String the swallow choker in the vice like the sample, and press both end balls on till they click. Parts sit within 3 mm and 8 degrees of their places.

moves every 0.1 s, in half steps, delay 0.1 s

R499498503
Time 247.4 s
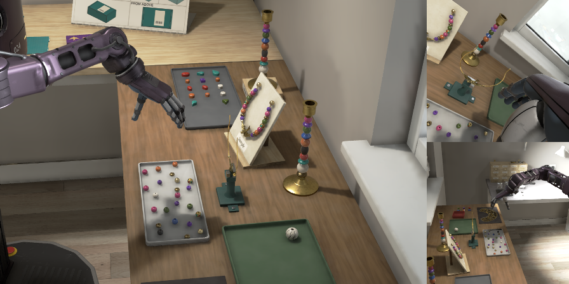C533 R474699582500600500600500491081t513490603i518589604m503590605r489590602l476588586e400656539

hold
Ri501500500r500491501l500498501
Rm501500500r500464495l502480506
Ri502500500m502500500r502447472l505455497
Rr502458456l506449473
Rr502482464l503470461
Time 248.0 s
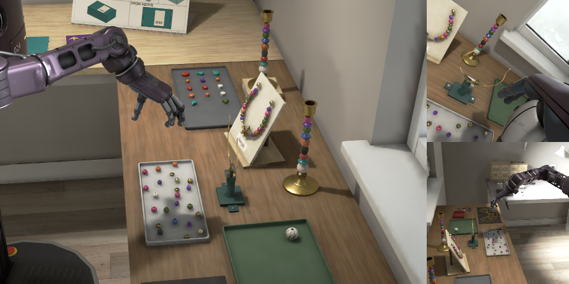C533 R474699582500600500600500491081t513490603i519589604m504590605r490551595l478564591e400656539

Rl502491469
Rl500500489
Rr500500496l500500496
R500500509500496500500r500500498l500500498
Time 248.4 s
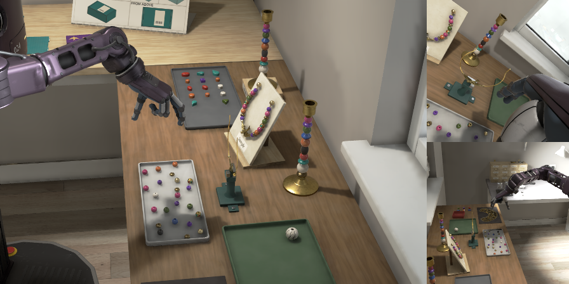C533 R474699582500600500600500491081t513489603i520589604m505590605r491533559l482532552e400656539

R505496535499484503500r500500498
R509490579500462504500
R508484628498438505500e563480533
R500480668500418504500e582472551
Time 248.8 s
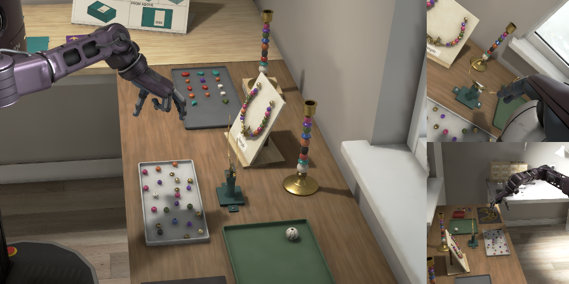C533 R475698589498600500600502503081t513489603i520589604m505590605r492533556l482532550e404655541

R486474690499406503500e587466564
R469472697502402499500e589470577
R454472687504406498500e579470581
R447476661505418498500e564474576
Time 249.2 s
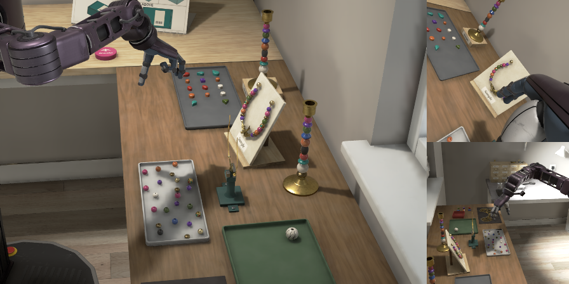C533 R473694625497600497579504561081t513489603i520589604m505590605r492533556l482532550e422648554

R452482620505436498500e545480561
R464488577505458498500e527488541
R482494534
R494498511502496499500
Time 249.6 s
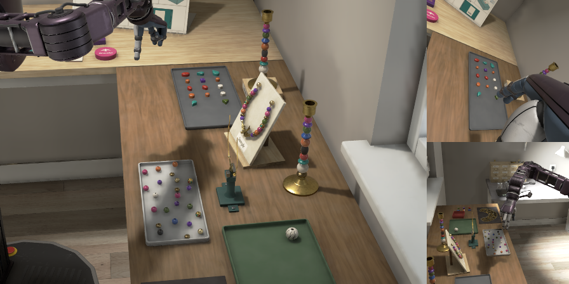C533 R464690651500600499543501590081t513489603i520589604m505590605r492533556l482532550e432644567

hold
hold
hold
hold
R497498503
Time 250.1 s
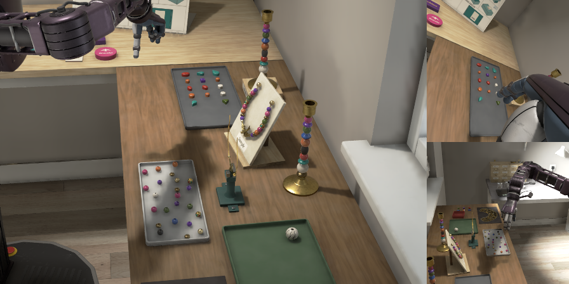C533 R463690652500600500541500591081t513489603i520589604m505590605r492533556l482532550e433644568

hold
hold
R497500503
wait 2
B501498500
B503490500
B506478500
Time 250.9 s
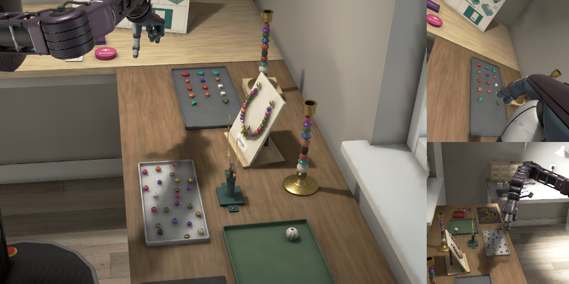C533 R463690652500600500541500591081t513489603i520589604m505590605r492533556l482532550e433644568

B510466499
B513455499
B515448499
B517443500
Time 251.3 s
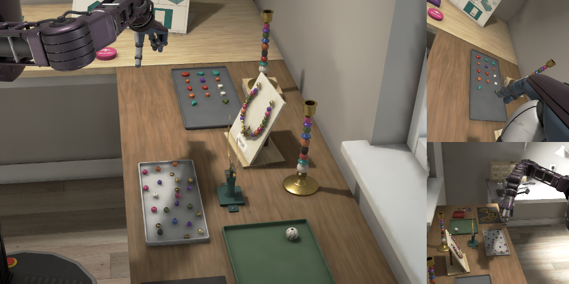C533 R466690636500600500541500591081t513489603i520589604m505590605r492533556l482532550e435644554

B517443499
B516445499
B514451499
B512459500
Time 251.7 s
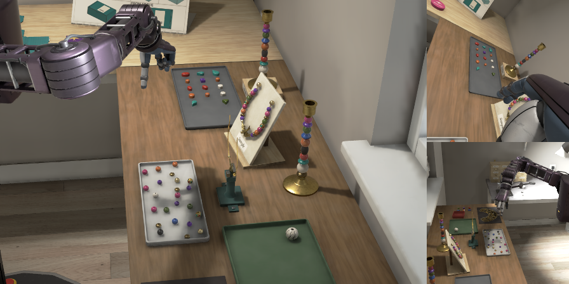C533 R471690611500600500541500591081t513489603i520589604m505590605r492533556l482532550e440644530

B509470500
B505484500
hold
hold
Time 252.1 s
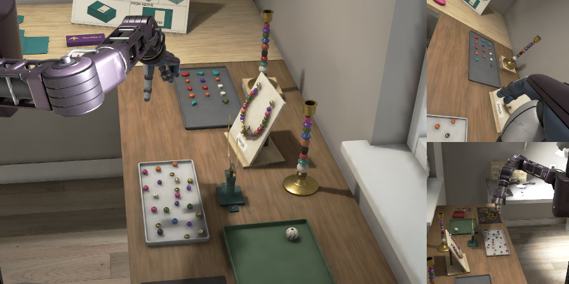C533 R474690599500600500542500591081t513489603i520589604m505590605r492533556l482532550e443643517

hold
hold
hold
hold
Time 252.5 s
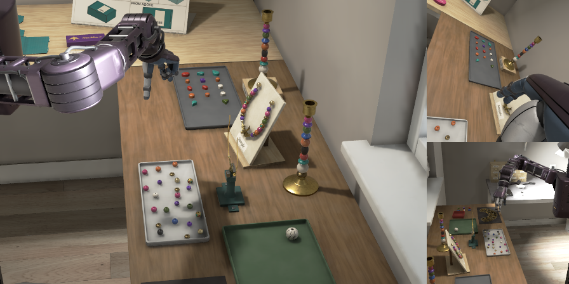C533 R473690601500600500541500591081t513489603i520589604m505590605r492533556l482532550e442644516

hold
hold
R497504503t500510501i500487501m500489500
R499514503t500512501i500485501m500488500
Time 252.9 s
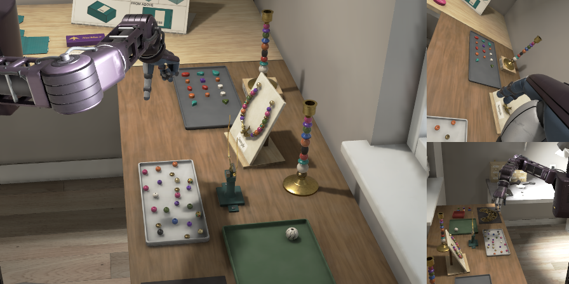C533 R473690601500600500541500591081t513490603i520588605m505589605r492533556l482532550e442644516

R500544504t500514501i500488500m500488500
R498576505t500512500i500489500m500488500
R498598505t500512500i500488500m500488500
R499608503t500512500i500488500m500488500e512558501
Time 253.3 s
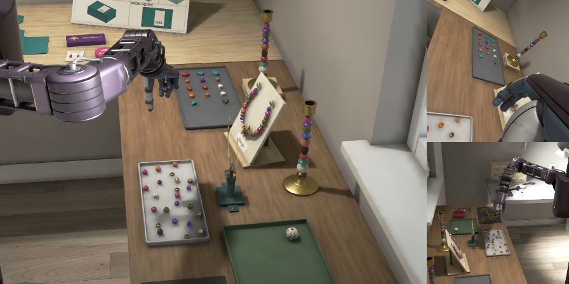C533 R473701601500600500541500591051t513507605i520569606m505572605r492533556l482532550e444648517

R499610503500502500500t500511500i500488500m500488500e511558506
R497612503t500510500i500494500m500488500e510566509
R497610503t500509500i500494500m500495500e505570511
R499610503t500504500m500495500e503574512
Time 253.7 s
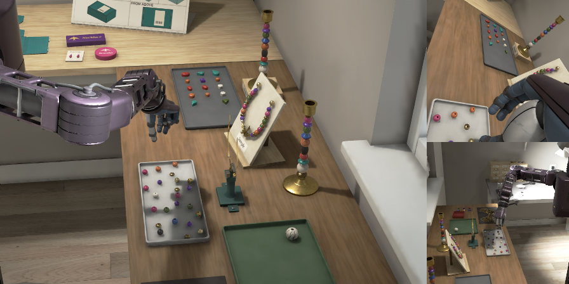C533 R473724601500600500542500591024t513520605i520557606m505557606r492533556l482532550e446661518

R501602502t500501500i500498500m500498500e500566511
R499596503t500503499i500497499m500496499r500501498l500501499e499562512
R496576502t500502500i500499500m500499500r500501499l500501500
R498552501
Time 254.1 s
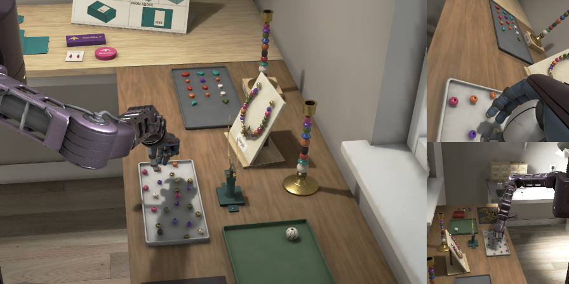C533 R473745601500600500542500591016t513524604i520553605m505553605r492534555l482533550e447675520

R498528501i500501500
hold
R499500503
hold
hold
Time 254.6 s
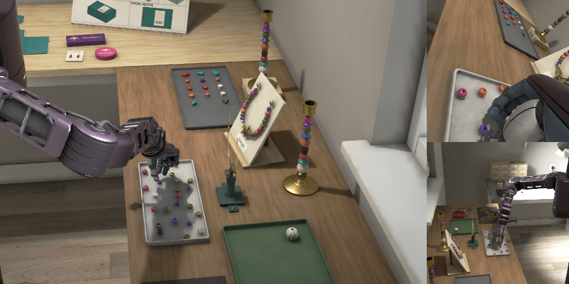C533 R473750601500600500542500591016t513525605i520554605m505554606r492534555l482533550e446680521

R499506503
R499516503
R499522503
R498520501
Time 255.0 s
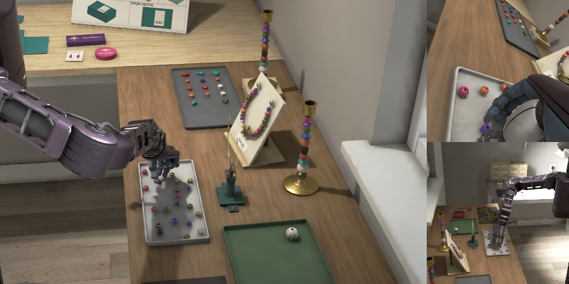C533 R473752601500600500542500591016t513525605i520554605m505554606r492534555l482533550e446681522

R498516501
R498512501
hold
hold
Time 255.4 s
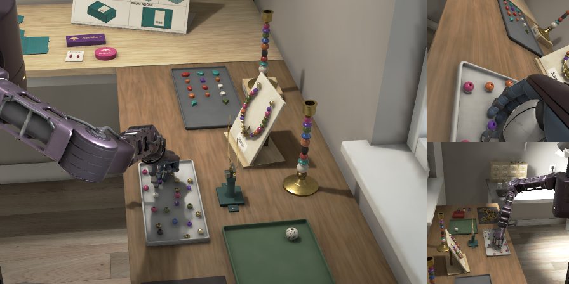C533 R473755601500600500542500591016t513525605i520554605m505554606r492534555l482533550e446683522

Rt500506500i500496500m500494500
hold
Rt500507499i500495500m500494499
Rt500508499i500495500m500494499
Ri500495500m500495500
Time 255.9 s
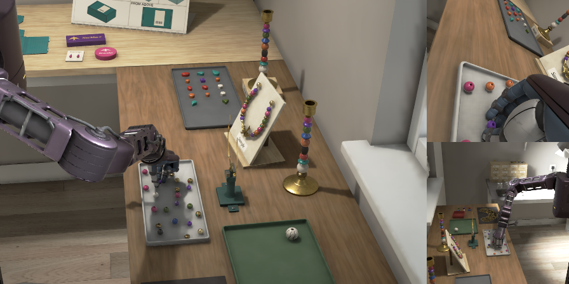C533 R473755601500600500542500591008t512528605i520550605m505548605r492534555l482533550e446683522

Rt500503499i500499500m500500499
Rt501505498i499498499m500500499r500500499l501500499
Rr500500498l501500498
hold
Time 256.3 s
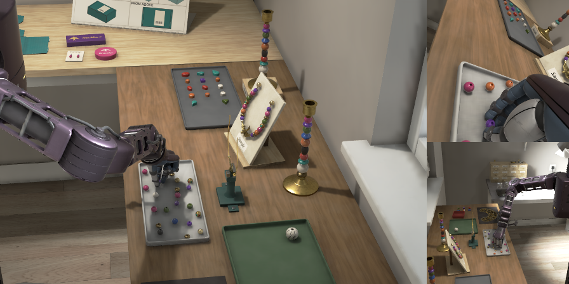C533 R473755601500600500542500591005t512529605i520549606m505546605r492534555l482533550e446683522

Rr500500498l500500498
hold
hold
R501500502
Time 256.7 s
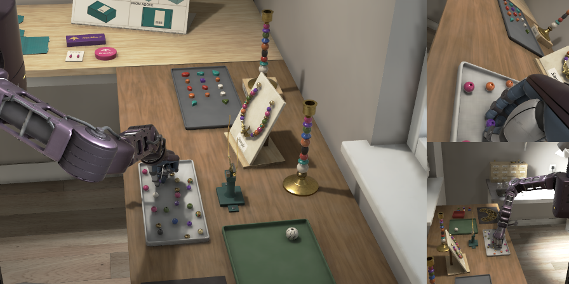C533 R473755601500600500542500591005t512530605i520549606m505546605r492534553l482533548e446683522

R501494502
R501478502
R501458502
R504432500
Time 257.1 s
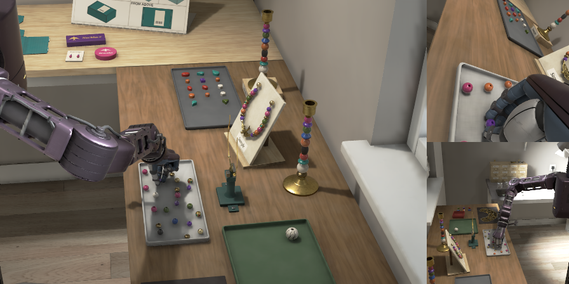C533 R473753601500600500542500591005t512530605i520549606m505546605r492534552l482533547e446682522

R510410502e509432491
R521396502
R529392502
R538392503
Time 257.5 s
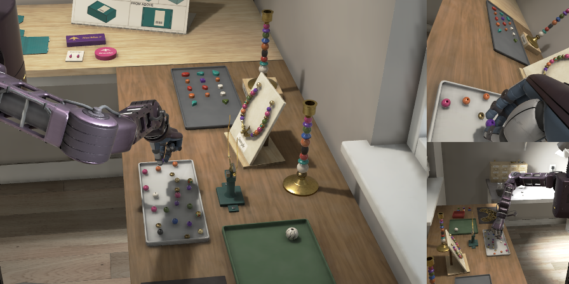C533 R476737601500600500542500591005t512530605i520549606m505546605r492534552l482533547e447670520

R549394502
R558402502500498500500
R567410503
R580418503
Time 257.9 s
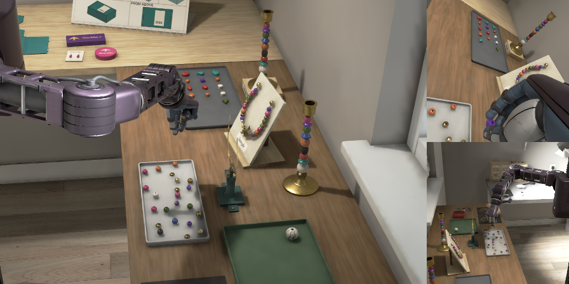C533 R486715601500600500542500591005t512530605i520549606m505546605r492534552l482533547e448658522

R589430502e520482544
R591448503e521490552
R589466504
R571490503
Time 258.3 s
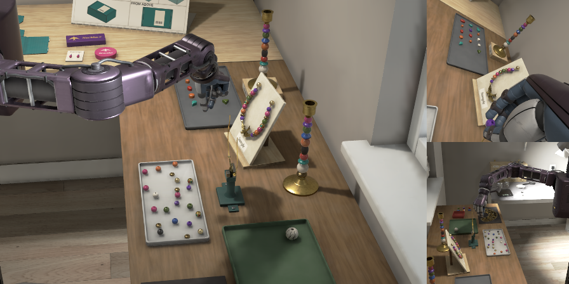C533 R504701601500600500541500591005t512530604i520549606m505546605r492534552l482533547e452654530

R548506500499500498500
R522508501
hold
hold
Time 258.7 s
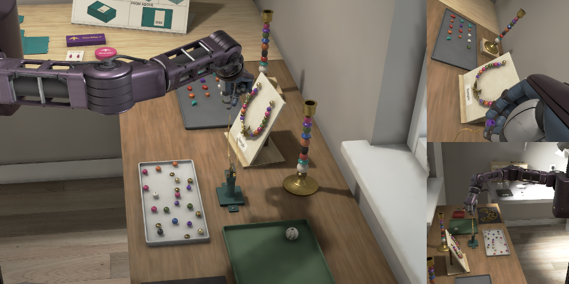C533 R515700601499600500541500591005t512530604i520549606m505546605r492534552l482533547e455657539

hold
hold
R500506500
R498512501
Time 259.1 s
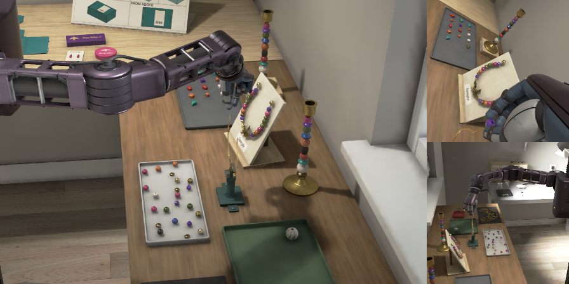C533 R515700601500600500541500591005t512530604i520549606m505546605r492534552l482533547e455657539

R498516501
R499516503
R499514503
R497510503
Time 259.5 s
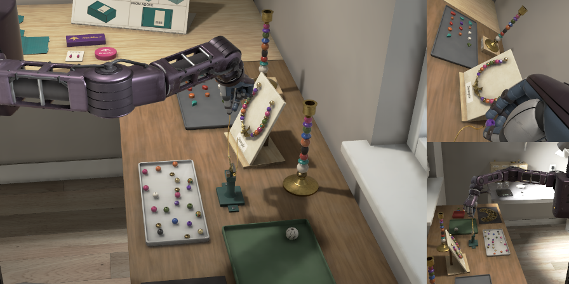C533 R515704601500600500541500591005t512530604i520549606m505546605r492534552l482533547e455659538

R496510502
R498510501
R498508501
R499506503
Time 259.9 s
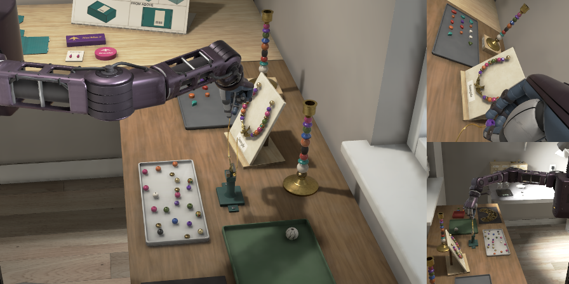C533 R515706601500600500541500591005t512530604i520549606m505546605r492534552l482533547e455660538

R497504503
R497502503
hold
hold
hold
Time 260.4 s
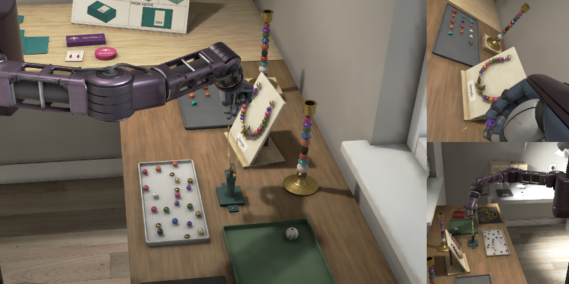C533 R515707601500600500541500591005t512530604i520549606m505546605r492534552l482533547e455661538

R498500501t501502499i500498499m499500500
R498502501t499500500i500499500m500499500
Rt500498500i500502500m500502500
R499500503t500495500i500505500m501505500
R499498503t500495500i500506500m500507500r500500501l500500501
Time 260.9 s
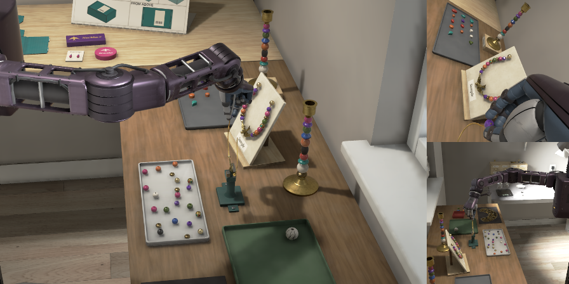C533 R515707601500600500541500591005t512530604i520549606m505546605r492534552l482533547e455661538

R497494503i500503500r500500502
R497490503m500503500l500500501
R497486499r500500502l500500501
R491478489l500500501
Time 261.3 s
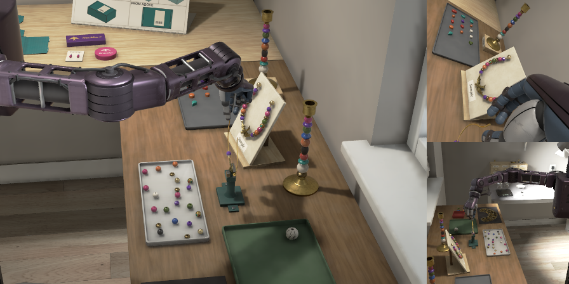C533 R515706601500600500541500591016t512525604i520554606m505553605r492534554l482533548e455660538

R481474471e488480464
R466486447e479482439
R457506427
R450526417l501500501
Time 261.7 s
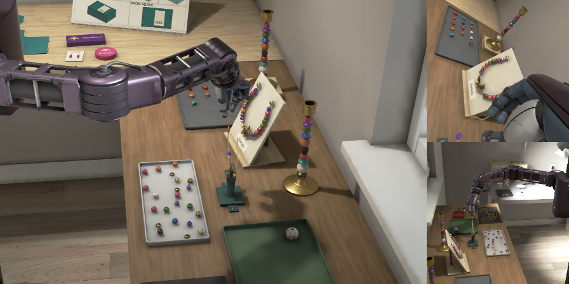C533 R511702595500600500541500591016t512525604i520554606m505554605r492534555l482533549e453657531

R450542417
R453558425
R458568431e458528440
R461578438498502501500l500499500
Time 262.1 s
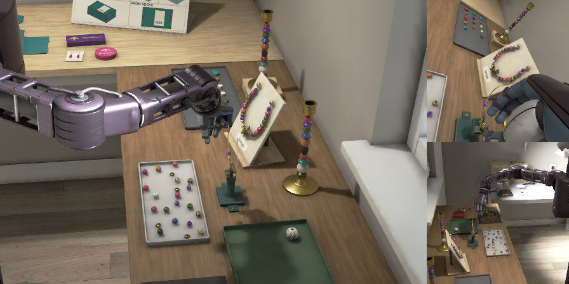C533 R502711578501600500541500591016t512525604i520554606m505554605r492534555l482533550e443662514

R467586445
R471592456
R477596462
R481596473
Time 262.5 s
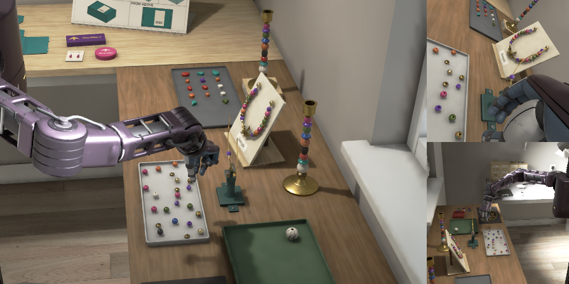C533 R495728566500600500542500591016t512525604i520554606m505554605r492534555l482532550e436669505

R487588482500502500500e492542501
R491572491
R497552497
R498528501
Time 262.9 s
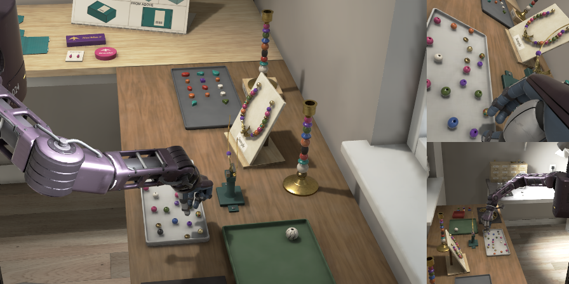C533 R492746561500600500543500590016t512525604i520554606m505554605r492534555l482532550e434678505

hold
hold
hold
hold
R499506503
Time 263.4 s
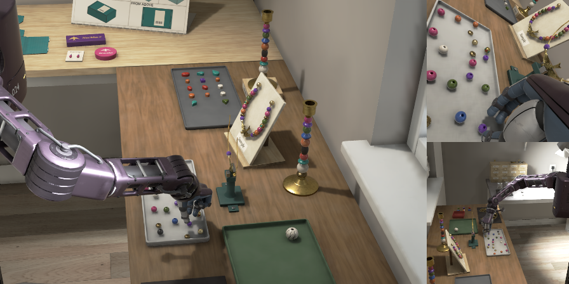C533 R492750561500600500543500590016t512525604i520554606m505554605r492534555l482532550e434681506

R497516503
R497520503
R499520503
R499516503
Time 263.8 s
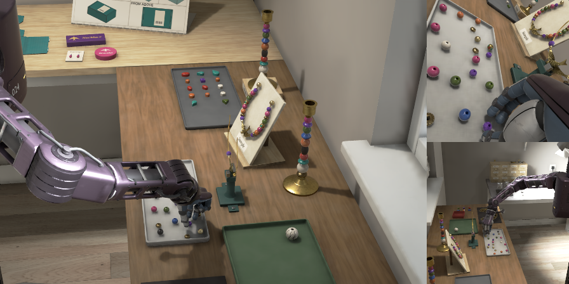C533 R492753561500600500543500590016t512525604i520554606m505554605r492534555l482532550e434682506

R498512501
hold
hold
hold
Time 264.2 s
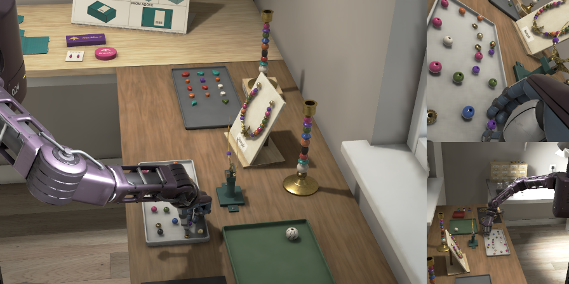C533 R492755562500600500543500590016t512525604i520554606m505554605r492534555l482532550e434684507

hold
hold
hold
Rt500504500i499494499m500496500
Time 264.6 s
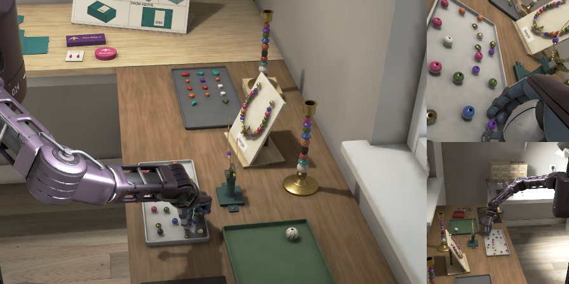C533 R492755561500600500543500590016t512525604i520554606m505554605r492534555l482532550e434684507

Ri500494500
Rt500505500m500496500
Rt500505500i500495500m500495500
Rt500505500i500494500
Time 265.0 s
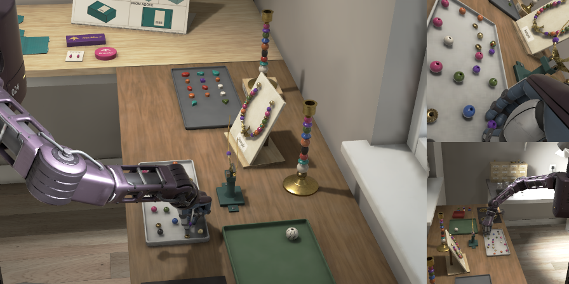C533 R492755561500600500543500590008t512528605i520549606m505549605r492534555l482532550e434684507

R497502503t501500500i500494500m500501500
Rt501505498i499498499m500499499
Rt501506498i499500499m500498499r500500498l500501498
R499502503i499501498l500500498
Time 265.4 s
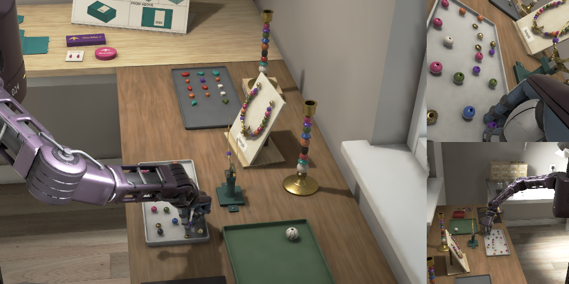C533 R492755561500600500543500590005t512529605i520544606m505549605r492534555l482532550e434684507

Ri500503499r500500498l500500498
Ri500501499r500501498l500500498
hold
hold
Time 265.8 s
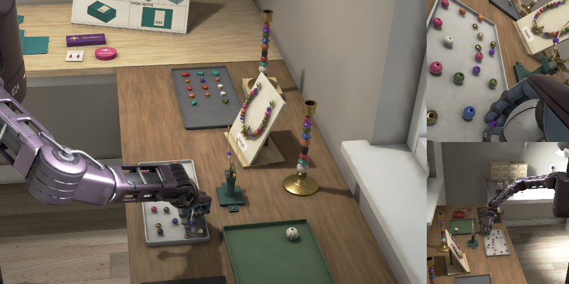C533 R492755562500600500543500590005t513529605i520546605m506549605r492534552l482533547e434684507

R499498503
R499492503
R499478503
R499462503
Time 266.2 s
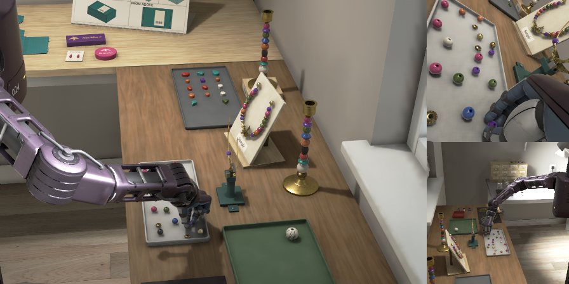C533 R492754562500600500543500590005t513530604i520546605m506549606r492535552l482533547e434684507

R502440504e501464488
R505422506500498500500e501454488
R510406509e502450490
R514400511e507454497
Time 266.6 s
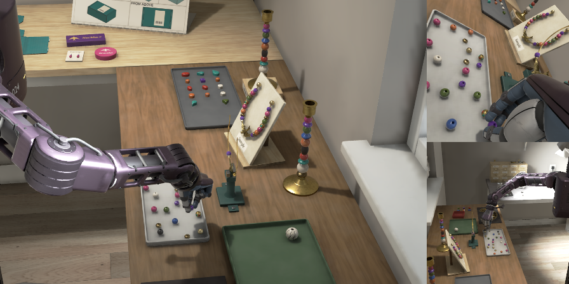C533 R493741562500600500542500591005t513530604i520546605m506549606r492535552l482533547e434677505

R520398515t499504499e510454502
R524398520e516454511
R533398525500498500500e525454522
R538404527e528460529
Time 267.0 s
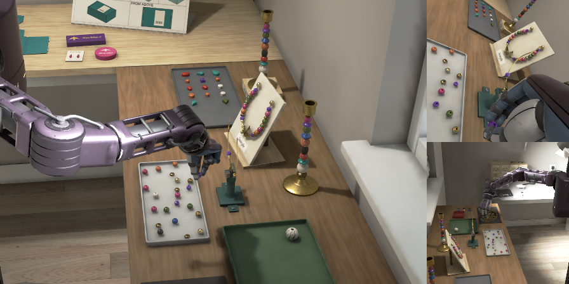C533 R497720565500600500542500591005t512530605i520546605m506549606r492535552l482533547e436667505

R547412532e533464540
R554418537e542464554
R558436542e544472564
R558456542
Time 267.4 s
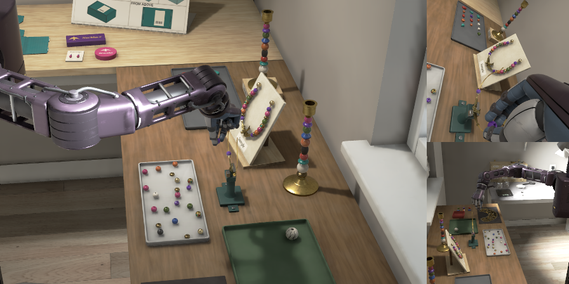C533 R508703571500600500541500591005t512530605i520546605m506549606r492535552l482533547e443659513

R548482533
R532502523m499496498
R516508511
R504504505
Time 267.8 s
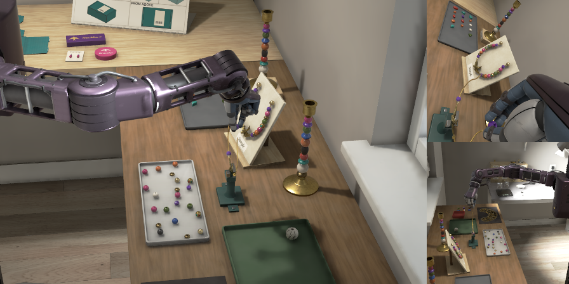C533 R517700577500600500541500591005t512530605i520546605m505549605r492535552l482533547e450658525

R499500503
hold
hold
R497506503
R497512503
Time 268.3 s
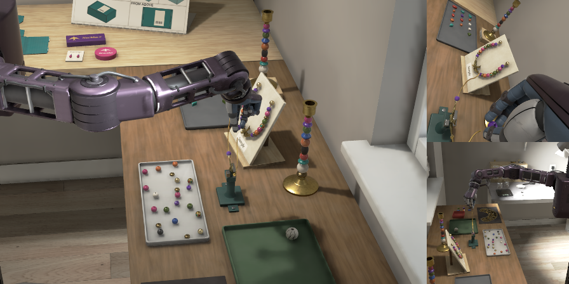C533 R517700577500600500541500591005t512530605i520546605m505549605r492535552l482533547e451658526

R497516503
R496514502
R496512502
R498510501
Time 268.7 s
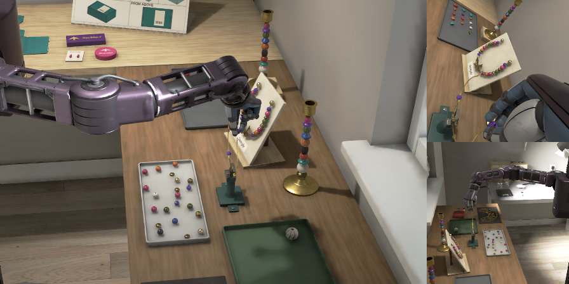C533 R517703578500600500541500591005t512530605i520546605m505549605r492535552l482533547e451660526

R499510503
R499510503
R499510503
R499508503
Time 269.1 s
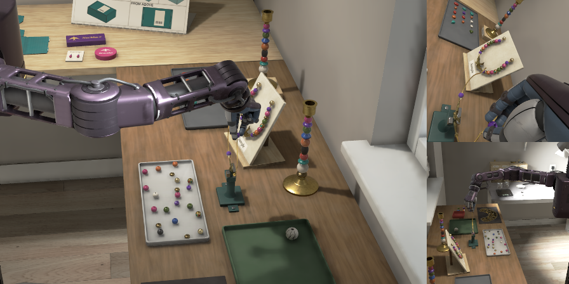C533 R517705577500600500541500591005t512530605i520546605m505549605r492535552l482533547e451661526

hold
hold
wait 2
R496498502
hold
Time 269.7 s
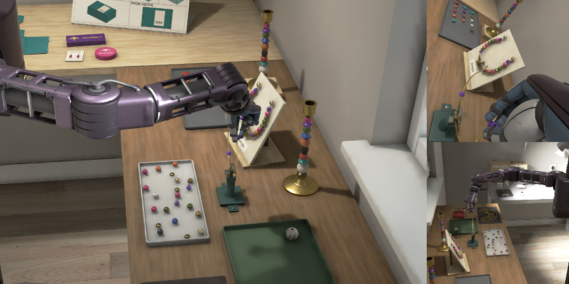C533 R517707578500600500541500591005t512530605i520546605m505549605r492535552l482533547e451662526

hold
hold
Rt499502500m500498500
R497500503t500499500i500500501m500499500
Rt500498500i500502500m500502500
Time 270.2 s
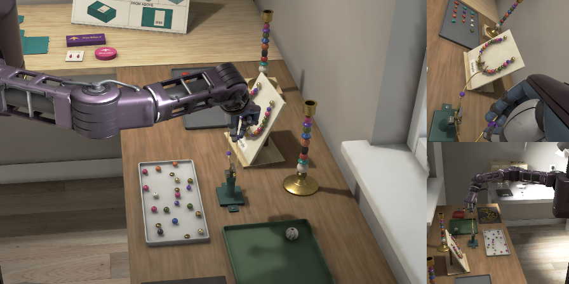C533 R517707577500600500541500591005t512529605i520546605m505549605r492535552l482533547e451662526

Rt500496500i500505500m500504500
R498498501t500495499i500508499m500506499r500500501l500500501
R498496501t500497500i500506500m500503500r500500502
R499490503l500500501
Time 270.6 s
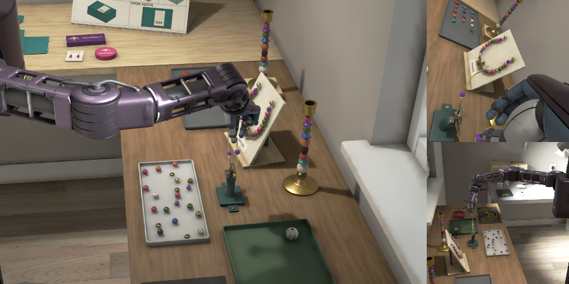C533 R517707578500600500541500591013t512526605i520551605m505553605r492535552l482533547e451662526

R497486503l500500501
R497486503r500500501l500500501
R498488501l501500501
Rl501500501
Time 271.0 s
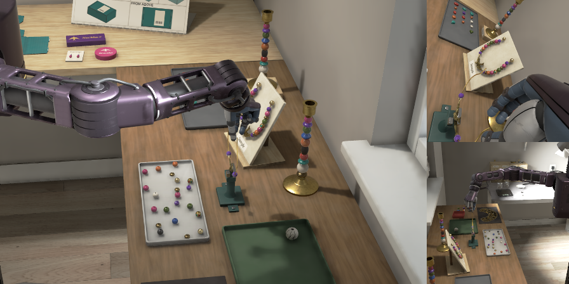C533 R517705578500600500541500591017t512524605i520554606m505554606r492535554l482533548e450661526

Rr500499501l500500501
Rl500500501
Rm501500500
hold
Ri500502500m500500499
Rt500492501i499511502m499494495
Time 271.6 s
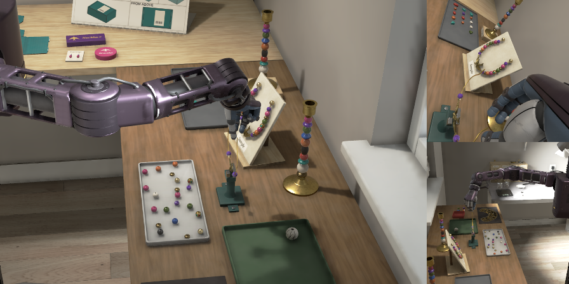C533 R517704577500600500541500591017t512524605i520554606m506554606r492534555l482533550e450660526

Rt500480501i497523501m499484480
Rt501471499i497529498m500485469
Rt501473497i495523496m501492468
Ri495513497m501499480
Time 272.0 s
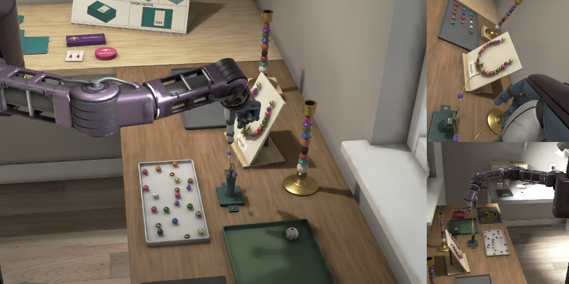C533 R517704577500600500541500591045t512501606i517581606m505537578r492534555l482533550e450660526

Rm500500490
Rm500499495
hold
R491494509t500508500i500491500
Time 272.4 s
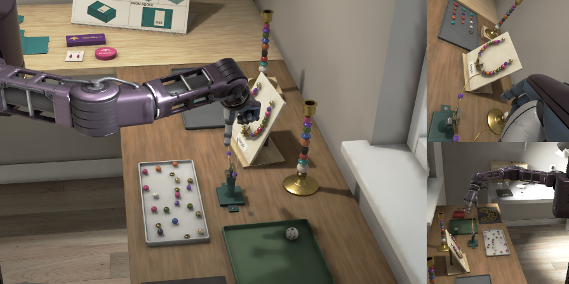C533 R517704577500600500541500591061t513489603i513589604m505537563r492534555l482533550e450660526

R480488520t500514496i500488497
R464492536t500516489i500487491e492480486
R443504554500502500500t500513488i500488488e489484481
R428520565500506500500t501511491i501490491e489488481
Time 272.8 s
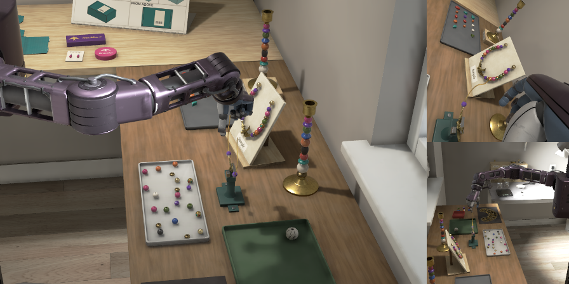C533 R512703582500600500542500591036t513506597i513573598m505536562r492534555l482533550e450658524

R424536569500506500500t501511496i501490495e492492488
R425552568500506500500t501510499i501491499
R429564567501506502500t500505500i500499500
R436576562501508502500t500502499i501498499m500500499r500500499l500500499
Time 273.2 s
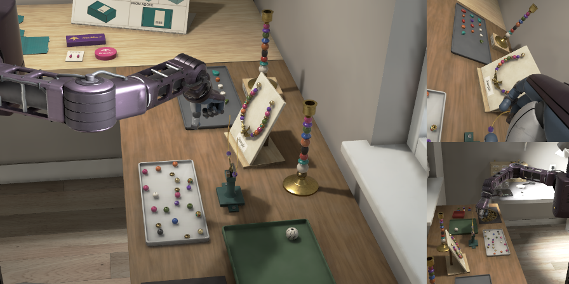C533 R497712596501600499545500589018t514518591i514561592m505536562r492534555l482533550e448657522

R443584554500508500500t500504500i500495500m500501500r500500501l500500501
R449592547500508500500t500500499i500495500m500500501r500500501l500500501
R457600541500508500500t500502500i500496500m500500501
R466604533502506499500t500502500i500498500
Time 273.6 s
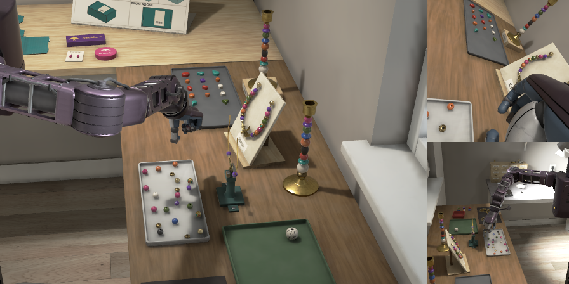C533 R486730606500600499550501586014t514521590i514557591m505537562r492534556l482533550e451662527

R476602524502506499500t500499500r500500499
R484588514500506500500t501503499i501495498m500500498r500500498l500500498e496568520
R491570509t501500500i500499500m500500499r500500499l500500499e497548517
R495544504t500504499i500497499m500500499r500500499
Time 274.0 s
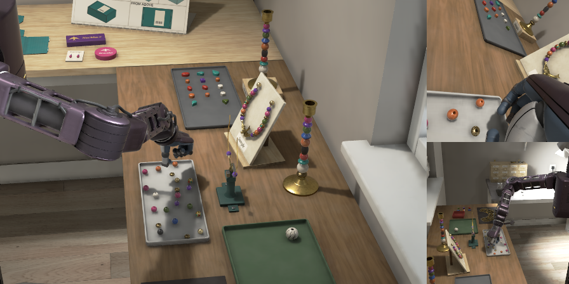C533 R481749610500600500554500584010t514523590i515554591m505536561r492534555l482533549e451678531

R497520503t500500501i500502501m500500501r500500501
Rl501500501
hold
R500500500
hold
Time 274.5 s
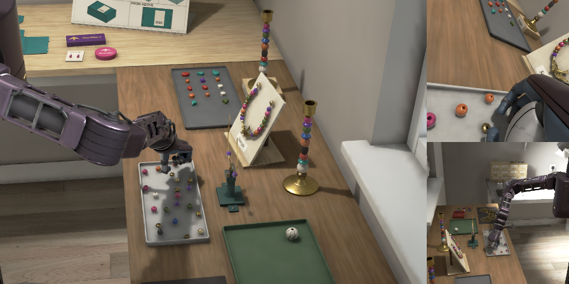C533 R481753611500600500554500584010t515523591i515555591m505536562r492534555l482533550e451682533

R500508500
R501514502
R499520503
R499520503
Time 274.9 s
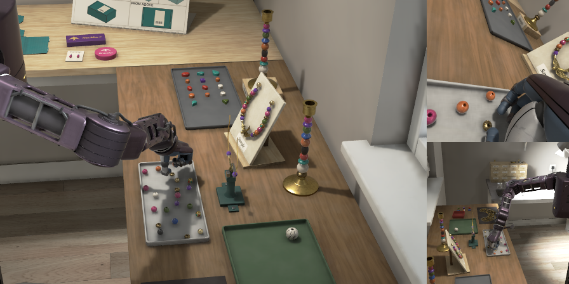C533 R481755610500600500554500584010t515523591i515556591m505536562r492534556l483533550e451683533

R498518501
R498512501
hold
hold
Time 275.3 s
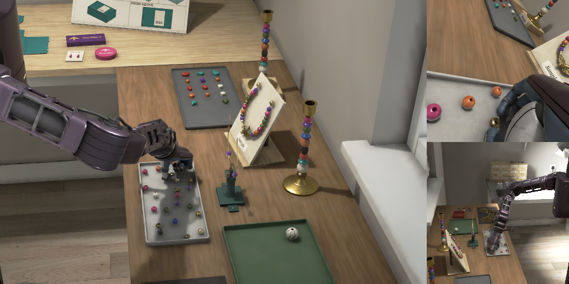C533 R481759611500600500554500584010t515523591i515556591m505536562r492534556l483533550e450685534

hold
hold
hold
R498502501i499500500
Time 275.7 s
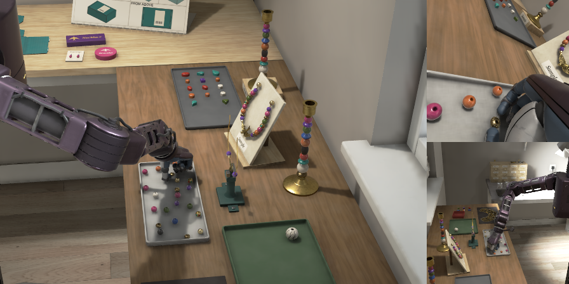C533 R481759611500600500554500584010t515523591i515555591m505536562r492534556l483533550e450685534

hold
hold
hold
hold
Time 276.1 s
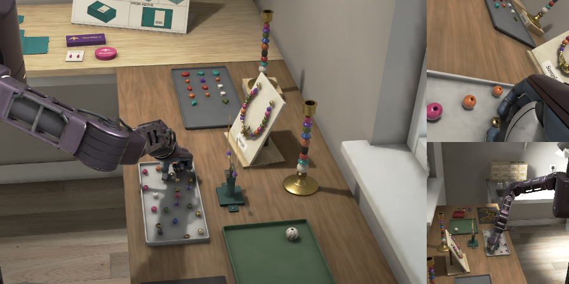C533 R481759611500600500554500584010t514523591i514555591m505536562r492534556l483533550e450685534

Ri500500501
hold
R501502502t500505500i500496501
hold
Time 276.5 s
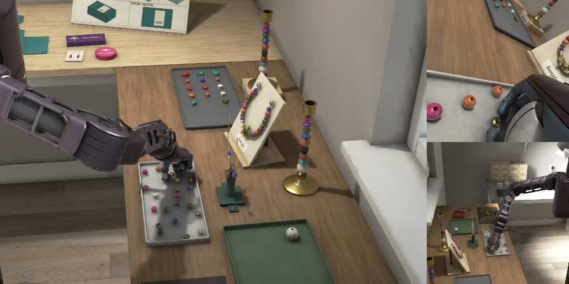C533 R481759611500600500554500584010t515523591i515555591m505536562r492534556l483533550e450685534

Ri501495500
R498502501i501495500
Rt500501500i500495500
Rt500498500i500499500
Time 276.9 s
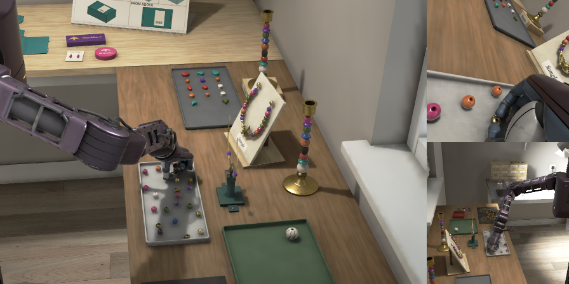C533 R482759611500600500554500584003t515528591i515550591m505536562r492534556l483533550e450685534

Rt500501498i500498498m500500499r500500499l500500499
Rt501505497i501496497m500500497r500500497l500500498
hold
Rt500503499i500497500m500500497l501500498
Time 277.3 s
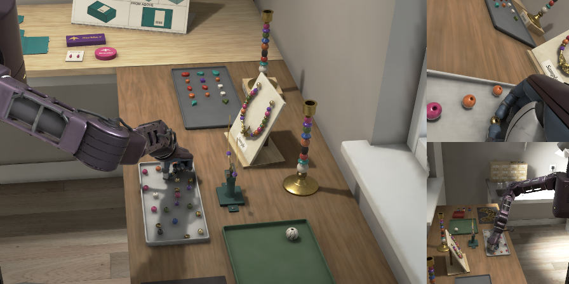C533 R482759610500600500554500584002t515528590i515548590m505536561r492534554l482533549e450685534

Rt500502500i500498501m500500497r500500498l500500498
Ri500498500r500500498l500500498
Rt501503499i501497499m500500498r500500498l500500498
Rt501504498i501496498m500500498r500500498l500500498
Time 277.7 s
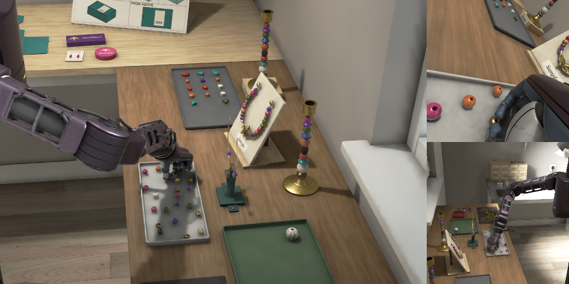C533 R482759611500600500554500584002t514528590i515548591m505536557r492534552l482533547e450685534

R499498503t501505498i501495498m500500498r500500498
R499492503m500500498r500501498l500501498
R499478503m500501498
R501462502t500502499i500499499
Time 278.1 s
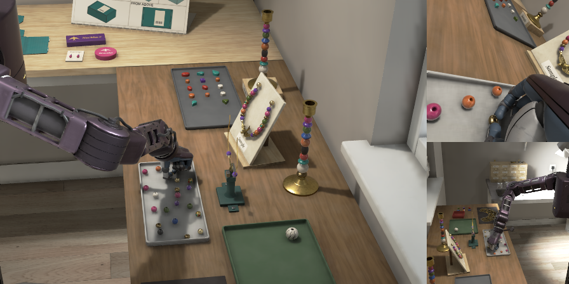C533 R482758611500600500554500584001t515528590i516547591m505537555r492534549l482533544e450685534

R504442500498498501500t500502500i500498500r499501499l500501499
R508422499496496502500t499502502i500498502m500499509r500499507l500499506
R514408498496492502500r500499507e514414498
R521400497496492502500t500503501e511410500
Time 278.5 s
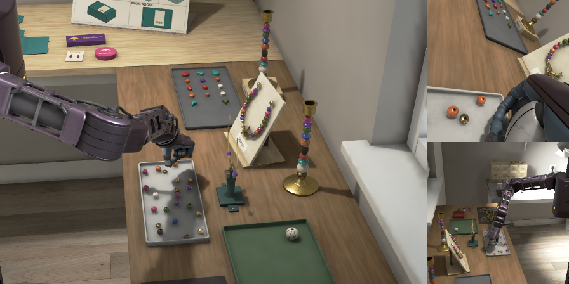C533 R483747610500600499553501585000t515532589i516543591m505537555r492534550l482534545e452677532

R531400495495492502500t500504501
R524428496t500502499i500497498
R511468500t500502498i500496498m500500498r500500498l500500499
Ri501496498m500500497l500500498
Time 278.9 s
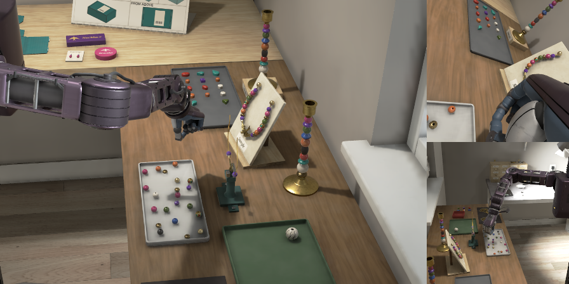C533 R488729609499600496548504587000t514534591i516543592m505536562r492534555l482533550e453661532

Rr500500498
R497498503m500500498r500500498
R487492506500504500500t501500499i500501499m499500500r500500499l501500500
R478490510500510500500t500494501i499508500m500500502r500500502l501500501
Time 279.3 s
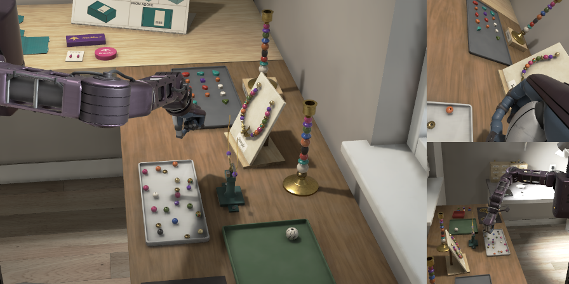C533 R488728609498600496548504587000t514533590i517542592m505536559r492534553l482533548e453661532

R468510512499520498500t500491500i498512500m500500503r500500502
R463532515501530497500t499491501i498511501l500500502
R465546516504534498500t500495500i499506500r500500502
R473552514504534498500
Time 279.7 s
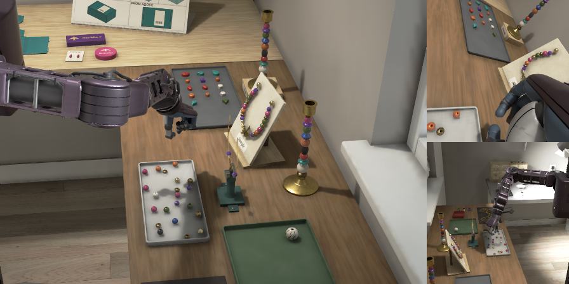C533 R483730611499600496560504580007t514526590i515553592m505536562r492534554l482533549e453662532

R480556509502534499500
R484558507501536497500
R485558507501536497500
R487560506503534497500e493558518
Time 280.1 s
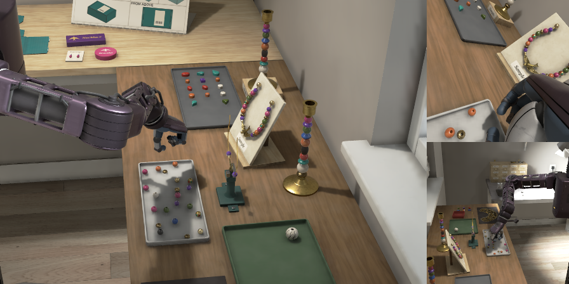C533 R478741612499600498577502563009t514524591i515555592m505536562r492533556l482533550e453676534

R493554503502526499500e492548517
R496544502502518499500e492538512
R499524503e494524507
hold
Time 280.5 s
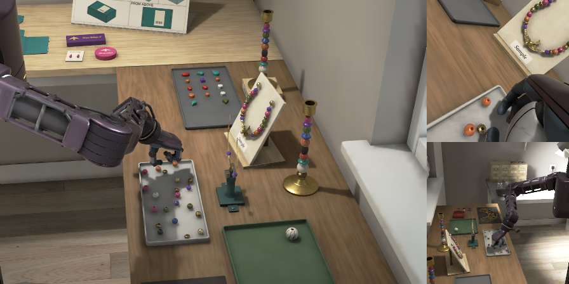C533 R477752613500600500588500547010t514524591i515555591m505536562r492533556l482533550e451686537

R498500501
R498500501
hold
R499504503
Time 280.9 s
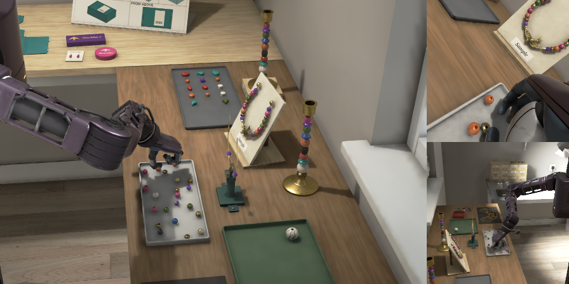C533 R477753613500600500589500546010t514524591i515555591m505536562r492533556l482533550e451687538

R499512503
R498518501
R498520501
R498518501
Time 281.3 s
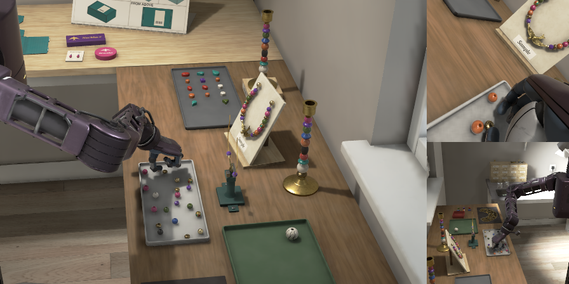C533 R477756613500600500589500547010t514524591i515555591m505536562r492533556l482533550e450689538

R500514500
R498510501
R499508503
hold
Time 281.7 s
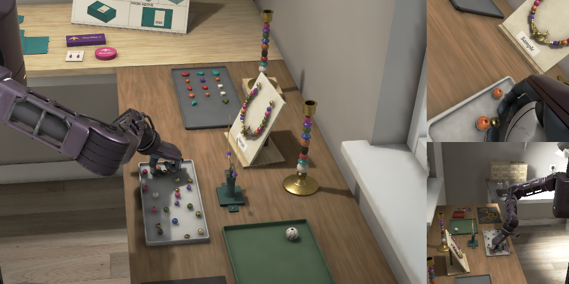C533 R477759613500600500589500546009t514524590i515555591m505536562r492533556l482533550e450691538

hold
Rt500505500i500496501
R498502501498502501500
Ri500496500
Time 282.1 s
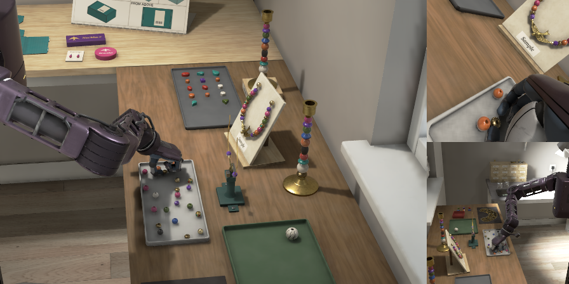C533 R477759613500600500589500546006t514526590i515553591m505536562r492533556l482533550e450691538

R498502501i500496500
Ri500496501
Rt500498500i500499500
Rt501501498i501498498m500500499r500500498l500500499
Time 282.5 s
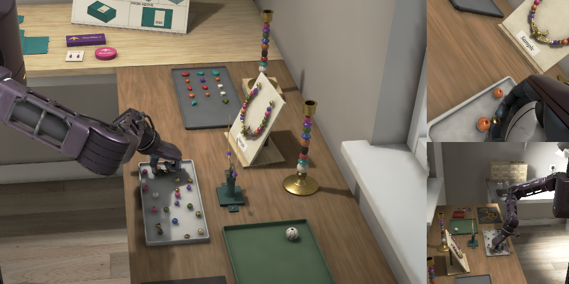C533 R477759613500600500589500546003t514528591i515549591m505536562r492533556l482533550e450691539

R498502501t501505497i501496497m500500497l500500498
Rt501506497r500500497l501500498
Rt501507498i501494499m500500497l501500498
Rm500500497r500500498l501500498
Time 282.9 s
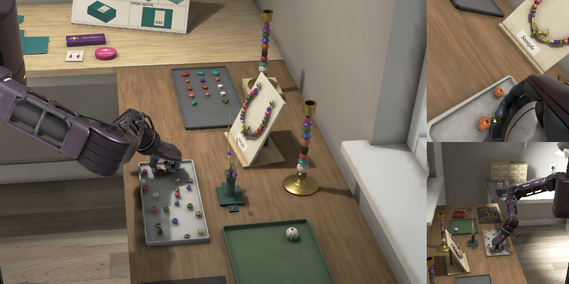C533 R477759613500600500589500546001t515529589i516549590m505536559r492533553l483533548e450691539

Ri501494498r500500498l500500498
Rm500500497r500500498l500500498
Rr500500498l500500498
R499500503m500500498r500500498
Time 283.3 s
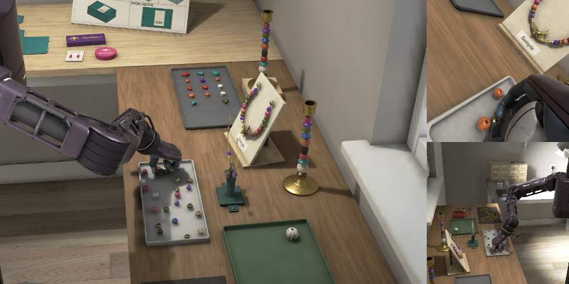C533 R477759613500600500589500546001t515529589i516548591m505536556r492533551l483533546e450691539

R499496503
R499486503m500501498r499501498l500501499
R500470500
R502450499500494500500e512460492
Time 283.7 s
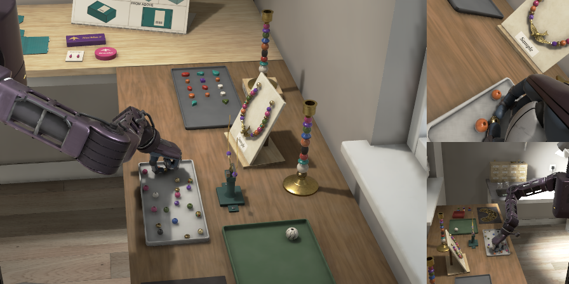C533 R477757613500600500589500546001t515529590i516548591m505537553r492534549l482534544e450691539

R508428499498482501500e517432484
R514410498497474503500r500501499l500501499
R524398496495470504500
R533396492495468504500
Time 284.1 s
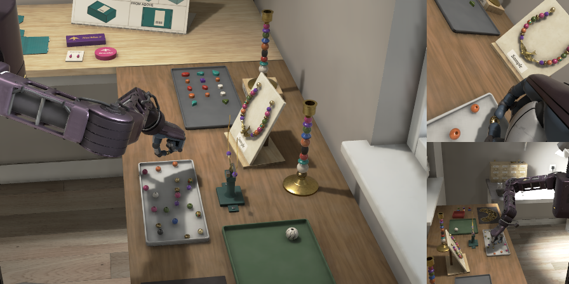C533 R479742612499600498582502557001t515529590i516548591m505537553r491535548l482535543e453679536

R542398490495466504500
R551404486495466504500
R561410484495468504500
R571418482497466503500
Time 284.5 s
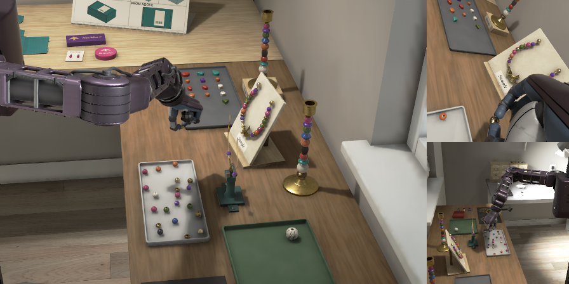C533 R489721609497600494566506574001t515529590i516548591m505537553r492535547l482535543e453660533

R576428479497466503500
R582442477497468503500
R584462478495470504500
R572482481496476502500
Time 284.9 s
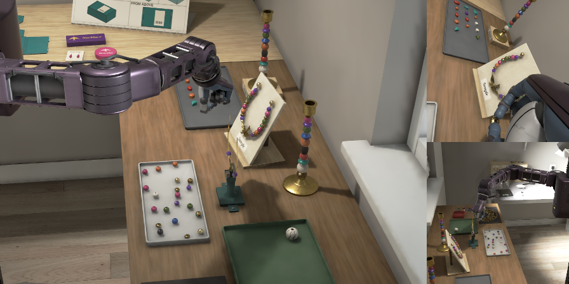C533 R505707604495600492548509587001t515529590i516548591m505537553r492535547l482535543e454656536

R551502486
R529508491499496498500
hold
hold
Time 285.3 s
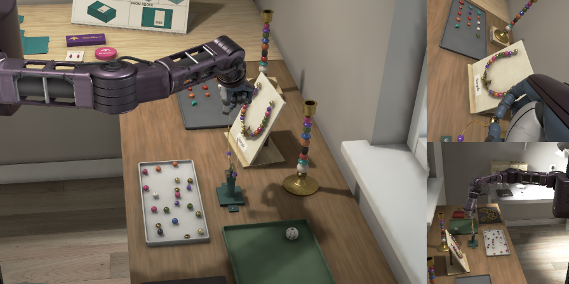C533 R515707601495599491540510591001t515529590i516548591m505537553r492535547l482535543e456660544

hold
R498500501
hold
R499504503
R499506503
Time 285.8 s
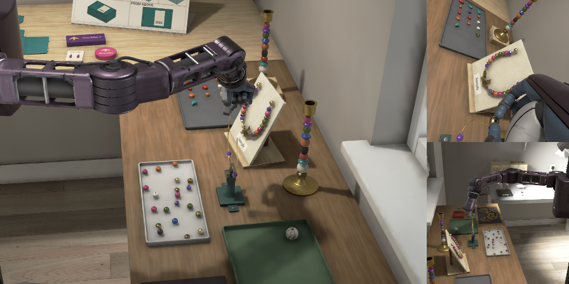C533 R515707601496599490540510591001t515529590i516548591m505537553r492535547l482535543e456660544

R499508503
R499510503
R499510503
R499508503
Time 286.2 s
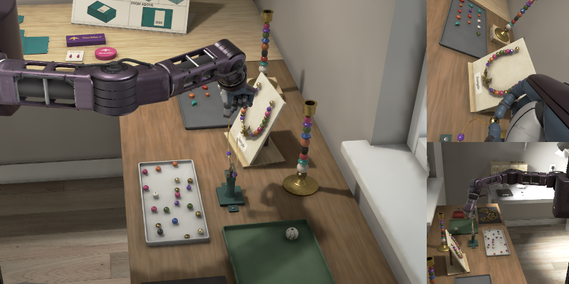C533 R515710601496599490540511591001t515529590i516548591m505537553r492535547l482535543e457661545

hold
hold
hold
R496500502t501504498i500497499r500501500
Rt500500499i500499500r500500499
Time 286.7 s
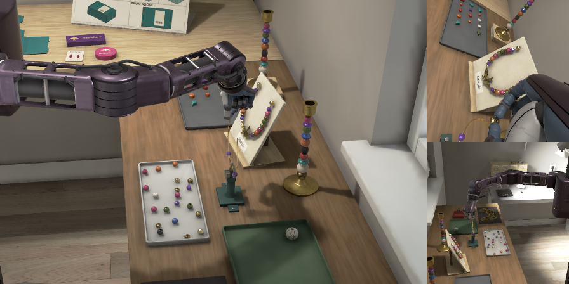C533 R516710601496599490540511591001t515529590i516548591m505537553r492535547l482535543e457662545

R498502501t500498500i500502500r500499500
R499500503t500496500i500504500r500499500
R499496503t500495500i500507500m500499502r500500501l500500501
R498492501i499505500m500500505r500501504l501498502
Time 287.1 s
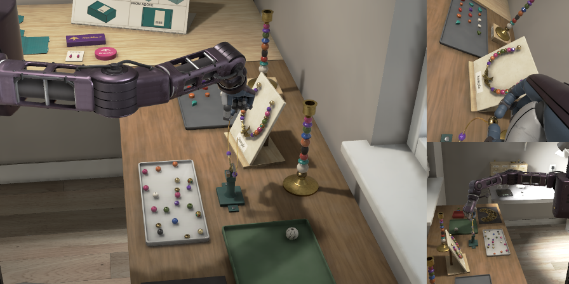C533 R515711601496599490540511591004t515527590i516550591m505537553r492534547l482535543e457662545

R498488501m500499506r500499504l500498504e501486502
R496484500m500500505r500499503l500499503
R485478491t499500501i499501501m500500504r500498503
R472474477m500500503r500500502l500500501
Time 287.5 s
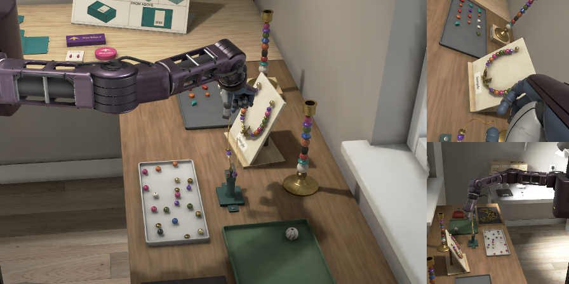C533 R515709601496599490540510591010t515523590i515555591m505536559r492534551l482533546e457660544

R456482456502500499500r500500502l500500501
R441496441l500500501
R430514431504502500500m500500501r500501502l501500503
R427528430504502500500
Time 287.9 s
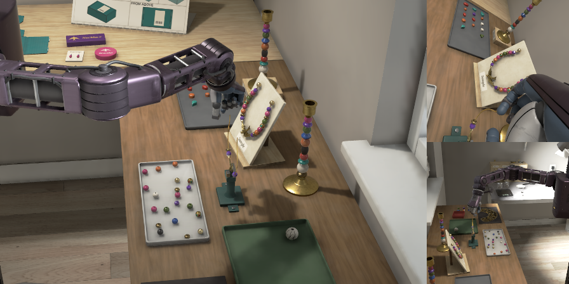C533 R508706593497600491540510591010t514523591i514556592m505536562r492533554l482533548e452657531

R428540432504500498500l500500501e445514406
R432548436504500498500e444514418
R435558439
R439566442504500500500
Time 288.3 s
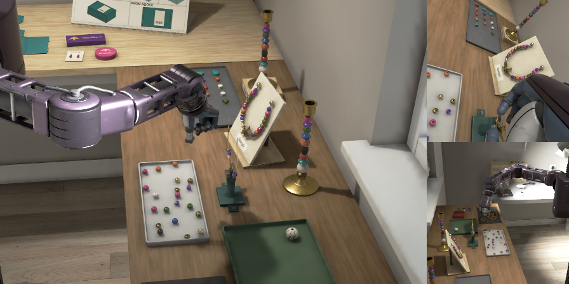C533 R493713579498600494541506591010t514523591i514556592m505536562r492534555l482533550e442659511

R446572448l501500501
R451580454504502498500
R456588461504502498500
R463592466
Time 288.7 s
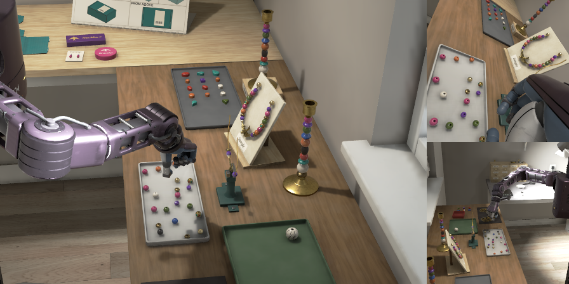C533 R482728567499600497542503591010t514523591i514556592m505536562r492534555l482533550e431667500

R473590475504500498500e477536488
R481584482
R487568490
R494550496
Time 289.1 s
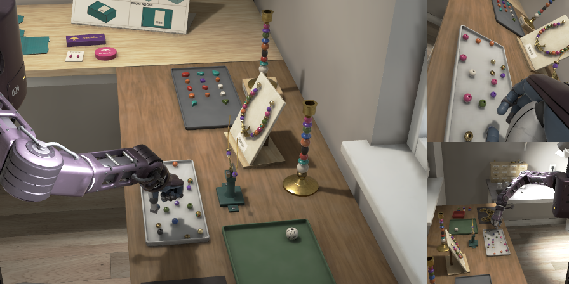C533 R476746561500600500542500591010t514523591i514556592m505536562r492534555l483533550e426675497

R498526501
R499510503
hold
hold
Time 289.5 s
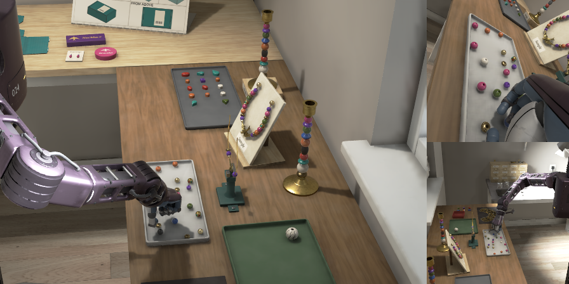C533 R475754561500600500542500591010t514523591i514556592m505536562r492534555l483533550e426679498

hold
R499506503
R499514503
R499520503
R499520503
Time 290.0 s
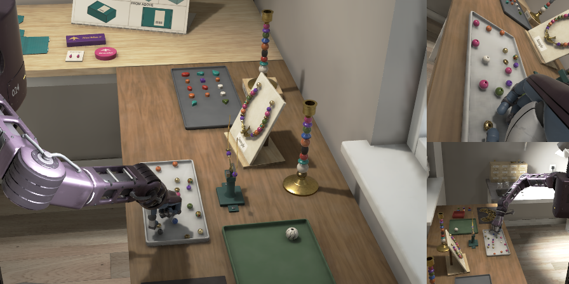C533 R475756561500600500542500591010t514523591i514556592m505536562r492534555l483533550e426680498

R499516503
R499512503
hold
hold
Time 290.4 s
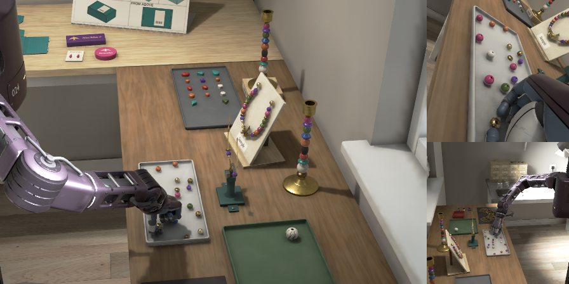C533 R475759561500600500542500591010t514523591i514555592m505536562r492534555l483533550e426682499

R498500501
hold
hold
Rt501505499i501495500
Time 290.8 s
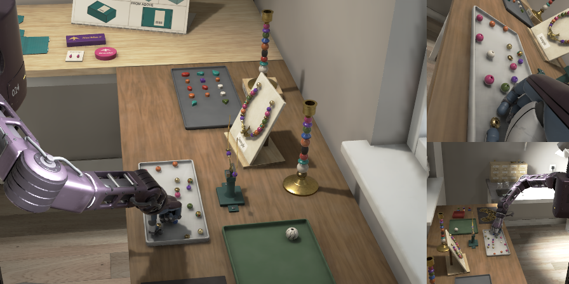C533 R475759561500600500542500591010t514523591i514556592m505536562r492534555l483533550e426682499

hold
Rt500504500i500495500
Rt500502500i500495500
Ri501495500
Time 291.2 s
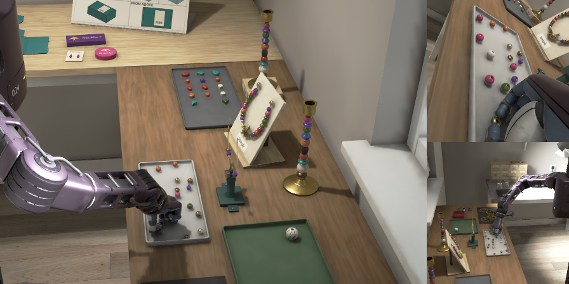C533 R475759561500600500542500591003t515527591i515550592m505536562r492534555l483533550e426682499

Rt500498499i500499499
Rt500501498i500498498m500500499r500500499l500500499
Rt501505497i501496497m500500497r500500497l500500498
Rt501506497i501495497
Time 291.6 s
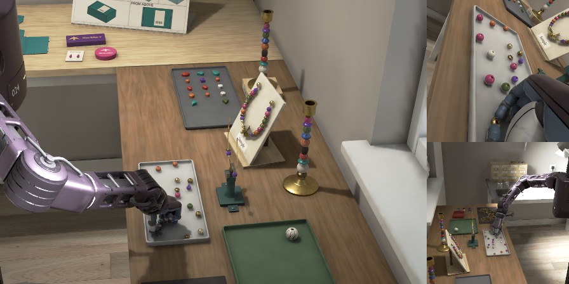C533 R475759561500600500542500591003t515527590i515548591m505536562r492534555l482533550e426682499

Rt501506498i501494498m500500497l500500498
Rt501507498m500500497r500500498l500500498
Rr500500498
Rm500500497r500500498l501500498
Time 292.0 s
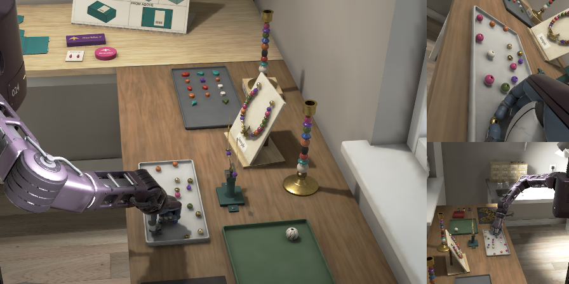C533 R475759561500600500542500591002t515528590i516547591m505536558r492534552l482533547e426682499

Rr500500498
R499498503
R499492503i501494497m500500498r500500498l500500498
R499476503
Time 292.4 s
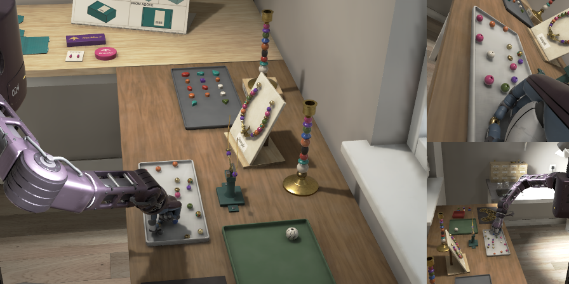C533 R475758561500600500542500591002t515528590i516547591m505536555r492534550l483533545e426682499

R502458504
R507434506m500501499r499501499l500501499
R514412507498500501500e506456495
R525398513496500502500e513446499
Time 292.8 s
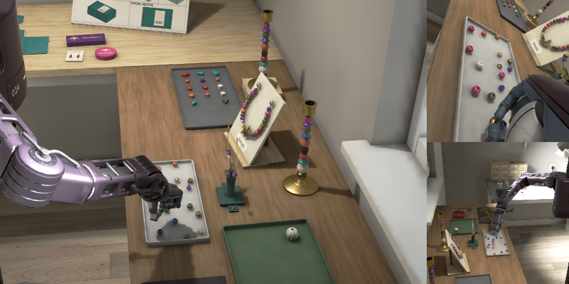C533 R477748561500600500542500591002t515528590i516547591m505537553r492534548l482534544e426678498

R534394518495498502500e521448508
R545396522495498502500r500501499l500501499e531454519
R554400524495498502500e540456530
R565410528495500502500e547460540
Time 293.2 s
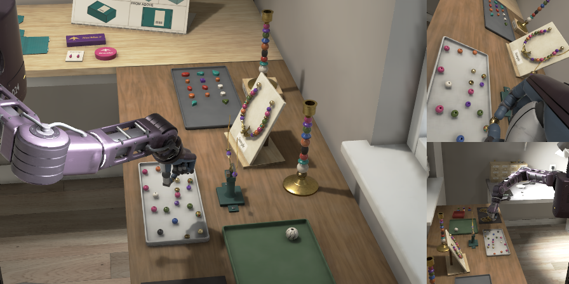C533 R484727564499600496542504591002t515528590i516547591m505537553r491535547l482535543e430668499

R574418533495500502500e552464553
R584428535e557472564
R589440537496498502500e561480578
R591456538496500502500e559484588
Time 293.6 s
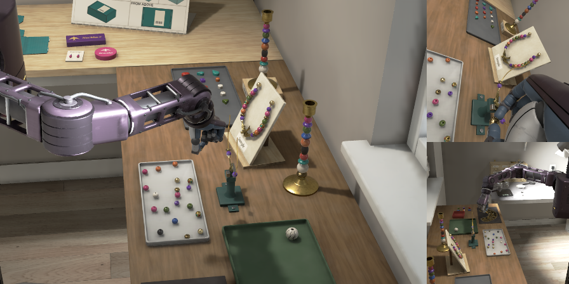C533 R501710570497600493541508591002t515528590i516547591m505537553r491536547l482535543e440660510

R586476536494500501500
R568494529496500500500
R544506520
R519510509
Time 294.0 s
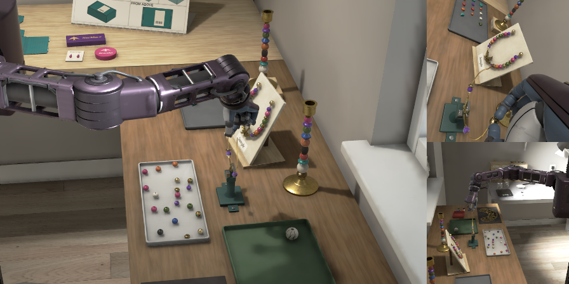C533 R517706577495599491540511591002t515528590i516547591m505537553r491536547l482535543e452659528

R505504502
hold
R499500503
hold
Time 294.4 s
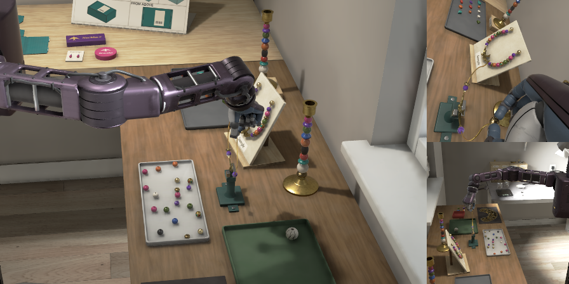C533 R518707577495599491541511591002t515528590i516547591m505537553r491536547l482535543e453660532

R497502503
R499504503
R499506503
R499508503
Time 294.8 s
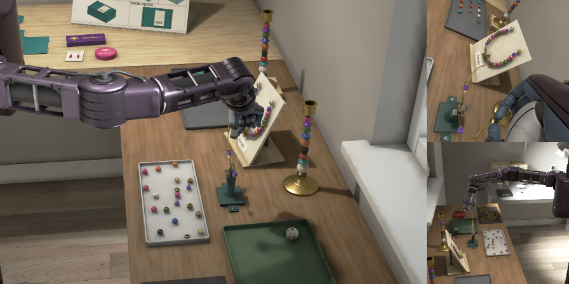C533 R519708577496599490541511591002t515528590i516547591m505537553r491536547l482535543e453660532

R497510503
R498510501
R498506501
hold
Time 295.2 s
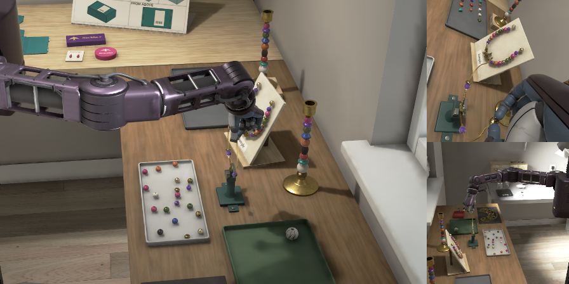C533 R518710577495599490541511591002t515528590i516547591m505537553r491536547l482535543e453661532

hold
Rt501506497i501496498
R499500503t500502499i500499499
Rt500499500i500501500
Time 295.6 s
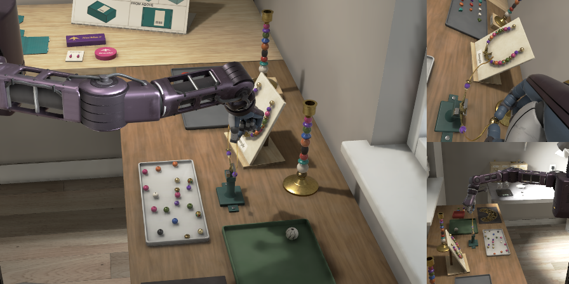C533 R519710577495599490541511591002t515528590i516547591m505537553r491536547l482535543e453662532

R497500503t500496500i500503500
R497498503t500494500i500505500
R498494501t500497500i499507500m500499504r500500503l500499503
R498488501m500499506r500499503
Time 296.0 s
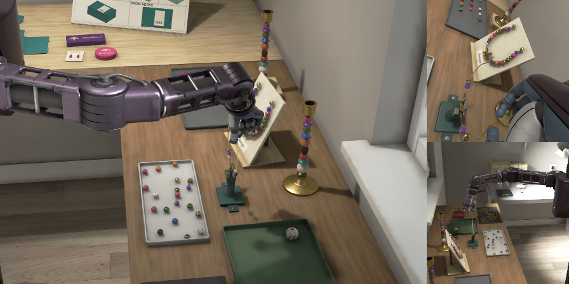C533 R518710578496599490541511591009t515523590i515551591m505537553r491536547l482535543e453662532

R497484503m500499506r500498506l501498505
R497484503m500500505r500500503l500500503
R499488503r500500503l500500502
R498492501l500500501
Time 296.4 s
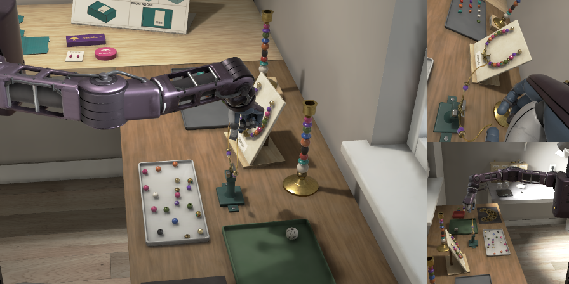C533 R518708578496599490541511591010t515523590i515555591m505536561r492534552l482534548e453660532

Rm500500501r500499503l500500501
Rr500500502
Rl500500501
hold
Rt500499501i500501502m500500501
Rt500494507i500508509m499501510
Rt500482513i501520514m498512529
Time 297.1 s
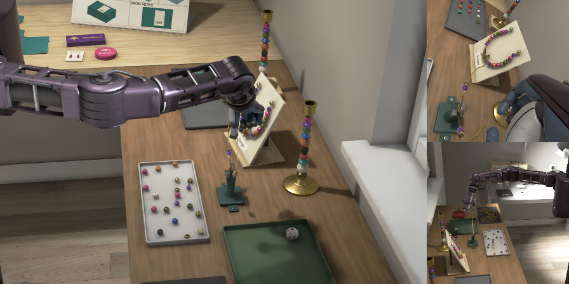C533 R518707577496599490541511591010t515523591i514556592m505536562r492534555l481534549e453660532

Rt501474512i504525511m499538539
Rt499475505i504523503m501549530
Rt498483500i504512499m502540512
Ri503505499m501521502
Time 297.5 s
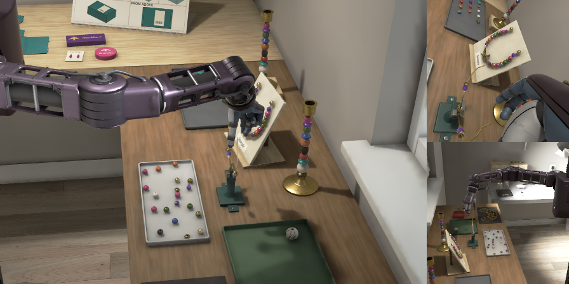C533 R518707577496599490541511591066t515498604i517584606m504569604r492534555l481534549e453660532

Rm500507499
hold
hold
R491488510t499512501i500488501m500489500l501499501
R481480522500502500500m500487500
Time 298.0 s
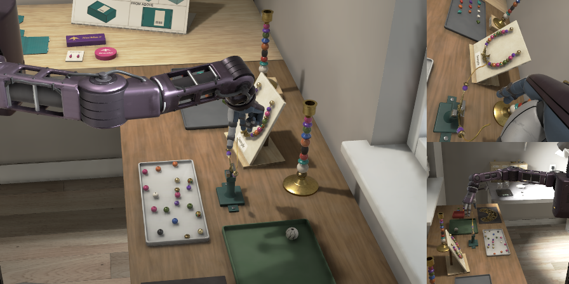C533 R518707577496599490541511591081t513489603i520589605m505589605r492534555l481534549e453660532

R466480542501510497500t500514501i500489500m500487501
R452490559501520497500t500512500i500490499m500488500e488470477
R438508572503528497500t500512500i500489500m500488500
R433520576504532498500t500512500i500488500m500488500
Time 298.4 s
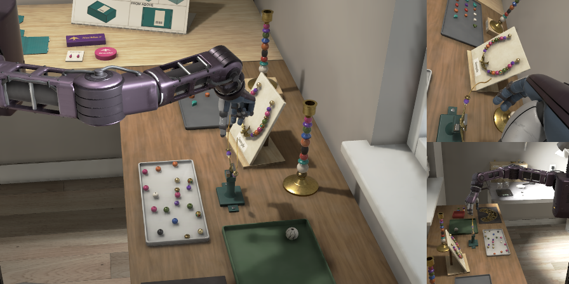C533 R513704585496600491547510588055t513506605i520573605m505573606r492534555l482533550e452656529

R432534579504534498500t500511500i500488500m500488500
R434542578504534498500t500510500m500490500
R438552572505534496500t500503500i500494500m500495500
R441560568505534496500t500504500m500497500
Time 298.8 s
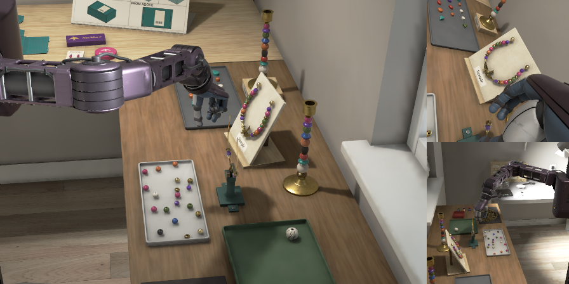C533 R499711600496600494566507575026t512519605i520558605m505558605r492534555l482533550e451651530

R446570561505536498500t500503499m500498499
R451578557504536498500t500505499i499498499m500497499r500500498l500500498
R459584551503536497500t500502500m500499500r500499500l500500499
R465588544503534497500t500502500i500498500m500499500r500500499l500500499
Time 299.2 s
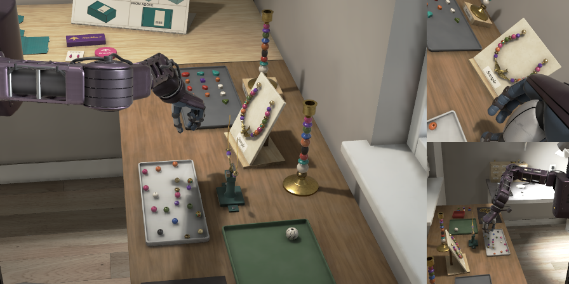C533 R488725613498600497582504556018t513524604i520555605m505554605r492534555l482533550e455657539

R473588532505532496500r500500498l500501499e506576548
R479586522503528497500t500499500i500501500m500501500r500500501l500500501
R486570513501518497500i500501500
R494550507
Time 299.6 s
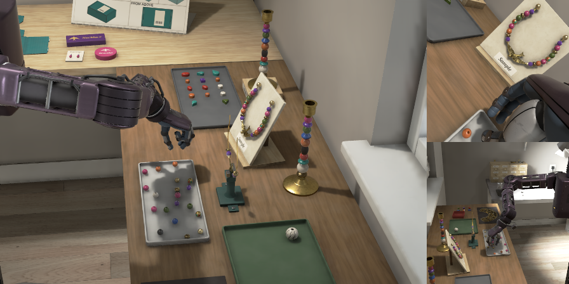C533 R483743620500600500593501537016t513525604i520554605m505554605r492534554l482533549e457673548

R497526503
R498510501
hold
hold
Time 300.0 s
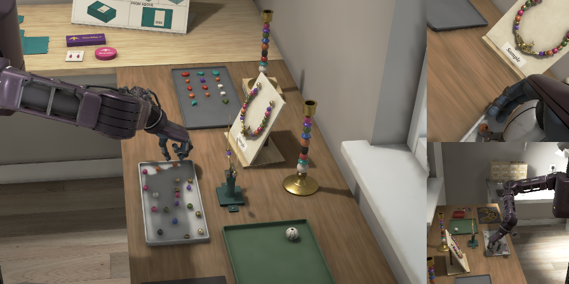C533 R482750621500600500594500534018t513524604i520555605m505555605r492534555l482533550e456679550

hold
R505500506502506495500
R510502513503512492500
R509506516503512492500
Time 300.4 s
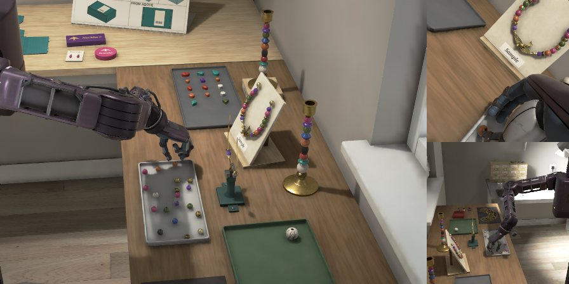C533 R483750621502600501595498531018t513524604i520555605m505555605r492534555l482533550e456679551

R506510513502510495500
R503510507
R501508502
R500506500
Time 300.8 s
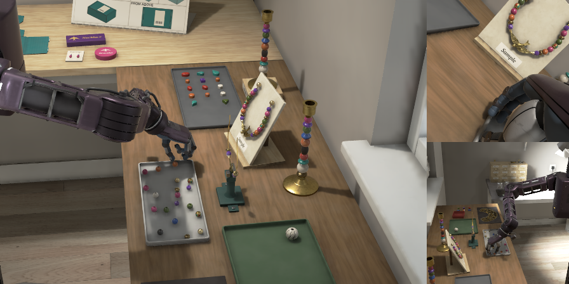C533 R484752623505600502597495526018t513524604i520555605m505555605r492534555l482533550e455682554

R501504497
R505502496
R506502493
R507502492
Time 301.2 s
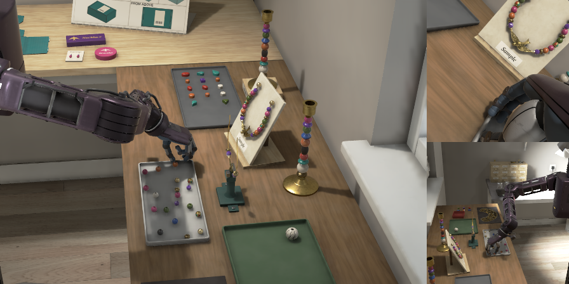C533 R485753623505600502596495526019t513524604i520555605m505555605r492534555l482533550e455683553

R507500492
R505496496
R500490500
R495484498498500501500e504484500
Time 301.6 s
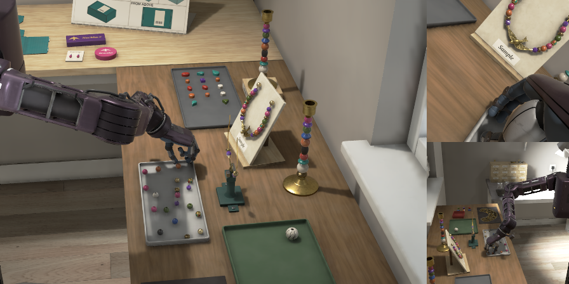C533 R486752621505600502596495526018t513524604i520554605m505555605r492534555l482533550e455683552

R493482494497500503500e505478496
R490488487499500507500
R489494485499500507500
R491500491498500505500
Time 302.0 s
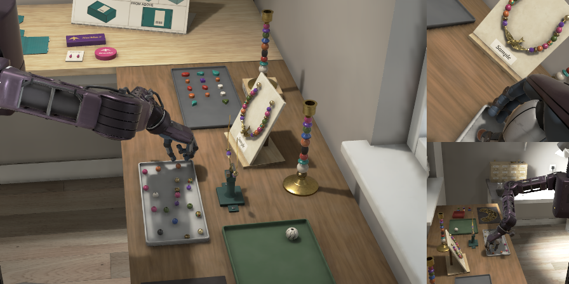C533 R485750619502600501597498526018t513524604i520554605m505555605r492534555l482533550e456679551

hold
R498500501
hold
hold
R497506503500506500500
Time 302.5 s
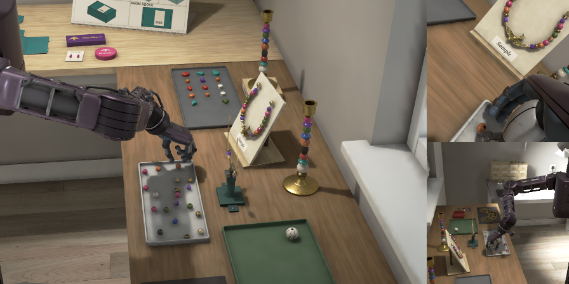C533 R484750618500600500597500526018t513524604i520554605m505555605r492534555l482533550e456679550

R496516506500510500500
R496522506
R499522503
R500516500
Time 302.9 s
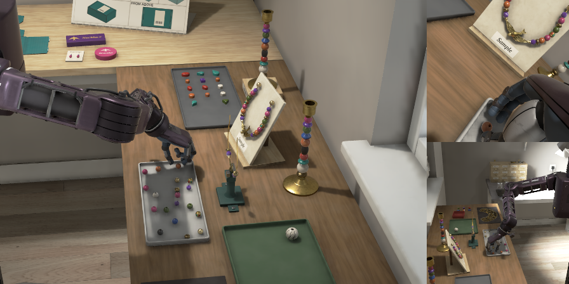C533 R484753619500600500598500522018t513524604i520554605m505555605r492534555l482533550e455682551

R498512501
hold
hold
hold
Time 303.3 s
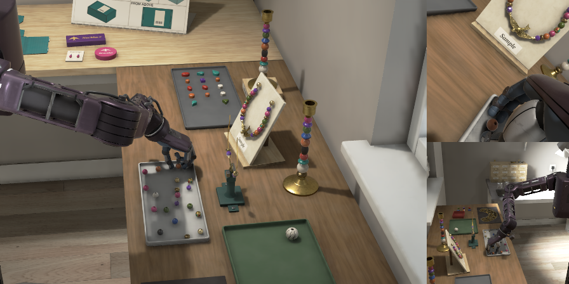C533 R484755619500600500598500522018t513524604i520554605m505555605r492534555l482533550e455683551

hold
R498500501
hold
hold
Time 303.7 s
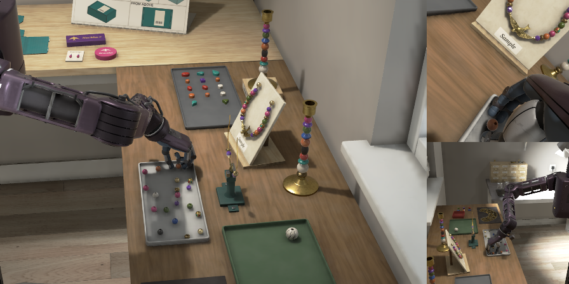C533 R484755619500600500598500522018t513524604i520554605m505555605r492534555l482533550e455683551

Rt500504500i500496500m500496500
hold
Rt500505500i500495500m500496500
Rt500504500i500495500m500496500
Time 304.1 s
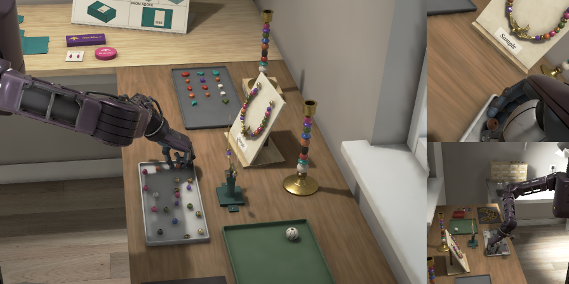C533 R484755619500600500598500522013t513526604i520552605m505552605r492534555l482533550e455683551

Rt500504500i500495500m500496500
Rt500499500m500495500
Rt500504498i499499499m500499499r500500499
Rr500500498l500500498
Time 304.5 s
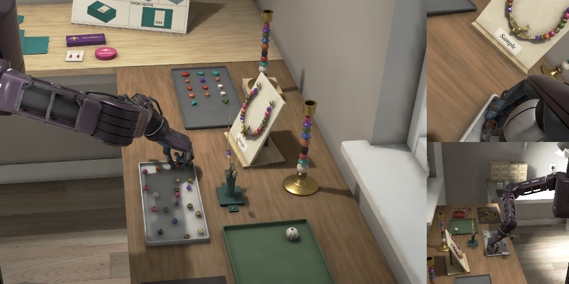C533 R484755619500600500598500522008t513527605i520548606m505549606r492534555l482533550e455683551

Rt500506498
Rt500505499r500500498
Rt500504500l501501498
hold
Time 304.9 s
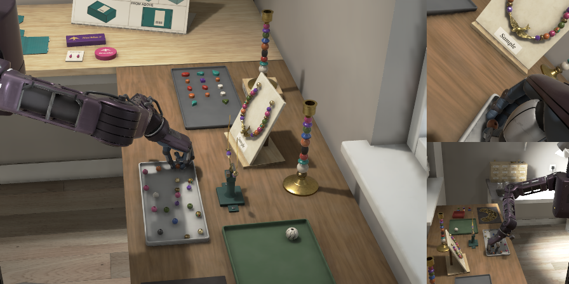C533 R484755619500600500598500522008t513528604i519549605m505550605r492534553l482533548e455683551

Rr500501499
hold
hold
hold
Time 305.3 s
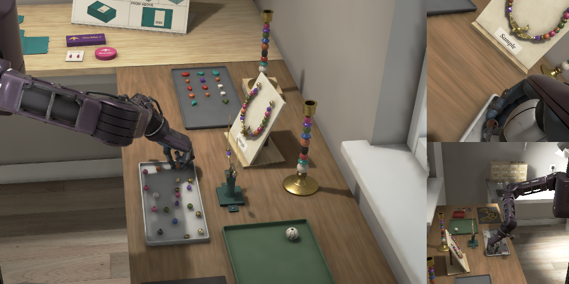C533 R484755619500600500598500522008t512529605i520549605m505550605r492534552l482534547e455683551

hold
hold
hold
hold
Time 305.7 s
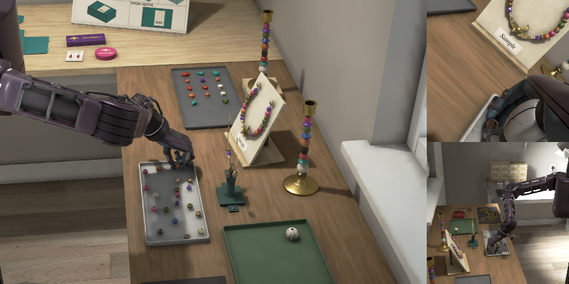C533 R484755619500600500598500522008t512529605i520549605m505550605r492534552l482534547e455683551

R498498501
R498492501
R500476500
R502458499500498500500e507466492
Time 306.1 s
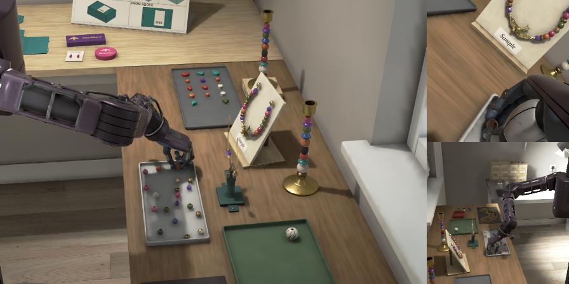C533 R484755619500600500598500522008t512529605i520549605m505550605r492534552l482534547e455683551

R505436496500486500500e510446483
R509416490500474500500e507430462
R515406480500466500500e501420449
R522402470500462500500e495418445
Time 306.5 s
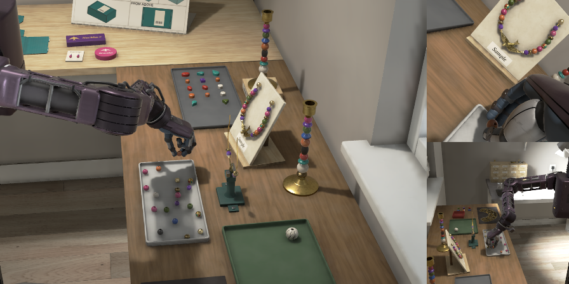C533 R485743618500600500595500530008t512529605i520549605m505550605r492534552l482534547e456673547

R528408464500462500500
R534412458500462500500
R540418452498462501500
R544424445498462501500
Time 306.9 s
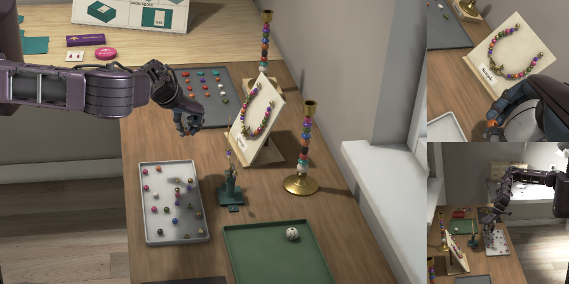C533 R491723610500600500584500555008t512529605i520549605m505550605r492534552l482534547e454657535

R549430439500460500500
R552438435500460500500
R555450432500462500500
R558460428500462500500
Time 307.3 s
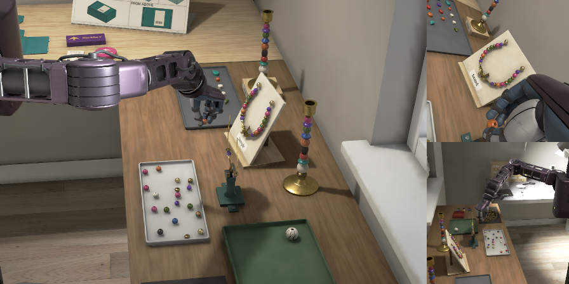C533 R501709597500600500566500575008t512529605i520549605m505550605r492534552l482534547e449649526

R558472428500462500500
R555484432500464500500
R541498449500478500500
R528508465
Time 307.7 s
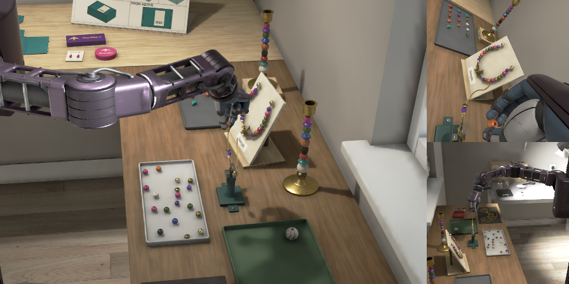C533 R513702582500600501544500590008t512529605i520549605m505550605r492534552l482534547e450657524

R514508483497498499500
hold
hold
hold
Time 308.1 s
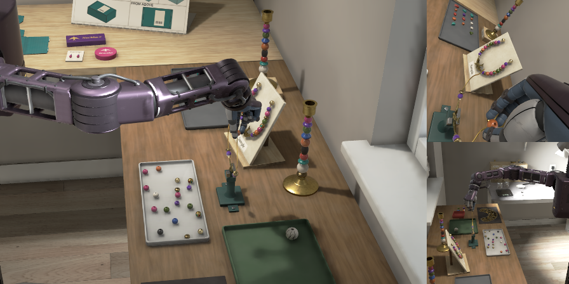C533 R517704577500600500541500591008t512529605i520549605m505550605r492534552l482534547e451659526

R497502503
R497504503
R498508501
R498508501
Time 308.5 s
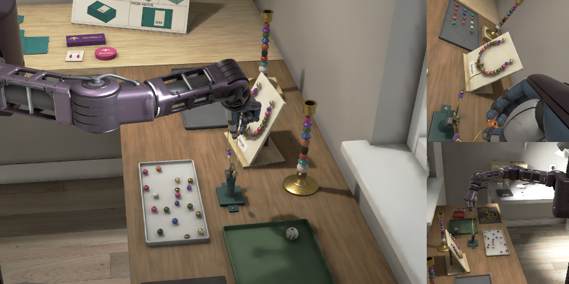C533 R517704577500600500541500591008t512529605i520549605m505550605r492534552l482534547e451659526

R499508503
R497508503
hold
hold
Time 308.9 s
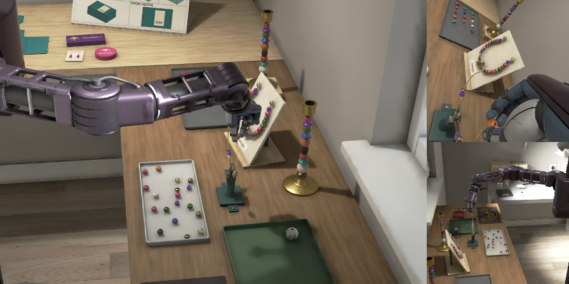C533 R517706577500600500541500591008t512529605i520549605m505550605r492534552l482534547e451660526

hold
hold
R499500503t500502500i500499500m500499500
R499502503t500499500i500499500m500499500
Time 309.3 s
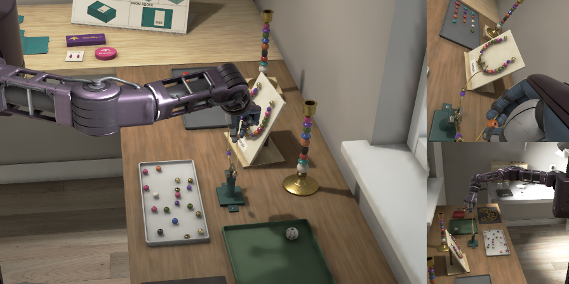C533 R517707577500600500541500591008t512529605i520549605m505550605r492534552l482534547e451661526

Rt500498500i500502500m500502500
Rt500496500i500505500m500505500
R496496502t500496500
R496494502m500502500r500500501l500500501
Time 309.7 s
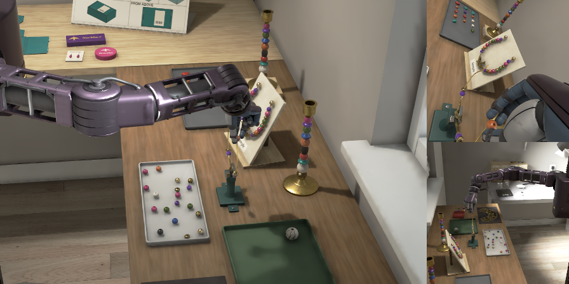C533 R517707577500600500541500591013t512526605i520551605m505552605r492534552l482534547e451661526

R498490501r500500502
R495486504i500501500l500500501
R481484517r500500502l500500501
R462484532499504498500l500500501e488476479
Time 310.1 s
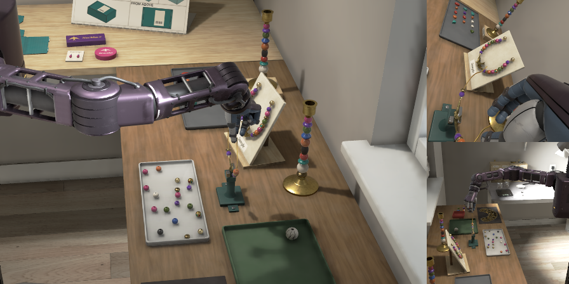C533 R517705577500600500541500591018t512524605i520554605m505554605r492534554l482534548e451660526

R440494551499510498500m500501500l500500501e483468472
R422508566500516500500e482464475
R412524572501520502500l500500501e487466486
R411536575501520502500r500499501e497468503
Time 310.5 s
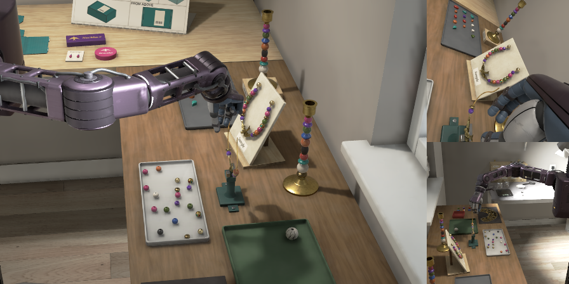C533 R506705586501600499547500589019t512523605i520555605m505555605r492534555l482534549e448654522

R412548572501520502500l500499501
R418556567501522502500
R423568563500522500500
R428576560500522500500
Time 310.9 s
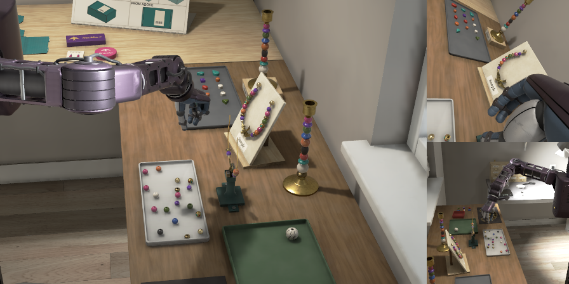C533 R489714600500600499559501581019t512523605i520555605m505555605r492533556l482533550e448649524

R439588554502522499500
R449592547502522499500
R459598536502522499500
R470594526500520500500
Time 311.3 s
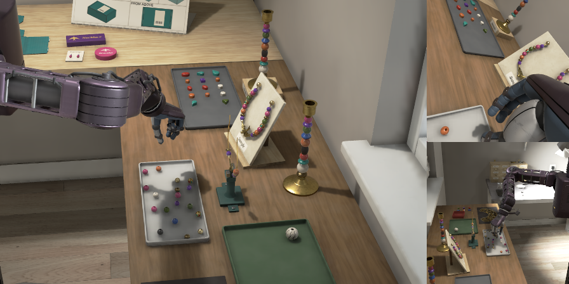C533 R476732611500600500570500571019t512523605i520555605m505555605r492533556l482533550e453663532

R481582515500512500500e497572523
R491560509e497546517
R497532503
hold
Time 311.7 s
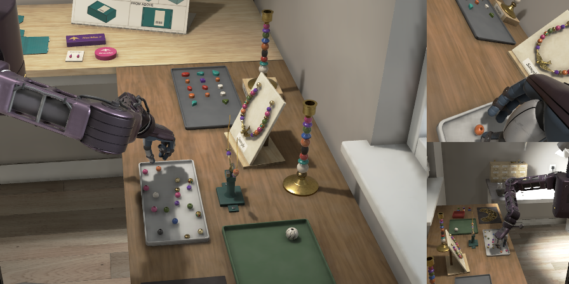C533 R472748615500600500577500564019t512523605i520555605m505555605r492533556l482533550e453679537

hold
hold
hold
R499508503
R499516503
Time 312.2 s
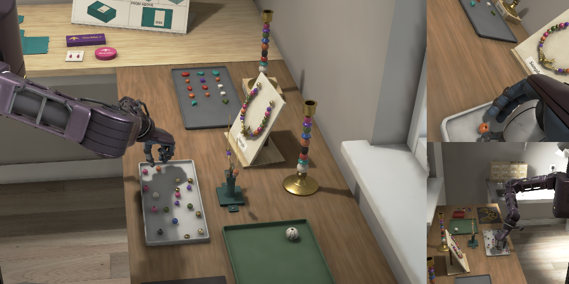C533 R472750615500600500577500564019t512523605i520555605m505555605r492533556l482533550e453680537

R498522501
R500520500
R498516501
R499512503
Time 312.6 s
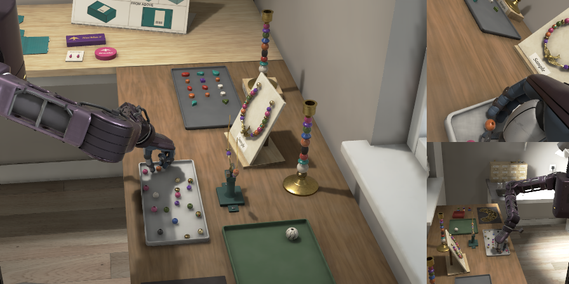C533 R472754615500600500577500564019t512523605i520555605m505555605r492533556l482533550e452683537

hold
hold
hold
Rt501501500
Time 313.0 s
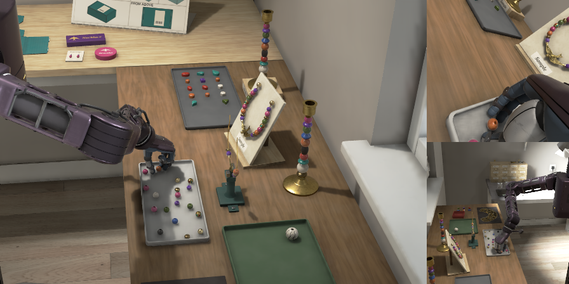C533 R472755615500600500577500564019t512523605i520555605m505555605r492533556l482533550e452684538

Rt501501499
hold
hold
Rt500504500i500495500m500495500
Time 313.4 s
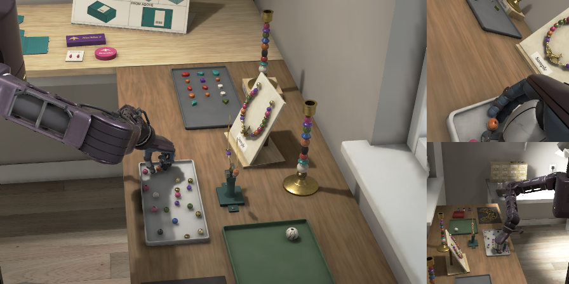C533 R472755615500600500577500564018t513524604i520555605m505555605r492533556l482533550e452684538

hold
Ri500494500m500495500
Rt500503501i500494500m500495500
Rt500504500i500494500m500495500
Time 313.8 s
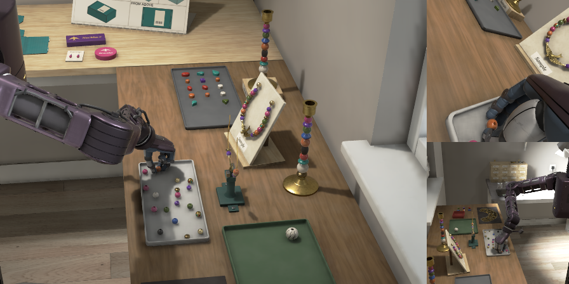C533 R472755615500600500577500564010t513527604i520550606m505550606r492533556l482533550e452684537

Rt500501499i500497499m500499499
Rt500504498m500498498r500501498l500500499
Rr500500498l501500498
Rm500499500r500500497
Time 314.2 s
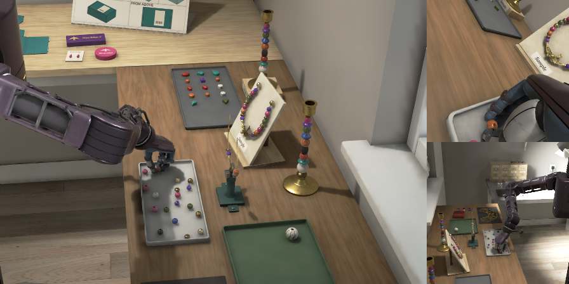C533 R472755615500600500577500564008t513527604i520548606m505549605r492534555l482533549e452684537

Rl500501498
hold
hold
hold
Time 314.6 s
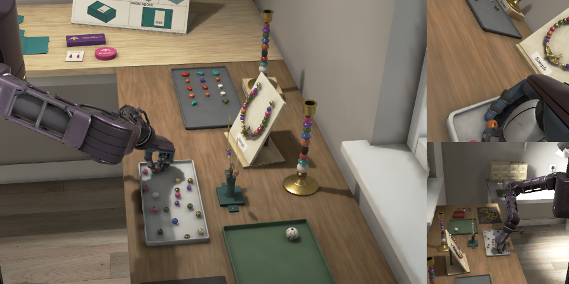C533 R472755615500600500577500564008t513528604i520548605m505549606r492534553l482534547e452684537

Rt501504499m500498499r500501499
hold
hold
hold
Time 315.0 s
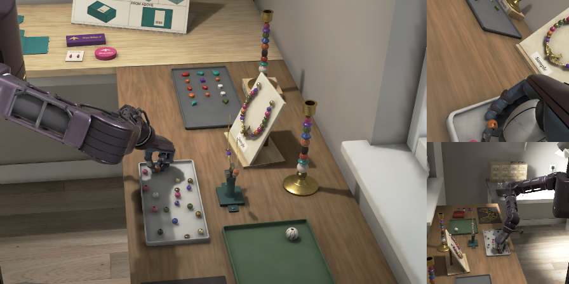C533 R472755615500600500577500564008t513528604i520548605m505549605r492534552l482534547e452684537

hold
R501498502
R501492502
R501476502
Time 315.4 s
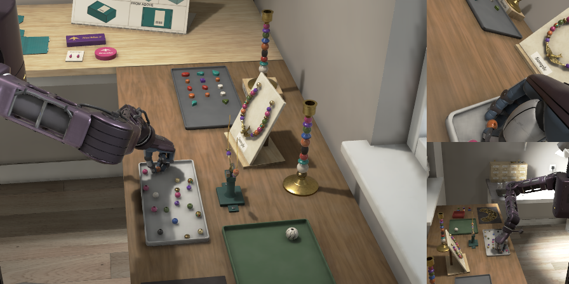C533 R472755615500600500577500564008t513528604i520548605m505549605r492535552l482534547e452684537

R501458502
R506434499500494500500e510440489
R512416497500486500500e511416486
R524400494500480500500
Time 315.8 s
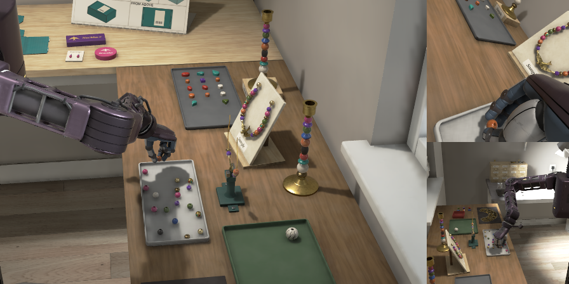C533 R473745615500600500575500566008t513528604i520548605m505549605r492535552l482534547e453678536

R533396490498478501500
R543396488498478501500
R553402485500478500500
R564408482500478500500
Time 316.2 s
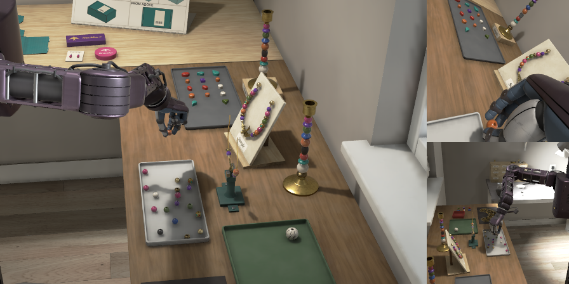C533 R480724612500600499564500577008t513528604i520548605m505549605r492535552l482534547e453657533

R574416480500478500500
R582426477500478500500
R587440474500478500500
R589456473500478500500
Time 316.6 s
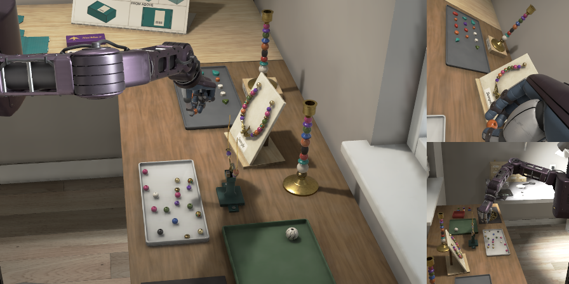C533 R497707607500600500551500586008t513528604i520548605m505549605r492535552l482534547e451646532

R585474475500480500500
R566494481500486500500
R543506487499494498500
R520508495
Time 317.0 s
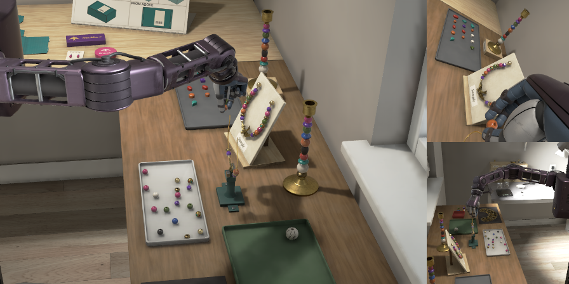C533 R512703602499600500541500591008t513528604i520548605m505549605r492535552l482534547e454655537

R506502499
hold
hold
R499502503
R498506501
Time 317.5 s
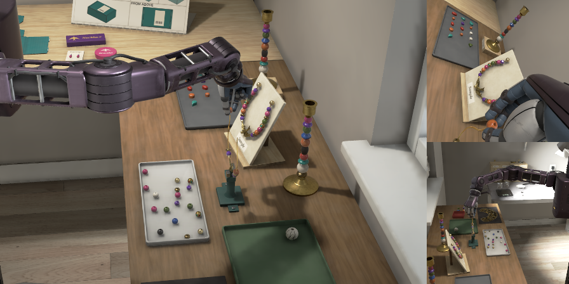C533 R514704602500600500541500591008t513528604i520548605m505549605r492535552l482534547e455656539

R498508501
R498510501
R499510503e502498504
R499508503
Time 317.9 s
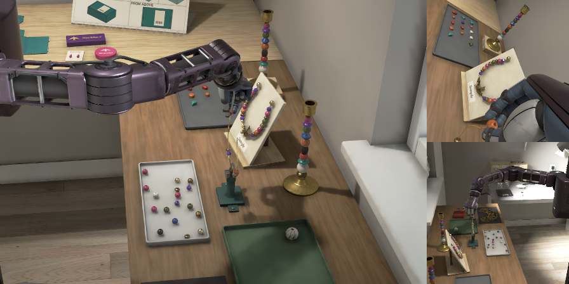C533 R514705601500600500541500591008t513528604i520548605m505549605r492535552l482534547e455657538

hold
hold
hold
R497500503t500503499
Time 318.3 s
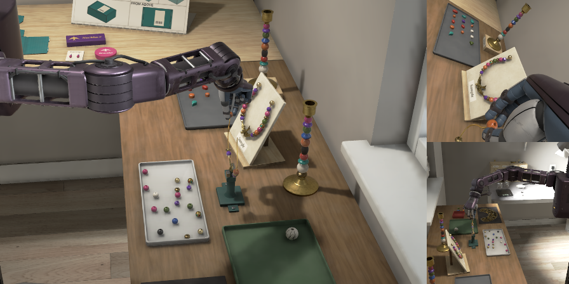C533 R514707602500600500541500591008t513528604i520548605m505549605r492535552l482534547e455657539

R497502503t500501500i500499500m500499500
Rt500499500i500501500m500501500
Rt500497500i500503500m500503500
R498496501t500496500i500505500m500505500
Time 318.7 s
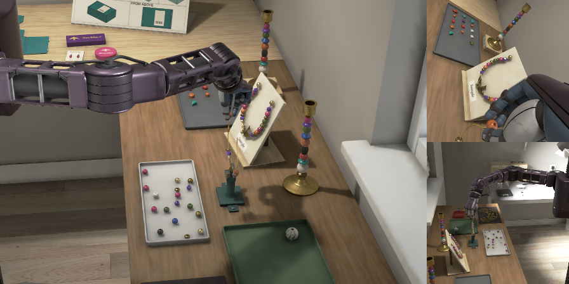C533 R514707602500600500541500591009t513527604i521548606m505549606r492535552l482534547e455657539

R498494501i500505500m500505500
R498490501t500499500i500504500r500500502l500500501
R495486502r500499502
R480478500r500499502l500500501
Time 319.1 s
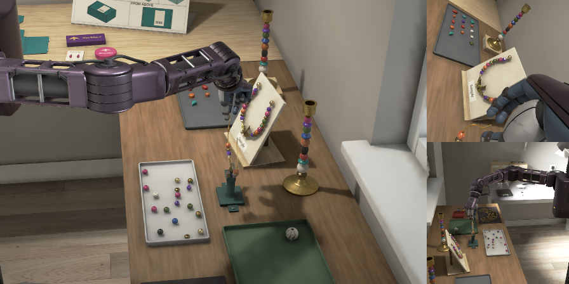C533 R514706601500600500541500591018t513524604i521554606m505555605r492535552l482534547e455657539

R462474497500498500500r500500502l500500501
R435484492500492500500i499500500l501499502
R412504489500486500500
R399526486500484500500e471492436
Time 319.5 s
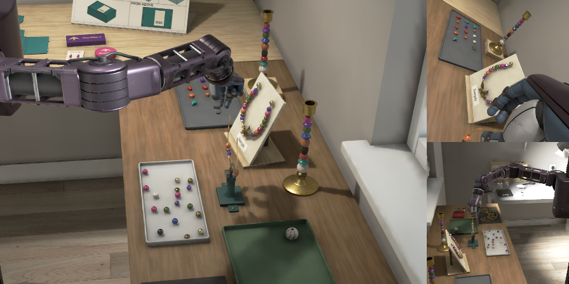C533 R507702601500600500539500592018t513524604i520555606m505555605r492534555l482533549e453653532

R398542487500482500500e473500444
R403556489499482503500e477512453
R411566492499482503500e480522461
R420578492501482502500
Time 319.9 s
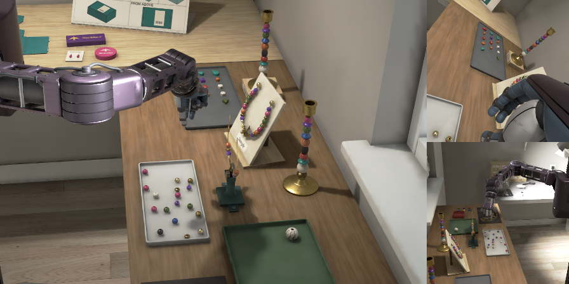C533 R487710597501600500528500596018t513524604i520555606m505555605r492534555l483533550e447653520

R427586493500482500500
R438592493500482500500
R447596495500482500500
R461598496500484500500e500558504
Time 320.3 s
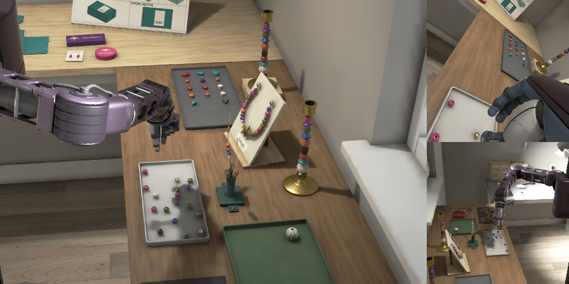C533 R472727595501600500515500599018t513524604i520555606m505555605r492534555l483533550e445661516

R473592499498486501500e502554510
R483576501498490501500e503544512
R492556501e501532508
R497528499
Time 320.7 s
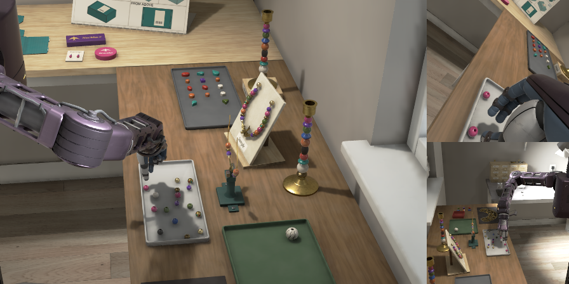C533 R466746595500600500505500600018t513524604i520555606m505555605r492534555l483533550e445672517

R498510501
hold
hold
hold
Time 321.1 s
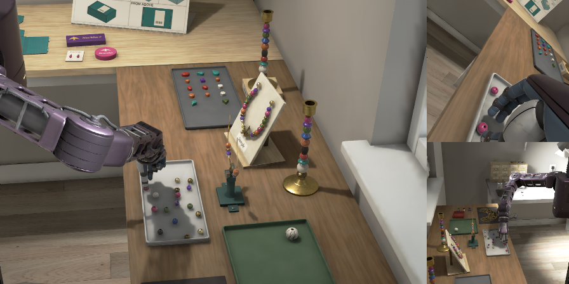C533 R466750595500600500505500600018t513524604i520555606m505555605r492534555l483533550e445675518

R499506503
R499514503
R499520503
R498520501
R498516501
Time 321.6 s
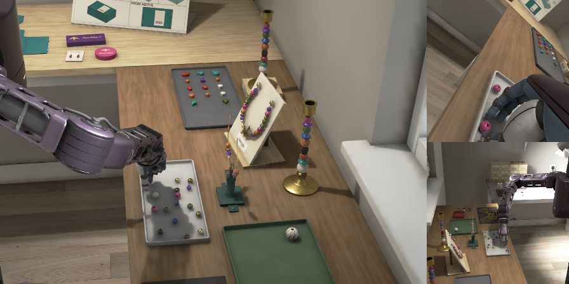C533 R466752595500600500505500600018t513524604i520555606m505555605r492534555l483533550e445676518

R499512503
hold
R499502503
hold
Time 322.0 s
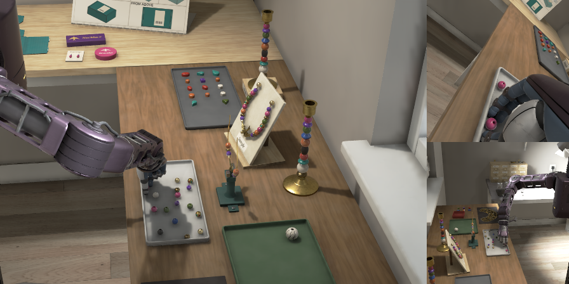C533 R466755595500600500505500600018t513524604i520554606m505555605r492534555l483533550e445678519

hold
Rt500504500i500494500m500495500
hold
Rt500504500i500494500m500495500
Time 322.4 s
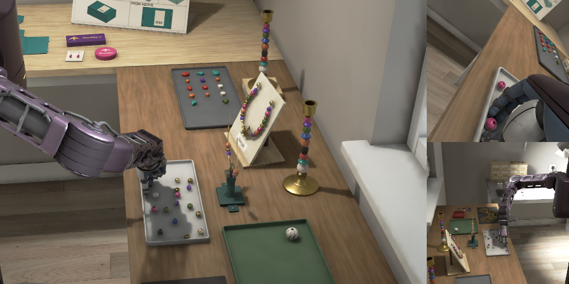C533 R466755595500600500505500600017t513525604i520554606m505554605r492534555l483533550e445678519

Rt500504500i500493500m500494500
Rt500499500i500498499m500495500
Rm500494500
Rt500504499i499495498m500499499
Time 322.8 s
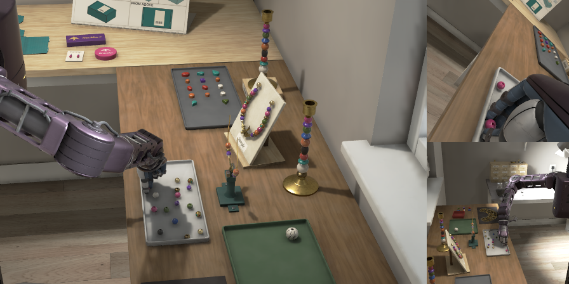C533 R466755595500600500505500600008t513527605i520548607m505547606r492534555l483533550e445678519

Rt500507498i499494499m500500499r500500499l500500499
Rr500500498l500500498
Rt501506499i500495499
Rr499500498l500500498
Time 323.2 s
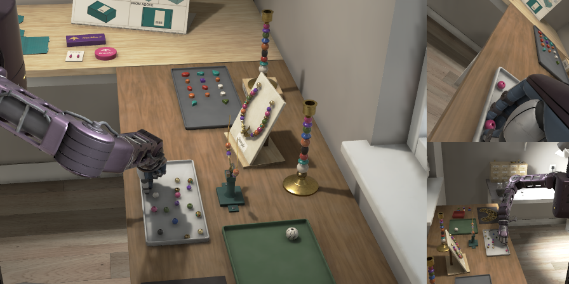C533 R466755595500600500505500600007t512527604i520547606m505546605r492534554l482533549e445678519

Rl500501499
hold
hold
hold
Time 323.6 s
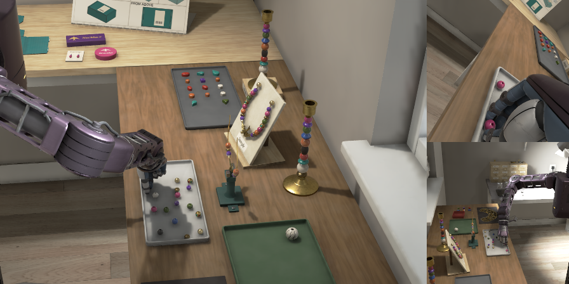C533 R466755595500600500505500600007t511527605i521547606m505546605r491534552l482534547e445678519

hold
Rt503506499r500500499l500500499
hold
hold
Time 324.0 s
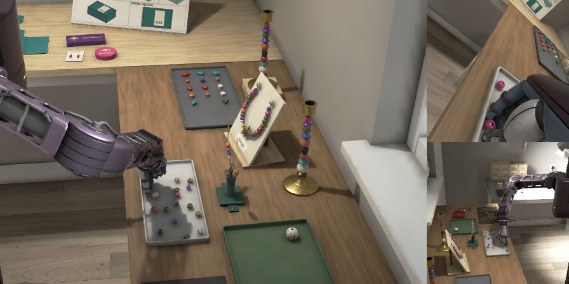C533 R466755595500600500505500600007t512527605i521547606m505546605r491534552l482534547e445678519

hold
R498498501
R498492501
R499476503
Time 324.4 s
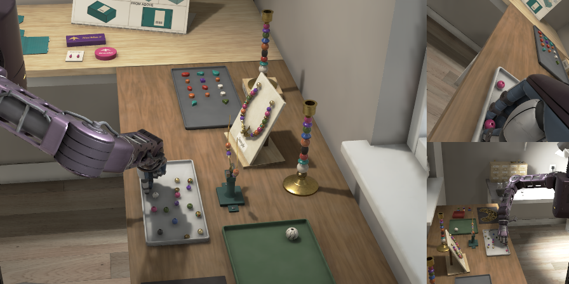C533 R466755595500600500505500600007t512527605i521547606m505546605r491534551l482534546e445678519

R502456504
R508430503500506500500e502452490
R517410503500512500500e502436490
R529396507500516500500
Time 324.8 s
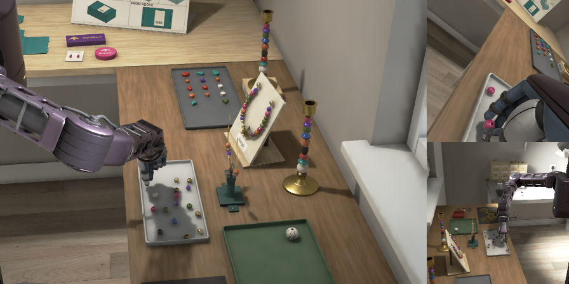C533 R467747595500600500506500600007t512528605i521547606m505546605r491534551l482534546e445673517

R540392511500518500500
R553394511500518500500
R565400513500518500500
R574412513500518500500
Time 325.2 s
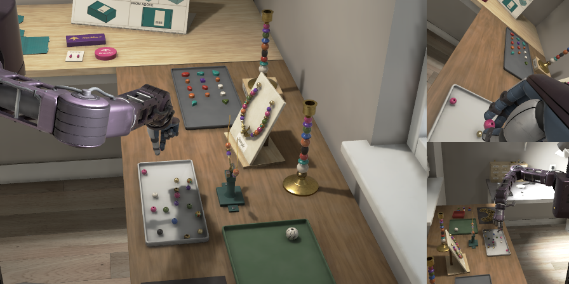C533 R475725596500600500519500598007t512528605i521547606m505546605r491534551l482534546e445660517

R584420515500518500500e518468536
R595430517500518500500e523474547
R600444517500518500500e524482553
R602460518500518500500
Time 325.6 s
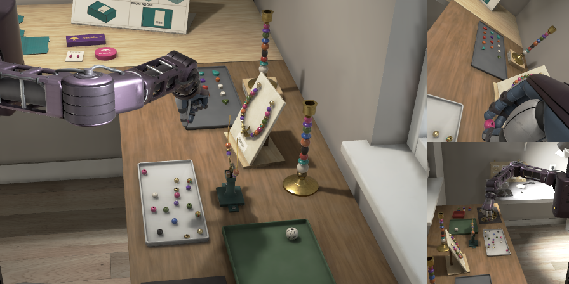C533 R492708598500600500531500595007t512528605i521547606m505546605r491534551l482534546e449653523

R595476517499516498500
R574494513499510498500
R550508508
R525510506
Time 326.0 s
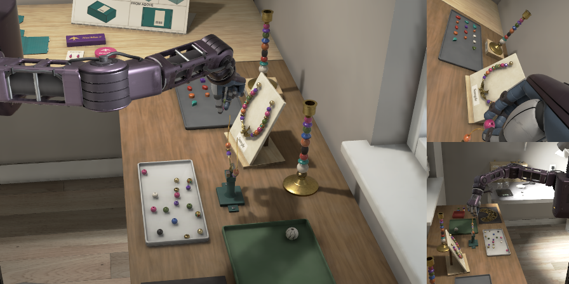C533 R512702601499600500541500591007t512528605i521547606m505546605r491534551l482534546e454654536

hold
hold
hold
hold
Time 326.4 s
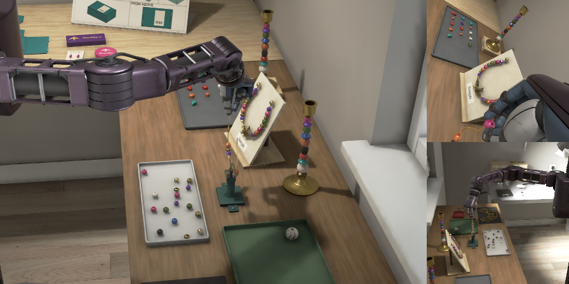C533 R515704602500600500541500591007t512528605i521547606m505546605r491534551l482534546e455656540

R498502501
R500506500
R498508501
R499508503
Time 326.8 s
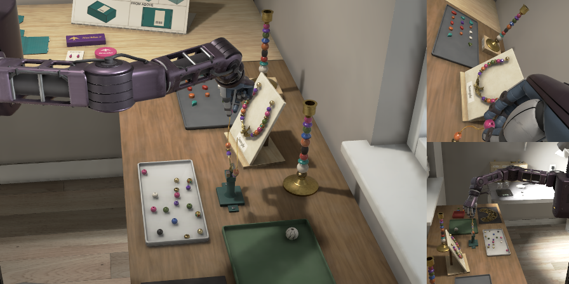C533 R515705601500600500541500591007t512528605i521547606m505546605r491534551l482534546e455657539

R499508503
R499508503
hold
hold
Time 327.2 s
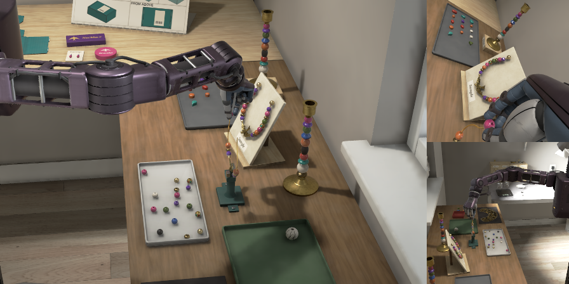C533 R515706602500600500541500591007t512528605i521547606m505546605r491534551l482534546e455658540

hold
R496500502t501503499i499497499
R496502502t499500500i500499500
Rt500498500i500502500m500502500
R499500503t500496500i500504500m500505500
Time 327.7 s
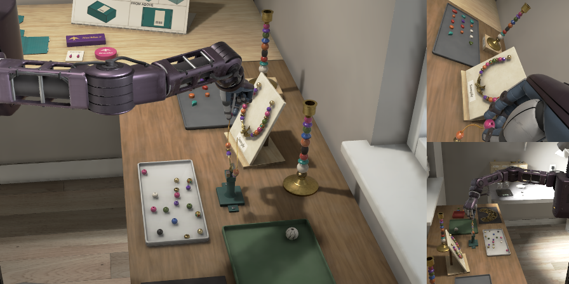C533 R515707602500600500541500591007t512527605i522548607m505546605r491534551l482534546e455658539

R499498503t501493499i501510499m500508500r500500501l500500501
R499496503t501497500i499507499r500500502l500499502
R499490503t501500500i498504499l501499502
R496484500t500502500i498500500r500500502l501499502
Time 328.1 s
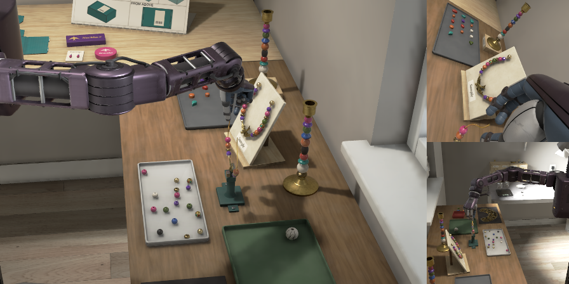C533 R515707602500600500541500591020t513522605i522555606m505553605r491534552l482533547e455658540

R482478493r500500502
R466474482i500499500l500500501e484470459
R441486465
R420504453
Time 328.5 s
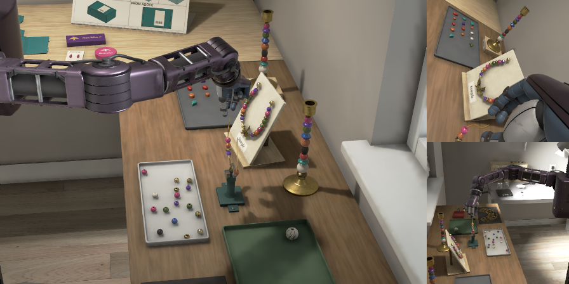C533 R512703600500600500541500591019t513524605i520556606m505554605r491534555l482532549e454654535

R409524444500502500500
R409540444
R414554449e455508428
R418566454e457516438
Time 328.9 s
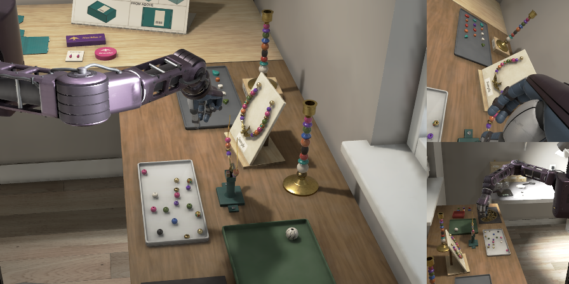C533 R495707589501600500542500591019t513524605i520555605m505554605r491534555l482533550e445652517

R427576458e462520449
R433586462
R441592467
R451596474
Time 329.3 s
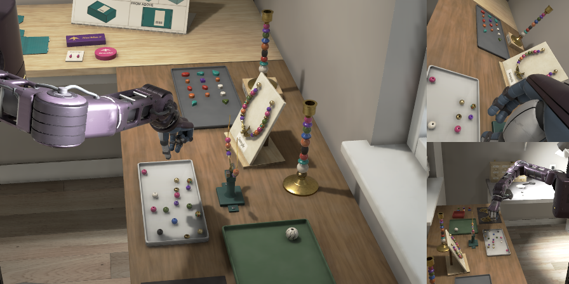C533 R480722580501600500542500591019t513524605i520555605m505554605r491534555l482533550e437656506

R462600480500502500500
R474594485
R485578491
R492558497
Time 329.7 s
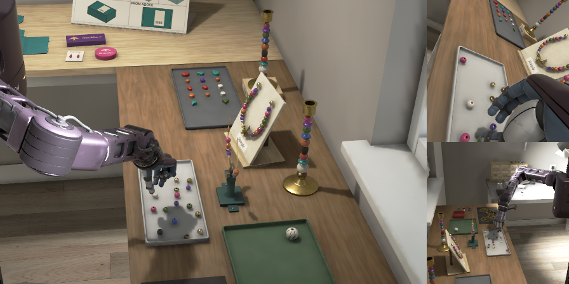C533 R472742575500600500543499590019t513524605i520555605m505554605r491534555l482533550e434667503

R496530502
hold
hold
hold
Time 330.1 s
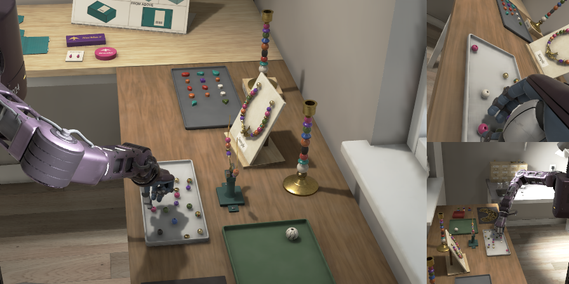C533 R471750574501600500543500590019t513524605i520555605m505554605r491534555l482533550e434672503

hold
R499508503
R501516502
R501520502
R498520501e505506506
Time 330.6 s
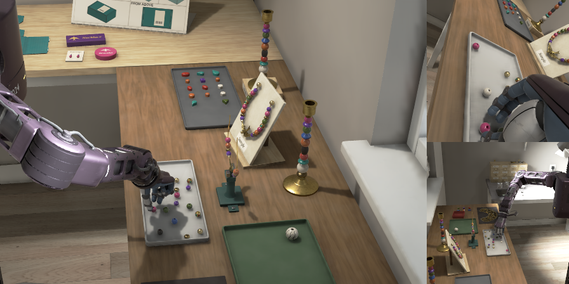C533 R471752574501600500543500590019t513524605i520555605m505554605r491534555l482533550e434673504

R498518501
R499512503
hold
hold
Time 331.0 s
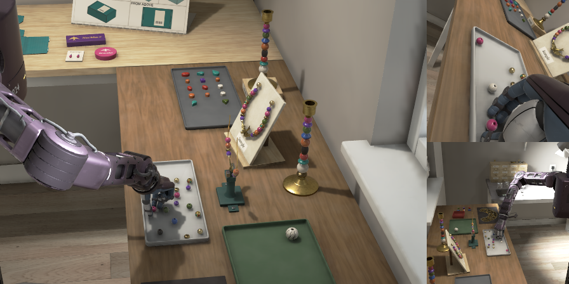C533 R471755574500600500543500590019t513523605i520555605m505554605r491534555l482533550e435675505

hold
hold
hold
hold
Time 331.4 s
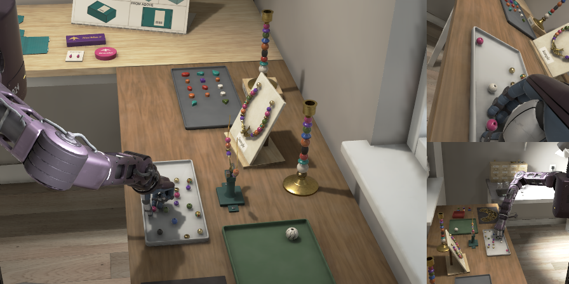C533 R471755574500600500543500590019t513524604i520555605m505554605r491534555l482533550e435675505

hold
hold
Rt500505500i500495500m500496500
hold
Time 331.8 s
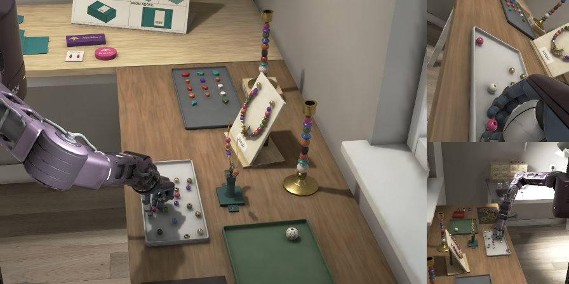C533 R471755574500600500543500590018t513524604i520555605m505554605r491534555l482533550e435675505

Rt500505500i500494500m500495500
Rt500505500i500494500m500495500
Rt500505500i500494500m500495500
Rt500503499i499498499m500499500
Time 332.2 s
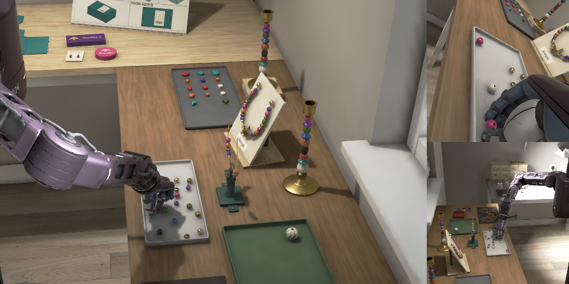C533 R471755574501600500543500590009t513527605i520548606m505549605r491534555l482533550e435675505

Rt500505498i499498499m500499499r500500499l500500499
Rr500500498
Rl501501498
Rt501505499r500500498
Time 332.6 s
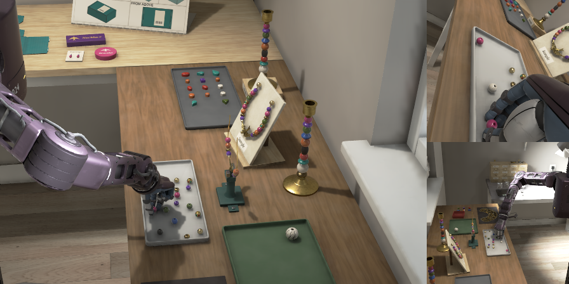C533 R471755574501600500543500590008t512528605i520548606m505549605r491534554l482533549e435675505

hold
hold
hold
hold
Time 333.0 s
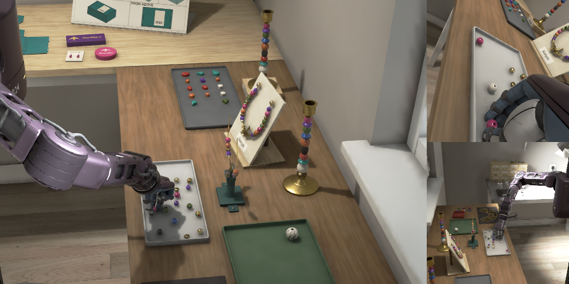C533 R471755574501600500543500590008t512528605i520548606m505549605r491534552l482533547e435675505

hold
hold
hold
hold
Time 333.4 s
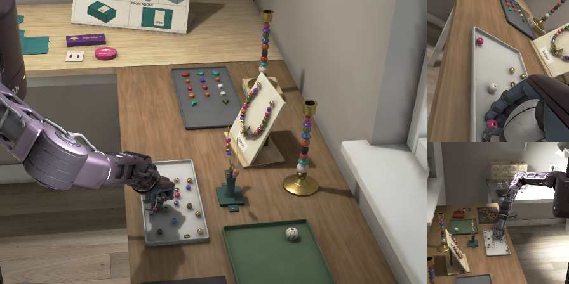C533 R471755574501600500543500590008t512528605i520548606m505549605r491534552l482533547e435675505

R499498503
R499492503
R501476502
R501458502
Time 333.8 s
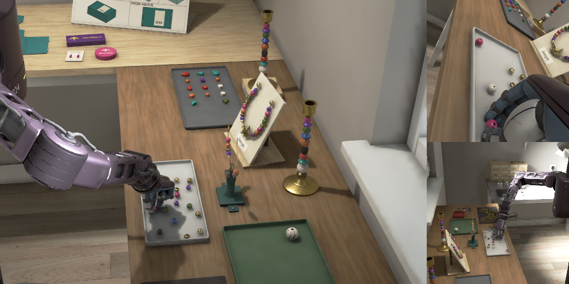C533 R471754574500600500543500590008t513528605i520548606m505549605r491534552l482533547e435674505

R506432504
R514412502
R526398504
R537394505
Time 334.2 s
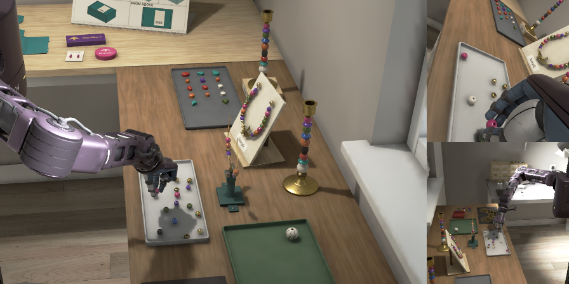C533 R474739574501600500543500590008t513528605i520548606m505549605r491534552l482533547e434667503

R549396507501498502500
R558402507e515454519
R571410508e524464529
R581418510
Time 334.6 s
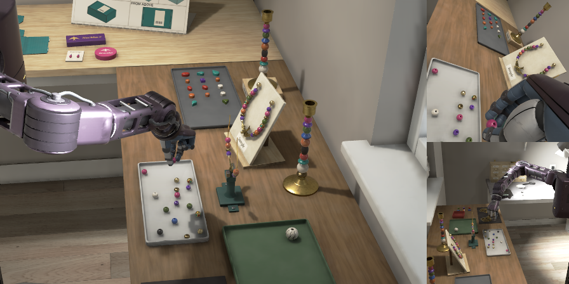C533 R484718575500600500542500591008t513528605i520548606m505549605r491534552l482533547e435656504

R590428510
R594442508499498498500
R596458509
R592474509
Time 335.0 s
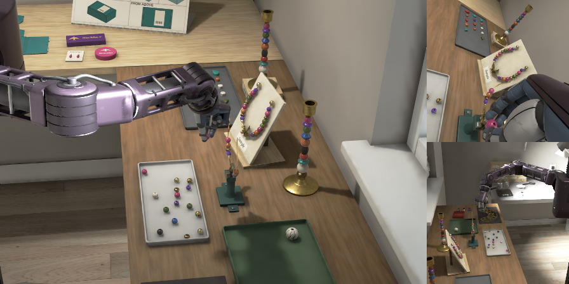C533 R503705576500600500541500591008t513528605i520548606m505549605r491534552l482533547e442653513

R573494507
R548508505e528510547
R525508502
hold
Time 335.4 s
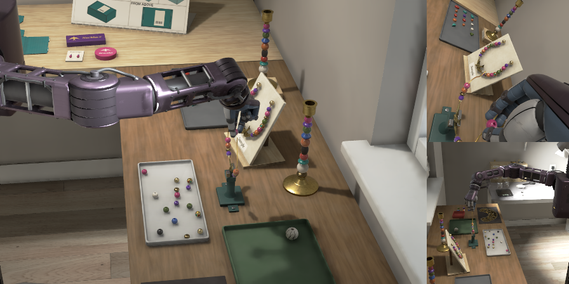C533 R517704578500600501541500591008t513528605i520548606m505549605r491534552l482533547e450656526

R498500501
hold
hold
R498502501
R498506501
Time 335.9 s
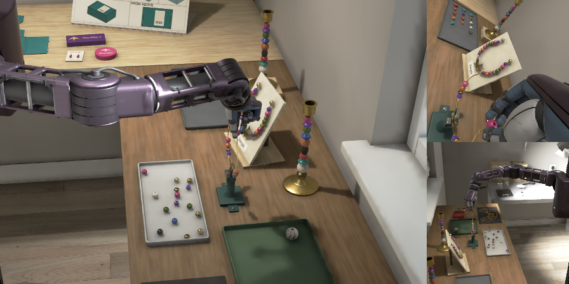C533 R518704577500600500541500591008t513528605i520548606m505549605r491534552l482533547e451656527

R498508501
R499508503
R499508503
R497508503
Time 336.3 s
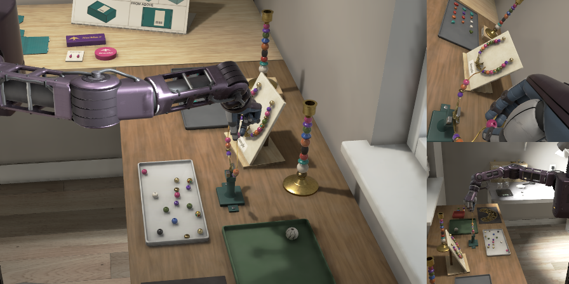C533 R518705577500600500541500591008t513528605i520548606m505549605r491534552l482533547e451657526

hold
hold
hold
hold
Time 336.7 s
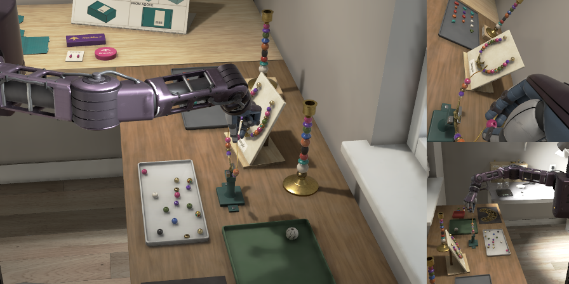C533 R518707577500600500541500591008t513528605i520548606m505549605r491534552l482533547e451658526

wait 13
Rt500504499m500498499r500501499l500500499
hold
hold
hold
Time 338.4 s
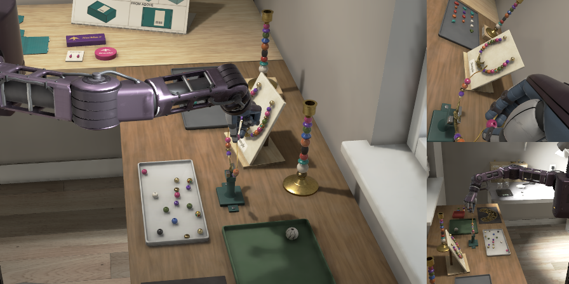C533 R518707577500600500541500591008t513528605i520548606m505549605r492535552l482534547e451658526

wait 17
R499500503t500503499
R499502503t500501500i500499500m500499500
Rt500499500i500501500m500501500
Rt500497500i500503500m500503500
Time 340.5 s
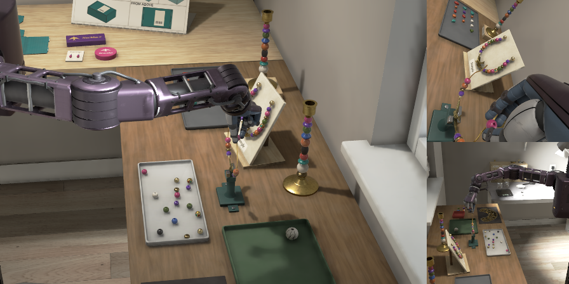C533 R518707577500600500541500591009t512528605i520549606m505549605r492535552l482534547e451658527

R498498501t500495500i500505500m500505500
R498494501i500506500m500505500r500500501l500500501
R496490502t500499500m500503500r500499502l500499502
R495486504i500502500m500501500r500499503
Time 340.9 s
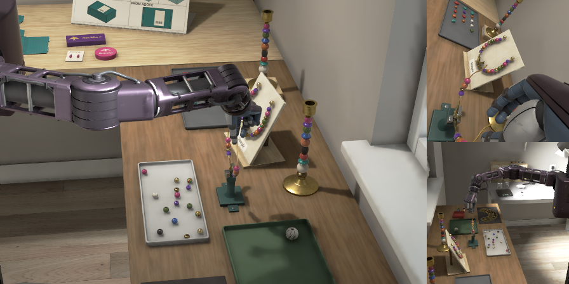C533 R518706577500600500541500591019t512523605i520554606m505554605r492535552l482533547e451658527

R483484516498498501500i500500499l500499502
R470486531498494501500r500500502
R450504551500482500500
R438526563500472500500l501501501
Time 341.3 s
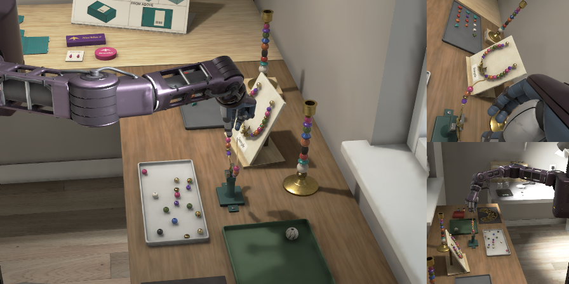C533 R514704581500600500538500592018t512524605i520555605m505555605r492534555l482532549e450656526

R435550566500464500500e506524508
R438566563500462500500e509532516
R446580555501462502500
R453588547501462502500
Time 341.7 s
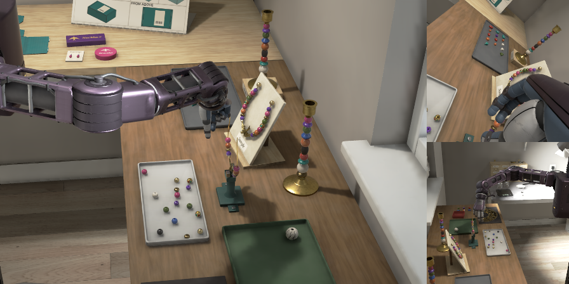C533 R501715594500600500514500599018t512524605i520555605m505555605r492534555l482533550e451660527

R461596539500462500500
R466600533500464500500e508562538
R474600525500466500500
R484592518500468500500
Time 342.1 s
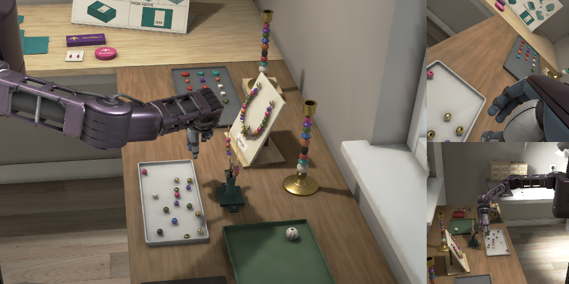C533 R494735601500600500488500599018t512524605i520555605m505555605r492534556l482533550e453673533

R490576511500478500500
R494554505499490498500
R496528502
hold
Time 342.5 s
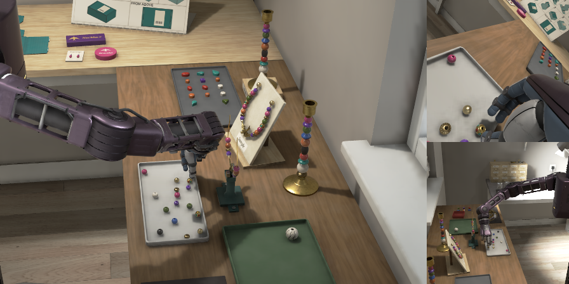C533 R492749603500600500474500597018t512524605i520555605m505555605r492534556l482533550e453684541

R500500500500500500500
hold
hold
R497498503
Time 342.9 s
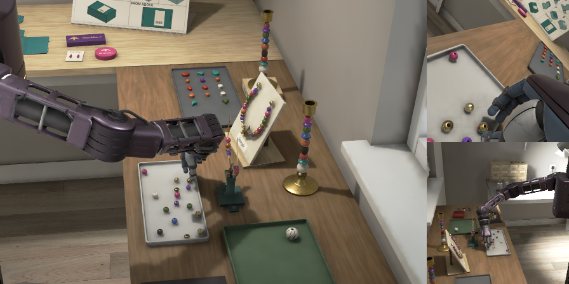C533 R492750603500600500474500597018t512524605i520555605m505555605r492534556l482533550e453685541

R497502503
R497510503
R496518502
R496520502
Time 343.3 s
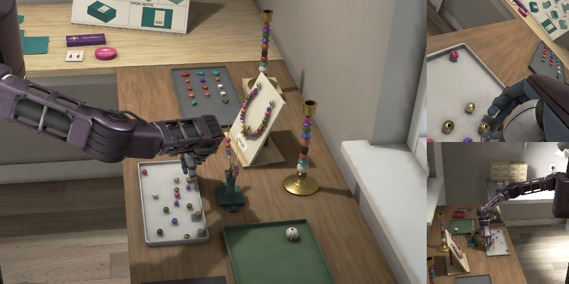C533 R492751603500600500474500597018t512524605i520555605m505555605r492534556l482533550e453685542

R499518503
R499514503
hold
R498502501
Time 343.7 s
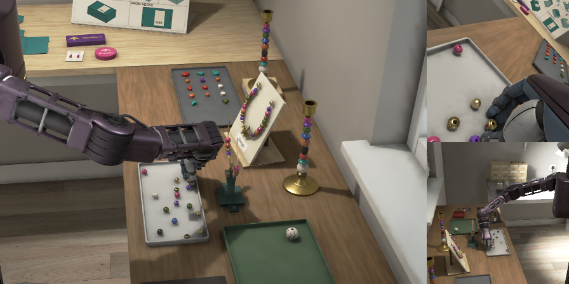C533 R492755603500600500474500597018t512524605i520555605m505555605r492534556l482533550e452688543

hold
hold
hold
Rt501500499
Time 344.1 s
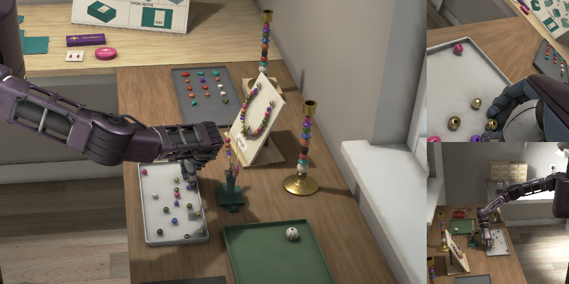C533 R492755603500600500474500597018t512524605i520555605m505555605r492534556l482533550e452688543

hold
hold
Rt500504500i500496500m500495500
Rt500503500
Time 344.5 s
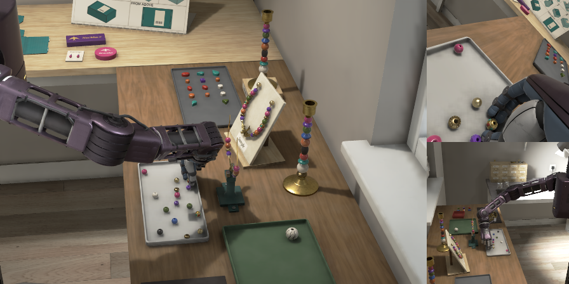C533 R492755603500600500474500597018t513524604i520555605m505554605r492534556l482533550e452688543

Rt500503500i500496500m500495500
Rt500503500i500495500m500495500
Rm500495500
Rt499499500i500495500m500495500
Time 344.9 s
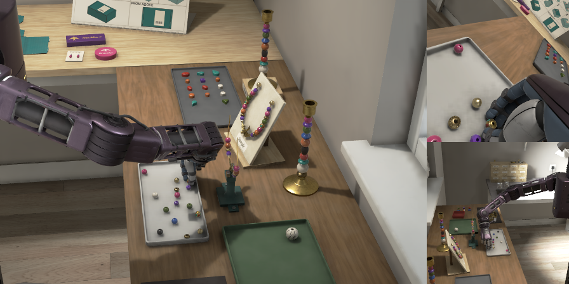C533 R492755603500600500474500597008t513528604i520549605m506548606r492534556l482533550e452688543

Rt500502499i499499499m500499499
Rt500504499r500500498l500500498
Rt500506499i499499500m500499499
Rr500500497l500500498
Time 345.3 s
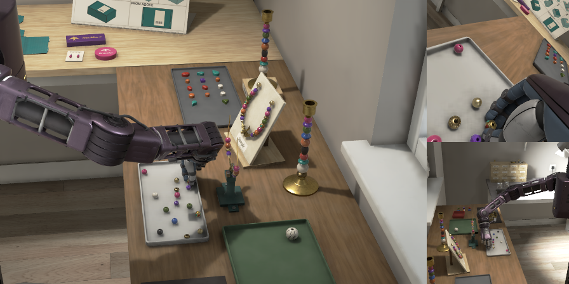C533 R492755603500600500474500597008t513527604i520548605m506547605r492534554l482533549e452688543

R497500503l500500498
hold
hold
hold
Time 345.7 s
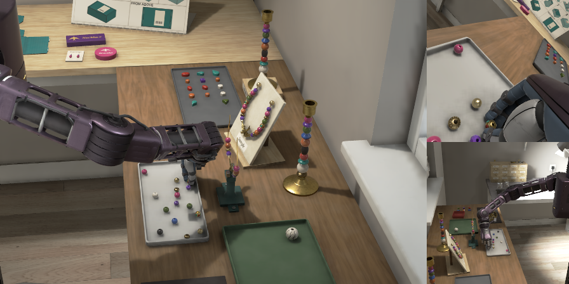C533 R492755603500600500474500597007t513528604i520548606m506547605r492534552l482533547e452688543

R498498501
R498492501
R499476503500502500500e505480491
R501458502500504500500e506468484
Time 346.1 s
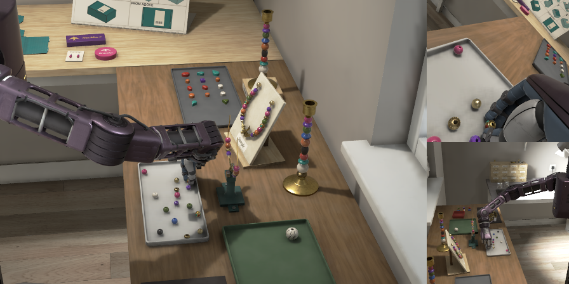C533 R492754603500600500474500597007t513528604i520548606m506547605r492534552l482533547e452688543

R503434501500516500500e507452471
R505416502500528500500
R510400502500534500500
R515396500500536500500
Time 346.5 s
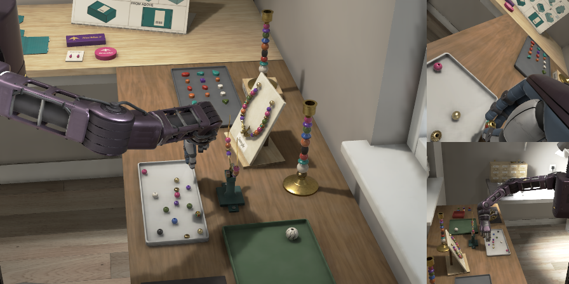C533 R493740603500600500488500599007t513528604i520548606m506547605r492534552l482533547e453679537

R524394500500538500500
R531396501500540500500e501424487
R538400503500540500500e499424498
R547406501500538500500e499434507
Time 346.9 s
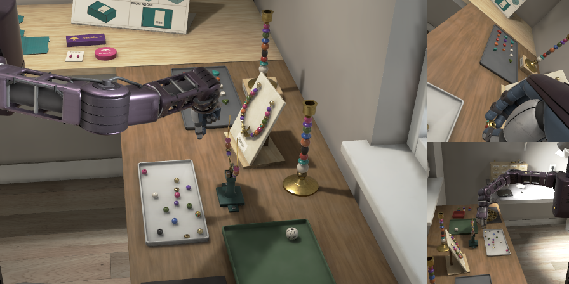C533 R499718602500600500515500599007t513528604i520548606m506547605r492534552l482533547e453664532

R557420501500536500500e504450523
R564436500500532500500
R555468500500522500500t502505499i500498499r500501499
R540494502
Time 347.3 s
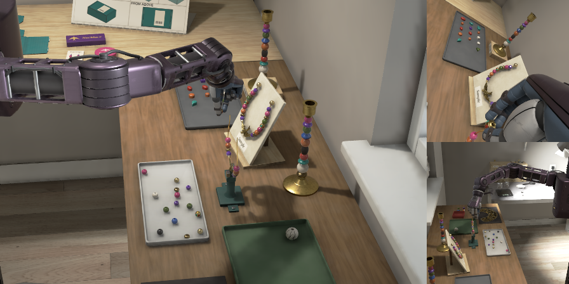C533 R511703602500600500539500592007t513528604i520548606m506547605r492534552l482533547e454653536

R521506502
hold
hold
R496500502499502498500t499504499i499497499
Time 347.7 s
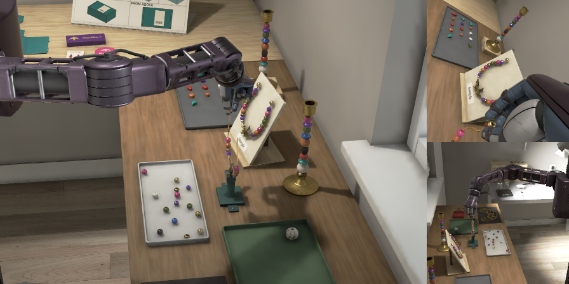C533 R515704602500600500540500591006t514529604i520548606m506547605r492535551l482533547e455654540

hold
hold
hold
R498502501
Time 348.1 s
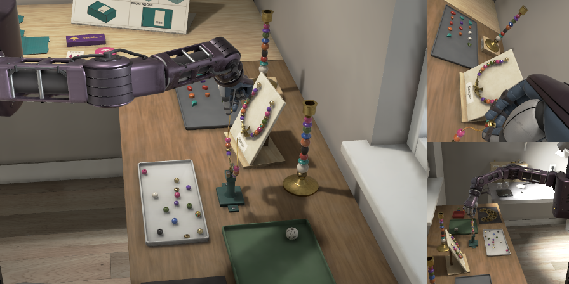C533 R515704602500600500541500591007t513528605i520548606m506547605r492535551l482533547e455654539

R498504501
R498508501
R499510503
R499510503
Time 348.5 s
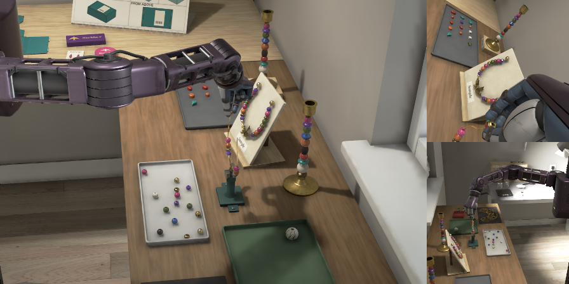C533 R515705602500600500541500591007t513528605i520548606m506547605r492535551l482533547e455655539

R499506503
hold
R496500502
hold
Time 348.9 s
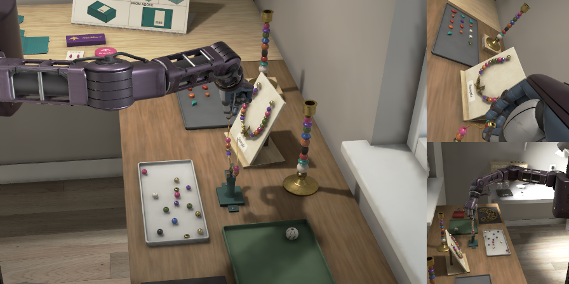C533 R515706602500600500541500591007t513528605i520548606m506547605r492535551l482533547e455656539

hold
hold
R499500503
hold
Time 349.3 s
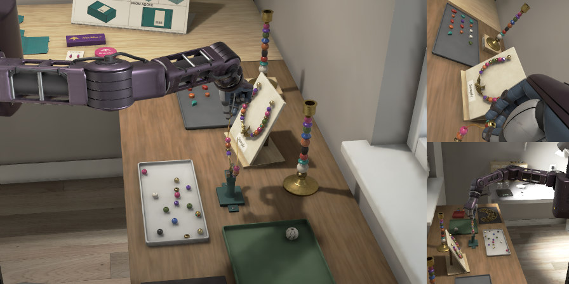C533 R515707602500600500541500591007t513528605i520548606m506547605r492535551l482533547e455656539

Rt500503499i500498499
Rt500501500i500499500m500499500
R499500503t500499500i500501500m500501500
Rt500497500i500503500m500503500
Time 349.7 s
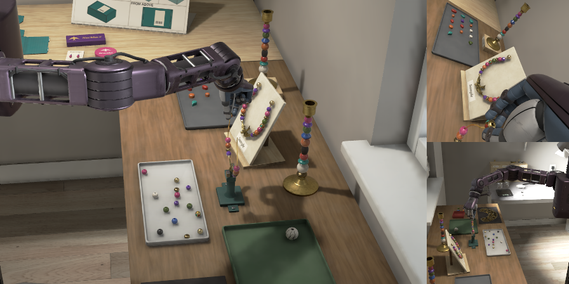C533 R515707602500600500541500591008t513528605i520548606m506547606r492535551l482533547e455656539

Rt500496500i500505500m500505500
Rt500496500i500506500m500507500r500500502l500500501
R496496502t500499500i500504500r500499502
R496492502r500499502l500499502
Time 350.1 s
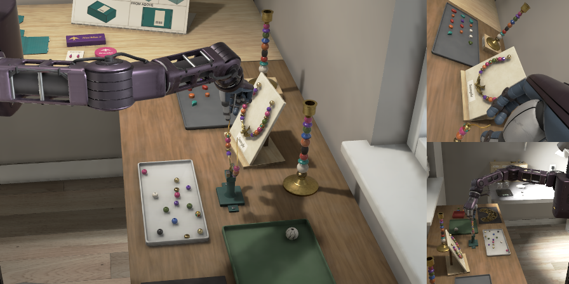C533 R515707602500600500541500591017t513524605i520554606m506553606r492534552l482533547e455656539

R498488501r500500502l500500501
R499486503r500500502l500500501
R499488503l500500501
R497492503
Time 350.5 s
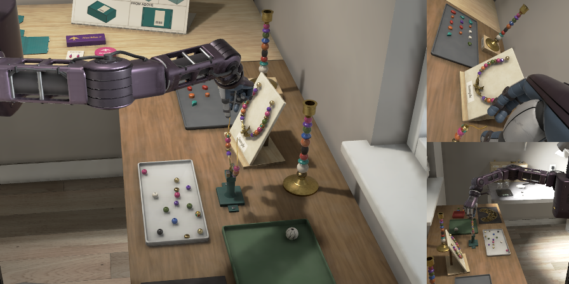C533 R515705602500600500541500591018t513524605i520555606m506555606r492534555l482533549e455655539

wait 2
Rl501500501
hold
Rt500499500m500499500
Rt499494501i499508501m499494496
Rt499482502i497520502m498485483
Rt500472500i495528500m499482469
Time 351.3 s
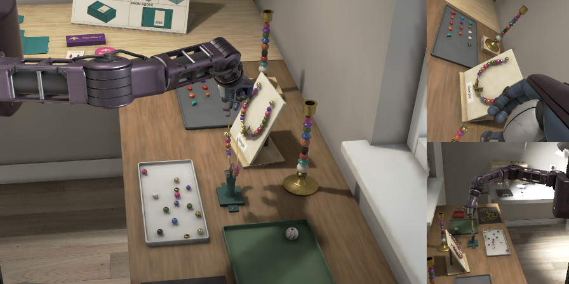C533 R515704602500600500541500591020t513523605i520557606m505553605r492534555l482533550e455655539

Rt500473497i495525496m502489467
Ri495514496m501498479
Rt500491498m500499490
Rm500500495
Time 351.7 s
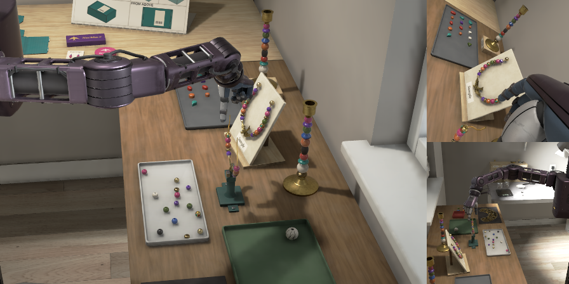C533 R515704602500600500541500591056t512493604i514587604m505536568r492534555l482533550e455655539

hold
Rm500501498
hold
hold
R491492489500498500500t500507502i500494502
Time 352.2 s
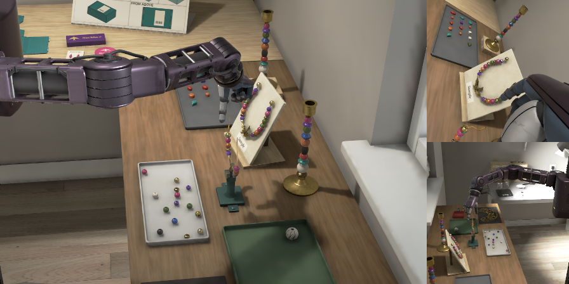C533 R515704602500600500541500591061t512489603i513589604m505537563r492534555l482533550e455655539

R481488471500496500500t500517502i500482502
R468500449500490500500t500515501i500484501e482496445
R458522431500480500500t500510500i500489500e477508434
R455546424500474500500t500507499i500490499
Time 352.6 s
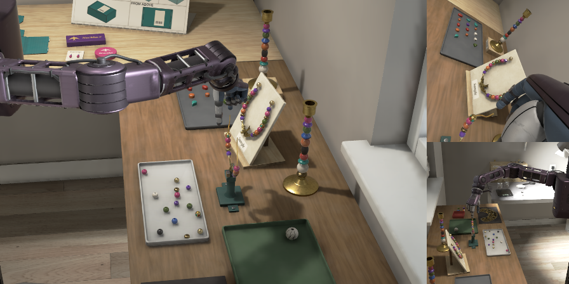C533 R510704594501600500537500593037t512505605i513572605m505537563r492534555l482533550e453654533

R456566426500472500500t500511500i500488500
R460582435499472503500t500511500i500488500
R464590444499470503500t500510500i500495500
R471598454498470501500t500509500i500495500
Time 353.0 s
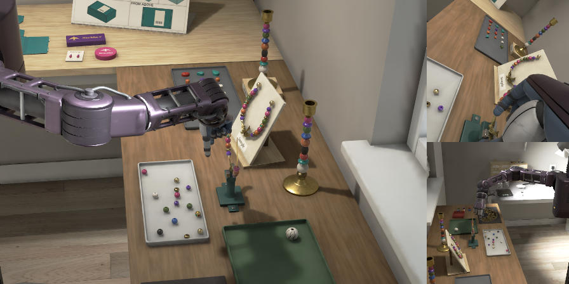C533 R502718579500600500517500598019t512516605i513559605m505537563r492534555l482533550e447662520

R476604465500472500500t500501499i500496499m500500499l500500499e492560497
R482604475500474500500t500503500i500497500m500500499l500501500
R488596483500474500500t500503500i500498500
R491580491497482499500t500503500i500499500m500500499r500500499l500500499
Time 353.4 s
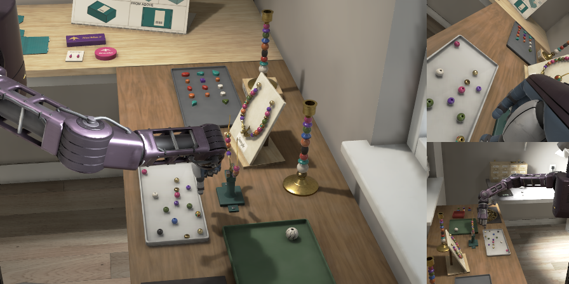C533 R498740572500600500497500600013t512521605i513556605m505536562r492534555l482533550e445675518

R495556498i500498500m500500501r499500500l500499500
R498530501499498498500i499500500
Ri500501500r500500501
Ri500501500
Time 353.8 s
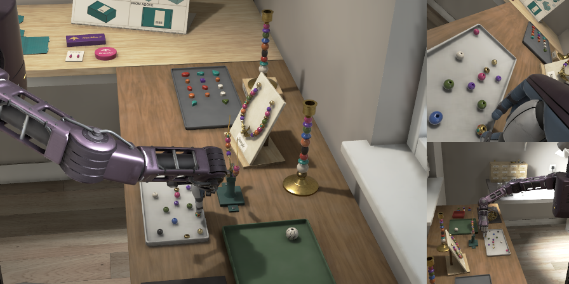C533 R497750571500600500491500600010t513523604i513555605m505536562r491534555l482532550e445683522

hold
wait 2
R498506501
R498514501
R496520502
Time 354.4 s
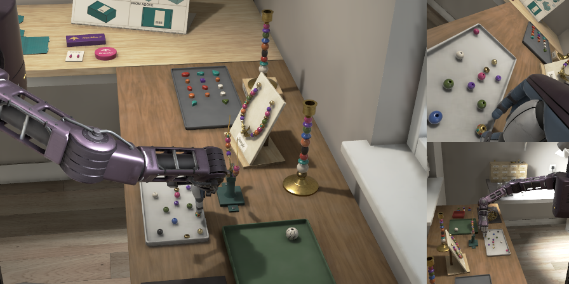C533 R497750571500600500491500600010t513523604i513555605m505536563r492534556l482532550e445684522

R496520502
R498518501
R499512503
hold
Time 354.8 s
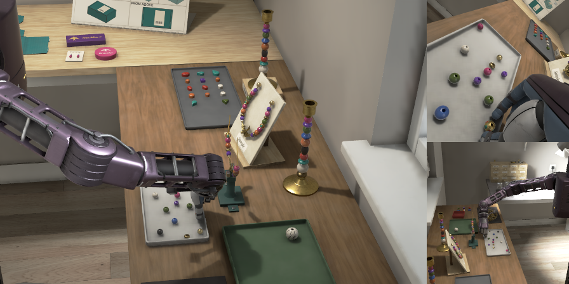C533 R497754570500600500492500600010t513523604i513555605m505536563r492534556l482532550e445686524

hold
hold
hold
Rt500505500i500496500
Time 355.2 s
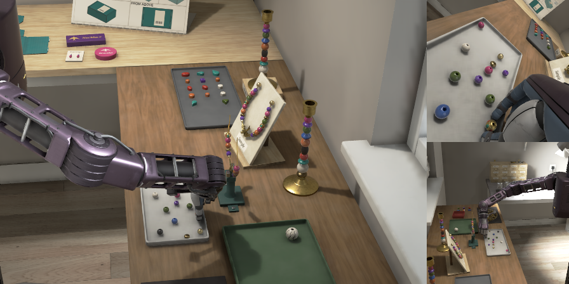C533 R497755571500600500491500600010t513523604i513555605m505536563r492534556l482532550e445687524

hold
Rt500505500i500495500
Rt500505500i501495500
Ri501495500
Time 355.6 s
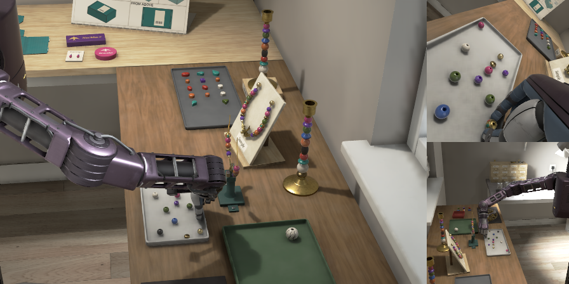C533 R497755571500600500491500600004t513528605i513552605m505536563r492534556l482532550e445687524

Rt500502499i500497499m500500499r500500499
Rm500500498r500500498l500501499
hold
Ri500498499l500501498
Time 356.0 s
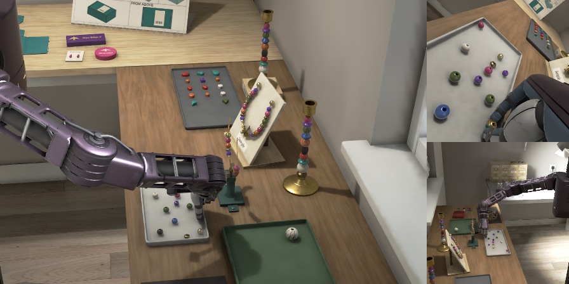C533 R497755571500600500491500600003t513528605i513551606m505537562r492534555l482533550e445687524

hold
hold
R498496501
R498490501
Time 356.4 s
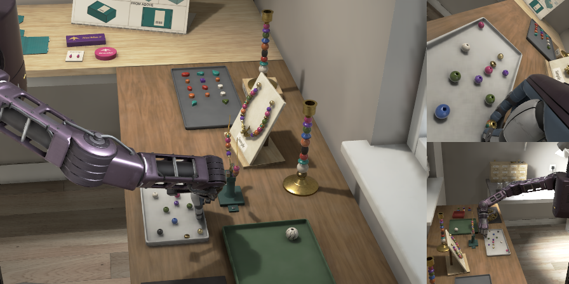C533 R497755571500600500491500600003t513528604i513551605m505537561r492534554l482534548e445687524

R499476503e503480492
R499460503500504500500
R499436503500512500500
R499414503500520500500
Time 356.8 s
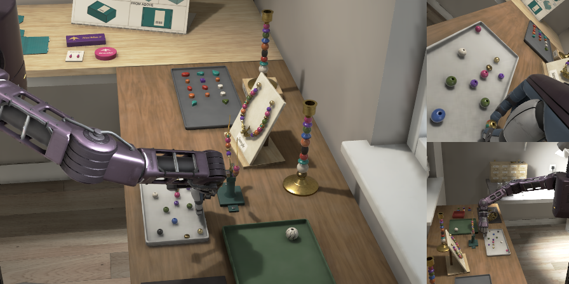C533 R497751571500600500492500600003t513528604i513551605m505537561r492533554l482534548e446683522

R502396504500526500500e488434459
R505392506500528500500e490430467
R513388510501528502500e496428482
R522390514501528502500
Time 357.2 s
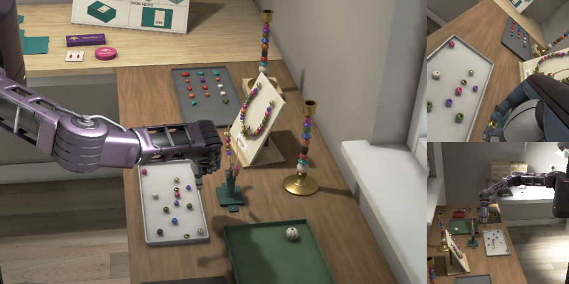C533 R498731571501600500509500600003t513528604i513551605m505537561r492533554l482534548e444671515

R536396517500530500500
R548404518500528500500
R562422521500526500500
R568444524500524500500
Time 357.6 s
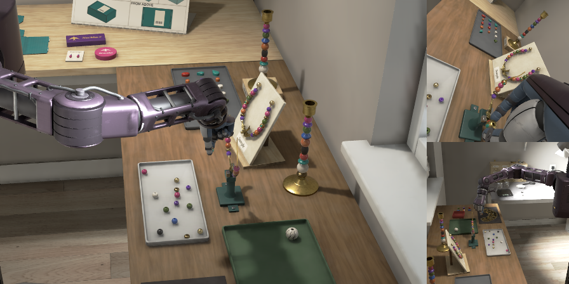C533 R505710574500600500529500596003t513528604i513551605m505537561r492533554l482534548e445659516

R557476520500516500500
R539500513499508498500
R520508506
hold
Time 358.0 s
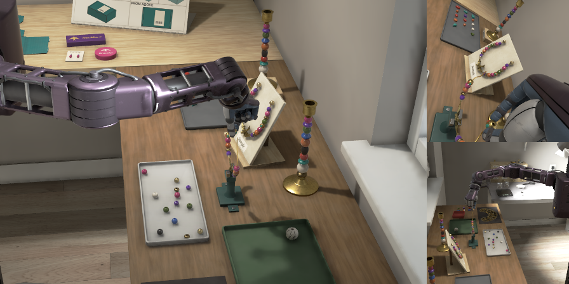C533 R517703577499600500541500591003t513528604i513551605m505537561r492533554l482534548e450657526

hold
hold
R497502503
R497504503
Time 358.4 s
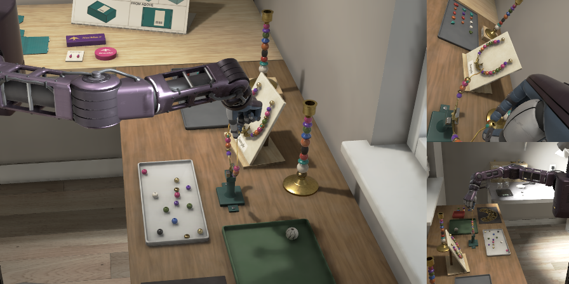C533 R518704577500600500541500591003t513528604i513551605m505537561r492533554l482534548e451657527

R497508503
R498508501
R498508501e501496502
R499508503e498498501
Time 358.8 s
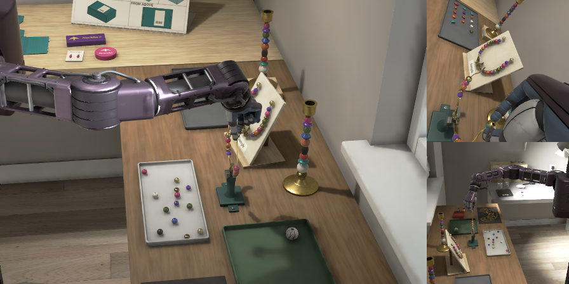C533 R518705577500600500541500591003t513528604i513551605m505537561r492533554l482534548e451658527

hold
hold
hold
R496500502t501501500i500499500
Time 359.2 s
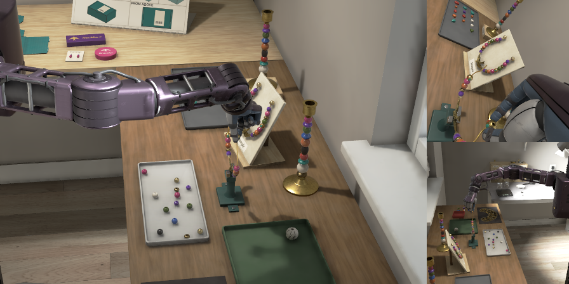C533 R518707577500600500541500591003t513528604i513551605m505537561r492533554l482534548e451658527

Rt500501500i500499500
R498502501t500498500i500502500
R499500503t500496500i500504500
R499496503
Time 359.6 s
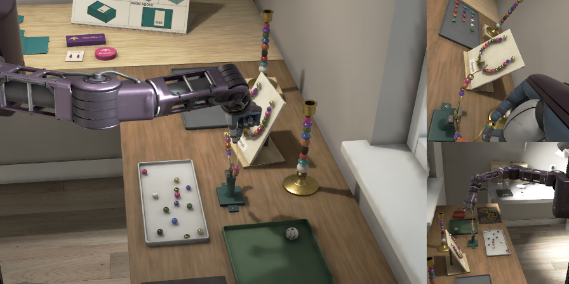C533 R518707577500600500541500591005t513527605i513552605m505537561r492533554l482534548e451658527

R497494503l500500501
R497490503m500500501r500500501
R499486503
R498486501m500500501r500500501l500500501
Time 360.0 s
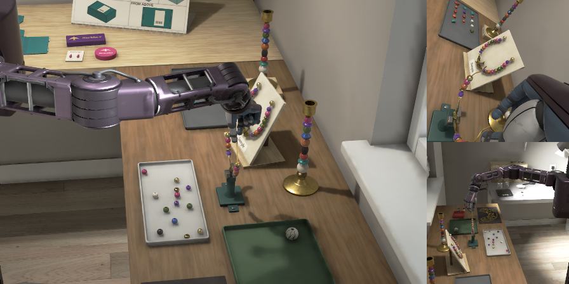C533 R518706577500600500541500591009t513524605i513555606m505537561r492533554l482534549e451658527

R498488501m500500501r500500501
hold
Rl501499501
R497500503
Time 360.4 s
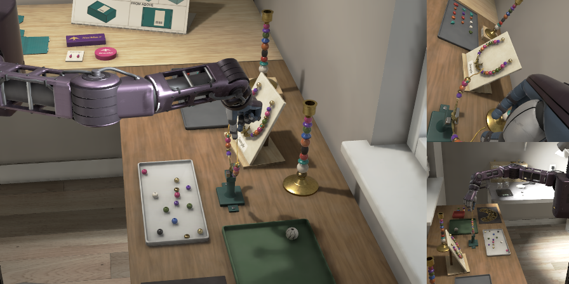C533 R518704577500600500541500591009t513524605i513555606m505536562r492533555l482533550e451657527

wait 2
Rt500499500i500502500m500500501
Rt500492502i500510502m499501510
Rt500480502i502522502m498508527
Rt500472499i505527499m498532538
Rt500475496i506522496m500550530
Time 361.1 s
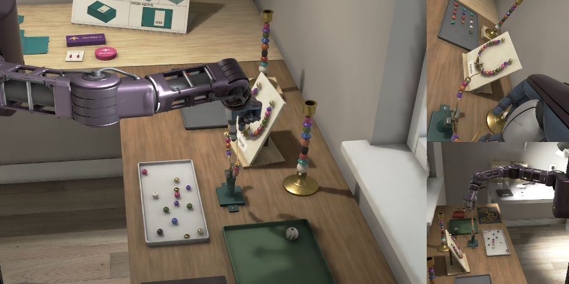C533 R518704577500600500541500591024t513515606i513567608m505537575r492533555l482533550e451657527

Rt500484497i505512497m501540514
Rm502524502
hold
hold
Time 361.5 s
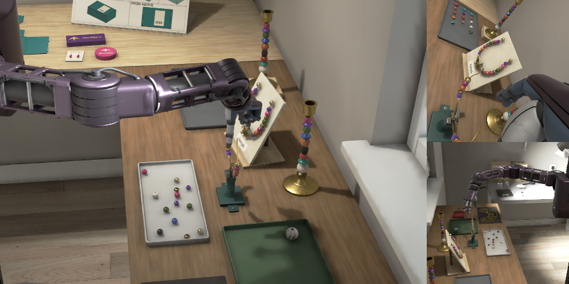C533 R518704577500600500541500591081t513490603i520587605m504586606r492533555l482533550e451657527

hold
R481492502t500516501i500488501m500488500
R462488499500498500500
R434498494500494500500t500513500i500489500m500489500
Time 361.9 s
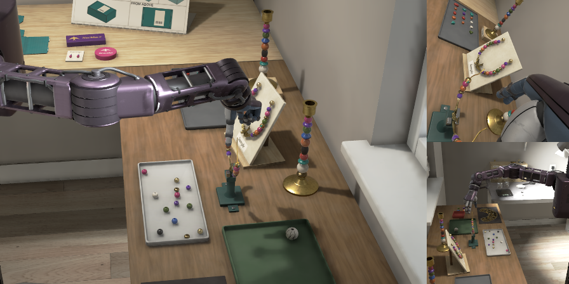C533 R517704578500600500541500591079t513494604i520585606m505586605r492533555l482533550e450656526

R413518493500490500500t500511500i500490500m500488500e460492435
R403542493500488500500t500514500i500489500m500488500e458504436
R403562493501488502500t500514500i500489500m500488500e459516442
R412578494501486502500t500511500i500489500m500488500e466532454
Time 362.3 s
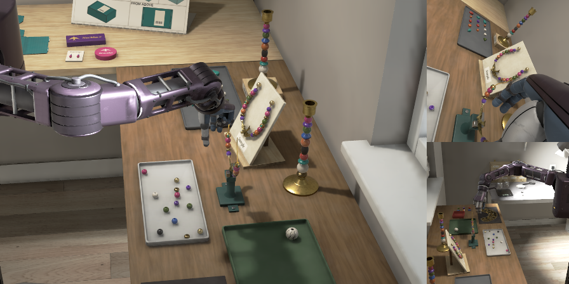C533 R501707576501600500535500594045t513512605i520569606m505569606r492533555l482533550e443655513

R421590496501486502500t500500499i500496500m500496500e474540466
R435600496500486500500t500503499i500497499m500498499r500501499l500500499e484544479
R446606498498486501500t500503500i500494500m500495500r500501500l500500499
R460606498498486501500t500502501l500501500
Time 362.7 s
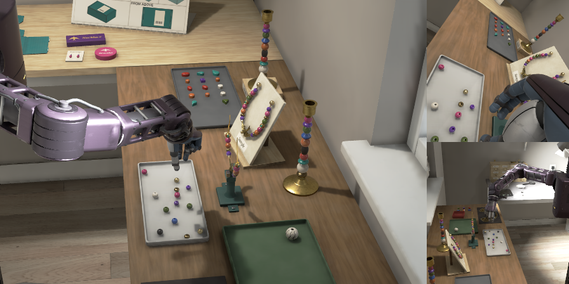C533 R485725574500600500526500596028t513520604i520560605m505561605r492534555l482533550e437662506

R471602500501488502500t500502500i500496500r500500501l500500501
R483584501500492500500t500504499i500497499m500498499r500500499l500500499
R492560501500496500500t500501500i500500499m500499500r500499500l500499500
R496530502i500501500
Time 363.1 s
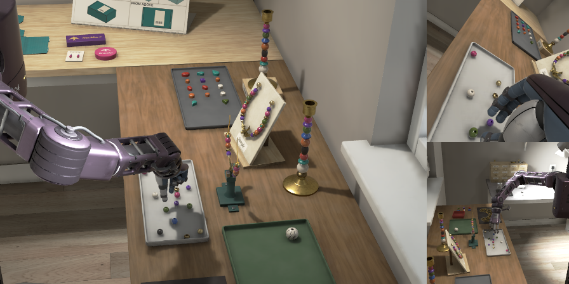C533 R479746574500600500518500598018t513524604i520554605m505555605r492534555l482533550e436674506

Rr500500501l500500501
hold
hold
hold
R501508502
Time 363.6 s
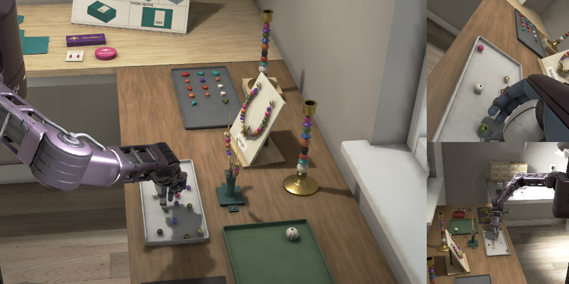C533 R478750574500600500518500598019t512523605i520555605m505555606r492534556l482533550e436677507

R501516502
R499520503e502508505
R499520503e502506505
R498516501
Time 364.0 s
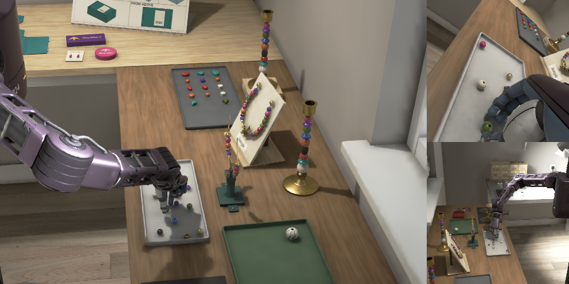C533 R478753574500600500518500598019t513523605i520555605m505555606r492534556l482533550e437678508

R498512501
hold
hold
hold
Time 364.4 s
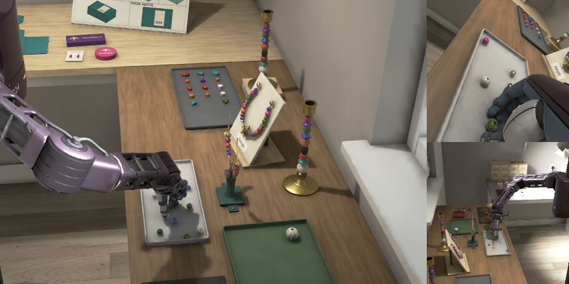C533 R478755574500600500518500598019t513523605i520555605m505555606r492534556l482533550e437679509

Rt500506500i500495500m500494500
hold
Rt500506500i500495500m500494500
Rt500505500i500495500m500494500
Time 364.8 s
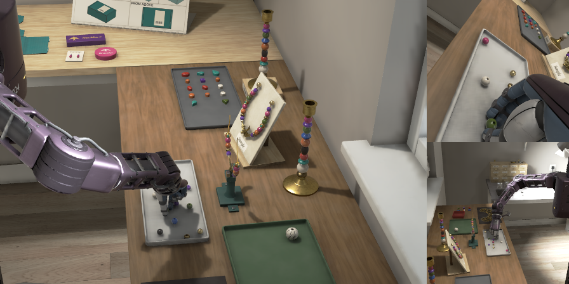C533 R478755574500600500518500598010t513528605i520551605m505550606r492534556l482533550e437679509

Rt500500499m500499500
Rt500505498i499498499m500498498r500500499l500500499
Ri499499499r500500498l501500498
Rr500500497
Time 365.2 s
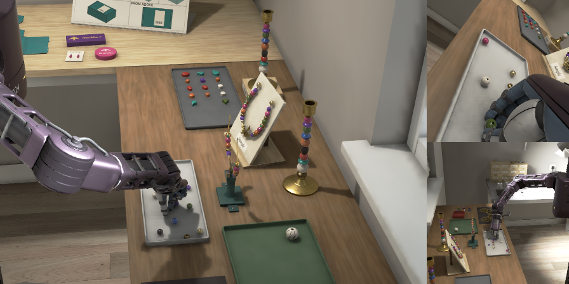C533 R478755574500600500518500598008t512528604i520549606m505547605r492534555l482533550e437679509

Rm500499500l500500498
hold
hold
R499496503t501504499i500497499r500501499l500501499
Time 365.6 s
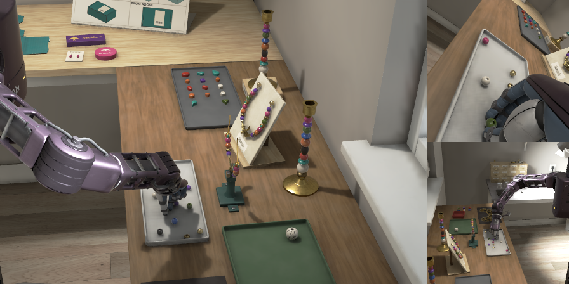C533 R478755574500600500518500598007t512529604i520550606m505548605r492534553l482533548e437679509

R499492503
R499476503
R500458504
R503434507500504500500
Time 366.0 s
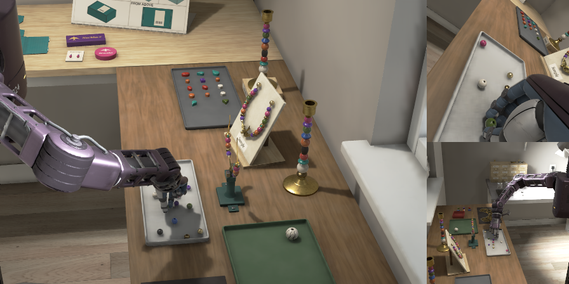C533 R479752574500600500518500598007t513529604i520550605m505548605r492535552l482534547e437678508

R509414511500508500500e503444492
R521398517500510500500
R528394524500512500500
R539396533500512500500
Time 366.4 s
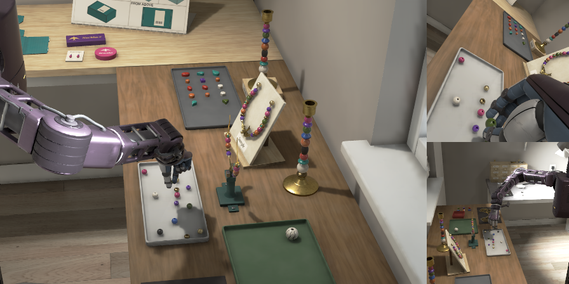C533 R482734576500600500523500597007t513529604i520550605m505548605r492535552l482534547e438668507

R546402539500512500500e525446531
R555408545500512500500
R560416552500512500500
R569430557500512500500
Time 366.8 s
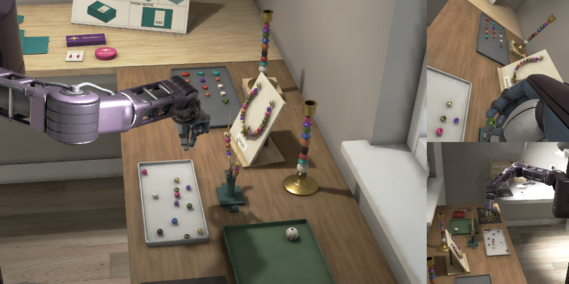C533 R492714584500600500532500595007t513529604i520550605m505548605r492535552l482534547e442657513

R574442559499510498500
R576456562499510498500
R573472560499510498500e537494587
R556494547e528506573
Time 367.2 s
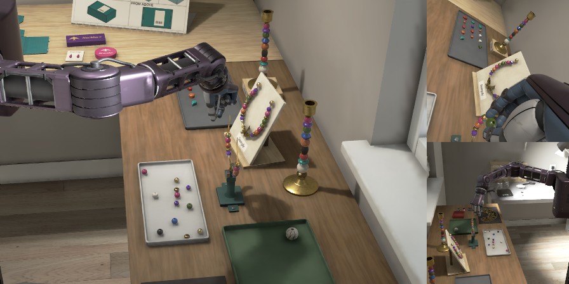C533 R508703596499600500539500592007t513529604i520550605m505548605r492535552l482534547e451653528

R538506531e519512553
R518510516
hold
hold
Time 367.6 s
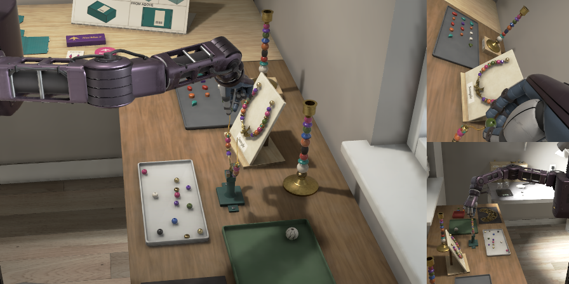C533 R515704601500600500540500591007t513529604i520550605m505548605r492535552l482534547e455654539

hold
R498502501500502500500
R500506500
R498508501
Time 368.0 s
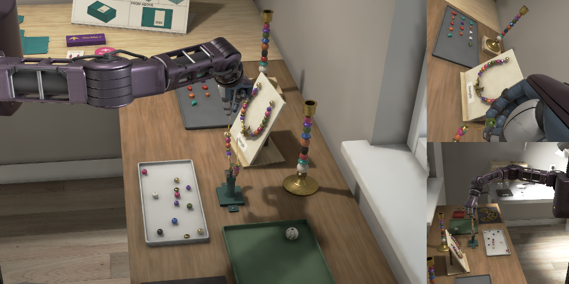C533 R515704601500600500541500591007t513529604i520550605m505548605r492535552l482534547e455655539

R499510503
R499508503
R499508503
hold
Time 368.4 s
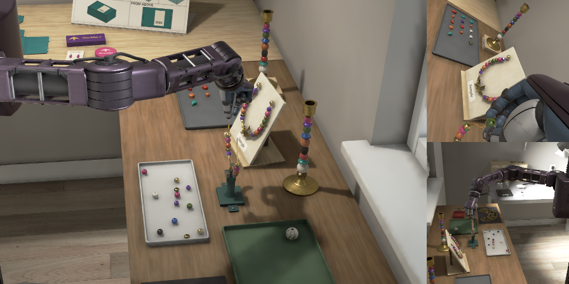C533 R515706601500600500541500591007t513529604i520550605m505548605r492535552l482534547e455656539

hold
hold
hold
hold
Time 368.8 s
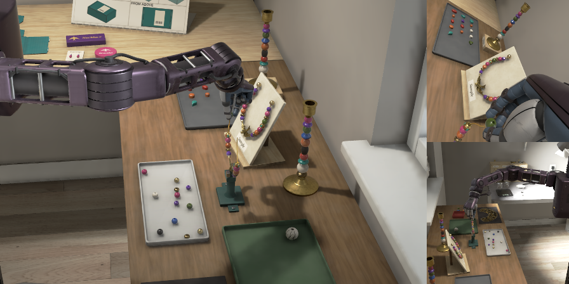C533 R515707601500600500541500591007t513529604i520550605m505548605r492535552l482534547e455656539

Rt501503499
R496502502t500501500i500499500m500499500
Rt500499500i500501500m500501500
R499500503t500497500i500503500m500503500
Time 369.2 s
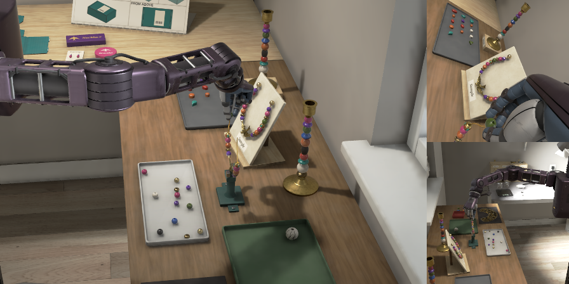C533 R515707601500600500541500591008t513528604i521550606m505548606r492535552l482534547e455656539

R499498503t500496500i500505500m500505500
R499494503i500504500m500506500
R496490502r500500502l500500501
R496484500t500499500
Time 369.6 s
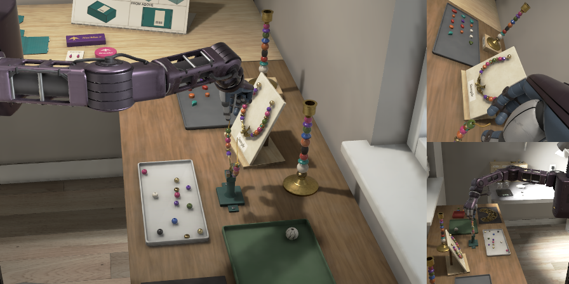C533 R515706601500600500541500591017t513525604i521555606m505553605r492535552l482534547e455656539

R487478490i499500500l500500501
R475476478500498500500r500500501l500500501
R457494458l500500501
R442522443500498500500r500499501l500500501e466496419
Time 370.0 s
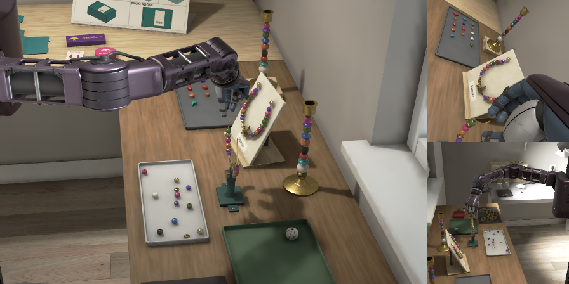C533 R512703598500600500540500591018t513524604i520555606m505555606r492535554l482534548e454654535

R439550437500496500500r500499501l501499502e464512420
R442570443e468522433
R450586452498496501500
R457594462498496501500
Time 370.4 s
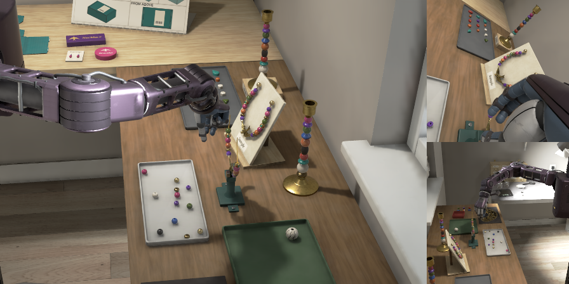C533 R500714585500600500539500592018t513524604i520555606m505555606r492534555l482533550e447655520

R466600469501496502500
R473604473501496502500
R480602480500496500500e493554494
R484594488
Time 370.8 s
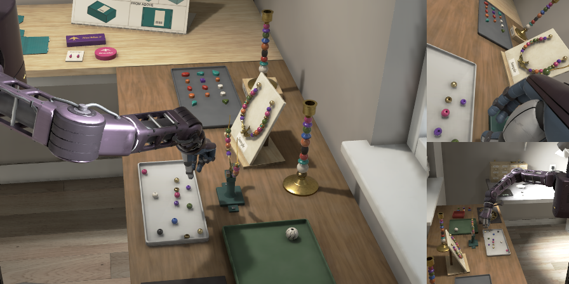C533 R493735579499600500536500593018t513524604i520555606m505555606r492534555l482533550e443666513

R489574496499498498500
R495554498
R498528501
hold
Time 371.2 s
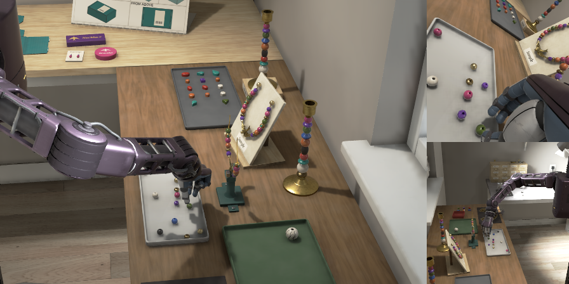C533 R492749577500600500535500594018t513524604i520555606m505555606r492534555l482533550e442675514

R499500503
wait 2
R499506503
R499514503
R499520503
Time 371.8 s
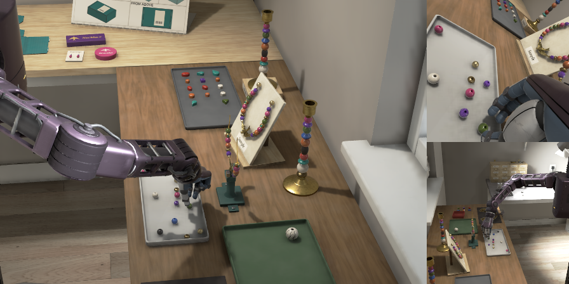C533 R492750577500600500535500594018t513524604i520555606m505555606r492534555l482533550e442677515

R499520503
R499516503
R498510501
R498506501
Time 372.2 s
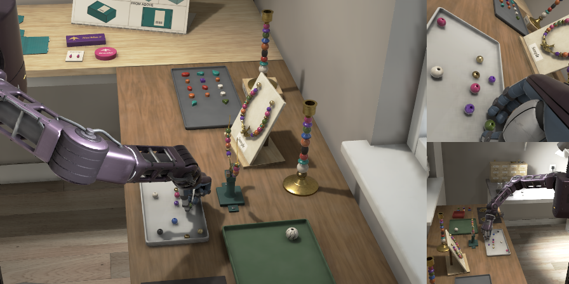C533 R492754577500600500535500594018t513524604i520555606m505555606r492534555l482533550e442680516

hold
hold
Rt500505500i500494500m500495500
hold
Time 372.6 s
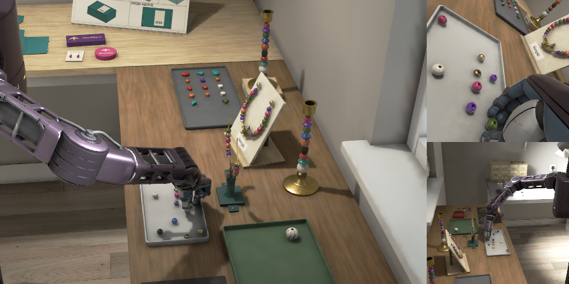C533 R492755577500600500535500594018t513524604i520555606m505555606r492534555l482533550e442680516

Rt500505500i500494500m500494500
R496500502t500505500i500493500m500494500
Rt500499500i500493500m500499500
Rt500505498i500497498m500498498l500500499
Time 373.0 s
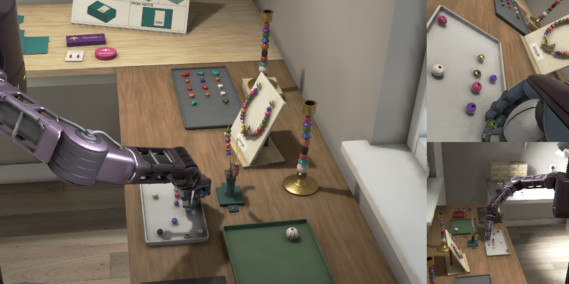C533 R492755577500600500535500594008t513528605i520548607m505549606r492534555l482533550e442680516

Ri499499498r500500498l500500498
Rt501506498
Rt501504499r500500498l500500498
hold
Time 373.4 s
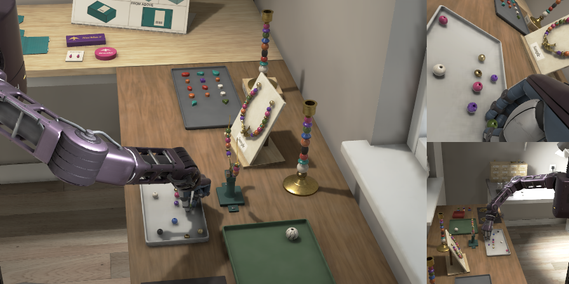C533 R492755577500600500535500594007t512529604i520549605m505549605r492534554l482533549e442680516

hold
R499496503m500499500r499501499l500501499
R499490503
R499476503
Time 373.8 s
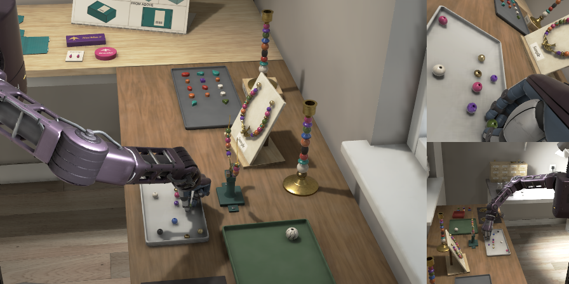C533 R492755577500600500535500594008t513528604i520549605m505549605r492534552l482533547e442680516

R501460502
R503436503e502456490
R508414503500502500500e501442488
R514398502501504502500e499438487
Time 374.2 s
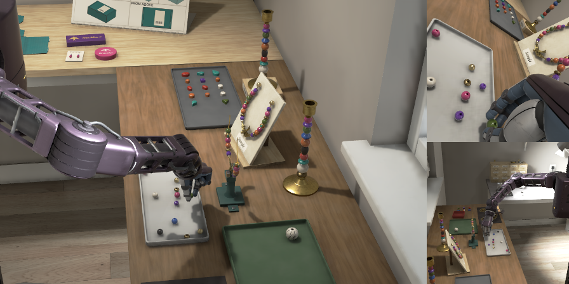C533 R493745577501600500535500594008t513529604i520549605m505549605r491534552l482534547e442675514

R519392503501504502500e502442495
R527392501500504500500
R536392502500504500500
R545400504498504501500
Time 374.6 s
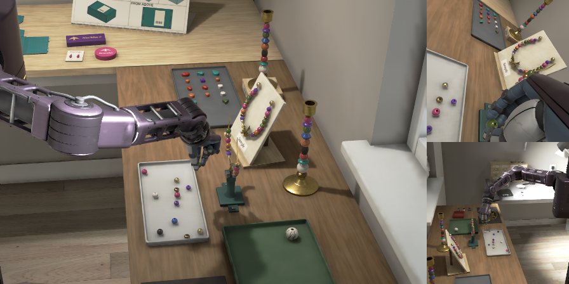C533 R497723577500600500538500593008t513529604i520549605m505549605r491534552l482534547e443663513

R556404503498504501500
R567420503500504500500
R569442502e530484552
R558474502
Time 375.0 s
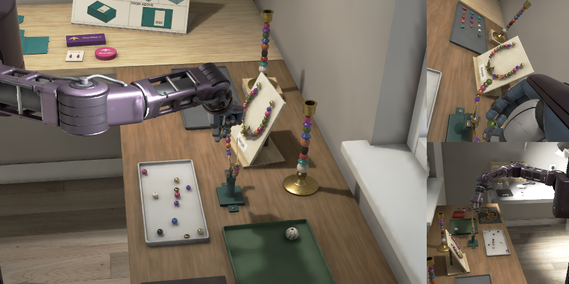C533 R510705577499600500540500591008t513529604i520549605m505549605r491534552l482534547e446656519

R541498504499502498500
R521506502
R505502502
hold
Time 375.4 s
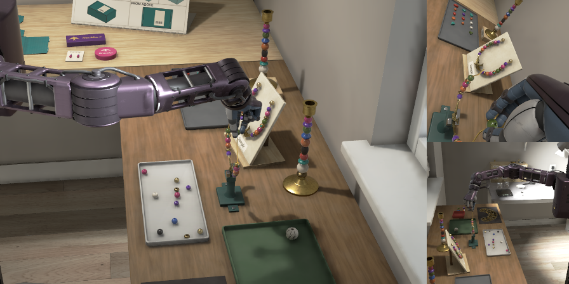C533 R518704577500600500541500591008t513529604i520549605m505549605r491534552l482534547e451657527

hold
hold
R500502500
R500506500
R498508501
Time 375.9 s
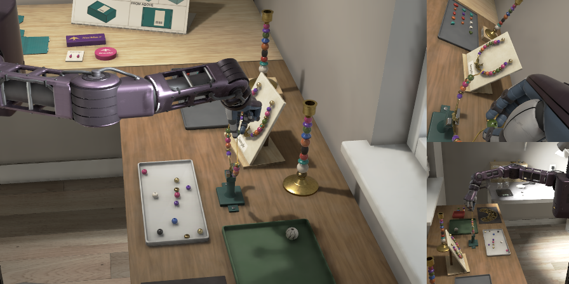C533 R518704577500600500541500591008t513529604i520549605m505549605r491534552l482534547e451657527

R499510503
R499508503t502504499
R499506503
R496504502
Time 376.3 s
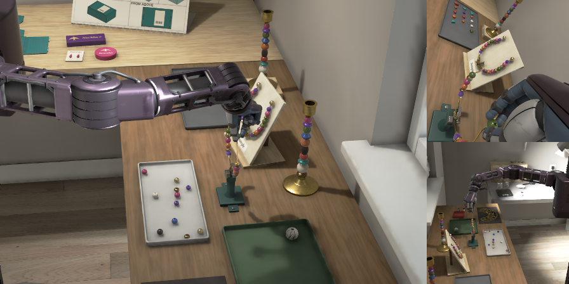C533 R518706577500600500541500591008t513529604i520549605m505549605r491534552l482534547e451658527

hold
hold
R499498503
hold
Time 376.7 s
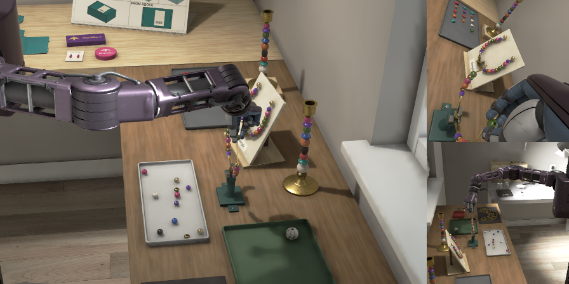C533 R518707577500600500541500591008t514529604i520549605m505549605r491534552l482534547e451658527

hold
Rt499504499
hold
hold
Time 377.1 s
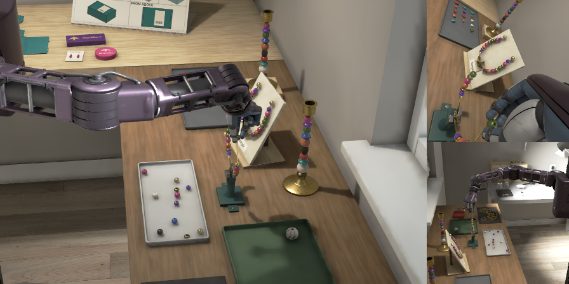C533 R518707577500600500541500591008t514529604i520549605m505549605r491534552l482534547e451658527

R499500503t500503499
R499502503t500501500i500499500m500499500
Rt500499500i500501500m500501500
Rt500497500i500503500m500503500
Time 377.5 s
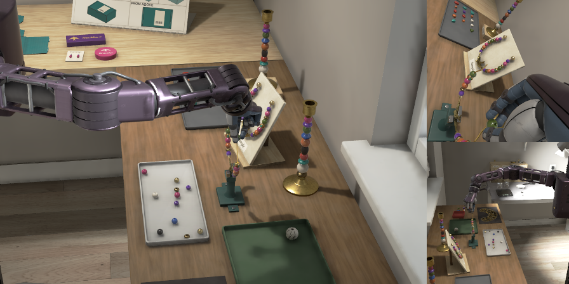C533 R518707577500600500541500591008t513528604i520549606m505549606r491534552l482534547e451659527

R496496502t500496500i500505500m500505500
R496494502
R498490501i500503500m500503500r500500502l500500501
R499486503l500499502
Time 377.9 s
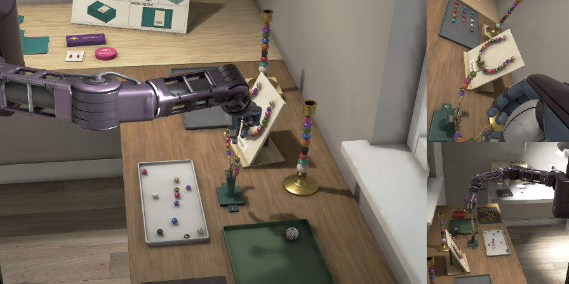C533 R518707577500600500541500591016t512525604i520553606m505554606r491534552l482534547e451658527

R499486503
R497488503r500500502l500500501
R496492502l501500501
hold
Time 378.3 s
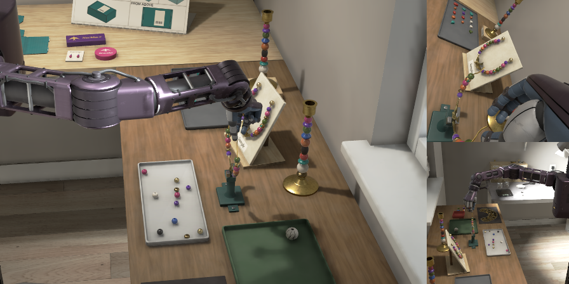C533 R518704577500600500541500591018t513524604i520555606m505555606r491534554l482533549e451657527

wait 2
Rt500499500i500502500m500499499
Rt500492502i499510502m500493495
Rt500480502i497522502m499484481
Rt500471499i494528498m500483468
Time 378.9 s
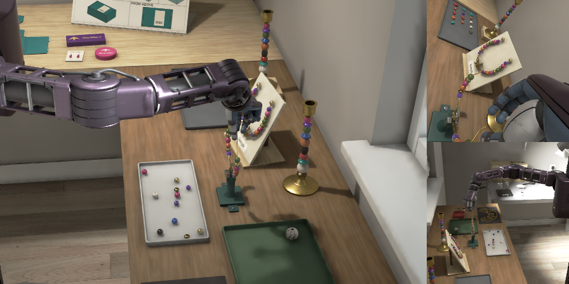C533 R518704577500600500541500591021t512522605i520558606m505553604r491534555l482533550e451657527

Rt500474497i497522496m499491470
Rm501497481
Ri497507497m501500489
hold
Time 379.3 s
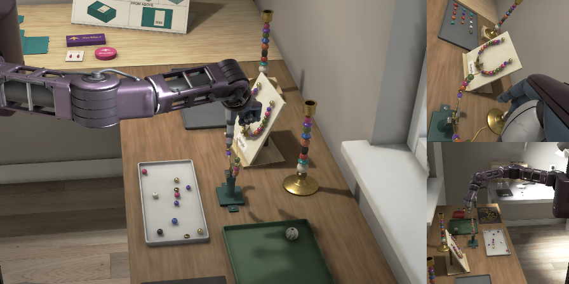C533 R518704577500600500541500591056t512492604i516584606m504536569r491534555l482533550e451657527

R499498503
hold
hold
hold
R486492508t500504501i500499500
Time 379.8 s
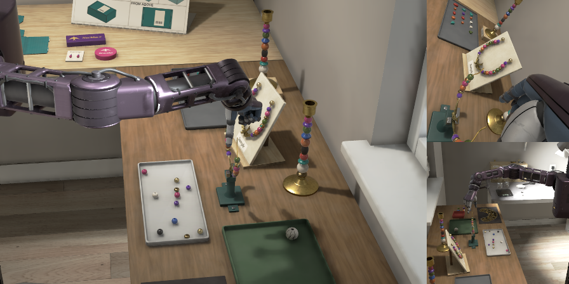C533 R518704577500600500541500591059t512489603i513585605m505536563r491534555l482533550e451657527

R472490517t501510499i500492496
R452498526500504500500t501514495i500489491e482478471
R435514536500508500500t500513488i500491488
R424534541500510500500t500511488i501492489
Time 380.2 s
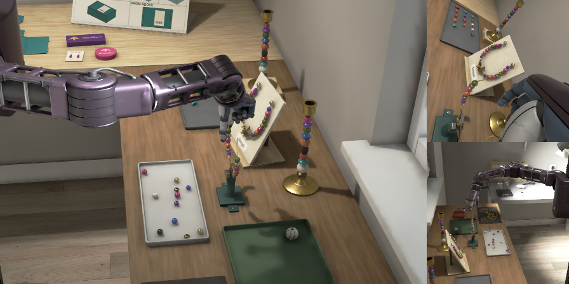C533 R513703580500600500542500591043t513500603i513575602m505536563r491534555l482533550e449655523

R425552542500510500500t500511492i501490494
R429568538500510500500t501510497i501490498
R437578535500510500500t501511499i501489500e502494504
R446586531501512502500t500503499i500499499m500500499
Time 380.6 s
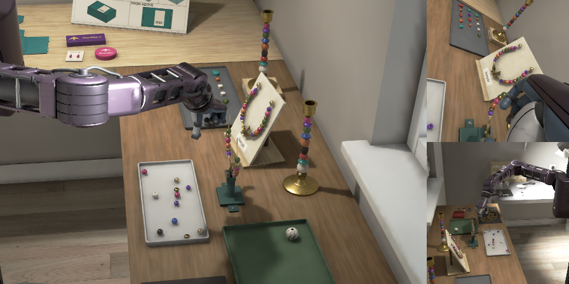C533 R498713588501600500549500587023t513514591i514563592m505536563r491534555l482533550e446652519

R453590528501512502500t500503499i500497498m500500498r500500499l500500499
R460596522500512500500t500504500i500497500m500501500r500499500l500500501
R468598517500512500500t500497500i501496500m500500501
R479594512500512500500t500501499i501493499m500500499r500500499l500500499
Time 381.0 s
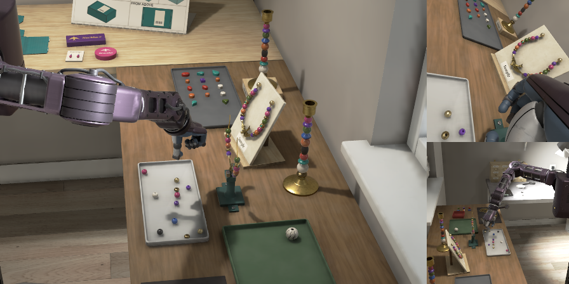C533 R488732593500600500555500583014t514520590i514558591m505537562r491534555l482533549e448656522

R486588508500510500500t501502500i500500501m500500501r500501500l501500500
R492568506t500503499i500498499m500500499l500500499
R495548504499502498500t500502501i499502501m500500501r500500501l500500501
R499526503i500501500
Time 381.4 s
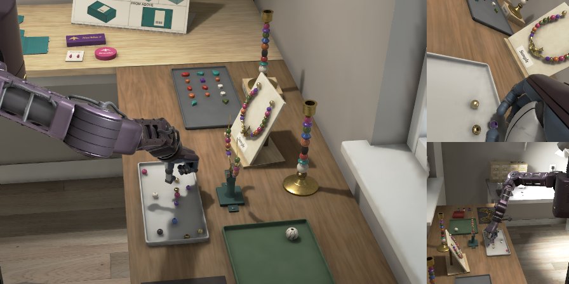C533 R485750595499600500561500580011t514522590i515554591m505537562r491534555l482533549e449672523

hold
Rt500501500
hold
hold
R498506501
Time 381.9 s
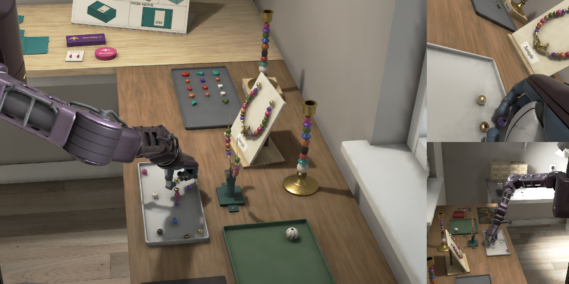C533 R485753595500600500561500579010t514523591i515555591m505537563r492534556l482533550e448675523

R496514502
R497520503
R499520503
R499518503
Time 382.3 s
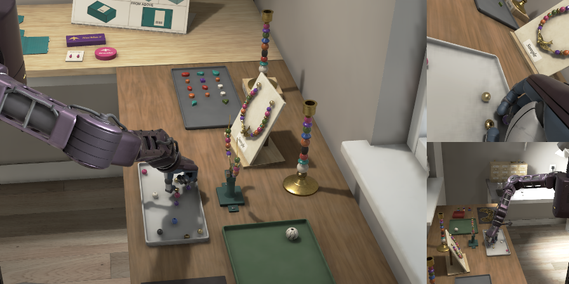C533 R485756595500600500561500579010t514523591i515555591m505537563r492534556l482533550e448677524

R498512501
hold
hold
R499500503
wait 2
Rt500505500i500496501
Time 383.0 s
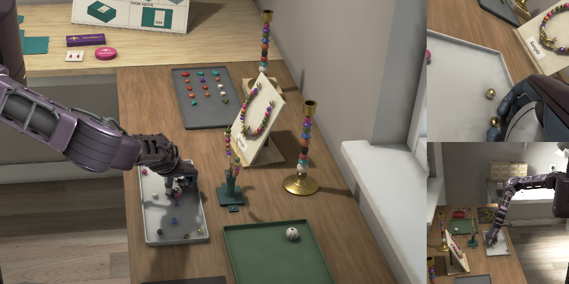C533 R485759595500600500561500579010t514523591i515555591m505537563r492534556l482533550e448679524

hold
Ri500495500
Ri500495500
Ri501495500
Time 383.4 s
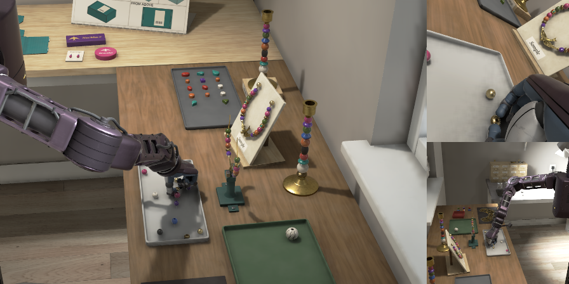C533 R485759595500600500561500579003t514528591i515551592m505536562r492534556l482533550e448679524

Rt500498499i500499499
Rt501501498i501498498m500500499r500500499l500500499
Rt501505497i501496497m500500497r500500497l501500498
hold
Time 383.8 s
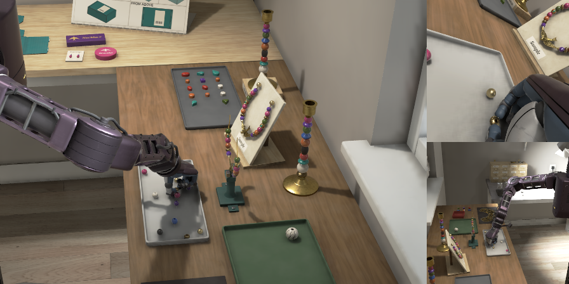C533 R485759595500600500561500579003t514527590i516549591m505537562r492534555l482533550e448679524

Rt500503499i500497500m500500497l501500498
Rm500500497r500500498l501500498
Rr500500498l500500498
Rm500500497r500500498l500500498
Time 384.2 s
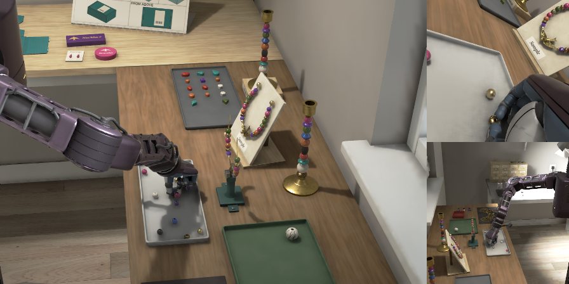C533 R485759595500600500561500579001t514528590i516548591m505537558r492534552l483533547e448679524

Ri500498499m500500498
Rt500501500i500499500m500500501r500500501l501500500
Rt500499500i500501500l500500501
Rt500497500i500503500
Rt500494501i500505500l500500501
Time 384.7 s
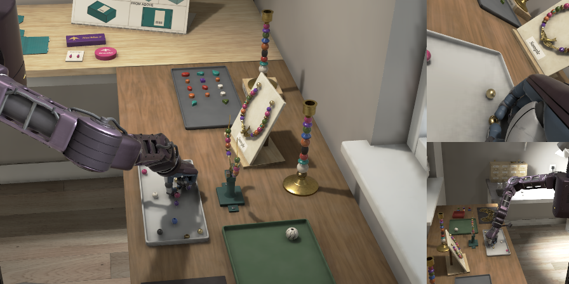C533 R485759595500600500561500579002t514528590i515548591m505536557r492534552l482533546e448679524

Rt500495500
Rt500499500i499505500m500500501
hold
Rt500501500
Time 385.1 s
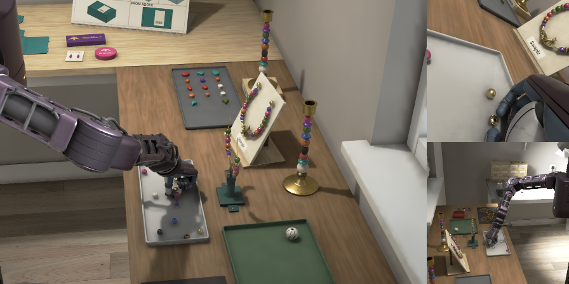C533 R485759595500600500561500579009t514523590i515553591m505537558r492534552l482533547e448679524

hold
hold
R495498504i500499500
hold
R495498504m500500501r500500501l500500501
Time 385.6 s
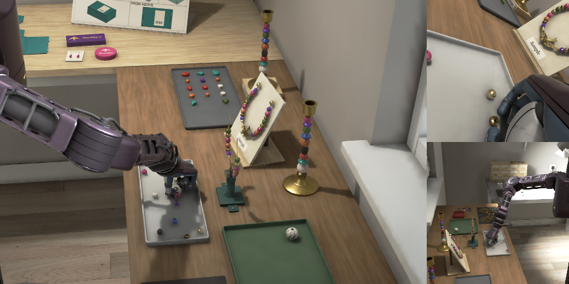C533 R484759595500600500561500579009t514524590i515555591m505537558r492534552l482533547e448679524

R497500503i500501500m500500502r500500502
Rm500500503l500500501
Rr500500502l500500501
Rm500500502l500500501
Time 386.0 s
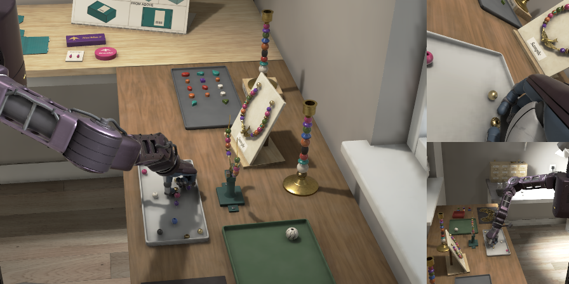C533 R484759595500600500561500579009t514524590i515556591m505536561r492534554l482533548e448680524

Rl500500501
Rt500499501l501500501
Rt500504501i500496501
hold
Ri500495500
Ri501495500
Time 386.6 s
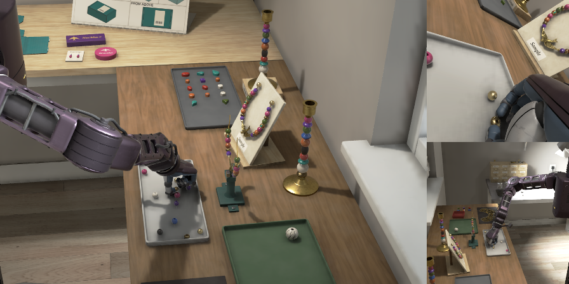C533 R484759595500600500561500579005t514527591i515553592m505536562r492534555l483533550e448680524

Rt501501500i501495500
Rt500497499i500499500
Rt500501498i500498498
Rt501505497i501496497m500500498r500500498l500500498
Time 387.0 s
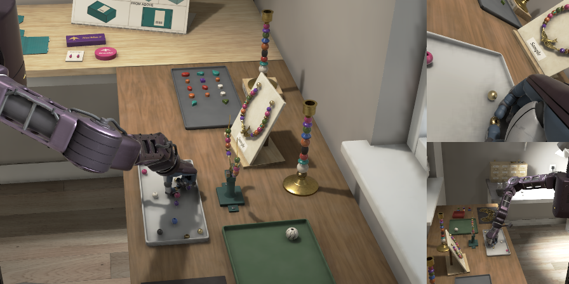C533 R484759595500600500561500579004t514526591i515549592m505536562r492534555l483533550e448680524

Rt501507497i501494497m500500497
Rt501505498i501495498r500500497
Rt501506498i501494498m500500497l501500498
Ri501493498r500500498
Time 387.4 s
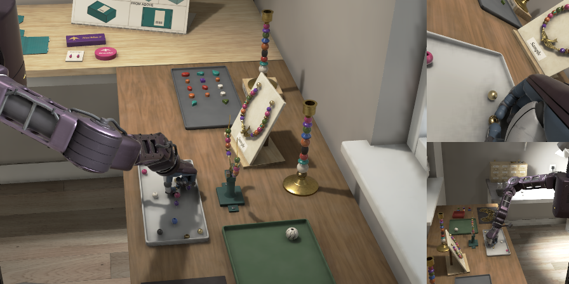C533 R484759595500600500561500579002t515528590i516548591m505536559r492534553l482533548e448680524

Rt500507497i501493497m500500497r500500498l500500498
Rr500500498l500500498
hold
Rt501505498i501495498m500500498r500500499
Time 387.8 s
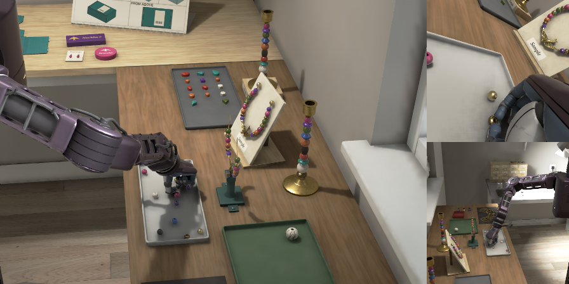C533 R484759595500600500561500579001t514528590i516547591m505537556r492533550l482533545e448680524

Rt500500501i499503501m500500501r500500501l500500501
Rt499490502i498512502m500501503r500500503l500500503
Rt499491502i498512502
Rt500494501m500501503
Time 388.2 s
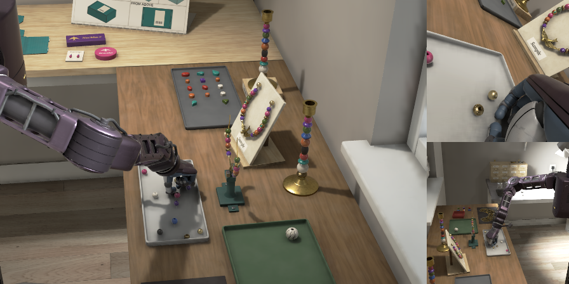C533 R484759595500600500561500579004t514527590i515551591m505537558r492533552l482533547e448680524

Rm500499504r500500502l500500501
Rl500500501
Rl500500501
Rr500500501l500500502
hold
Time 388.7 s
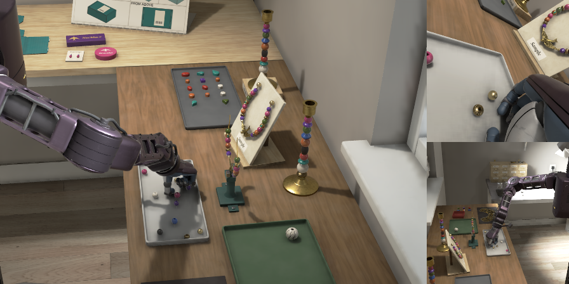C533 R484759595500600500561500579010t514523591i514555591m505536562r492533555l482533549e448680524

hold
Rr500501501
hold
R499496503
R499492503
R498484501
R498478501
R498476501
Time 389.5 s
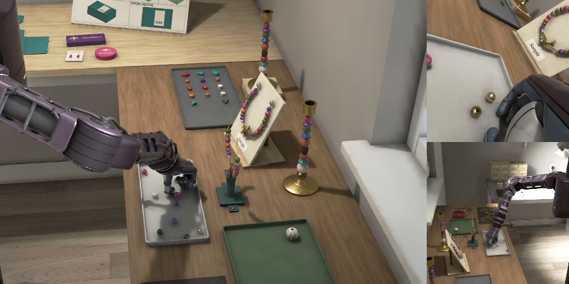C533 R484757595500600500561500579010t514523591i514556592m505536562r492534556l482533550e448679524

R499480503e504480500
R499488503
hold
hold
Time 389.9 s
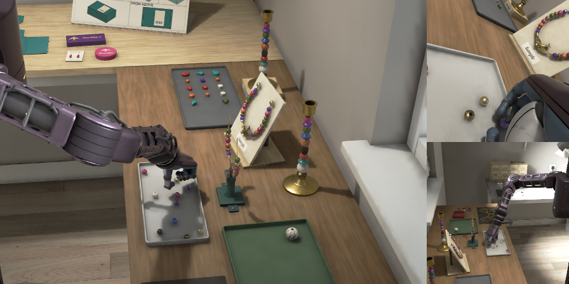C533 R484753595500600500561500579010t514523591i514556592m505536562r492534556l482533550e448675524

hold
R499482503500494500500
R497464503500486500500
R494452505500474500500
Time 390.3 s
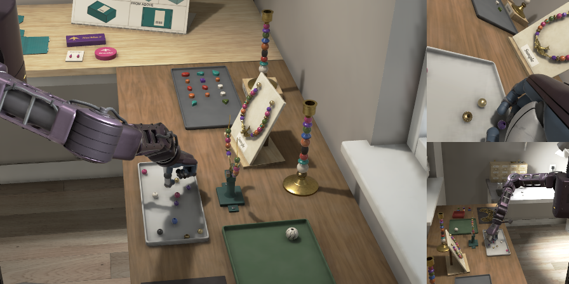C533 R484751595500600500559500581010t514523591i514556592m505536562r492534556l482533550e449674524

R488450508500466500500
R482464514500464500500
R476486520500464500500e506488513
R478518519498464501500e499546494
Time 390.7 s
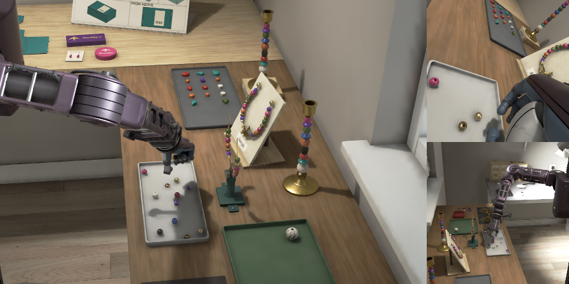C533 R482743597501600500538500592010t514523591i514556592m505536562r492534556l482533550e451658528

R483542510498464501500
R490550507500470500500
R494544505500478500500
R495528504500488500500
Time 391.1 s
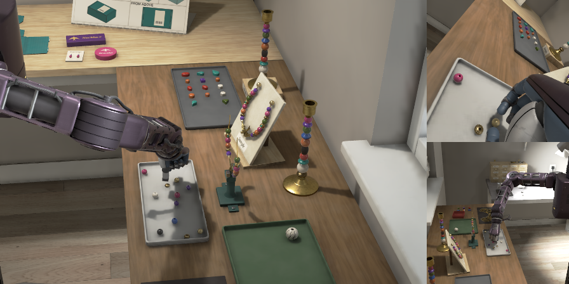C533 R479751599500600500517500599010t514523591i514556592m505536562r492534556l482533550e451670527

hold
R498500501
hold
hold
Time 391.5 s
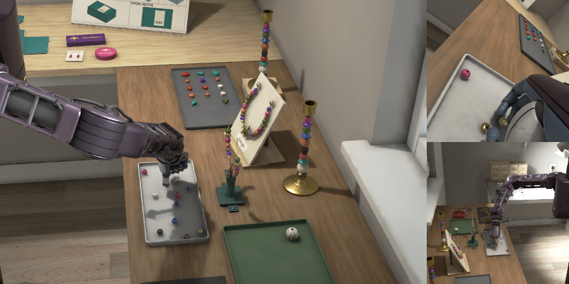C533 R479753599500600500513500599010t514523591i514556592m505536562r492534556l482533550e450675527

R499508503
R499516503
R499520503
R498520501
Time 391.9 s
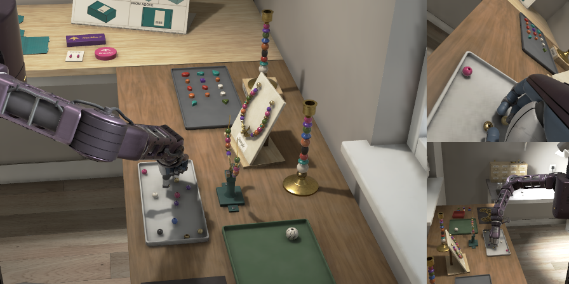C533 R479755599500600500513500599010t514523591i514556592m505536562r492534556l482533550e450676527

R498516501
R499510503
R499508503
hold
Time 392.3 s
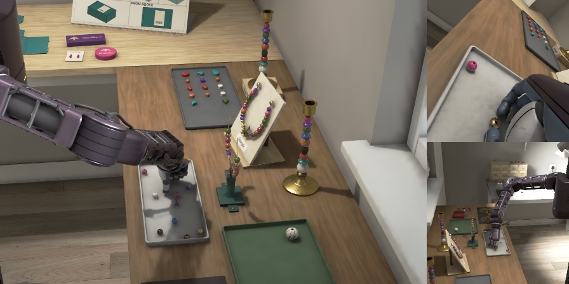C533 R479759599500600500513500599010t514523591i514556592m505536562r492534556l482533550e450679528

R498502501
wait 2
Rt500505500i500495501
hold
R498500501
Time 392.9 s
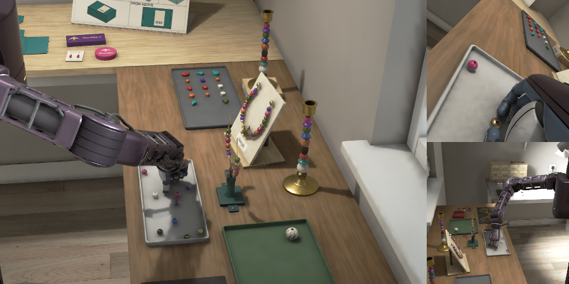C533 R479759599500600500513500599006t514526591i515553591m505536562r492534556l482533550e450679528

Ri501495500
Ri501495500
Rt500497500i500499500
Rt500501498i500498498r499500499l500500499
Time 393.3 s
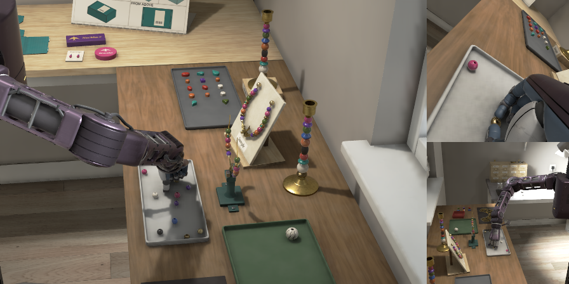C533 R479759599500600500513500599003t514527591i516549592m505536562r492534556l482533550e450679528

Rt501505497i501496497m500500498r499500497l501500498
Rt501507496i501495497m500500497
Rt501506498r500500498l501500498
Rt500504499i500496499m500500497r500500498l501500498
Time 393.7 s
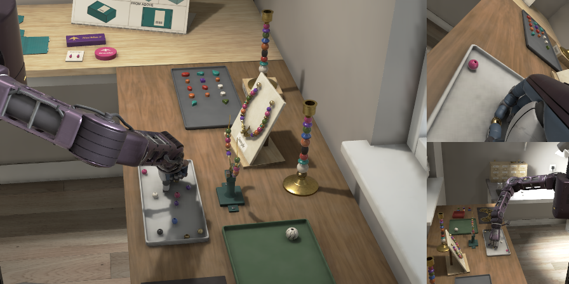C533 R479759599500600500513500599002t515528589i516548590m505536560r491534553l482533548e450679528

Rt500502500i500498500r500500498
Rm500500497r500500498l500500498
R499500503r500500498
Rm500501498r500501498l500501499
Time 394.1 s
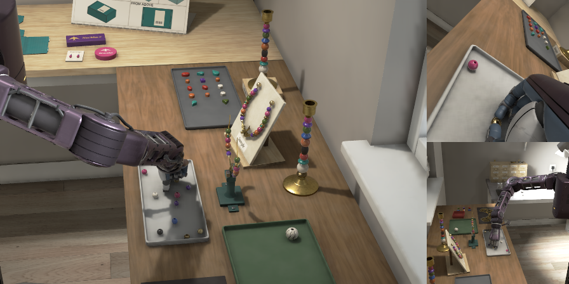C533 R479759599500600500513500599002t514528590i515548591m506536556r492534551l482533546e450679528

hold
R499498503
R499492503
R501478502t501503499i501497499
R501462502
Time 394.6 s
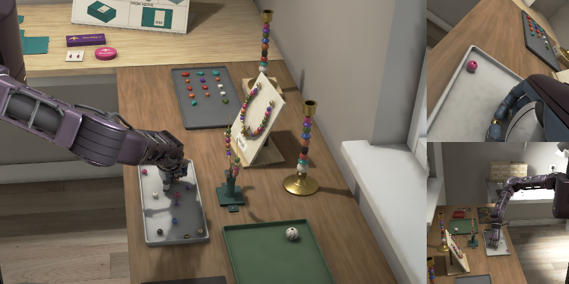C533 R479758599500600500513500599002t514528590i515548591m506537555r492535550l482534545e450679528

R503440503498504501500
R508422503498510501500e507432497
R517408503496512500500e505422498
R524400505494514501500t501504499i500497499e501424502
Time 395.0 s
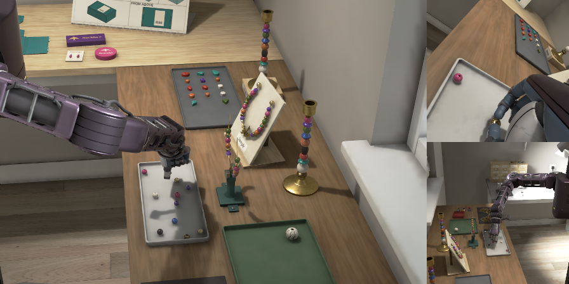C533 R480747599500600499517501599002t515527590i516548591m506537555r492535550l482534545e451670526

R534398507495514502500t501505499i500496499r500501499l500501499e500436504
R540402506495514502500e500444509
R551404506495514502500e504452518
R559414509495514502500t500505497m500500499e504462524
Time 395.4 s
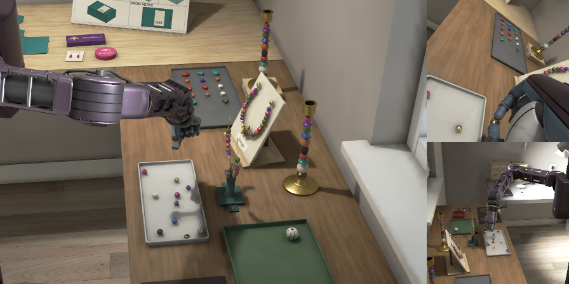C533 R487726600498600495526505596002t515528591i515548592m506537555r492535549l482535544e451656527

R570420510496514500500e509472535
R578432509496514500500e513484544
R583448509496514500500t501506497i501495497r500500499e518496555
R578468509496512500500t501507497r500501499l500500499
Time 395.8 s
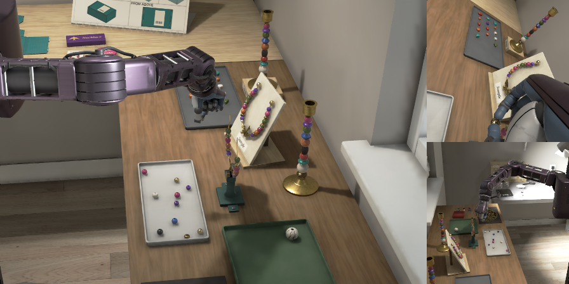C533 R501710601497600492536508593002t515528591i515548592m506537554r492535549l482535544e452650534

R561492508t501508496i501494496m500501499
R539506504i501493497r500501499
R519508503t501509496i501493497
hold
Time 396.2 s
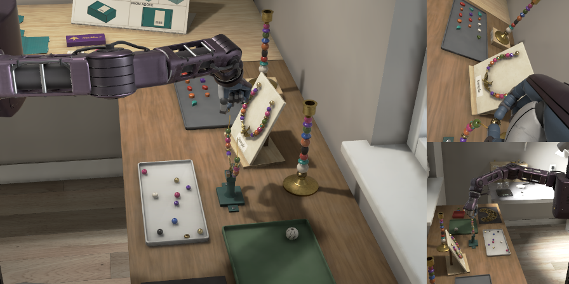C533 R514707602496599491540510591002t515528591i515547591m506538553r492536548l482535543e456653544

hold
R498500501t501509495
hold
R499502503
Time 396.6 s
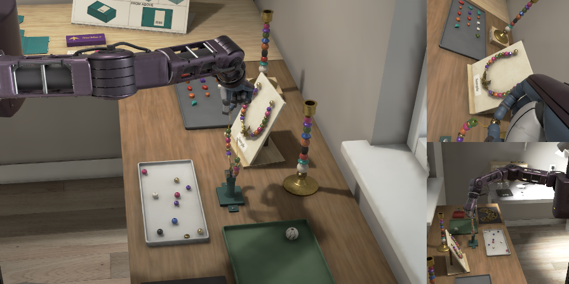C533 R515707602496599491540510591002t515528591i515547592m506538553r492536547l482535543e456653545

R499504503
R497508503
R497510503
R499510503
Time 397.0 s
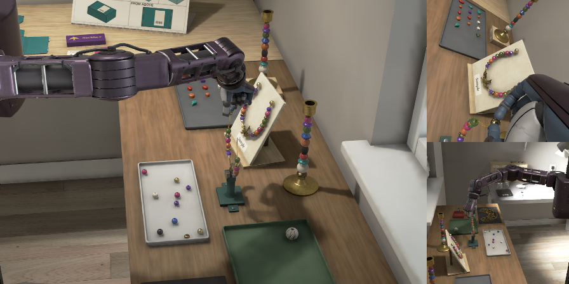C533 R515709602496599491540510591002t515528591i515547592m506538553r492536547l482535543e456654545

R499508503
hold
R498502501
hold
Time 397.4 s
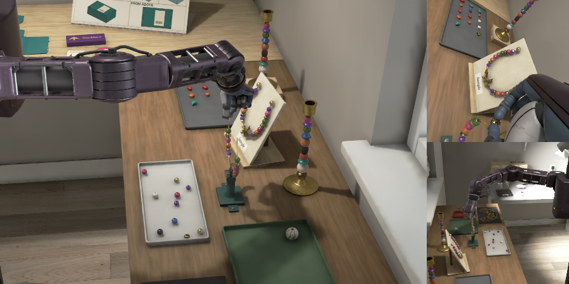C533 R515710602496599491540510591002t515528591i515547592m506538553r492536547l482535543e456655545

hold
hold
R497500503t500504498i501496498
R497502503t500499500i500499500
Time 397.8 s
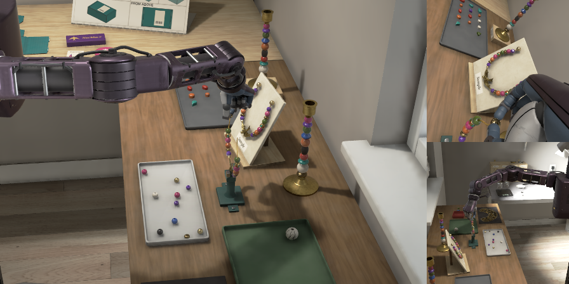C533 R515710602496599491540510591002t515528591i515547592m506538553r492536547l482535543e456655545

Rt500498500i500502500
Rt500496500i499505500
R498496501t500494500i499509500m500499502r500500501l500500501
R498494501t499497500i499506500m500499505r500497503l500499503
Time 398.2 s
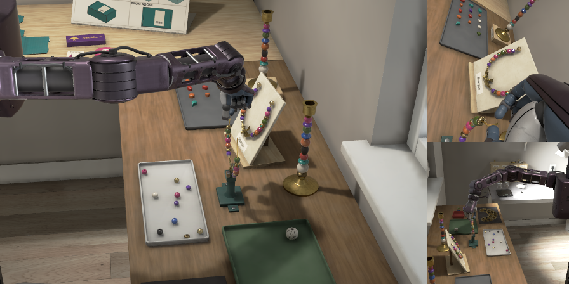C533 R515711602496599491540510591007t515525591i515551592m506538553r492536547l482535543e456655545

R499488503m500498506r500499503l500499502
R497482499m500499506r500499505l501499504
R489476485498502501500r500499504l500500503
R481474467500508500500m500501503r500499504e489468461
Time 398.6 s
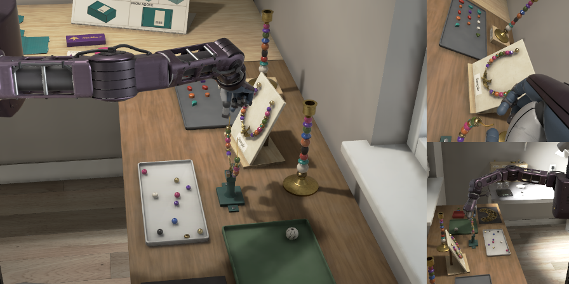C533 R515708602496599491541510591010t514523591i514555592m506536560r492535552l482533547e456655545

R473482444502520499500l500500501
R466496430501532497500l501499502
R463510422501538497500
R462520425501538497500
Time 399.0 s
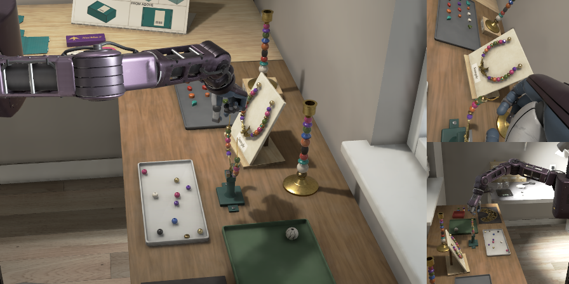C533 R509706589496600492555509583011t514523591i514555592m506537562r492534555l482533549e452647533

R464530429503538497500
R464536430503540497500e461484443
R466542434502540499500e467508445
R468548438502540499500e468530442
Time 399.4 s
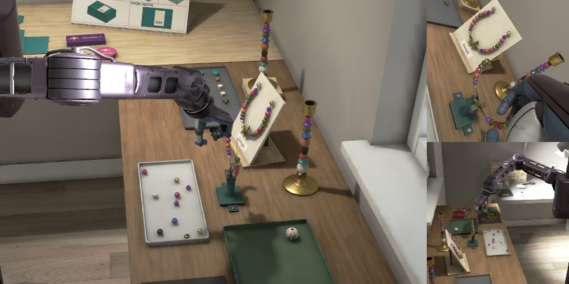C533 R502712574497600495576506565011t514523591i514555592m506537562r492534555l482533550e443642519

R469556440501540497500e472544447
R471558445503540497500e472544453
R475562450501540497500
R478568455501540497500
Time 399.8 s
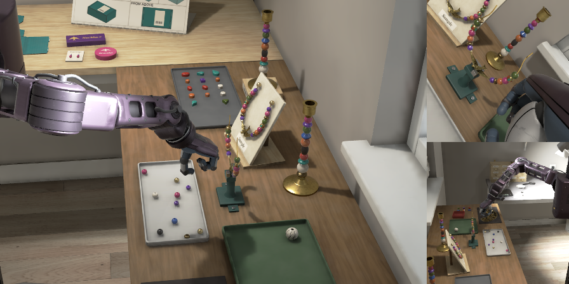C533 R496724562497600498591504541011t514523591i514555592m506537562r492534555l482533550e437650508

R480574461500540496500
R482576464502540495500
R485580472502538495500
R488580479501536497500
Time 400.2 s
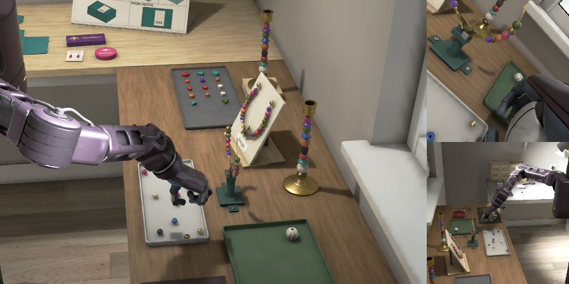C533 R492739553499600499599501514011t514523591i514555592m506537562r492534555l482533550e434662503

R492568488499524498500e503548507
R496554495e503532507
R497532499500502500500e502518505
hold
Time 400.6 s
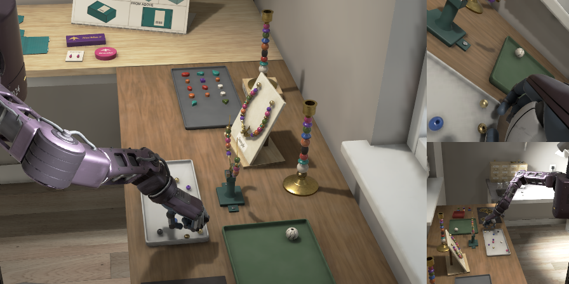C533 R491753551500600500600500500011t514523591i514555592m506537562r492534555l482533550e434673504

hold
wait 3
R501496502
hold
hold
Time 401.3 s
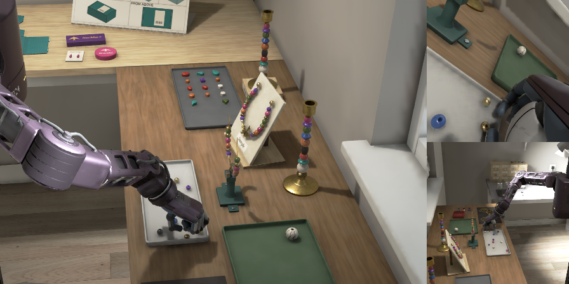C533 R491753551500600500600500500011t514523591i514555592m506537562r492534555l482533550e434674504

hold
R499508503
R499516503
R499520503
R499520503
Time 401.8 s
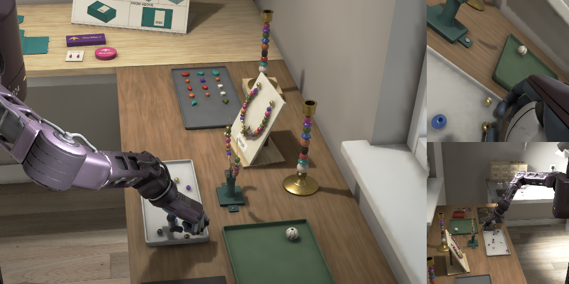C533 R492755551500600500600500500011t514523591i514555592m506537562r492534555l482533550e434675504

R498518501
R496512502
R499506503
hold
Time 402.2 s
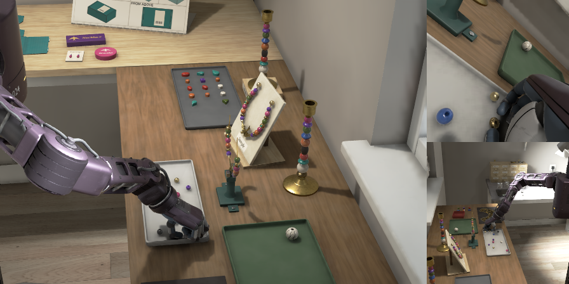C533 R491758551499600500600501500011t514523591i514555592m506537562r492534555l482533550e434677505

Rt500501499
hold
Ri500501500
Rt500505500i500495500
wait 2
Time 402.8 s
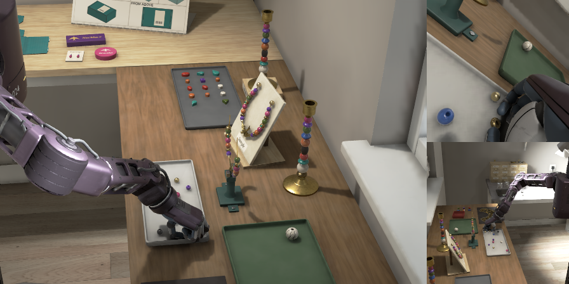C533 R492759551500600500600500500009t514524590i515554591m506537562r492534555l482533550e435678505

Ri500495500
Rt500501500
Rt500498499i500499499
Rt501502498i501498498m500500498r500500499l500500499
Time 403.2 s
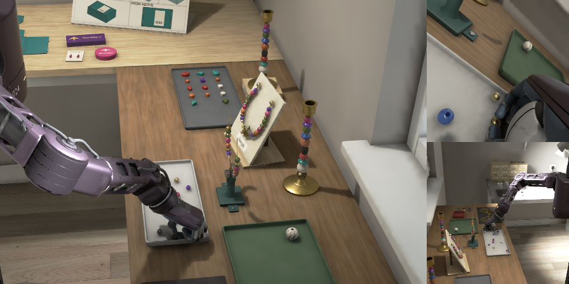C533 R492759551500600500600500500003t514527591i515549592m506537562r492534555l482533550e435677505

Rt501506497i501495497m500500497r500500497l500500498
hold
Rt501507498i501494498m500500497l501500498
Rr500500498l501500498
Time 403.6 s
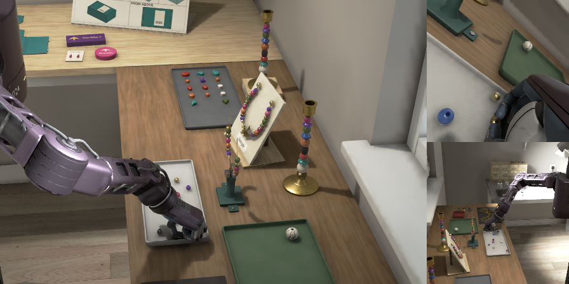C533 R492759551500600500600500500002t514528590i516548590m506537560r492534553l482533548e435677505

Rt501507497i501494498m500500497r500500498
R498500501r500500498l500500498
Rm500500497r500500498l500500498
R498496501
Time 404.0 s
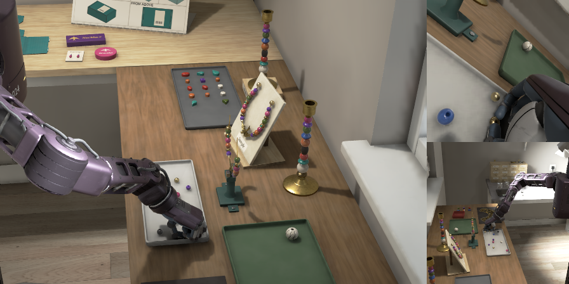C533 R491759551500600500600500500002t515528590i516547591m506537556r492534551l483533546e435677505

R499490503m500500498r500501498l500501498
R499476503
R499458503499496498500m500501498
R500440504498484501500e493454485
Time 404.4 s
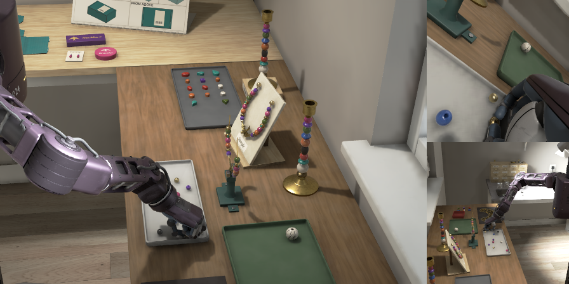C533 R491757551500600500600500500002t515528590i516547591m506537554r492534548l482534544e434676505

R501428508499470503500r499501499l500501499e498438490
R503424512499462503500e498430490
R504422514497460503500
R507424516497460503500e494448496
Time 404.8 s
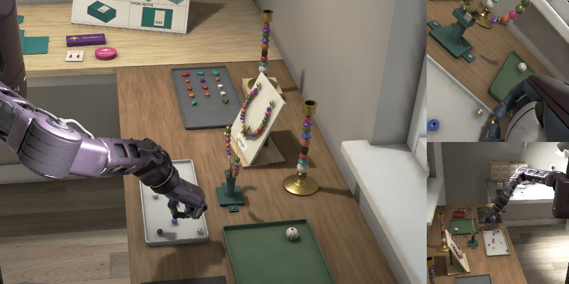C533 R492743552499600499598501518002t515528590i516547591m506538552r492535547l482535543e433665502

R512426521497460503500e496460500
R517428523497460503500e500464504
R521428528497460503500
R525434532498460505500
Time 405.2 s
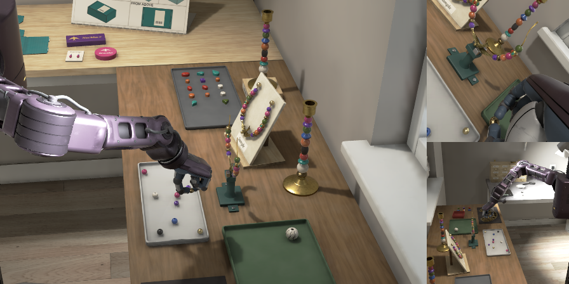C533 R494728555497600496589504545002t515528590i516547591m506538552r491535547l482535543e433655502

R529438535497460503500
R535442539499460503500
R538448542499460503500
R544454544497460503500
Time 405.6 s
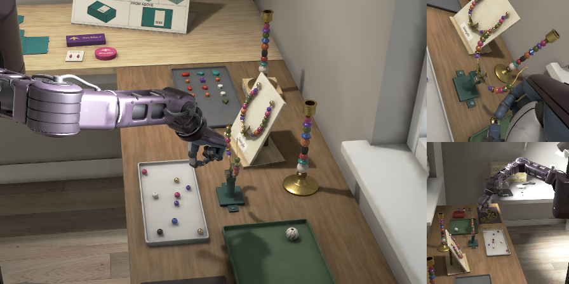C533 R501715562496600494574507567002t515528590i516547591m506538552r491535547l482535543e437650508

R547462547497460503500
R553470549497460503500
R553482549499462503500
R546496543498474501500
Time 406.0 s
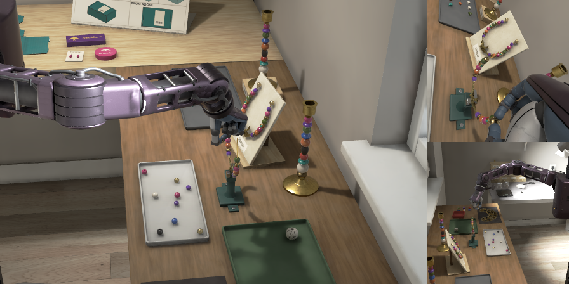C533 R511707571495600491551510585002t515528590i516547591m506538552r491535547l482535543e447653520

R534508531
R518508516499498498500
hold
hold
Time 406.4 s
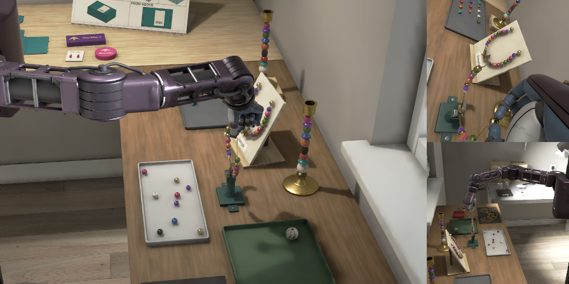C533 R518707578495599490541511591002t515528590i516547591m506538552r491535547l482535543e453657532

hold
hold
R499502503
R499504503
R499508503
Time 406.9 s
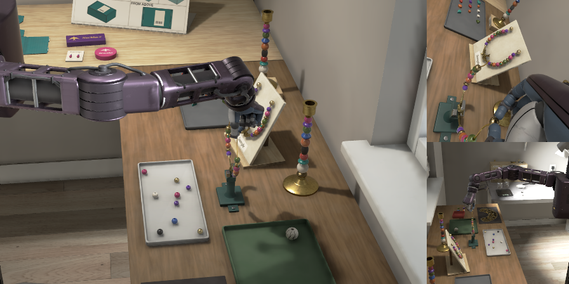C533 R518708577496599490541510591002t515528590i516547591m506538552r491535547l482535543e453657532

R499508503
R497508503
R496508502
hold
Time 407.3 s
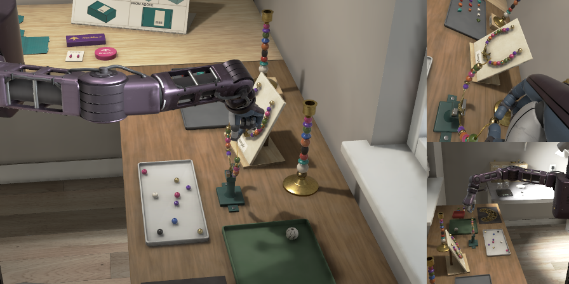C533 R519709577496599490541510591002t515528590i516547591m506538552r491535547l482535543e453658532

hold
R499498503
hold
hold
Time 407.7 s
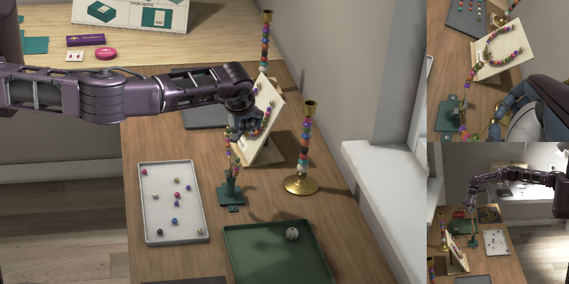C533 R519710577496599490541510591002t515528590i516547591m506538552r491535547l482535543e453659532

hold
R497500503t501504498i501497498
R497502503t501500500i500499500
Rt500498500i500502500
Rt499496500i499504500
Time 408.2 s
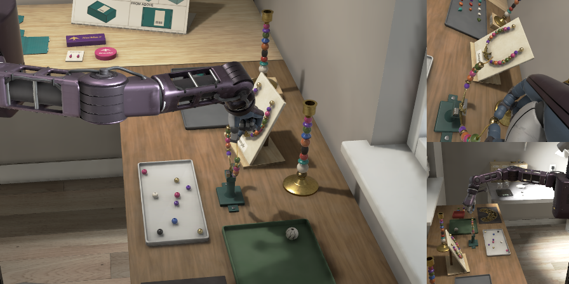C533 R518710578496599490541510591003t515527590i516548591m506538552r491535547l482535543e453659532

R498496501t499495500i499508500m500499502r500500501l500500501
R498492501t500497500i499506500m500499505l500499504
R499488503r500499505
R499484503m500500505r500499504l500499502
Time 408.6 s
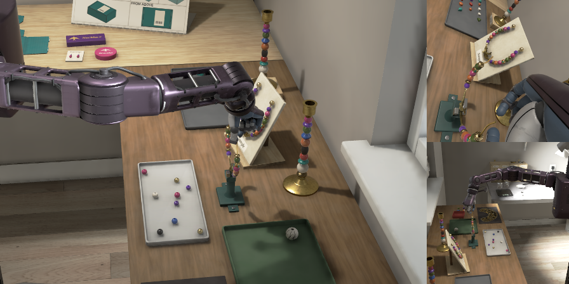C533 R519710577496599490541510591010t514523590i515554591m506537555r491535548l482534544e453659532

R497484503m500500505l501499503
R497488503r500500502
Rl501499502
R498496501m500500501r500500502l500500502
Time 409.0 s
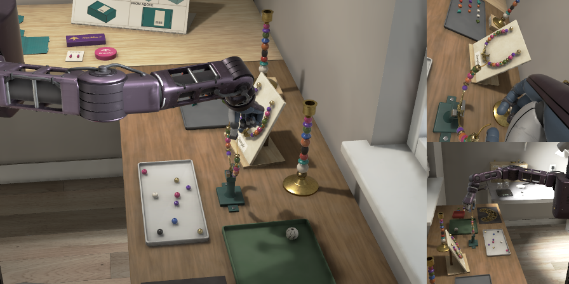C533 R518707577496599490541510591010t515523590i515555591m506537561r492534552l482533548e453657532

Rr500500502
hold
Rr500500501
hold
hold
R497500503
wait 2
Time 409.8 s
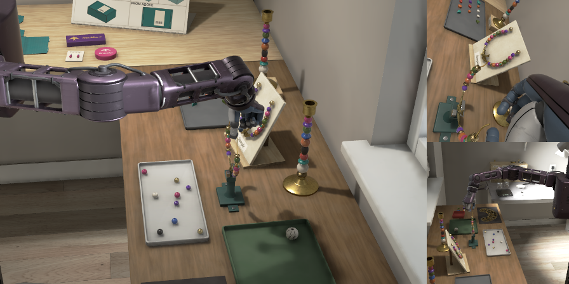C533 R518707577496599490541510591010t515523590i515555591m506537562r492534555l482533550e453657532

hold
Rt500500501i500501502m499500501
Rt500495507i499508509m499500510
Rt500483513i501521513m499509527
Rt500473512i503527510m499533539
Rt498474505i505523503m501550530
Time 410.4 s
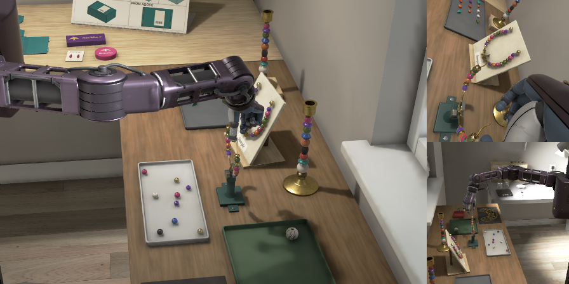C533 R518707577496599490541510591031t515512601i514571604m504540583r492534555l482533550e453657532

Rt498484500i502512499m501538514
Rt499492499i503504499m501523502
hold
hold
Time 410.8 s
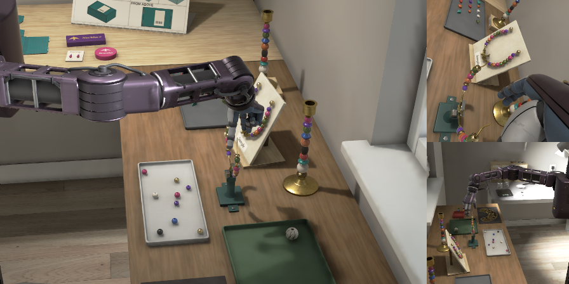C533 R518707577496599490541510591081t513490603i519589604m505587606r492534555l482533550e453657532

hold
R485494511t500511501i500485501m500489500e497488493
R470488520500498500500t500516501e490478483
R447490533500494500500t499514500i500487500m500489499e485478472
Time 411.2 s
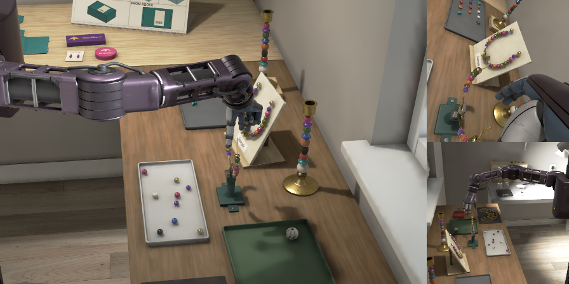C533 R517707579496599490541510591073t513496604i520580606m505583606r492534555l482533550e453657532

R427500543502490499500t499511500i500489500m500488500e483482466
R414510554504488498500t500514500i500488500m500488500e483488466
R407520557504486500500t500514500i500488500m500488500e486492473
R407528557504484500500t500512500i500488500m500488500e490494483
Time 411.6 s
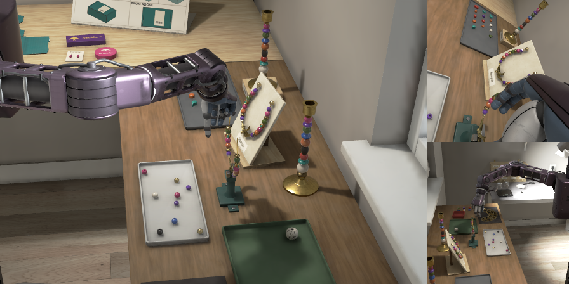C533 R502707588498600492535509593040t513513605i520564605m505568605r492534555l482533550e449652525

R409538556504484500500t500508500i500495500m500489500e497502493
R411546555504484500500t500503500i500496500m500495500e503510501
R414554554504484500500t500499500m500499500e504512505
R422562550506484499500t500503499i500496499m500499499r500500499l500500499e509516516
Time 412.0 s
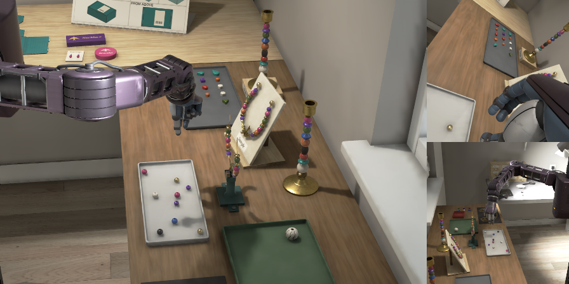C533 R484716599499600494524506597022t512522605i520556605m505557605r492534555l482533550e448652523

R426570546506484499500t500502500i500499500m500498500r500500501l501500500e513530518
R434578543504484500500t500503500i500499500m500498500r500500499e516536526
R442586537504484500500t500502500i500499500r500500498l500500499
R454592529504484498500t500499500i500501500r500500501l500500501
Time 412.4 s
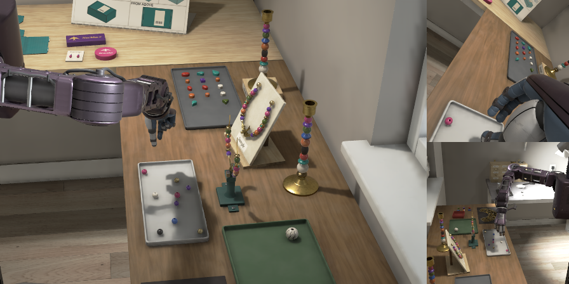C533 R470731608500600498512502599018t513524604i520554605m505555605r492534555l482533550e451657527

R467586519504486498500t500499500r500500501l500500501
R479574512
R490554507
R495528504
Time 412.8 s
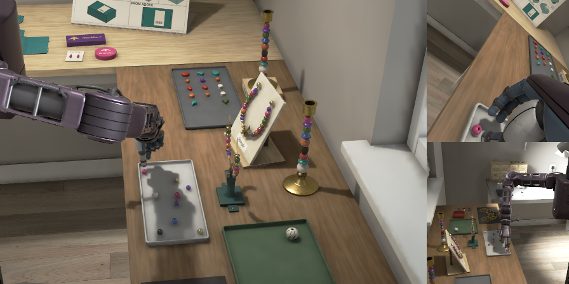C533 R464748611500600500505500600019t512524604i520555605m505555605r492534555l482533550e453669532

R499510503500500500500
hold
hold
hold
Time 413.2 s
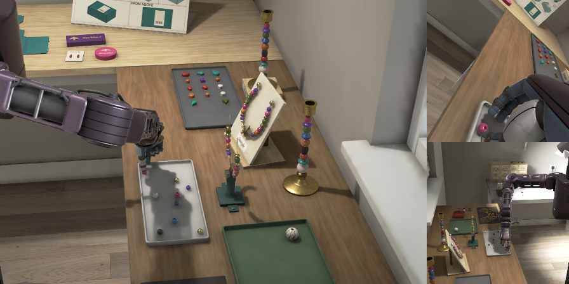C533 R464750611500600500505500600019t512524604i520555605m505555605r492534555l482533550e453672533

hold
R498506501
R500514500
R500520500
R499520503
R499518503
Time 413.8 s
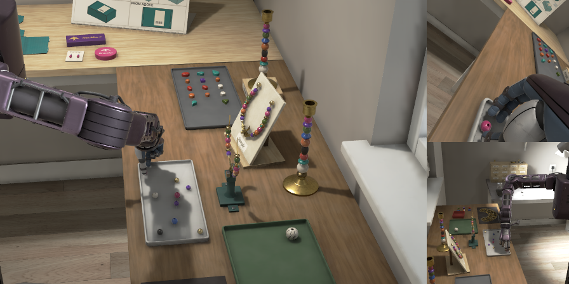C533 R464752611500600500505500600019t512524604i520555605m505555605r492534555l482533550e453674533

R499512503e500504509
hold
hold
hold
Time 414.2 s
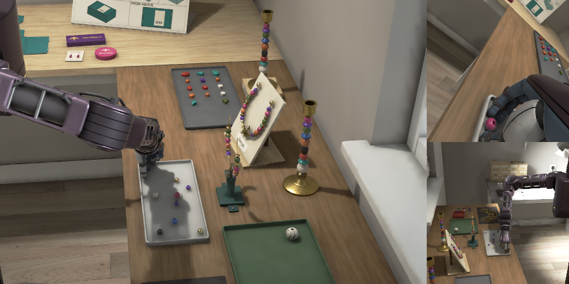C533 R464755611500600500505500600019t512524604i520555605m505555605r492534555l482533550e453675534

R498500501
hold
Rt500504500i500495500m500495500
R496500502
Rt500504500i500495500m500495500
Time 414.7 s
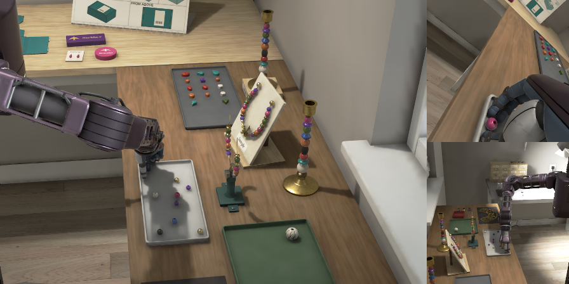C533 R464755611500600500505500600017t512524604i520554605m505554605r492534555l482533550e453675534

Rt500504500i500495500m500495500
Rt500504500i500495500m500495500
Rt500499500i500494500m500500499
Rt500504499i499498499m500498499l500500499
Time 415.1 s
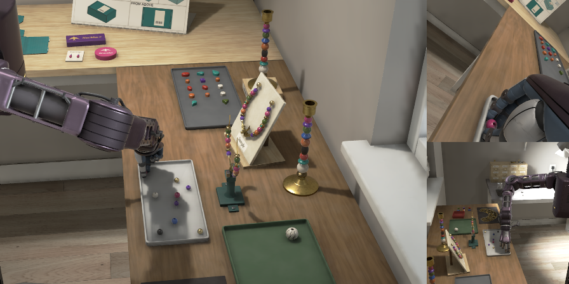C533 R463755611500600500505500600008t512528605i520549606m505548606r492534555l482533550e453675534

Rt501506498r500500498l500500498
Ri499498499m500497500
Rr500500498l501500498
Rr500500498
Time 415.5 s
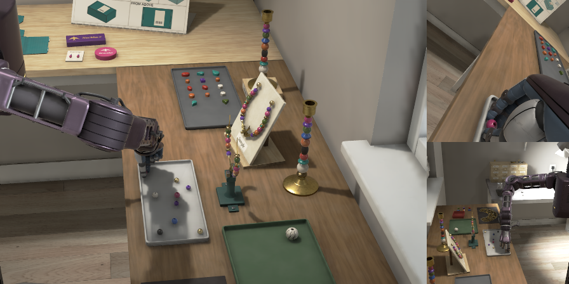C533 R463755611500600500505500600008t513528604i520548606m505548606r492534554l482533549e453675534

Ri500497499
hold
hold
R498498501
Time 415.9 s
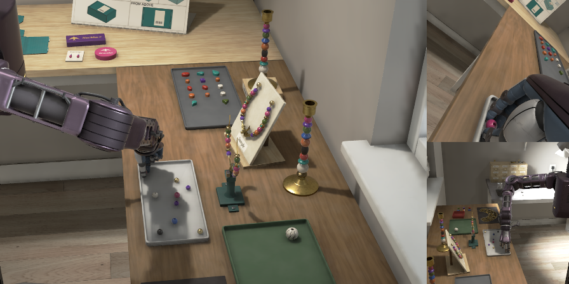C533 R463755611500600500505500600007t513528604i520548606m505548606r492534552l483533547e453675534

R498490501
R499476503
R501460502t500505499l500501499
R507438501500504500500
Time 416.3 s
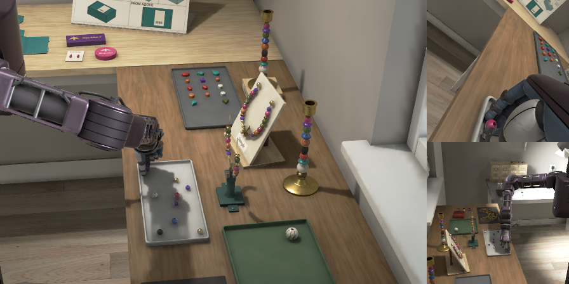C533 R463753611500600500505500600007t513528604i521548606m505548606r492534552l483533547e453674533

R513420501500510500500
R523408498500514500500
R533402496500516500500e494434487
R545404493500516500500e492436488
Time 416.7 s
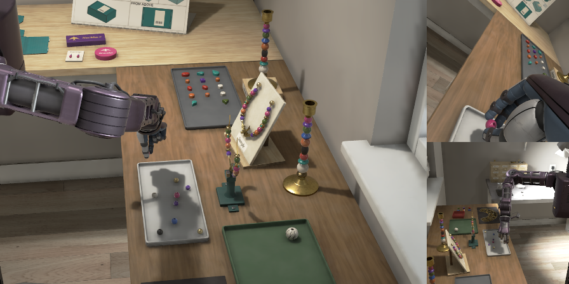C533 R466738611500600500511500599007t512528605i521548606m505548606r492534552l482534547e452664530

R553410492500516500500
R563414489500516500500
R571422488500516500500
R578432489500516500500
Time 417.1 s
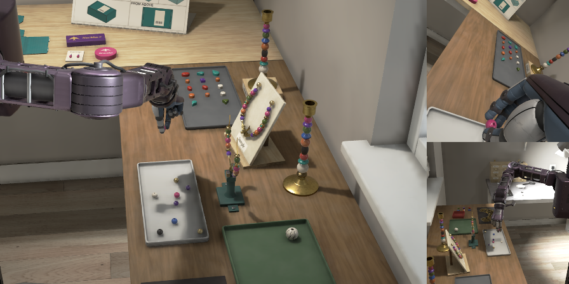C533 R477719609500600500522500598007t512528605i521548606m505548606r492534552l482534547e451653527

R586438488500516500500
R590450486498516501500e509492525
R594460484499516498500e511494530
R592472485499514498500
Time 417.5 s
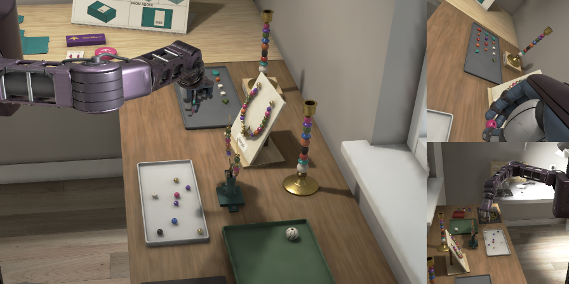C533 R495706605499600500533500594007t512528605i521548606m505548606r492534552l482534547e451651530

R582486487499512498500
R562500492
R540510495
R519508498
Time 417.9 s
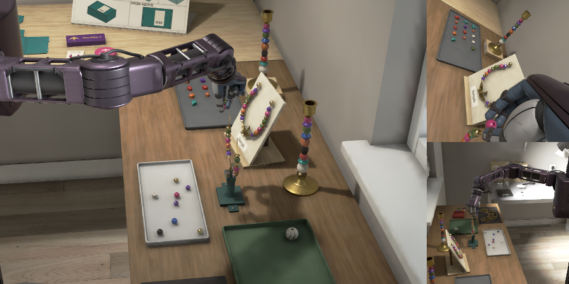C533 R512703602500600500540500591007t512528605i521548606m505548606r492534552l482534547e454654537

hold
hold
R496500502
R498502501
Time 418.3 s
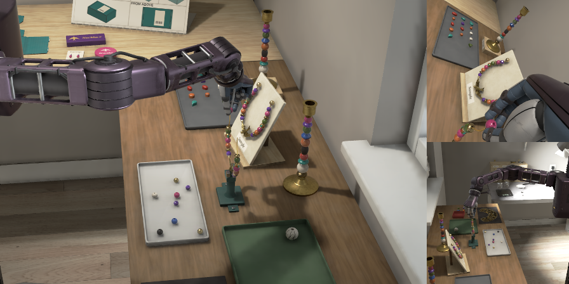C533 R515704602500600500540500591007t512528605i521548606m505548606r492534552l482534547e455655539

R498504501
R498508501
R496510502
R497510503
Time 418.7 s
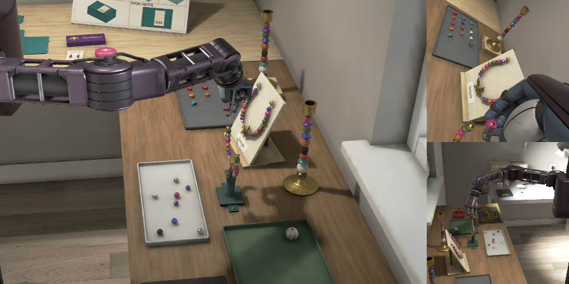C533 R515705602500600500541500591007t512528605i521548606m505548606r492534552l482534547e455656539

R499508503
hold
hold
hold
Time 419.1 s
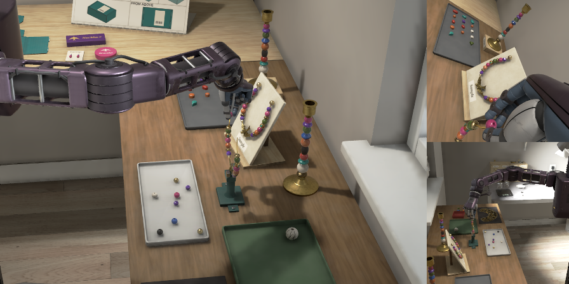C533 R515707602500600500541500591007t512528605i521548606m505548606r492534552l482534547e455657539

hold
hold
hold
hold
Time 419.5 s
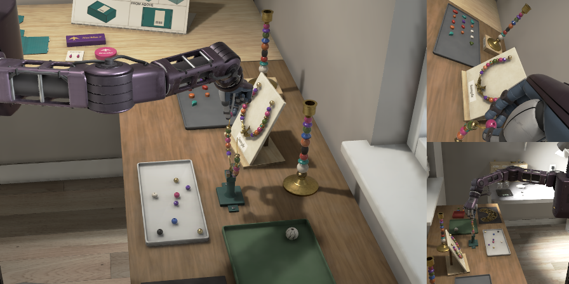C533 R515707602500600500540500591007t512528605i521548606m505548606r492534552l482534547e455657539

hold
Rt502505499i499497499m500497498
hold
hold
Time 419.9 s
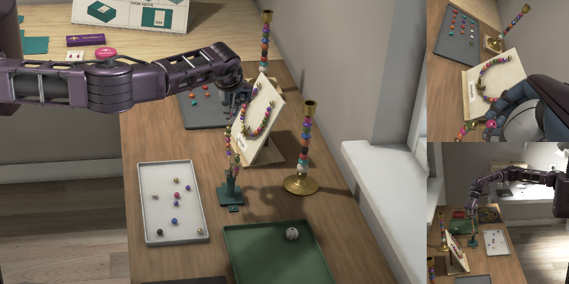C533 R515707602500600500541500591007t513528605i521548606m505548606r492534552l482534547e455657539

R496500502t500504499m500498499
R496502502t500501500i500499500m500499500
Rt500499500i500501500m500501500
Rt500497500i500503500m500503500
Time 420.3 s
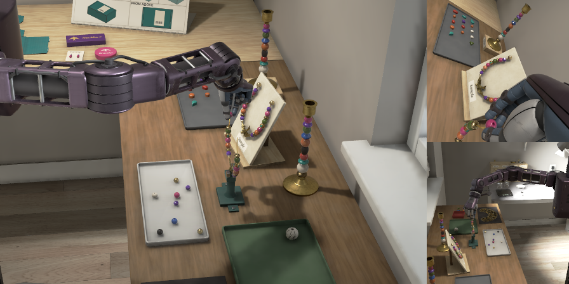C533 R515707602500600500541500591008t513528605i520548606m505548605r492534552l482534547e455657539

Rt500495500i500505500m500505500
R499494503i500507500m500507500r500500502l500500501
R499490503t500499500i500504500m500505500
R496486502500502500500m500502500l500500501
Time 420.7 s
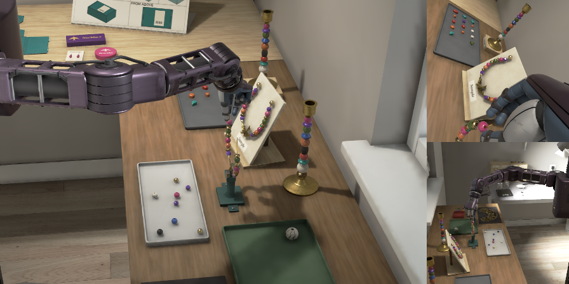C533 R514707601500600500541500591017t513523605i521553606m505553605r492534552l482534547e455657539

R483478497r500500502l500500501
R466474489500504500500l500500501e487468466
R443494475500510500500l500500501e476464443
R424524466500516500500
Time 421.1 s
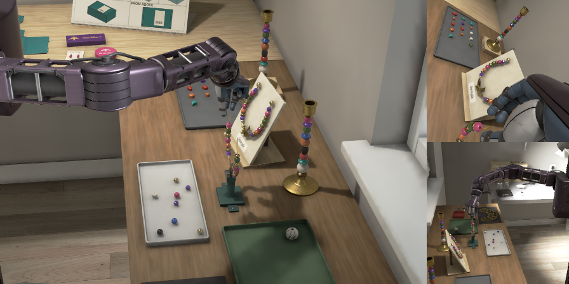C533 R512703601500600500542500591019t513524605i521555606m505555605r492534555l482534548e454653535

R418552464500518500500l500500501
R424570468500520500500
R436586474499520503500
R445594481499520503500l501499501
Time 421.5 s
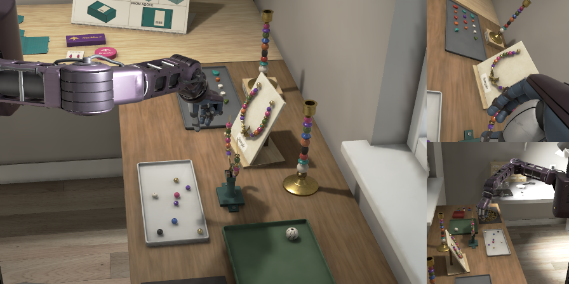C533 R496712593501600500553500585019t513524605i521555606m505555605r492534555l482534549e447649522

R454598486501520502500
R461602487500520500500
R474600490500518500500
R482594495500518500500
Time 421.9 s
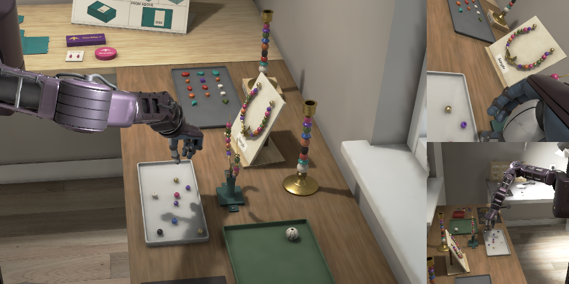C533 R487732589500600500565500576019t513524605i521555606m505555605r492534555l482533550e446657518

R490576498
R494556501499506498500
R498528501
R498510501
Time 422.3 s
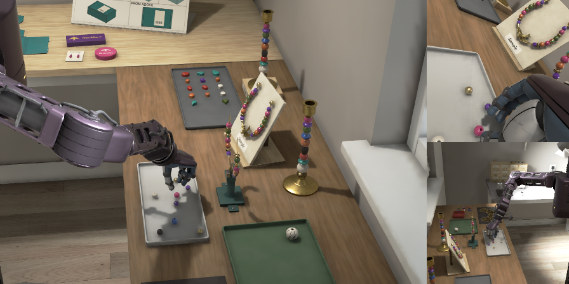C533 R484748588500600500571500571019t513524605i521555606m505555605r492534555l482533550e445673517

hold
hold
R499506503
R499514503e502506505
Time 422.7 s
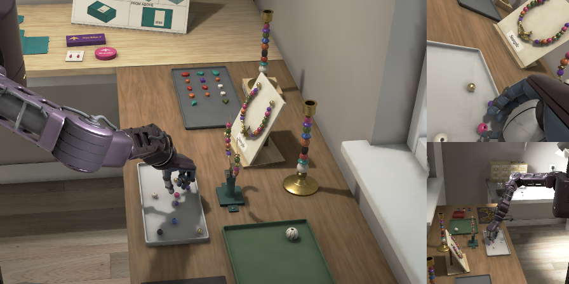C533 R484750588500600500571500570019t513524605i521555606m505555605r492534555l482533550e445674517

R499520503e503508507
R501520502
R498516501
R499510503
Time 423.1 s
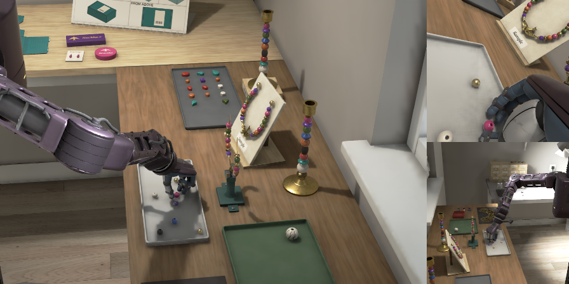C533 R484754588500600500571500570019t513524605i521555606m505555605r492534555l482533550e445676518

R499506503
hold
R498500501i499500499
Rt499500499
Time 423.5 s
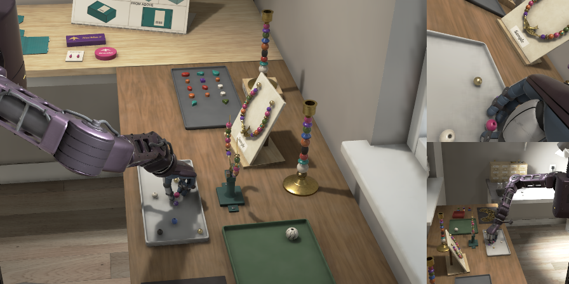C533 R484755588500600500571500570019t513524605i520555606m505555605r492534555l482533550e445677518

hold
hold
hold
hold
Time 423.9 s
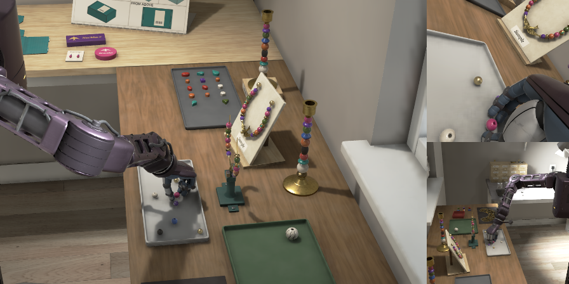C533 R484755588500600500571500570019t512524604i520555605m505555605r492534555l482533550e445677518

hold
hold
Rt500502501i500498501m500496500
Rt500504501i500496501m500495500
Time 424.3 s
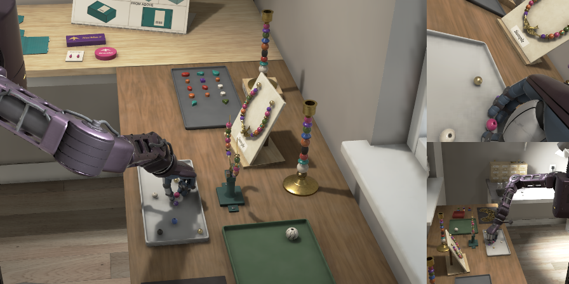C533 R484755588500600500571500570018t512524604i520555605m505555605r492534555l482533550e445677518

R497500503t500504500i500495500m500495500
Rt500506500i500493500m500495500
Rt500506500i500493500m500495500
Rt501501500m500494500
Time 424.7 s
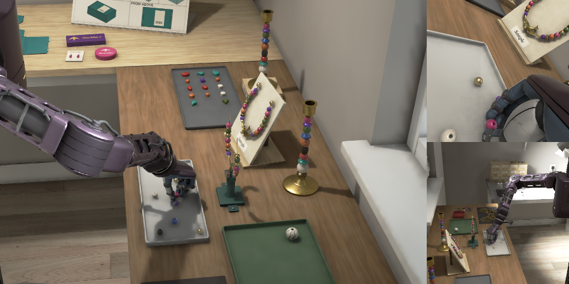C533 R484755588500600500571500570009t512527605i520549606m505549606r492534555l482533550e445677518

Rt501505498i500497498m500498498l500500499
Rm500499498r500500498l500500498
hold
Rr500500498l500500498
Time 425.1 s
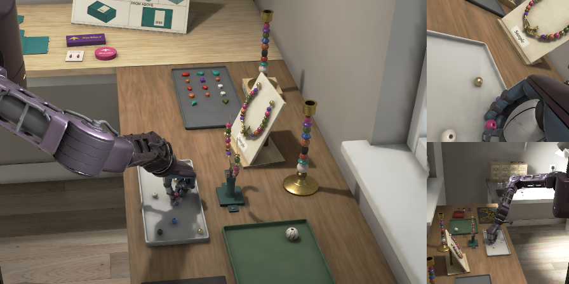C533 R484755588500600500571500570008t512527605i520548605m506547605r492534554l482533549e445677518

hold
hold
Rr500501498l500501499
hold
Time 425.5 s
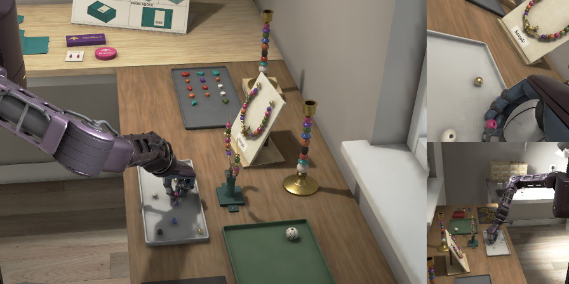C533 R484755588500600500571500570008t512528605i521548605m506548605r492534553l482533547e445677518

hold
hold
hold
hold
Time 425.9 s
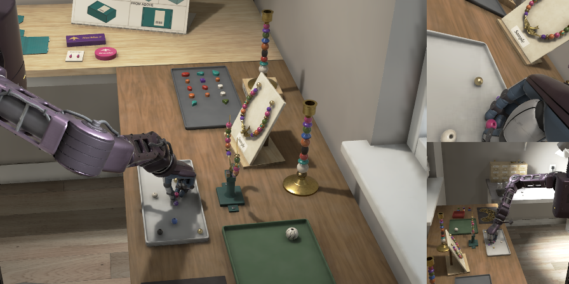C533 R484755588500600500571500570008t512528605i521548605m506548605r492535551l482534547e445677518

R499496503
R499490503
R501478502
R500464500
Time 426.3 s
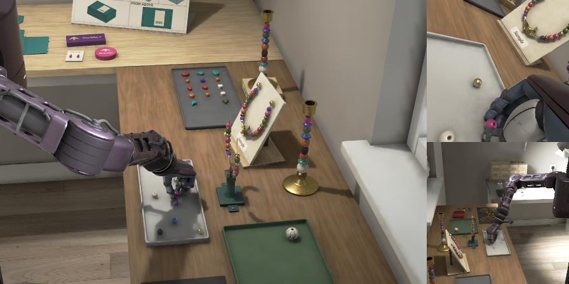C533 R484754588500600500571500570008t512528605i521548605m506548605r492535551l482534547e445677518

R502442499500494500500
R508422499500488500500
R516406497500484500500
R522400495500482500500
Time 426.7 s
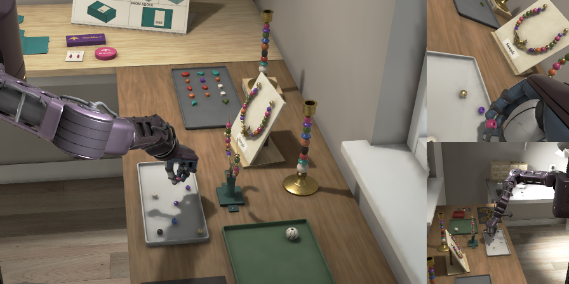C533 R486741588500600500567500574008t512528605i521548605m506548605r492535551l482534547e445667517

R530400493498482501500e495416504
R539402489498482501500e490442498
R547406488500482500500
R554412484500482500500
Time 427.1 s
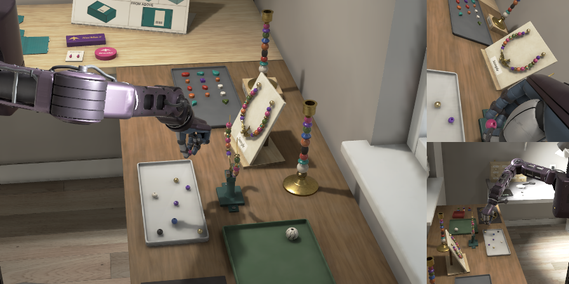C533 R493721585500600499557500582008t512528605i521548605m506548605r492535551l482534547e445650517

R564420482501480502500
R572432479501480502500
R574450480500482500500
R572466481499486498500
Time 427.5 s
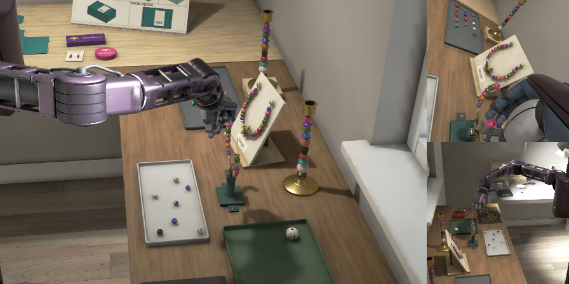C533 R507705581500600500546500589008t512528605i521548605m506548605r492535551l482534547e446651519

R556488484499492498500
R536506488
R517510494
hold
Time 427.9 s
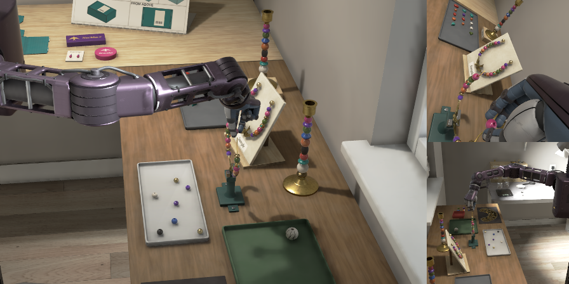C533 R517704578500600500541500591008t512528605i521548605m506548605r492535551l482534547e450656526

hold
hold
R498502501
R500504500
R500508500t502506499m500499500
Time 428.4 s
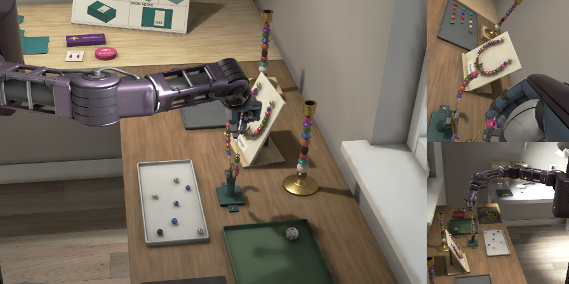C533 R518704577500600500541500591008t512528605i521548605m506548605r492535551l482534547e451656527

R498510501
R496510502
R496506502
hold
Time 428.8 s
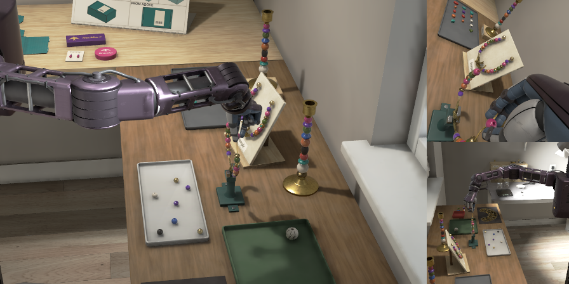C533 R518706577500600500541500591008t513528605i521549605m506548605r492535551l482534547e451658527

R499500503
R499500503t500504499m499497499
Ri499498500e502492504
Rt499502501i500497501m500496500r500499504l500499503
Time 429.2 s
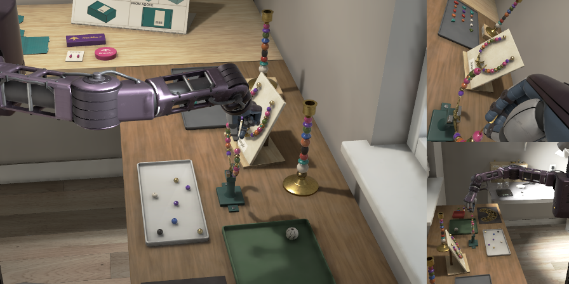C533 R518707577500600500541500591001t514533604i520546605m505546605r492535551l482534547e451658527

Ri500497501m500496501
Rt499503500i500497500
Rt500491500i500510500m500511500
R497500503i500513501
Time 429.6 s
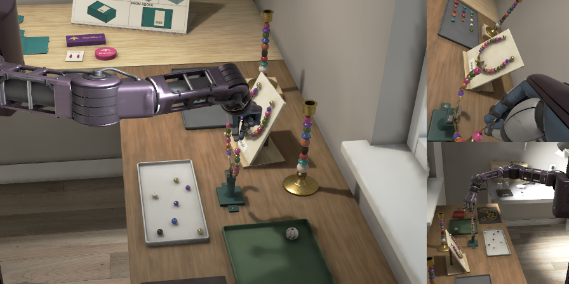C533 R518707577500600500541500591000t513534605i520543606m505543606r492534555l482533550e451657527

R497502503i500509500
Rm500503500
R498498501i500500499
R498496501
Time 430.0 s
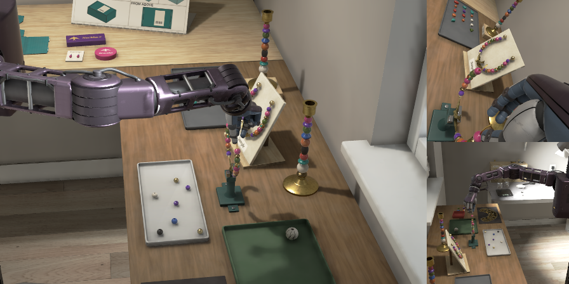C533 R518707577500600500541500591016t513525605i520554606m505554605r492534555l482533550e451657527

R498492501
R499488503
R489484509500498500500
R473484519500496500500
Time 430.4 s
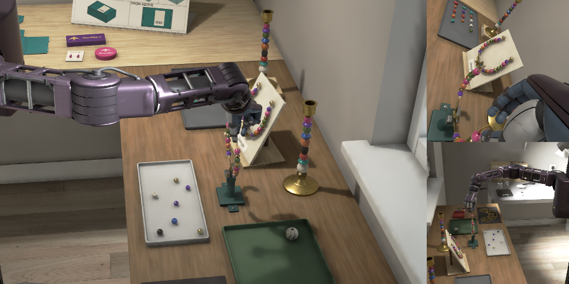C533 R518705577500600500541500591016t513525605i520554605m505554605r492534555l482533550e451656527

R457494530500492500500
R440516542500484500500
R432542548500478500500
R432562548500476500500
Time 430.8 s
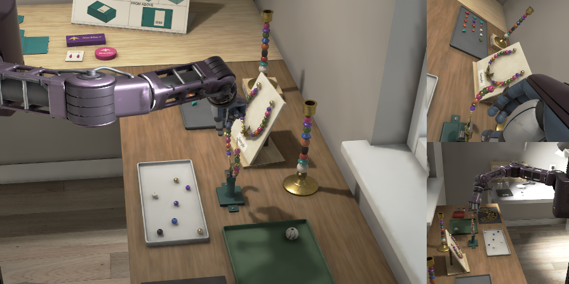C533 R508706584501600500534500594016t513525605i520554605m505554605r492534555l482533550e449655524

R439576545500474500500e503532501
R446584537500474500500e508542507
R455592531500474500500e508554514
R463598525501474502500e506562517
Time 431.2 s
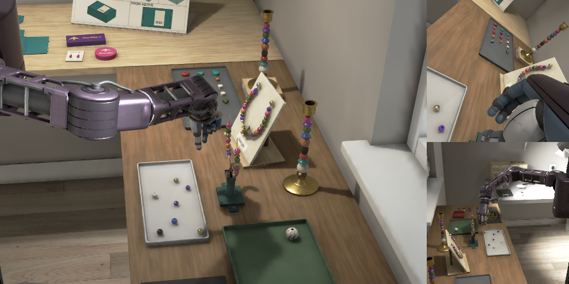C533 R496723592501600500516500599016t513525605i520554605m505554605r492534555l482533550e449661523

R474598520500476500500
R481594515500476500500
R487582510500482500500
R494562505500490500500
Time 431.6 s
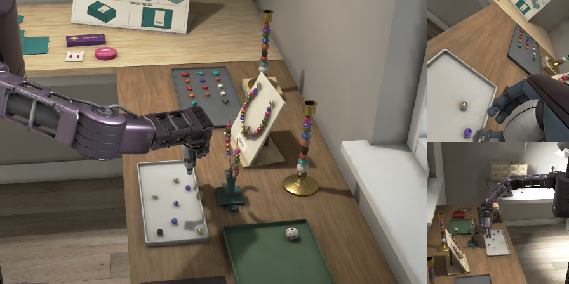C533 R491743595500600500499500600016t513525605i520554605m505554605r492534555l482533550e450675528

R496538502
R496516502
hold
hold
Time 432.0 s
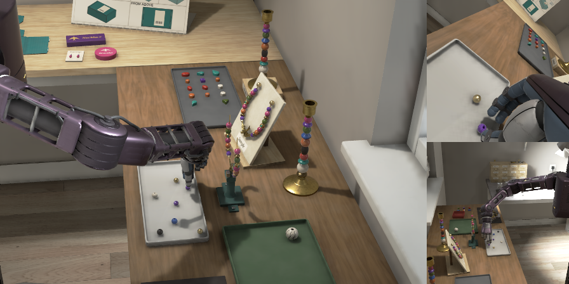C533 R491750596500600500496500600016t513525605i520554605m505554605r492534555l482533550e450682530

R498506501
R496514502
R495520504
R497520503
R499516503
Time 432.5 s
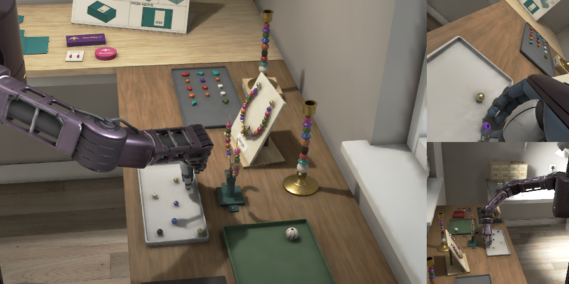C533 R491752596500600500496500600016t513525605i520554605m505554605r492534555l482533550e450684531

R498512501e505502506
R498506501
hold
Rt499499500
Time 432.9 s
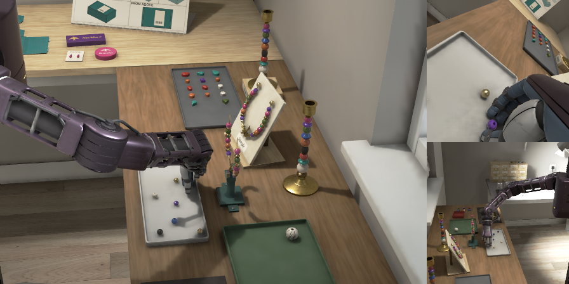C533 R491755596500600500496500600016t513525605i520554605m505554605r492534555l482533550e450684532

R499500503
hold
hold
Rt500505500i500495500m500495500
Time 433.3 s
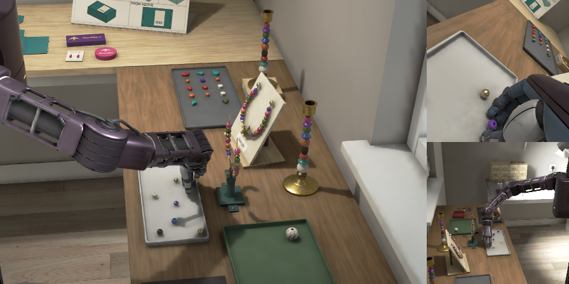C533 R491755596500600500496500600017t513525605i520554605m505554605r492534555l482533550e450684532

hold
Rt500506500i500495500m500495500
Rt500506500i500495500m500495500
Rt500506500i500495500m500495500
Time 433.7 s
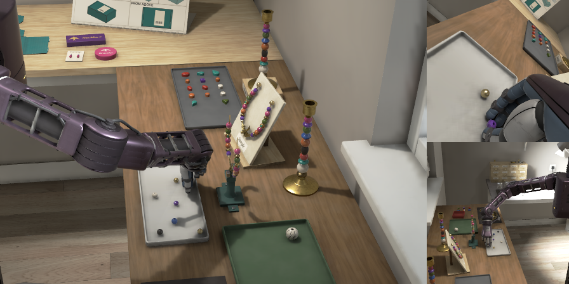C533 R491755596500600500496500600008t513528605i520549605m505549605r492534555l482533550e450684532

Rt500503499i500498499m500499499
Rt500506498m500498498r500500499
Ri499499499r500500498l501500498
hold
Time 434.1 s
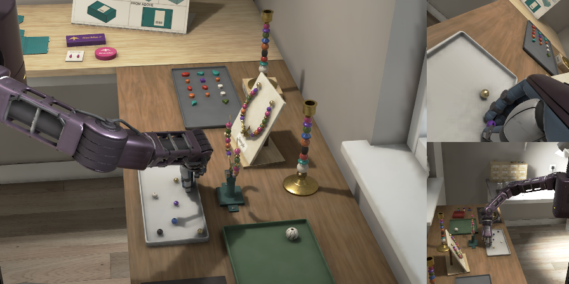C533 R491755596500600500496500600006t513529605i521547605m505548605r492534555l482533550e450684532

Rr500500498
hold
hold
R499498503
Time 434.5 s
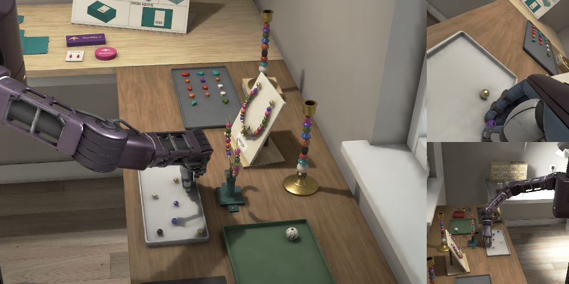C533 R491755596500600500496500600005t513530605i520548605m505548605r492534553l483533548e450684532

R499492503r500501499l500501499
R499476503
R500458500500502500500
R503436501500510500500
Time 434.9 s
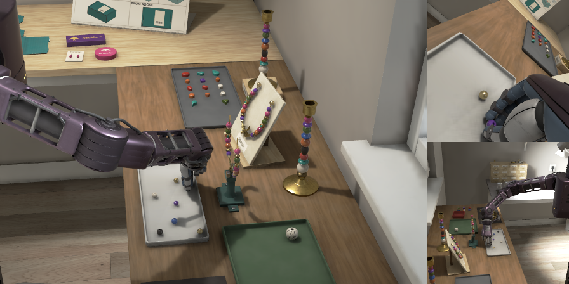C533 R491753596500600500496500600005t513530605i520548605m505548605r492534552l482534547e450683531

R506416504500518500500
R511400506500524500500e504424480
R517392508500526500500
R524394509500526500500
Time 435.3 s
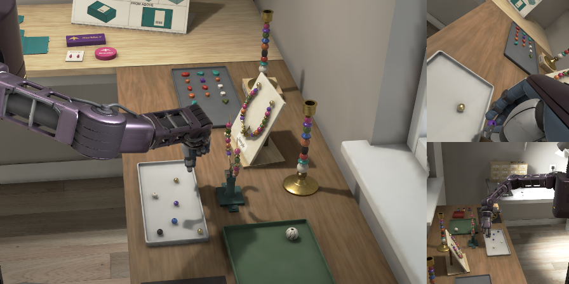C533 R492737596500600500507500600005t513530605i520548605m505548605r492534552l482534547e450672527

R531396510500526500500
R542398512500526500500e506434517
R551404517500526500500
R561420519500526500500
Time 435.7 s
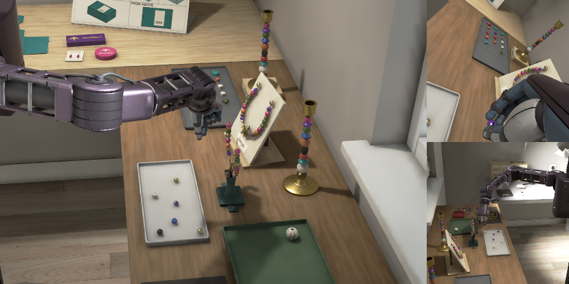C533 R499715598500600500526500597005t513530605i520548605m505548605r492534552l482534547e451657528

R565440519498522501500
R556470517500514500500
R538498511499506498500
R518506507
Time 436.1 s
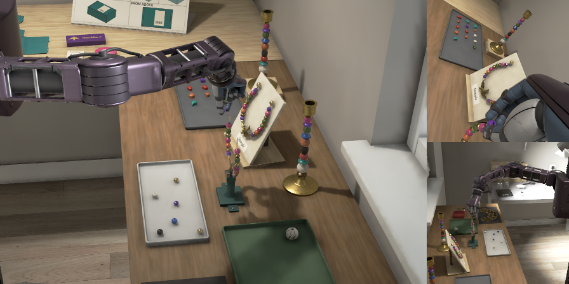C533 R512703601499600500540500592005t513530605i520548605m505548605r492534552l482534547e454652537

hold
hold
hold
hold
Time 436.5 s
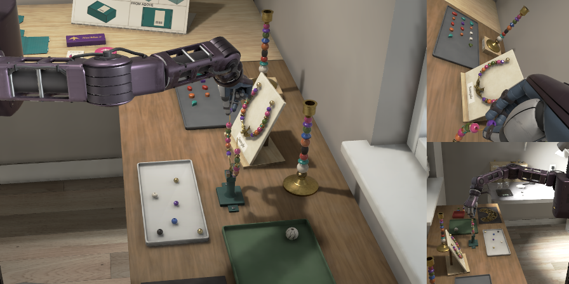C533 R514704602500600500541500591005t513530605i520548605m505548605r492534552l482534547e455653539

R498504501
R498506501
R498510501
R499510503
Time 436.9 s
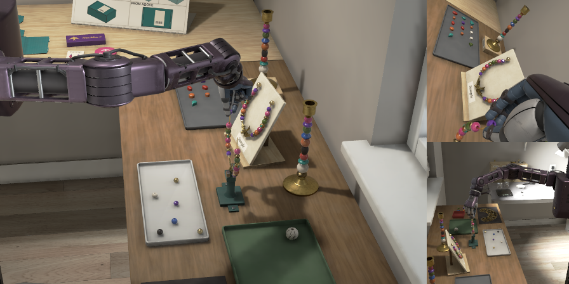C533 R514705601500600500541500591005t513530605i520548605m505548605r492534552l482534547e455654539

R499510503
R497508503
hold
hold
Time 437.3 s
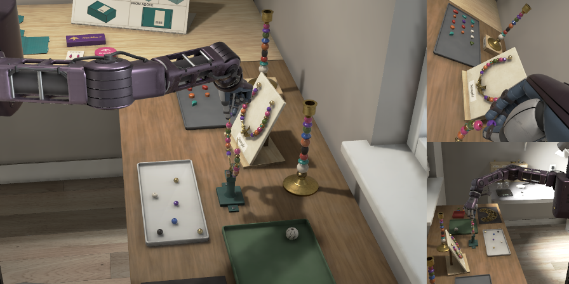C533 R514707601500600500541500591005t513530605i520548605m505548605r492534552l482534547e455655539

hold
hold
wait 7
R499500503t500504499m500498500
R499502503t500501500i500499500m500499500
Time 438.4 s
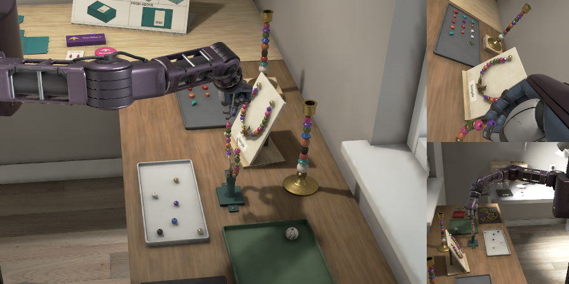C533 R514707601500600500541500591005t513530605i520548605m505548605r492534552l482534547e455655539

Rt500499500i500501500m500501500
Rt500497500i500503500m500503500
R496496502t500495500i500506500m500505500
R496494502t500495500m500505500r500500502l500500501
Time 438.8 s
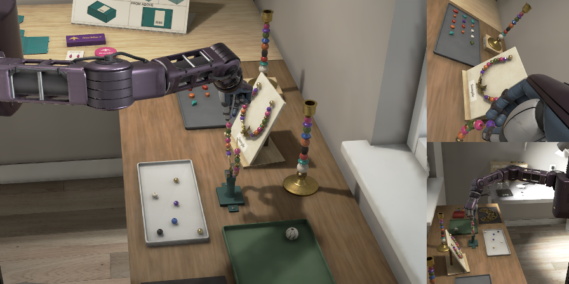C533 R514707601500600500541500591010t513528605i520550605m505550606r492534552l482534547e455656539

R498490501i500503500
R496486502t500499500l500500501
R484478494r500500502l500500501
R468476482l500500501e486470464
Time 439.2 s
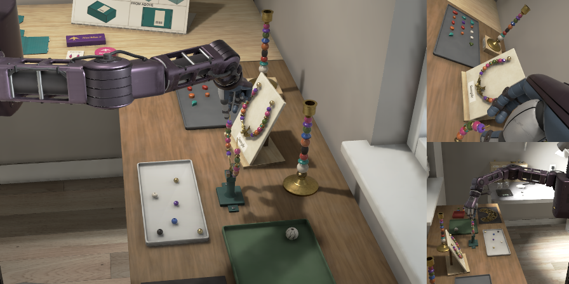C533 R514705601500600500541500591018t513524605i520554605m505554606r492534554l482534548e455655539

R446494463l500500501e474472437
R427520449e463484418
R421548446t500501499m500499499e461500419
R425566450501498502500l500499501
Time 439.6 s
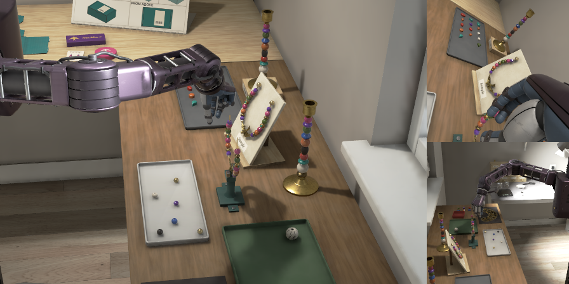C533 R502706593501600500541500591018t513524605i520554605m505554606r492534555l482534549e450650527

R436582459
R445592465
R455600472498498501500e485540472
R462604478e493546485
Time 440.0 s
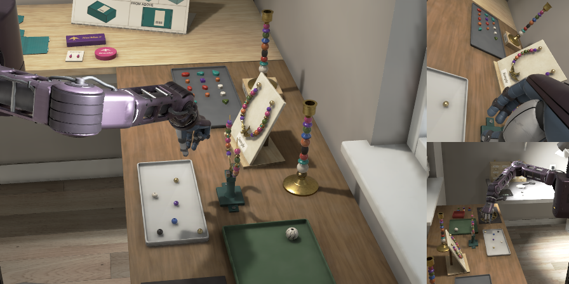C533 R490723584500600500540500592016t513525604i520554605m505553605r492534555l482533550e444655515

R473602484500498500500e499546494
R480598489
R489580494
R493556499
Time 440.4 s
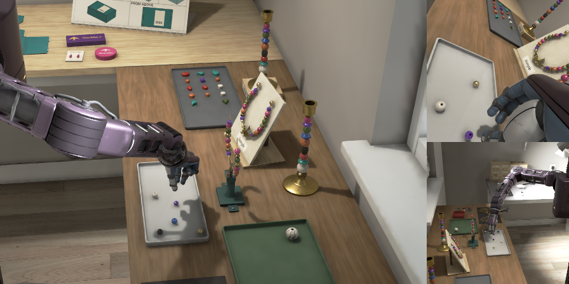C533 R485744581500600500539500592016t513525604i520554605m505553605r492534555l482533550e443665513

R497530499
R498510501
hold
hold
R499506503
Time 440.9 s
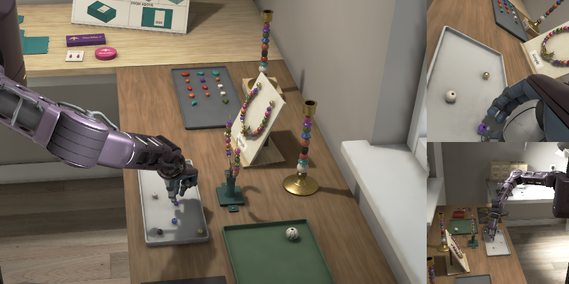C533 R484750580500600500539500592016t513525604i520554605m505553605r492534555l482533550e443670514

R497514503
R497520503
R499520503
R501516502
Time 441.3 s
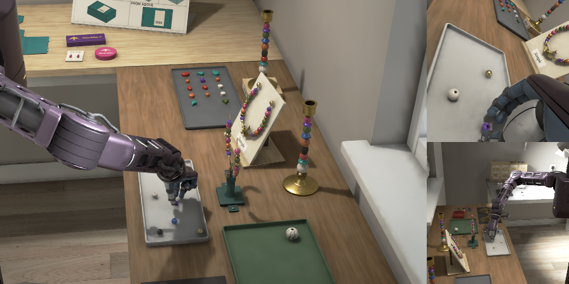C533 R484753580500600500539500592016t513525604i520554605m505553605r492534555l482533550e443672515

R498510501
R498506501
hold
hold
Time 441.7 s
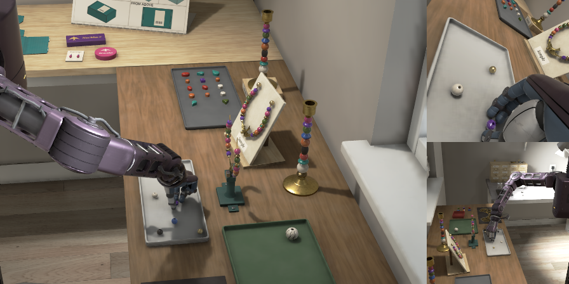C533 R484755580500600500539500592016t513525604i520554605m505553605r492534555l482533550e443674515

hold
hold
Rt500504500i500495500m500496500
R497500503
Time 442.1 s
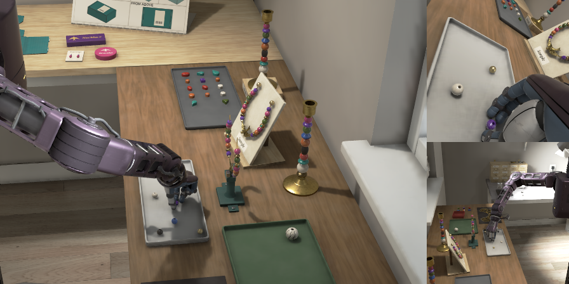C533 R484755580500600500539500592016t513525604i520554605m505553605r492534555l482533550e443674515

Rt500504500i500494499m500496500
Rt500504500i500494499m500496500
Rt500504500i500495500m500496500
Rt499500500i499500500m500499500
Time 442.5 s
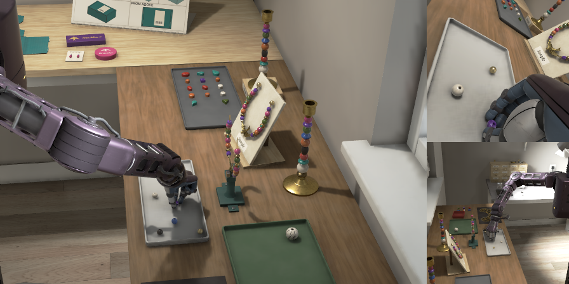C533 R484755580500600500539500592007t513529604i520548605m505549605r492534555l482533550e444674515

Rt500504498i499500499m500499499r500500499l500500499
Rr500500498l500500498
R498500501
Rt500503500i500498500r499500498l501501498
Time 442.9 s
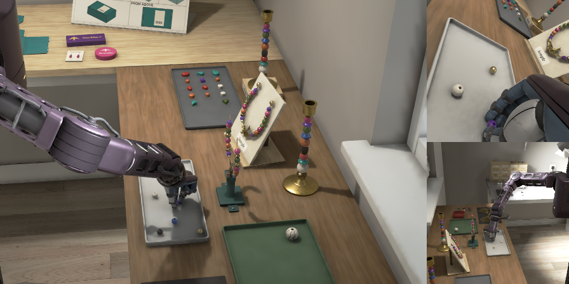C533 R484755580500600500539500592006t513530604i520548605m505548605r492534554l482533549e444674515

hold
hold
hold
R499496503
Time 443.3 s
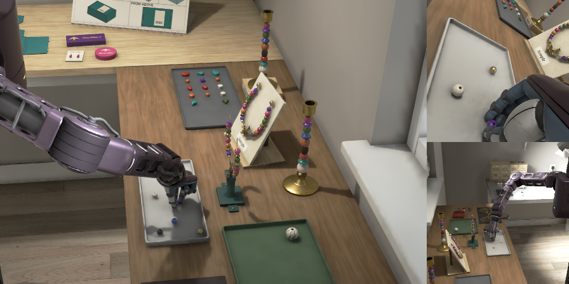C533 R484755580500600500539500592006t513530605i520548605m505549605r491534552l482534547e444673515

R499492503
R499478503
R501464502
R503442501e499462492
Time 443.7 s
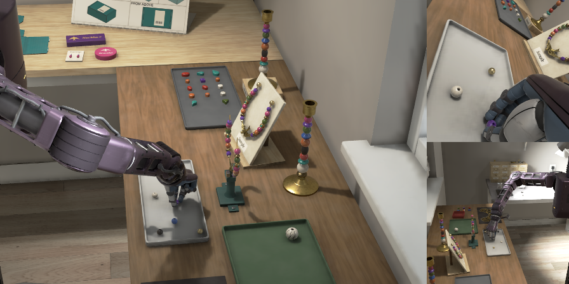C533 R484753580500600500539500592006t513530605i520548605m505549605r491534552l482534547e443672515

R507424501e494452487
R513410501e494448487
R520402500
R529400500500502500500
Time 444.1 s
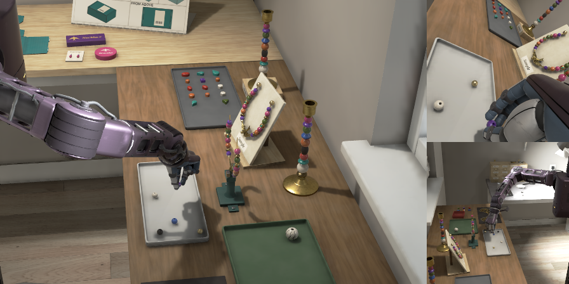C533 R486739580500600500539500592006t513530605i520548605m505549605r491534552l482534547e442663512

R537402499
R546406499
R554412498e511470519
R565420497
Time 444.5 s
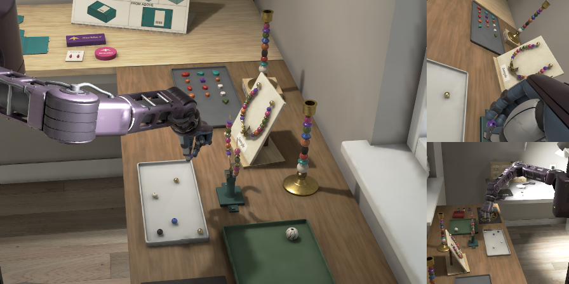C533 R493719579500600500540500592006t513530605i520548605m505549605r491534552l482534547e442656512

R573428496500502500500
R579446495
R575468495
R557490496
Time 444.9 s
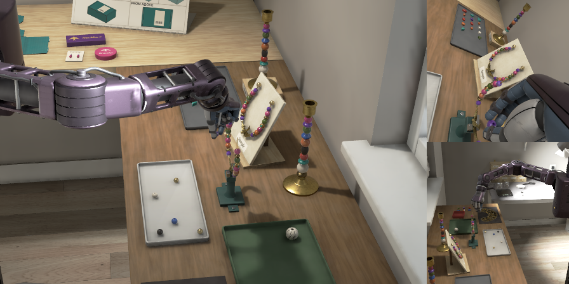C533 R508704578500600500540500591006t513530605i520548605m505549605r491534552l482534547e446653520

R539504498
R518508501
hold
R498500501
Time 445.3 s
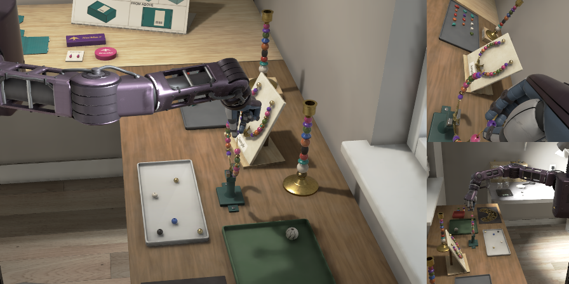C533 R517704577499600500540500591006t513530605i520548605m505549605r491534552l482534547e451656527

hold
hold
R499500503
R499504503t501503499r500500499
R498508501
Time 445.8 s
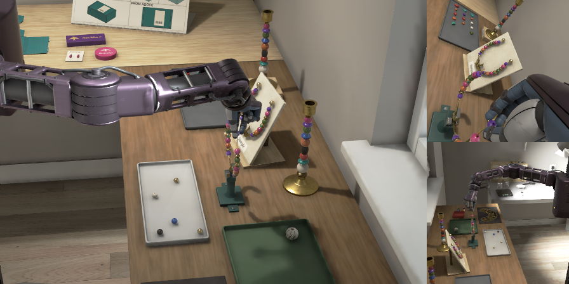C533 R517704577500600500541500591006t513530605i520548605m505549605r491534552l482534547e451656527

R498508501
R498508501
R499508503
hold
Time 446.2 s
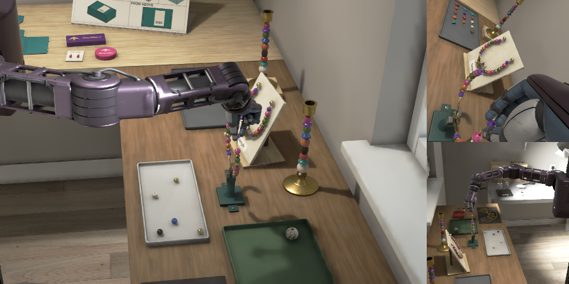C533 R518706577500600500541500591006t513530605i520548605m505549605r491534552l482534547e451657527

hold
hold
hold
R496500502t500501500i500499500m500499500
Rt500501500i500499500m500499500
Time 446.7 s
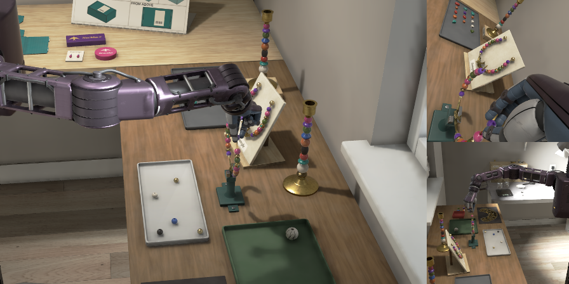C533 R518707577500600500541500591006t513530605i520548605m505549605r491534552l482534547e451657527

Rt500498500i500502500m500502500
R499500503t500496500i500505500m500505500
R499498503t500495500
R497496503t500497500i500505500r500500501l500500501
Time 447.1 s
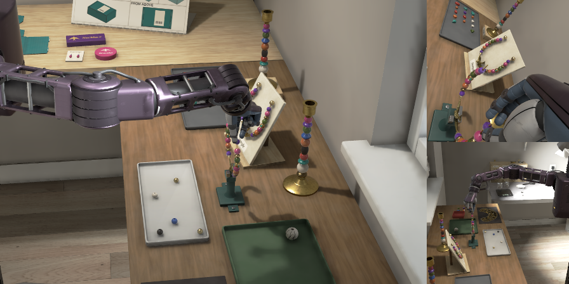C533 R518707577500600500541500591012t513527605i520551606m506552605r491534552l482534547e451658527

R497490503i500502500r500500502
R495486504r500499502l500500501
R481484515499502498500r500500502l500500501e493476490
R463486530r500500502l500500501
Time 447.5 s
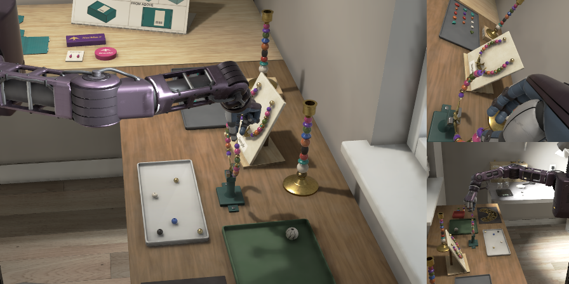C533 R517705578500600500541500591016t513525605i521554606m506554605r491534554l482534548e451657527

R438500547500506500500i499500500l500500501
R421520559500510500500
R417544564500512500500
R420560562500514500500e501470513
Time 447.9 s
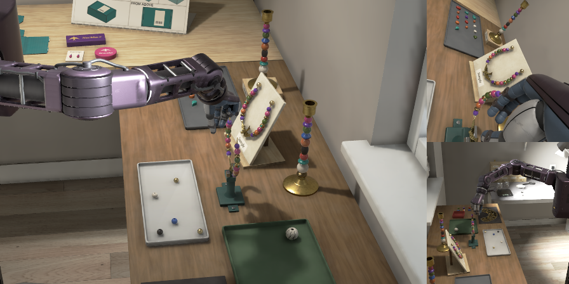C533 R504707587501600500546500589016t513525605i520554606m506554605r491534555l482534549e448651522

R427574557501514502500
R435582551501512502500e515494533
R443594543501512502500e519530529
R451602537501512502500e521572517
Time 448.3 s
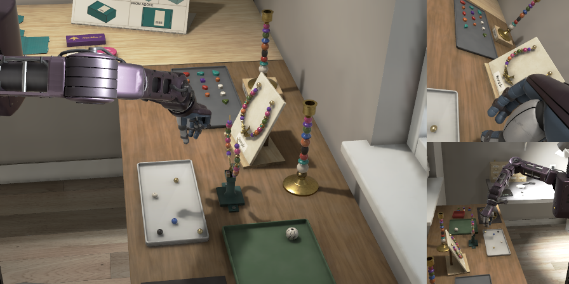C533 R490723598500600499553500585017t513525605i520554606m506554605r491534555l482534549e449646527

R464604527500514500500e515596509
R476600520499512498500
R488580512501508497500
R494556507l500499501
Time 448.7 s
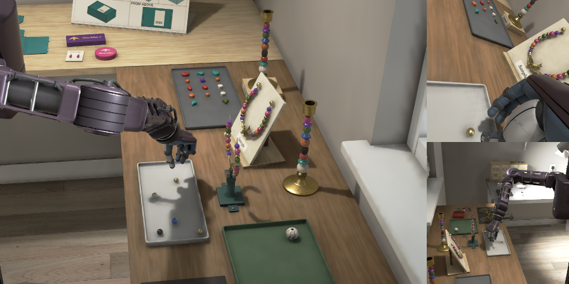C533 R483744603500600499560501580017t513525605i520554606m506554605r491534555l482534549e452664529

R497532503500502500500
R499512503
Rl501500500
hold
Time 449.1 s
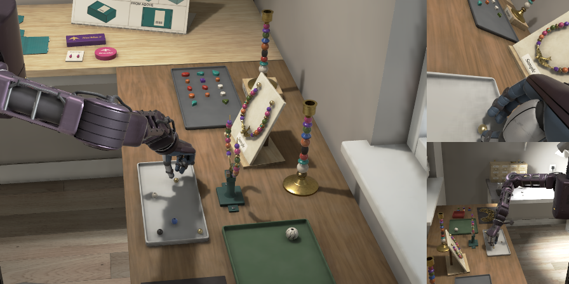C533 R483750603500600500561500579017t513525605i520554606m506554605r491534555l482533550e452671530

R498498501
hold
hold
R500498500
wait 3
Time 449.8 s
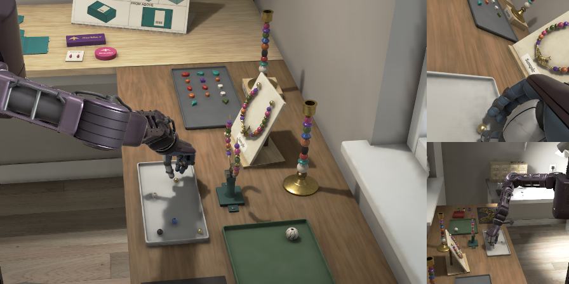C533 R483750603500600500561500579017t513525605i520554606m506554605r491534555l482533550e452671530

R499508503
R497516503
R497522503
R499520503
R499516503
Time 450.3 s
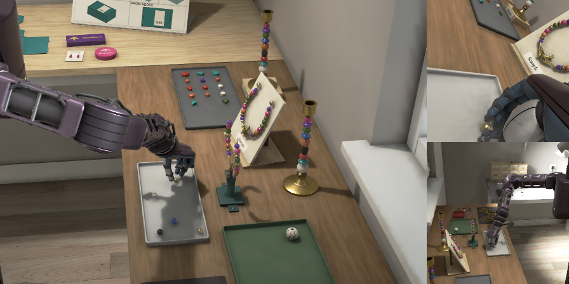C533 R483752603500600500561500579017t513525605i520554606m506554605r491534555l482533550e452674530

R499512503
hold
R498502501
R498500501
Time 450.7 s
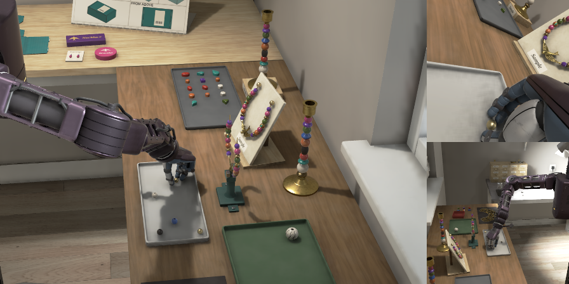C533 R483755603500600500561500579017t513525605i520554606m506554605r491534555l482533550e452676531

hold
hold
hold
hold
Ri501500500
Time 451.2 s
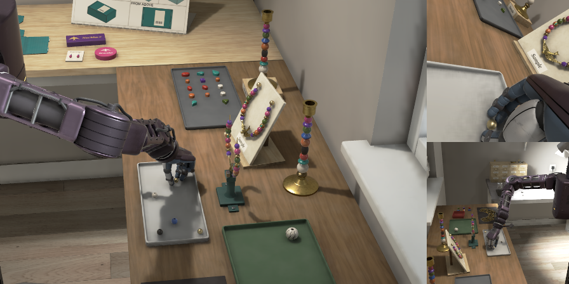C533 R483755603500600500561500579016t513525605i520554606m506554605r491534555l482533550e452676530

R499502503t499499500
Ri501500499
hold
Ri500501500
hold
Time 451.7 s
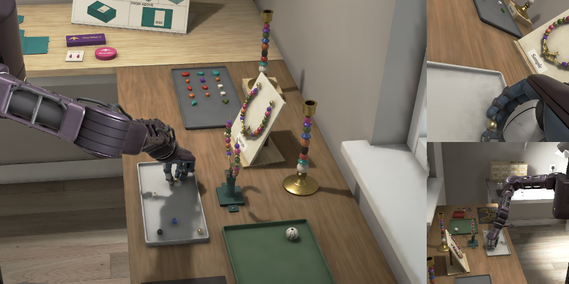C533 R483755603500600500561500579017t512524605i521554605m506554605r491534555l482533550e452676531

Rt500505500i499496501m500495500
hold
Rt500506500i500494500m500495500
Rt500505500i500492499m500494500
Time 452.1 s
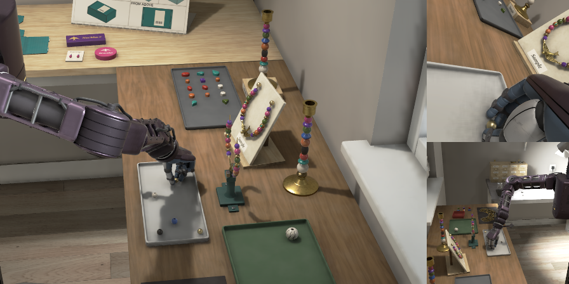C533 R483755603500600500561500579010t513528605i520552606m506550605r491534555l482533550e452676531

Rt500501500m500499500
Rt500502499m500498499
Rt500504499i499499500r500500499
Rl500500499
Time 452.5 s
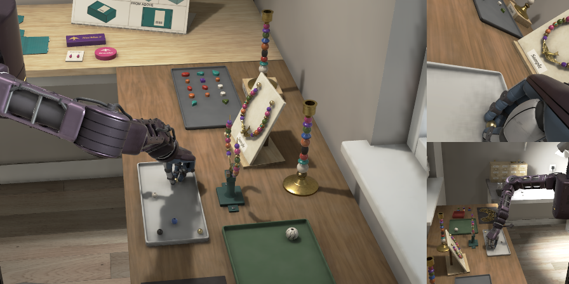C533 R483755603500600500561500579006t513529605i521547606m506548606r491534555l482533550e452676531

hold
Rr500500499
hold
hold
R500498500
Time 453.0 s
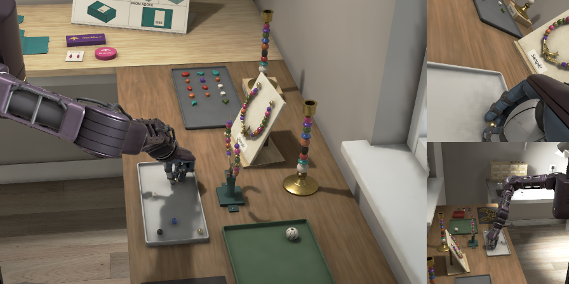C533 R483755603500600500561500579006t512529605i520547606m506548606r492534554l482533549e452676530

R500492500
R501476502
R500458504500498500500
R503432503500494500500
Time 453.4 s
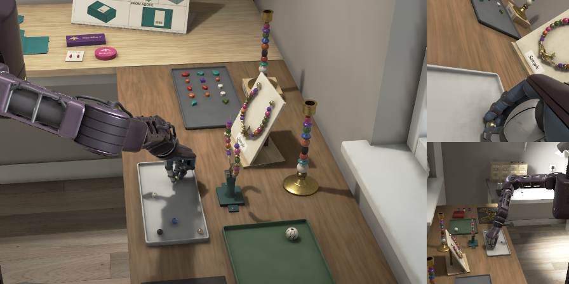C533 R484752603500600500561500579006t512529605i520547606m506548606r492534554l482533549e452674530

R510410502500490500500
R518394501500488500500
R527388501500488500500e494404505
R538390501500488500500e489426500
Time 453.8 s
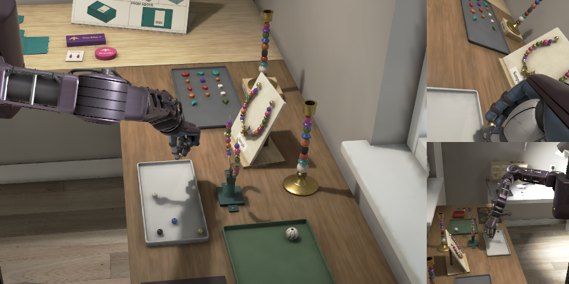C533 R487733603500600500555500583006t512529605i520547606m506548606r492534554l482533549e452658530

R548392500500488500500e489456494
R559400500498486501500
R567408498498486501500
R576428499500486500500
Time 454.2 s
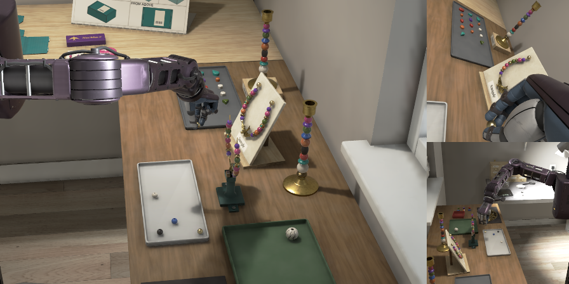C533 R498712602500600499548500588006t512529605i520547606m506548606r492534554l482533549e450648530

R581450499500488500500
R567478498500492500500
R546500499500496500500
R522506501
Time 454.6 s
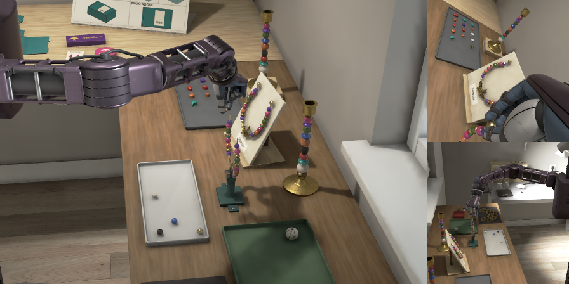C533 R512703602499600500541500591006t512529605i520547606m506548606r492534554l482533549e454653537

R507502501
hold
hold
R499504503
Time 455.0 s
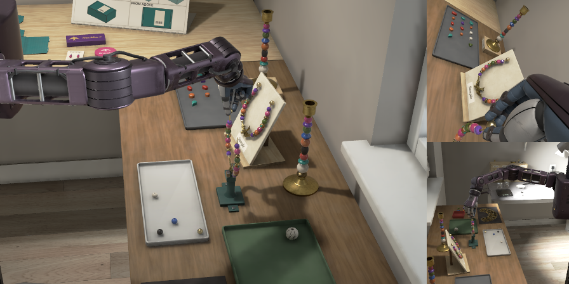C533 R514704602500600500541500591006t512529605i520547606m506548606r492534554l482533549e455655539

R499506503
R498508501
R498506501
R498506501
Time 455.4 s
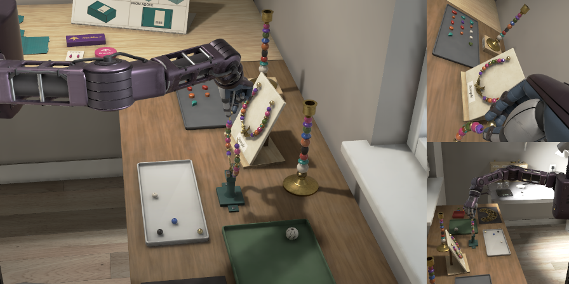C533 R514705601500600500541500591006t512529605i520547606m506548606r492534554l482533549e455656539

R499506503
hold
hold
hold
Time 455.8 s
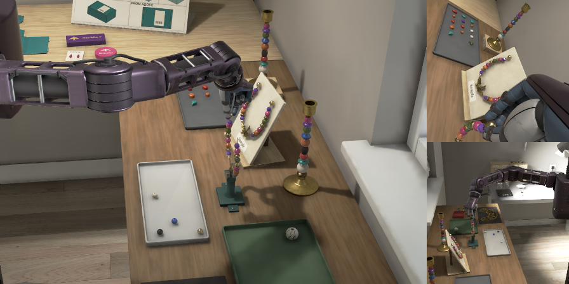C533 R515706602500600500541500591006t513529605i520548606m506548606r492534554l482533549e455657539

hold
hold
hold
hold
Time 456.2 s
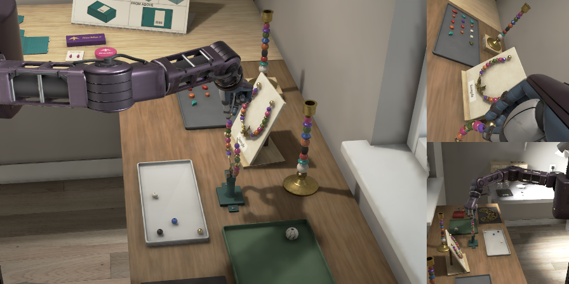C533 R515706602500600500541500591006t513529605i520548606m506548606r492534554l482533549e455657539

R496502502
R498504501e501496502
R499504503
hold
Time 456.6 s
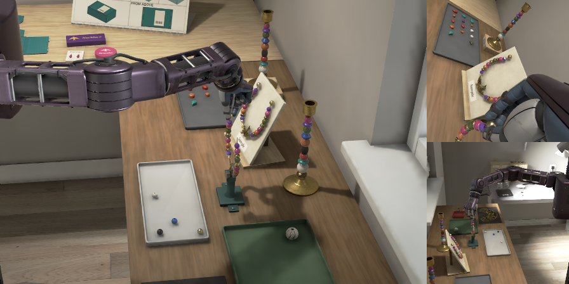C533 R515707601500600500541500591006t513529605i520548606m506548606r492534554l482533549e455656539

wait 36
Rt500502499i500499499
Rt500501500i500499500m500499500
Rt500498500i500502500m500502500
Rt500496500i500504500m500504500
Rt500494500i500509500m500507500
Rt500496500i500507500m500505500r500500501l500500501
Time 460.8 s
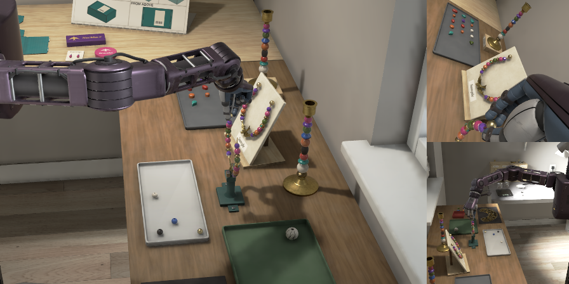C533 R515707602500600500541500591010t513527605i520549606m506550606r492534554l482533549e455656540

Rt500499499i500503499
Ri500499499m500500499r500500501
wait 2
R498498501
R496494502
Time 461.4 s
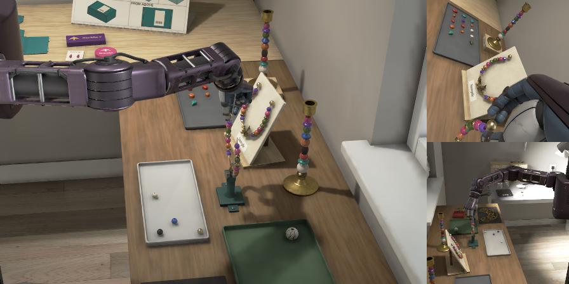C533 R515707602500600500541500591018t513524604i520554605m506554605r492534555l482533550e455656539

R496490502
R497484503
R496480495
R490478478
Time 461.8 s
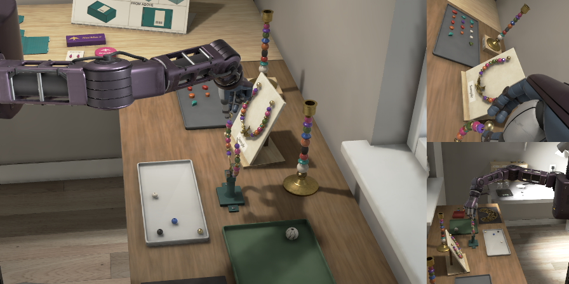C533 R514705601500600500541500591018t513524604i520554605m506554605r492534555l482533550e455655539

R482486455
R473500429
R467518412e466500419
R465534406
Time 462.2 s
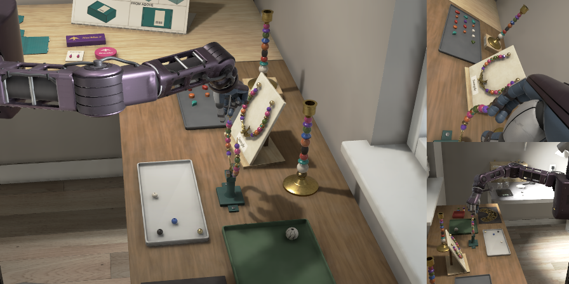C533 R511703590500600500541500591018t513524604i520554605m506554605r492534555l482533550e452654530

R464546411500500500500
R467558416
R471566421
R473576429498502501500
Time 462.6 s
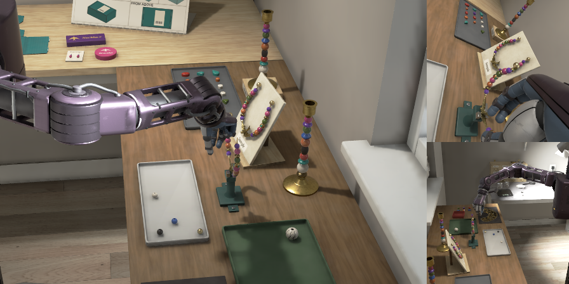C533 R504714572501600500541500591018t513524604i520554605m506554605r492534555l482533550e443658514

R475584439e474540466
R479592448e475544474
R484594459500500500500e482550484
R488596468e489554494
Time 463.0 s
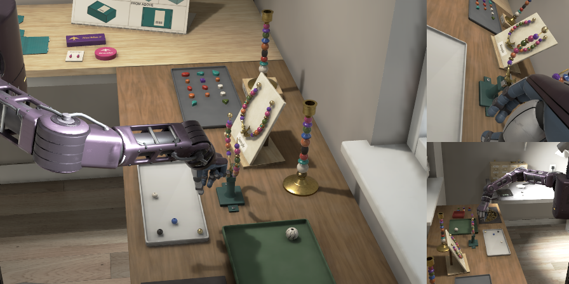C533 R499732559500600500542500591018t513524604i520554605m506554605r492534555l482533550e437667506

R491586480e495548502
R494568492
R497546499
R498520501
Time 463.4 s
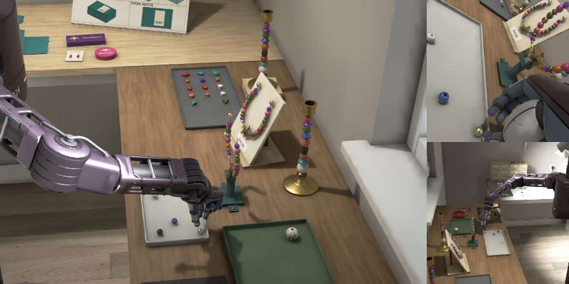C533 R498748555500600500542500591018t513524604i520554605m506554605r492534555l482533550e436677506

hold
R498498501
hold
hold
R503500503507498497500
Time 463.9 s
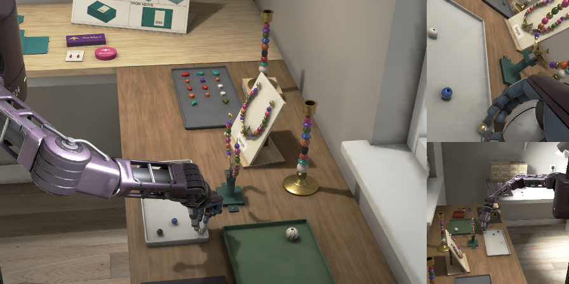C533 R498750555500600500542500591018t513524604i520554605m506554605r492534555l482533550e436679507

R507500506518494492500e490524502
R508502503526492490500
R508506503526490489500
R505512502522492490500
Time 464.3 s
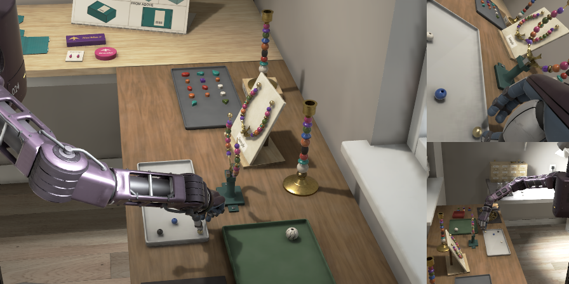C533 R500750556505599513538486592018t513524604i520554605m506554605r492534555l482533550e434683507

R505510502516494493500
R501510502
R499508503
R499506503
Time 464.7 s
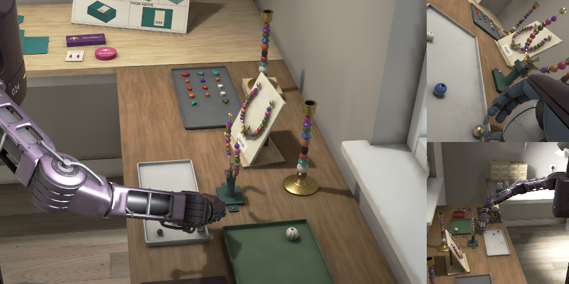C533 R501753556508597523534476591018t513524604i520554605m506554605r492534555l482533550e433690509

R498504505
R494502507
R491500510
R490500513
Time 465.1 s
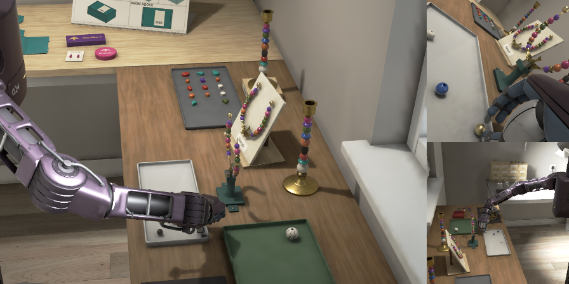C533 R500753557508597523534476591018t513524604i520554605m506554605r492534555l482533550e433691509

R490498513
R495496509
R497492503
R498486501497494499500
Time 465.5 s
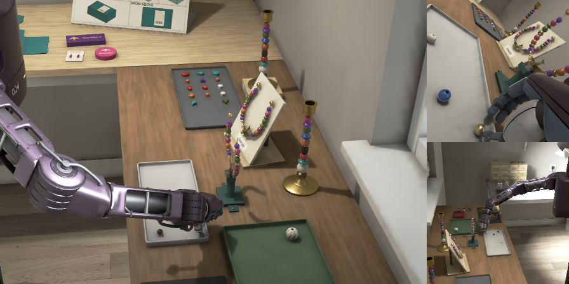C533 R499753559508597522534476591018t513524604i520554605m506554605r492534555l482533550e432690509

R496482502492486501500
R496482502487478501500
R495486502484470503500
R492492501481466502500
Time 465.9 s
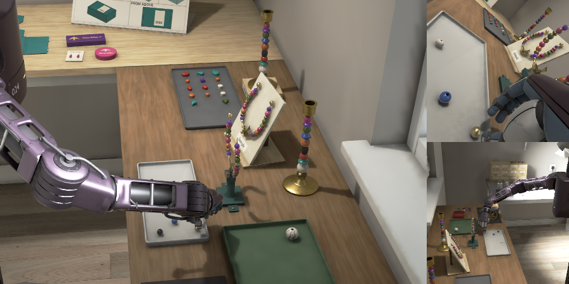C533 R499750558505598517523482596018t513524604i520554605m506554605r492534555l482533550e434688509

R490496502479466503500
R490498502479466503500e529478526
R490498502479466503500
R493498503486476502500
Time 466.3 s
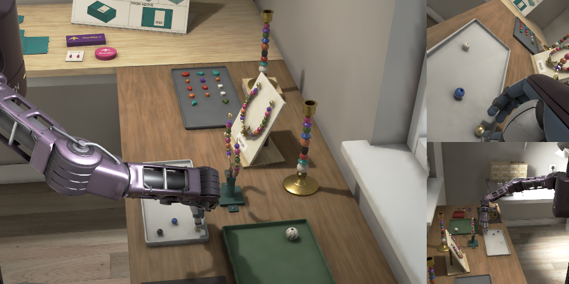C533 R497750558501600504499496600018t513524604i520554605m506554605r492534555l482533550e440684514

hold
hold
R497508499500506500500
R499516498500510500500
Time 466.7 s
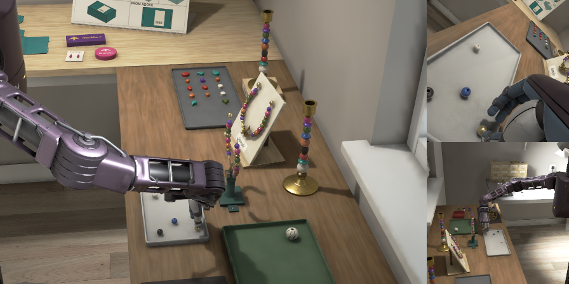C533 R496750558500600500492500600018t513524604i520554605m506554605r492534555l482533550e442683517

R500520500
R498520501
R497516503
R499510503
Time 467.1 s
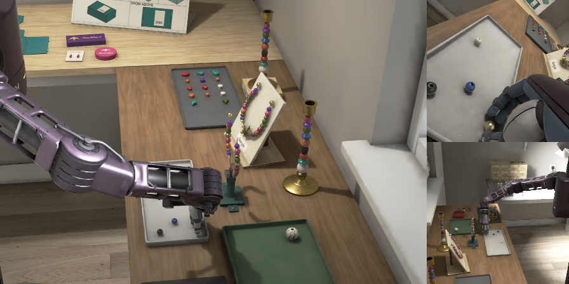C533 R496754557500600500496500600018t513524604i520554605m506554605r492534555l482533550e442685517

hold
R499502503
hold
hold
Rt500502500i499499500m499499500
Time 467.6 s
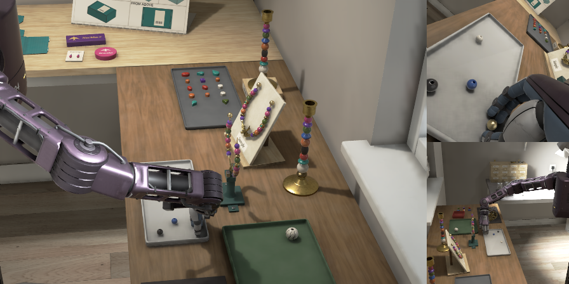C533 R496755557500600500496500600016t513525604i520554605m505554605r492534555l482533550e442686518

Rr500500499l501500499
Ri500499500r500500498
Ri500499500l500500498
Rt500501500
hold
Ri500499500
Rm500499500
hold
R498498501
Ri500499500
Rt500501500
Rl501500501
Rt500503500i500496500m501496500r500500502l500500503
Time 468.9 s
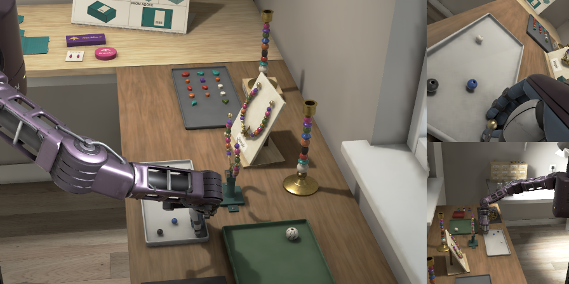C533 R496755557500600500496500600012t513527604i520552605m505552605r492534553l482533548e442686518

Rt500504500i500495500l500500502
Ri500495500m500496500
Rt500499500i500495500
Rt500502500i500499500m499500500
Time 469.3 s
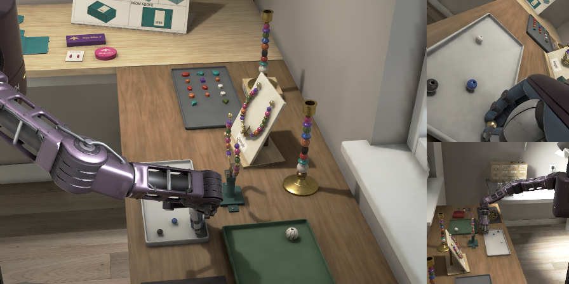C533 R496755557500600500496500600007t513529605i520548606m505549605r492534555l482533550e442686518

Rt500502499r500500499l501500499
Rt500504499i500499499m500499500
hold
Rr500500499l500500499
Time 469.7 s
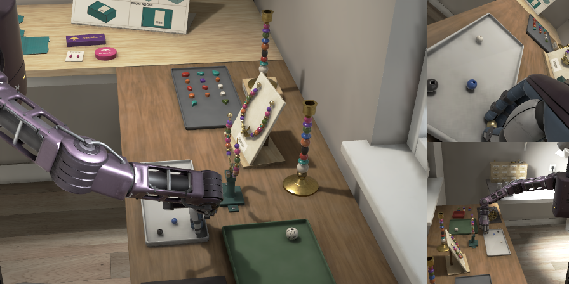C533 R496755557500600500496500600006t512529604i520547606m505549605r492534554l482533549e442686518

Rt501503500
hold
hold
R499494503
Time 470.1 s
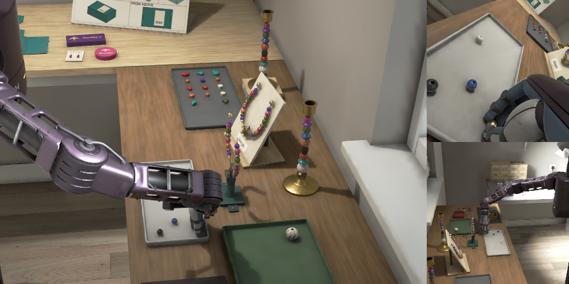C533 R496755557500600500496500600006t513529605i520547605m505549605r492534554l482533548e442686518

R499488503
R499476503500502500500
R499458503500504500500
R502432504500510500500
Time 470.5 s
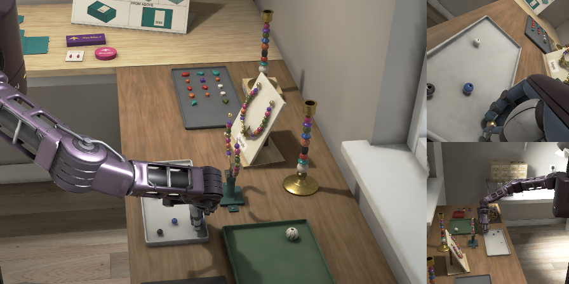C533 R497752558500600500497500600006t513529605i520547605m505549606r492534554l482533548e442685517

R506412508500518500500e493446470
R511396515500524500500e494436472
R516390521500526500500e498434481
R523390527500526500500e504438494
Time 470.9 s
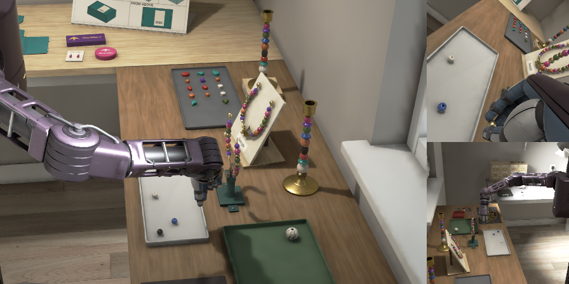C533 R498733559500600499510501600006t513529605i520547605m505549606r492534554l482533548e440675511

R530392533500526500500e512440508
R538400540500526500500e515446519
R545408548500526500500e524450535
R554426552500526500500e531458550
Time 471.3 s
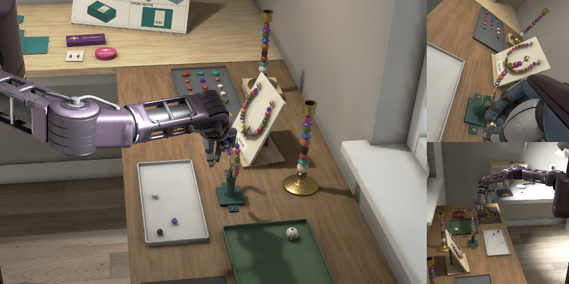C533 R505712566500600499528501596006t513529605i520547605m505549606r492534554l482533548e442662512

R556444556502522499500
R545474548502514499500
R531500534500506500500
R517508519
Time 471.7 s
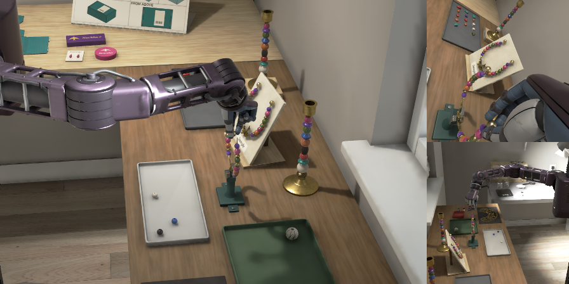C533 R516703576500600500541500591006t513529605i520547605m505549606r492534554l482533548e449656523

hold
hold
R496498502499500498500
hold
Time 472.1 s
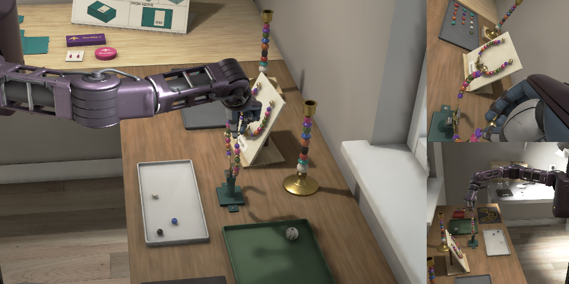C533 R517704577500600500541500591006t513529605i520547605m505549606r492534554l482533548e451657527

hold
R498502501
R498504501
R499506503
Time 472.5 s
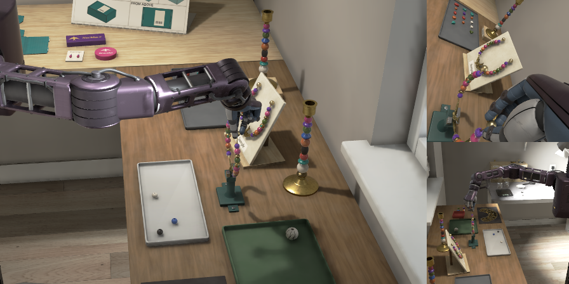C533 R517704577500600500541500591006t513529605i520547605m505549606r492534554l482533548e451657527

R499506503
R499506503
R498506501
hold
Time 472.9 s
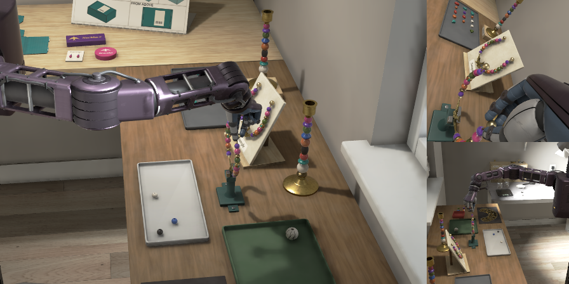C533 R518706577500600500541500591006t513529605i520547605m505549606r492534554l482533548e451658527

hold
hold
hold
hold
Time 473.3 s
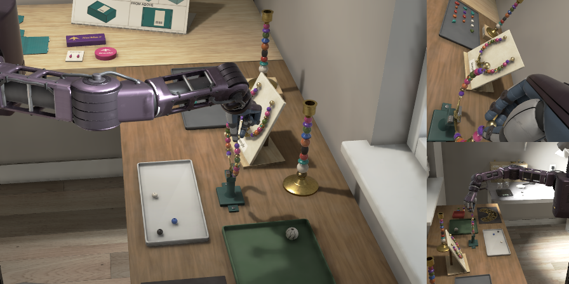C533 R518706577500600500541500591006t513529605i520547605m505549606r492534554l482533548e451658527

hold
hold
R497502503
R497504503
hold
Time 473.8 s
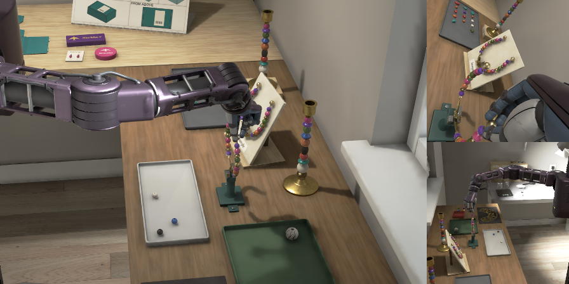C533 R518706577500600500541500591006t513530605i520547605m505549606r492534554l482533548e451658527

hold
R498500501
hold
hold
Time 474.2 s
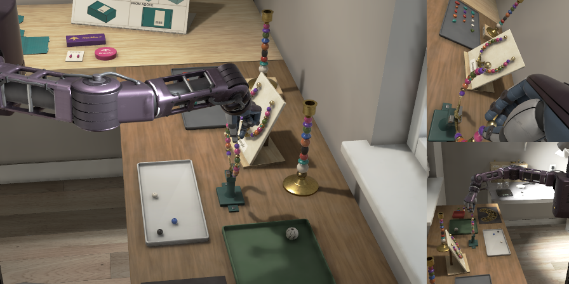C533 R517707577500600500541500591006t513530605i520547605m505549606r492534554l482533548e451659527

hold
hold
hold
hold
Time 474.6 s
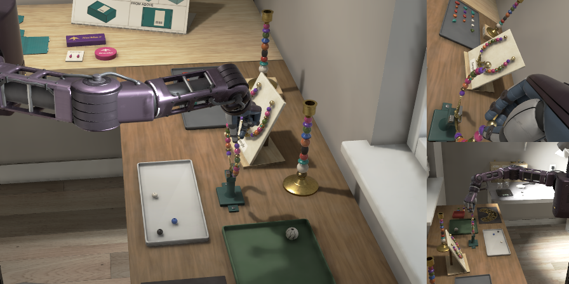C533 R518707577500600500541500591006t513530605i521547605m505549606r492534554l482533548e451659527

hold
hold
hold
Rt500501500i500499500m500499500
Rt500499500i500501500m500501500
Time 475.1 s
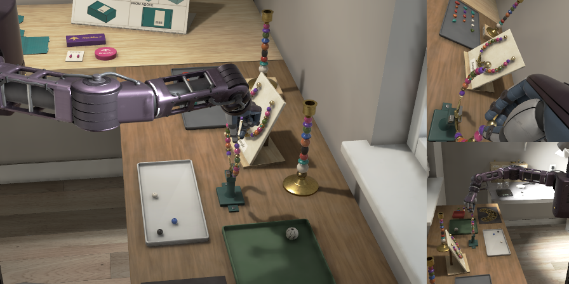C533 R518707577500600500541500591006t513530605i521547606m505549606r492534554l482533548e451659527

Rt500497500i500503500m500503500
Rt500495500i500505500m500505500
Rt500495500i500507500m500505500r500500501l500500501
Ri499504500m500502500
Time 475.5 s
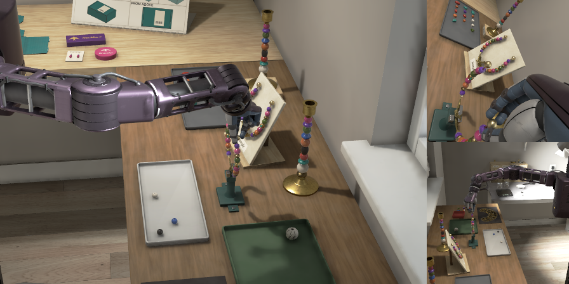C533 R518707577500600500541500591014t513526605i521551606m505553606r492534554l482533548e451659527

Rt500499500r500500502l500500501
Rr500500501l500500501
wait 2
R499496503
R497492503
R497484503
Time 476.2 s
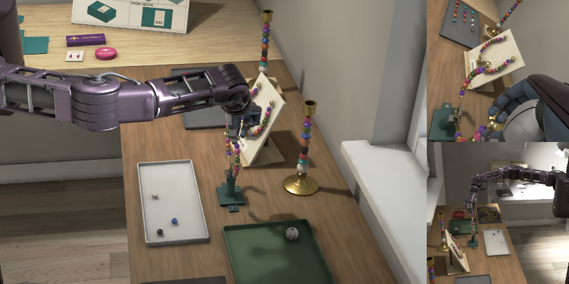C533 R518707577500600500541500591018t513524605i520555606m505554606r492534555l482533550e451659527

R498480501
R498476501
R499478503
R497484503
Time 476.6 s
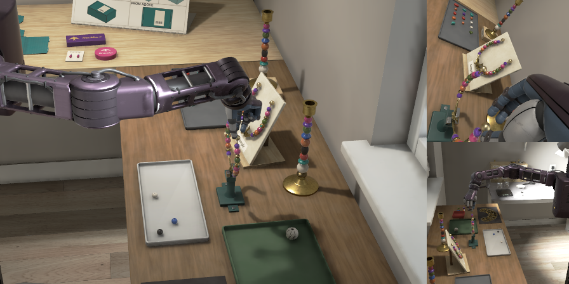C533 R518703577500600500541500591018t513524605i520555606m505554606r492534555l482533550e451657527

hold
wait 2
R499500503t502501500i500502500
Rt521508498i502518501m500510503r500501503l501500501
Rt537525488i503542494m500532503r499505526l500500511
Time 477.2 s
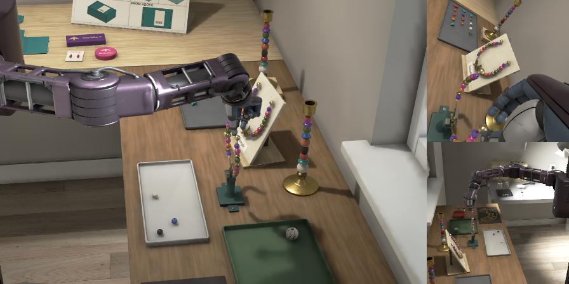C533 R517701577500600500541500591018t513524605i520555606m505554606r492534555l482533550e451656527

Rt538540475i502551484m500557492r495537545l494516533
Rt519547465i501544476m499560478r494575530l485550532
Rt497541466i500525481m498540478r495577502l483567508
Rt491524479i500511490l487550490
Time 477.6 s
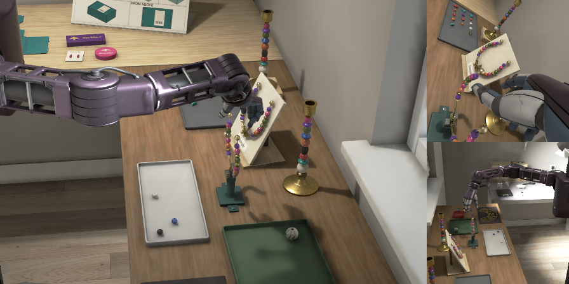C533 R518701577500600500541500591035t558562582i523608592m505611601r487570602l477550584e451656527

Rt496509492i499498502m499500500l497520489
Rt499499503i498469517m500483512r500501499l500505496
Rt498488513i496431507m500437516r502463515l502489507
Rt490479519i496425472m501414484r505424498l509453510
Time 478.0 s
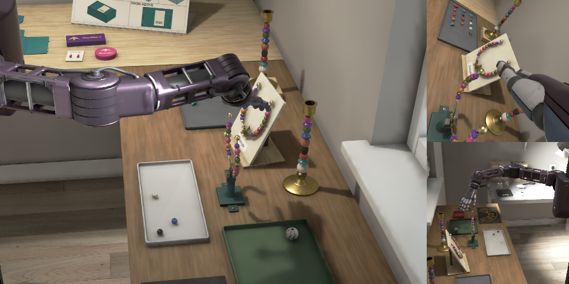C533 R518701577500600500541500591017t551585563i522609591m503621593r485616588l465599575e451656527

Rt480475517i497453457m501433453r506424464l516434484
Rt482481510i499486468m501471455r504457448l513450462
Rt490489505l509481463
Rt497497501i500500495m500500494l503498485
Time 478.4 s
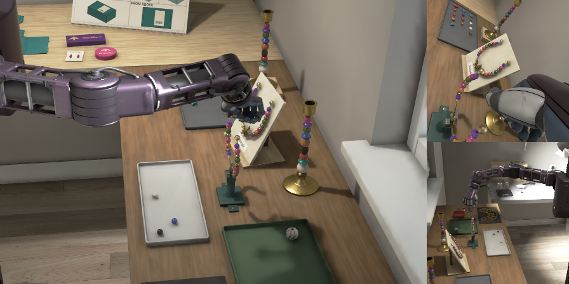C533 R518701577500600500541500591000t533560584i517535559m504534562r492531563l479532564e451656527

Rt499498501i500500496m500500495l501500495
R498500505507500497500t499498500l500501498
R500504509520500491500m500500498l500501498
R500508509531500486500e484532465
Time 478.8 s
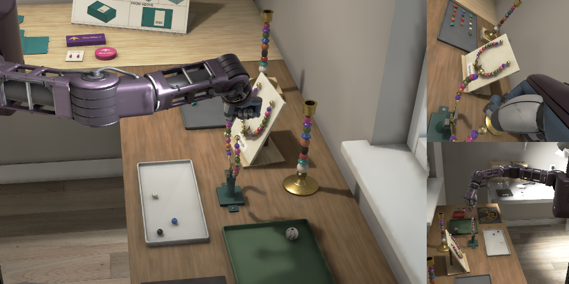C533 R518701577501600501541499591000t530556586i517535554m505533554r491531550l482531547e450657526

R501512506535500484500
R499514507537500484500
R498520505537500484500
R497526503529500487500
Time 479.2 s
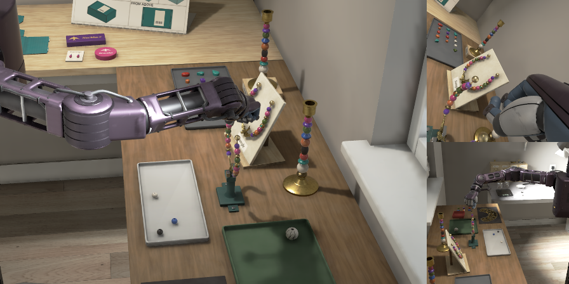C533 R518704579511596524539473588000t529554586i517535554m505533554r491531550l482531546e447665519

R499536503516500493500
R498536505
R500526504
R499514503
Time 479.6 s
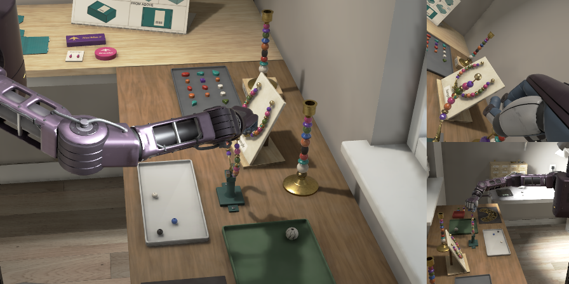C533 R518710580516591538537459583000t529554586i517535554m505533554r491531550l482531546e444675517

R496510502
R496510502
R499514503
R499516503
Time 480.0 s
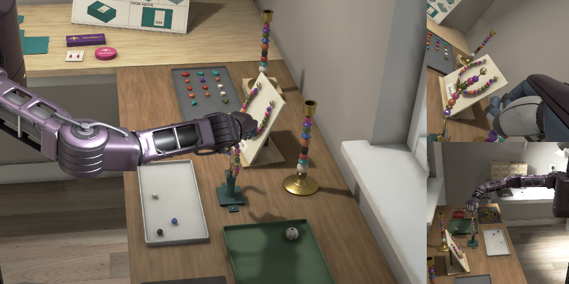C533 R518713580517591537537459583000t529554586i517535554m505534553r491531550l482531546e444677518

R497520503
R497524503m500500502
R497528503498500501500
R497530503i500500501
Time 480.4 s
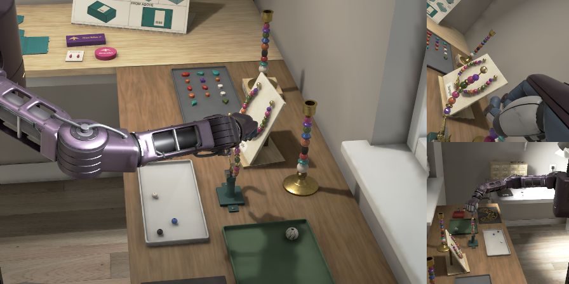C533 R519713580517591538537458583000t529554586i517535553m504534552r491531550l482531546e444678518

hold
hold
R497518503m501498504
R499506503
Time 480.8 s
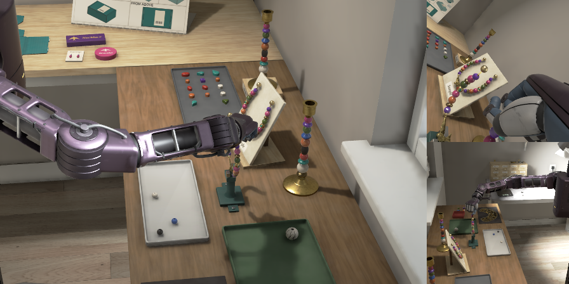C533 R519714580518591537537459583000t529554586i518536552m504535551r491531550l482531546e444678518

R499496503
R499486503i499499501m500499504e500488496
R500476504e503480497
R498466505i500501500m500501500
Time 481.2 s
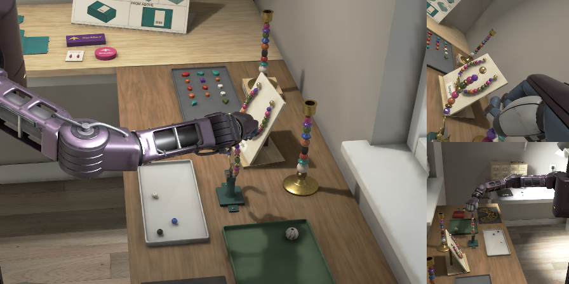C533 R519712580516591537537459583000t529554586i517535554m505533556r491531550l482531546e444677518

R495462513i501500500m500501498
R494460527
R491466554
R486476581
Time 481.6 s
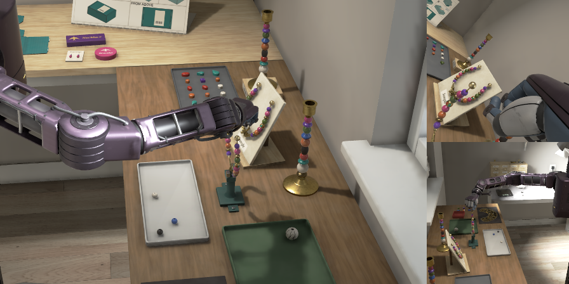C533 R518705583517591537537459583000t529554586i518535554m505534554r491531550l482531546e445672517

R485492594e521478532
R486508592
R488522567
R492530541
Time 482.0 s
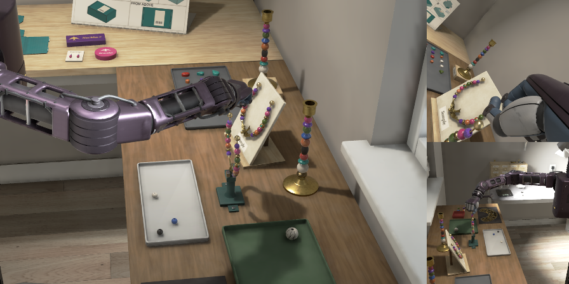C533 R516704601517591537537460583000t529554586i518535554m505534554r491531550l482531546e449668524

R495532518
R497530508
R497520503
R498516501
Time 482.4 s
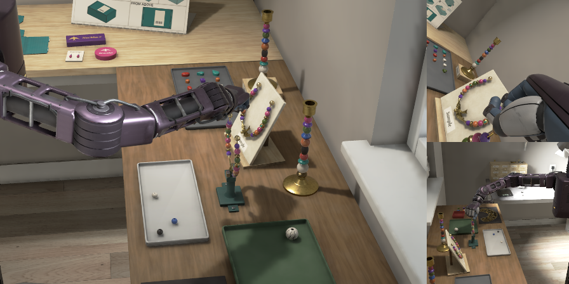C533 R515710604517591537537459583000t529554586i518535554m505534554r491531550l482531546e450672527

R498512501
R499512503
R499512503
R498516501
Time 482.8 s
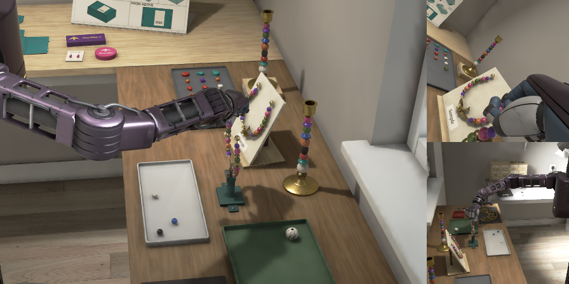C533 R516713604517591537537459583000t529554586i518535554m505534553r491531550l482531546e450674527

R496520502
R497524503
R498528505i499500501m499499502
R498530505
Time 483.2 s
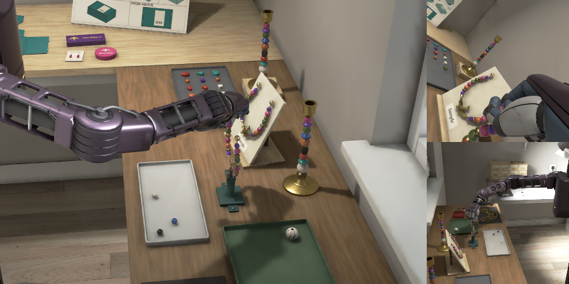C533 R515713604518591538537458583000t529554586i518535552m505535552r491531550l482531546e450675527

R496530506
Ri500500502
hold
Rm501499503
hold
R498522505i500500503
R500512504m501498504
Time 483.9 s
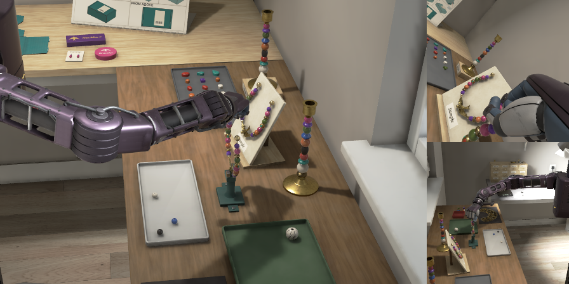C533 R516714604518591538537458583000t529554586i517535552m504534552r491531550l482531546e450675527

R500502504
R500492504
R500480504498500501500
R499468503496500502500i500500499m500500502e504464498
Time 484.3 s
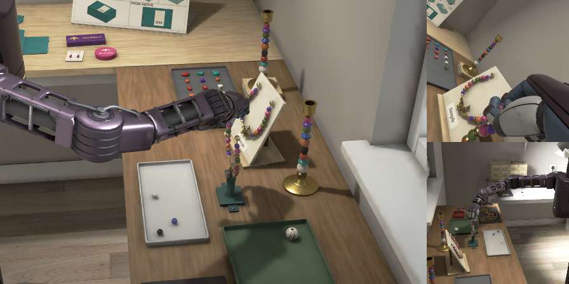C533 R516713604517591537537459583000t529554586i517535554m505532555r491531550l482531546e450675527

R496462500489500505500m499501499e509446505
R496460500478500510500m499501498e512434517
R496466500471500513500
R496472495470500511500
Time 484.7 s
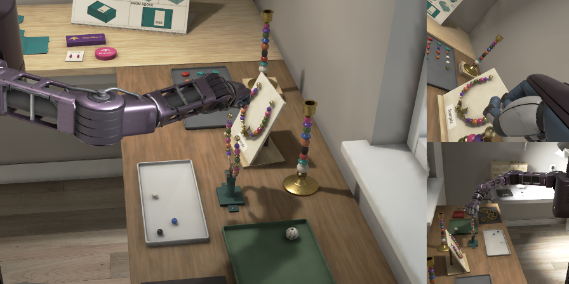C533 R515706603513595530539467586000t529554586i517535554m504533555r491531550l482531546e452665528

R494482492477500508500
R495490494
hold
hold
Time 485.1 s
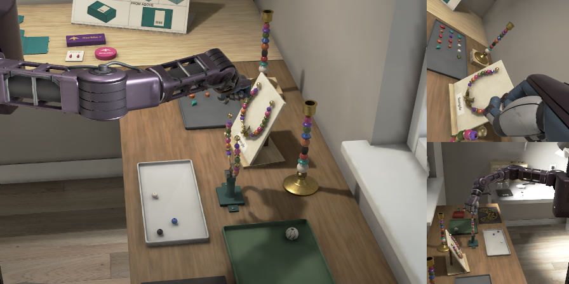C533 R515703602507599515540483590000t529554586i517535554m504533554r491531550l482531546e453657532

hold
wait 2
R497498503
R496498506
hold
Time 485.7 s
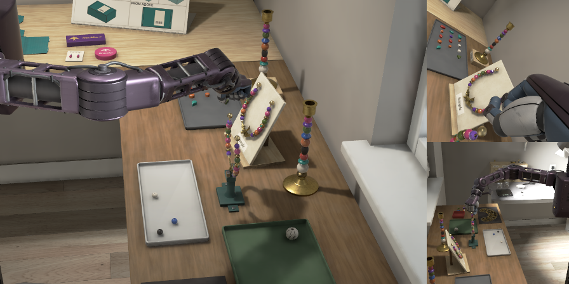C533 R514702602507599515540483590000t529554586i517535554m504533554r491531550l482531546e453656532

R497500503
hold
hold
Rt500499501i500498503
Rt499488510i500495521m500499510
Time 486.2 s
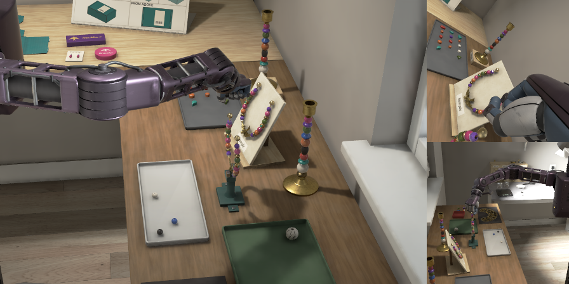C533 R514702602507599515540483590000t529554586i517535554m504533554r491531550l482531546e453656532

Rt495467520i501511544m500509534r500501501l500500501
Rt486447516i503543547m500535547r500501502l500501502
Rt485450506i504559528m501554537r500502505l501501502
Rt488467498i502543505m501541516l501500502
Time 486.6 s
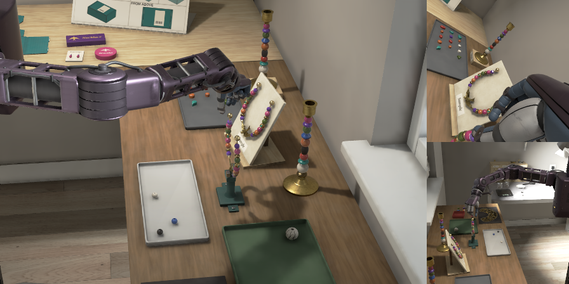C533 R514703602507599515540483590030t521513606i519559605m504552598r491532551l481532547e453656532

Rt494484497m501526502
Rl500500501
Rr500501501
hold
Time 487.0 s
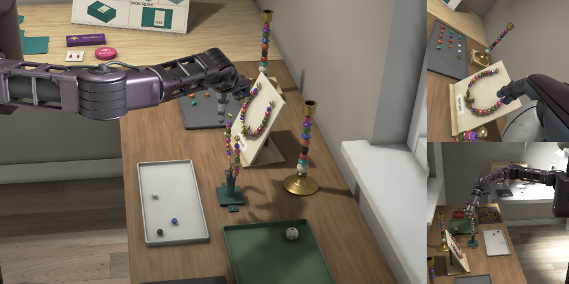C533 R514703602507599515540483590081t512489603i520589604m505589605r492533555l482532549e453656532

Rt500504501i500498501m500497500l501501501
R499506503491500504500t500517501i500484501m500488500
R500514504478500510500i500485501m500488500
R500520504476500511500t500512500i500489500m500488500
R500524504482500508500t500512500i500489500m500488500
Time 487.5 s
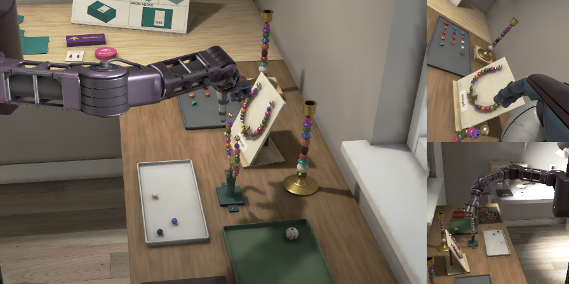C533 R514704602504600509541491591062t512503605i520575606m505579605r492534556l482533550e454655535

R498518501491500504500t500514500i500488500m500488500
R498508501t500514500i500489500m500488500
Rt500511500i500488500m500488500
Rt500503500i500494500m500489500
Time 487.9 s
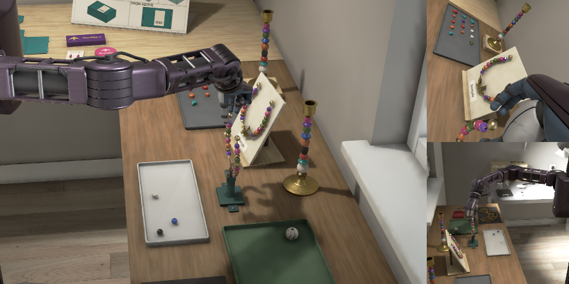C533 R514708602500600500541500591033t512518605i520563606m505565605r492534556l482533550e455655539

Rt500503500i500495500m500495500
Rt501501499i500497499m500500499
Rt501500500i500497500m500499500
Rt500504500i500494500m500495500
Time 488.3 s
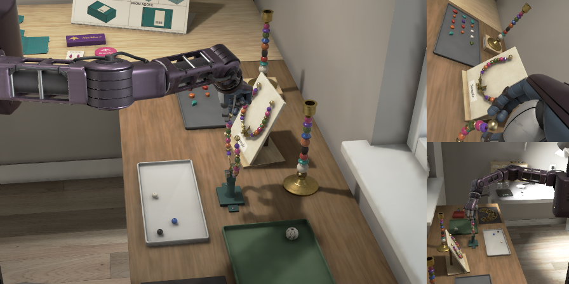C533 R514708602500600500541500591019t513523604i520554605m505556605r492534556l482533550e455655539

Rt500503500m500496500
Rt500504500i500494500m500495500
Rt500504500i500494500m500495500
Rt500504500i500494500
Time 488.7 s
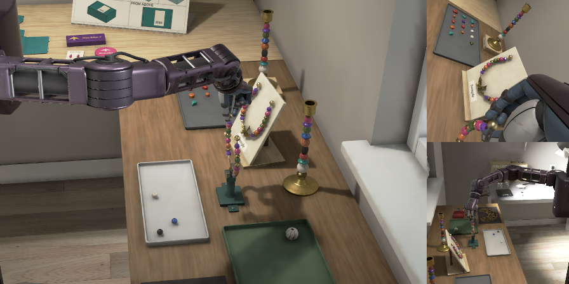C533 R514708602500600500541500591010t513527604i520548606m505551605r492534556l482533550e455655539

Rt500504500i499494499m500495500
Rt500501500i499497499m500499500
Rt500502499m500499499r500500499l500500499
Rt500503499r500500498l500500498
hold
Rr500500498
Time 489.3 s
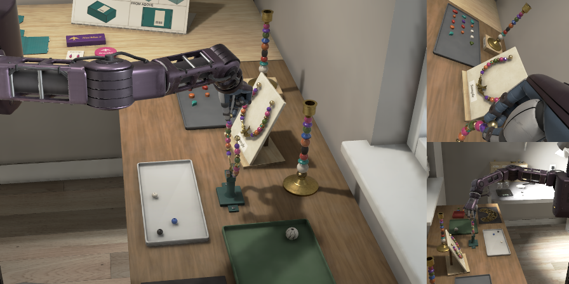C533 R514708602500600500541500591005t513529604i520545606m505549605r492534554l482533548e455655539

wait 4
R498498501
hold
hold
R498498501
R498496501
R498494501
R498492501
hold
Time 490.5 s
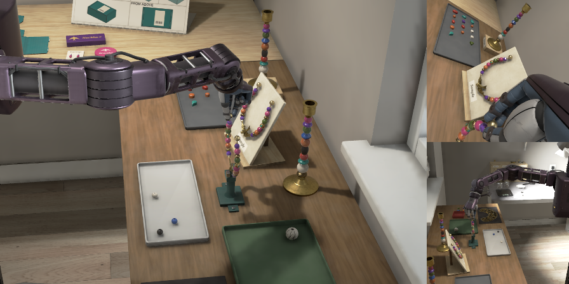C533 R514707602500600500541500591006t513529604i520545606m506549605r492534553l482533548e455655539

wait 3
Rt500501499i499497499
Rt500501500i500499500m500499500
Rt500499500i500501500m500501500
Rt500496500i500503500m500504500
Rt500494500i500505500m500506500
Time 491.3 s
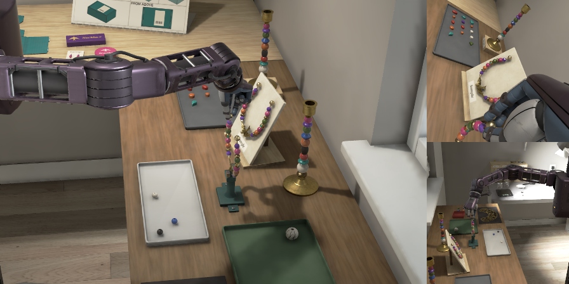C533 R514707602500600500541500591007t513529604i521547607m506549606r492534553l482533548e455655539

Rt500497500i500510499r500500501l500500501
R499500503i499507499m500502500r500500502
Ri499503499l500500502
hold
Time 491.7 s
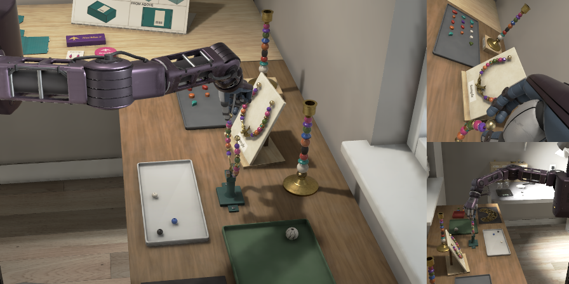C533 R515707601500600500541500591018t513525604i520555606m506555606r492534554l482533549e455655539

R497496503i500499500r500500501
R496492502i500499500
R498486501
R498482501
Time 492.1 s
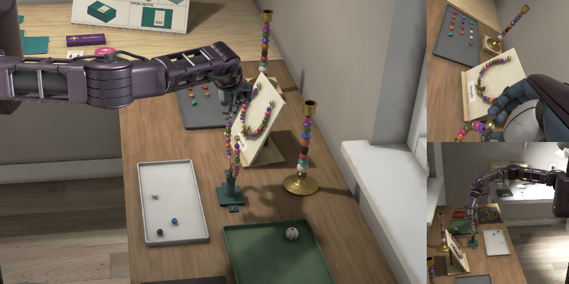C533 R514706601500600500541500591017t513525604i520555605m506555606r492534555l482533550e455655539

R499474494
R501468478
R506470449e490486474
R508480424e485488461
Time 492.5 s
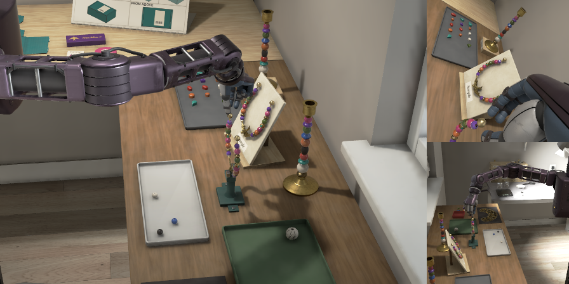C533 R515701598500600500541499591017t513525604i520554605m506555606r492534556l482533550e454653537

R510496410e484506455
R509512413e486514458
R506526436498500501500e492520473
R502532466
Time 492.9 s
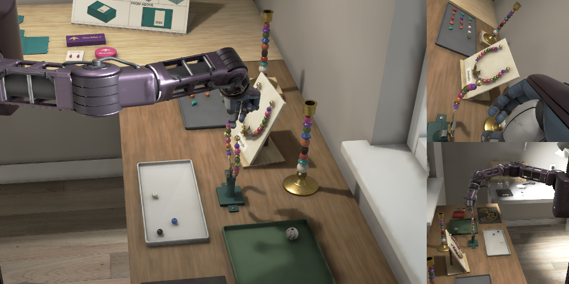C533 R517701580500600501541499591017t513525604i520554605m506555606r492534556l482533550e451653529

R500528489
R499522498
R498514501
R499510503
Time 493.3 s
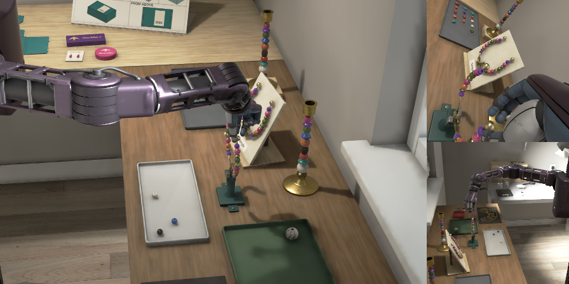C533 R518706577500600500541500591017t513525604i520554605m506555606r492534556l482533550e451656527

R497506503
hold
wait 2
Rt500504500i500495500m500494500
hold
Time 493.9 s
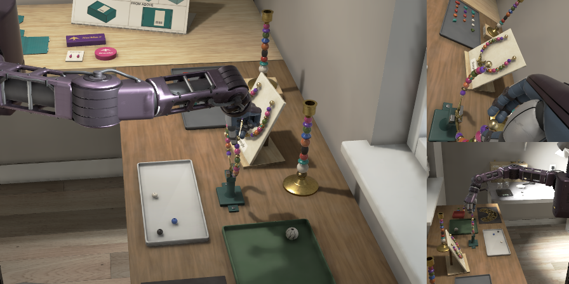C533 R517708577500600500541500591017t513525604i520554605m506555606r492534556l482533550e451657527

Rt500504500i500495500m500494500
Rt500504500i500495500m500494500
Rt500504500i500495500m500499499
R498498501t500499500i500494500
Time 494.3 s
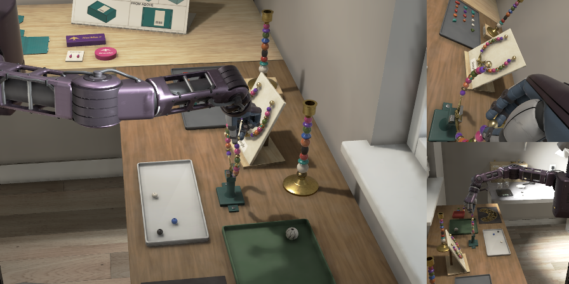C533 R518708577500600500541500591007t513529605i520548606m506549606r492534556l482533550e451657527

Rt500503499i499498499m499496498
Rr500500499l500500499
Rt500504499r500500498l500500498
hold
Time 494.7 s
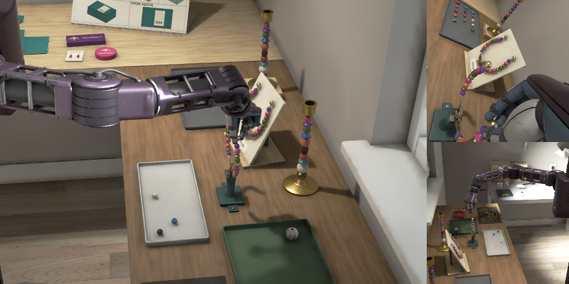C533 R518708577500600500541500591006t513529605i520547606m505548606r492534555l482533550e451657527

Rr500500498
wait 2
R499496503
R499494503
R498494501
R498494501
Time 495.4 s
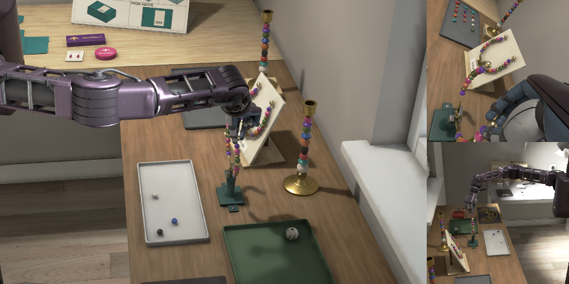C533 R518707577500600500541500591006t513529605i520548606m505548606r492534553l482533548e451657527

hold
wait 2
Rt499501500i500499500m500498500
R498500501t500499500i500499500m500501500
R499504503t500498500i500502500m500502500
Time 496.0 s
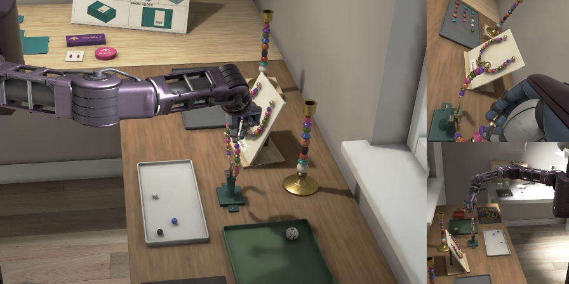C533 R518707577500600500541500591007t513529605i520548606m505548606r492534553l482533548e451657527

R501510502t500496500i500504500m500504500
R505514502t500490500i500512499m500511499r500500501
R509520500t500486500i500517499m500516499r500500502l500500501
R512526501i500513500
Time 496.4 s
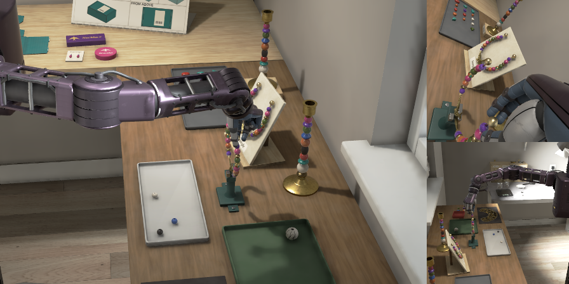C533 R519709577500600500541500591021t513522605i520556605m505556606r492534553l482533548e451658528

R512530501i500506500l501500501
R509528500m500502500r500500501l501500501
R505524502
R501516506
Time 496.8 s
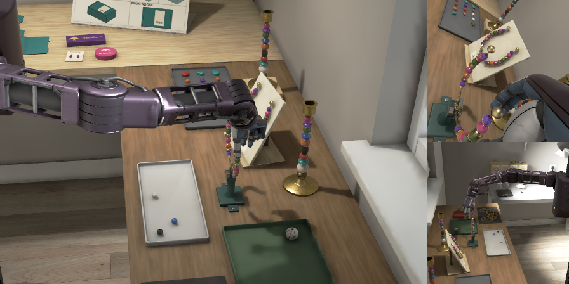C533 R521715577500600500541500591040t513514605i520565605m505566605r492534555l482533550e453663531

R498510510
R497502512
R496498511
R497498503
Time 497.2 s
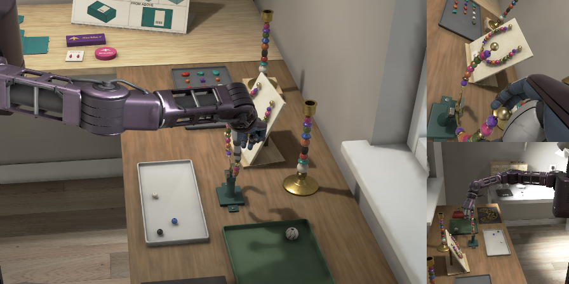C533 R521717578500600500541500591040t513513605i520565605m505566605r492534555l482533550e453664532

R498498496
R494498487
R487498482
R480498476
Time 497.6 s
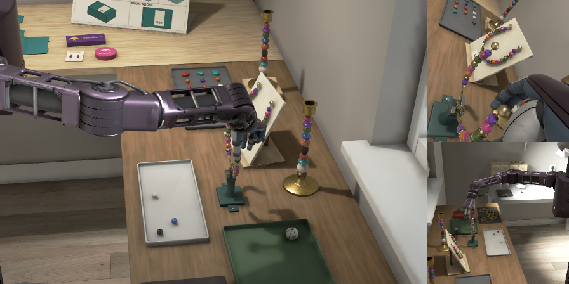C533 R521717576500600500541500591040t513513605i520565605m505566605r492534555l482533550e453664531

R478496475e484488465
R484494479
R492492486
R497494493
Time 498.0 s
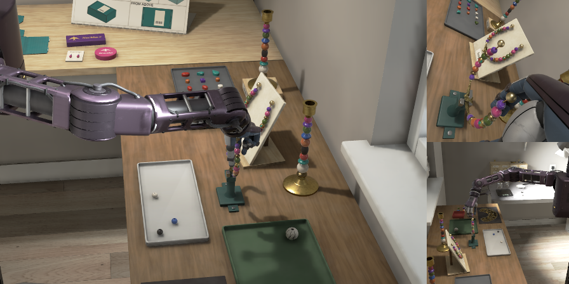C533 R517716572500600500541500591040t513513605i520566605m505566605r492534555l482533550e450662525

R498494495
R497496497
R498500501i499497500
R498502505i499496500
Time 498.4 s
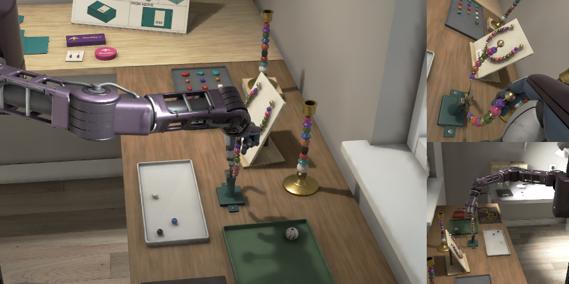C533 R517716571500600500541500591042t513513605i520568605m505566605r492534555l482533550e450662524

R501502506
R511502506i500496500
R520500506
R516500506
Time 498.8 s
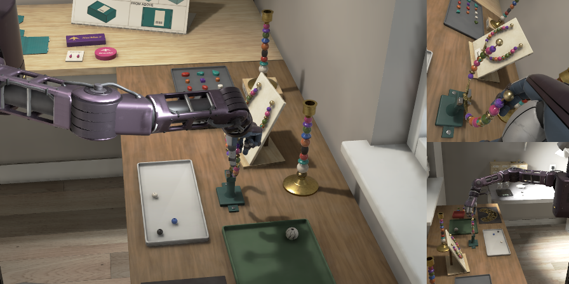C533 R519716571500600500541500591040t513513605i520565605m505566605r492534555l482533550e450663525

Ri500501500
Ri500502500
hold
hold
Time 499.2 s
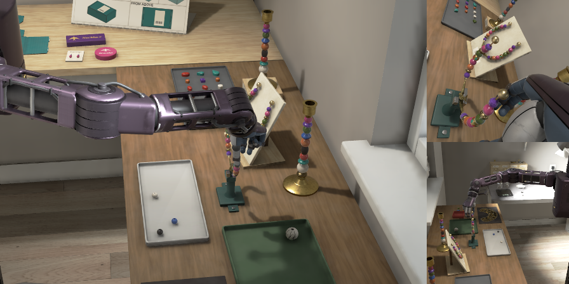C533 R520716572500600500541500591040t513513605i520565605m505566605r492534555l482533550e451664528

R498478505
R496456511
R491436528
R484430549
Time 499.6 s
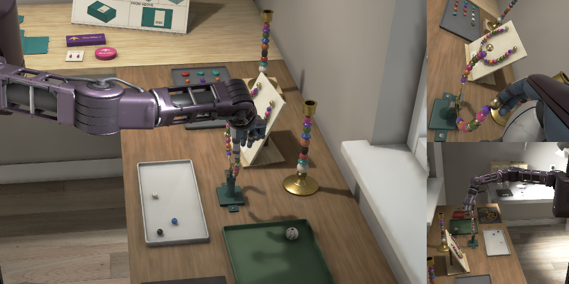C533 R520711573500600500541500591040t513513605i520565605m505566605r492534555l482533550e451661528

R480440573e505454520
R475462590e506460528
R474494599e509478535
R474522595
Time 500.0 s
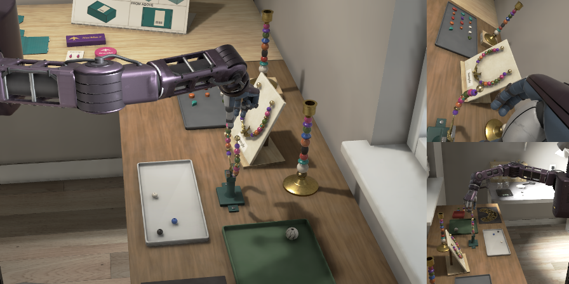C533 R516701588500600500541500591040t513513605i520565605m505566605r492534555l482533550e452653531

R480552573
R486568548
R493564523
R497546508
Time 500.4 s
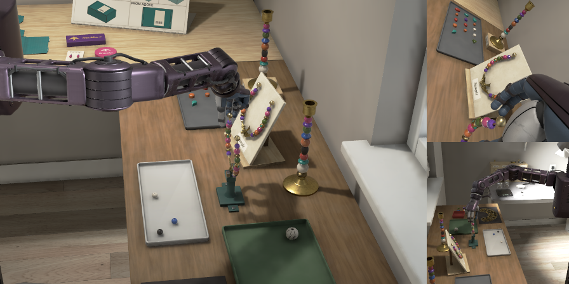C533 R513712602500600500541500591040t513513605i520565605m505566605r492534555l482533550e455656538

R497528497
R499514492
R499504492
R499498494
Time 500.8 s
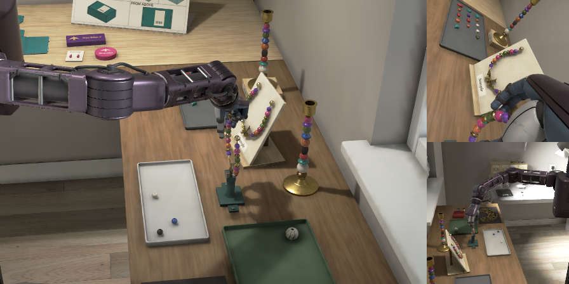C533 R513717601500600500541500591040t513513605i520566605m505566605r492534555l482533550e455660538

R498498501
R501496506
R510492507
R521488502
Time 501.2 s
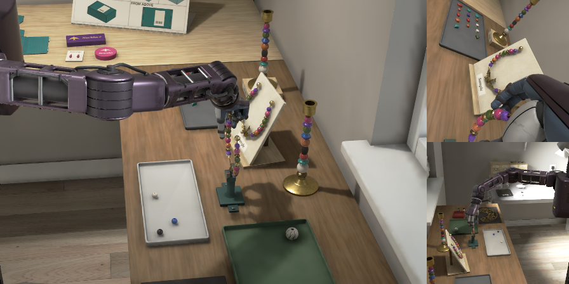C533 R513717601500600500541500591040t513513605i520566605m505566605r492534555l482533550e455660538

R522492486
R515498476
R501500478
R491500489
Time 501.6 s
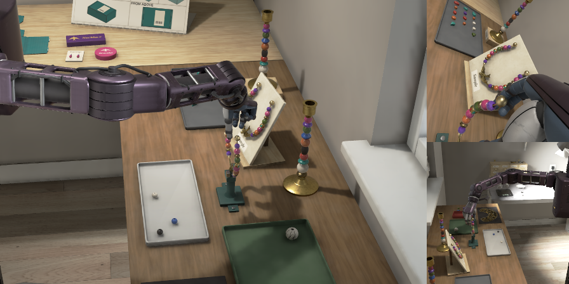C533 R517716597500600500541500591040t513513605i520566605m505566605r492534555l482533550e455661539

R488498497e498488490
R490498502
R495498504
R499500503
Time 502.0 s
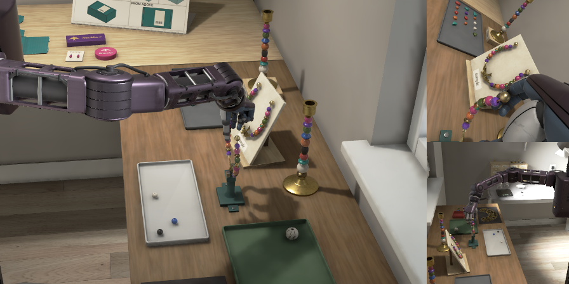C533 R516715596500600500541500591040t513513605i519566605m505566605r492534555l482533550e455660537

hold
R501498502
hold
R503500503
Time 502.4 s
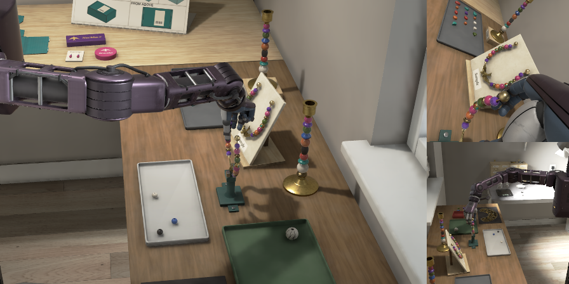C533 R516715596500600500541500591040t513513605i520566605m505566605r492534555l482533550e455660537

R506500504
R510498507
hold
hold
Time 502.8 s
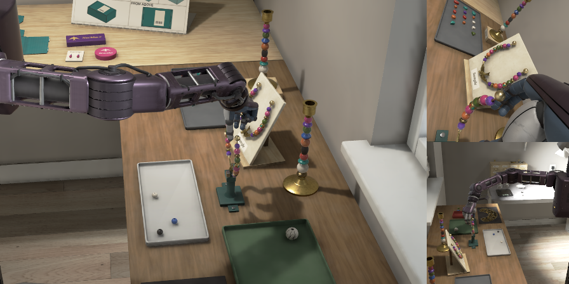C533 R518715597500600500541500591040t513513605i520566605m505566605r492534555l482533550e455661539

R499500503
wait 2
R497480503
R497460503
R496436502
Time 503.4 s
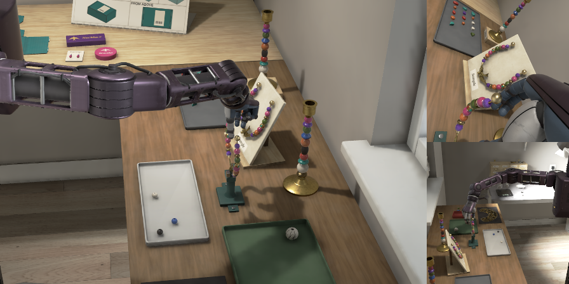C533 R518713597500600500541500591040t513513605i520566605m505566605r492534555l482533550e455660540

R489422500
R475412498e486440478
R459416496
R441434496
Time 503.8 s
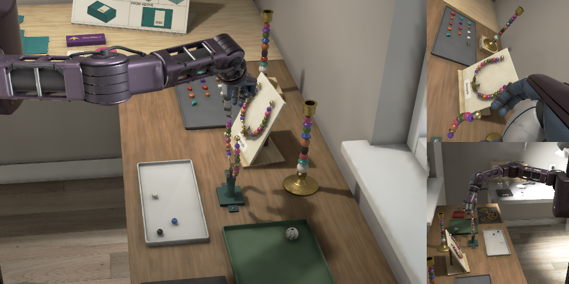C533 R515698596500600500541500591040t513513605i520566605m505566605r492534555l482533550e454652537

R431456493
R438478493
R452488495
R474496501
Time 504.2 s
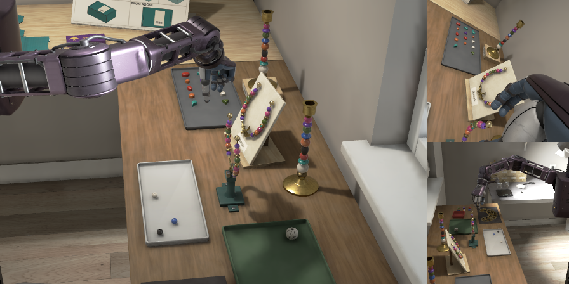C533 R503689595500600500541500591040t513513605i520566605m505566605r492534555l482533550e448642527

hold
R497502503
hold
hold
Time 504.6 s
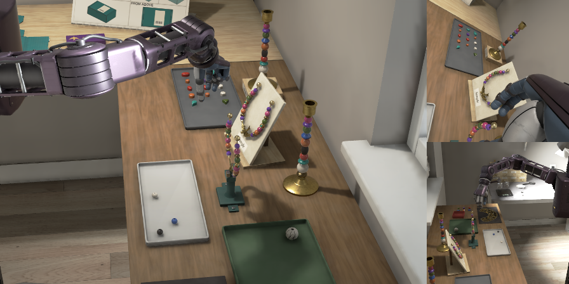C533 R501689595500600500541500591040t513513605i520566605m505566605r492534555l482533550e447641525

hold
hold
hold
hold
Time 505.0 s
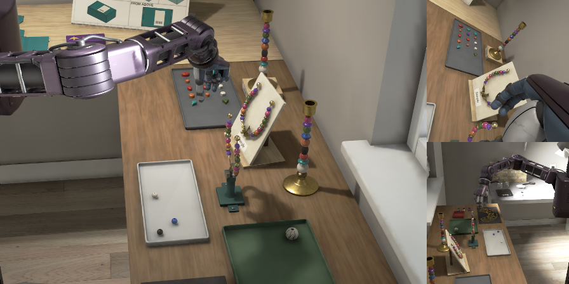C533 R501689594500600500541500591040t513513605i520566605m505566605r492534555l482533550e447642525

hold
hold
hold
hold
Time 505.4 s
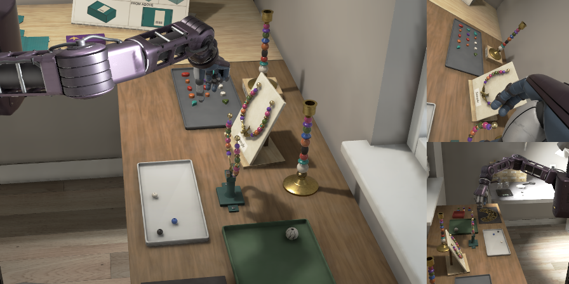C533 R501689595500600500541500591040t513513605i520566605m505566605r492534555l482533550e447642525

done
